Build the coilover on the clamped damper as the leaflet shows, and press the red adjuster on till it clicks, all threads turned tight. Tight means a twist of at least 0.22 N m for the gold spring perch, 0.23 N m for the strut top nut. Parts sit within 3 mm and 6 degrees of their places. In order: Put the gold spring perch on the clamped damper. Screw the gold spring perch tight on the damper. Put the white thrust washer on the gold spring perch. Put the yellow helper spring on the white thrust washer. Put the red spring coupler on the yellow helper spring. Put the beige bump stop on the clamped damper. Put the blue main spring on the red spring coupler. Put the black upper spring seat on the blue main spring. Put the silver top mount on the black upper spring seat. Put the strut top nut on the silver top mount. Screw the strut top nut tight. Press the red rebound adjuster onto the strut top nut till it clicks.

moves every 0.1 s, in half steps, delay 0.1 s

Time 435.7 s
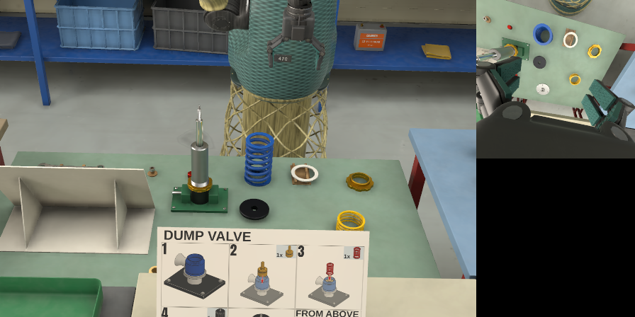C536 R543696627500600500600500494112e460609709

hold
B500500494
B500500479
B500500462
R494498502 B500500451
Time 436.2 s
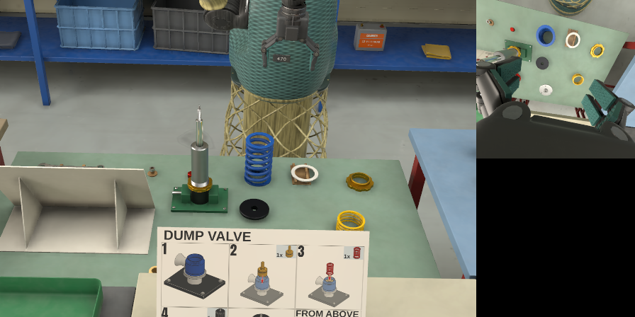C536 R537696628499600500599501489112e458609711

B500500450
B500500459
B500500476
hold
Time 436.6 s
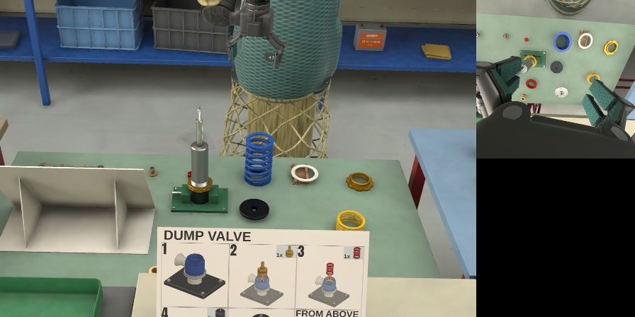C536 R515696631500600500597500476112e447609726

R506502498
hold
hold
hold
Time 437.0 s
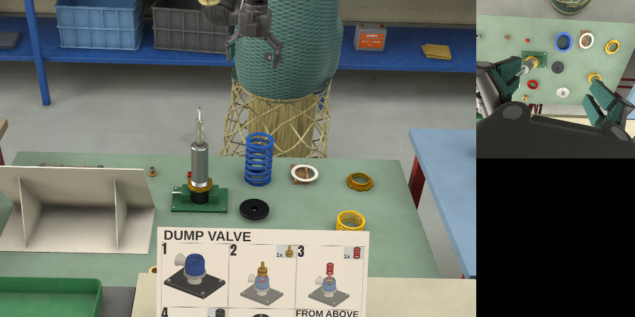C536 R515696631500600500597500476112e448609726

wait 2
R500504500
R500518500e500518500
R500536500e500536500
R500548500e500544500
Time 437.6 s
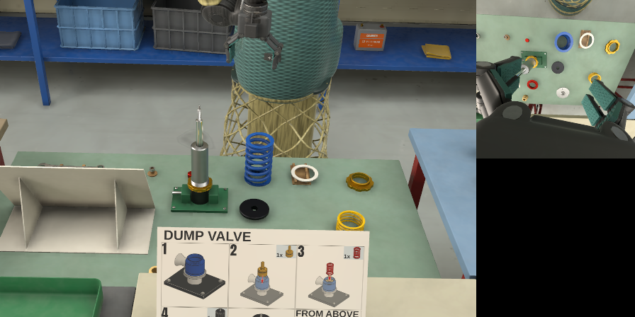C536 R515698631500600500597500476112e448610726

R500550500e500542497
R501546502e500540497
R503538500e500538500
R502526499e500538503
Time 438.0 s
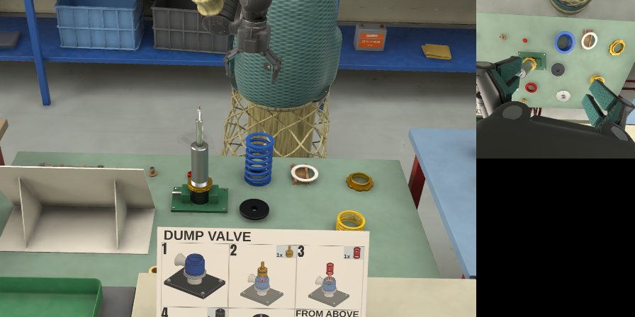C536 R515710631500600500597500476112e448621725

Re501526504
hold
R501498502
hold
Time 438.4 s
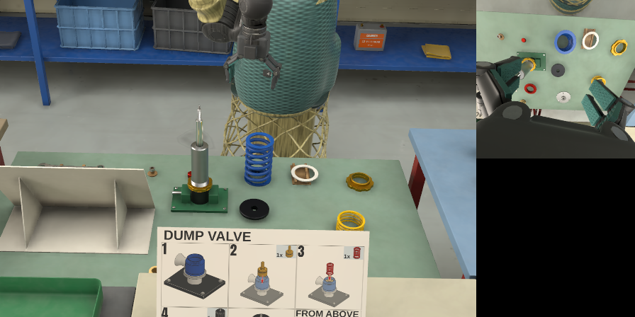C536 R515712631500600500597500476112e448625726

hold
R510508502
R524516504500502500500
R547528503497508497500
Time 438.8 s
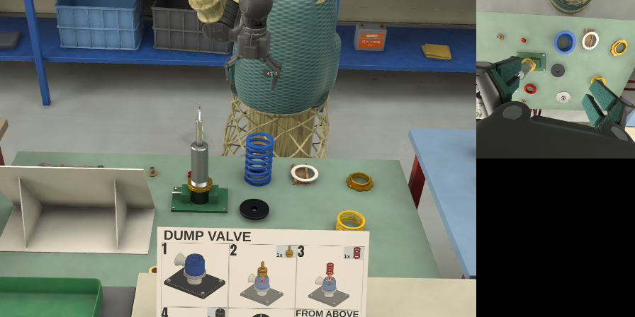C536 R517713631500600500597500476112e449624725

R566540505493518495500
R582552508490532491500e555484494
R591556510487544487500e562480500
R591556510485552482500
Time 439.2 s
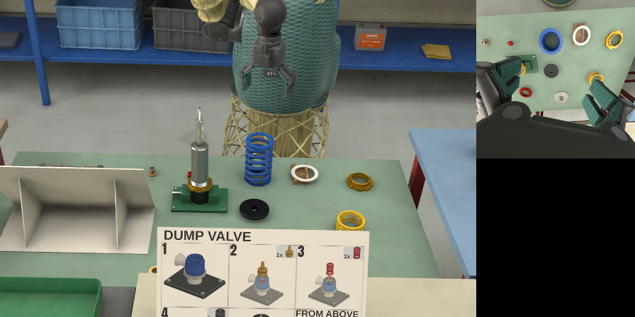C536 R532723632504600494591494459112e461621724

R590554508484556477500
R584550508487558475500
R579548507487558472500
R572546505489558471500e585482521
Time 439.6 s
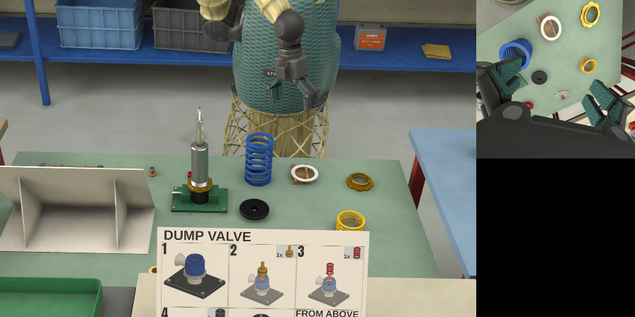C536 R548733634513597482568478430112e476617726

R565540506491554471500
R539524504493532480500e563490520
R514508501e546492521
Re535492520
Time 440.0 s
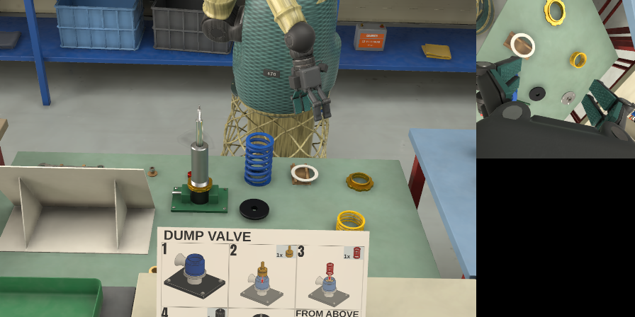C536 R561741635522593470535464414112e493614730

R500498500500500500500e532494517
R503502500499504498494e534496516
R527518504497520487500e542500510
R552534506495540473500e552504501
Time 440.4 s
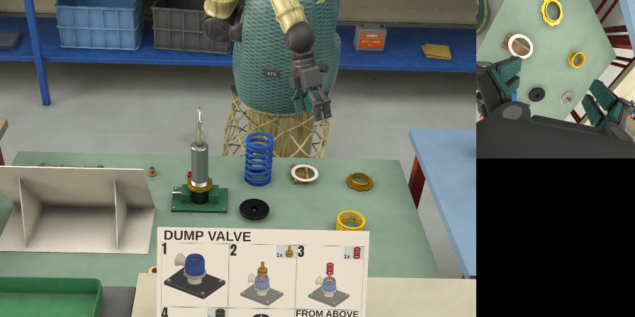C536 R562741635523592468533462413111e501613734

R566542505496550464500
R566544505498552460500
R565548506500550459500
R568552506500548456500
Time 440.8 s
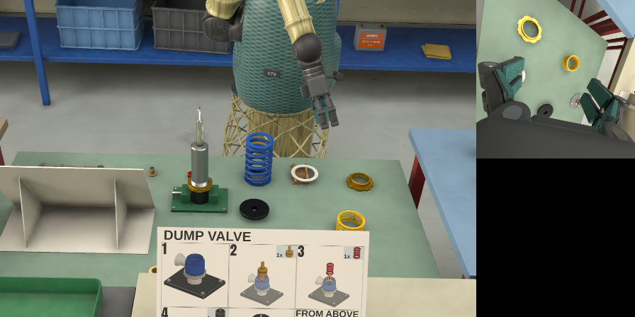C536 R576751636532584456486458410106e513616731

R572554505501548455500
R572560508502546452500
R569564508503540453500
R565568506504536455500
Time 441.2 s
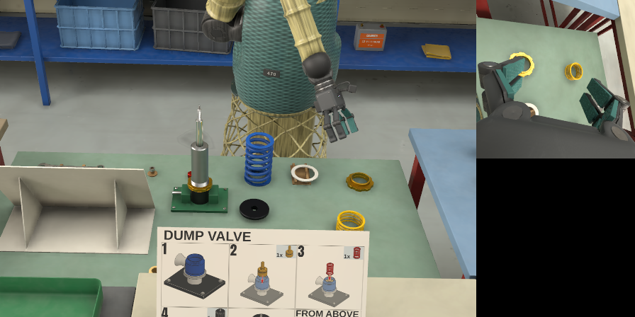C536 R589761637540573445449468420106e514622718

R561570504504532458500
R556574505504528461500
R548574504503522466500
R535570505501514476500e467622392
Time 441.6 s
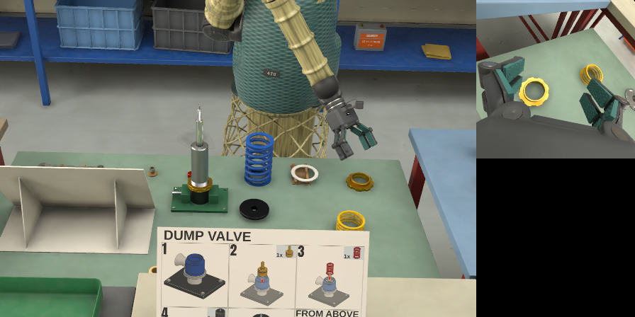C536 R603779639546561436422492437106e507648685

R523558502501506486500e468604417
R510540500499502493500e475570448
R504522502e484542472
Re491520486
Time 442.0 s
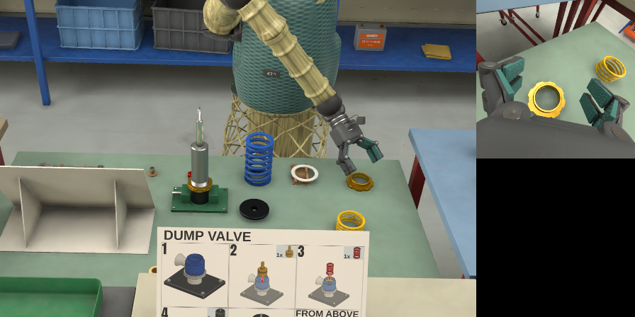C536 R607790639548557434419500441106e503664673

R500502500
hold
hold
R500506500500504500500e499512493
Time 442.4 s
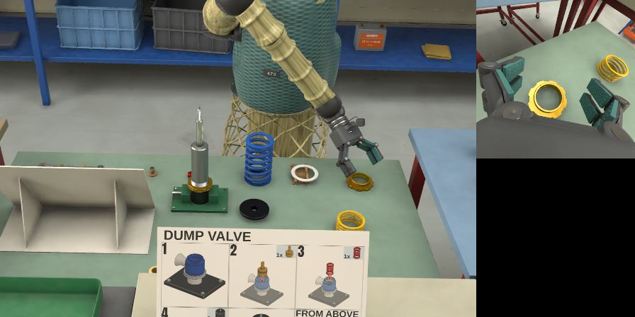C536 R607790639548557434419500441106e502665672

R500514497500508500500e497526484
R500524497502512499500e494544474
R500534497502512499500e500550472
R500538497e493558470
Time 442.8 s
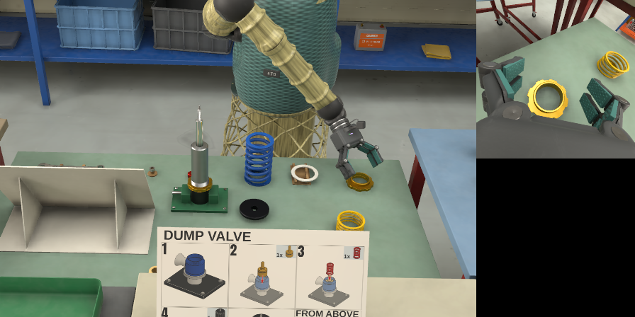C536 R607794639544558431416501446106e501673668

R500538500e479566468
R498528501e484552477
R500516500e497526490
R501506502e503508497
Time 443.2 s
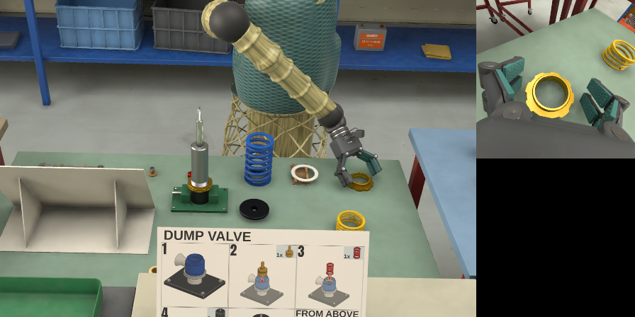C536 R607801638543557430415501448106e499683663

Re502504499
hold
R500500500500500500470
hold
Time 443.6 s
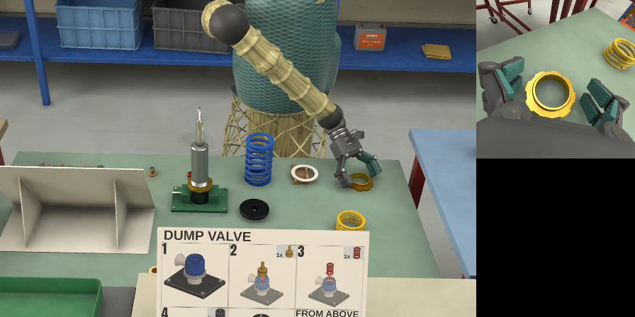C536 R607802638543557430415501448106e499683663

hold
hold
hold
hold
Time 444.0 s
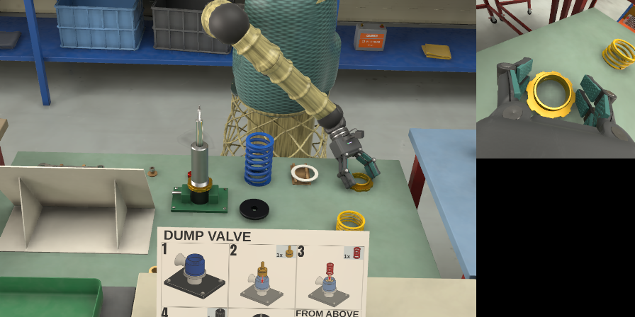C536 R607801638543557430415500448086e499683663

hold
hold
R503496500
R503486500
R500466500
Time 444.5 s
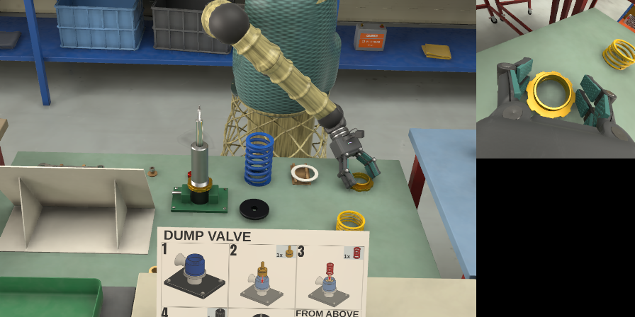C536 R607801638543557430415500448086e499683663

R494448499
R482432497
R467420491500502500500e458428537
R449414488500504500500
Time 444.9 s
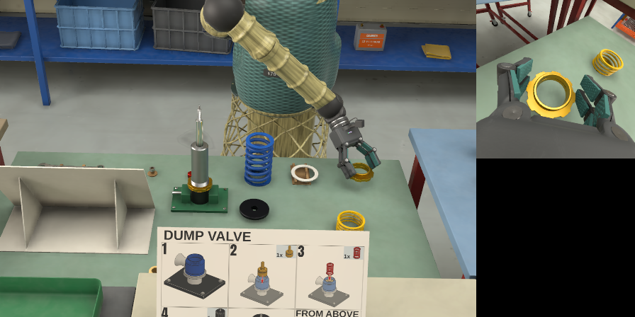C536 R605789638543557430415500448086e494675666

R434414487500508500500
R425418485500508500500
R418422482500508500500e426430559
R415424482501510502500e429430564
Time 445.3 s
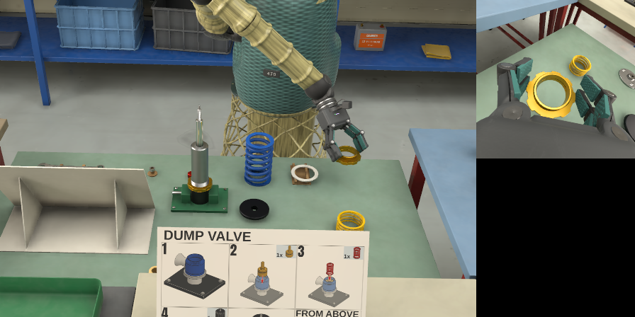C536 R590771635539557428412501452086e480659676

R415424482501512502500e428436567
R415426482500512500500e432442572
R417424481500512500500
R421420483498512501500
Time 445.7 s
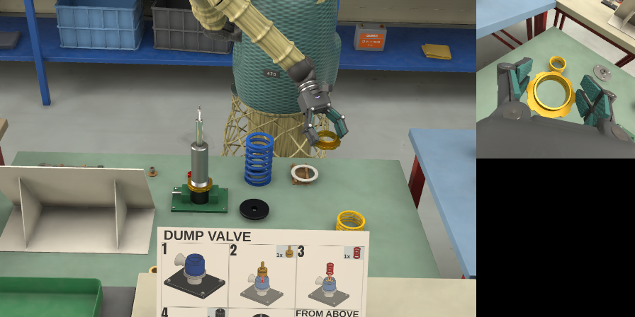C536 R571755631534557425409501460086e464645691

R422418484498514501500
R423418483501514502500
R423416483501514502500e466444593
R423414483500514500500e471448594
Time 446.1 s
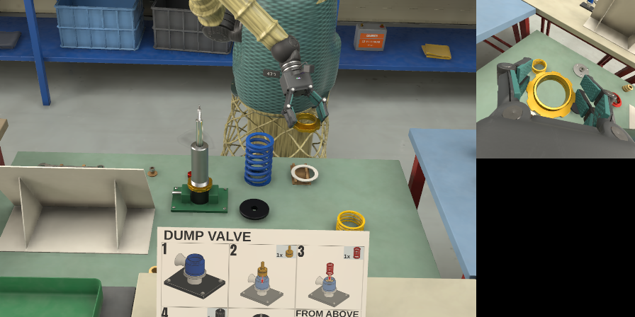C536 R554737627526558423405500468086e452634709

R425416485500514500500
R423420483500514500500
R419422481498514501500
R414424481498512501500e453492568
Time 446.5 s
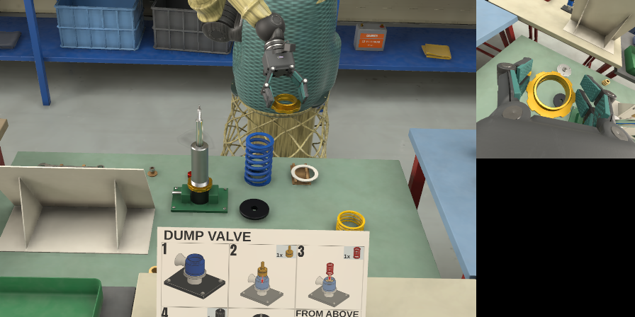C536 R538719624519557420402501478086e445624728

R409430482501512502500e434512552
R405442480501512502500e431520545
R401450478500512500500e418536529
R398458478500512500500e418540526
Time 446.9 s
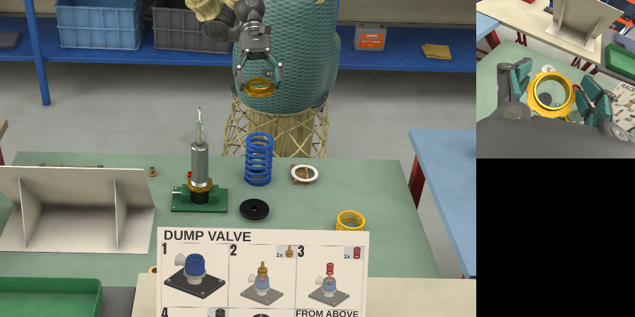C536 R515704619510558419401500487086e427628743

R393470477500512500500
R393484477498510501500
R397498479498510501500
R405520480500510500500
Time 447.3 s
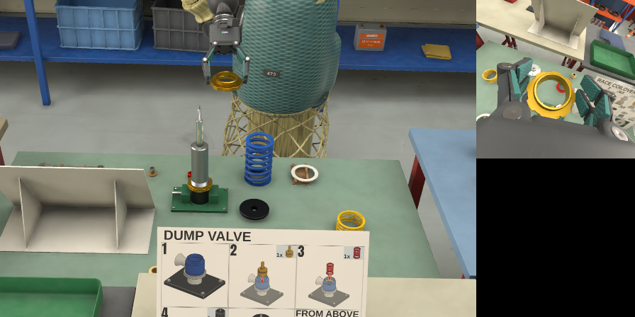C536 R492700614504558418400500495086e413635749

R423538483500508500500
R451554488
R475566495
R490580498
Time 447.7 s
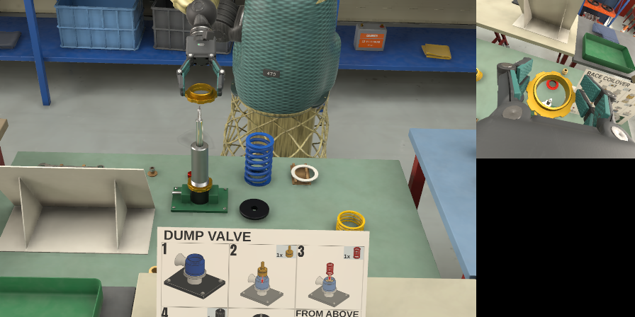C536 R480709612502558418400500498086e407640749

R497598500
R501606502
R501604502
R501590502e486540455
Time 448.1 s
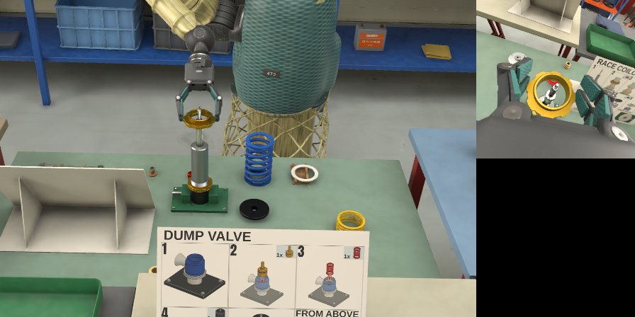C536 R479733612501557418400500498086e401651737

R501572502e496526464
R501548502e498518476
R501528502
R501512502
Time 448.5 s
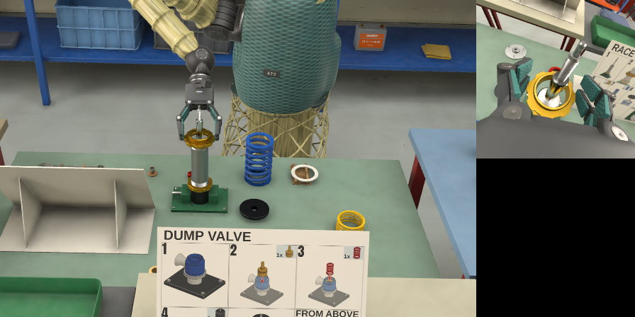C536 R479745612502557418400500498086e401655732

hold
hold
hold
R500506503
R499514506
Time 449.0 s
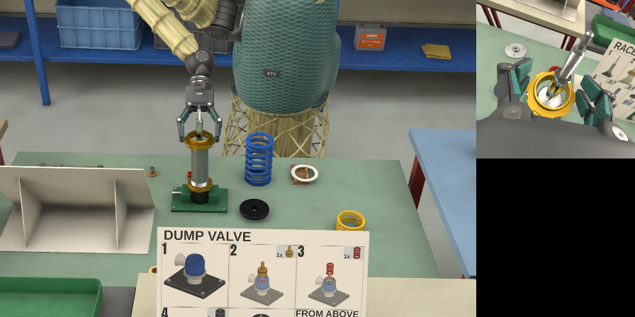C536 R479745612502557418400500498086e400656731

R501520504
R501522502
R500528500
R500536500
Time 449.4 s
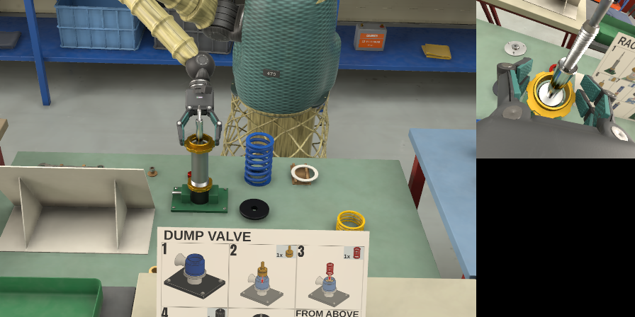C536 R479749613502557418400500498086e399658730

R500554500
R500570500
R500572500
R501562502
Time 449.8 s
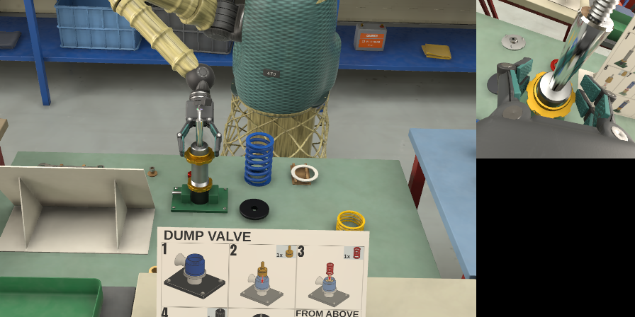C536 R479761612502558418400500498086e397666724

R501554502
R501550502
R500546500
R500538500
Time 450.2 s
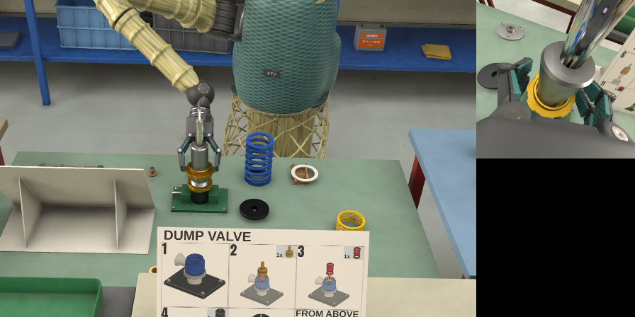C536 R479775613502557418400500498086e394678716

R501526502
R501514502
hold
R500504500
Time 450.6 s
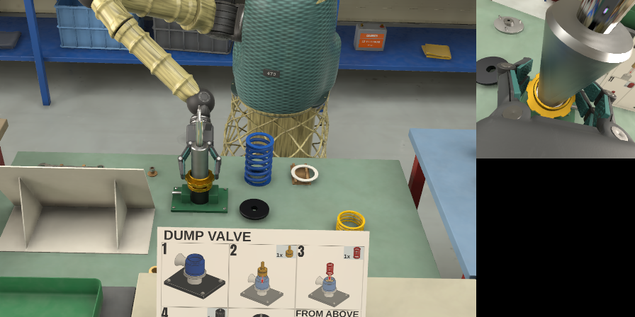C536 R479780613502557418400500498086e394681715

hold
hold
R498504501500518500500e522490476
R497504500503538500500
R496504498503562500500
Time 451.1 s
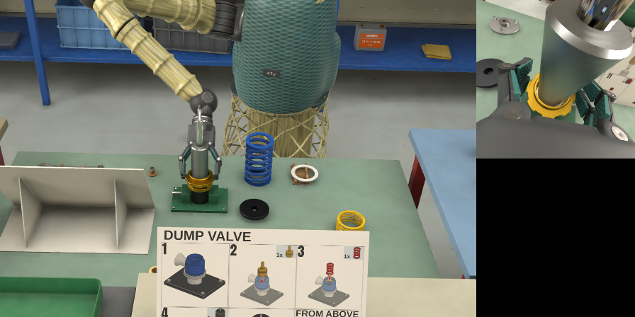C536 R479780613491557419401500511085e398679710

R493504498500582500500
R492504499500596500500
R491504502500606500500
R493506504498616501500
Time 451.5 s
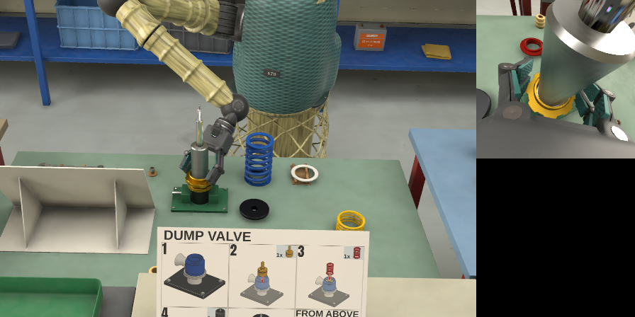C536 R478780613448559438424500564085e414678694

R494506505500620503500
R497506505500602503500e581540435
R500506503500570503500e573500463
R501504502497532503516e565462485
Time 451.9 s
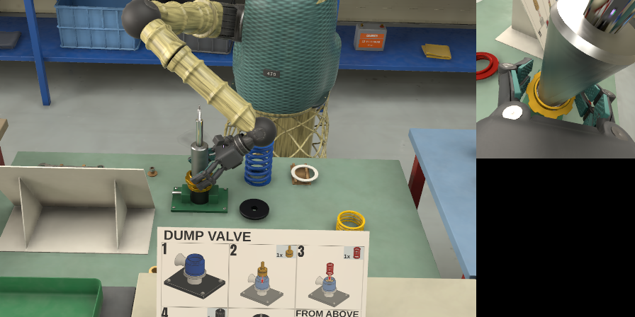C536 R477780615419558495493498600085e435686676

R500504497496494501500e549438506
R499502496497454500500
R499496496500414500500
R501496494499390498500
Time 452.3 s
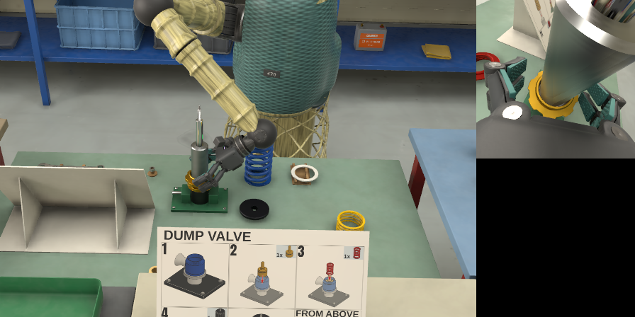C536 R477781614422557475469499595101e441673679

R505498493499384498500
R507498496499386498500e387468596
R507498499499390498500e374486608
R507498502499398498500
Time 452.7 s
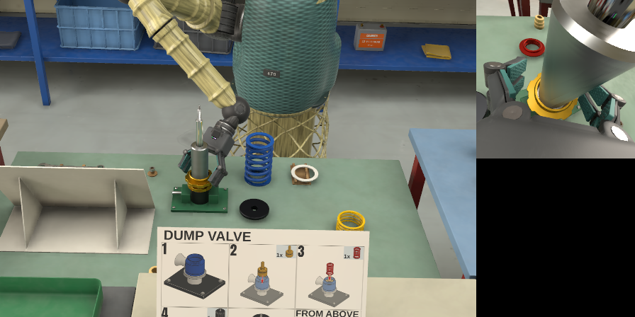C536 R478781612467557425409500540101e419666698

R505498503500420500500
R504498502500448500475
R501498502500488497500
R497498500500526497500
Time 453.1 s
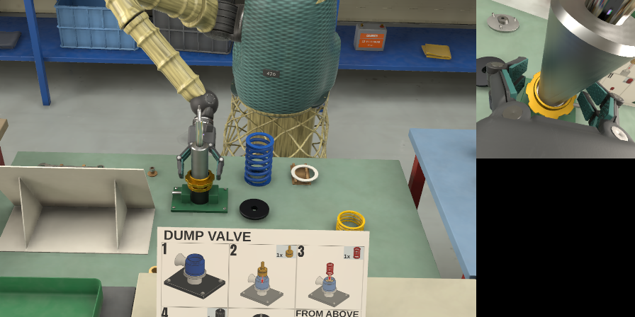C536 R479780613497558418400500504085e405669710

R494500499500564500500e582484427
R493500498500592500500
R492502499500606500500
R491502502500612500500e620522400
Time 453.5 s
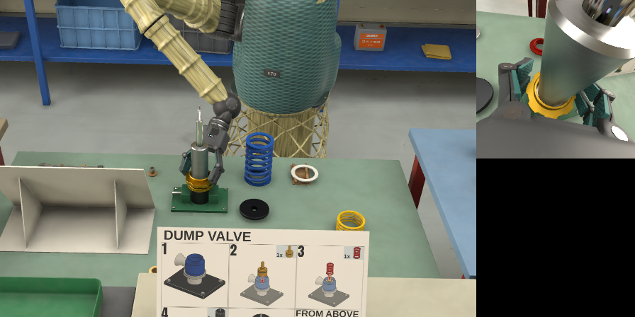C536 R478780613451558435420499560085e426667692

R493502504498614501500e608536411
R495502507497616503500
R499502506498598504500e576536442
R500502503500566503517e575500469
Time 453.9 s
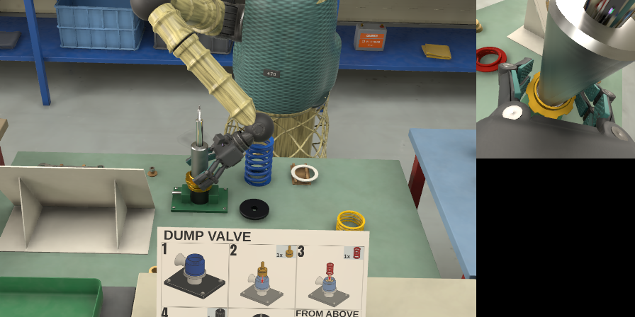C536 R477780615420558486483499598085e442673679

R500502500498524501500e553476492
R500500497498486501500
R500498497497446500500
R501498494499412498500
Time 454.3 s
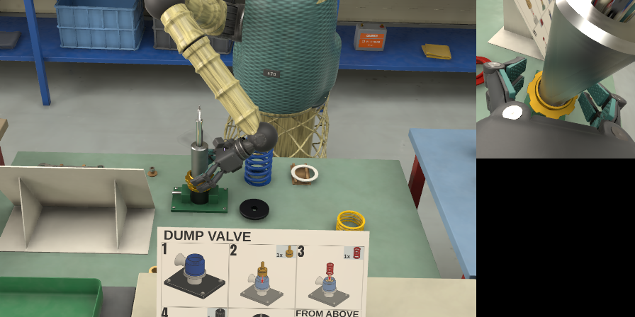C536 R477781614419557487484500599102e451669677

R503496495500394500500
R505496496500392500500
R506498495499394498500
R507498496499396498500
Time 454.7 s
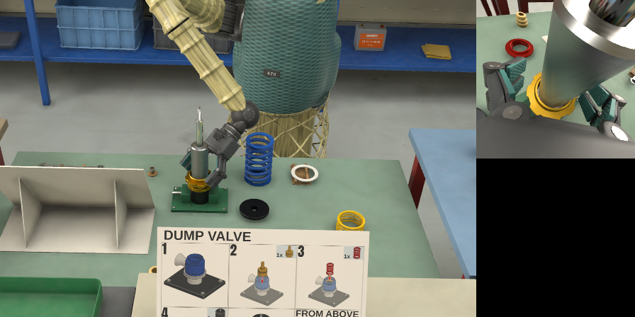C536 R478781612451557434419499559102e434660692

R507498499499400498500
R505498503499418498500e385516587
R503500503499442498500
R503498500500468500500
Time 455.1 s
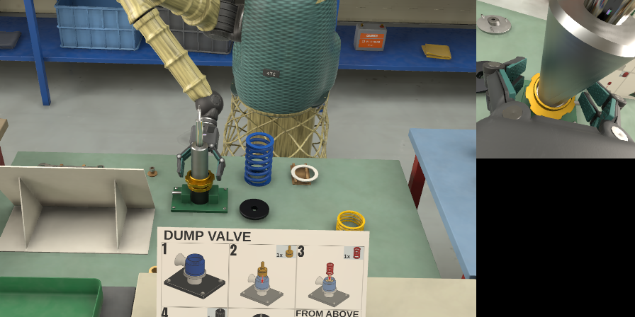C536 R479781613497557418400499503102e412662708

R498500501
hold
R500500500
hold
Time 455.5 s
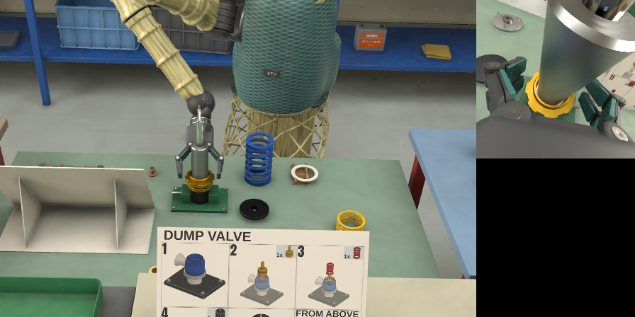C536 R479781613501557418400500498102e409663711

R503498497
R503498497500506500475
R500500497500522500500
R499502498502544499500
R497500497502572499500
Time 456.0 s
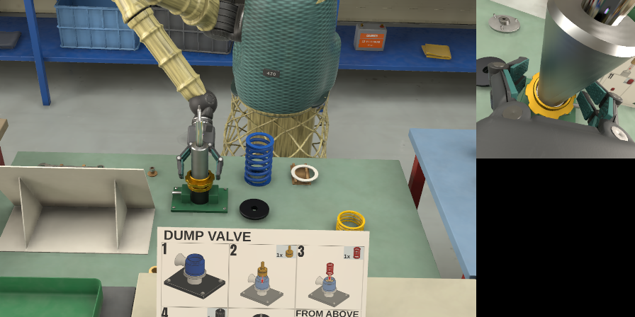C536 R479781612496557418400500505087e412662708

R496502498500592500500e625490406
R496502501498600501500
R496502501498604501500
R495502504497608500500
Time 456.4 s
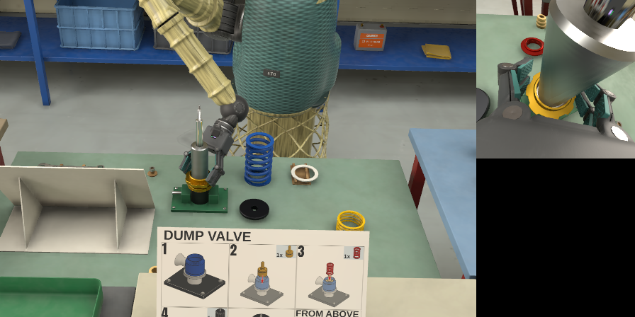C536 R478780613448558437422499563085e435660691

R498500504497612500500
R501500504496596501500
R504500502496564501516
R504500499496524501500
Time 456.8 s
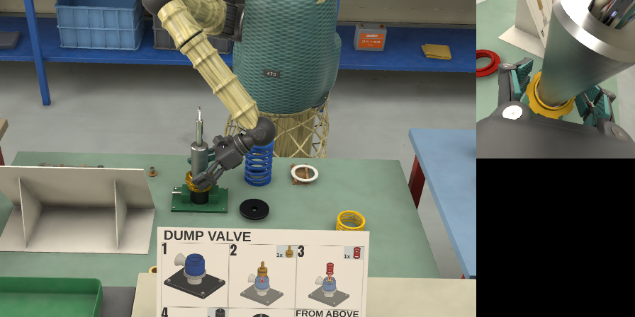C536 R477780615418558498496498600085e452672675

R502500496496486501500
R499500496497446500500
R499498496497410500500
R502496493497394500500
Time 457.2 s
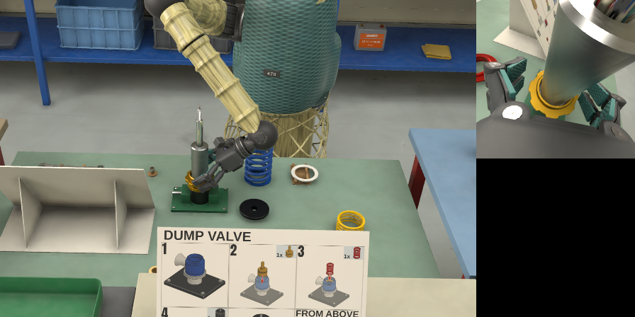C536 R477781613421557480475499597101e448666680

R505496493500392500500
R506498495500394500500
R506500498499396498500
R506500501500400497500e364506600
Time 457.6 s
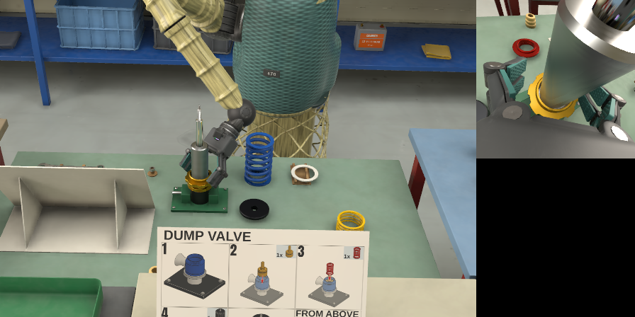C536 R478781612451557434419499559101e434660691

R505498503499418498500
R505498503499444498475
R501500502500482500500
R496498498500518500500
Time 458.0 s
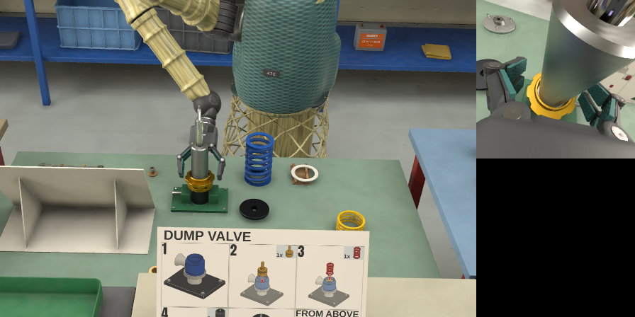C536 R479781612498557418400500503097e411662708

R496500498502556499500e576482445
R495500497500584497500
R494500499499598498500e628496407
R494500499498602501500
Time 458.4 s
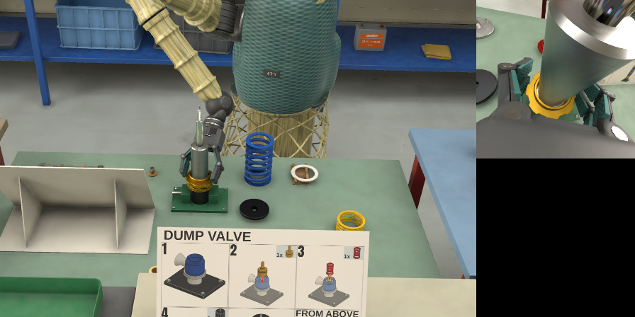C536 R478781613469558425408500538085e425660699

R496502501498606501500
R497502503498610501500
R500502503498608501500
R501502502497582503500
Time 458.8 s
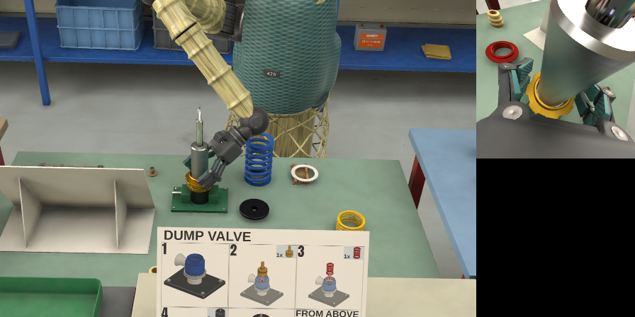C536 R477780614424558471463498593085e447665681

R503502500496546501516
R500500497496504501500
R501500494496466501500
R502498496497428500500
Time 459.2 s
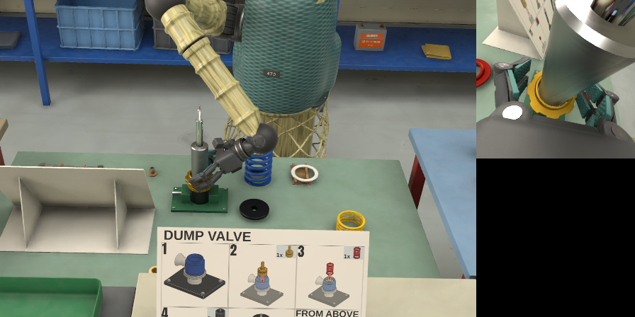C536 R477781614418557497496499600101e452670676

R501496494497402500500
R502498493499392498500
R505500496499392498500
R506500498499396498500
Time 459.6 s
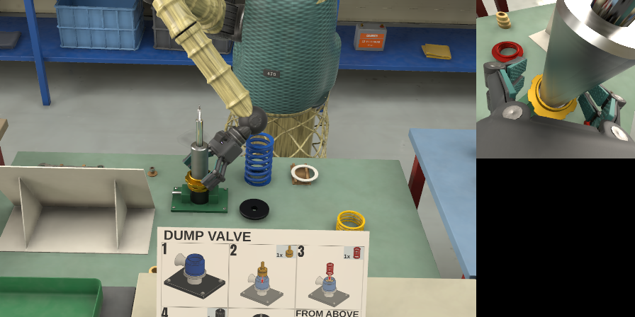C536 R478781613435557451439499580101e443662685

R507498499499398498500
R506498501500408500500
R503500503500430500500
R503498500499456498500
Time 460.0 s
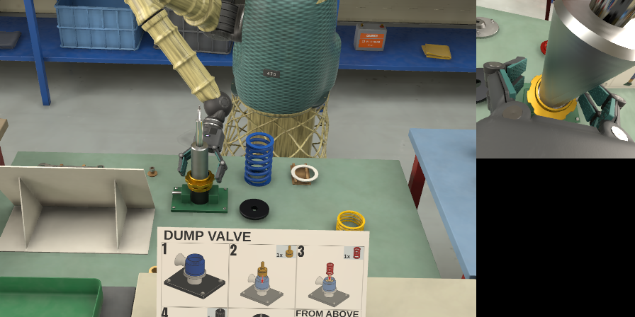C536 R479781612489558419401499513101e413662707

R500498500499478498500
hold
hold
hold
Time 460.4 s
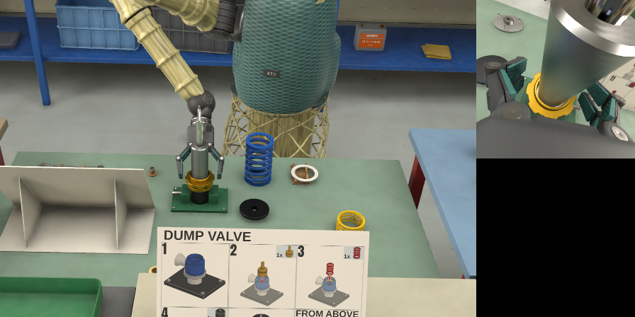C536 R479781613501557418400500498101e408664711

hold
R502500499502518499475e532486479
R499500498502538499500
R500500497501564502500
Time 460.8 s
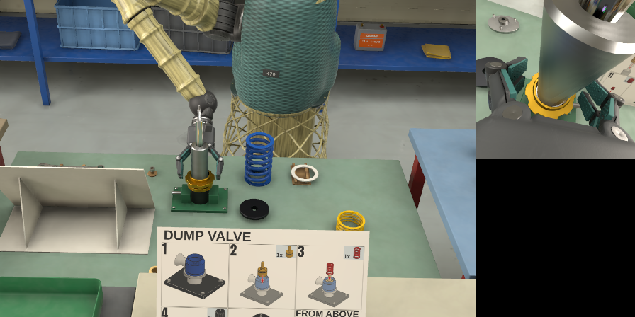C536 R479781612491558419401501511086e414662707

R496500498501588502500e624482408
R496502501500600500500
R497502503498604501500
R497502505498606501500e604534419
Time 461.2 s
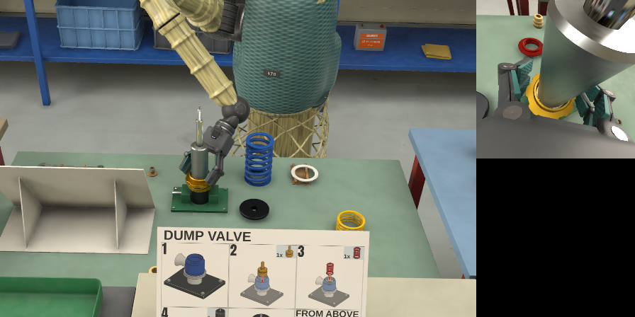C536 R477781613446558439425499566085e433660692

R499502506497610500500
R502502506497602500500
R505502503497574500500
R506502501496538501516
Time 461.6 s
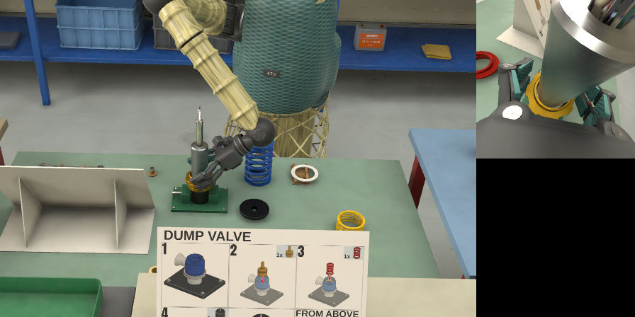C536 R477781615418558498497498600085e452671676

R505502496496498501500
R505502493497460500500
R501498494497420500500
R501496494497396500500
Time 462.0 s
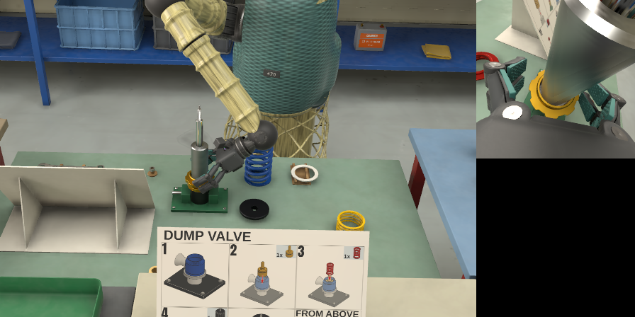C536 R477781613421557477471499596101e450667679

R505496496499392498500
R506498495499394498500
R506500498499396498500
R506498501500396500500
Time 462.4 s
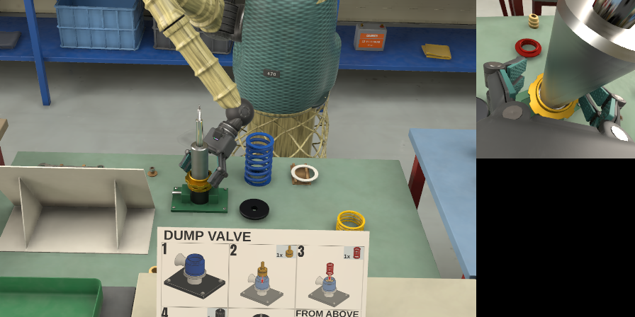C536 R478781612461557428412500548101e430660695

R507498502500410500500
R505500503499436498500
R501500502499470498475
R497498500500508500500e507494496
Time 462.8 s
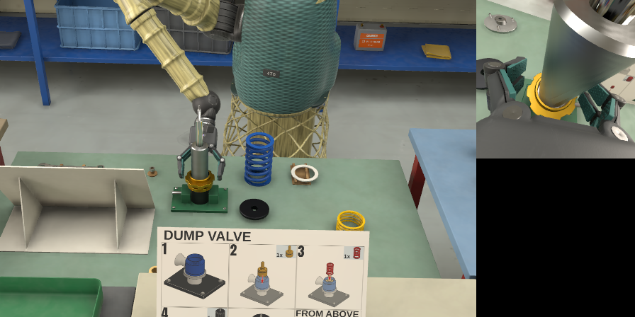C536 R479781612497557418400500504101e413662707

R496498498502544499500e564480455
R496500498502576499500
R494502499500596500500
R494502499498602501500e628510407
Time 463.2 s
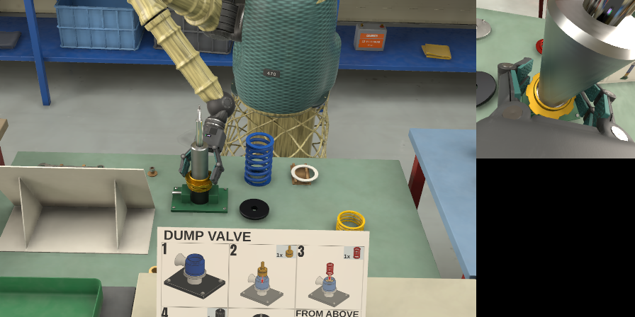C536 R478781613466558426409500542085e423660700

R496502501498604501500
R497502503497608500500
R498502504497612500500
R503502503498590501500
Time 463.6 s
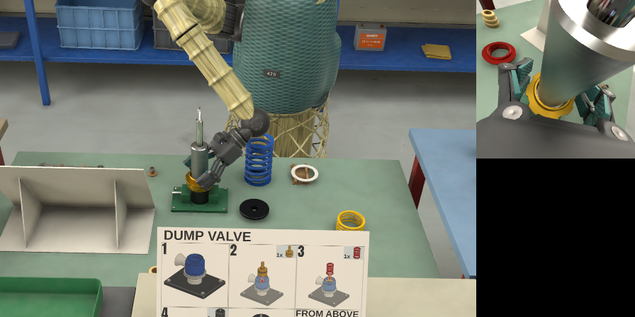C536 R477781614421558483477498597085e450668678

R503502500497558503516
R503502497496516501500
R503502495496478501500
R500498497497438500500
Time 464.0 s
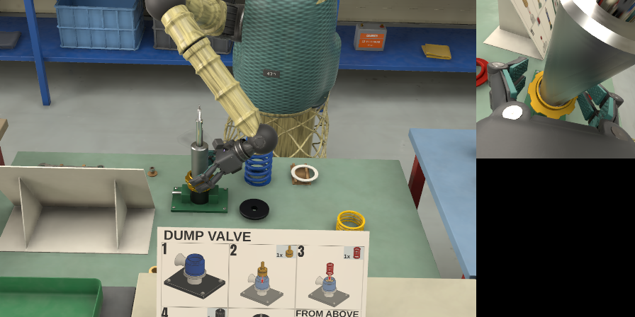C536 R477781614418558499498499600101e453672675

R501496494497406500500
R502496496497394500500
R505498496499392498500
R506500495500396500500
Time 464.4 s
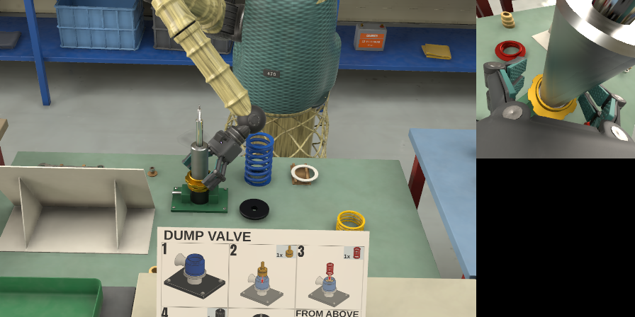C536 R478781613437557448436500577101e445662684

R506500498500398500500
R507498499499402498500
R505498503500422497500
R501500504500448497500e422518560
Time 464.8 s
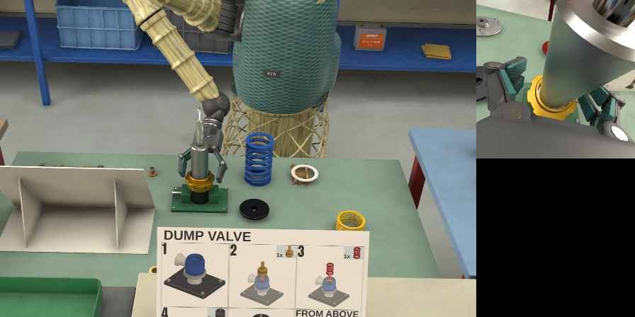C536 R479781612491558419401500510101e415662706

R500500500500474500500
hold
hold
hold
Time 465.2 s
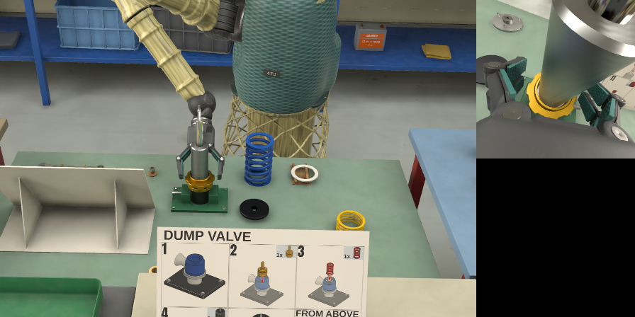C536 R479781612501558418400499499101e410662710

R497500500499516498475
R499500498500536500500
R499500498500564500500
R494500499500588500500e625482412
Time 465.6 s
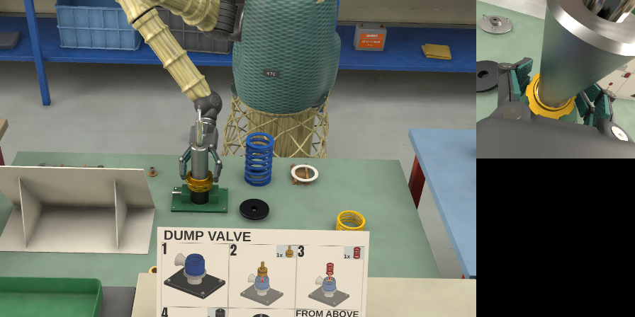C536 R479781612480558421403500525085e420661702

R494500499500600500500
R494502502500604500500
R495502504498606501500
R498502504498610501500
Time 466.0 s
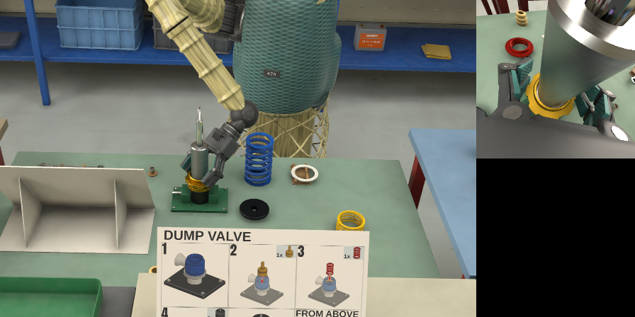C536 R477781614431558458448499585085e444663684

R501502504498604501500
R503502503497576503500
R503500500497538503516
R502500496496496501500
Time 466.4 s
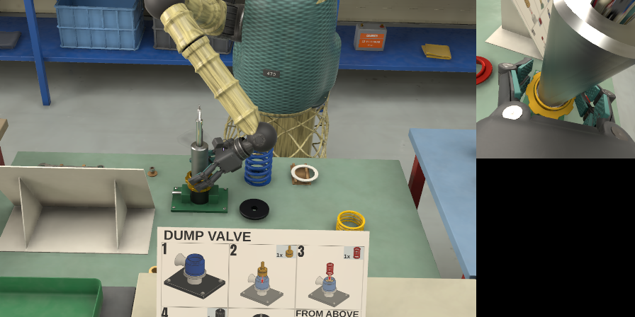C536 R477781615418557501500498600085e452671675

R502500493496458501500
R502498496497422500500
R501498494499398498500
R503498495499390498500
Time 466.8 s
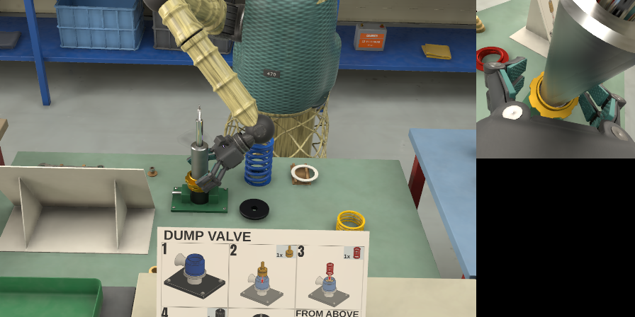C536 R477781613424557470462499593101e450667679

R506498495499392498500
R507498496500396500500
R507500499500398500500
R505500503499412498500e377514589
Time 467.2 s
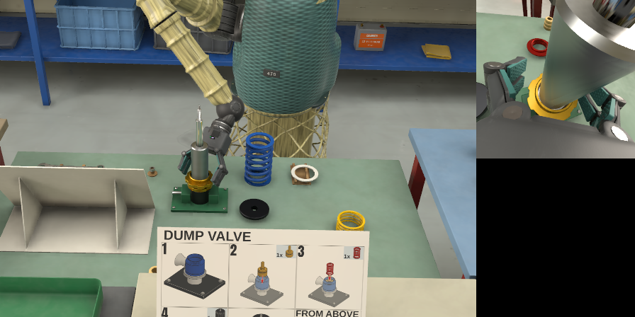C536 R479781612467558425408499539101e430659695

R504500505499436498500
R503498503499470498475
R497500500500508500500
R496500498502544499500
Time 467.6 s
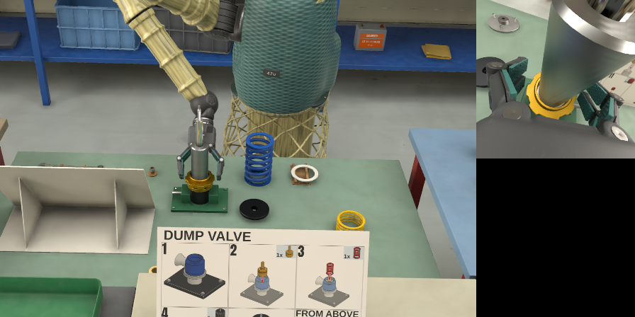C536 R479781613494557418400500507085e413662707

R495500497502576499500
R493502498500596500500e626492408
R494502499498602501500
R493502501498604501500
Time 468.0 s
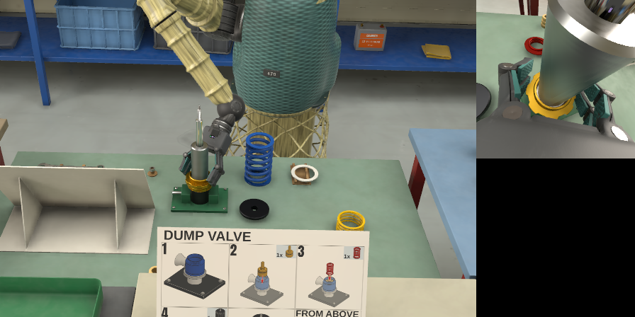C536 R478781613446558439425499566085e437660690

R494502502498608501500
R497502503497612503500
R500502503497590503500
R501502502497558503516
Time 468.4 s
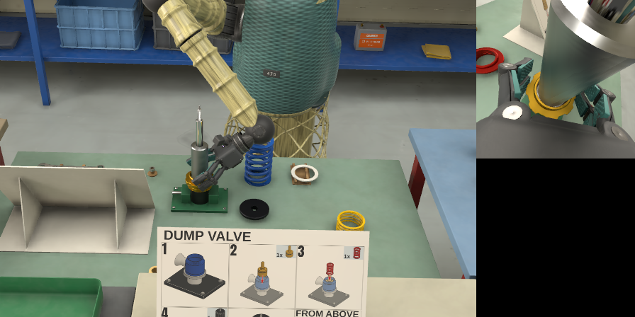C536 R477781615419558494492499600085e452670676

R500502497498516501500
R501500494498480501500
R500498497497440500500
R501498494497406500500
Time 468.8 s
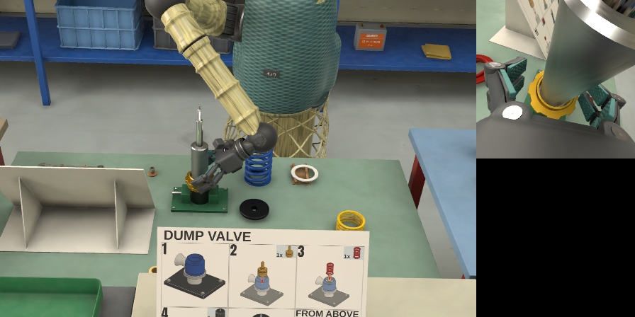C536 R477781614420558485481499598101e451669677

R503498495497392500500
R505498496500392500500
R506498498500394500500
R506498498499398498500
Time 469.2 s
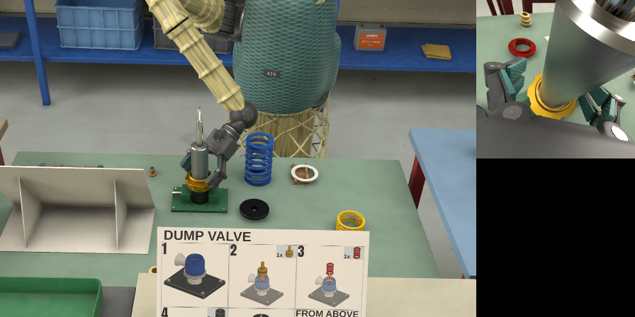C536 R478781612454557432417499556101e434660692

R507498499500402497500
R504500502500422500500e390516581
R503498503499448498500
R503498500499474498500
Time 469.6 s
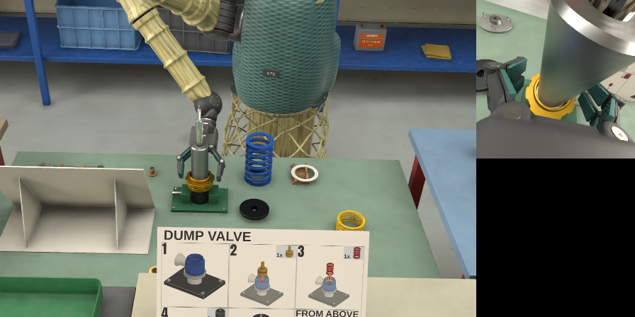C536 R479781612495557418400499506101e415661706

R497500500
R497500500502498499500
R500500500
hold
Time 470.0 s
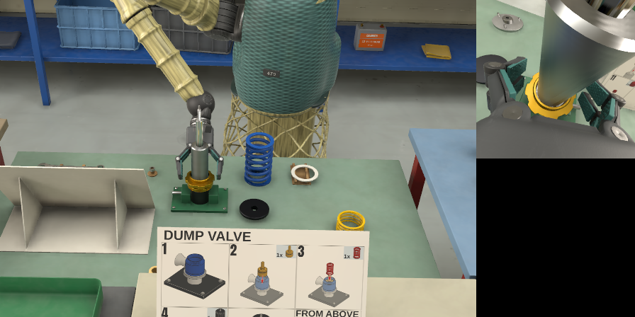C536 R479781613501558418400500498101e410663710

R502500499500502500475
R502500499500516500500
R502500499500536500500
R499502498500566500500e593480431
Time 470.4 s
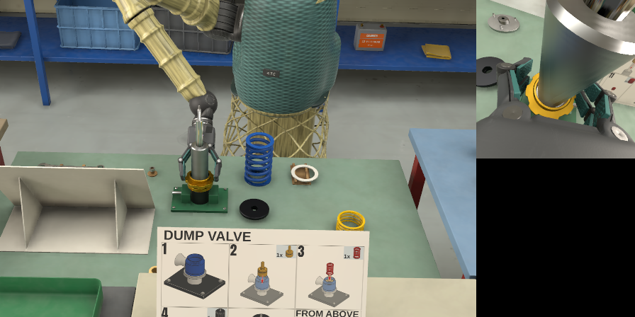C536 R479781612491558419401500511085e415661706

R496502498500588500500
R494502499500600500500
R496502501498602501500e618518410
R497502503498606501500
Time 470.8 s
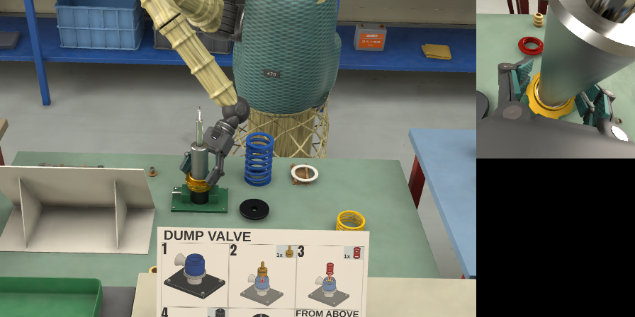C536 R477781613440558445432499573085e440661688

R498504504498612501500
R501504504498604501500
R501502502497574503500
R503502500496536501516
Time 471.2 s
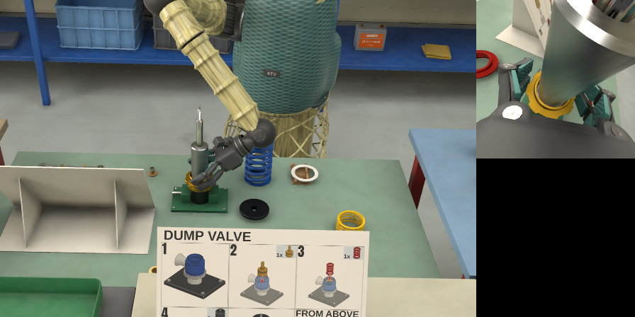C536 R477781615418558499497498600085e453671675

R502502496496496501500
R502502493496458501500
R501498494497422500500
R501496494497398500500
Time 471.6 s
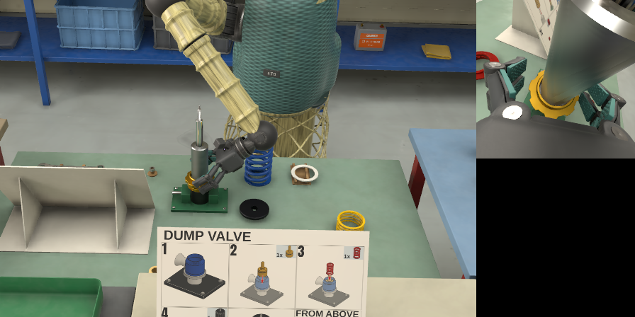C536 R477782613421557477471499596101e451667678

R502498496499392498500
R506500495499392498500
R507498496499396498500
R507498499499398498500
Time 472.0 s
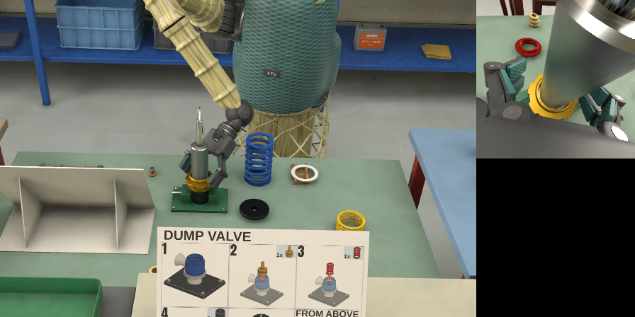C536 R478782612454557432417499555101e437660690

R505498503500412500500
R504500505500434500500
R504500502500468500475
R497500500500508497500
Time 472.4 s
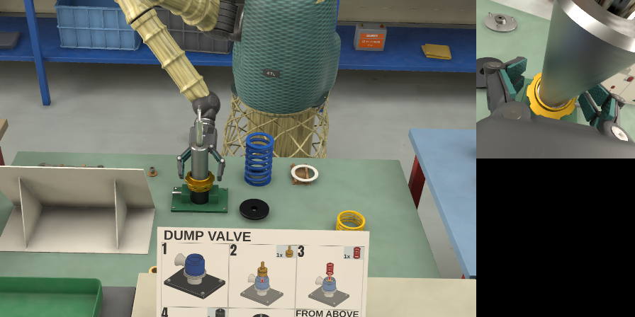C536 R479781612497557418400499503101e413662707

R496500498500546497500e562484456
R496500498502576499500
R494500499500594500500
R496502501500602500500
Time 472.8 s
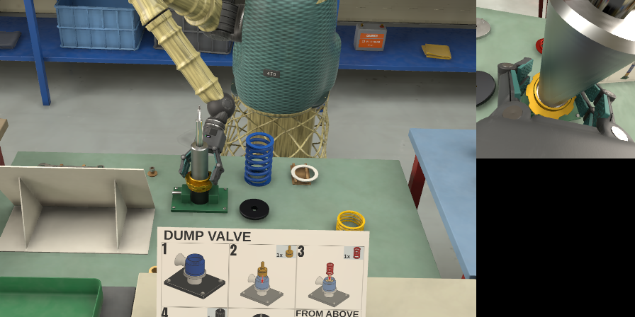C536 R478781613459558430413499550085e431659695

R494502502497604500500
R497502503497608500500e594542422
R498502504498612501500
R503502503497590503500
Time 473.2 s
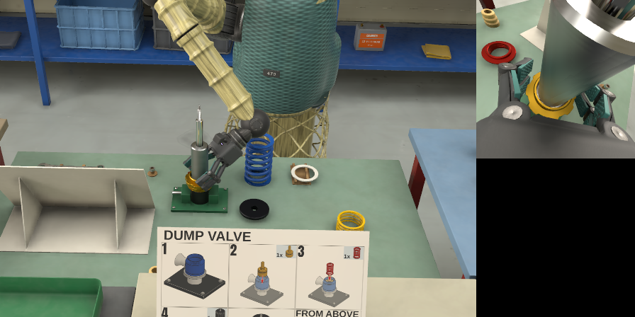C536 R477781614423558474467499594085e447664682

R503502500497558503516
R503500497496516501500
R502500496496480501500
R500498497497440500500
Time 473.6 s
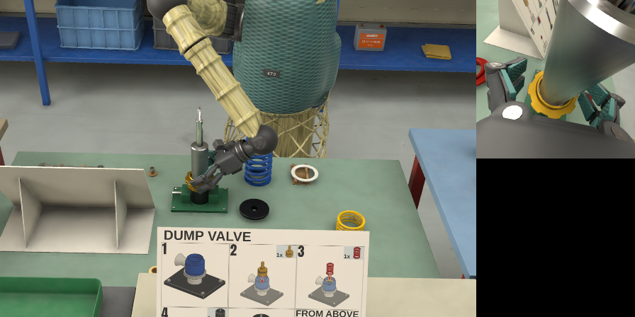C536 R477782614418557499498499600102e454672674

R501498494497406500500
R501498494499392498500
R503498495499392498500
R505500496499394498500
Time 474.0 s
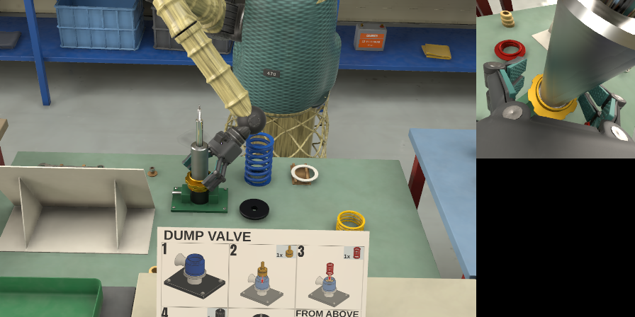C536 R478781613437557448436499577101e446662684

R507500499500398500500
R507498499500404500500
R504498502500422497500
R500498503500448497500
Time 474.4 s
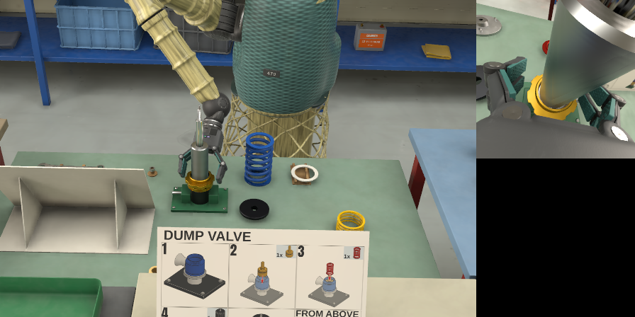C536 R479782612487557419401499516101e421660701

R498500501499474498500
R500500500500490500500
hold
hold
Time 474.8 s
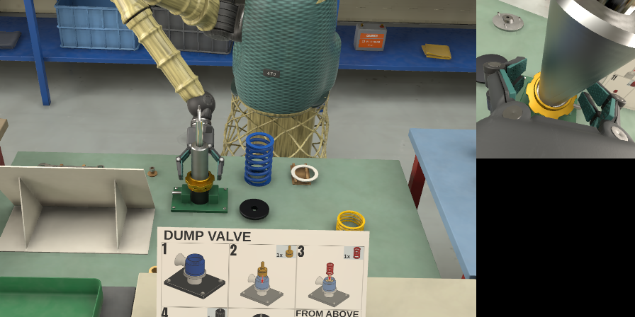C536 R479782613501558418400500498101e410663710

R499500498500518500475
R499500498500538500500
R500500497500564500500e596478431
R496500498500588500500
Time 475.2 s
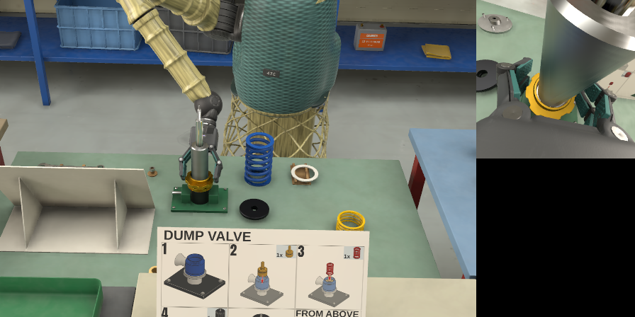C536 R479782612486558420401500517087e415661706

R494500499500600500500
R496502501498602501500
R497502503498604501500e607532419
R498502504498608501500
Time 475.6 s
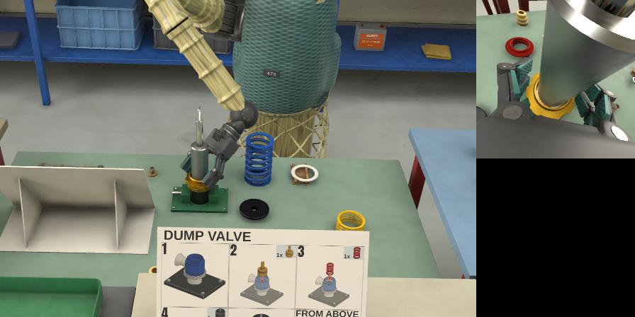C536 R477781614431558457447500585086e445663684

R501502504500602503500
R503502503498576501500
R503500500498542501515
R502500496497502500500
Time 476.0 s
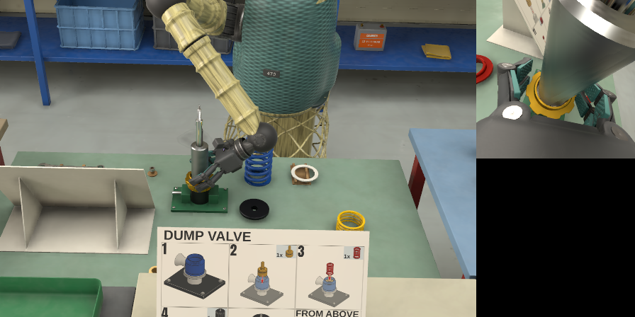C536 R477782615418557502501499600088e454672674

R501500494497462500500
R500498497497424500500
R501496494497398500500
R503498495500392500500
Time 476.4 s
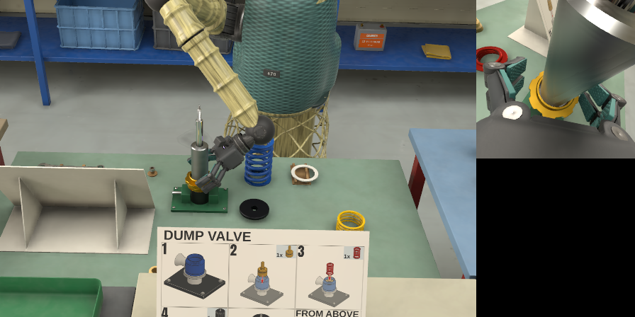C536 R477782613427557463454500589102e448664682

R506500495500394500500
R507500496499396498500
R507498499499398498500
R505498503499410498500
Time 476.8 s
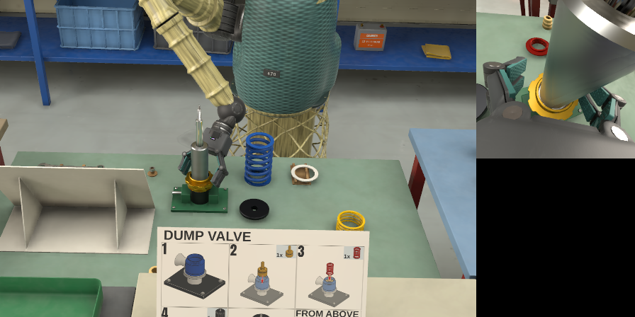C536 R479782612466557425409499541102e432659694

R504500505500432500500
R501500502500464500475
R497498500500504497500
R496500498500542497500e559484459
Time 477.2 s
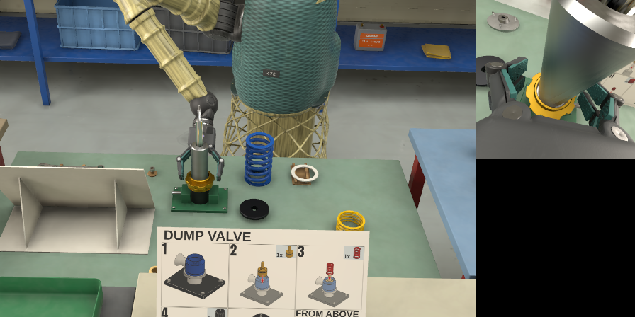C536 R479782612495558418400500506086e413662707

R496500498500574500500
R494502499500592500500
R494502502500602500500
R494502502500604500500
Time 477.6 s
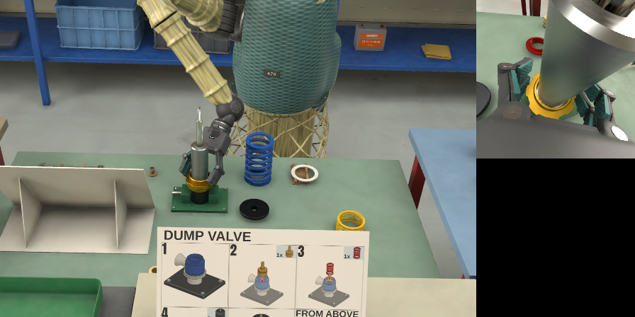C536 R478781613454558433417499556086e431659695

R497502503498606501500
R499502506496608501500
R501502504496592501500
R504502502497564500516
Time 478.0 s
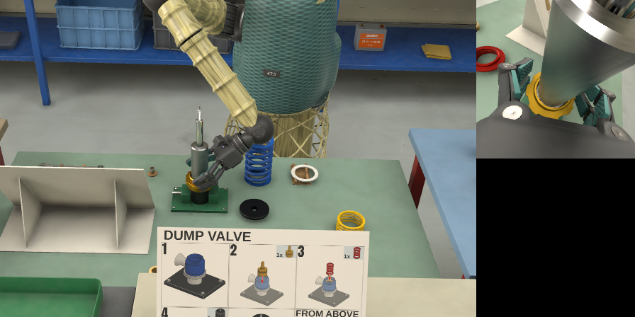C536 R477781615419558493490498599085e452670676

R503502497496524501500
R503502495496486501500
R500498497497446500500
R499498496497412500500
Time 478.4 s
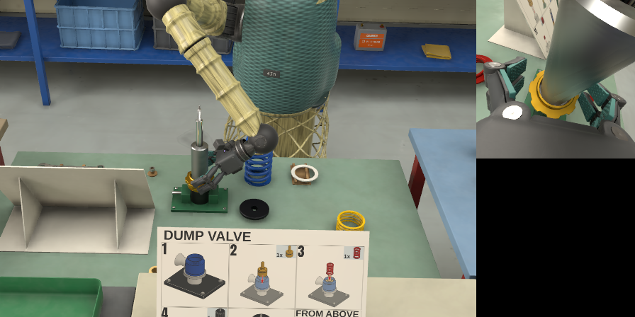C536 R477782614419557487483499599101e452669677

R501498494497394500500
R506498495500392500500
R505498496500396500500
R506498498499398498500
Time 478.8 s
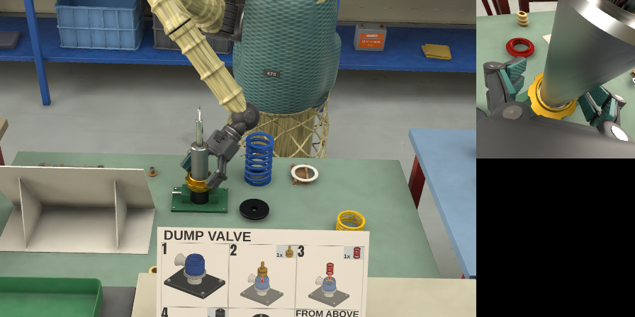C536 R478782612451557434419499559101e436660691

R507498499500400497500
R504498502502418499500e384514586
R503498503500442500500
R503500500499468498500
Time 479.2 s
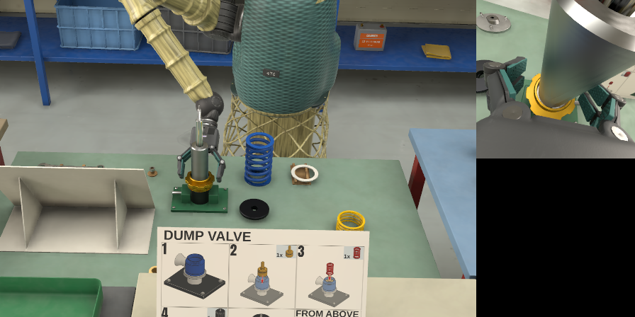C536 R480782612497558418400499503101e413661707

R497500500
hold
hold
hold
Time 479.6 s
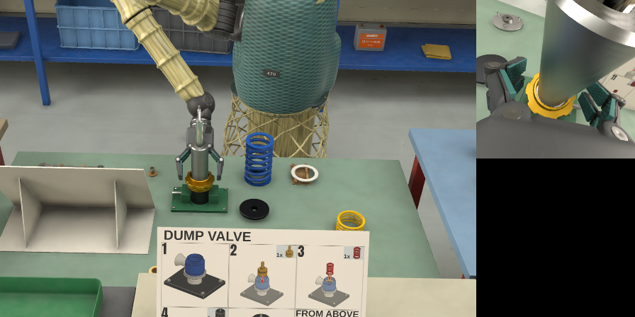C536 R479782612501558418400500498101e410663709

R502500499
hold
R503500497
hold
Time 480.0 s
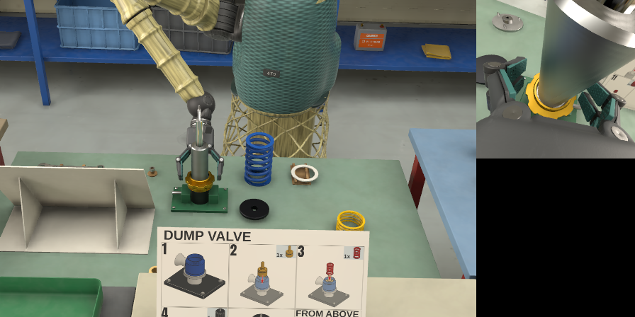C536 R479782612501557418400500499101e410663709

hold
hold
R498500504500516500475e526488484
R497500503500536500500
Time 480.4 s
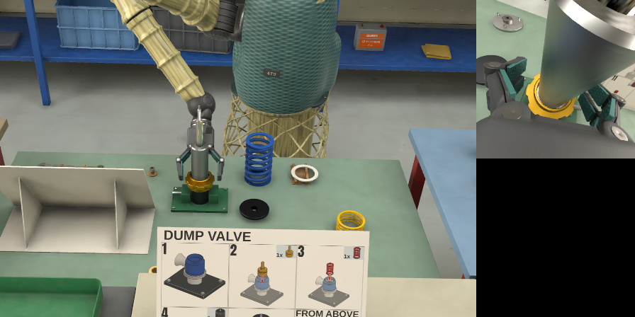C536 R479782612498557418400500503101e412662708

R497500500500564500500
R494500499501588502500e625482412
R494502502501600502500
R495502504500604500500
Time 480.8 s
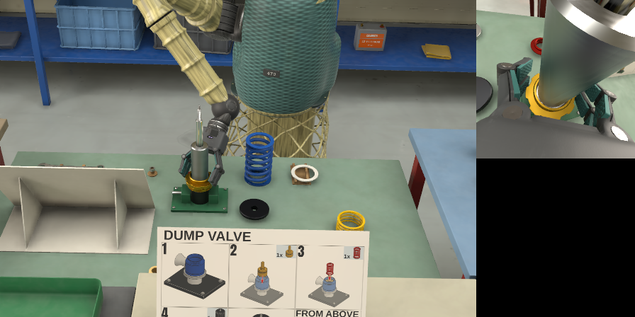C536 R478782613459558429413500550087e428659697

R497502505500606500500
R498502507500608500500
R502502506498602501500
R505502503498576501500
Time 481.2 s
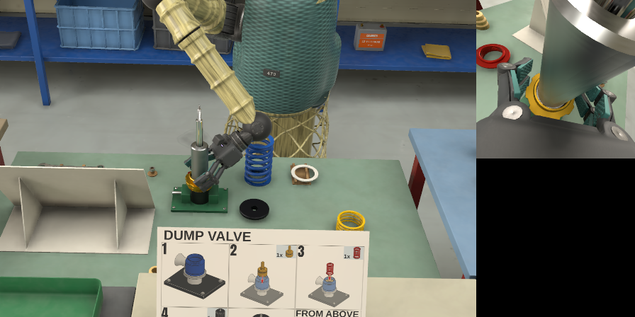C536 R477782614421558481476499597086e448666680

R506502501498540501515
R503502497497500500500
R500502497497464500500
R500498497497426500500
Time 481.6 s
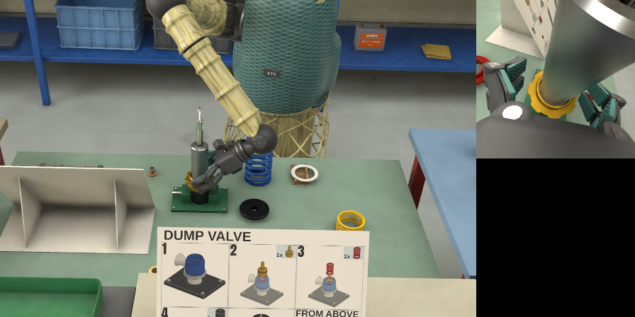C536 R477782614419558492489499599101e453670676

R501496494497400500500
R503498495498390501500
R506500495500392500500
R507500496500396497500
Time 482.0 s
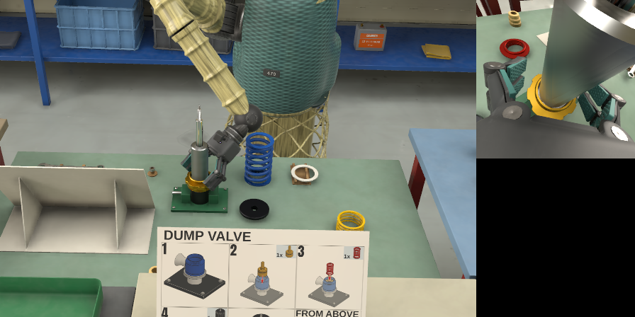C536 R478782613441557443430499572101e444662685

R507498499500398497500e369498596
R504498502499410498500
R503498503500432500500
R501500502500466500475
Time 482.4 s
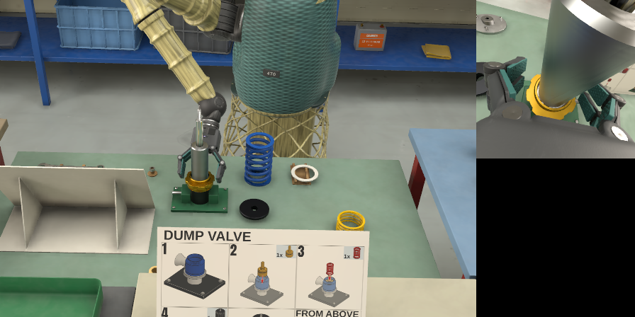C536 R479782612494558419400499507101e414661706

R498500501499504498500
R499500498499542498500e554486458
R495500497502574499500
R493500498500594500500e629488411
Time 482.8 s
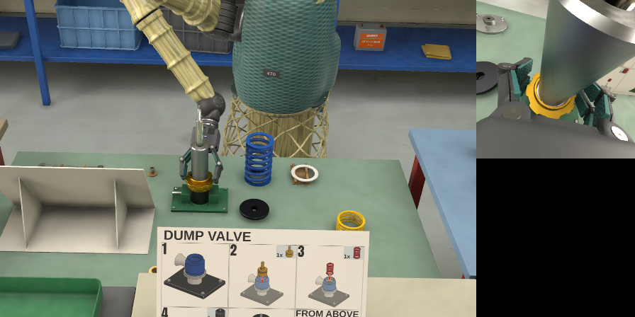C536 R479782613481558421403500523086e418660704

R493502501500602500500
R495502504499604498500
R497502505497606500500
R499502506498608501500
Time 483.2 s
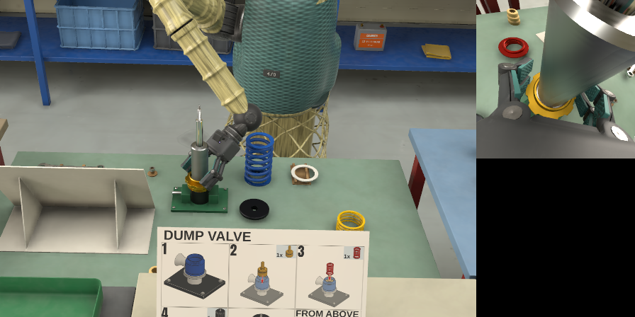C536 R477782613431558457446499584085e443661686

R501502504498592501500
R504502502498564501516
R503502500497524503500
R502500496497486503500
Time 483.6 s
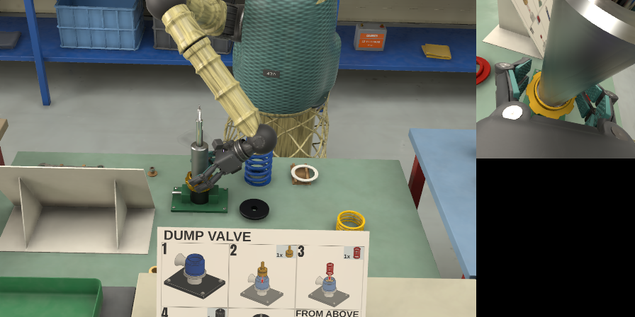C536 R477782615418558502502499600097e454672675

R500498497497446500500
R499496496499412498500
R501498494499394498500
R505498493499390498500
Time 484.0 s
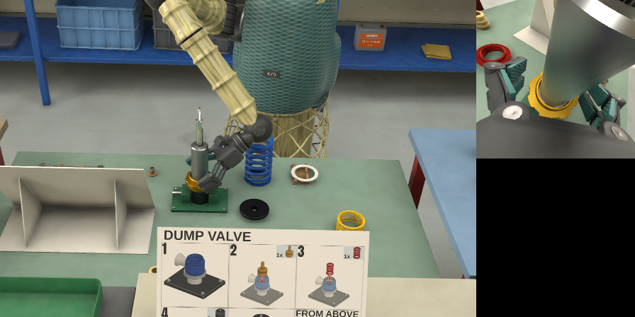C536 R477782613426557465457499590101e450666679

R506498495500394500500
R506498498500398500500
R506498501499400498500e365504594
R505500503499418498500
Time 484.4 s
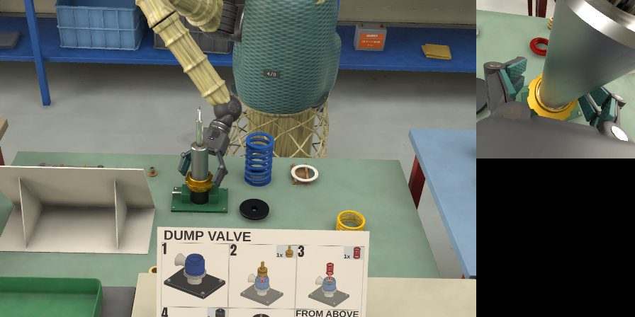C536 R479782612479558421403499526101e423659700

R504500505499442498500
R503500500502468499500
R497498500
hold
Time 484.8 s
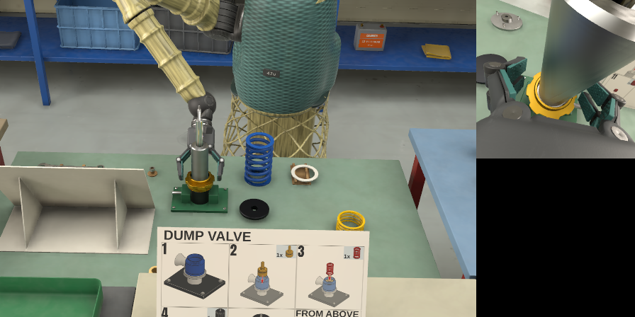C536 R479782612501558418400500499101e412662708

hold
R499500498499516498475
R500500497499536498500
R500500497500564500500e600478430
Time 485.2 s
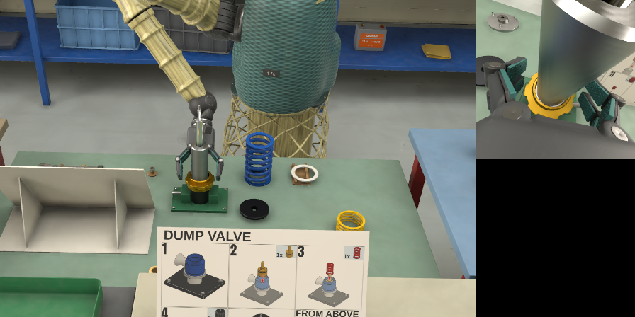C536 R479782613495558418400501507097e412662708

R496500498501588502500
R497502500501600502500
R495502504500604500500
R495502504498606501500
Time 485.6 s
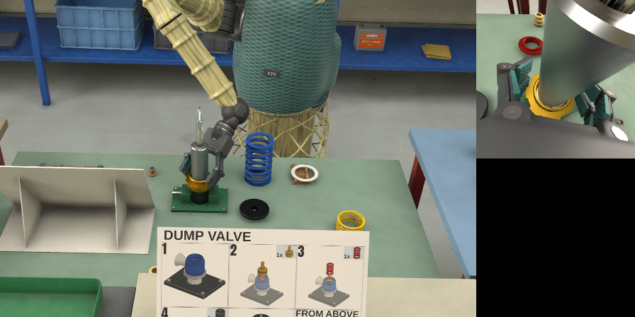C536 R477782613441558444431500573086e441660688

R499502506498610501500
R502502506498602501500
R505502503498576501500
R504502499498540501515
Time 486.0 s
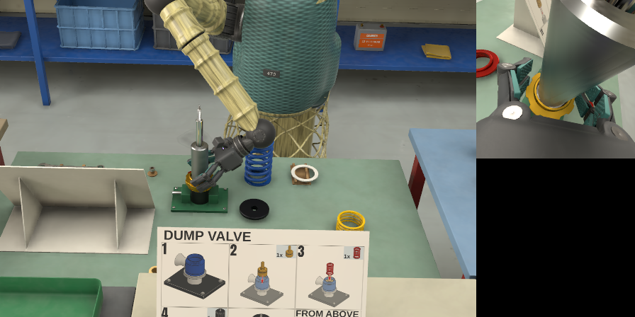C536 R477782615418558498496498600086e453671675

R500502497496500501500
R500502497496464501500
R502498496497424500500
R502496493499398498500
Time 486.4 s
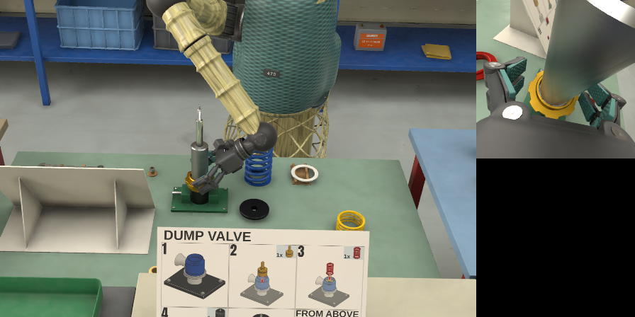C536 R477782614419557486482500598101e454670676

R502496496499394498500
R505498496499398498500
R507500496500398500500
R507500499500398500500e374496589
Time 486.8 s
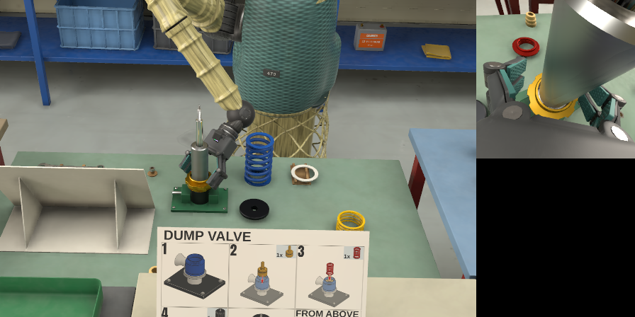C536 R478782612452558434419500559101e439660689

R507498502499408498500
R505498503499432498500
R501500502499462498475
R497500500502500499500
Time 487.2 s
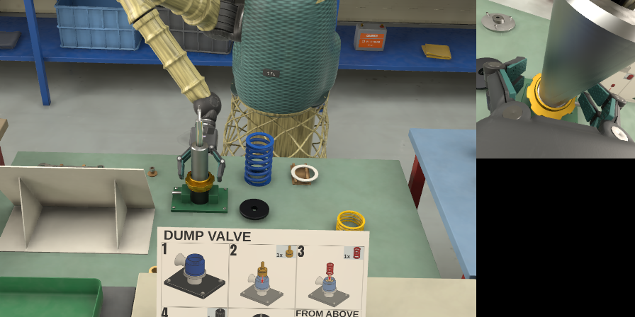C536 R479782613497557418400499503099e413662707

R496500498502538499500e554484465
R495500497500572500500
R493500498499592498500e625490412
R494500499499598498500
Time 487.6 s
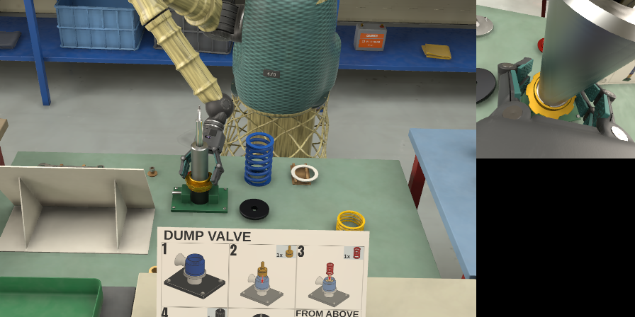C536 R478782613462558428412500547085e431658695

R496500501498600501500
R494502502498602501500
R498502504498608501500
R500502503498598501500
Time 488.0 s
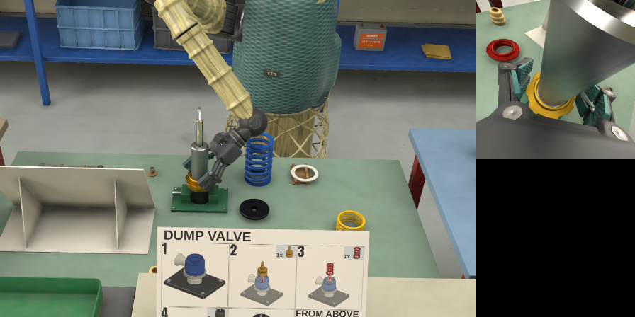C536 R477782614422558477470499595085e450666679

R501502502497570503500
R502500499496532501516
R502500496496494501500
R501500494496456501500
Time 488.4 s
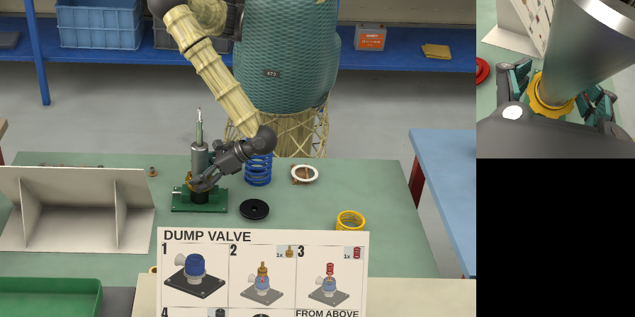C536 R477782614418558501501499600096e454671674

R502498496497418500500
R503496495497396500500
R503498495499394498500
R505500496500398500500
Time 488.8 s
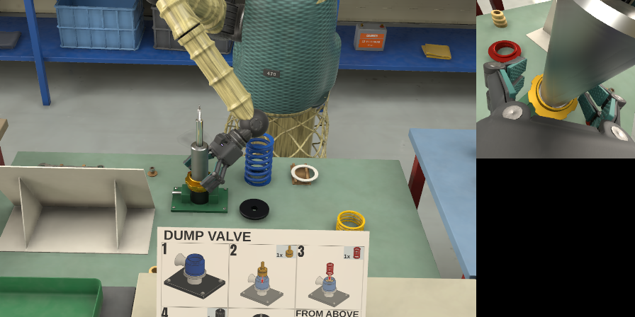C536 R478782613437557447435500576101e444661686

R506500498500398500500
R507498499499398498500
R504498502499412498500
R503498503499436498500
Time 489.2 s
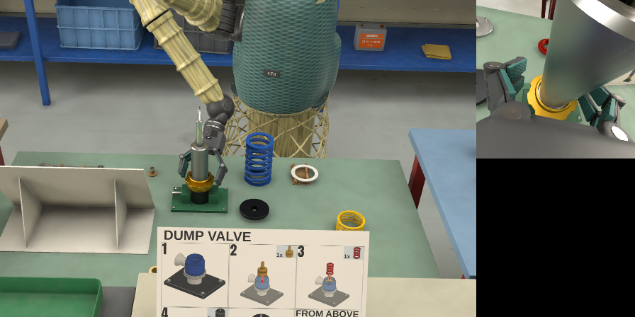C536 R479782612487557419401499516101e419660703

R504500502502462499500e443514544
R500500500500482500500
hold
hold
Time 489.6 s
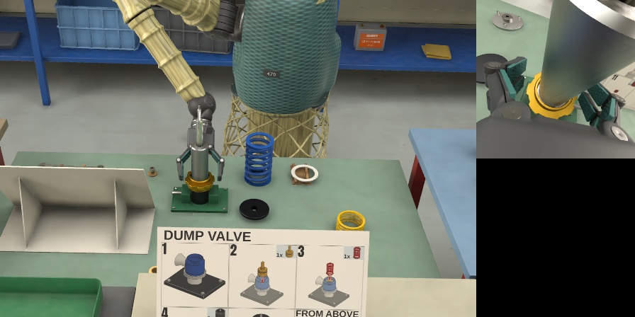C536 R479782612501557418400499498101e412662709

hold
R502498499502518499475
R499500498502538499500e559480459
R499500498500564500500
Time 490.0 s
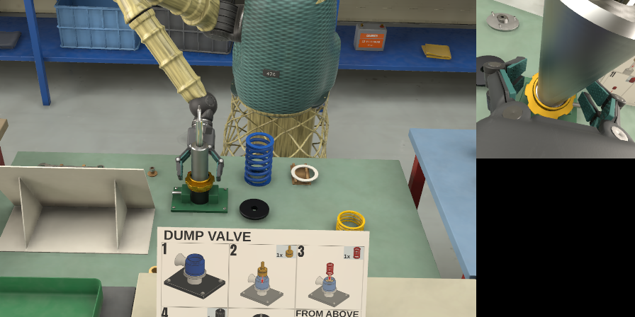C536 R479782612491558419401500511101e416661705

R497500500500588500500
R495502504501600502500e636496408
R497500505503602503500
R499500508503604503500
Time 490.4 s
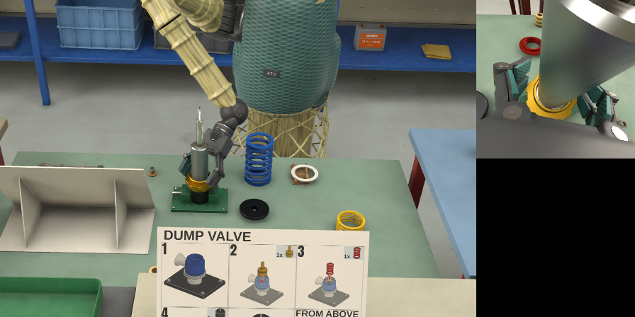C536 R477782613442558443430500572086e441660688

R502500509500608503500
R505500506498604501500
R507500505500580500500
R508500501500546500515
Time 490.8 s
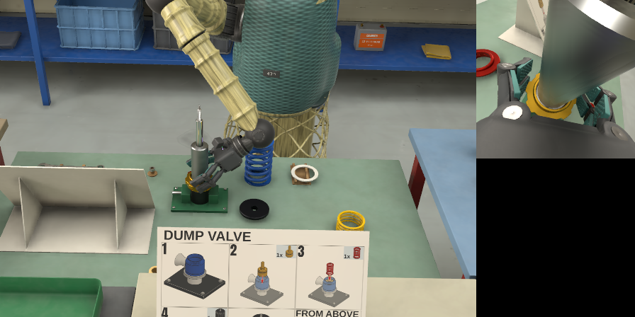C536 R476782615419557492490499599086e452668677

R507498496498504501500
R506498495497468500500
R500498497497428500500
R499498496497400500500
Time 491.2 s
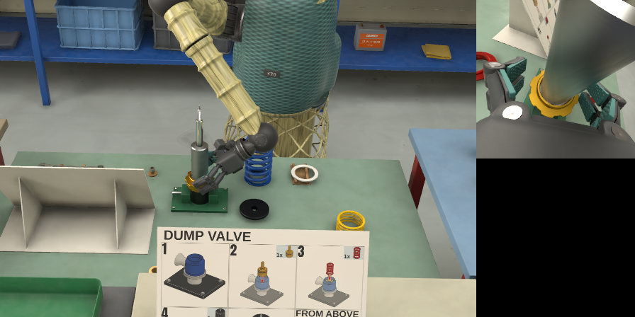C536 R478782614419557487484500599101e455669675

R503498495499394498500
R505498496500396500500
R506498498500398500500
R507498499500400497500
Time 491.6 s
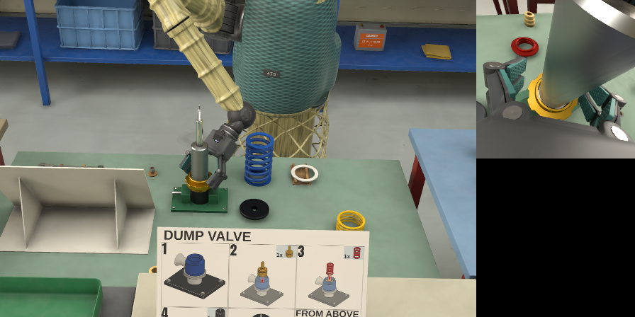C536 R478782612450557435420499560101e441659688

R507500499500406497500
R504500502499426498500
R503500503500458500475e437514547
R500500503500498500500
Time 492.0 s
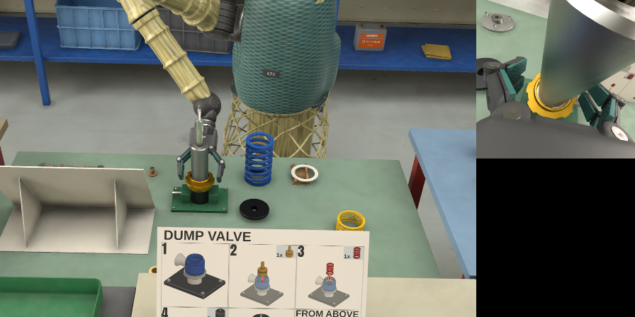C536 R479782612497558418400499503099e414661707

R499498498499534498500
R496500498500568497500e597480432
R493502498502590499500
R494502499500600500500
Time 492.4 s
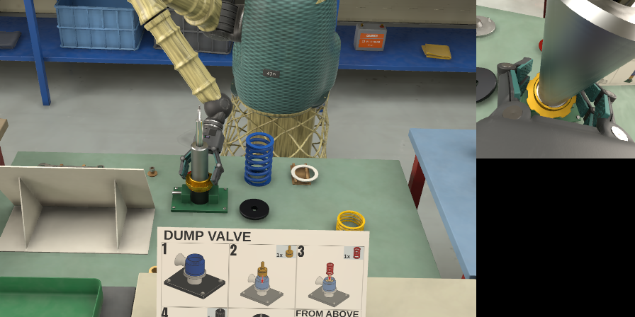C536 R478782613463558427411500545086e431658695

R495502504500600500500
R495502504497602500500
R499502506497606500500
R501502504497600503500
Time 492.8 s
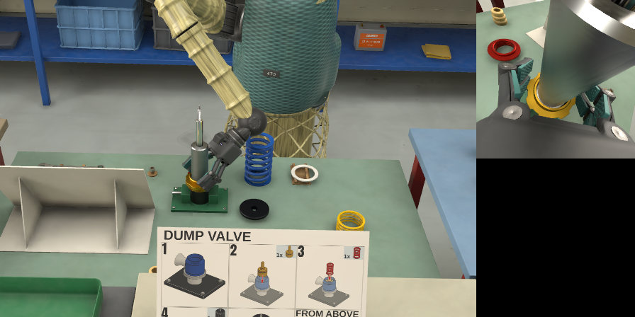C536 R477782614423558475468499595085e450665680

R503502503497572503500
R504502499496536501516
R503502497497498500500
R502500496497460500500
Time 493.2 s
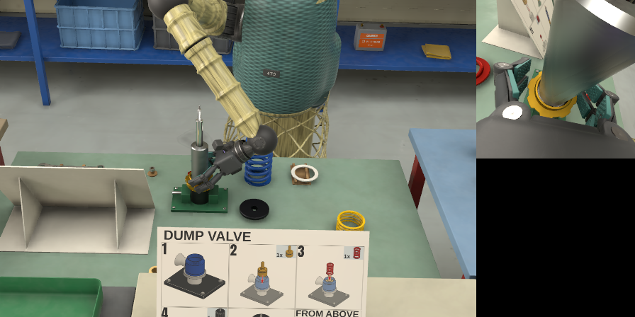C536 R477782614418558501500499600099e455671674

R499498496497422500500
R501498494497398500500
R503498495497394500500
R506498495500396500500
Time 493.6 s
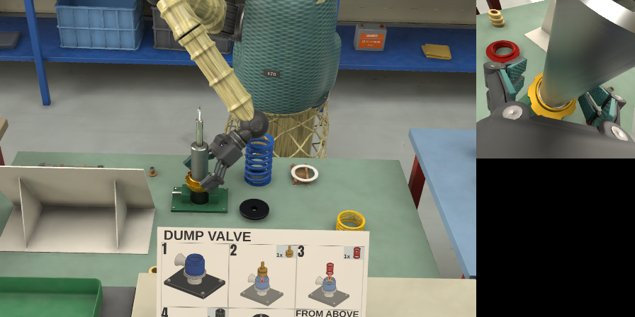C536 R477782613436557448437500577101e445661685

R506498498500400500500
R507498499499400498500
R507500502500410497500
R503500503500432500500e401518572
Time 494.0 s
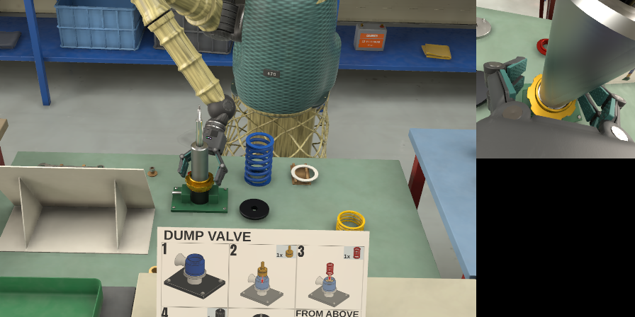C536 R479782612486558420402500517101e420660702

R501500502500458500500
hold
R497500500
hold
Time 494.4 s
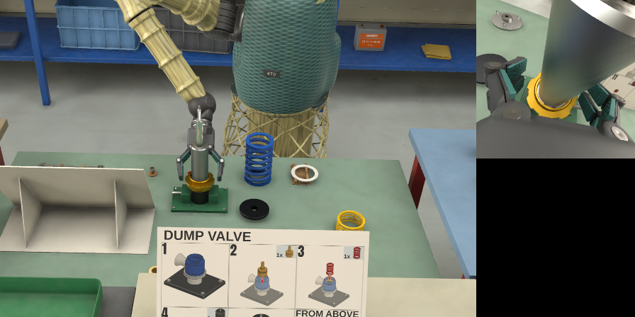C536 R479782612501558418400499499101e413661708

R500500500500498500500
hold
hold
R500498500500518500475
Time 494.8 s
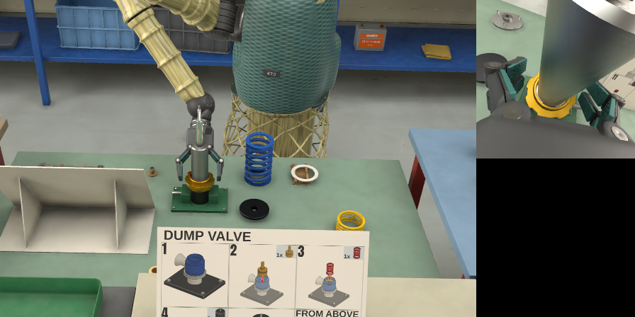C536 R479783612501558418400500498101e412662709

R500498500499538498500
R500500497500564500500e594480432
R496502498500588500500
R496502501500598500500e630498410
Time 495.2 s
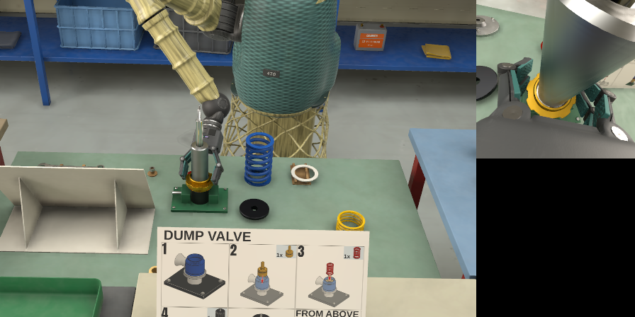C536 R478782612466557426409500542085e430658696

R497502503500600500500
R498502504500602500500
R501502504497606500500
R502502506497602500500
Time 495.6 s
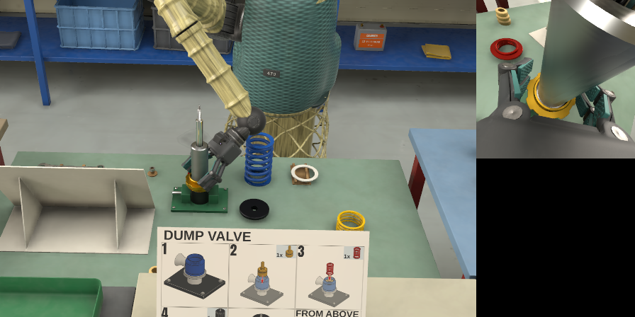C536 R477782614424558472465498594085e450664680

R504502505497578500500
R506502501496544501516
R505502496496504501500
R503502495497468500500
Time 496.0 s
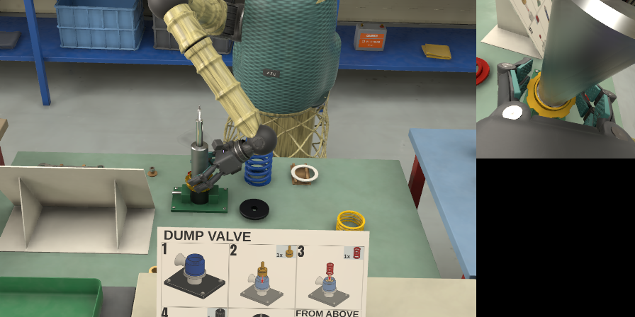C536 R477782615418558502501499600092e455671674

R499498496497428500500
R501496494497400500500
R505496496498392501500
R506498495500396500500
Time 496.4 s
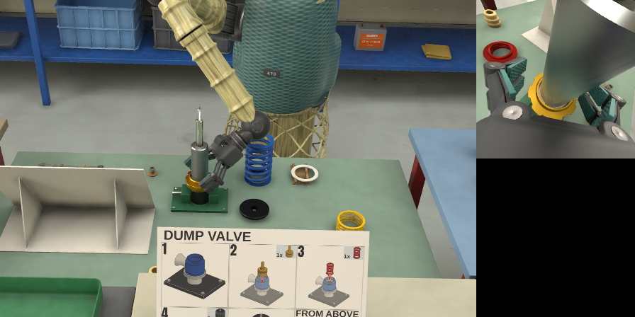C536 R478782613434557451440499580101e446661684

R506500495500398497500
R506500498500400497500
R505498503499406498500e370512590
R505500503499428498500
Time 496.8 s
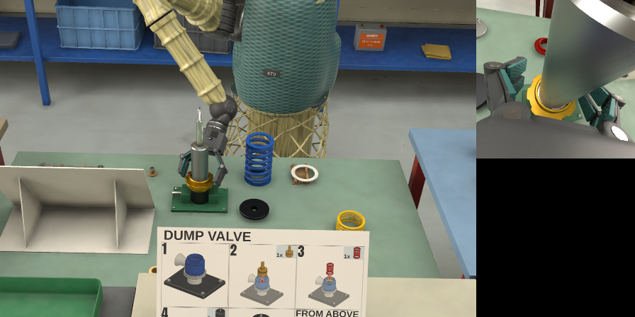C536 R479782612484558420402500520101e422659702

R503500503500458500475
R500500500500496500500
R497500500499534498500
R496500498500568497500e596484434
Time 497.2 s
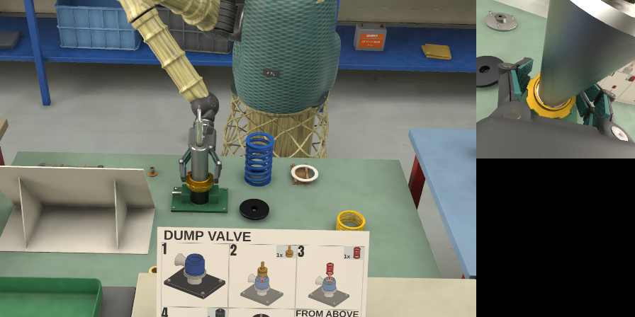C536 R479782612493558419400500508085e415660706

R494500499500590497500
R494502499500600500500
R496502501498602501500
R497502503498602501500
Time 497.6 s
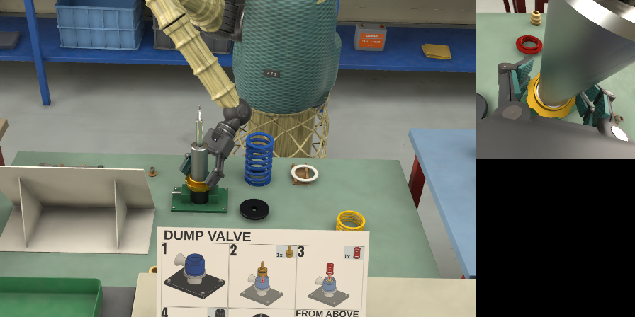C536 R477782613439558447434499575085e443660687

R498502504498606501500
R501502504498600501500
R503502503498574501500
R503502500497536503516
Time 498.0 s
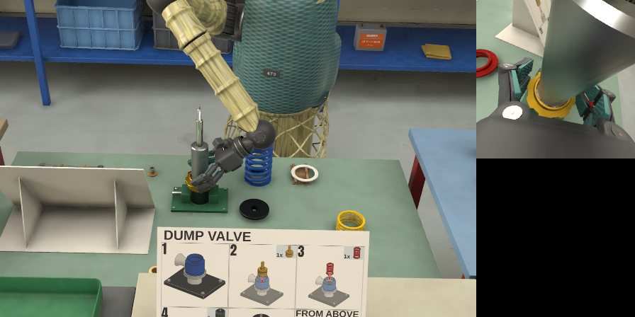C536 R477782615418558499497499600085e455670675

R503502497497496503500
R502500493497460500500
R501498494497422500500
R501496494497398500500
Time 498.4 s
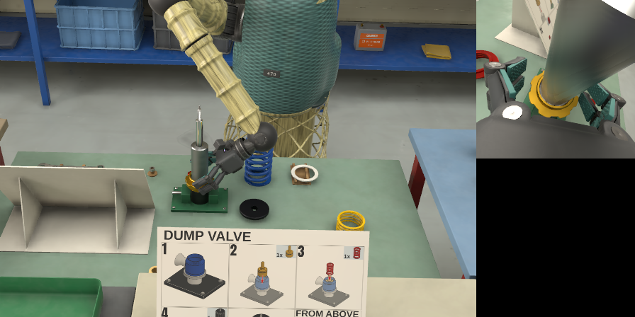C536 R477783613421557477471500596101e453666678

R505498496500394500500
R506498495500398500500
R505500496499398498500
R506498498500398497500
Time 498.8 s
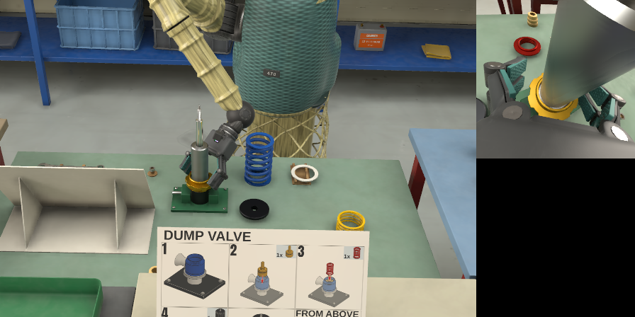C536 R478783612453557433418499557101e441659689

R505500503502410499500e374512589
R504500505500434500500
R504500502499458498500
R500498500
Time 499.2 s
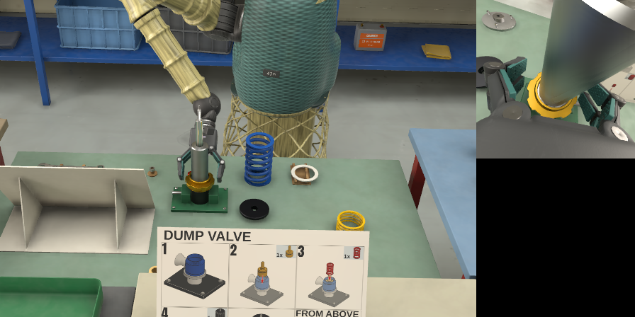C536 R480783612497558418400499503101e417660705

hold
hold
R499500498500500500500
R499500498500504500475
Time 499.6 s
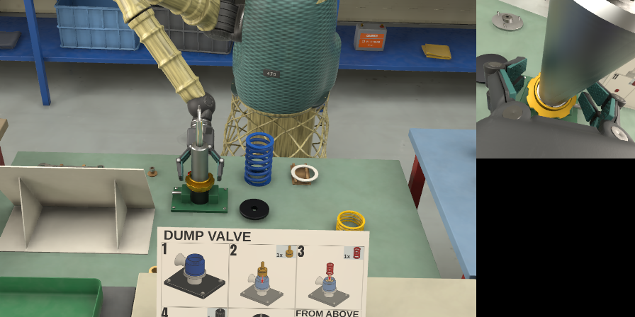C536 R479783613501557418400500499101e412662709

R499500498500516500500
R500500497500538500500e564480458
R496502498501566502500
R497502500500574500500
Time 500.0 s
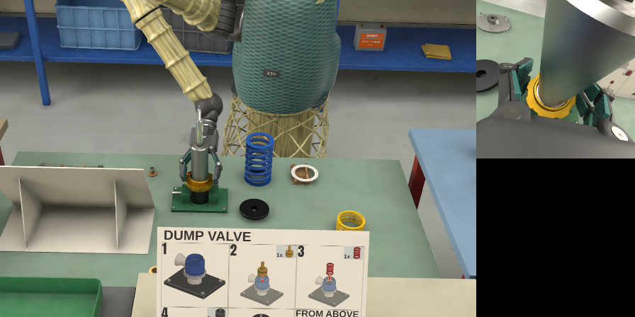C536 R479782612485558420402500519085e418660704

R498502501500556500500
R500502500500538500500
R501502502500530500500
R501502502500528500500
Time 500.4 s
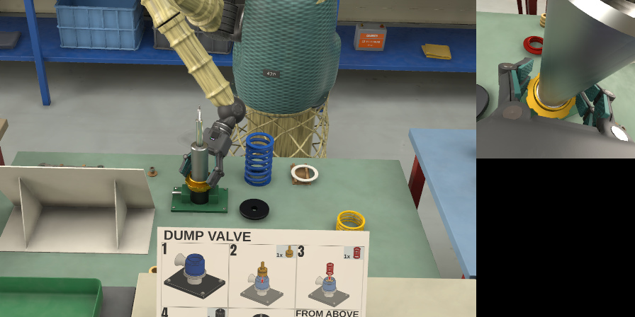C536 R478782613454558432417500556085e436658692

R503502500500526500500
R503502500500526500500e536504475
R503502500500532500500
R502502499500530500500
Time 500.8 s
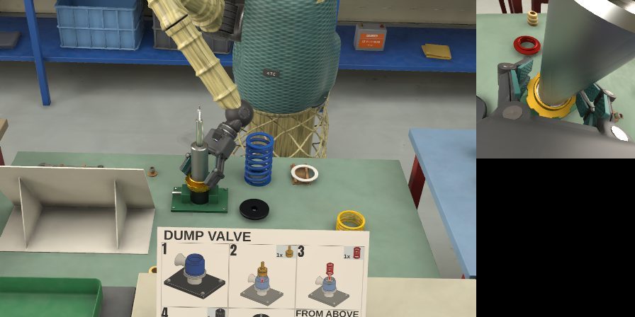C536 R478782613445557440426499567086e442658688

R500502497499522498500
hold
hold
R503500497499508498519
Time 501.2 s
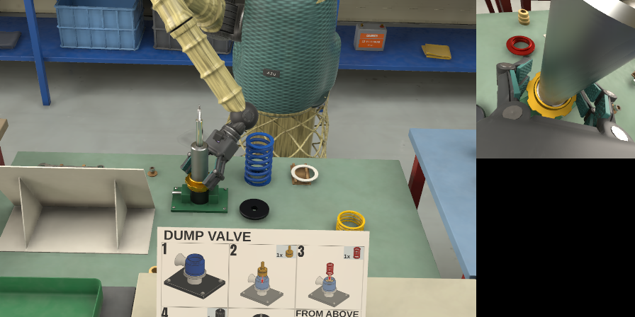C536 R478783613441557443430499571087e443659687

hold
hold
hold
hold
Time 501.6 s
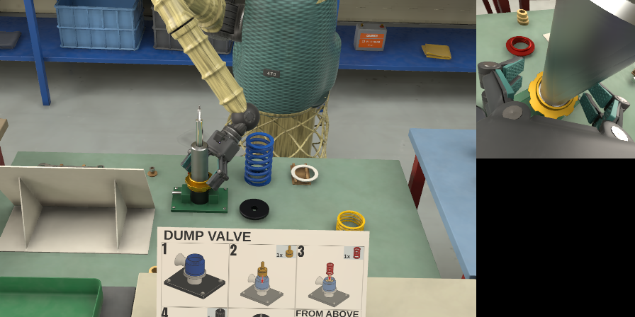C536 R478783613440558444432500573106e444659686

R506496508
R514494514
R522488521
R528484524
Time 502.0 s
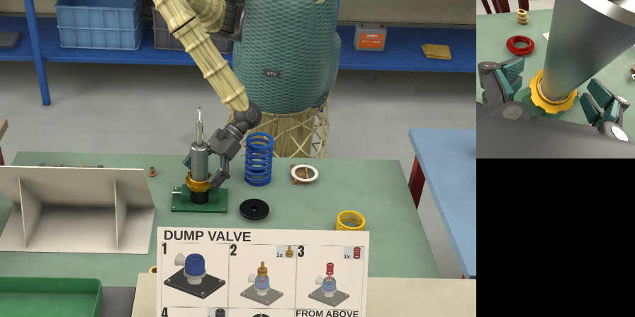C536 R481781616440558445432500573106e445658687

R523468525500498500500
R520446525500496500500
R524424529500492500500
R534412532500488500500
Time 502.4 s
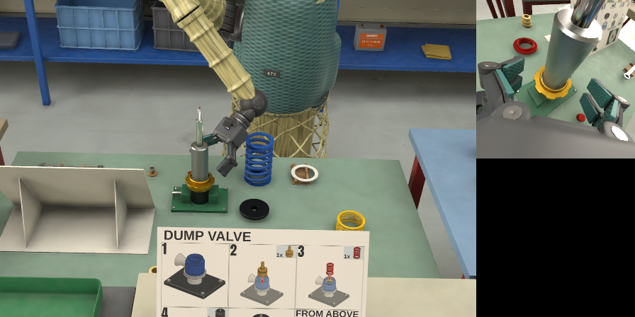C536 R485773620441557443430500572106e446653690

R549412534500486500500
R561418535500484500500
R575434537500484500500
R589450538500484500497
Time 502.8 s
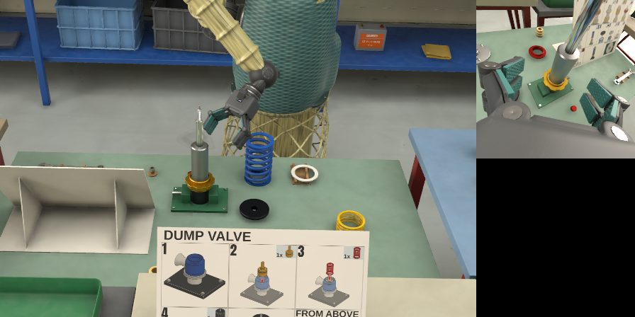C536 R499753629449558436422500562106e448639704

R599470535501482502500
R605486535501482502500
R605502532500482500500e571488485
R605512530500484500500
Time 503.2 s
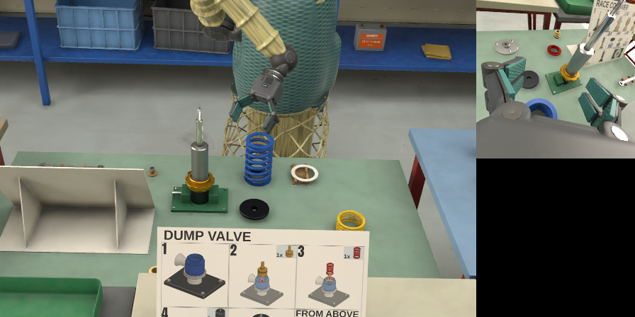C536 R520749637457557430414500552103e461634704

R605524527500484500500
R604532525502482499500
R600542523502482499500
R596550519499482498500
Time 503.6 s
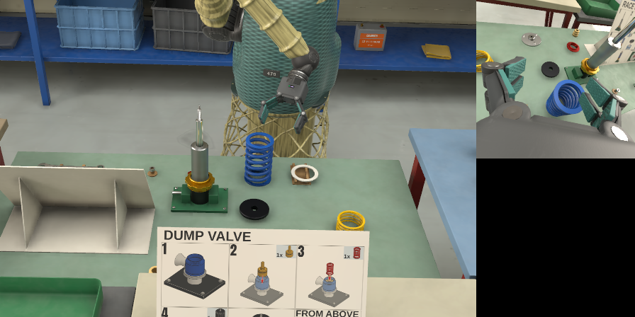C536 R540754642465558426409499542103e474635699

R590562514499482498500
R579572510502482499500
R558582507502482499500
R537588503500484500500
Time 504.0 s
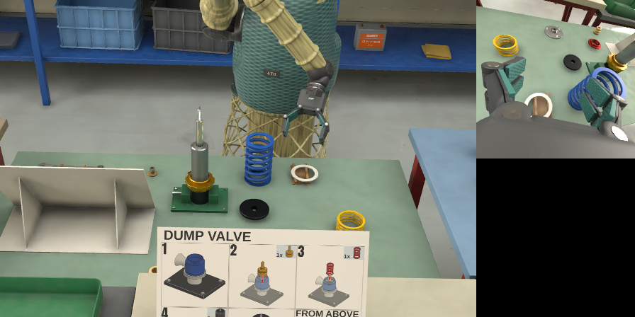C536 R559771645476558422404500529103e495646686

R518582500500490500500e518574441
R507570499e496580439
R499552498e487564453
R500532500e487544469
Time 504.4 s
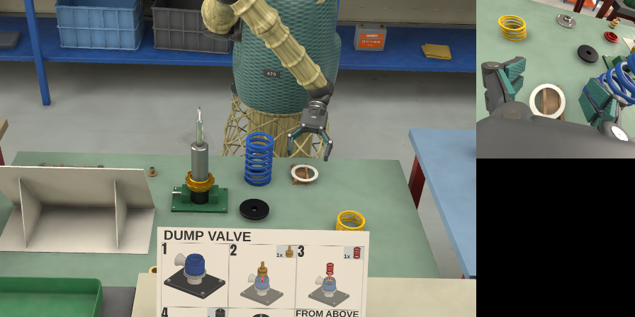C536 R562786645480558421403500525103e497661674

R501514502e492524484
hold
hold
hold
hold
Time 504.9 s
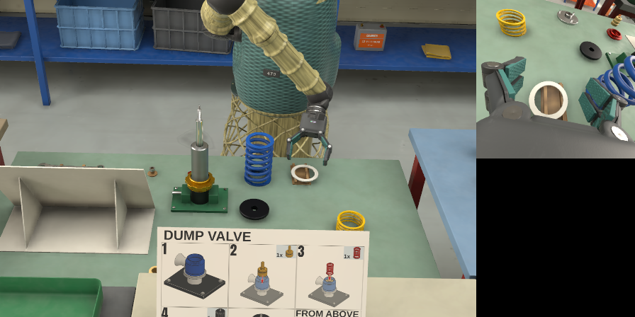C536 R562788645480558421403500524103e496664672

hold
R498500501
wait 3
R498508501e492516491
R497518503e483534480
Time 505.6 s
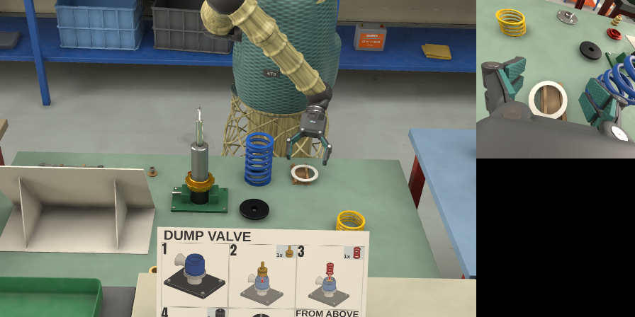C536 R562788646480558421403500524103e495665672

R497530500e480552470
R497538500e490552469
R498536501e498548476
R501530502e493544480
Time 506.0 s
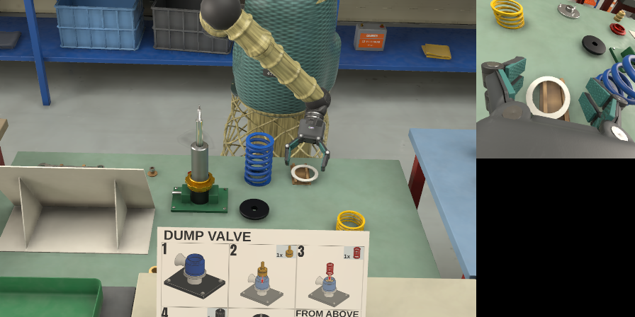C536 R561796646480558421403500525103e493676666

R500520500e485540482
R500512500e482534484
hold
hold
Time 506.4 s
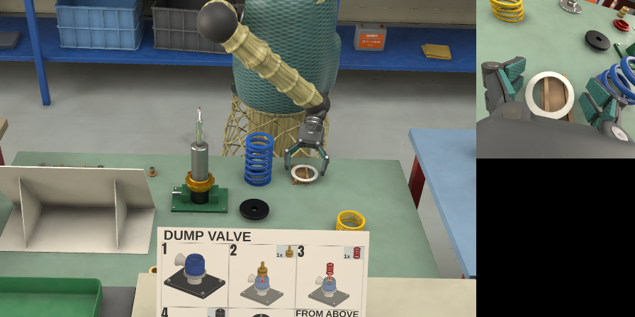C536 R561799646480558421403500525103e490683663

R500500500
R500500500500500500472
hold
hold
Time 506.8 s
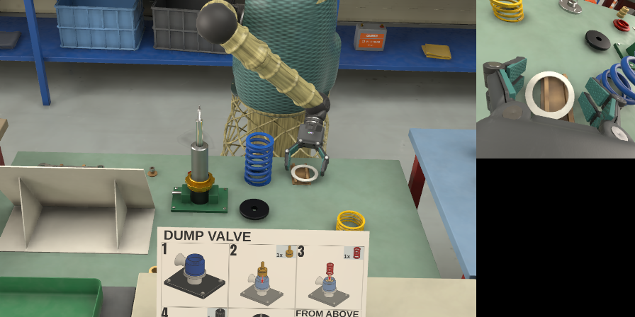C536 R561799646480558421403500525085e490683663

hold
hold
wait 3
R500494500
R500482500
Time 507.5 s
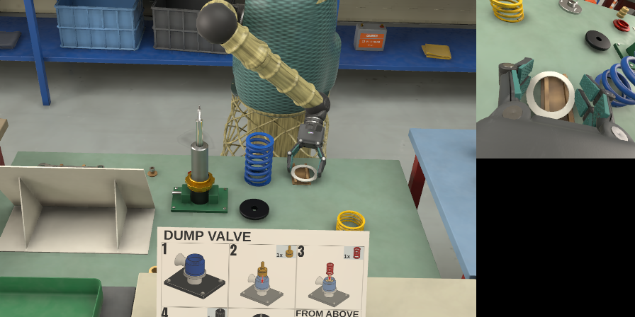C536 R561798646480558421403500524084e490682663

R498466501
R497450503
R493432504
R487416506
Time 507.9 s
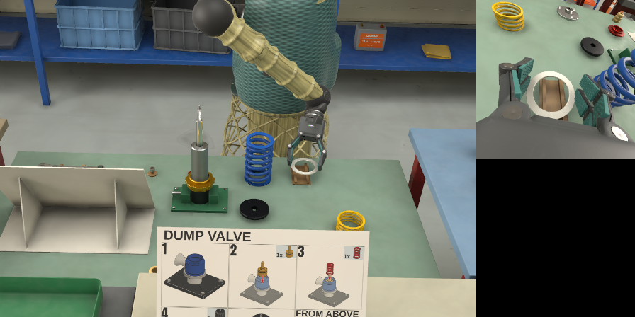C536 R561788646480558421403500524084e485675666

R478404508499502498500
R471396511e441426551
R465394508498504501500
R460394505498506501500
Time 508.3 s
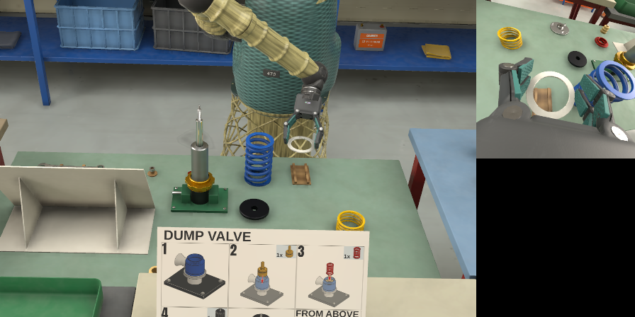C536 R555766648479557421403500526084e472660677

R456398495500506500500
R453400484500506500500
R451402473500506500500
R451406466500506500500
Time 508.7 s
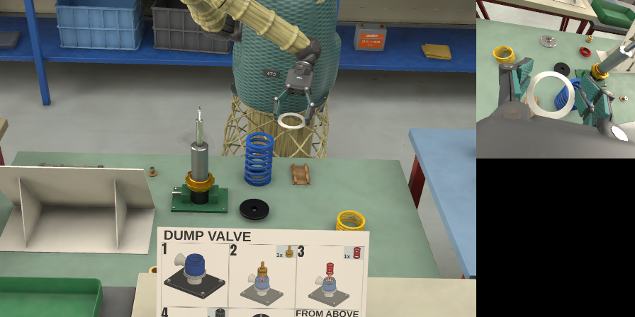C536 R545744645476558422404500530084e455649690

R444414458500506500500
R439418452498506501500
R435424453498506501500
R431426451498506501500
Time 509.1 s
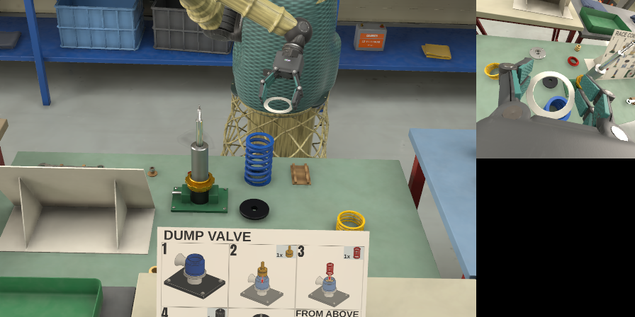C536 R533728637473558423406500533084e443646699

R424432452500504500500
R419436453500504500500
R416440455498504501500
R414446459498504501500
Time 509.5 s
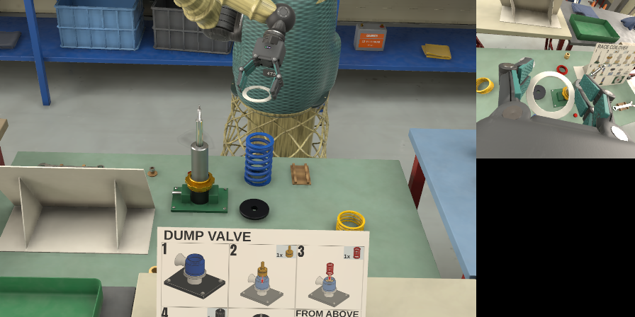C536 R514712625470558424407500537084e425646713

R410452460
R403458461500504500500
R401472465500504500500e438530538
R405486470497504500500e442534533
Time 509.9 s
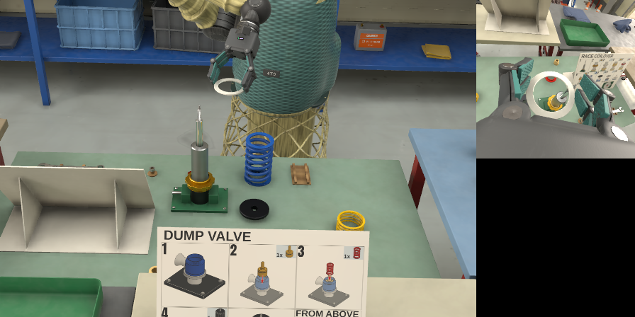C536 R494704617468558425408500539084e411651722

R421506477e452532524
R438524484498502501500e463530515
R460548489
R478568495
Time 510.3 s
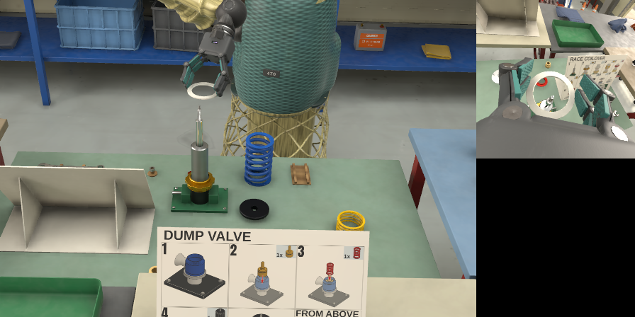C536 R480709613467557425408500540084e402658726

R490588498
R500598500
R503606500
R503604500
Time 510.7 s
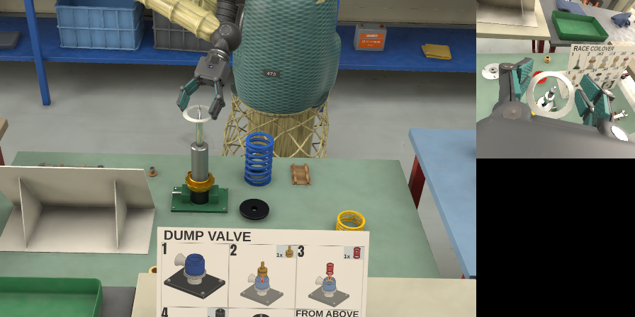C536 R478729613467557425409500540084e400665720

R501590502
R500572500
R500548500
R501530502
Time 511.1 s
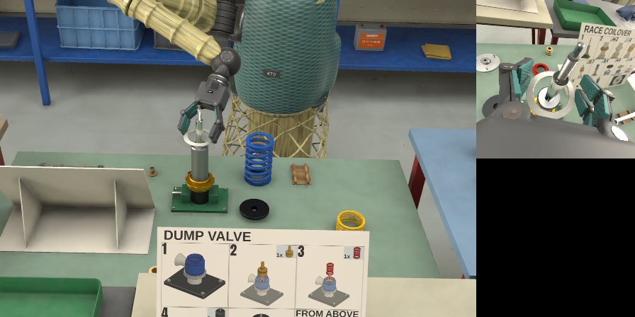C536 R478744613467557425408500540084e400670715

R501514502
hold
hold
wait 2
R500510500
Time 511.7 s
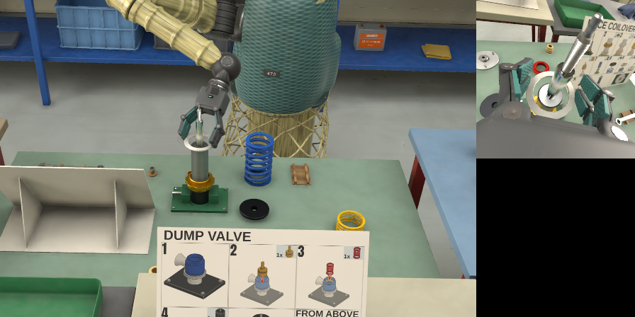C536 R478747613467557425408500540084e400672713

R498526501
R500552500
R500574500
R500584500
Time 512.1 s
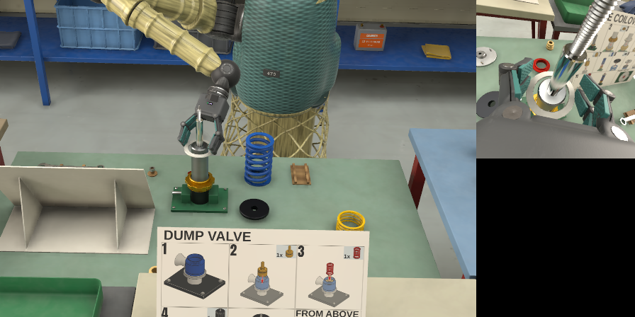C536 R478757613467557425408500540084e400676709

R501584502
R503574500
R500564500
R500550500
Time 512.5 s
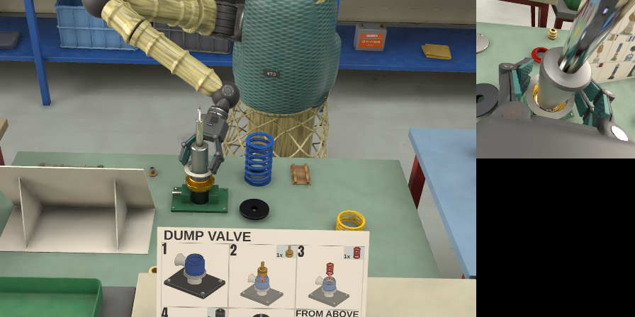C536 R478774613467557425408500540084e401685702

R501538502
R501526502
R501518502
hold
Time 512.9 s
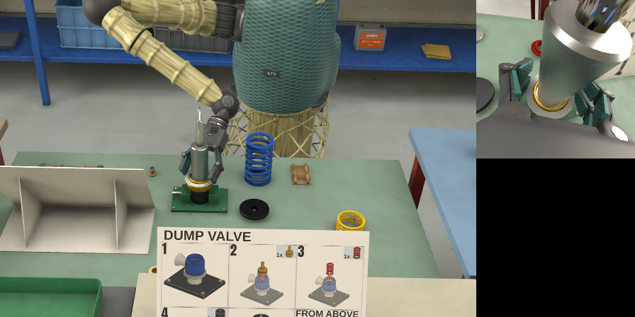C536 R478780613467557425408500540084e402688700

R500506500502500499500
hold
hold
R500504500502502499520
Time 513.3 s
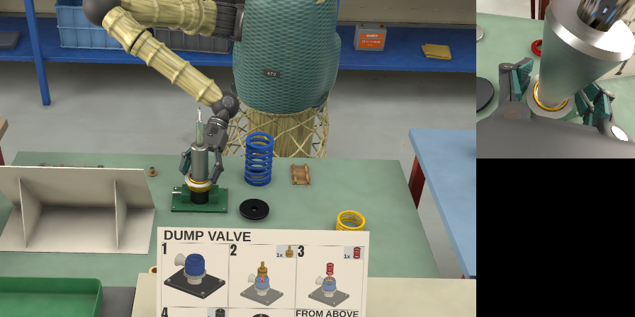C536 R478780613467557425408500540084e401688700

hold
R502502499500500500500
hold
R502496506
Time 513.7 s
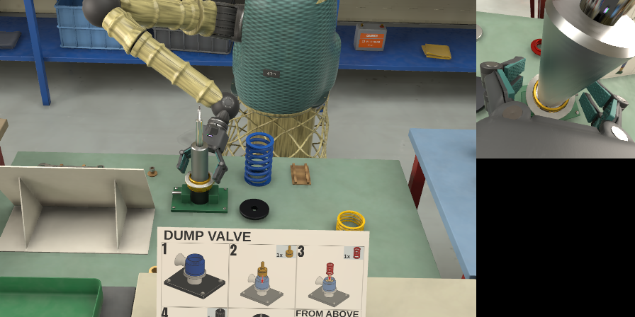C536 R478780613467558425409500541104e402689700

R508494516
R516488531
R527478545
R542466548
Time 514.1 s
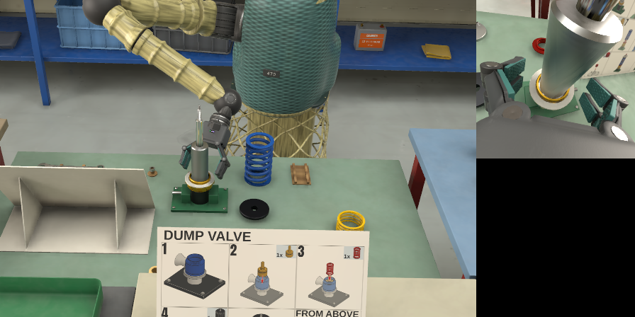C536 R481778619467557425409500540104e402687700

R559452540500496500500
R578444521500494500500
R590442506501494502500
R600448489501494502500
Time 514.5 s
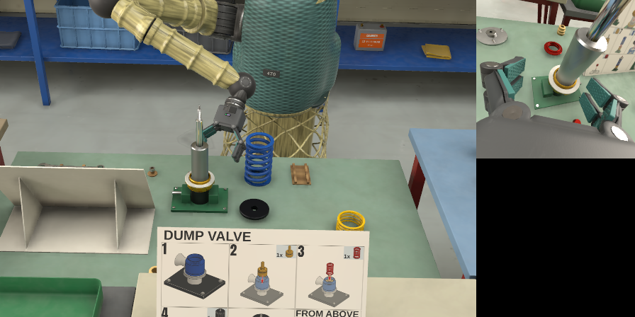C536 R497767625470557424407500537104e411678696

R603456477500492500500
R602468470500492500500
R604478463500492500500
R605488457500490500496
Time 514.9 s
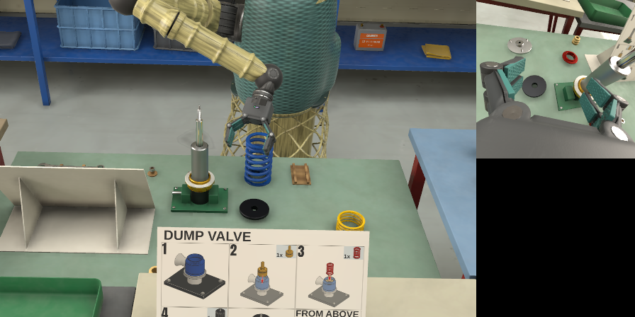C536 R516760620473557423406499533104e424674689

R605498454499490498500
R603504451499492498500
R600510451500492500500
R600516451500492500500
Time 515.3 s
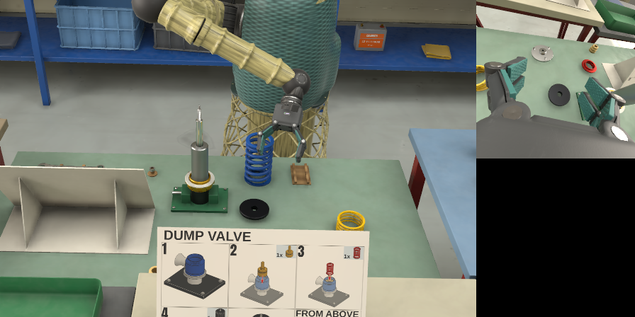C536 R541760608478558422404499527100e447675675

R600520451499492498500
R598524449499492498500
R597530451499492498500
R594534450499492498500
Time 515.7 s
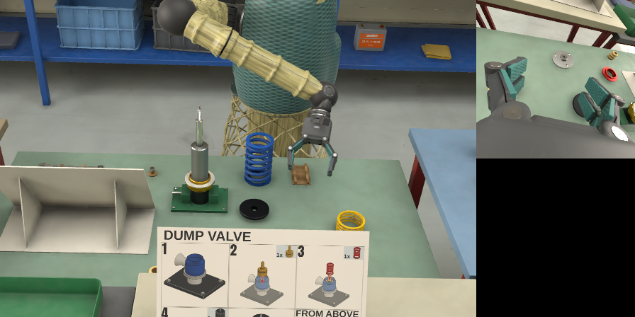C536 R563765597482558421402500522100e466682666

R593538452499492498500
R588546453497492500500
R584556457498494501500
R567562465500494500500
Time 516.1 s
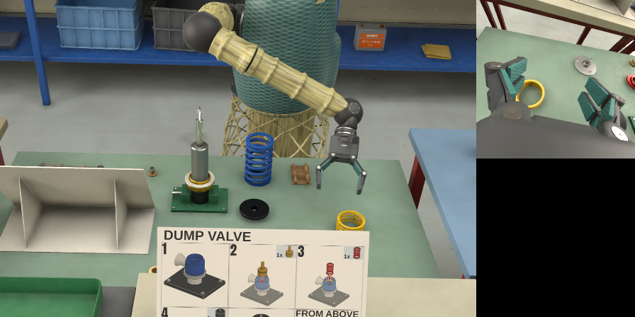C536 R583775587485558420402499518100e485692660

R543562477
R521552488
R509536495
R502520499
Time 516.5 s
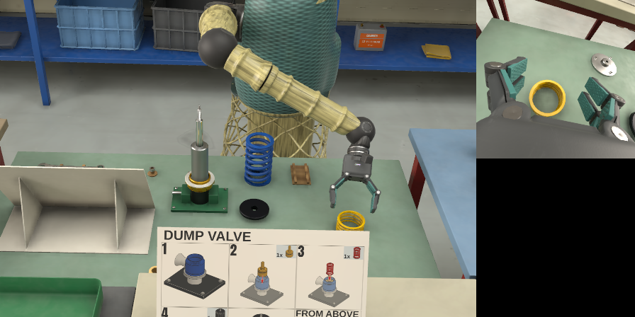C536 R590786584486558420401499516100e492700657

R499508498
hold
hold
hold
R500508503
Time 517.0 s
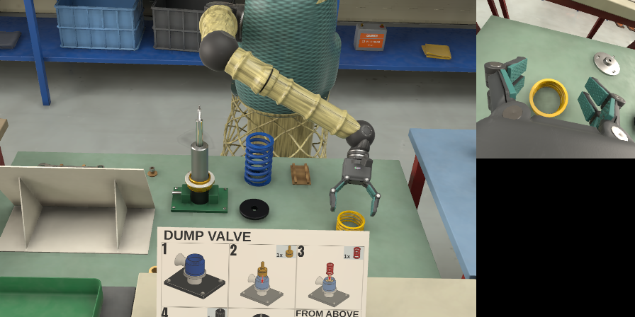C536 R590787584487558419401500516100e492701657

R500518503
R500532503
R500538500
R500538500
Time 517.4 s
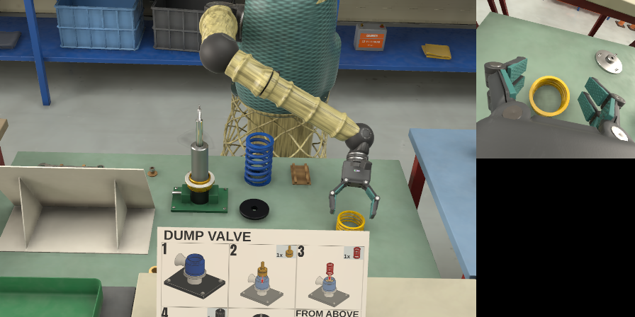C536 R589791584487558420401500516100e492703656

R501530502
R501520502
R500510500
hold
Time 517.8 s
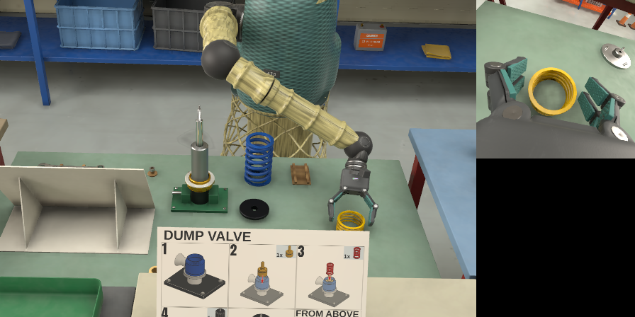C536 R590798584487558419401500516100e493708655

R500502500
R500500500500500500468
hold
hold
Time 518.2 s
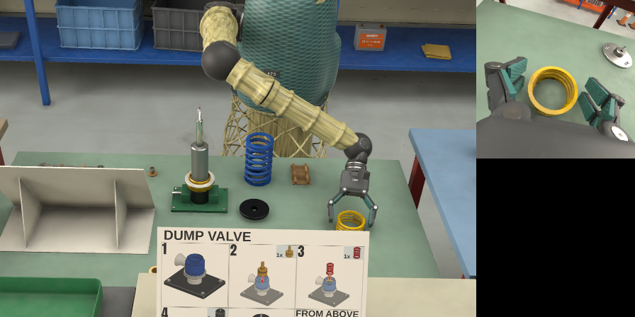C536 R590798584487558419401500516090e493708655

hold
hold
hold
R500492500
R500482500
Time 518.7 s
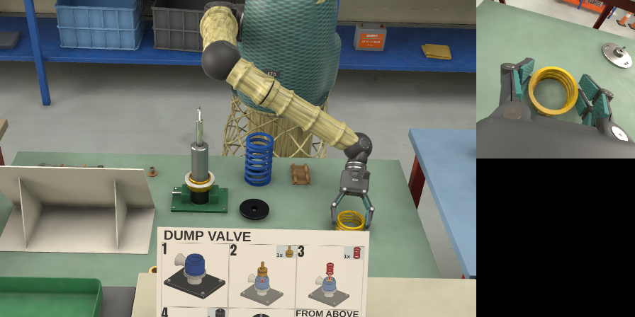C536 R589798584487558419401500516082e493708655

R498464501
R495448504
R485428504
R472416507
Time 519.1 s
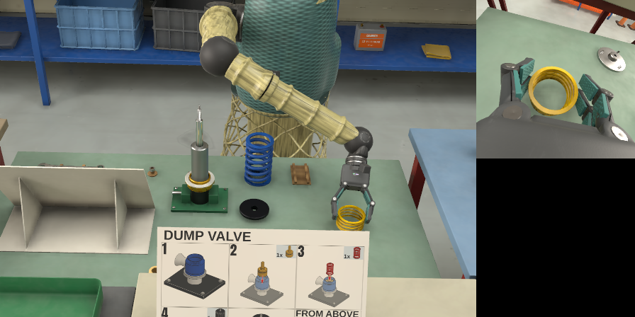C536 R589790585487558420401500516081e490701657

R455408511500502500500
R443408516500504500500
R433410517500506500500
R427414519500506500500
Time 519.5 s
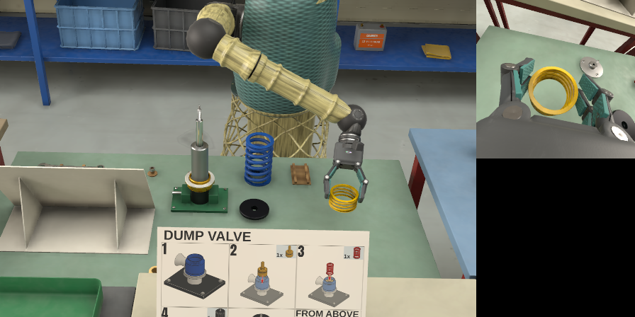C536 R580773587486558420401500517081e481691660

R426414520500506500500
R424414519498506501500e435438541
R424414519498508501500
R427414519500508500500
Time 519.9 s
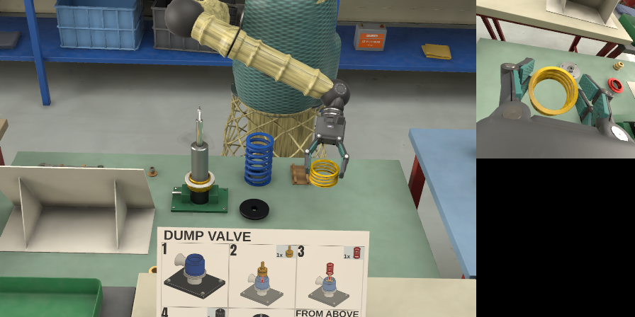C536 R562752591483557420402500521081e462675670

R427414519500508500500
R427414519501508502500
R427412519501508502500
R427412519500506500500
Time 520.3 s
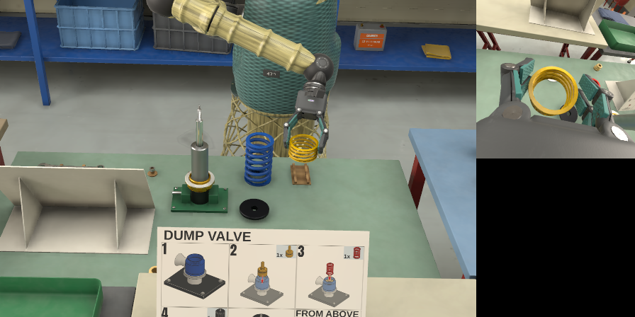C536 R547734595478557421404500526081e448665681

R423414520500508500500
R420418520500508500500
R420424522500508500500
R414428522500508500500
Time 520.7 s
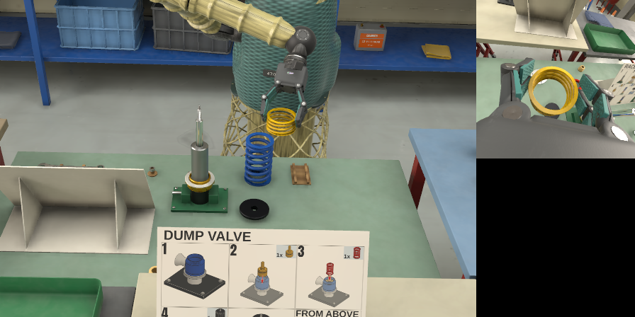C536 R532718599475557422405500530081e438660690

R410434523501506502500
R405442524501506502500
R400452526500508500500
R395462527500508500500e425510563
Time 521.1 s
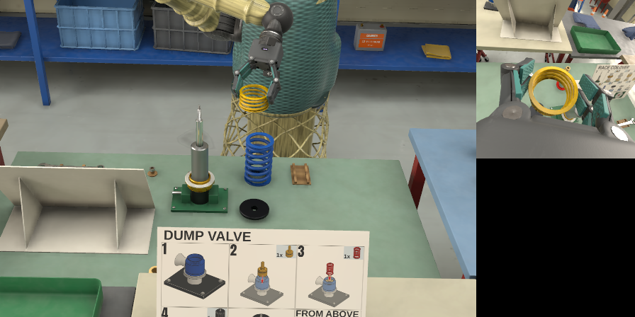C536 R510702605471557423406500535081e419656707

R394480528500506500500
R395496527500506500500
R411516524
R430532519501504502500
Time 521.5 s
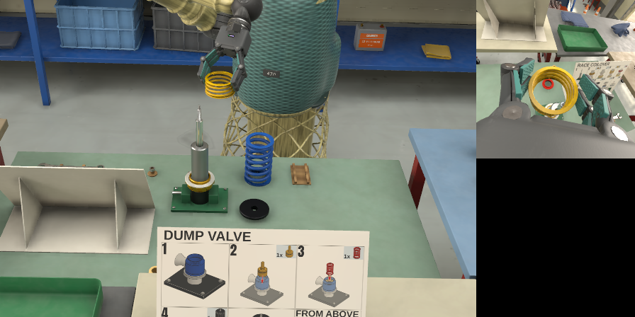C536 R487699611468557425408500539081e403661720

R455550511
R474564506500502500500
R490578503
R498594501e490538475
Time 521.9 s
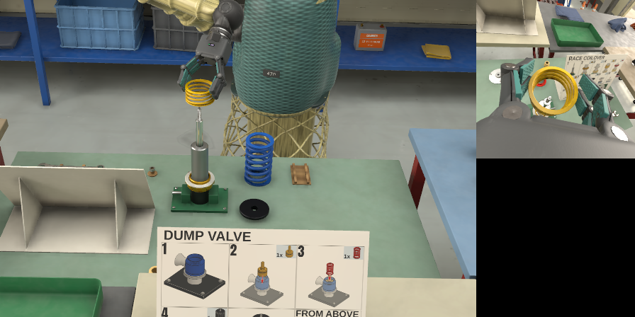C536 R479709613467557425409500540082e398665723

R502602499e492542468
R503604500e494542468
R501590502
R501572502
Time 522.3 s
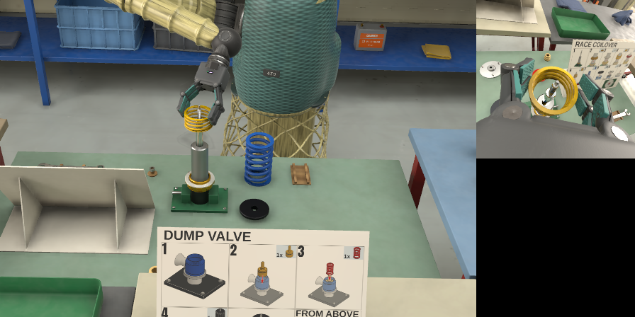C536 R478731613467557425409500541082e396674717

R501548502
R501530502
hold
R503502500
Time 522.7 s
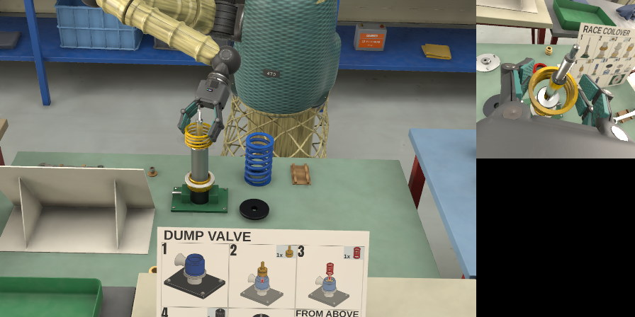C536 R478743613467557425409500541082e396679713

R503498500
hold
hold
hold
R501510502
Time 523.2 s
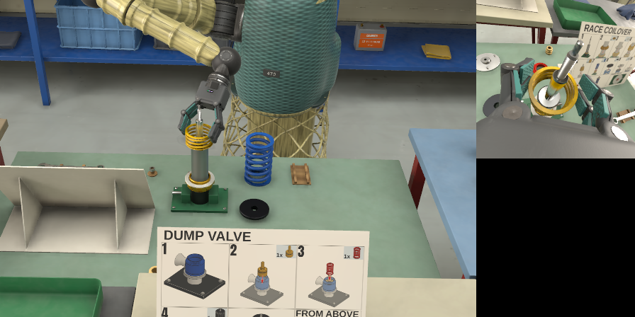C536 R478743613467558425409500540082e396679713

R501526502
R500550500
R500570500
R500580500
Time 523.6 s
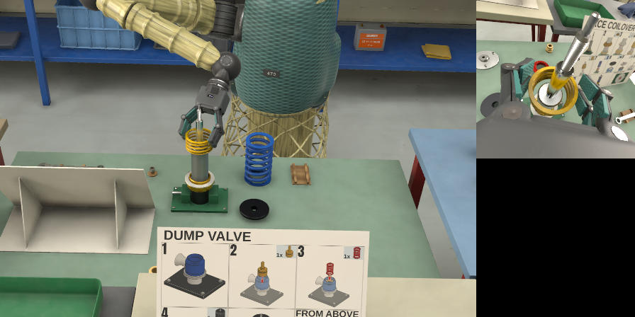C536 R478751613467557425409500540082e396683710

R501582502
R501574502
R501560502
R501548502
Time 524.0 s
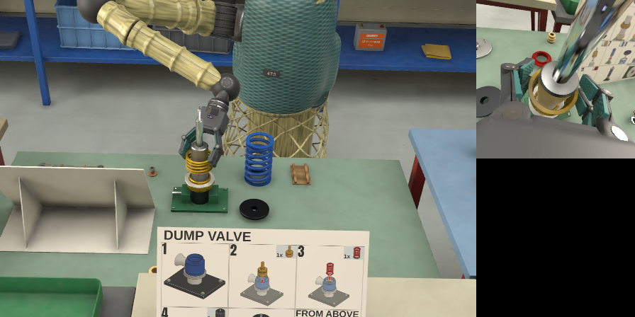C536 R478768613467557425409500541082e396691704

R501538502
R501524502
R501512502
R501506502
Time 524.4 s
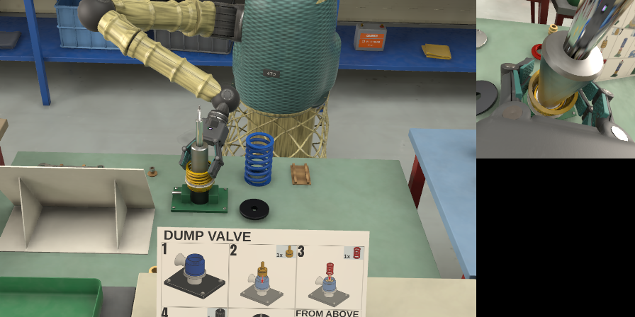C536 R478775613467557425409500540082e397694702

hold
hold
R500502500500500500519
hold
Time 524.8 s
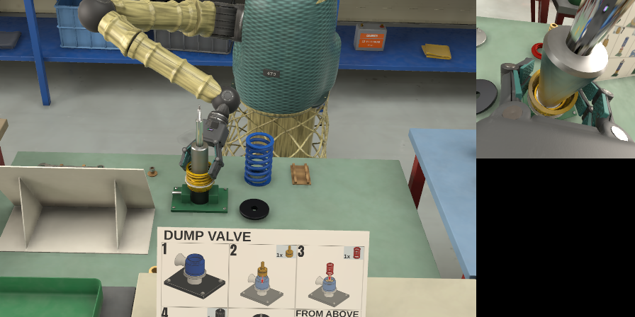C536 R479776613467558425408500540086e397694702

R500500500
hold
R502496506
R507494515
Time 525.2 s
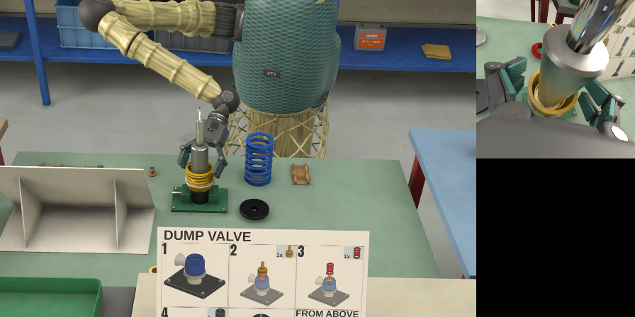C536 R479776613467558425408500540101e397695702

R513488528
R519482542
R520468543
R518450537500496500500
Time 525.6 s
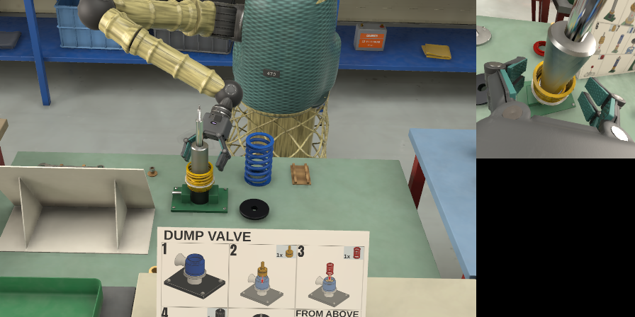C536 R482771621467557425408500540101e397692704

R511428522500492500500e487466537
R505408506500488500500e480462551
R500400487500484500500
R497398468500482500500
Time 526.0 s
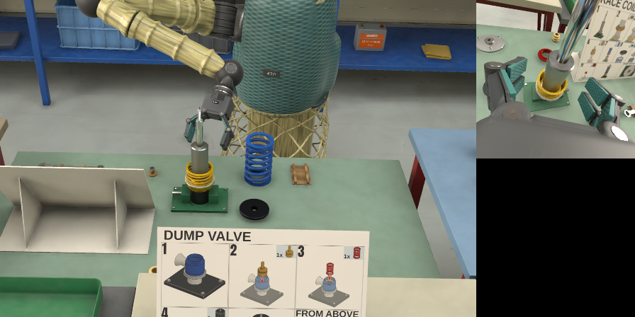C536 R483756624473557423406500534101e394686710

R494400455500482500500
R492406444500482500500
R492416437500482500500
R491424427500480500500
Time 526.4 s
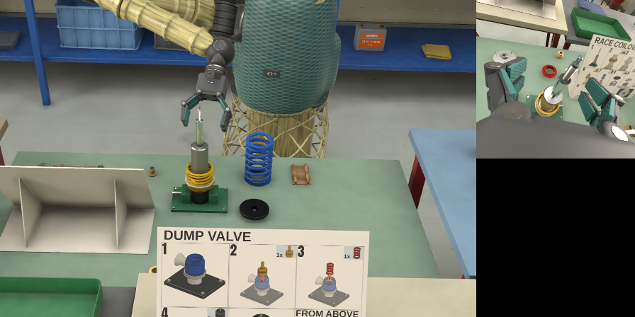C536 R482733612484558420402500519101e391677721

R491434417499478498504
R490446410497478500500e501506492
R488462404498476501500e503514479
R488482401500476500500
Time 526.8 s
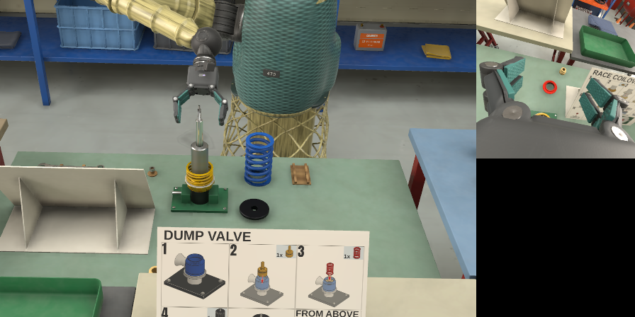C536 R480722595496558418400500505105e392676721

R488506404499476498500
R488530411497476500500
R487552422497476500500
R486574433499478498500
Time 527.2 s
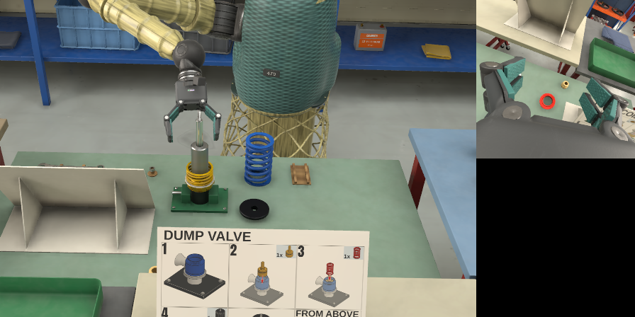C536 R477726573512558419401500485105e394683713

R488592448499480498500
R489604462498482501500
R491608474498486501500e492562478
R492610484500488500500
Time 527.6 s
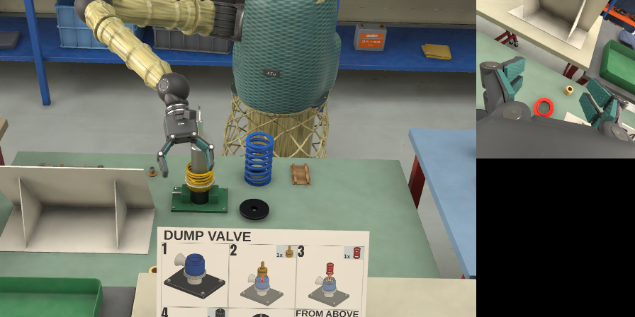C536 R475743565522558421404500473105e394691708

R492612491500490500500
R493610495499492498500
R496608498499492498500
R496604501500494500500
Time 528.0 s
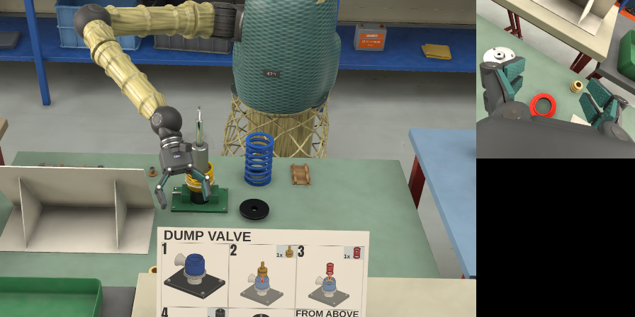C536 R473767563528557423406500466105e392703704

R497594503
R498576501e494560492
R500554500
R500536500
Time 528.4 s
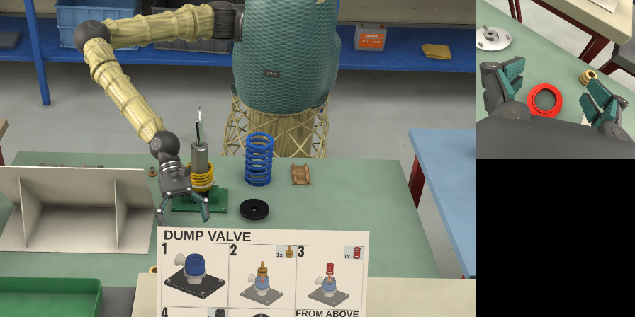C536 R473787563529558424407500464105e391718702

R501518502
hold
hold
hold
R503508500
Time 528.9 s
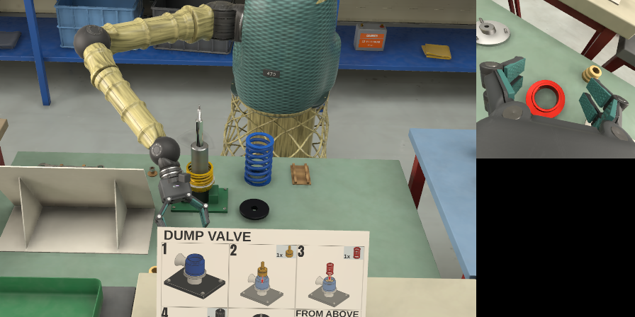C536 R473789563529557424407500464105e391719702

R506518501
R506534501
R506542501
R503538500
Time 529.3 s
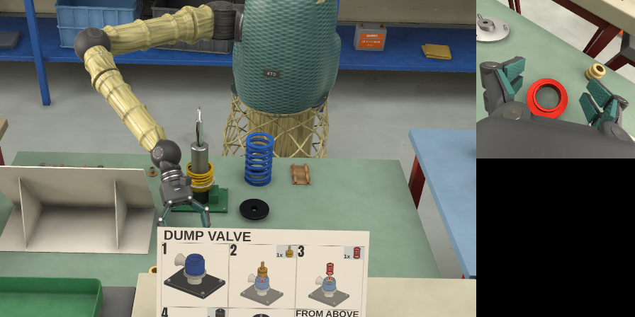C536 R473795563529558424407500464105e391724700

R503530500
R500520500
R501514502
hold
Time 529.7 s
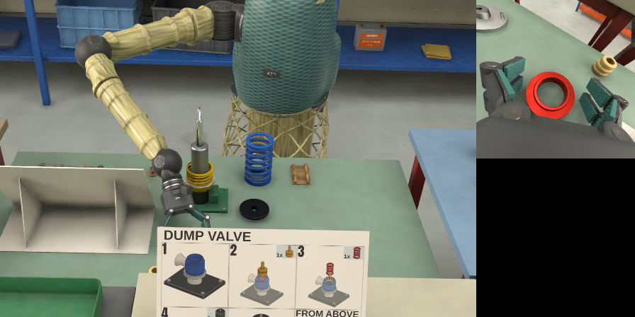C536 R474800563529558424407500464105e391728700

hold
hold
R500500500500500500471
hold
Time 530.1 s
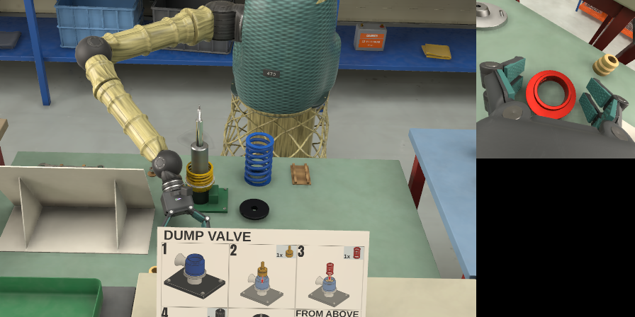C536 R474801563529557424407500464105e391728700

hold
hold
hold
hold
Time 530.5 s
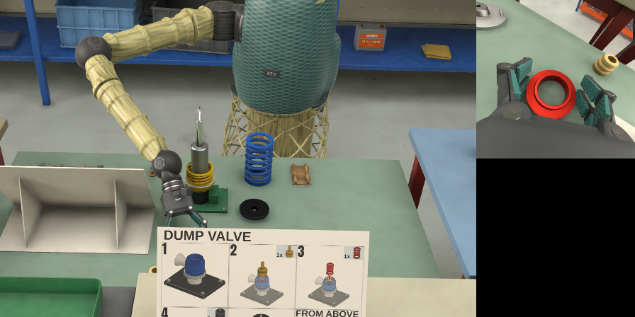C536 R474801563529557424407500464087e391728700

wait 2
R502492499
R502480499
R500462500
R500448500
R500430497
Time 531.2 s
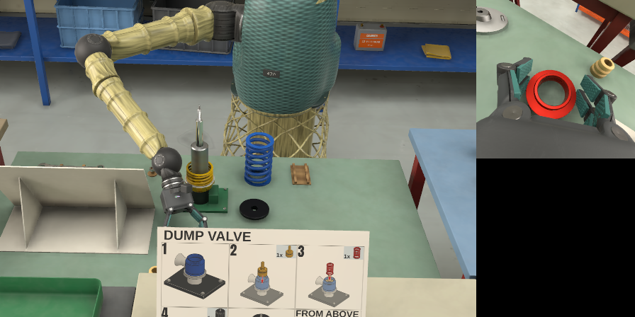C536 R473796563529557424407500464087e391723701

R499412493500502500500
R497398487500506500500e507438505
R494392484501510502500e510442502
R494388484501512502500
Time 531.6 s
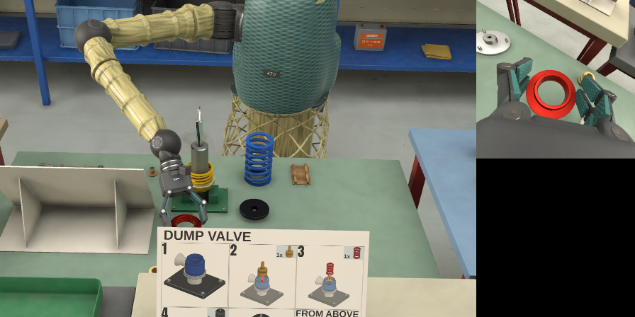C536 R473779561528557423406500466087e392713702

R496386485500514500500
R496386493500518500500
R497386500500518500500
R500388510500518500500
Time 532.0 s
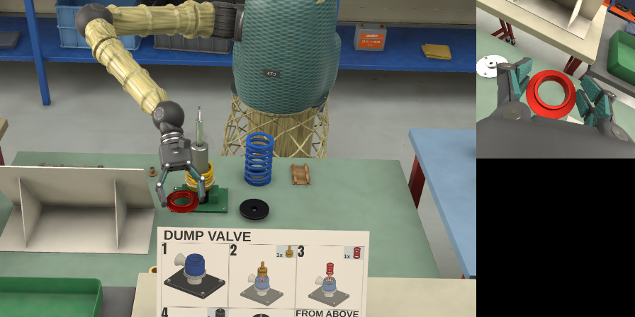C536 R471755558519558421403500477087e394700703

R504388520500520500500
R508392532500520500500e508446519
R510396544500520500500e506448523
R511402554500520500500e507446528
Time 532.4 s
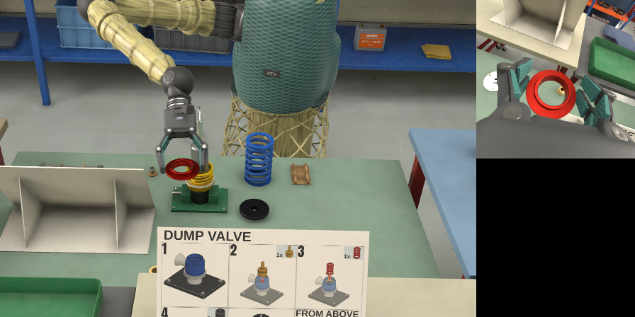C536 R472731562508557419400500491087e396688706

R513408562501522502500e507444530
R514416574501522502500e507444533
R517426582501522502500
R516440591500520500500
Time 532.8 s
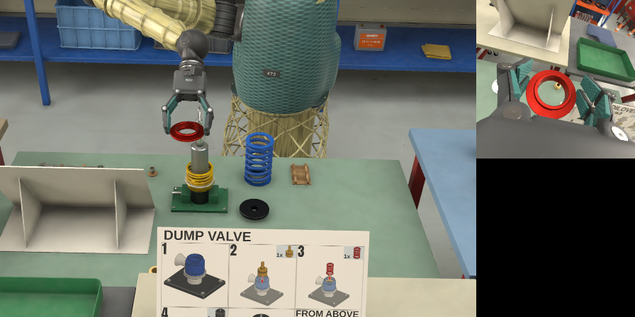C536 R475710578493557418400500508087e397673715

R516454598500520500500
R513476601503522500500
R512496599503522500500
R511522585503518500500
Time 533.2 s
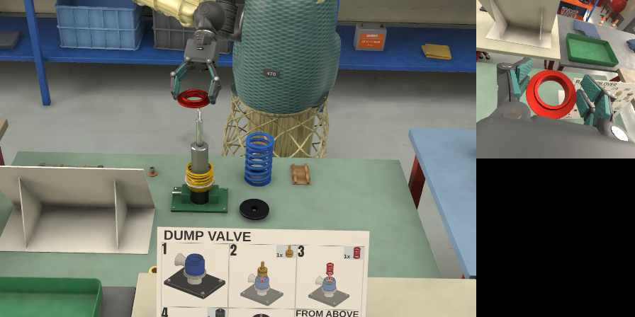C536 R478701599481557420403500524087e397665725

R505542569503514500500
R502556543501510502500e492512499
R502566522
R502582506
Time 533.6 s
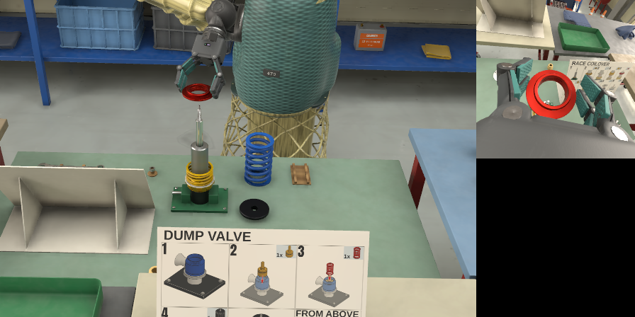C536 R478708612474557422405500532087e396665726

R501592502
R501600502
R501602502
R501590502
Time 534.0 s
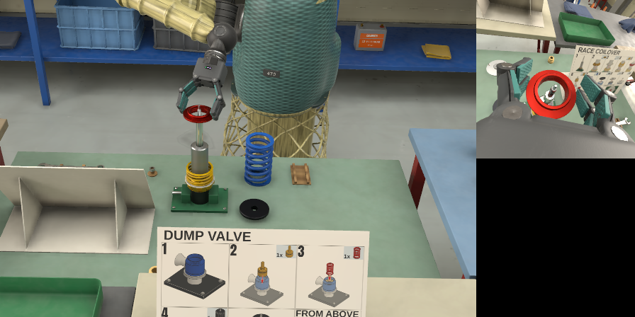C536 R478728613473557423405499533087e395672721

R501572502
R501548502
R500530500
hold
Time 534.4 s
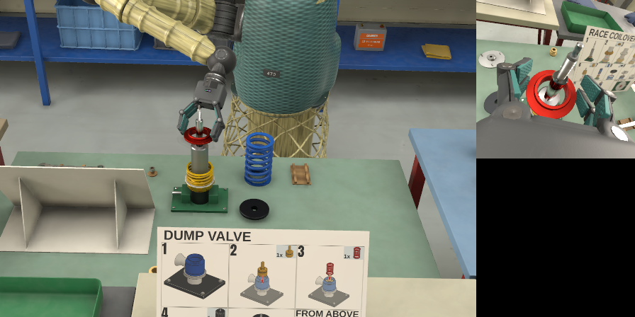C536 R479744613473557422405499532087e394678716

hold
R501498502
hold
R502500499
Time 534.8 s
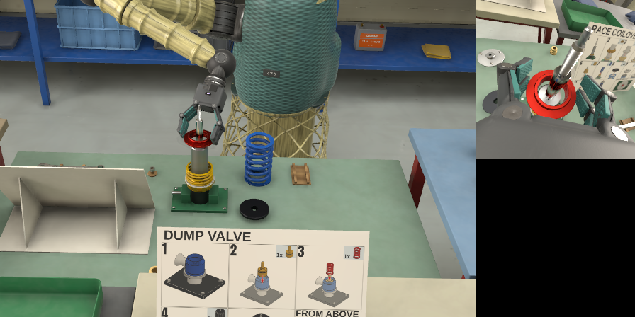C536 R479745613473557422405500532087e394679716

R502506499
R503512500
R501518502
R501522502
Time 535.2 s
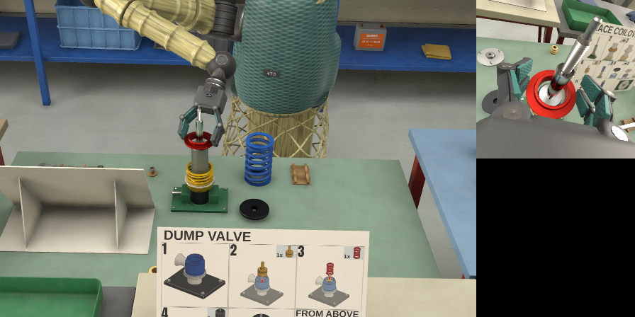C536 R479747613473557422405500532087e394679715

R501526502e495520491
R500532500
R500546500
R500558500
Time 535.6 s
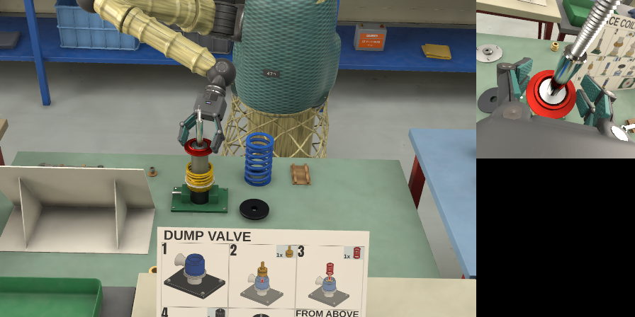C536 R479754613473557422405500532087e394683713

R501562502
R501554502
R501542502
R502532499
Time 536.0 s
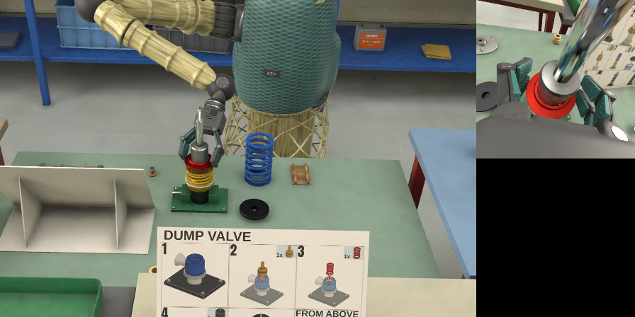C536 R479767613473557422405500532087e394690708

R502520499
R501512502
hold
hold
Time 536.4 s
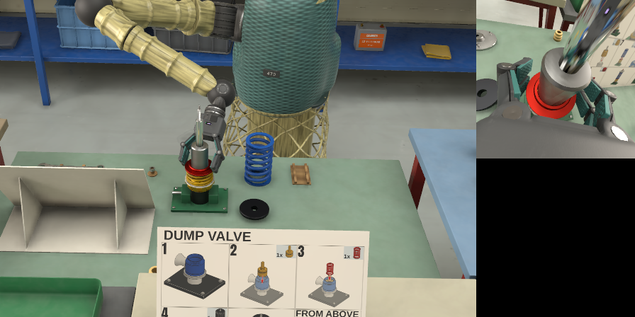C536 R479770613473557422405500532087e394692707

hold
R500502500500500500517
hold
hold
R502498499
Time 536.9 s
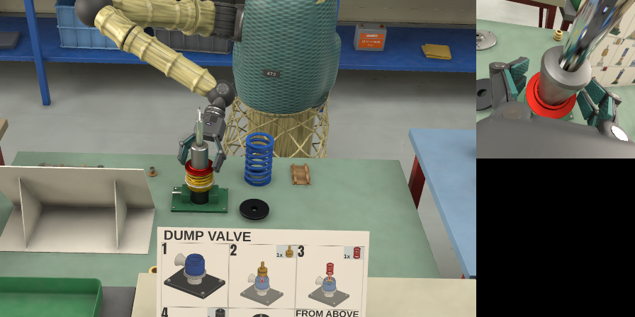C536 R479771613474557422405500532104e394692707

R501498502
R503496510
R508492522
R514484535
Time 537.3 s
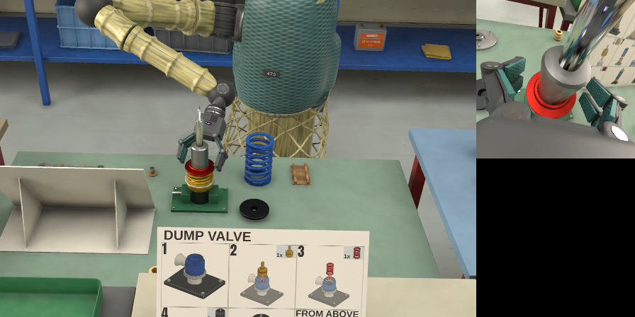C536 R479770614474557422405500532104e394692707

R517476546
R516456541
R511436529
R506416511
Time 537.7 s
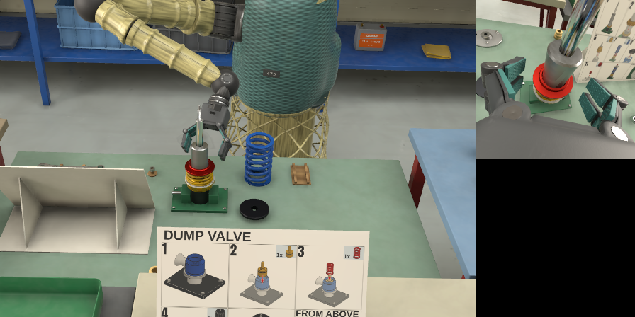C536 R482763623474557422405500532104e393686712

R502402493
R498398473
R497400459
R492408444
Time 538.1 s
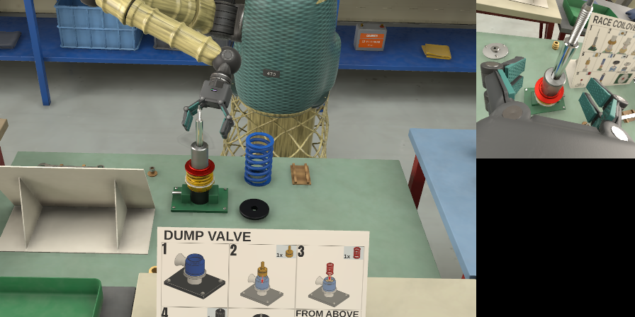C536 R482745621473557422405500532104e394678717

R489416431e511478501
R488430419
R486442411
R485458403
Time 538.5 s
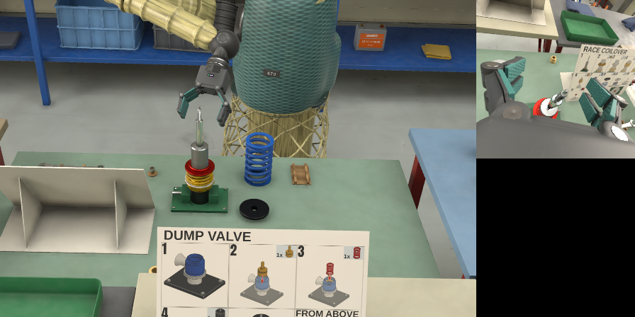C536 R480727607473558423405500533104e397672717

R484474399500500500460
R480492394500500500460
R480508394497500500460
R480522397497500500475
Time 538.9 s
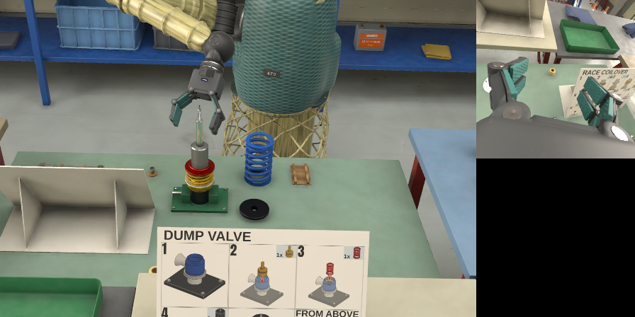C536 R476721585473559424406500533087e403672709

R478534401e523538447
R476546405
R476556408
R474564415
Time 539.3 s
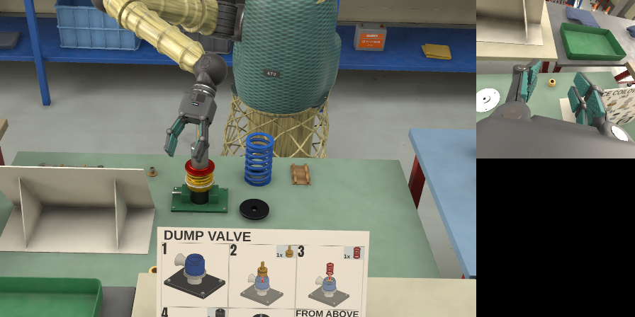C536 R471729561473559423406500533063e410681695

R473570421
R471578428
R469584435
R470590445
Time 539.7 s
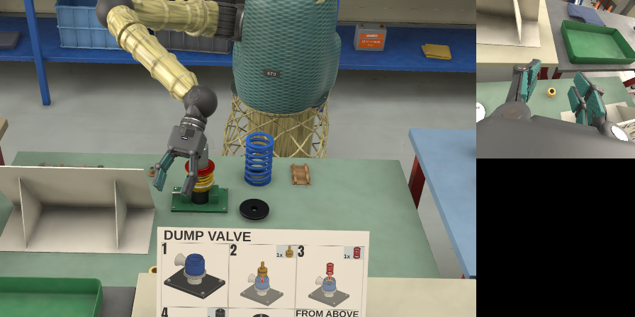C536 R465744544473558423406500533063e415691686

R469594453
R468600462
R473604471
R478604479
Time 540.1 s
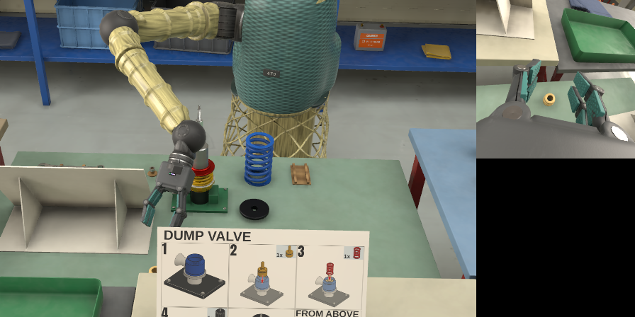C536 R459761535473558423406500533063e417700682

R483600488
R489588496
R494572499
R498548501
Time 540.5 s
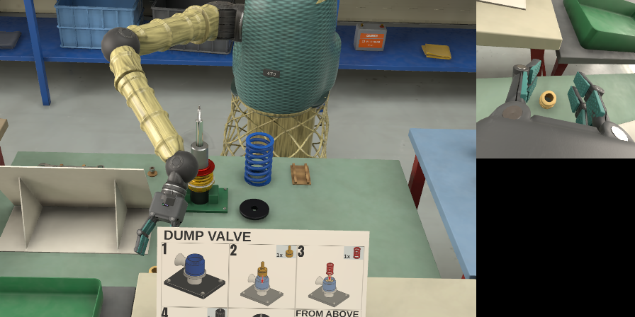C536 R455783531473558423406500533063e418713677

R500528500
R501512502
R501504502
hold
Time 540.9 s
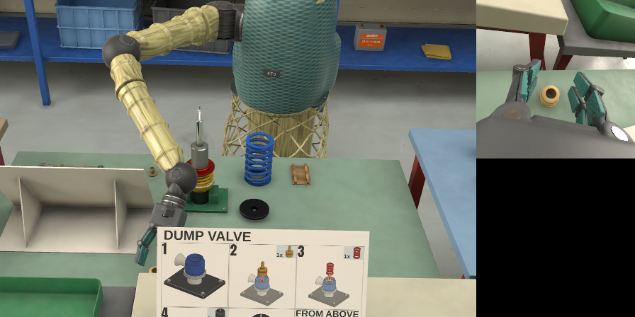C536 R455789531473558423405500533063e418715677

hold
R500508503
R499518506
R500530503
R501536502
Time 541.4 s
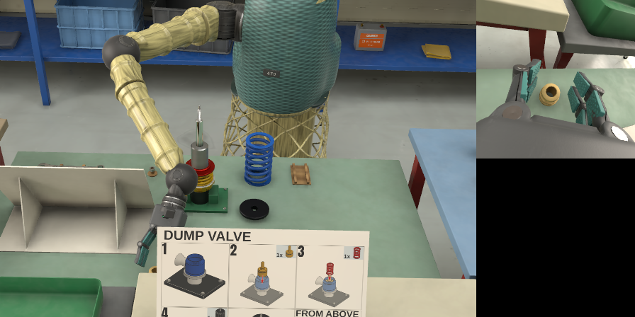C536 R454791532473558423405500533063e417716677

R501536502
R500530500
R500520500
R501512502
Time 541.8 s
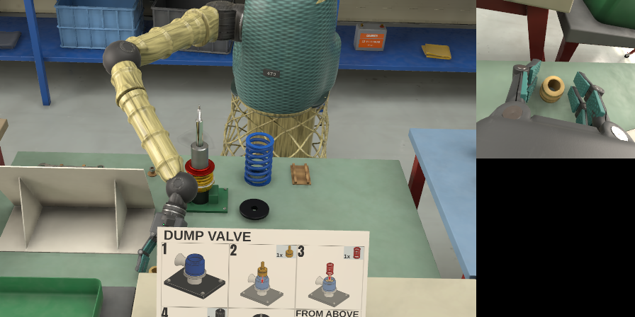C536 R454799532473558423406500533063e418721676

hold
hold
R500500500498500501470
hold
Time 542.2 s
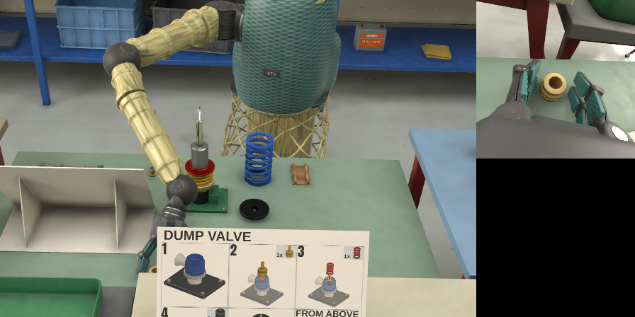C536 R454800532473558423405500533063e418721676

hold
hold
hold
hold
R502492499
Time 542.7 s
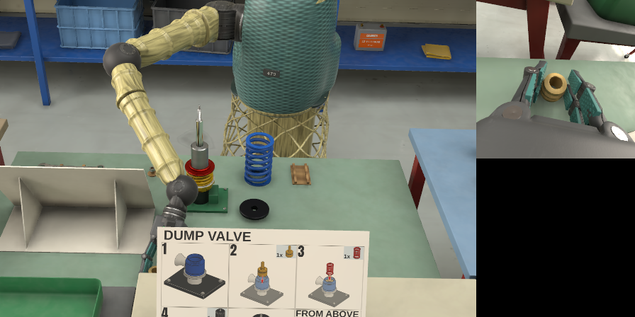C536 R454800532473557422405500533042e418722676

R502480499
R503464500
R503448500
R505428496e498466507
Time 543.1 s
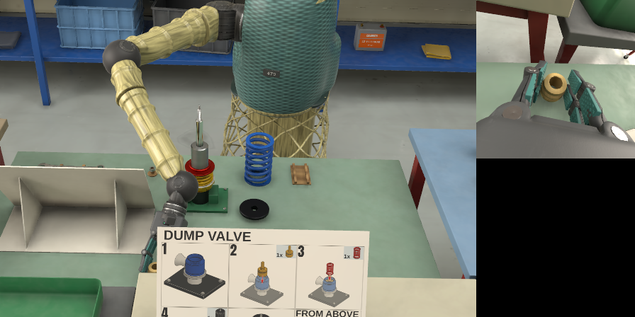C536 R455795532473557422405500533042e418719676

R508414494e499460508
R512398493502502499500
R516390492
R522388495500502500500
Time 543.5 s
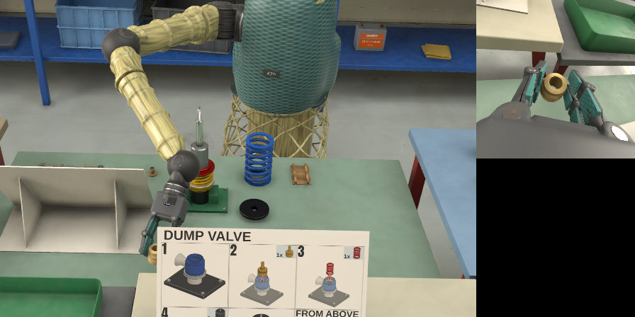C536 R457772530473558423406500533042e419707678

R523390499500504500500
R525388508500504500500
R527390517500504500500
R527394527501504502500
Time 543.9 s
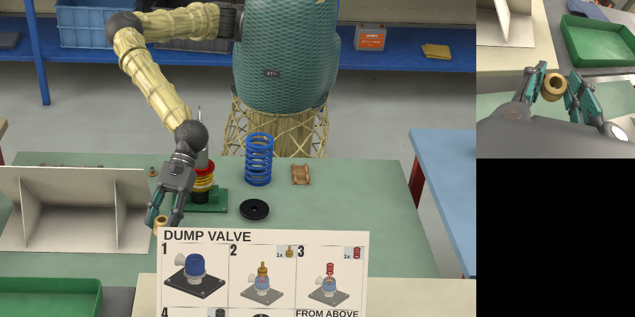C536 R462748532471557423407500536042e421695680

R527398535501504502500
R527400545500504500500
R526404556500504500500
R525412565500504500500
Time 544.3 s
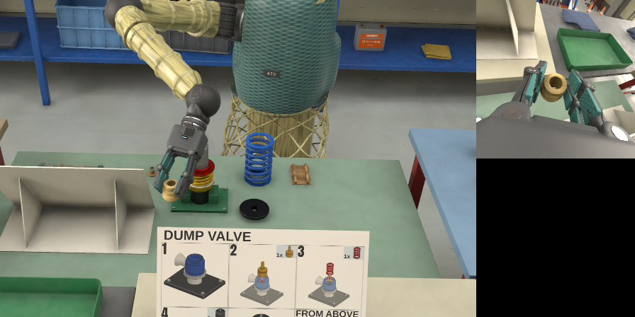C536 R468727542469557424408500538042e421682686

R524420573500506500500e484454540
R521428581
R522434589502504499500
R518442594502506499500
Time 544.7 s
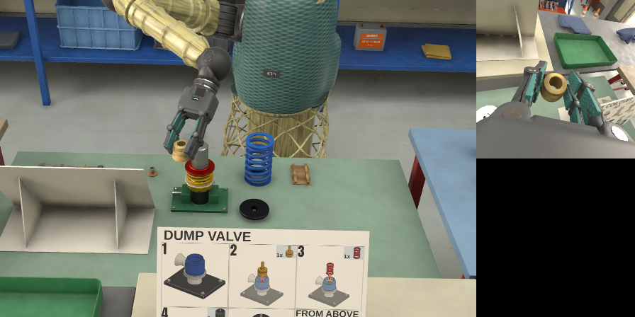C536 R472713557467557425409500541042e418674693

R519450598
R517458602503504500500
R514466605503506500500
R514474608
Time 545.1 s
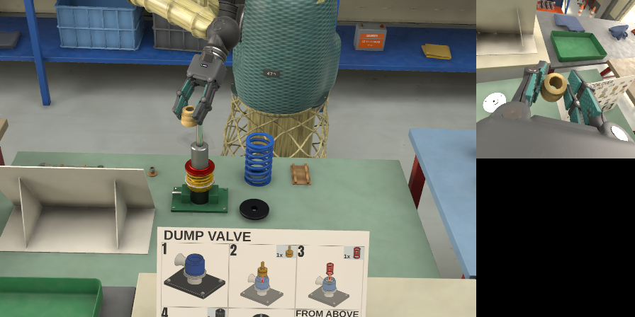C536 R476701581464557426410500544042e411663708

R513486609500506500500
R510500609500506500500e471488547
R510514603503506500500
R508530585
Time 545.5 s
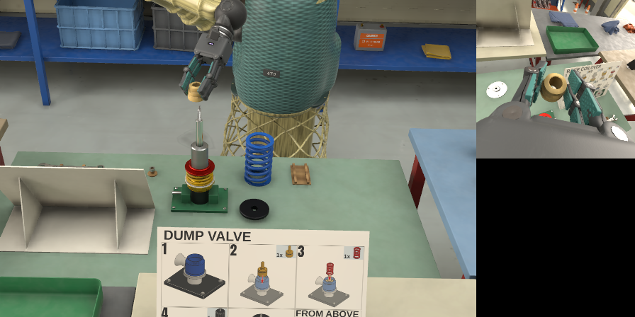C536 R478700602462556427411500546042e406660717

R504544561
R502564537502502499500
R500576516
R501576504
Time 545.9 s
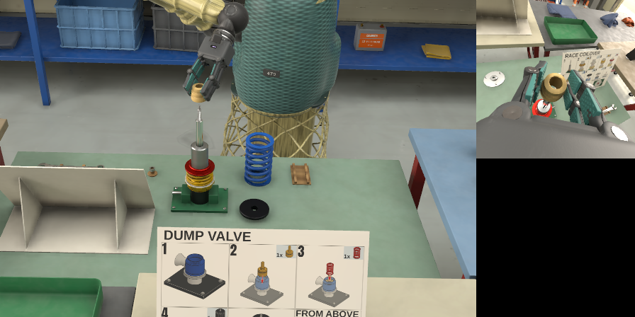C536 R479713614461557428412500548042e402662720

R501568502
R501550502
R500530500
R500512500
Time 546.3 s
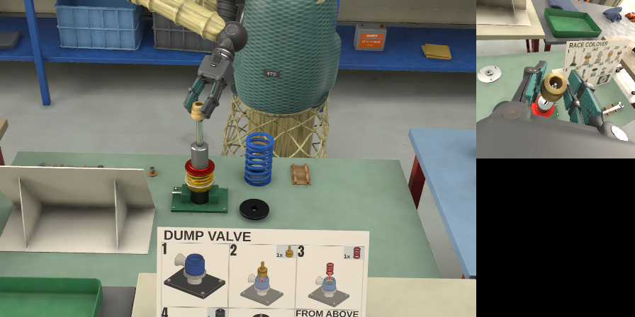C536 R479724614461557428412500548042e401666717

R501504502
hold
hold
R500500500
R500504500
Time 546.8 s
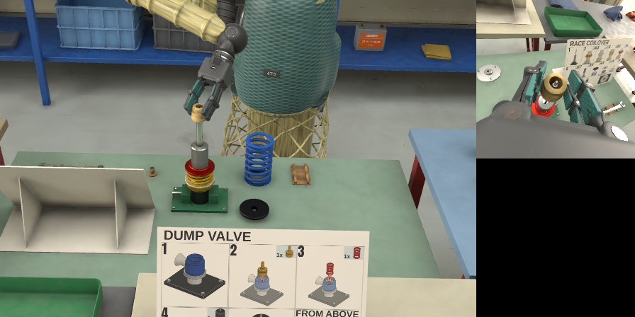C536 R479725614461557428412500548042e401666717

R500512500
R500520500
R500526500
R502530499
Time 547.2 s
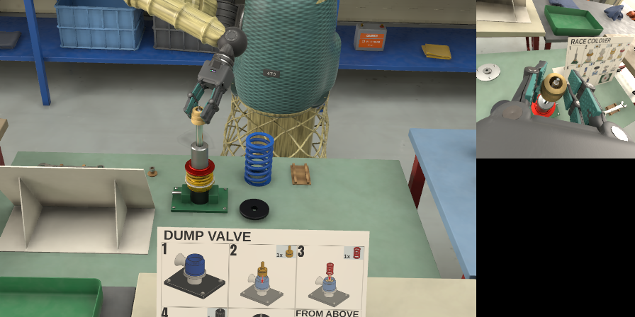C536 R479728614461557428412500548042e401667716

R503544500e499524480
R501558502
R500562500
R500552500
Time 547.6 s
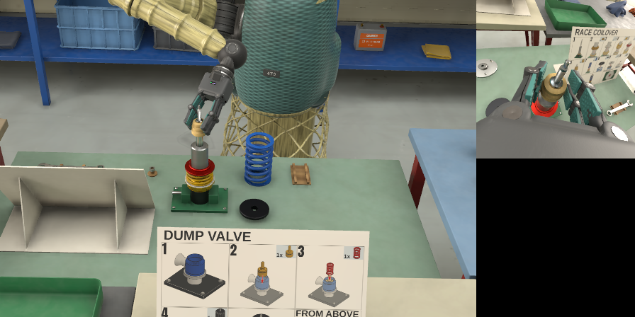C536 R479738614461557428412500548042e401671713

R500540500
R502532499
R500522500
R500514500
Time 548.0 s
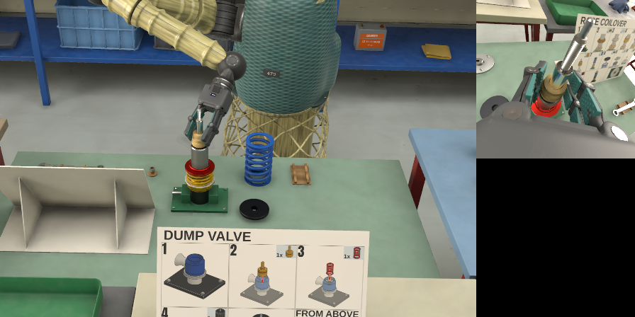C536 R479747614461557428412500548042e401676709

hold
hold
R500504500500500500520
hold
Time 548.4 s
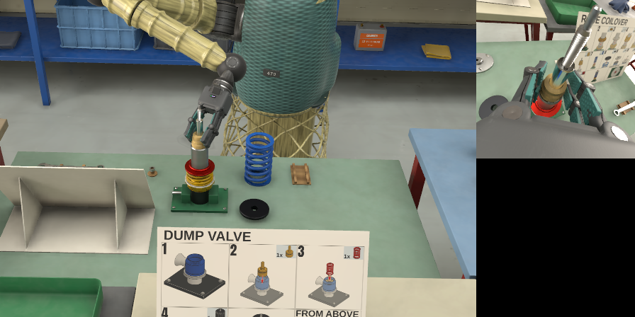C536 R479748614461557428412500548045e401676709

hold
R503498500
R505496506
R509494514
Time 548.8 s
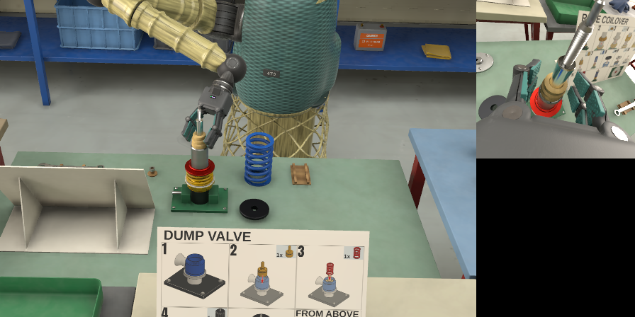C536 R479748614461557428412500548062e401676709

R517490527
R530484545
R549482558501502502500
R566482564501504502500
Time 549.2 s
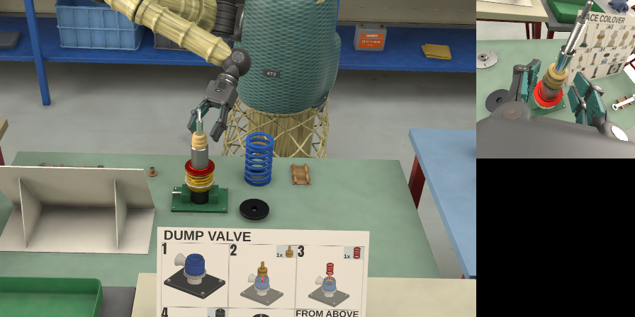C536 R485745624460557428412500548062e403672709

R581488560500506500500
R587496552502506499500
R591508544503506500540
R594520539501508502540
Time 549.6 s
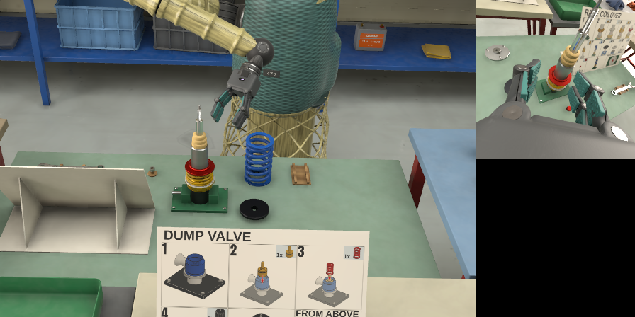C536 R503744635458557430414500552068e419665699

R589536532500508500540
R581550526500506500521
R561556520e591494450
R541556512502502499500e575488469
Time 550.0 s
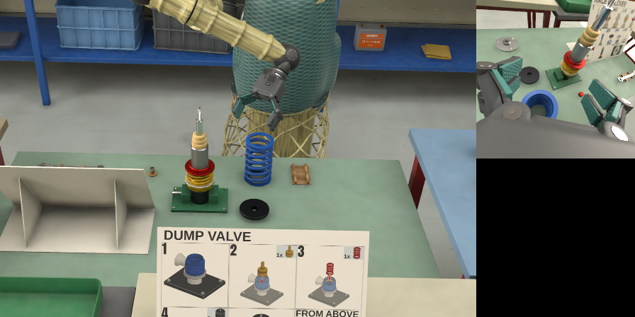C536 R519752641455557431417500555110e435665687

R525544508
R508532504
R500518500
hold
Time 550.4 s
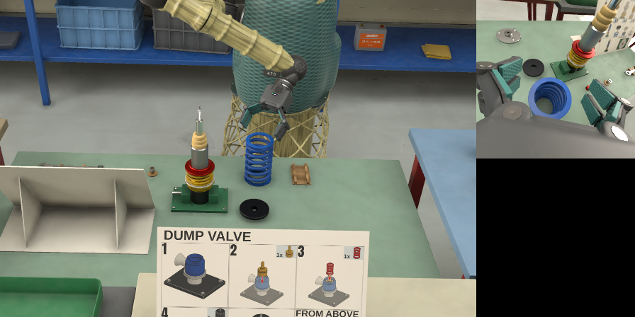C536 R523761642454557432417500556110e446666681

hold
hold
hold
R500508500
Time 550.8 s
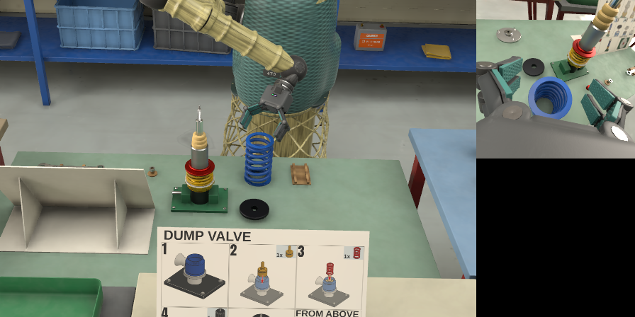C536 R523761642455558432417500556110e446666681

R497520500
R494540499
R494552499
R497554500
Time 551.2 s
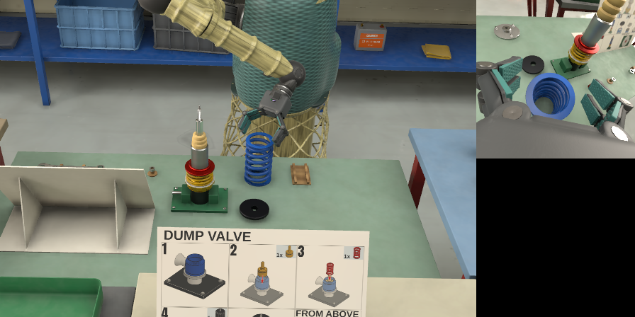C536 R522769642455558432417500556110e447670678

R500550500
R501542502
R501534502
R500522500
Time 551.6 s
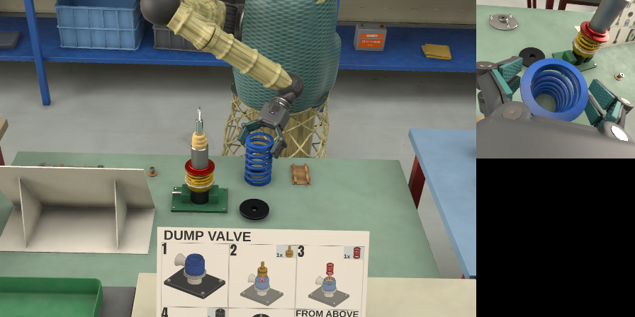C536 R522778642454558432417500556110e450676674

R500512500
R500506500
hold
hold
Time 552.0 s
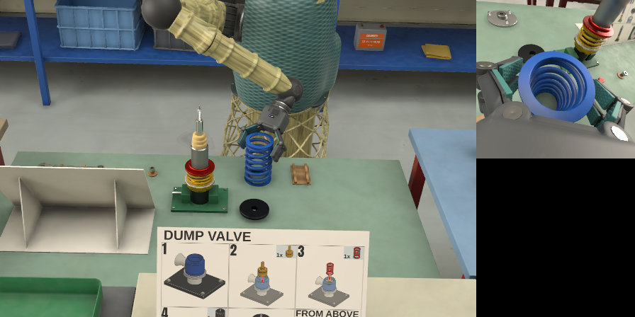C536 R522780642455558432417500556110e450677673

R501498502500500500468
hold
R500500500
hold
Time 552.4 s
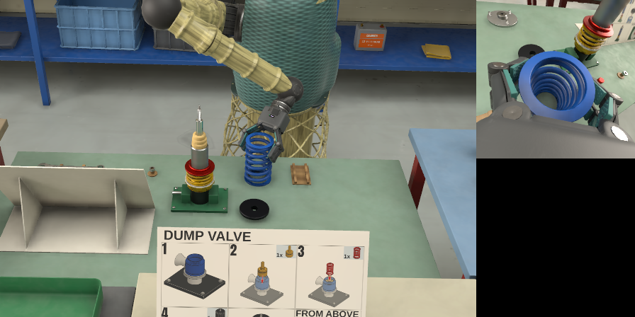C536 R522780642455558432417500556088e450677673

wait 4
R500494500
R500484500
R500466500
R500446500
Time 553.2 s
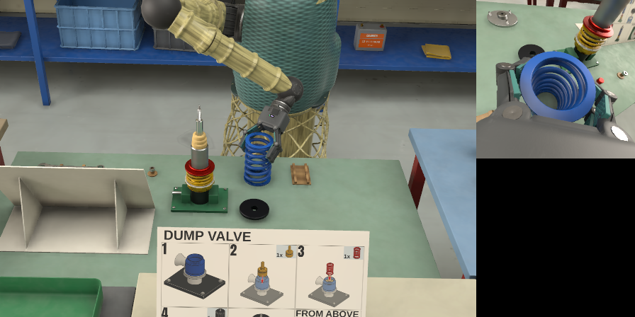C536 R522779642455558432417500556088e450677673

R497422503
R493410504
R486400502
R480394498
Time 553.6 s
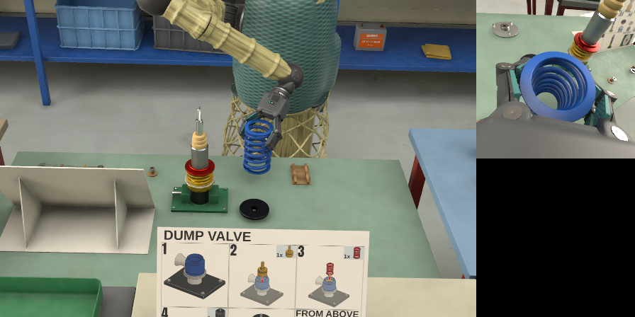C536 R521763642455558432417500556088e443665683

R476390496
R472390495
R470390491
R470392489
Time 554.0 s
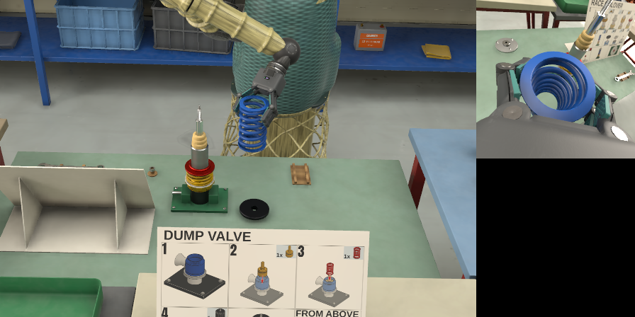C536 R516743641455558432417500556088e435656694

R469392484
R469392482
R466394478e464484553
R465396477
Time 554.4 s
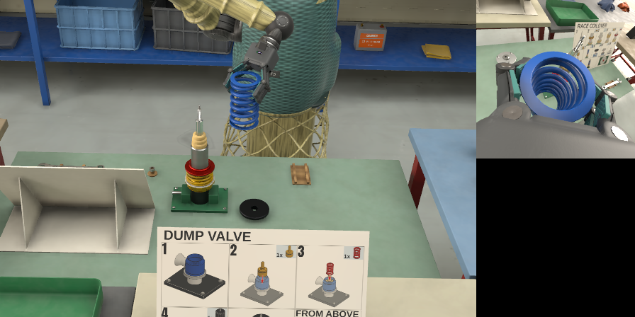C536 R509721638454558433417500556088e425649709

R462402469
R456404466
R450412461
R443420454
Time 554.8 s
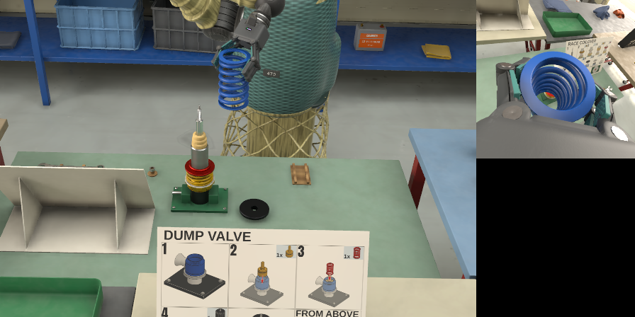C536 R498698630454558433417500556088e416647721

R435440447
R434460446
R441480450498500501500e471526503
R452492462e477524498
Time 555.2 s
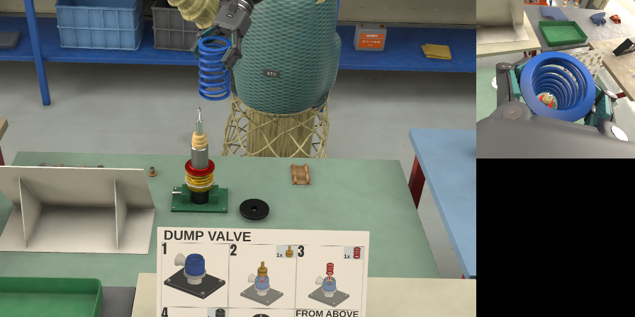C536 R484688618454558432417500556088e410651724

R468498474e486516499
R484498487e493506501
R497498497
R503496500
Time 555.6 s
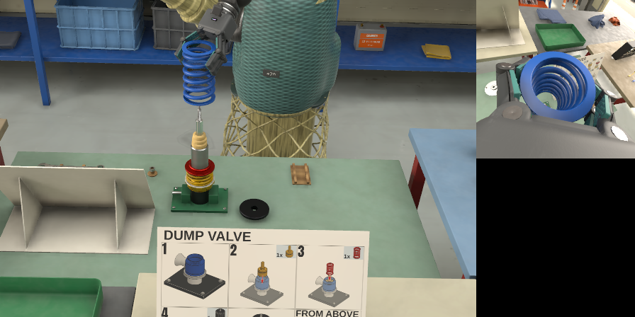C536 R478688612454557432417500556088e407653724

hold
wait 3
R504492505
R505492506
hold
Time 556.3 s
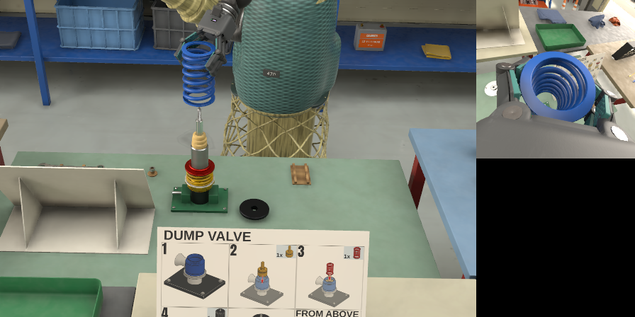C536 R478688612454557432417500556088e408653723

hold
hold
R501502502
R501516502
R501540502
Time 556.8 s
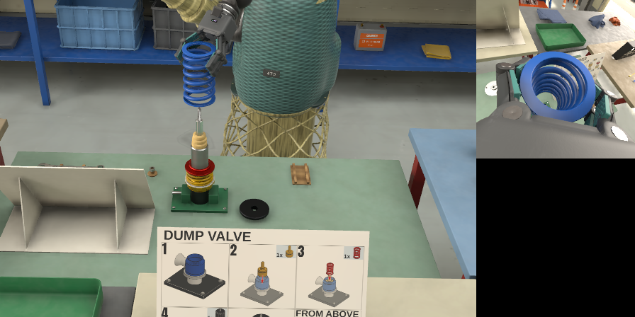C536 R478691612454557432417500556088e407654723

R501558502
R503572503
R503580503
R503584503
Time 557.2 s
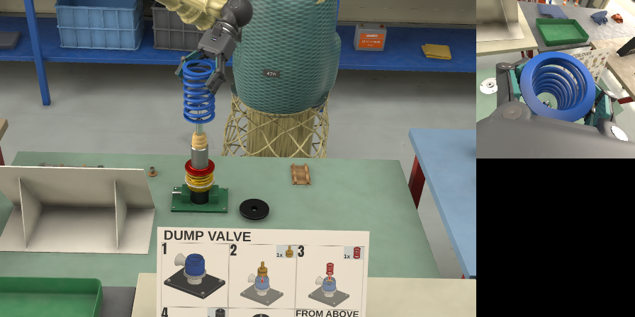C536 R478707612454557432417500556088e406659719

R503584503
R501584504e493536472
R503580503
R503576503
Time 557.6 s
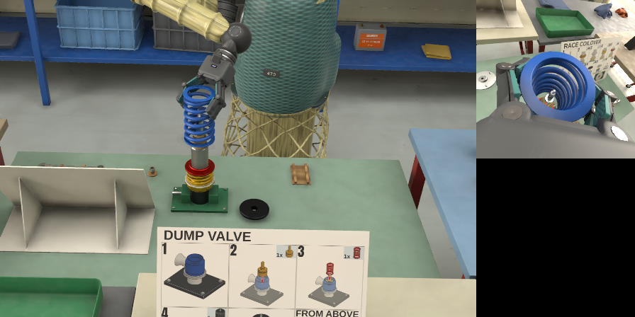C536 R478726612454557432417500556088e404666713

R504568505
R504556505
R501546504
R503536503
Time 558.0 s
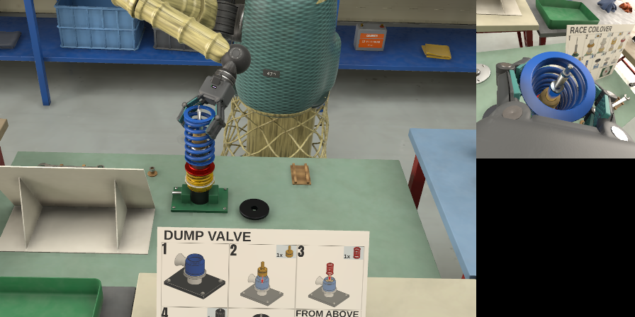C536 R478739612454557432417500556088e404670709

R503526503
R503516503
R503506503
R503500503
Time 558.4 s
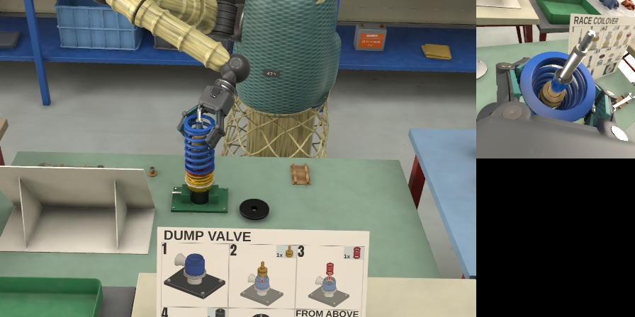C536 R478746612454557432417500556088e404673707

hold
hold
R501500502500500500522
hold
hold
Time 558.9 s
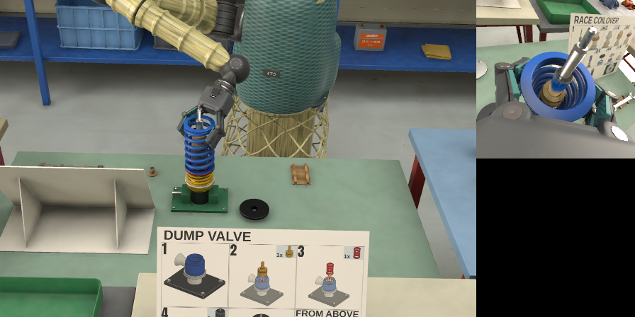C536 R478746612454557432417500556106e404673707

R501502502
R504500505
R509496514
R519492526
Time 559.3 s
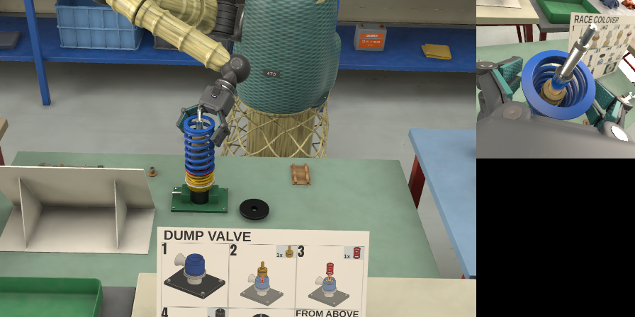C536 R479746614454557432417500556110e405673707

R529488538
R543490542500502500500
R557500541502504499500
R570514528501506502500
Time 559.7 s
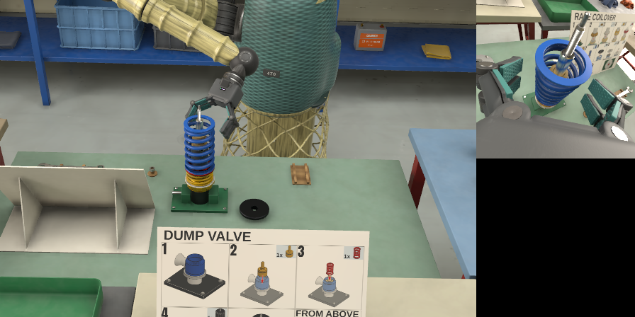C536 R486744621454557432417500556110e407670706

R576530513501510502500
R579542495500512500496
R576554479502514499500
R567562462500514500500e587540417
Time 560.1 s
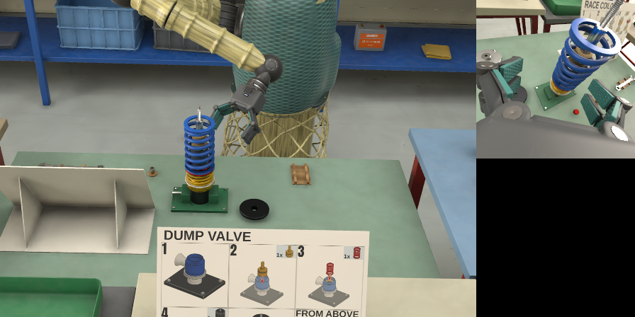C536 R502751623449557436422500562106e422669693

R558568451500514500500
R548572445500512500500
R538574442500512500500
R531576446500510500500
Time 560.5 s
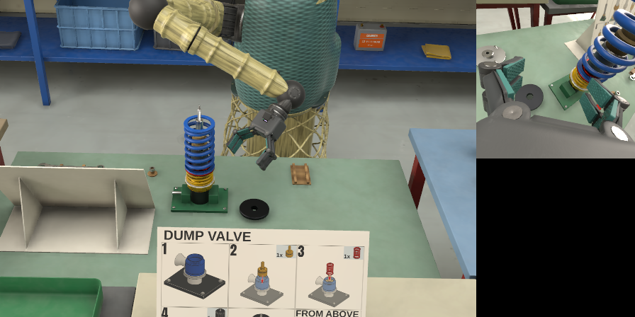C536 R514768610441557443430500571106e444682673

R523578452500508500500
R516574463499506498500
R509564477499504498500
R504548489500502500500
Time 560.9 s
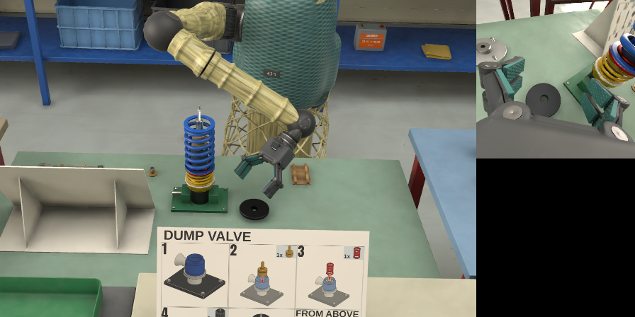C536 R518784602438557446434500575106e453693665

R502532496
R502516499
R500506500
hold
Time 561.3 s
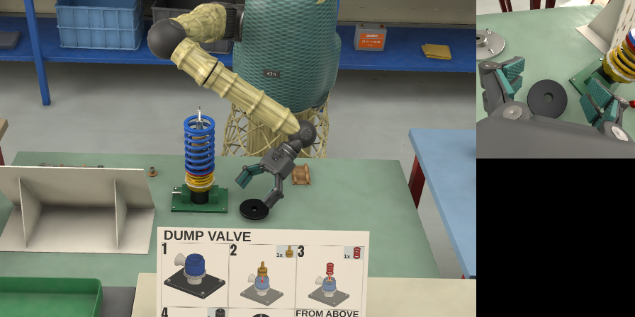C536 R519789602438557446434500575106e454696664

hold
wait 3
R499500498
hold
R497500500
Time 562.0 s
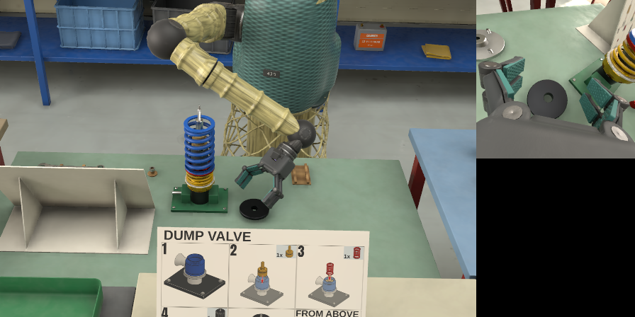C536 R519789601438557446434500575106e454696664

hold
hold
R502508499
R502518499
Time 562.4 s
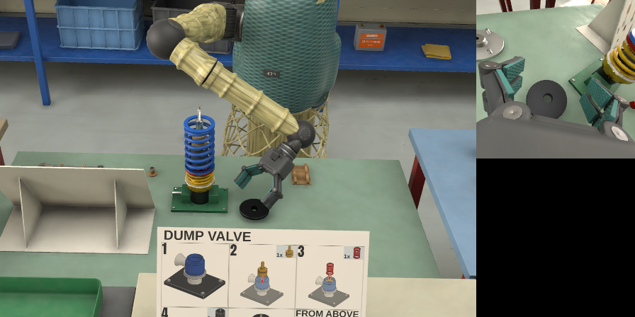C536 R518789601438557446434500575106e454697664

R500530500
R500538500
R500536500
R500528500
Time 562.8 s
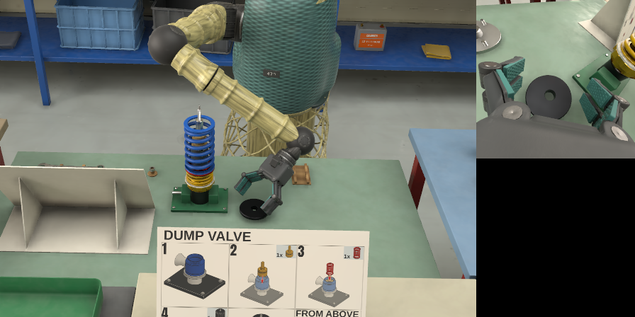C536 R518796601438557446434500575106e455700662

R501520502
R501512502
hold
R500500500
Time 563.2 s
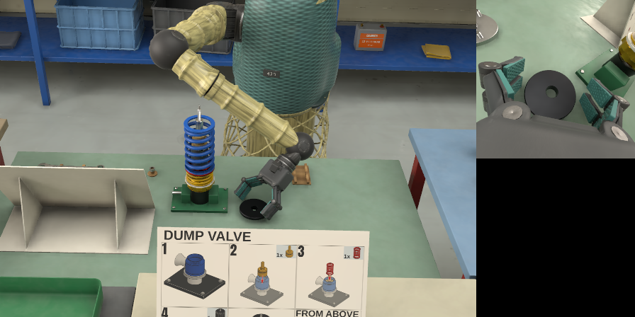C536 R518800601438557446434500575106e456703661

R500500500500500500472
hold
hold
hold
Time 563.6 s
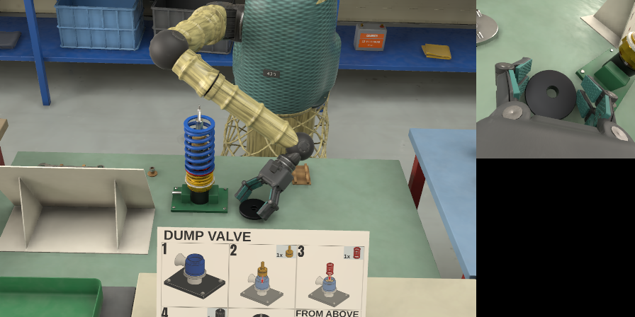C536 R518800601438557446434500575089e456703661

hold
hold
R500492500
R500482500
R500466500
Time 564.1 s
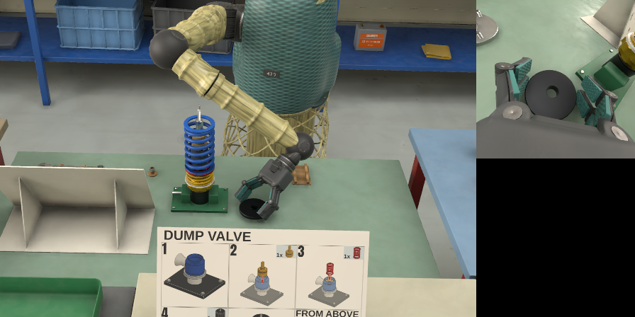C536 R518798601438557446434499575089e455702662

R500452500
R498436501
R494420502
R491406505
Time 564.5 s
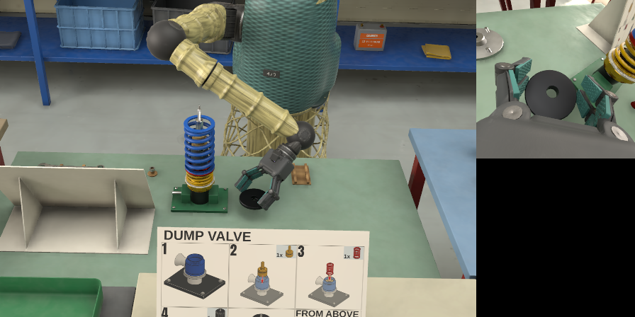C536 R518785601438557446434500575089e453694665

R488398505500498500500
R490394503
R490392503500498500500
R491392502
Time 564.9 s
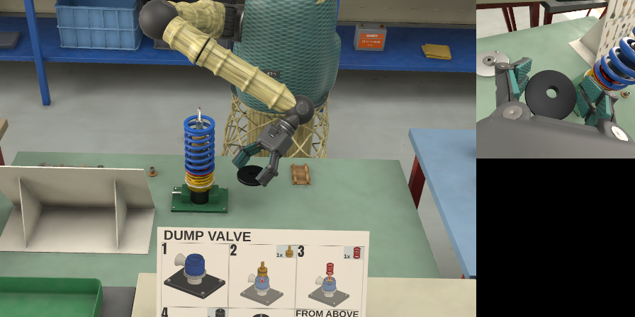C536 R516766602439558446433500574089e448684670

R491392502500498500500
R491392502498498501500
R488392505498498501500
R484394506500498500500
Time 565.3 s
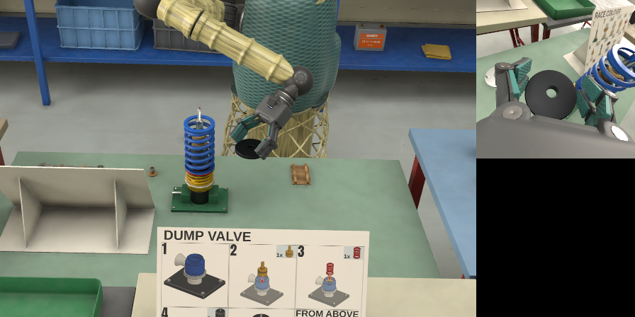C536 R513740603440557444432500573089e443669681

R480394507500498500500
R471396509500498500500e467462545
R465400511498496501500
R452408514
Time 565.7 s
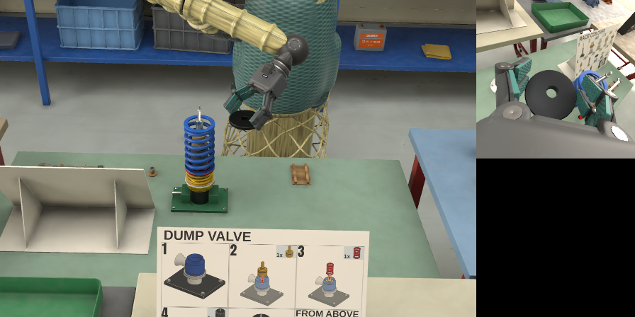C536 R507717605441557443430500572089e436660691

R442416517500498500500
R431432521500498500500
R423454523500498500500
R420480522
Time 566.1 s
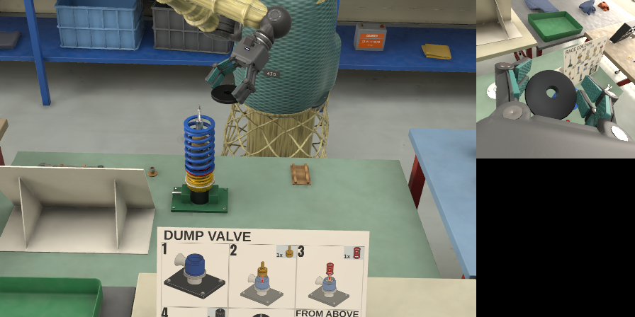C536 R492703609443557442429500570089e423656704

R427502522500498500500
R442524517
R456540513e457528515
R475554508
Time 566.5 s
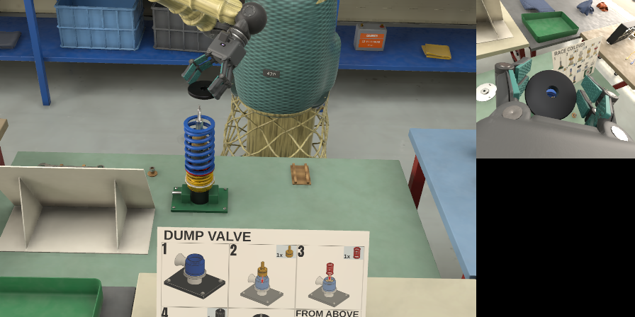C536 R479707613443558441428500569089e411660711

R491562502
R500562500
R503556500
R501542502
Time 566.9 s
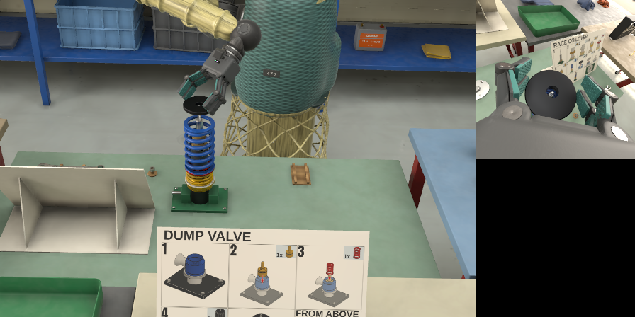C536 R478719613443557441428500570089e409664709

R501526502
R501510502
R501502502
hold
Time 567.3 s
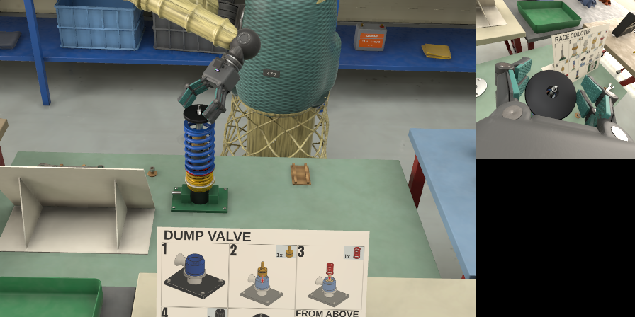C536 R478724613443558441428500569089e409666707

hold
R500500500
R500502500
R500510500
R501518502
R503522500
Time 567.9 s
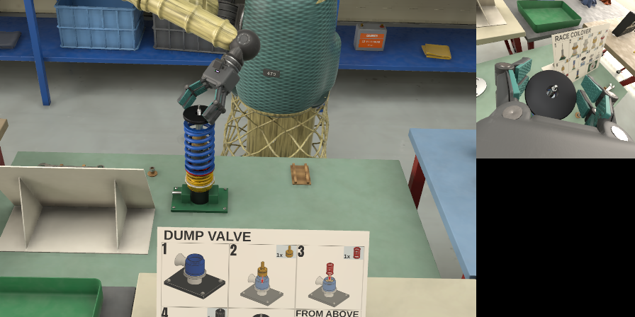C536 R477725613443558441428500569089e409666707

R502520499
R500516500
R501510502
R501504502
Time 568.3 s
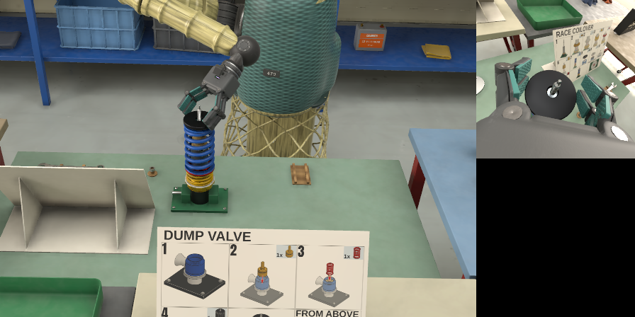C536 R478730613443557441428500569089e409668706

hold
hold
R500500500500500500517
hold
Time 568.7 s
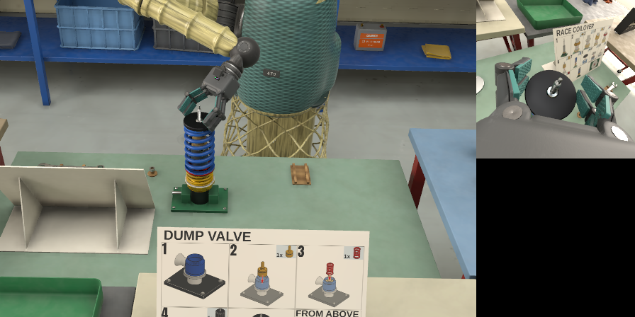C536 R478731613443557441428500569095e409668706

hold
hold
R507498505
R513494513
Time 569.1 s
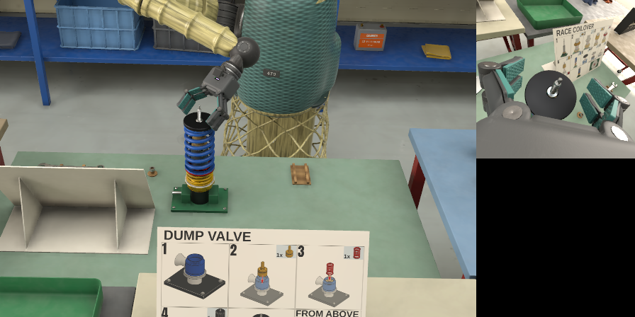C536 R478731613443558441428500569106e409668705

R528490524
R541486534
R558486530507496502500e530484483
R575490515518488503500
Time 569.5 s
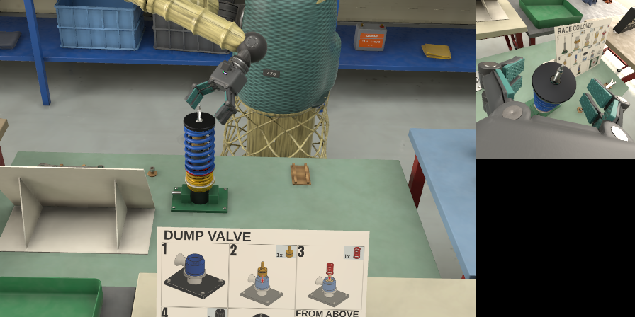C536 R486728619444558441427498568106e413665704

R586500491531482503500
R594510469542474504500
R592518447547466503500
R582524432548460502500e554530440
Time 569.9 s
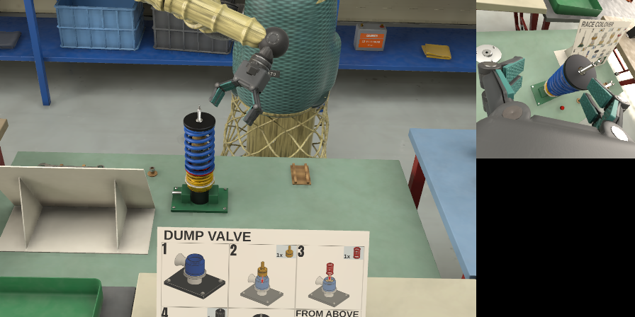C536 R506730614452572450416479550106e427664693

R567526421547456500460e544544440
R555530416547454497460
R544532412546452496460
R537534410542450494467
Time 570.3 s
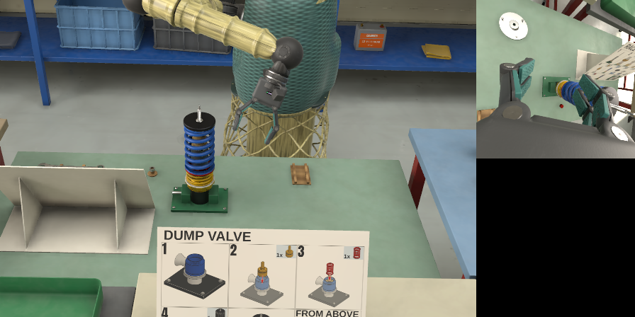C536 R518736596466588466406468510062e437674681

R530534408538448489500
R526536406537446488500
R526538403533446486500
R528542399530448486500
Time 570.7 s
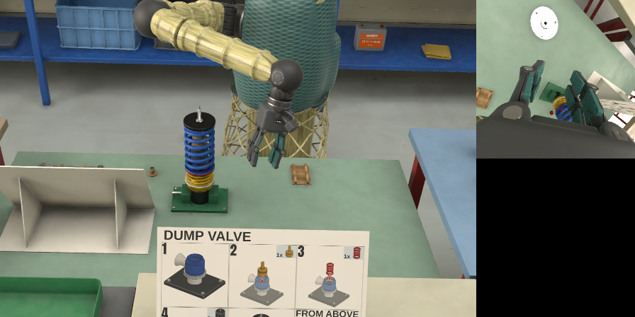C536 R524742579482597482407477471050e444684672

R529544400526450484500
R530542402521456485500
R527538413514468489500
R525532427506480492500
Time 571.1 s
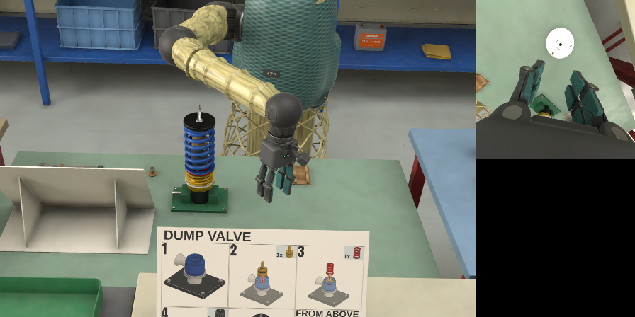C536 R532752556498600499423498436050e469703658

R516524448502490496500
R507516465499496498500
R502510480
hold
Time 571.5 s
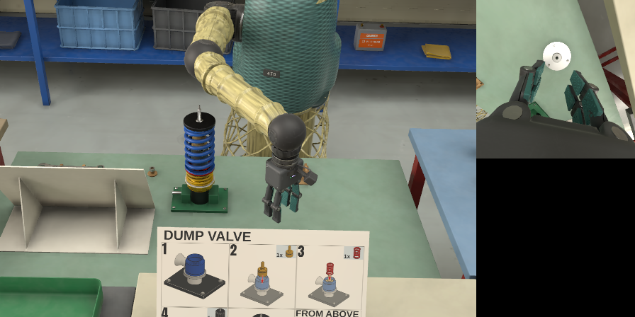C536 R534756548501600501426501433050e482708655

hold
hold
R500500497
Re508482504
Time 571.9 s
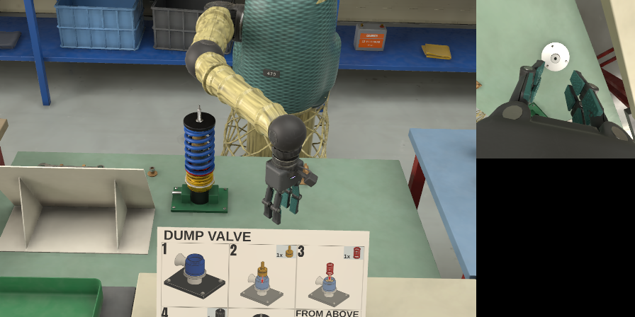C536 R534756547500600500426500433050e482708655

Re511466507
R501496502e510460509
Re511468507
Re512468508
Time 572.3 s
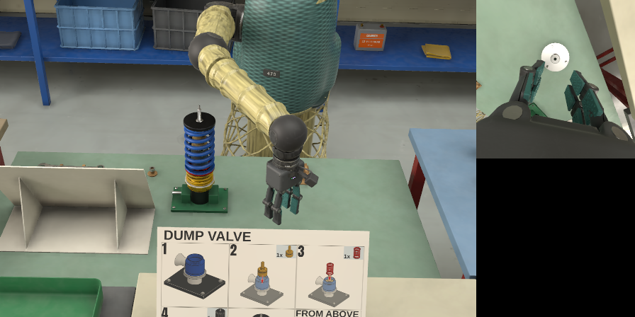C536 R535756547500600500426500433050e484702656

Re518466509
Re520468509
Re520470509
Re520472509
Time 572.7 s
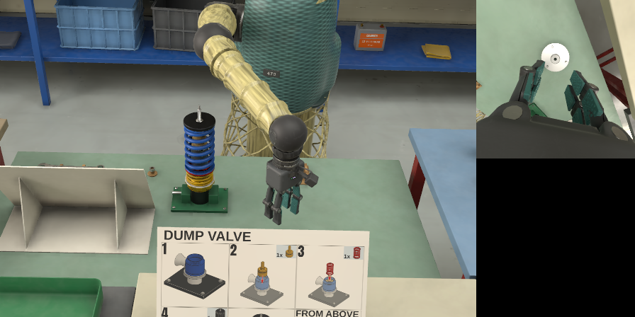C536 R535756547500600500426500433050e488696658

Re523474509
Re526476510
Re525478508
hold
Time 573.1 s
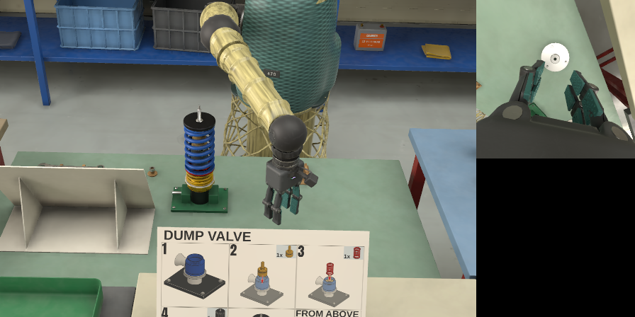C536 R534756547500600500426500433050e493690660

R500498500
hold
hold
hold
R501512502
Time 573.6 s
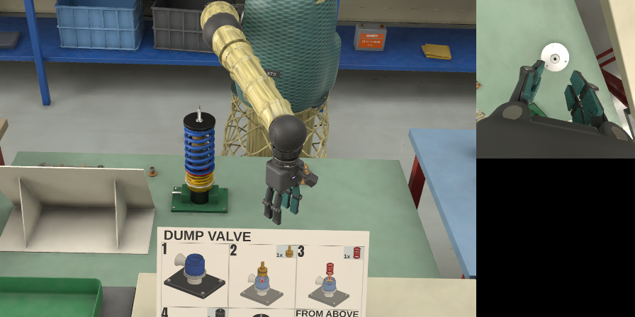C536 R534756547500600500426500433050e494689660

R501528502e483516496
R501554502e470534489
R500576500e473542486
R503594500
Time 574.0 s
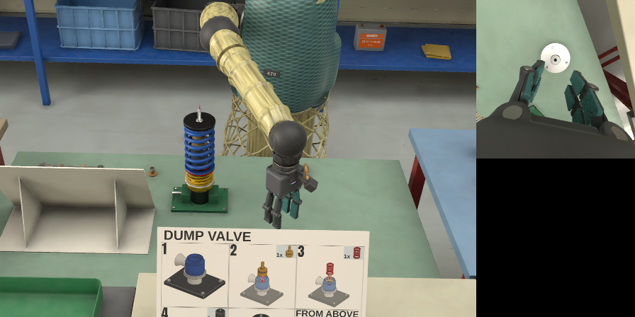C536 R534764547500600500426500433050e490695658

R503598500
R501588502
R500570500
R500546500
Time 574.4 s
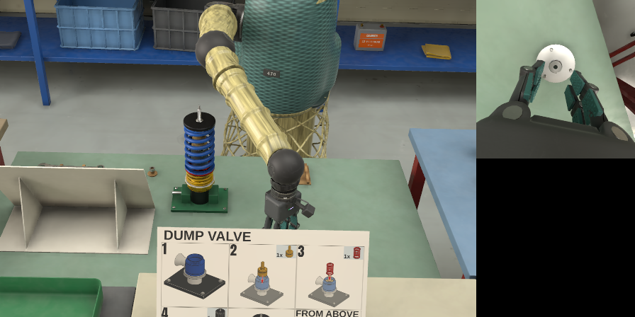C536 R535784548500600501426500433050e489704656

R500528500
R500512500
hold
hold
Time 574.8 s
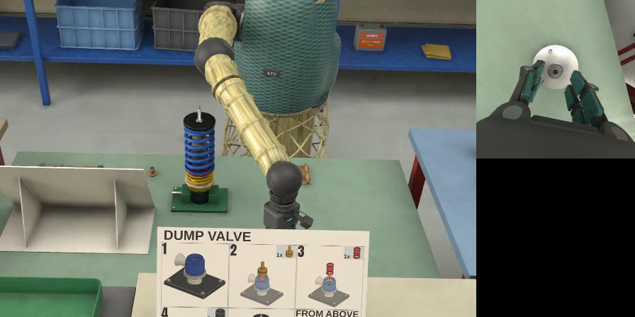C536 R535790547500600500426500433050e489706656

hold
R498508501500502500500
R498518501
R498532501
R498540501
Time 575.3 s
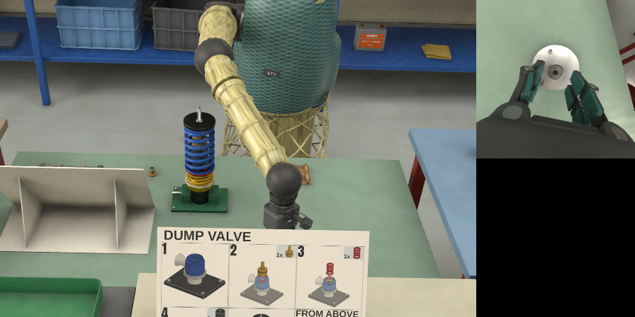C536 R535791548500600500425500433050e488707655

R500538503
R500530500
R500518500
R501512502
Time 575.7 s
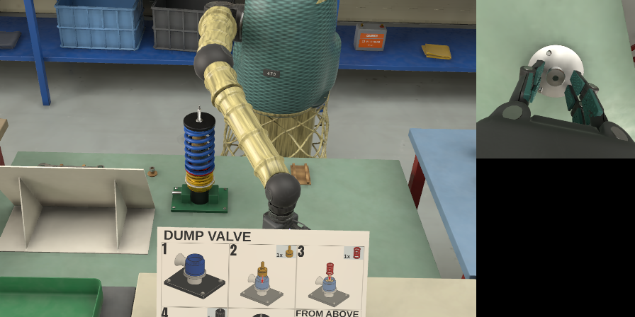C536 R534799548500600500425500433050e488711655

hold
R500502500
R500500500498502501472
Re506492501
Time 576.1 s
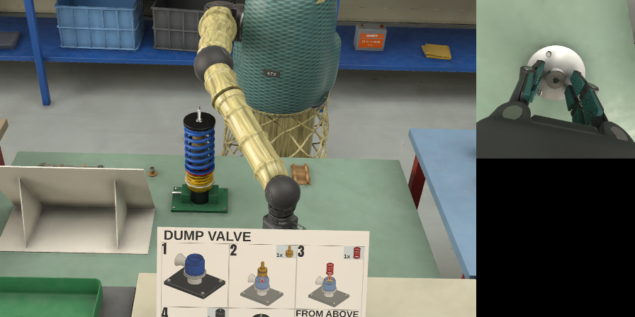C536 R535801548500600500425500434050e488711654

R500498500500500500500
hold
hold
hold
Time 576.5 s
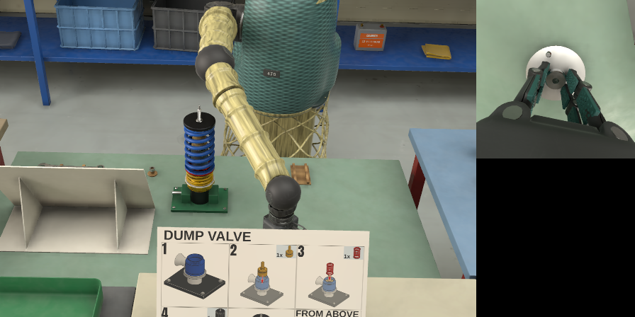C536 R535801548500600500425500434033e489711655

R500492500
R498482501
R498464501
R497448503
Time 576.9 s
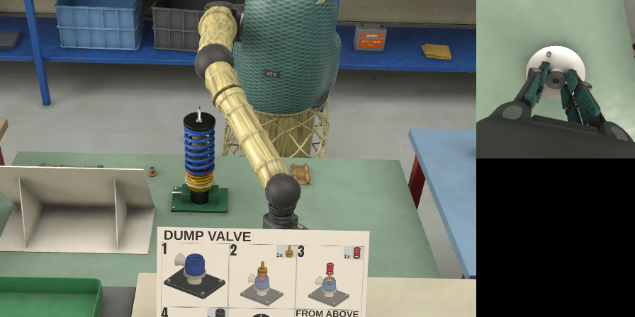C536 R534799548500600500425500434033e489710655

R489430509
R480420514500502500500
R465410521
R453408528500504500500e452420527
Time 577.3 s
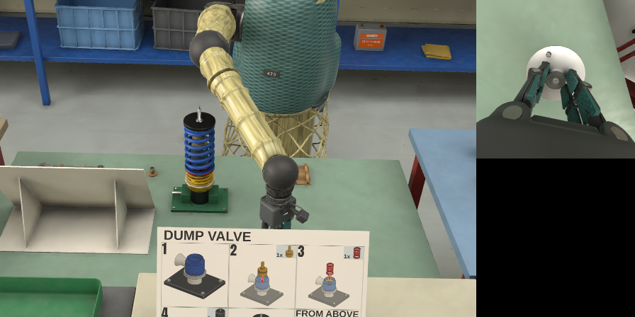C536 R531784550500600500424499435033e485701657

R447408533502506499500e447418533
R443408537
R438414538502504499500
R435418541500506500500
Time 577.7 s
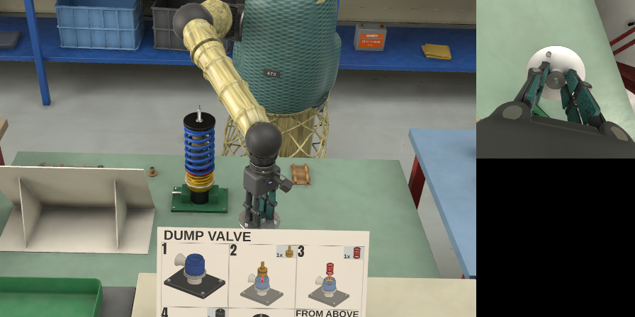C536 R518763558500600500422500437033e469680666

R435418541501508502500
R435418541501506502500
R432422543502506499500e447442549
R430424548502508499500
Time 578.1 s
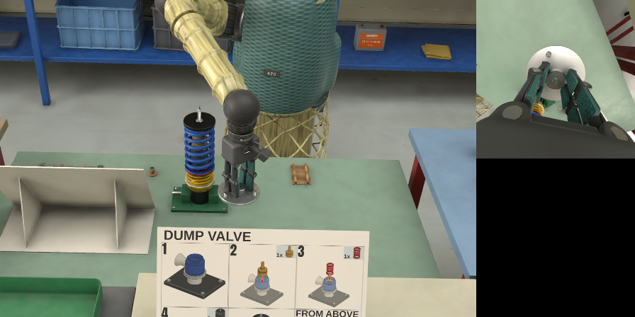C536 R504746567500600499419500441033e457667676

R433424551500508500500
R433426551501506502500
R433430553503506500500
R432432556503506500500
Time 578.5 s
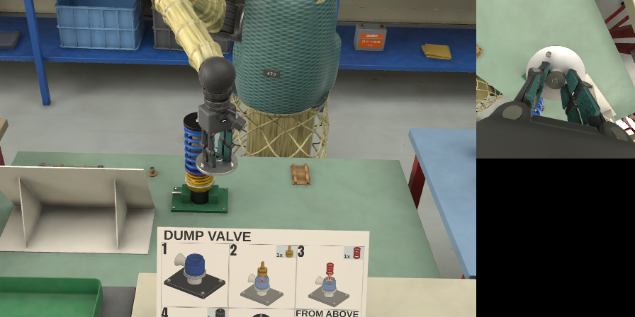C536 R489731578500600500416500446033e444656689

R432434559500506500500
R433436561500506500500e451460569
R435440562e454462570
R439444561503504500500
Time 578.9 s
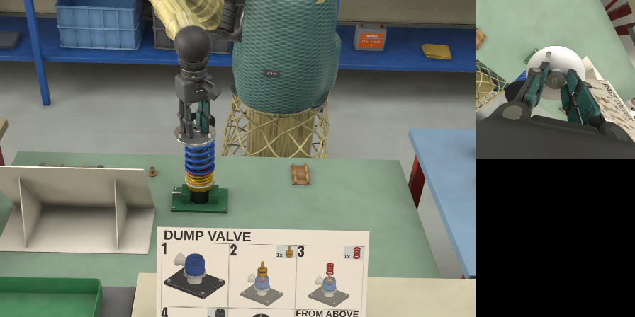C536 R474718591500600499414500449033e433648704

R447454555
R456464544
R472476529
R486484517
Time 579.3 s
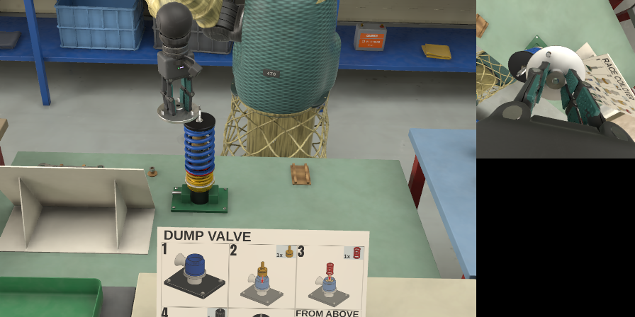C536 R465710600500600500414500450033e426644714

R494492508
hold
hold
hold
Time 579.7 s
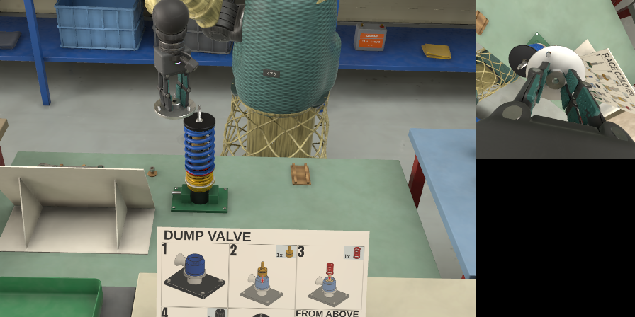C536 R464710601500600500413500450033e425644715

R511498507
R518498516
R528498524
R531498528
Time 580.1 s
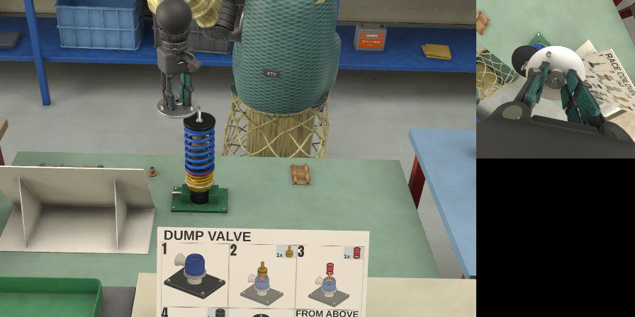C536 R466710603500600500413500450033e425643716

R534500529
R534500529
R533502527500502500500
R530502527
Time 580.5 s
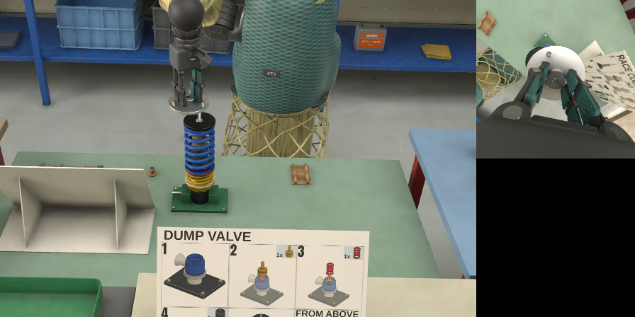C536 R473711610500600500413500450033e426641719

R528504524
R524506519
R516514513
R508520506e501500502
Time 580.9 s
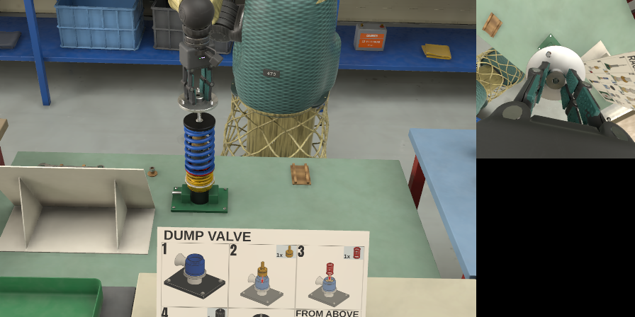C536 R479713614500600500413500451033e426639721

R501524502e500502497
R500524500e497504497
R501518502e497504497
R501512502e497502497
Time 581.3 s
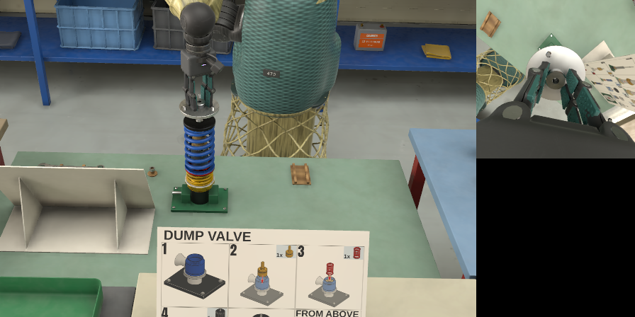C536 R479718615500600500413500451033e426639721

Re499500498
hold
hold
hold
hold
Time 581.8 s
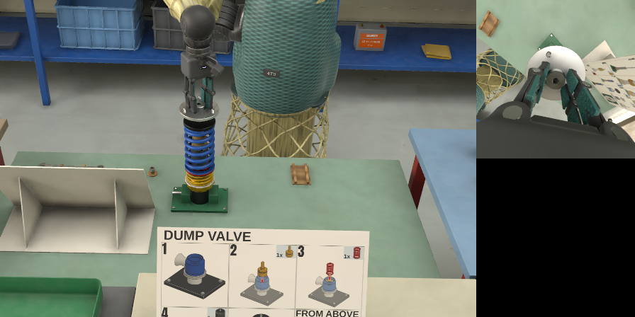C536 R479719615500600500413500451033e426640720

R500508500
R500520500
R500528500
R502528499
R502522499
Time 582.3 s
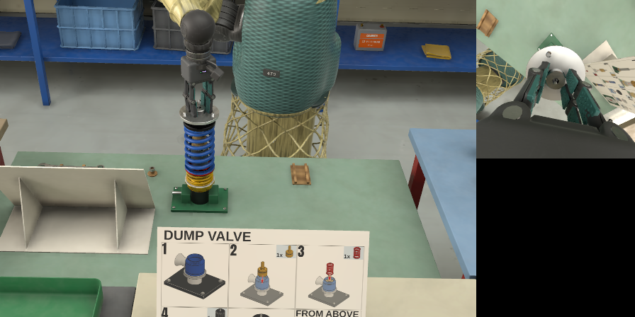C536 R479723615500600500413500451033e425641720

R500516500500500500517
hold
hold
hold
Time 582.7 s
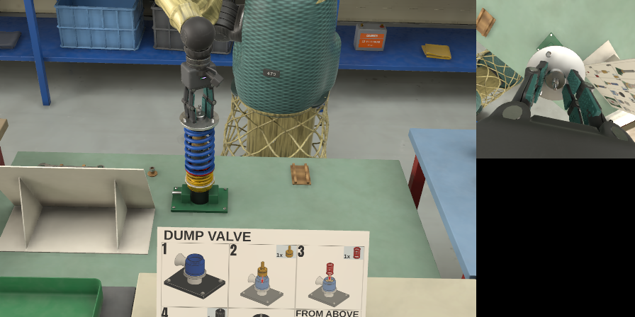C536 R479727615500600500413500451050e425642719

hold
hold
R503490500
R501476502
R498456504
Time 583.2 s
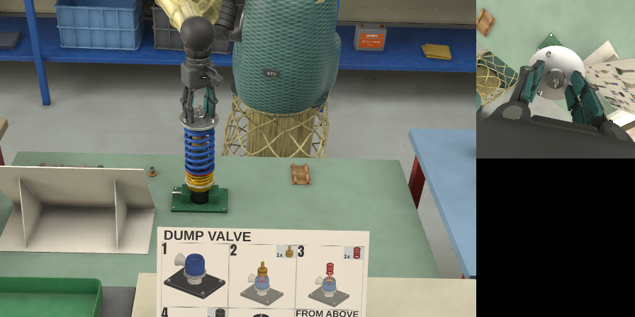C536 R479726615500600500413500451050e425641719

R494444508
R483444520500494500500
R470454530500486500500
R453474544500480500500e458502550
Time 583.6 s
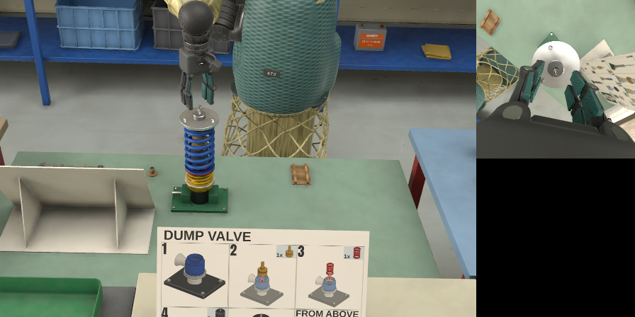C536 R477714618500600500415500448050e422639726

R443492553500476500500e446510558
R438516560500472500500e434524558
R435538559500466500500e428534554
R438560554501464502500e431544545
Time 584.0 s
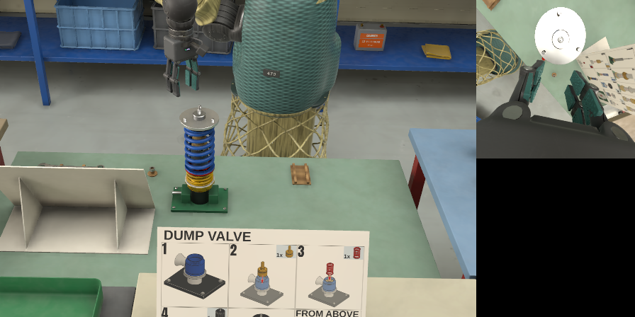C536 R464715629500600499426500432050e408644738

R445574546501464502482e436550532
R453584537501464502500e441552523
R460588530501464502500e449552514
R465594524500464500500e455552509
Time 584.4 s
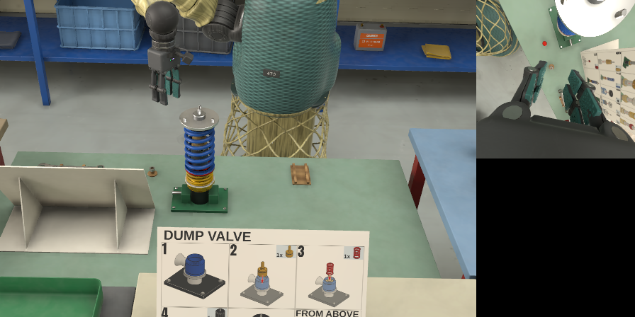C536 R452731639500600499448499415032e395655744

R470598520500464500500
R473598517500464500500
R474600516501464502500
R473602515501466502500
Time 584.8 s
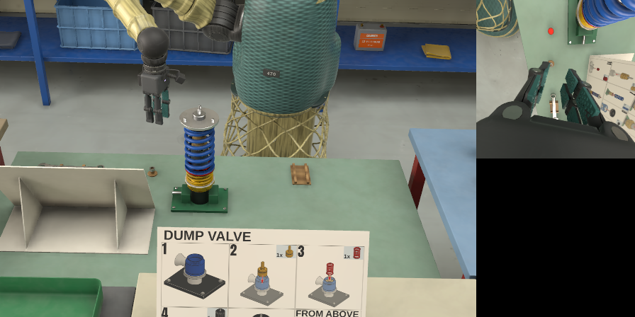C536 R446753643500600500473500404032e387666744

R476602515500466500500
R479598515500470500500
R482594513500476500500
R488580507498486501500
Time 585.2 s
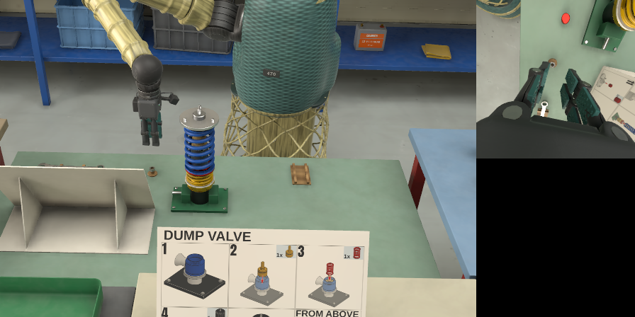C536 R440775646500600501497501400032e381677742

R494564505498494501500
R498542504
R500526503
R501510502
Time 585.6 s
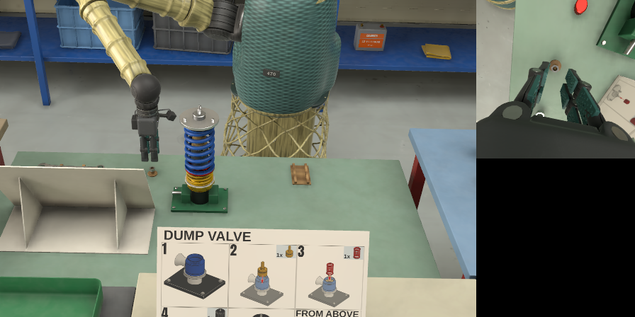C536 R439787647500600500502500400032e380680740

hold
hold
hold
R502508499
R503518500
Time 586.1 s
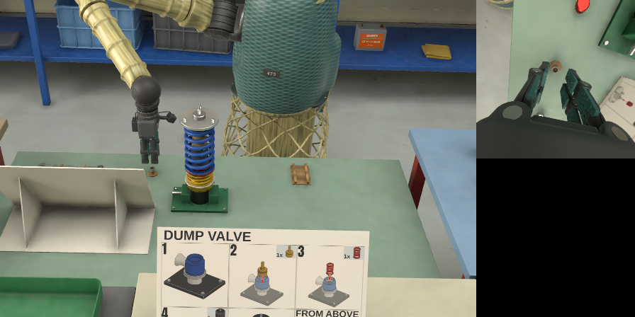C536 R439788647500600500501500400032e380681740

R503532503500502500500
R503540503
R501538502
R502530499
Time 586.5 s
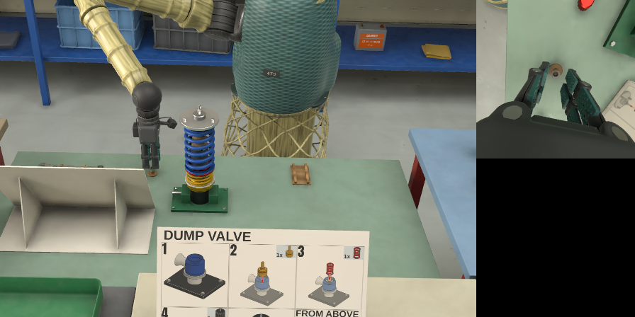C536 R439795648500600500501500400032e380683737

R502518499
R500510500
hold
hold
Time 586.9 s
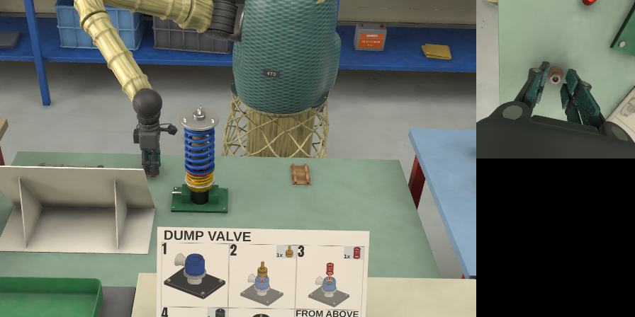C536 R439799648500600500501500400032e380684736

R503500500500500500476
hold
hold
R500498500
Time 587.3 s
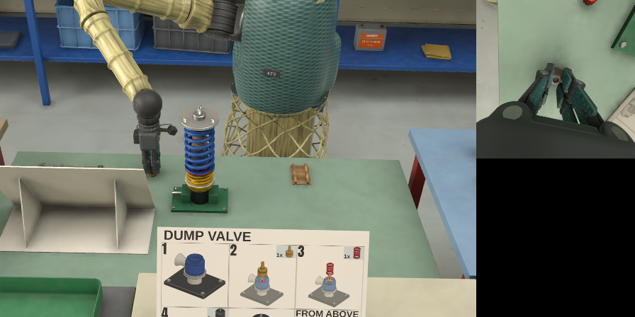C536 R439800648500600500501500400013e380685736

hold
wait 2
R500492500
R500484500
R503470500
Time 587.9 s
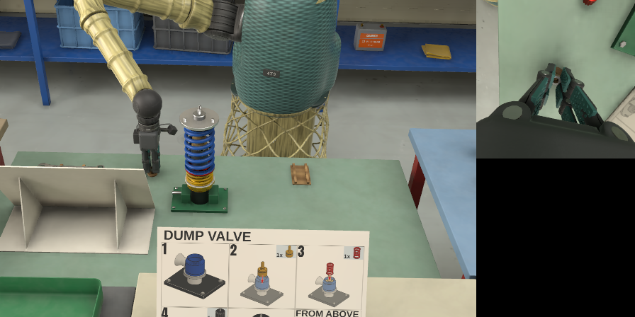C536 R439799648500600500501500400013e380684736

R502456499
R503438495500494500500
R505426491500486500500
R508412485500474500500
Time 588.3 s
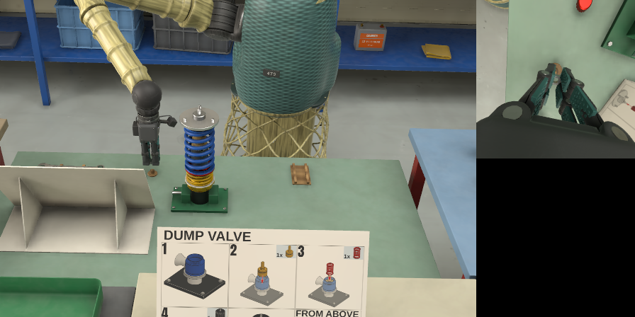C536 R440788647500600500504500400013e380680740

R512404480500462500500
R514400476501454502500
R514398473501450502500
R515400472501446502500
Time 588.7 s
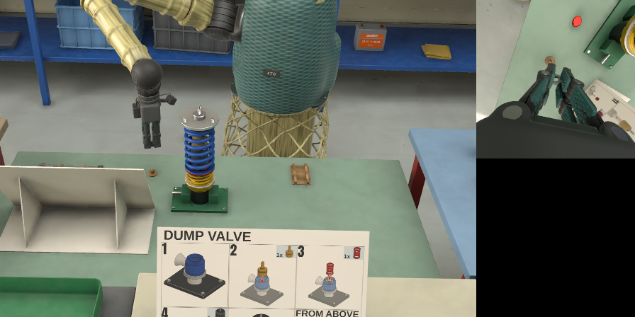C536 R442767642500600500533500406013e383674742

R515400472500444500500
R518402469500444500500
R523402468500442500500
R529406466500440500500
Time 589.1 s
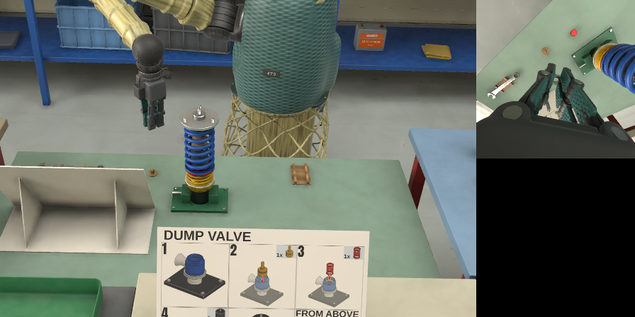C536 R445748637500600500564500424013e385671740

R533410465500438500500
R542414463500438500500
R551420458498440501500
R561430452498440501500
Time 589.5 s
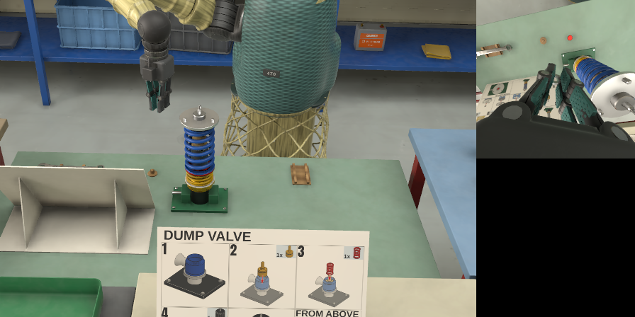C536 R452728629501600500592500460013e391666734

R569442448500442500500
R575458446500450500500
R576470447498456501500
R567484455498468501500
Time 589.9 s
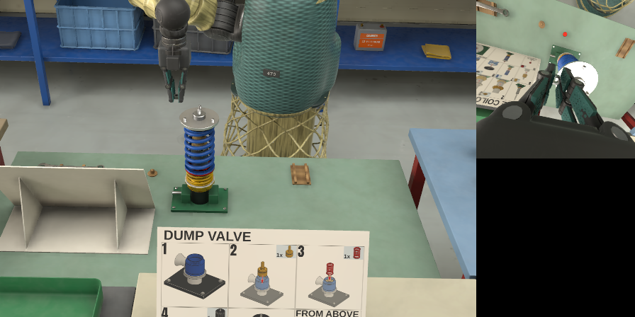C536 R468714617500600500600500506013e405662717

R554492465498480501500
R535498476499490498500
R523500486
hold
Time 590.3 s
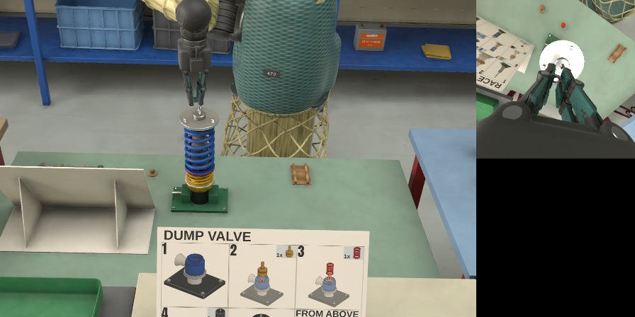C536 R478712611500600500598500519013e411661711

hold
hold
R502500506500496500500
R502502512500492500500
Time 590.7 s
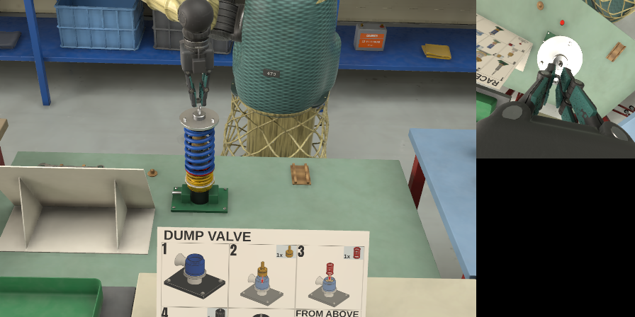C536 R479712610500600500598500519013e411661710

R502504514500488500500
R502506514500486500500
R502506512501486502500
R503506510501486502500
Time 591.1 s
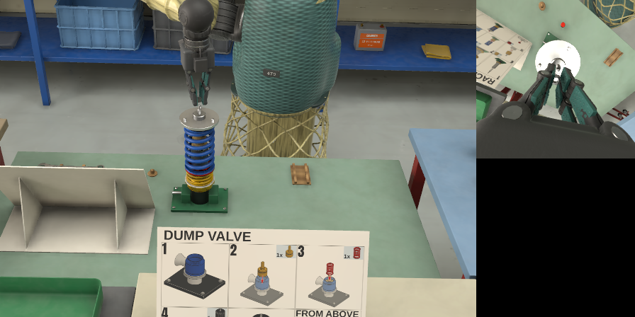C536 R479713613500600500596500528013e409662711

R502508509500488500500
R501510507500490500500
R501516504500492500500
R503522500
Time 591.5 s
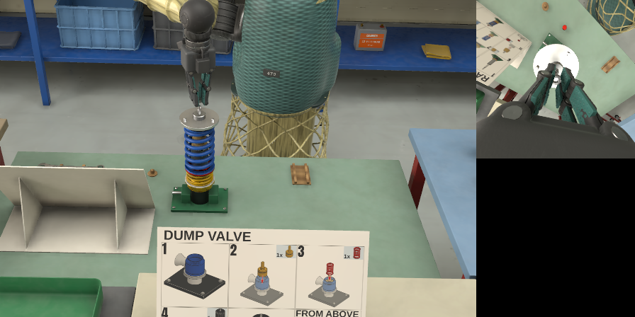C536 R479715615500600500593500537013e408664711

R502528499
R500528500
R498522501
R500514500
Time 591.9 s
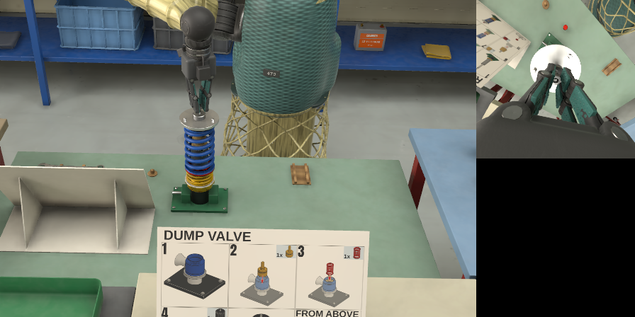C536 R479721615500600500593500538013e407665711

hold
hold
hold
R500500500500544500500e509480508
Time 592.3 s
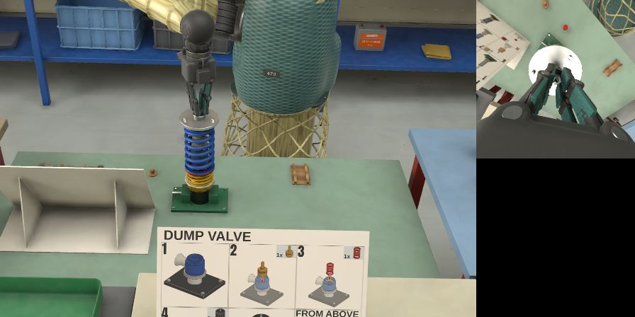C536 R479722615500600500593500538013e406666711

R500500500500588500500
R502500499500608500500
R502500499500610500500
R502500499500612500500e528456515
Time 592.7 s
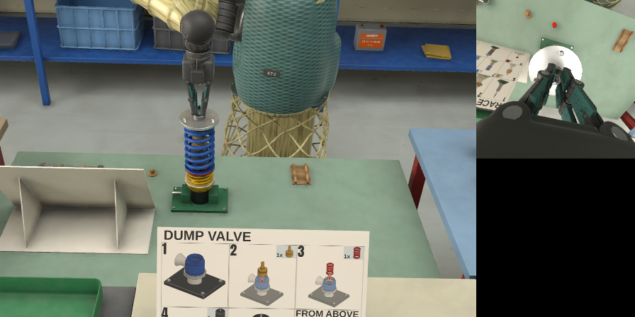C536 R479722615500600500599500486013e409661713

R502500499502612499500
R502500499502610499500e532454517
R502500499500610500500
R502500499500612500500
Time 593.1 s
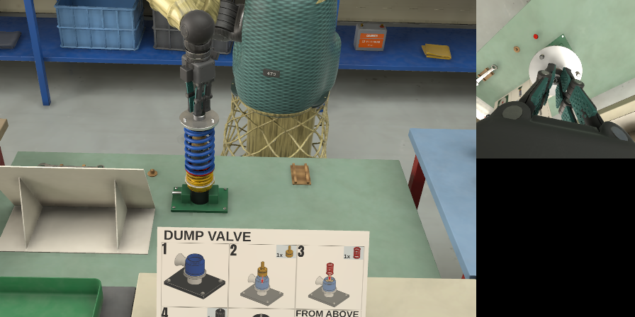C536 R479722615500600500547500412013e417649717

R502500499500612500500e544452515
R502500499500610500500
R502500499500612500500e555450516
R502500499500612500500
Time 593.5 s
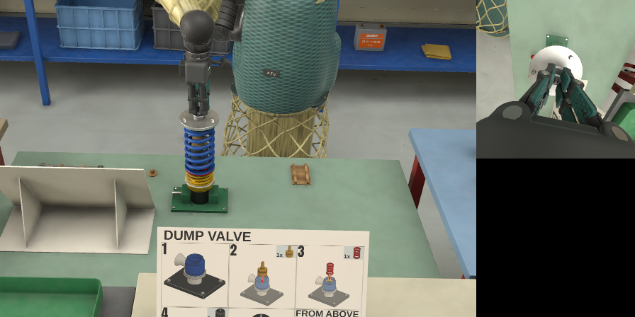C536 R479722615500600500476500403013e424641719

R502500499500610500500
R502500499500610500500e570454512
R503500497500612500500
R503500497501612502500e581456510
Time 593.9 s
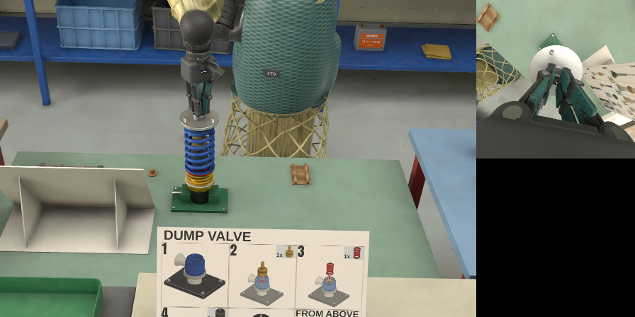C536 R479723615500600500407500463013e441629724

R503500497502610499500e587458508
R503502497500610500500
R503500497501606502500
R503500497501570502500
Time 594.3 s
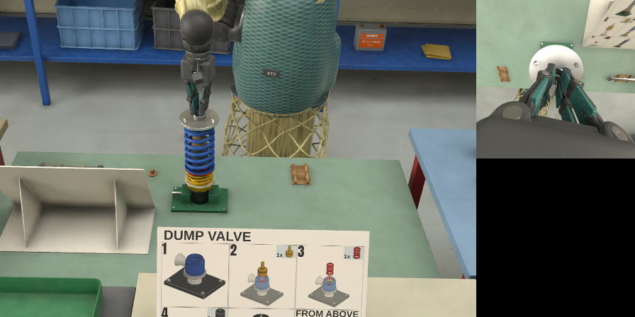C536 R479723615500600500410500544013e459621725

hold
hold
hold
R502500499500498500512
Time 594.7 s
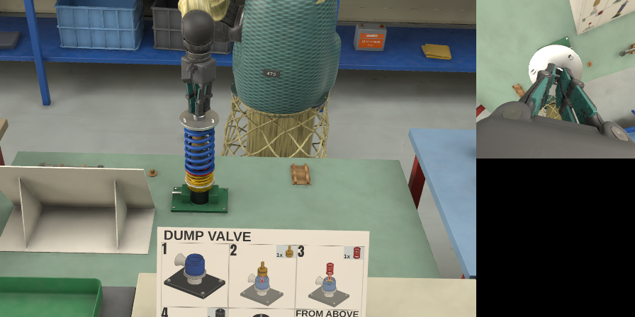C536 R479723615500600501421500562013e462620725

hold
hold
hold
R501500502497478500500
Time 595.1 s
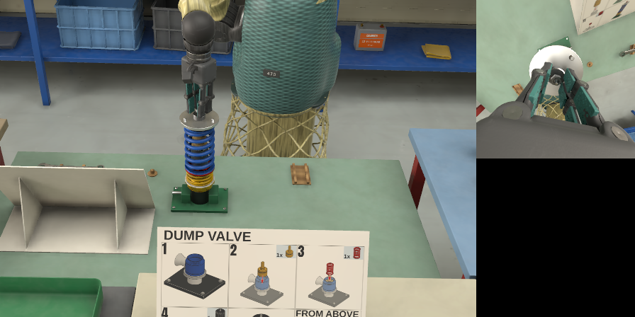C536 R479723615500600501421500561025e462620725

R500500500498436501500e450514500
R498500501500402500500
R500500500500390500500e417536491
R502500499500388500500
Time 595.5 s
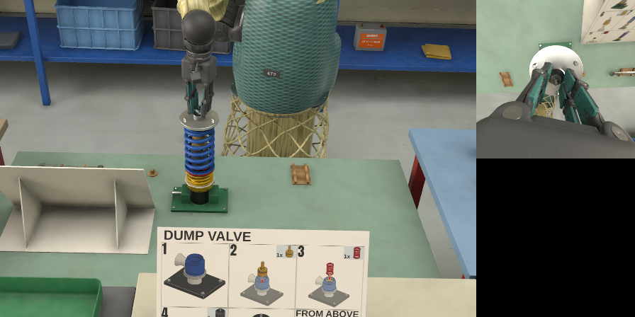C536 R479723615500600500401500513025e448626724

R503498500500390500500e424542487
R500498500500390500500
R498500501500390500500
R500500500500388500500e439546486
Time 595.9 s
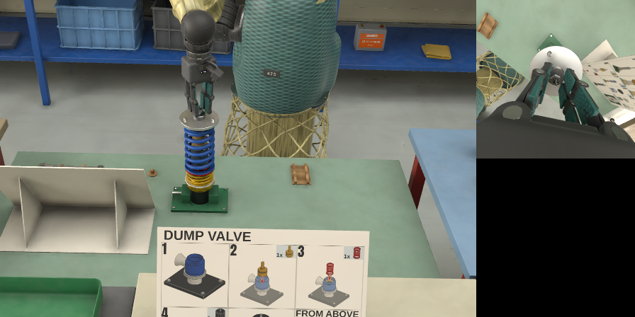C536 R479722615500600500417500444025e435633722

R502500499500390500500
R503498500498390501500
R500500500498388501500e453548484
R498500501500388500500
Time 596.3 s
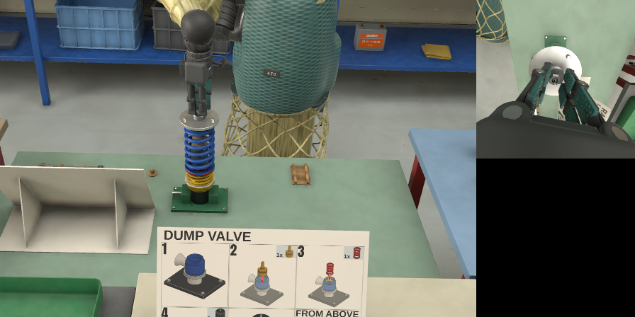C536 R480722615500600500487500401025e423643719

R501500502500390500500
R502500499500390500500e468542483
R500500500501390502500
R500500500500390503500
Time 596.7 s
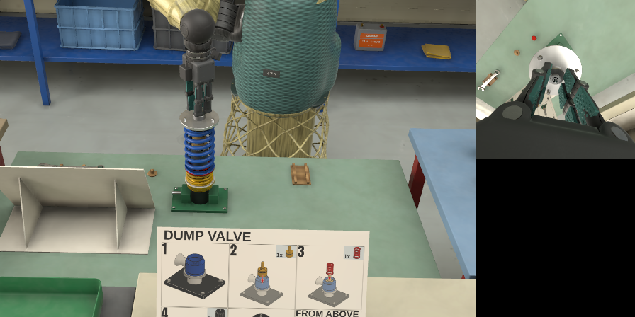C536 R479722615500600500565500424025e414653716

R501500502500388500500
R500500500500390500500
R502500499500392500500e481534487
R503500500500410500500
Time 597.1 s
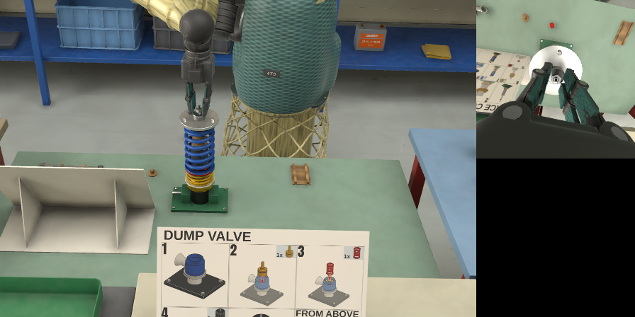C536 R479722615500600500600500507025e407664711

R501500502500452500500
hold
hold
R503500500500500500500
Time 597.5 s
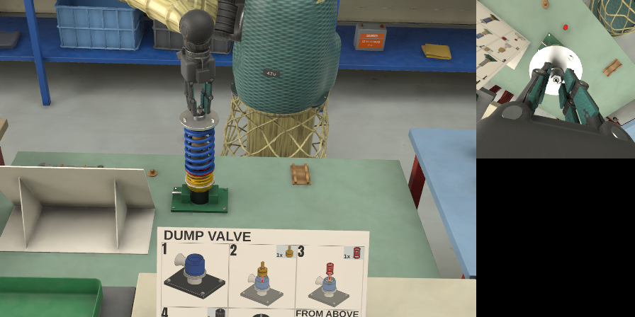C536 R479722615500600500593500538025e406666711

hold
hold
R500498500500500500482
hold
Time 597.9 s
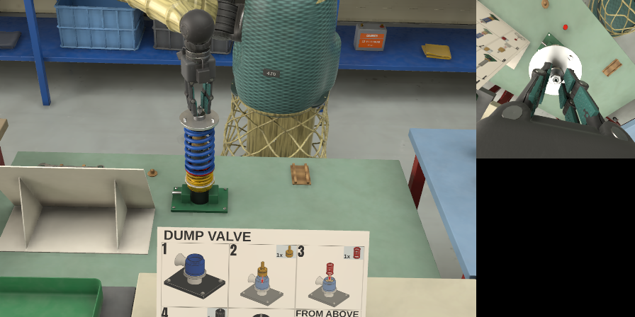C536 R479722615500600500593500538025e406666711

hold
hold
R500500500500518500500
R502500499500560500500
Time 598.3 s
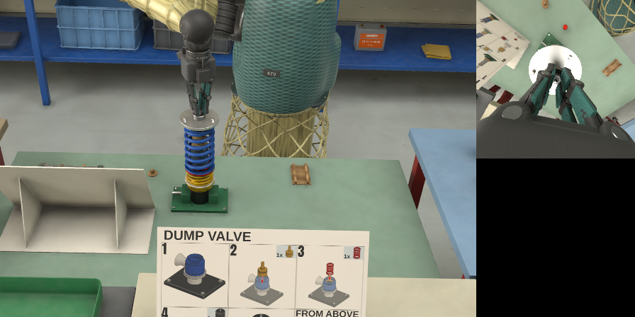C536 R479722615501600500594499533013e406666711

R502500499500594500500
R502500499500606500500
R502500499500608500500e526458515
R502500499500608500500
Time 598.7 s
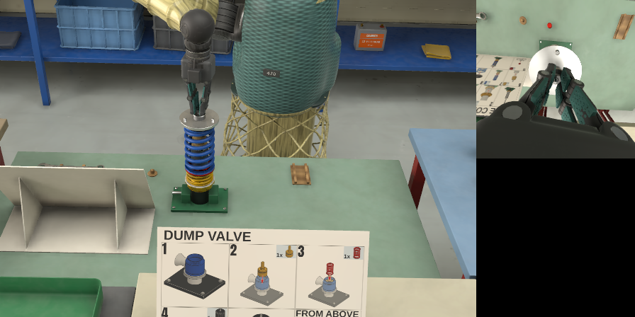C536 R479722615500600500591500460013e410658714

R502500499502608499500
R502500499502610499500e534456516
R502500499500608500500
R502500499500608500500
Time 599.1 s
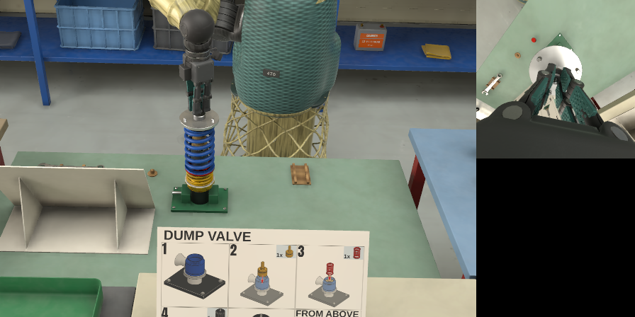C536 R479722615500600500533500406013e417649717

R502500499500608500500e543452514
R502500499500608500500
R502500499500608500500e553452513
R502500499502608499500
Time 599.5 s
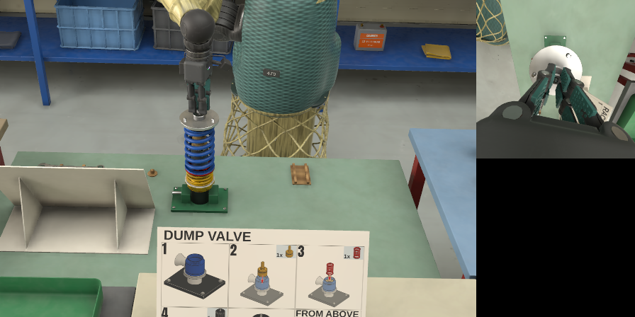C536 R479722615500600500463500407013e424641720

R502500499502608499500e563454513
R502500499500608500500
R503500497501608502500
R503500497501608502500e577456509
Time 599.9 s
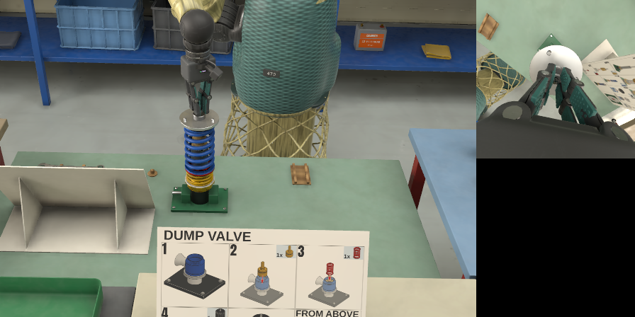C536 R479722615501600500407500463013e436632723

R503500497500610500500
R503500497500608500500e589462510
R502500499500590500500
R503500497500550503500
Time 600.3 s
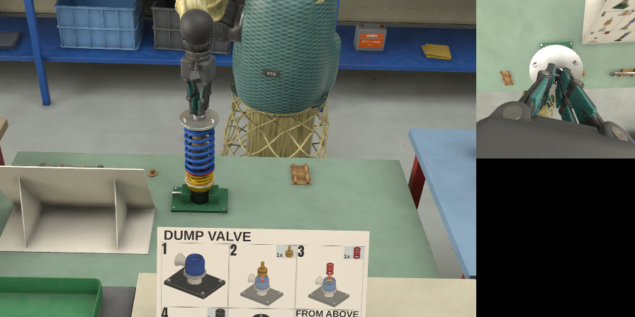C536 R479722615501600500412501547013e457622725

hold
R502500499500502500500
hold
hold
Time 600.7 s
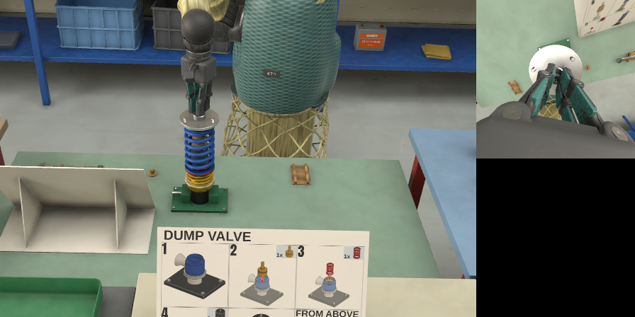C536 R479722615500600500416500554013e459621725

R503500497500498500512
hold
R502500499
hold
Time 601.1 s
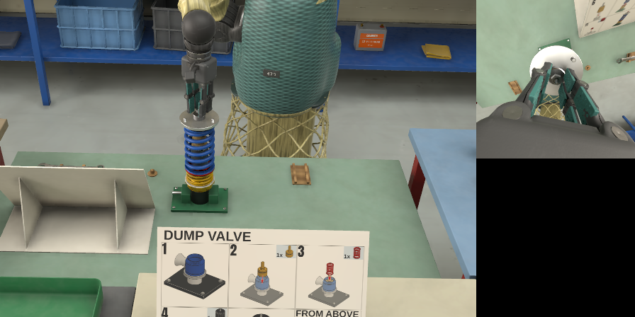C536 R479722615500600500415500553025e459621725

R501500502500482500500
R501500502500438500500
R500500500500402500500e422530494
R497500500500392500500
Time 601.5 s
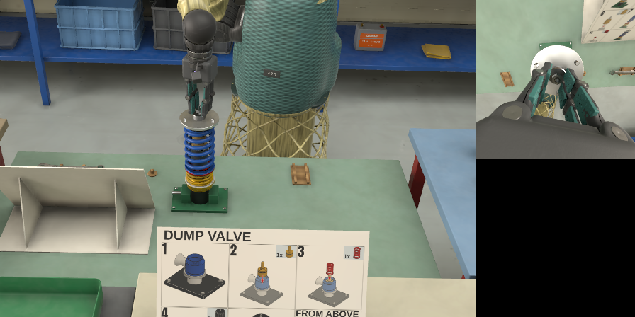C536 R480722615500600500403500525025e454623725

R500500500500390500500e420540488
R503500500500388500500
R500500500500388500500e429546486
R498500501500390500500
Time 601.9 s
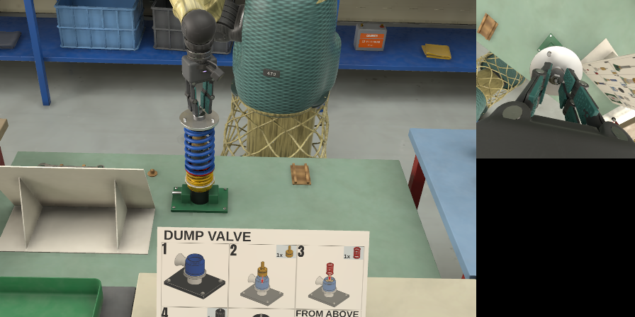C536 R480722615500600500417500445025e437631722

R500500500500390500500e442548486
R502500499500388500500
R502500499500388500500
R500502500500390500500e456546485
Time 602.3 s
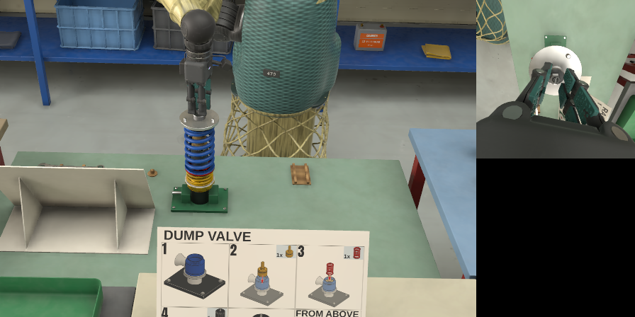C536 R479722615500600500485500401025e424642719

R500502500500390500500
R501500502500388500500
R500500500500388500500e467542486
R500500500498390501500
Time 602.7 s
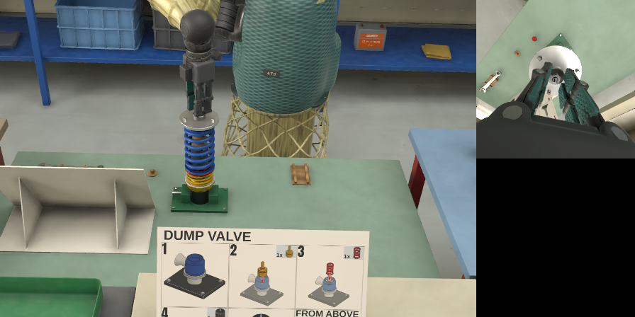C536 R479722615500600500571500430025e413655715

R503500500498390501500
R503500500500392500500
R500502500501394502500
R500502500498394501500
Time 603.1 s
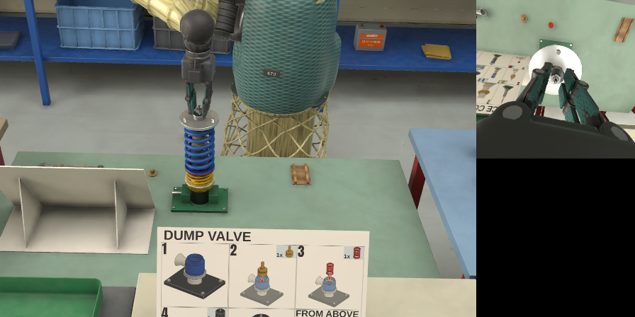C536 R479722615500600500600500493025e409661712

R501500502500404500500
R500498500500442500500
R502500499500480500500
hold
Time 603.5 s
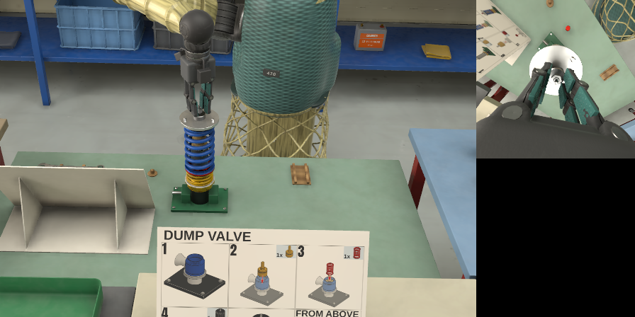C536 R479722615500600500588500547025e405668710

hold
R501500502500500500482
hold
hold
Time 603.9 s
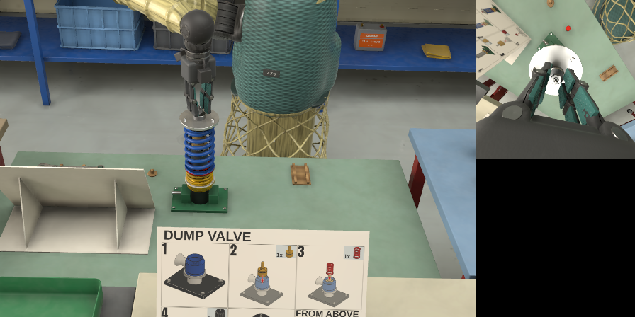C536 R479722615500600500588500548014e405668710

hold
R500498500500512500500e505490503
R500498500500550500500
R500500500500586500500
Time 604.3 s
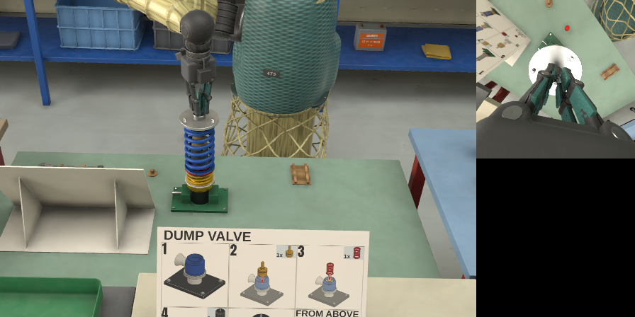C536 R479722615500600500594500533013e406666711

R502500499500604500500
R502500499502608499500
R502500499502608499500e526456515
R502500499500610500500
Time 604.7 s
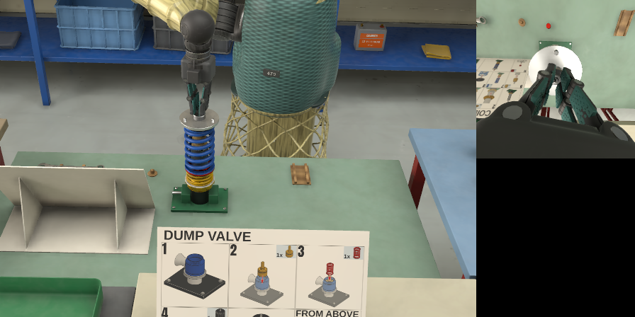C536 R479722615500600500594500465013e409661713

R502500499500610500500
R502500499500610500500
R502500499500610500500e538454518
R502500499502612499500
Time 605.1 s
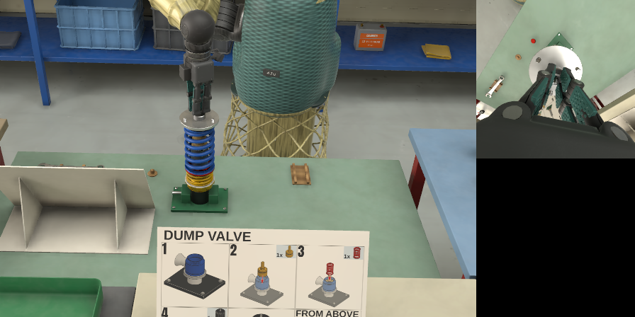C536 R479722615500600500538500407013e415651716

R502500499502612499500
R502500499500614500500e551448518
R502500499500616500500
R502500499500618500500e562446516
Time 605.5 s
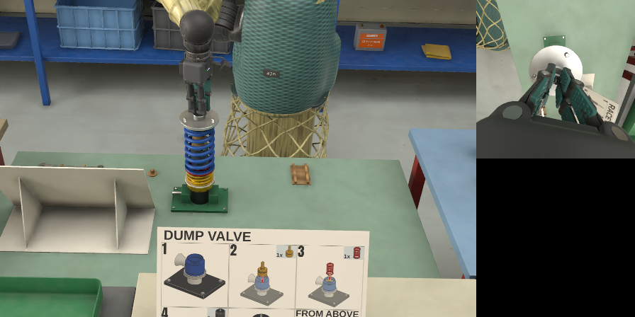C536 R479722615500600500455500411013e424641720

R502500499500616500500
R503500500501616502500e576450513
R503500497501616502500
R503500497500618500500e587456511
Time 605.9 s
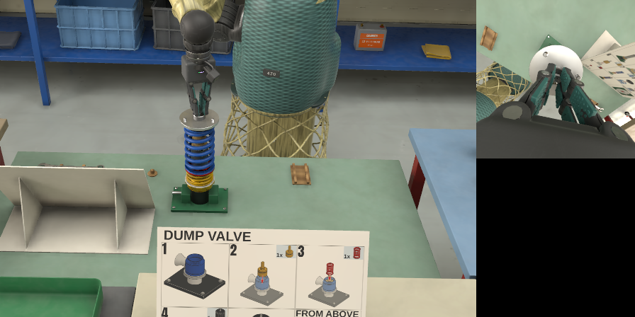C536 R479723615500600500402500478013e438630723

R503502497500618500500
R502502499500616500500e596462506
R502500499500594500500
R503500497501548502500
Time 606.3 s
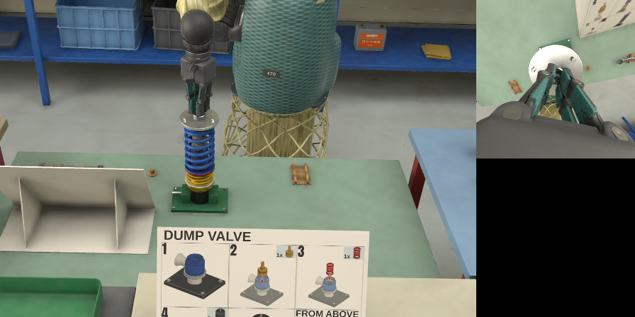C536 R479723615501600500420501560013e457622725

hold
R502500499500500500500
hold
R502500499500498500512
hold
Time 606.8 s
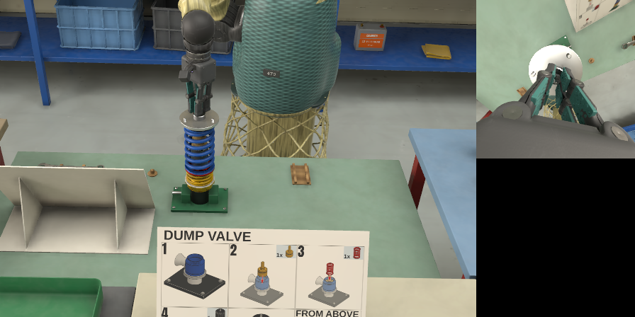C536 R479723615500600500428500570013e462620725

hold
hold
R501500502500478500500
R501500502500436500500e448516497
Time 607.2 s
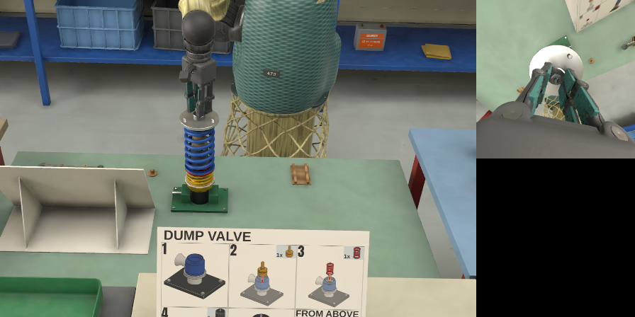C536 R479723615500600500428500569025e462620725

R500500500500402500500
R500500500500390500500e414536493
R500500500500388500500
R500500500500388500500e421542490
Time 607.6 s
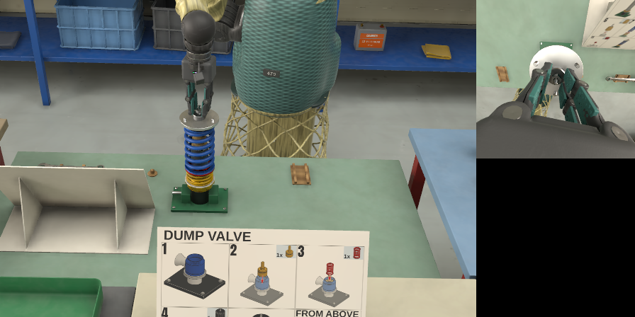C536 R479723615500600500400500503025e443628723

R500500500500390500500
R500502500500390500500
R500500500500388500500e437548487
R500500500500388500500
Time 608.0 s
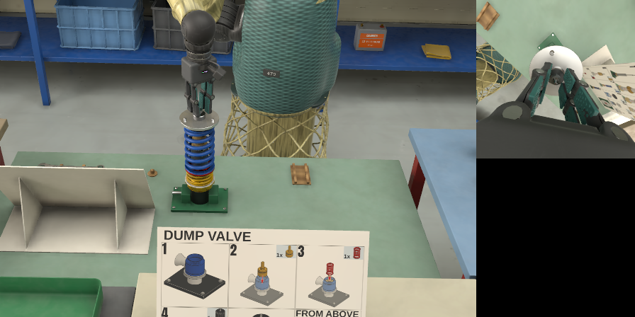C536 R479723615500600500424500435025e432635721

R503500500500390500500
R502500499500390500500e453546484
R500502500500390500500
R501500502500388500500
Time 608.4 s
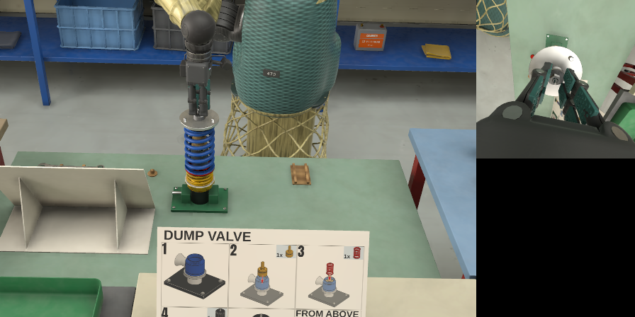C536 R479723615500600500497500400025e420646718

R501500502500388500500e464544485
R500500500500390500500
R500500500500390500500
R500502500498390501500
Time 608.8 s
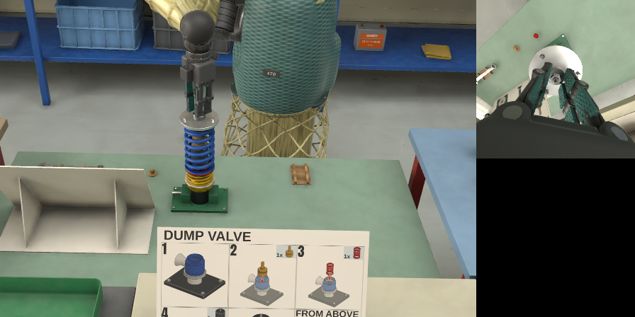C536 R479722615500600500579500439025e411658714

R500502500498390501500
R503500500500390500500e483534486
R503500500501410502500
R500500500500452500500
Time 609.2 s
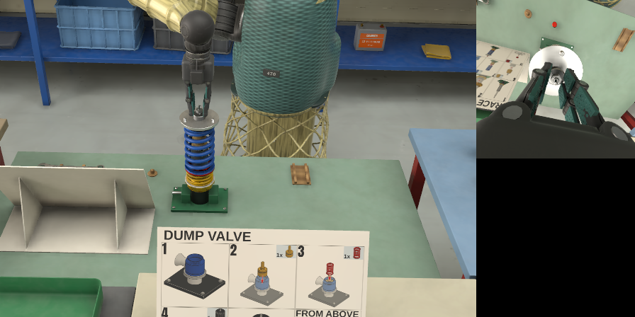C536 R479723615500600500599500515025e407665711

R500498500500486500500
hold
R503500500
hold
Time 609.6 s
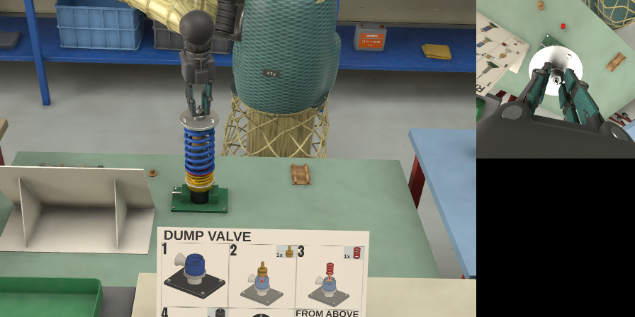C536 R479723615500600500596500528025e406666711

R500500500500500500482
hold
hold
hold
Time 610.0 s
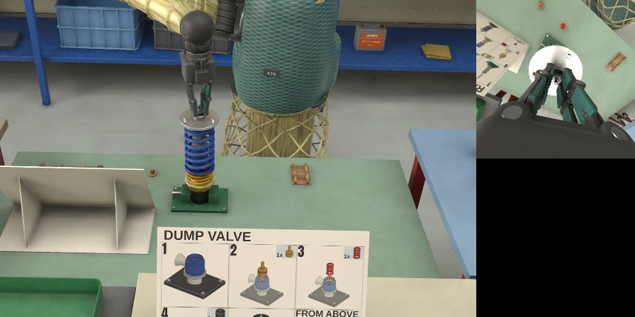C536 R479723615500600500596500528013e406666711

R500500500500504500500
R500500500500536500500
R500500500500580500500
R500500500500604500500
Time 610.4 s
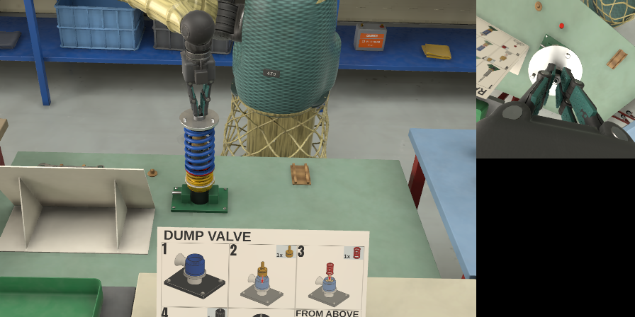C536 R479723615500600500600500509013e408663712

R500500500500608500500
R502500499500608500500e527458517
R502500499502608499500
R502500499502608499500
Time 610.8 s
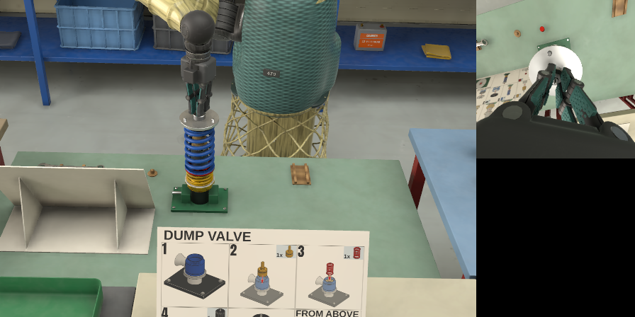C536 R479723615500600500575500434013e413655715

R502500499500610500500e534452516
R502500499500608500500
R502500499500608500500
R502500499500608500500e545452517
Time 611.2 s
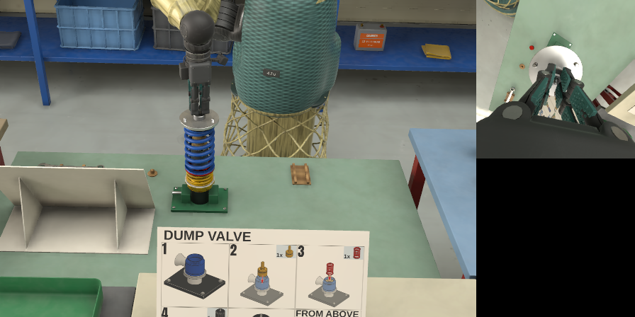C536 R479723615500600500513500401013e418648717

R502500499500608500500
R503500500500608500500
R502500499502610499500e560452515
R502500499502608499500
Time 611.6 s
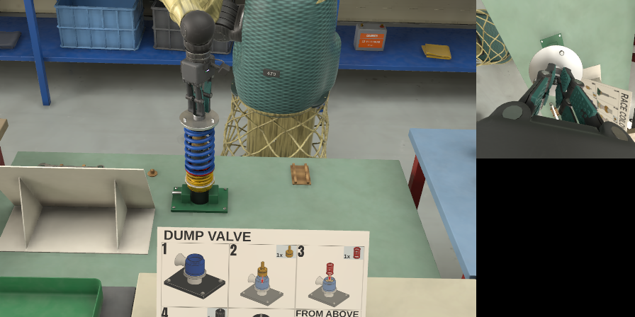C536 R479723615500600500429500429013e431635721

R503500500501608502500
R503500500501608502500e576454513
R503500500500608500500
R503500500500608500500e584460508
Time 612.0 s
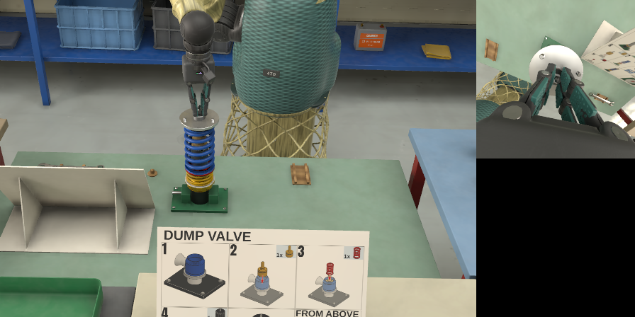C536 R479723615501600500400501503013e446626724

R502500499500606500500
R502500499501572502500
R502500499501528502500
hold
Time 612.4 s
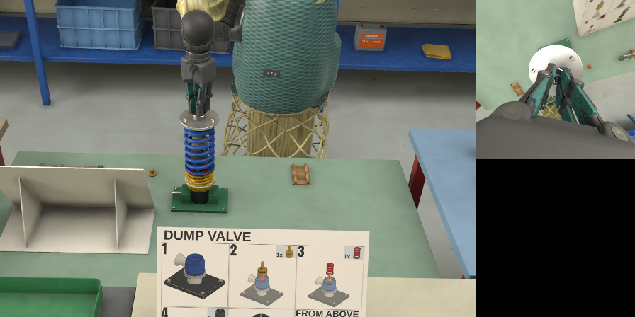C536 R479723615500600500420500560013e458621725

hold
R502500499500498500512
hold
hold
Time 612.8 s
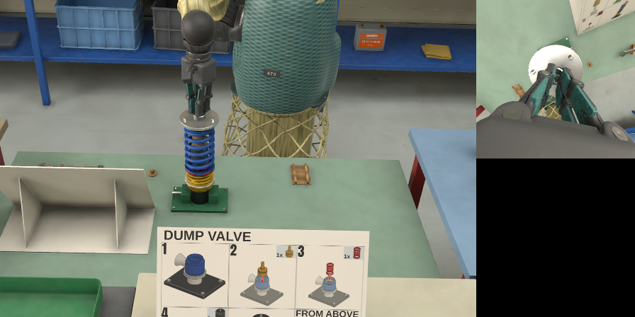C536 R479723615500600500421500562022e458621725

hold
R501498502500482500500
R501500502500440500500e455516499
R500500500500404500500
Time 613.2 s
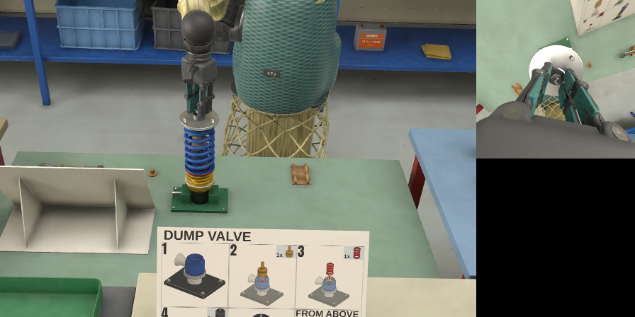C536 R479723615500600500418500557025e457622725

R499502498500390500500e417538491
R500500500500388500500
R501500502498390501500
R500500500498388501500e430546488
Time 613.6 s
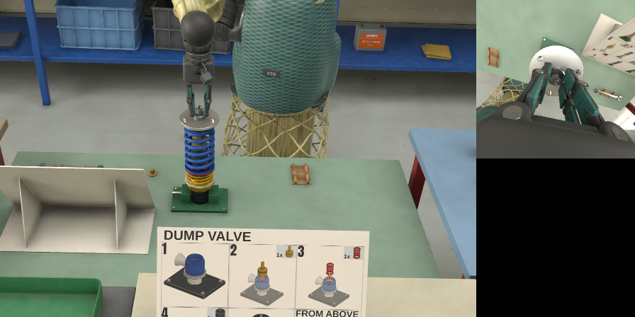C536 R480723615500600500404500474025e436632722

R500500500500390500500
R502500499500390500500e442548483
R500500500500390500500
R501500502500388500500
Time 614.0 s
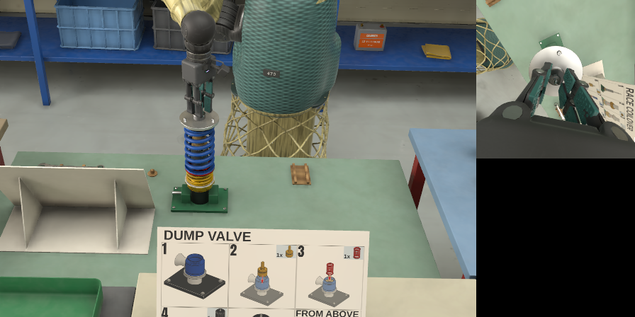C536 R479723615500600500455499411025e423642719

R500500500500388500500e458546483
R500502500500390500500
R503500500498390501500
R501500502500388503500
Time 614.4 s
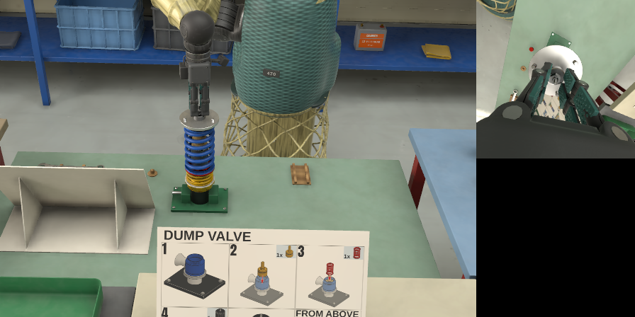C536 R479723615500600500536500407025e414652716

R500500500501390502500
R502502499500390500500e477540485
R500502500500392500500
R500500503500394500500
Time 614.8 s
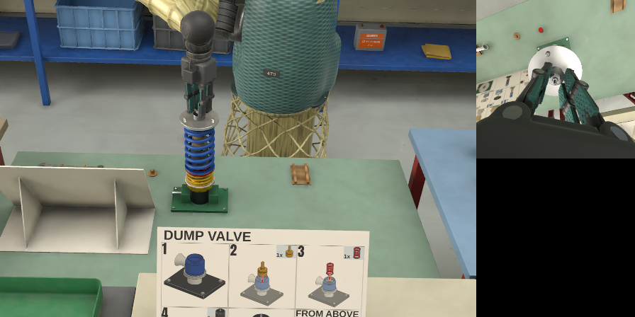C536 R479723615500600500593500464025e409661713

R500500500500394500500
R502500499498404501500
R502500499498442501500
hold
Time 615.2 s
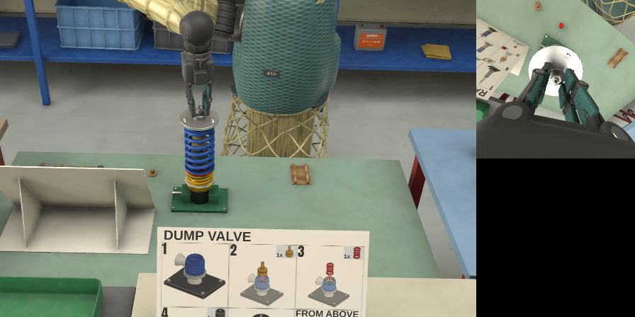C536 R479723615500600500596500529025e406667710

hold
hold
hold
R501498502500500500482
hold
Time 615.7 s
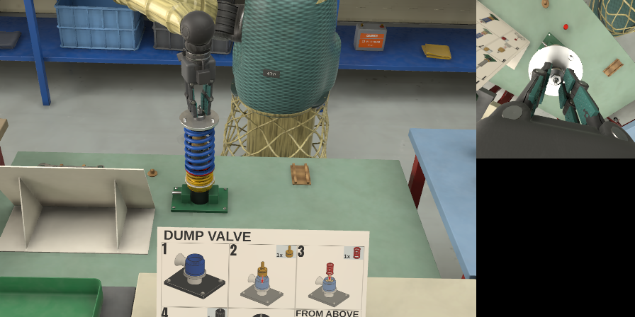C536 R479723615500600500593500537025e405668710

R500500500
hold
hold
hold
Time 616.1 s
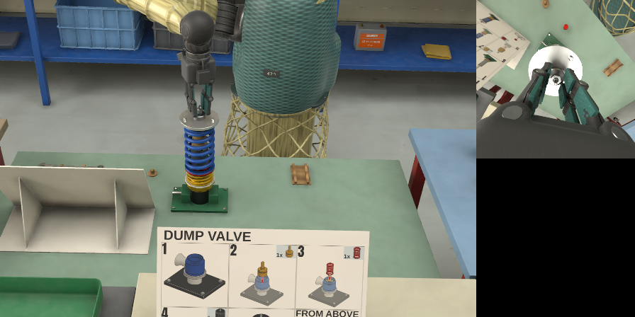C536 R479723615500600500593500538020e405668710

hold
hold
R500498500500510500500
R500498500500548500500
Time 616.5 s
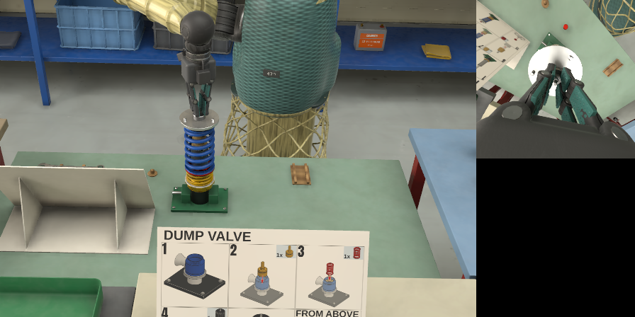C536 R479723615500600500594500535013e405668710

R500498500500586500500
R500498500502604499500e521458513
R500498500502608499500
R502498499500610500500
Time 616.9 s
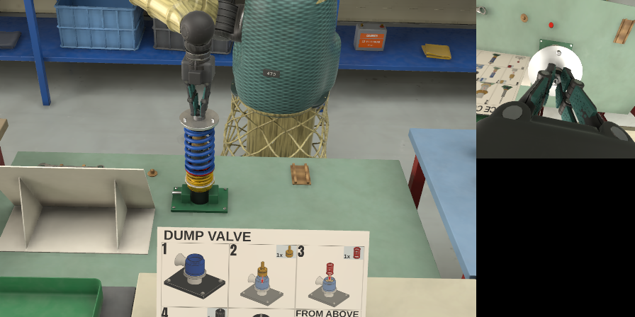C536 R479723615500600500594500465013e409660713

R502498499500610500500
R502498499502610499500
R502498499502612499500e534452516
R502498499500612500500
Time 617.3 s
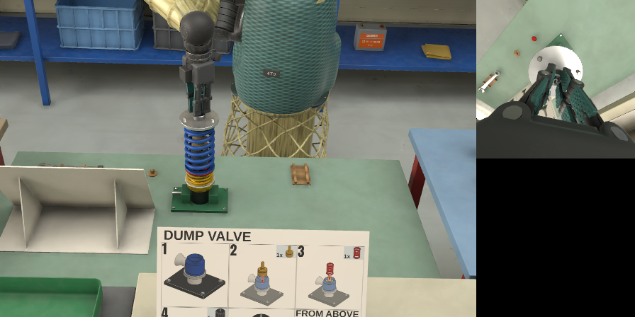C536 R479723615501600500547500412013e413654715

R503498500501612502500
R503498500500612500500e547452516
R503498500500614500500
R503498500500614500500e557450515
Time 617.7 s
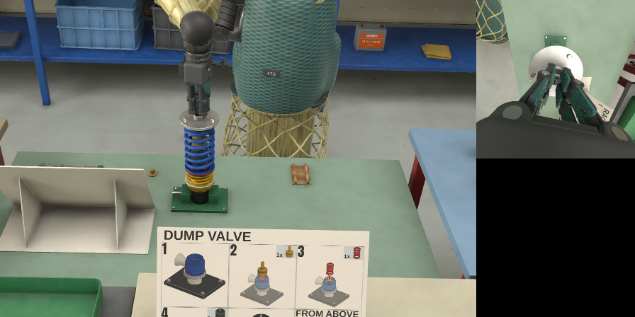C536 R479723615500600500455500411013e424641719

R503498500500616500500
R503500500500616500500e567450515
R503500500502618499500
R503500500502616499500e580452512
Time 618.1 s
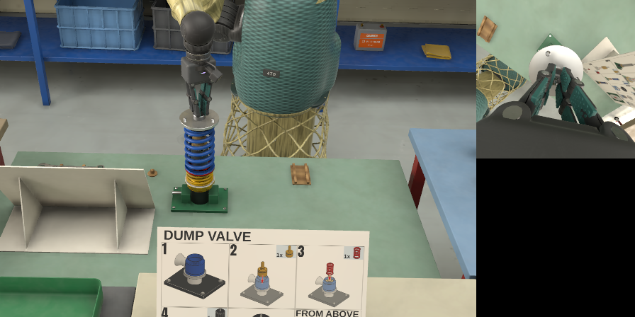C536 R479723615500600500406500467013e434633722

R503500500500616500500
R504500499501616502500
R504500499501616502500e596464506
R503500500500596500500
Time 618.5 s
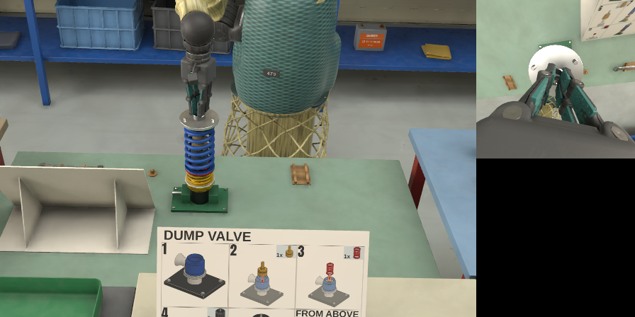C536 R479723615500600500421500561013e457622725

R503498500500550500500
hold
hold
hold
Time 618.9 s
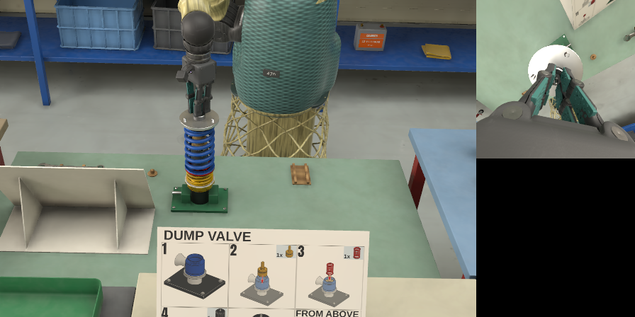C536 R479723615500600500436500577013e462620725

hold
R502498499500498500512
hold
R503500500
hold
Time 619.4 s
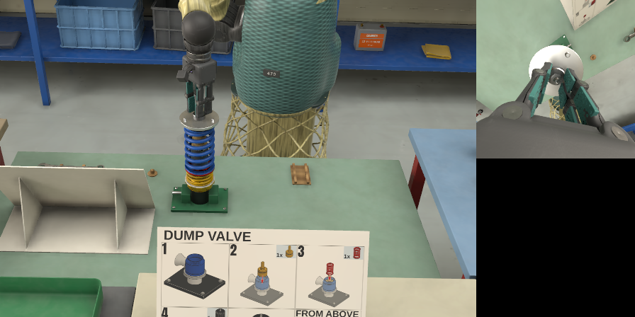C536 R479723615500600500436500577025e462620725

R500500500500478500500e489504499
R500500500500436500500
R500500500500402500500
R497500500500390500500e413536492
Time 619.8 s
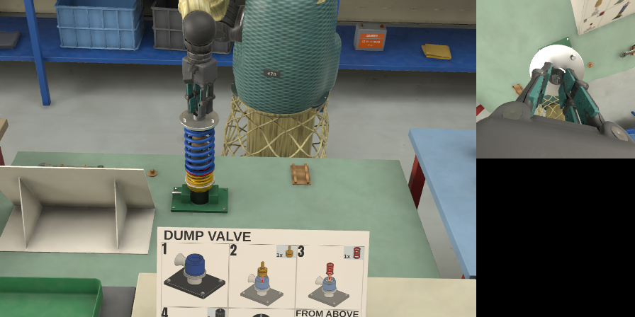C536 R480723615500600500410500543025e452624725

R500500500500390500500
R504498502498390501500e423540489
R500500500498388501500
R497502500500388500500e433546485
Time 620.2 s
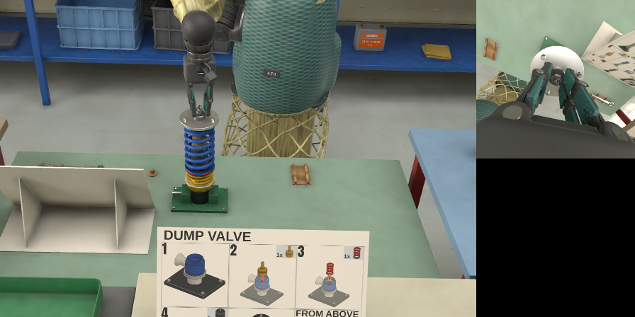C536 R479723615500600499408499462025e435632722

R500502500500390500500
R503500500500390500500
R501498502500388500500
R500500500500390500500e456546485
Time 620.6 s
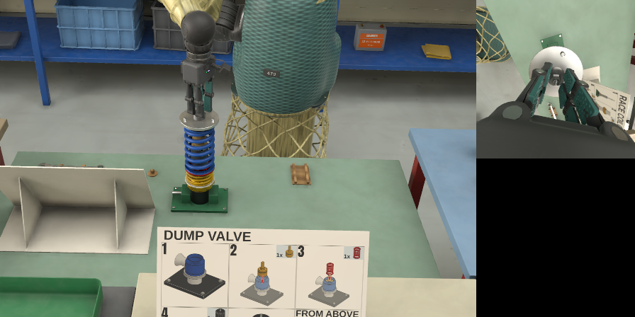C536 R480723615500600500457500410025e425640720

R500502500500390500500
R503500500500388503500
R500500500498388501500
R500500500500390500500e470542486
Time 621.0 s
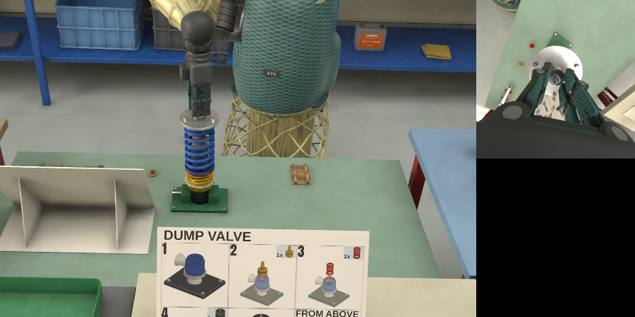C536 R479723615500600499548500412025e414653715

R500500500500390500500
R503500500500390500500
R501502502500390500500
R500500500500392503500
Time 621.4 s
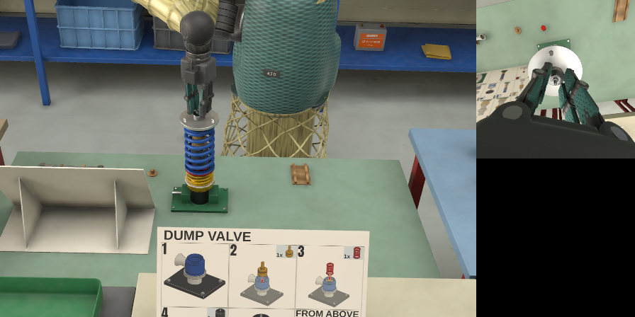C536 R479723615500600500594500466025e409660713

R500500500498410501500
R503500500500450500500
hold
hold
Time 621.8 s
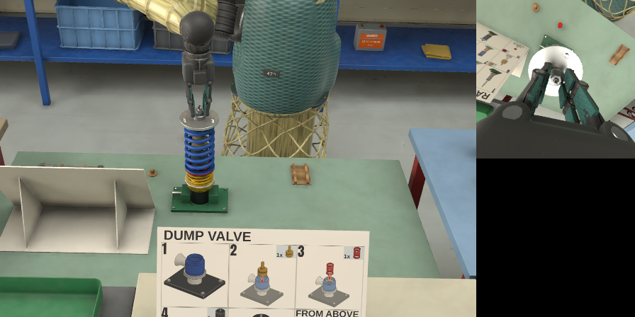C536 R479723615500600500598500518025e406667711

hold
hold
R500500500500500500482
hold
hold
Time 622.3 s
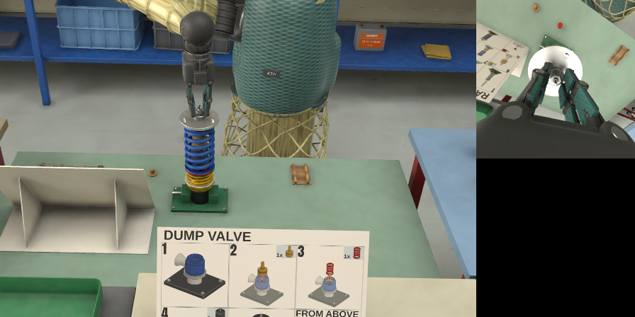C536 R479723615500600500598500518025e406667710

hold
hold
hold
R500500500500516500500e505488503
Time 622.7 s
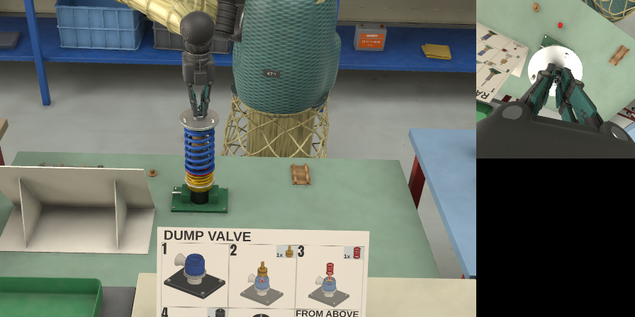C536 R479723615500600500598500518013e406667710

R502500499500558500500
R502500499500592500500
R502498499500604500500
R502498499502606499500
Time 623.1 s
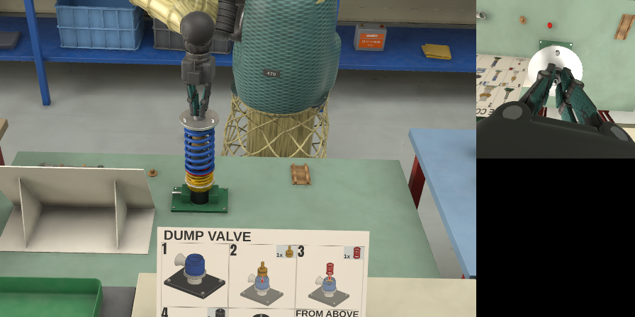C536 R479723615500600500592500461013e409661713

R502498499502608499500e528456515
R502498499500610500500
R502498499500612500500
R502498499500612500500
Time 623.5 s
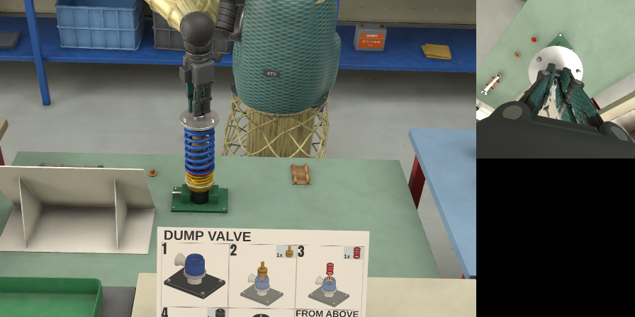C536 R479723615500600500534500406013e415652716

R502498499500612500500e541452515
R502498499500610500500
R502498499500610500500e550450516
R502498499500612500500
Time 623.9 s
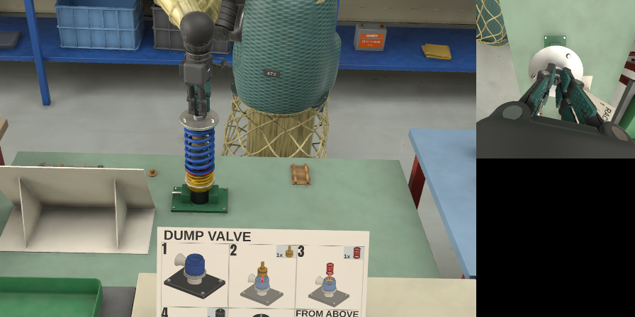C536 R479723615500600500452500412013e424641719

R502498499500610500500
R502498499500610500500e566452513
R503498497502612499500
R503498497500612500500e577452511
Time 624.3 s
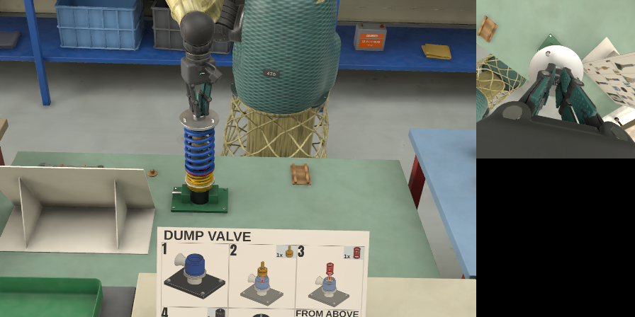C536 R479723615501600500406500467013e433634722

R503498497501610502500
R503498497501612502500e586458509
R504498499500612500500
R503498497500600500500e587468508
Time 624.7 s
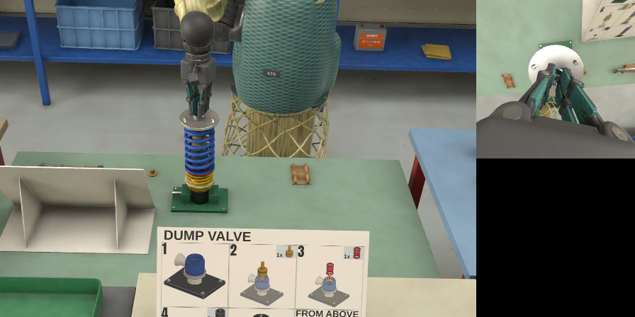C536 R479723615501600500412500548013e449625724

R503498497500560500500
R503498497500520503500
hold
hold
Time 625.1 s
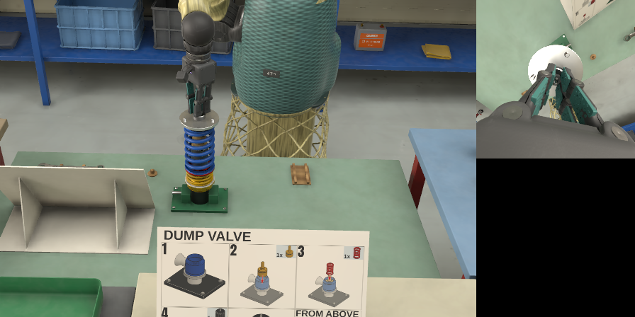C536 R479723615500600500436500577013e462620725

R503498497500498500512
hold
hold
hold
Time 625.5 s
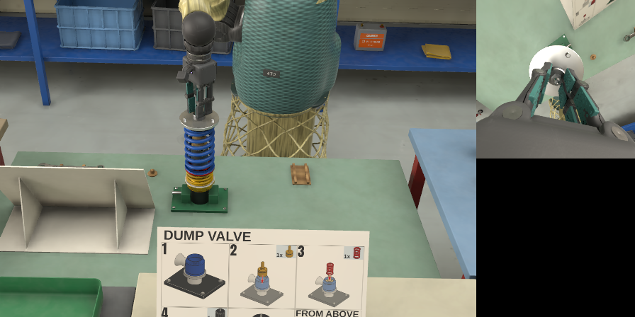C536 R480723615500600500436500577025e462621725

R500498503499488498500
R501500502500448500500
R500500500500410500500
R499502498500392500500e416534492
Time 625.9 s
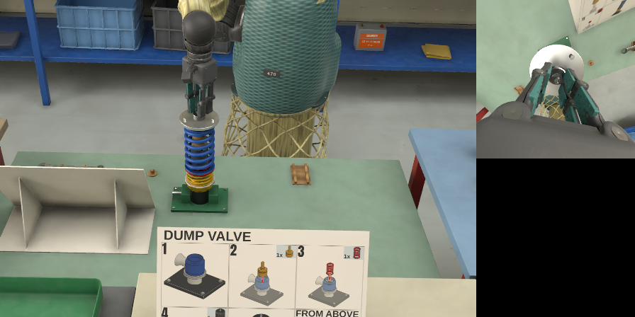C536 R480723615500600500418500557025e457622725

R500500500500388500500
R501498502498390501500
R500500500498390501500e426544489
R498502501500390500500
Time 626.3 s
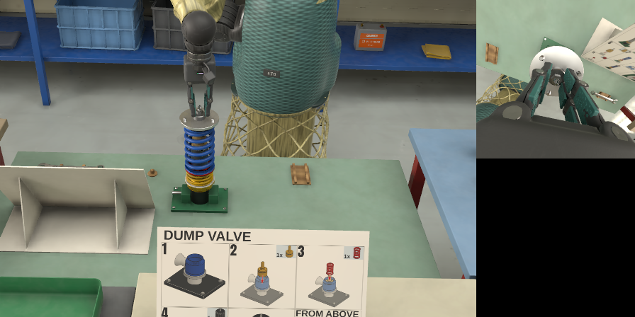C536 R479723615500600499405499468025e435632722

R501500502500388500500e439548486
R500500500500388500500
R500500500500388500500
R500500500500390500500e455546483
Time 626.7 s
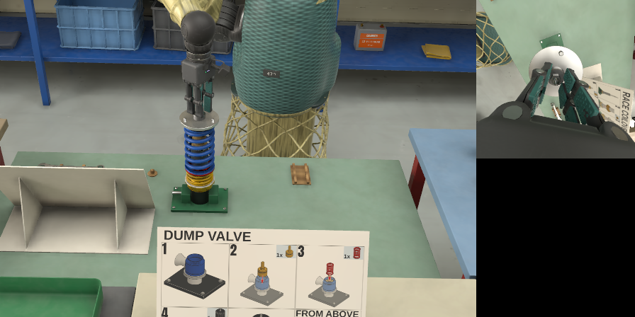C536 R479723615500600500452500413025e426640720

R500500500500390500500
R503500500500390500500
R502502499498390501500
R500502500498388501500e472540485
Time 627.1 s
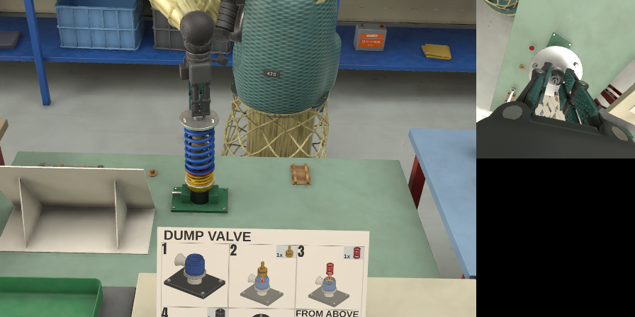C536 R479723615500600500542500409025e414654715

R501500502501390502500
R503498500501392502500
R500500500500392500500
R498502501500394500500
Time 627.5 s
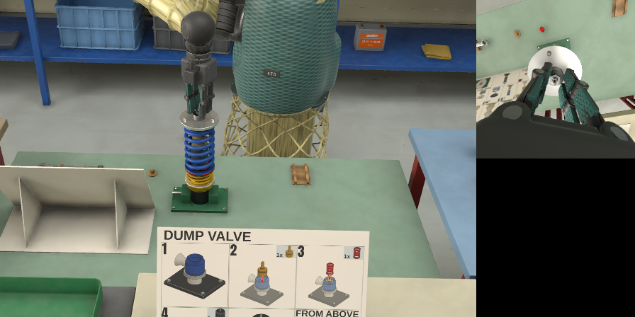C536 R479723615500600500595500469025e408662712

R501500502498400501500
R503500500500434500500
R502500499500474500500
hold
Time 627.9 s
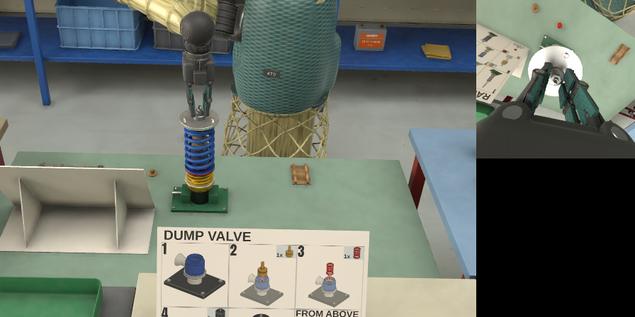C536 R479723615500600500598500518025e406668710

hold
hold
hold
R501500502500502500482
hold
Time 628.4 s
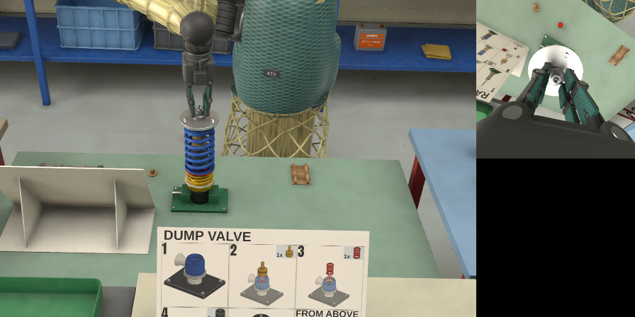C536 R479723615500600500598500518024e406668710

R500498500500500500500
hold
R500498500500520500500
R500498500500564500500e513472510
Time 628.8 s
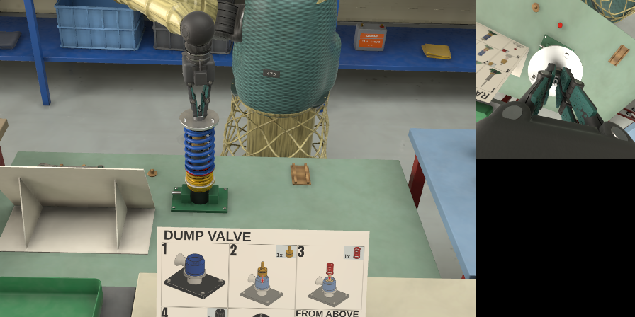C536 R479723615500600500599500512013e406667710

R500498500500596500500
R502498499500608500500
R502498499502608499500
R502498499502608499500
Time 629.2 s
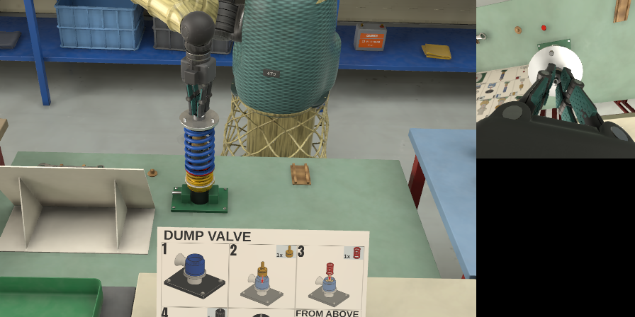C536 R479723615500600500580500440013e410659713

R502498499500610500500e531452516
R502498499500608500500
R502498499500608500500
R502498499500610500500e542452517
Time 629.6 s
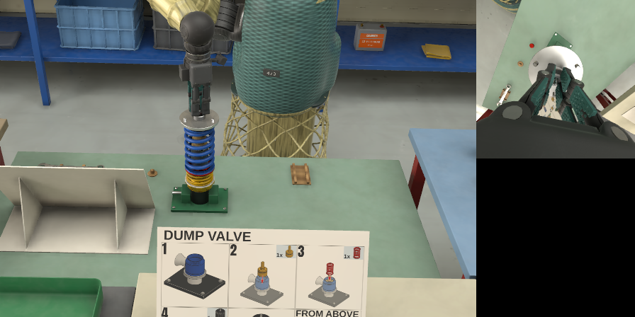C536 R479723615500600500521500402013e415652716

R502498499500614500500
R503498500502614499500
R502498499502614499500e557448515
R502498499500614500500
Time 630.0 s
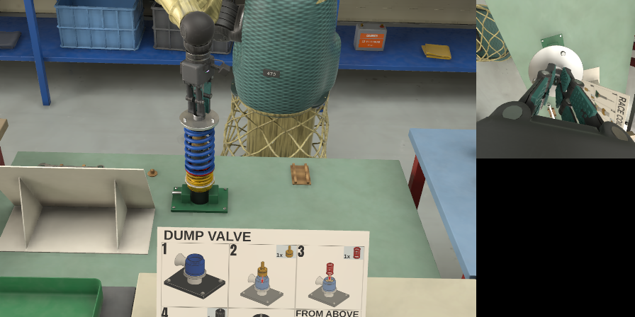C536 R479724615501600500440500420013e423642719

R503498500501614502500
R503498500501614502500
R503498500501614502500e578452513
R504498499500614500500
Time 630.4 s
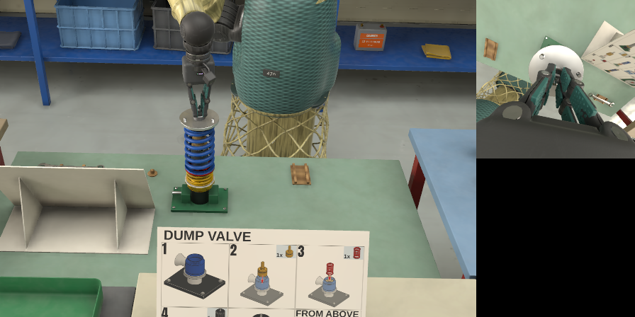C536 R479724615500600500400500504013e441629723

R504498499500614500500e590456511
R503498500501614502500
R504498499501606502500e592466504
R502496499500566500500
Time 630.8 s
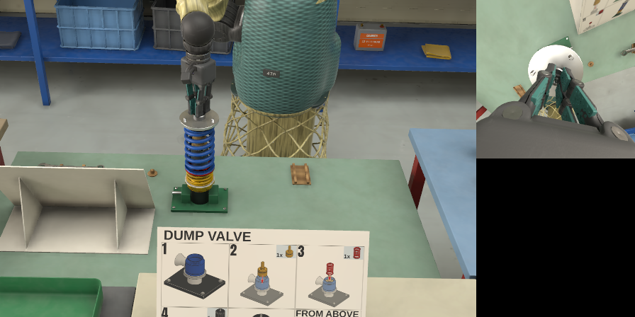C536 R479724615500600500429500571013e455623725

hold
R502496499500502500500
hold
R503496497500498500512
hold
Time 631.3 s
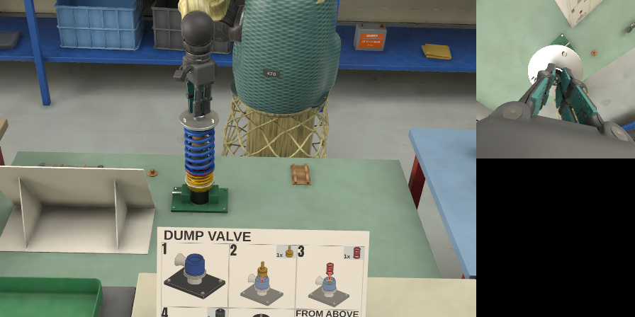C536 R479724615500600500444500583013e462620725

hold
hold
hold
hold
R503498500
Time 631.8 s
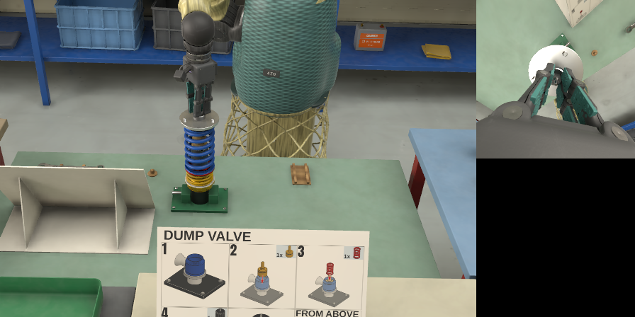C536 R479723615500600500444500583025e462620725

hold
R498500501500492500500
R500500500500456500500
R500500500500418500500e437522496
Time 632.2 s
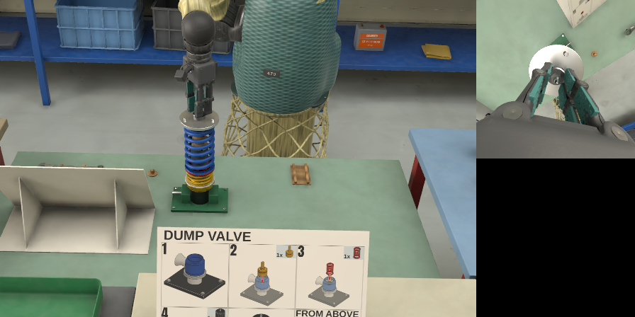C536 R480723615500600500433500574025e458621725

R498500501500400500500
R501500502498396501500
R502500499498396501500e424538490
R500500500500396500500
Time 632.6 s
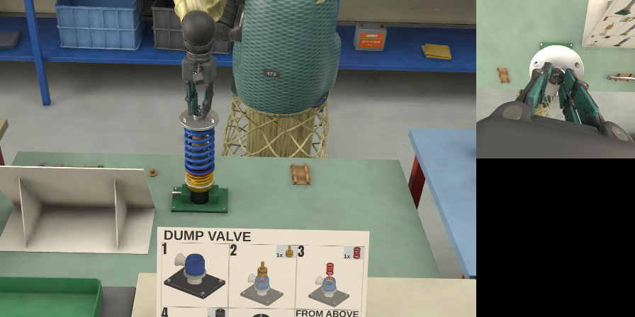C536 R480723615500600500401500517025e446626724

R500500500500396500500e434542487
R500500500500396500500
R501500502500396500500
R500500500500396500500e447546487
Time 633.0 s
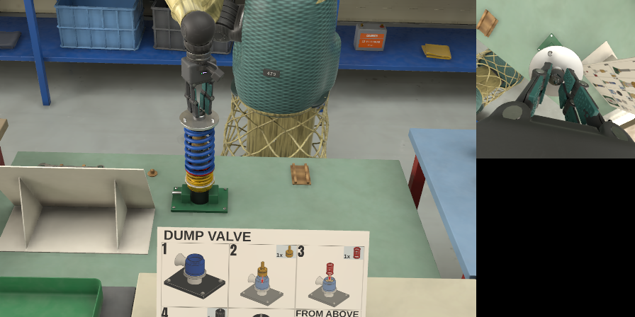C536 R480723615500600500425500434025e428638720

R500500500500396500500
R503500500498396501500
R500500500498396501500
R500502500501396502500e466542484
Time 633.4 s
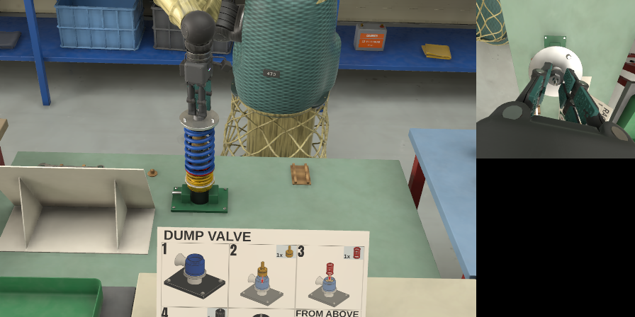C536 R480723615500600499483499401025e420645718

R500500500500396500500
R503500500500402500500
R500500500500440500500
R500500500500478500500
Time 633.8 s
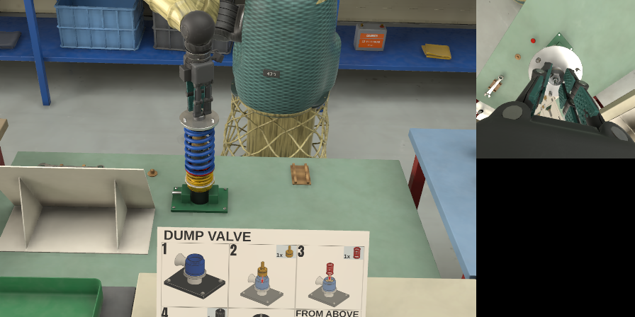C536 R479723615500600500553500415025e413655715

hold
hold
R500500500500502500482
hold
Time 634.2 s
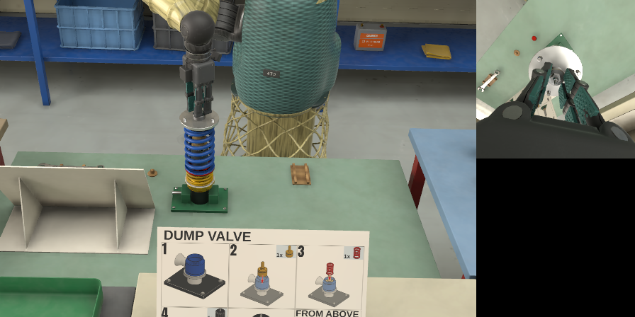C536 R479723615500600500556500417025e412656715

hold
hold
R502500499500506500500
R502500499500542500500
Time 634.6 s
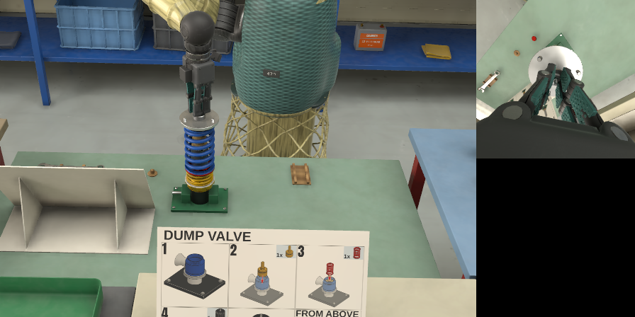C536 R479723615500600500556500417013e412656715

R502500499500582500500e527462511
R502500499500600500500
R502500499500604500500
R502500499502604499500e543454514
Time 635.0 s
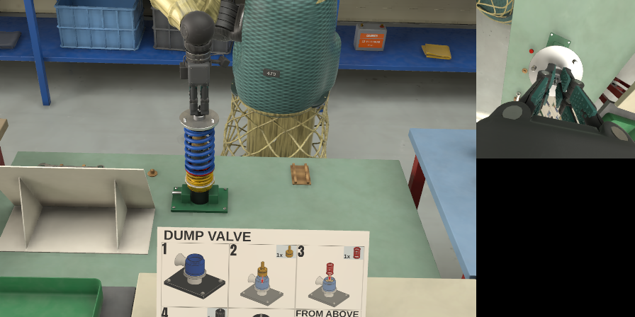C536 R479723615500600500499500400013e416650717

R502500499502604499500
R503498500501604502500
R503498500501604502500
R503498500500604500500e558454514
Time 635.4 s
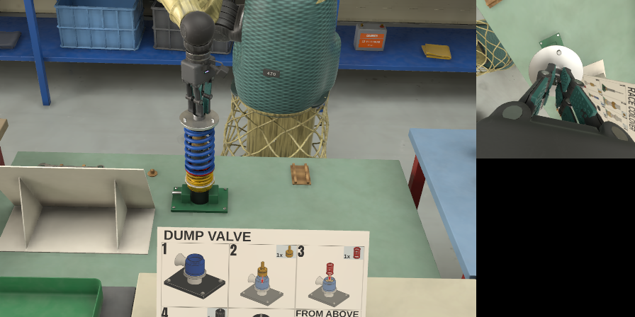C536 R479723615500600500422500437013e428638720

R503498500500604500500
R503498500500604500500
R503498500500600500500
R502498499500588500500e531482503
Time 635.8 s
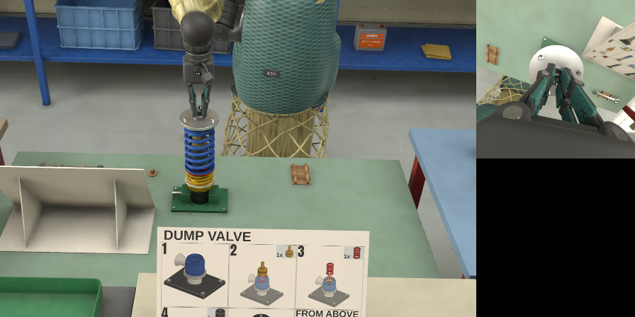C536 R479723615500600500400500508014e440629723

R502498499500576500500e492506496
R502498499502568499500e465520493
R502498499500562497500e460524492
R502498499499542498500e473516496
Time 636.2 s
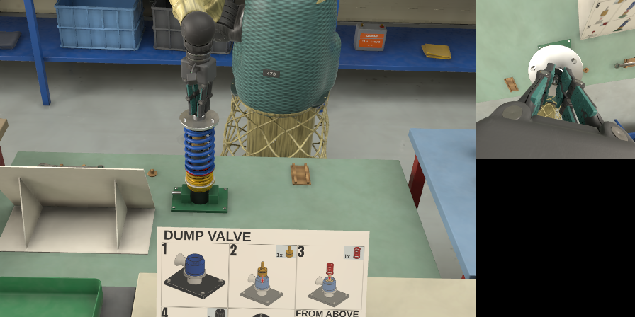C536 R479723615500600501417499555015e436632722

hold
hold
hold
R503498500500504500517
hold
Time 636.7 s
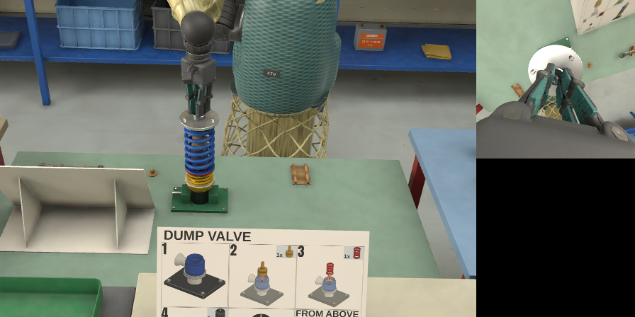C536 R479723615500600500420500560015e435633722

hold
hold
R500494500
R500484500
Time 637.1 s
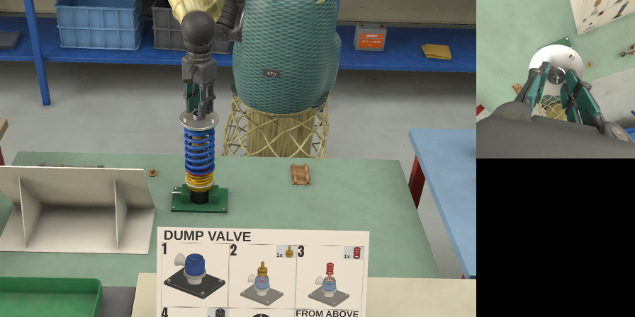C536 R479723615500600500421500561032e435633722

R501468502e485504507
R499452506e469514510
R491448518500504500500e472504523
R487454534500510500500e478492539
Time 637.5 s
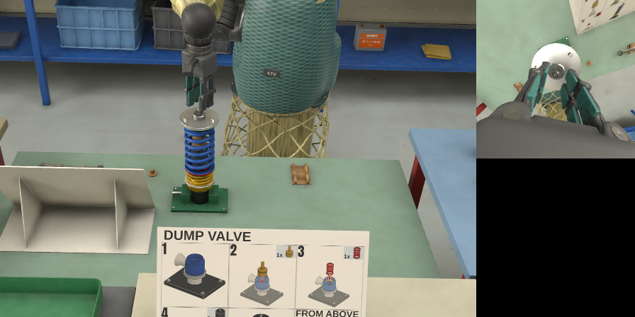C536 R479717615500600500421500561032e432634723

R485466554500514500500e459500547
R480484566500518500500e449504555
R474510571502522499500e442512556
R476536574502526499500e438520551
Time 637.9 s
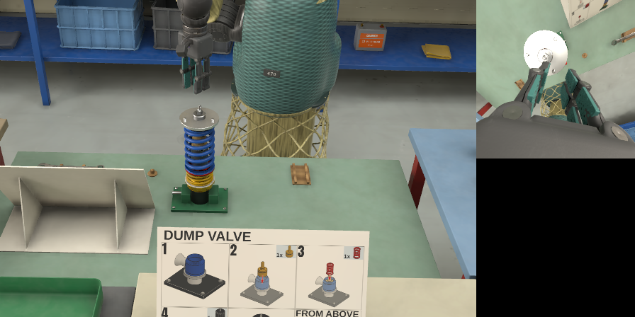C536 R476709626500600499428500569032e424633734

R478558570503528500500e449518545
R480578561503528500500
R486590548500528500504
R492598538500528500500
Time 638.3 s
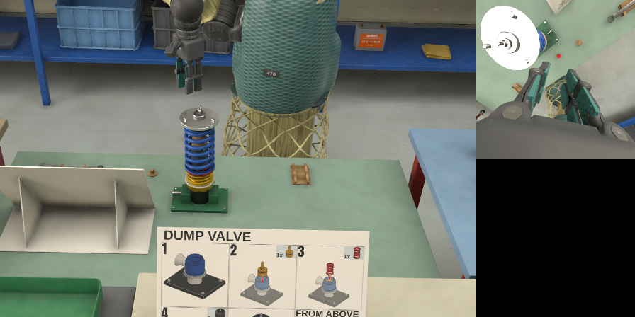C536 R470724642500600500445500584033e413637745

R495602528502526499500
R496606517502526499500
R498606510500526500500
R501604504500524500500
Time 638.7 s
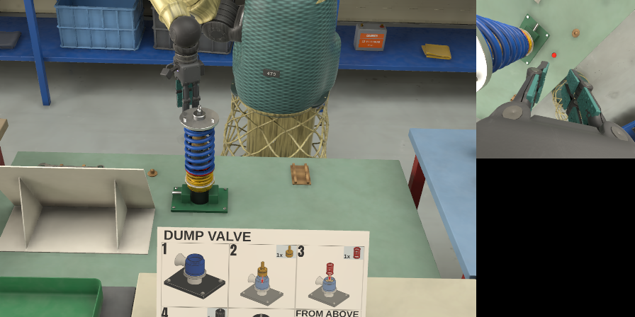C536 R469744647500600500461500592036e412638742

R504606499500522500500
R506608492500522500500
R505604488500522500500
R505600488498520501500
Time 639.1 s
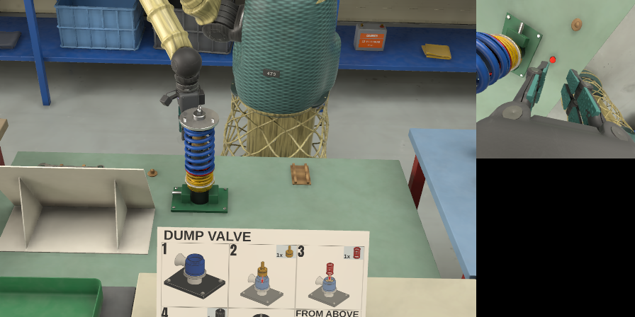C536 R469767647500600501478500598036e417640730

R504590492498514501500
R503574495500508500500
R502554496
R502534499
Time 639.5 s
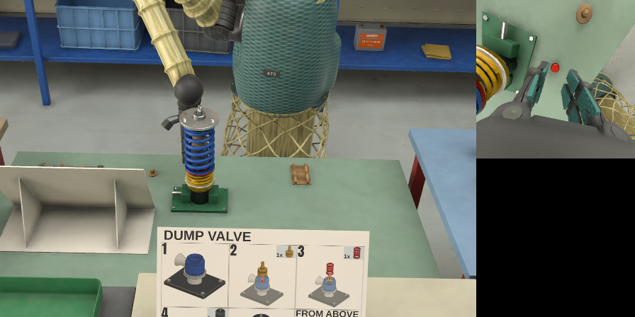C536 R470788645500600501489499599036e422646715

R500518500497500500500
hold
hold
hold
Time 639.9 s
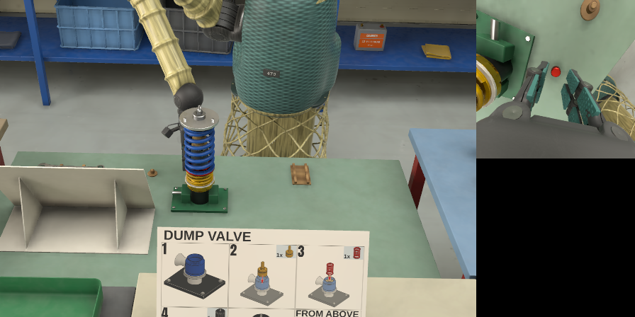C536 R470792645500600500489500599036e423647713

R503508500
R504518502
R504530502
R501538502
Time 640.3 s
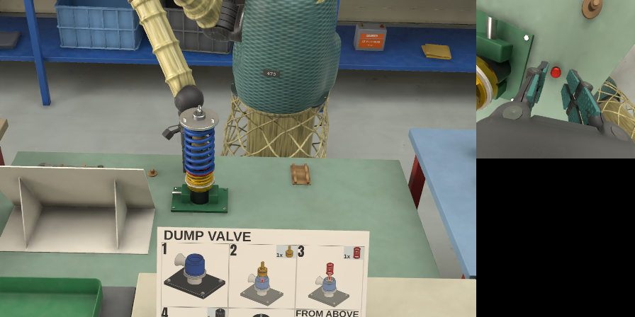C536 R471795645500600500489500599036e424648711

R501538502
R502530499
R500520500
R500512500
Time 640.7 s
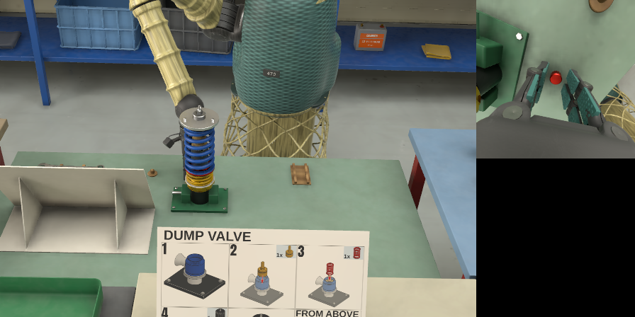C536 R471802645500600500489500599036e425651706

hold
hold
R501498502500500500473
hold
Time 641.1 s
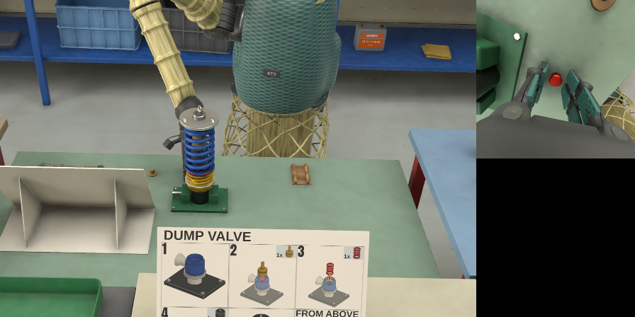C536 R471803645500600500489500599034e426651706

R500500500
hold
hold
hold
R500492500
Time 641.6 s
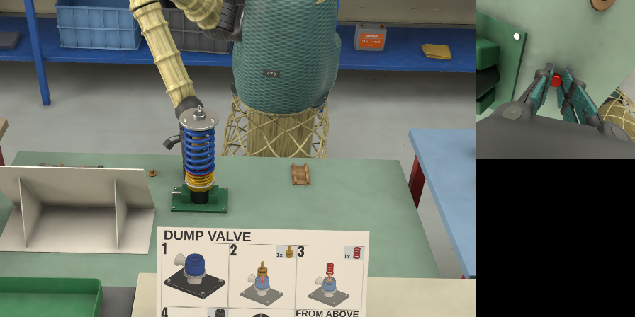C536 R471803645500600500489500599018e426651706

R500482500
R501466502
R501450504
R500432510
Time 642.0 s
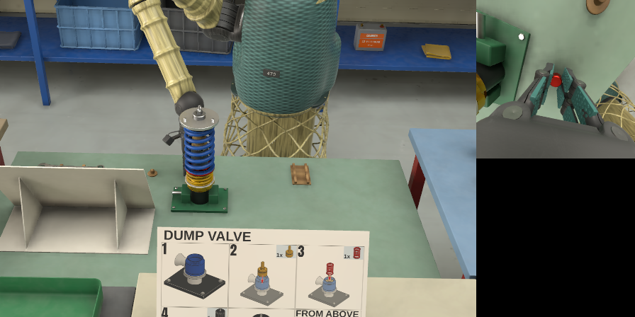C536 R471796646500600500489500599018e424648711

R500416513
R503402516
R504394517
R506390516
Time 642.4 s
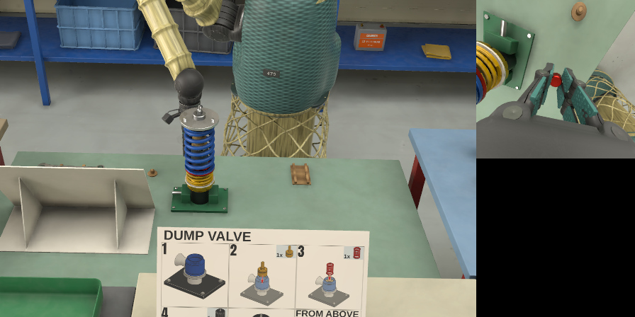C536 R471776649500600499489501599018e420640726

R507390512
R509390505
R512390498
R512390490
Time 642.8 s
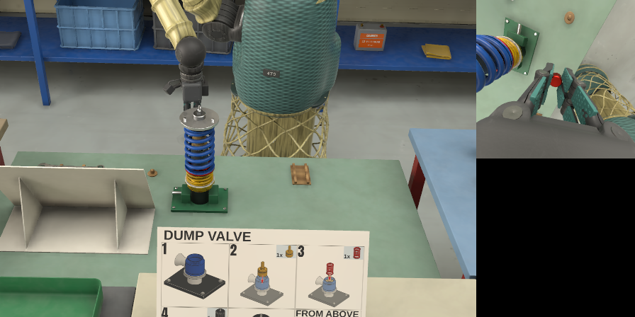C536 R473752650500600499489501599018e419634740

R513390481e492496525
R516392469e482510507
R514400457e481518487
R514408442e493520467
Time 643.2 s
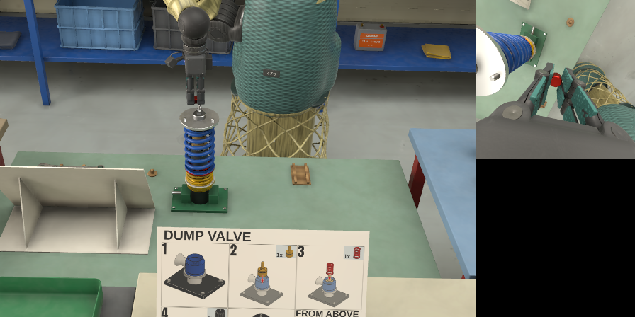C536 R475731646500600499489501599018e418633744

R515420428e514510454
R514440413
R513458406
R510474411
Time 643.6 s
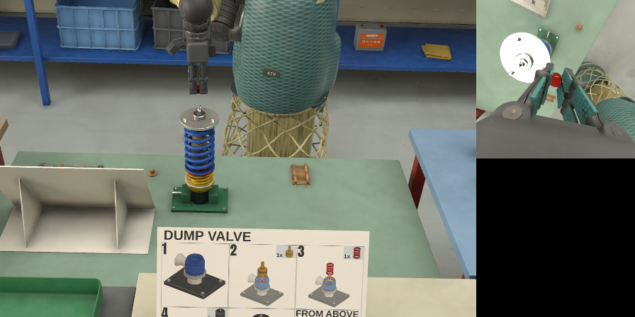C536 R478715630500600500489500599018e420635735

R507488427
R503496451
R504498471
R504500486
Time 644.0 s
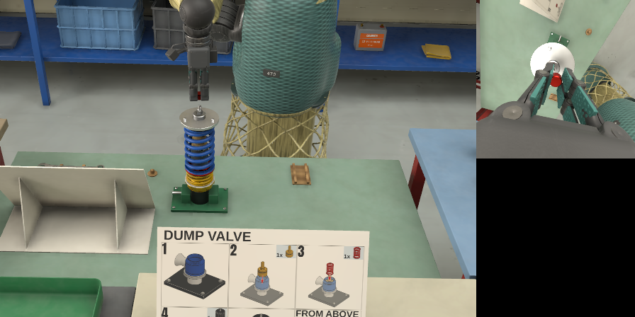C536 R479713616500600500489500599018e427637723

hold
hold
hold
R500508500
R499518498
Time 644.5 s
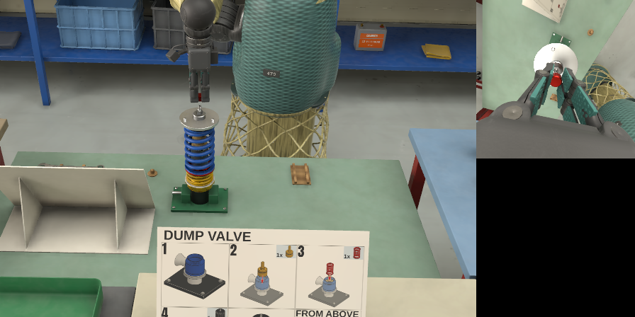C536 R480713615500600500489500599018e428637722

R497528500
R498530501
R501524502
R502518499
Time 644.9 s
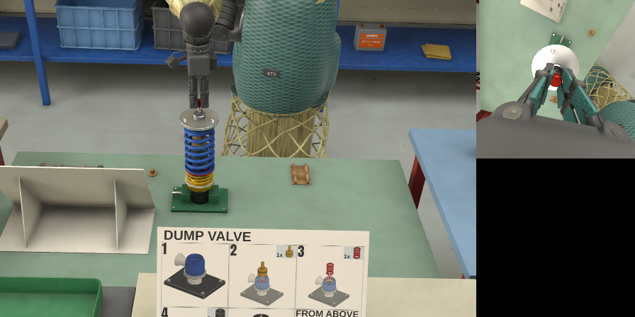C536 R479718615500600500489500599018e427638721

hold
hold
R500508500
R500514500
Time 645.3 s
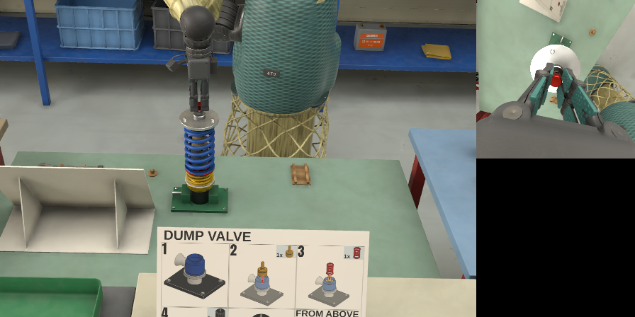C536 R479720615500600500489500599018e427639721

R500518500
R500522500
hold
hold
R502514499
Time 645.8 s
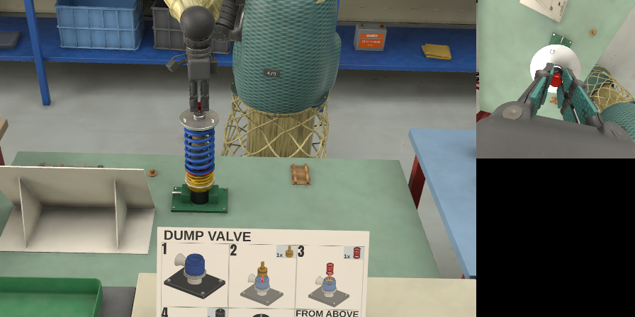C536 R479720615500600499489501599018e426639721

R502506499
R502498499
R500492500
hold
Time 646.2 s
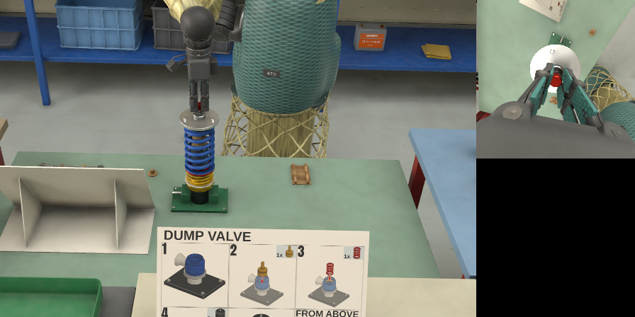C536 R479720615500600500489500599018e427639721

hold
R502490499500500500530
hold
hold
hold
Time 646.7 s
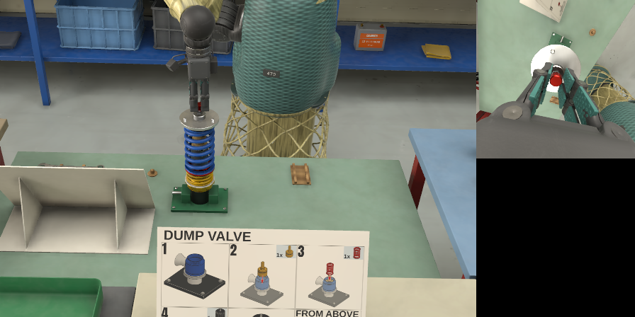C536 R479719615500600500489500599044e427638721

R500502500
hold
R501496502500500500508
R501486502
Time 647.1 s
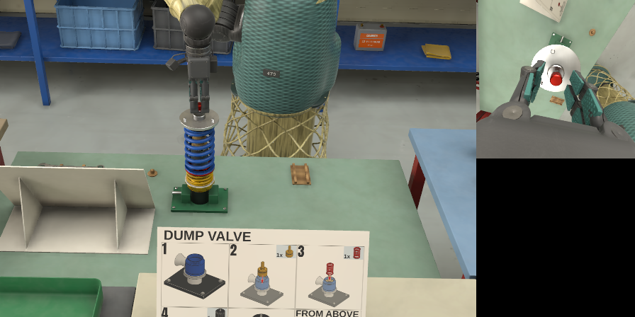C536 R479719615500600500489500599048e427638721

R501468504
R502448509
R502436522
R503432534
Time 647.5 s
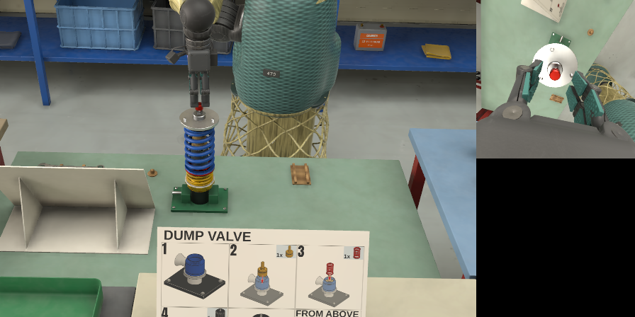C536 R479711616500600500489500599056e427636725

R505438553
R508448572e469492554
R508458582e453508552
R504472583e443520547
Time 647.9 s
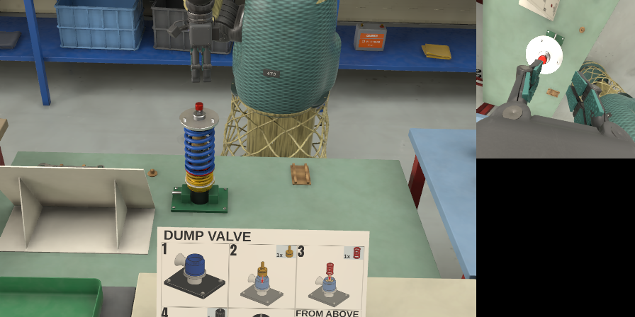C536 R481698629500600499489501599056e421634737

R504482577e447522539
R507488565e463514533
R506494547e478508524
R504498530e482510513
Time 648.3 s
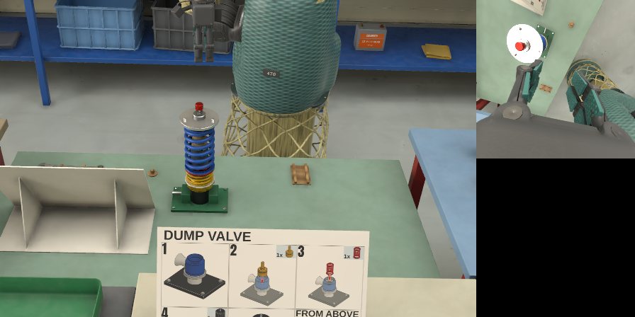C536 R481694644500600499489501599056e413637745

R502500514e486510502
R501500504e493506498
hold
hold
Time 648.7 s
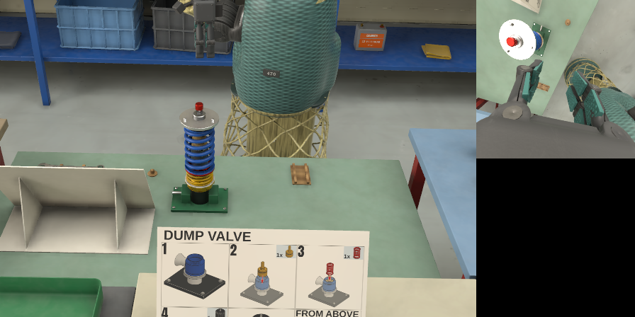C536 R482694647500600500489500599056e411638745

hold
hold
hold
hold
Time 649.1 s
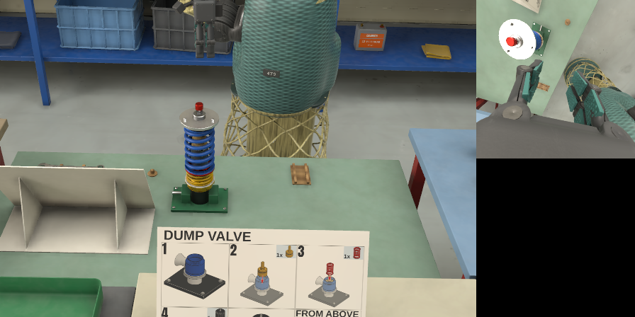C536 R482694647500600500489500599056e411638745

hold
hold
hold
hold
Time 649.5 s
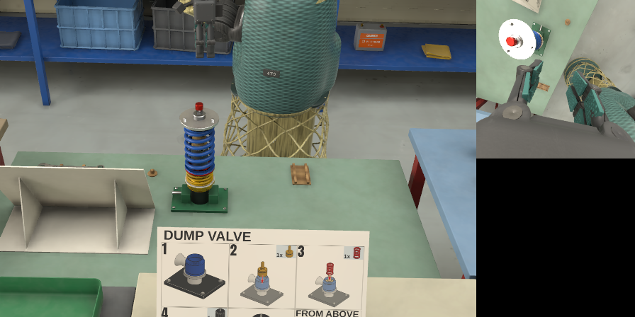C536 R482694647500600500489500599056e411638745

done
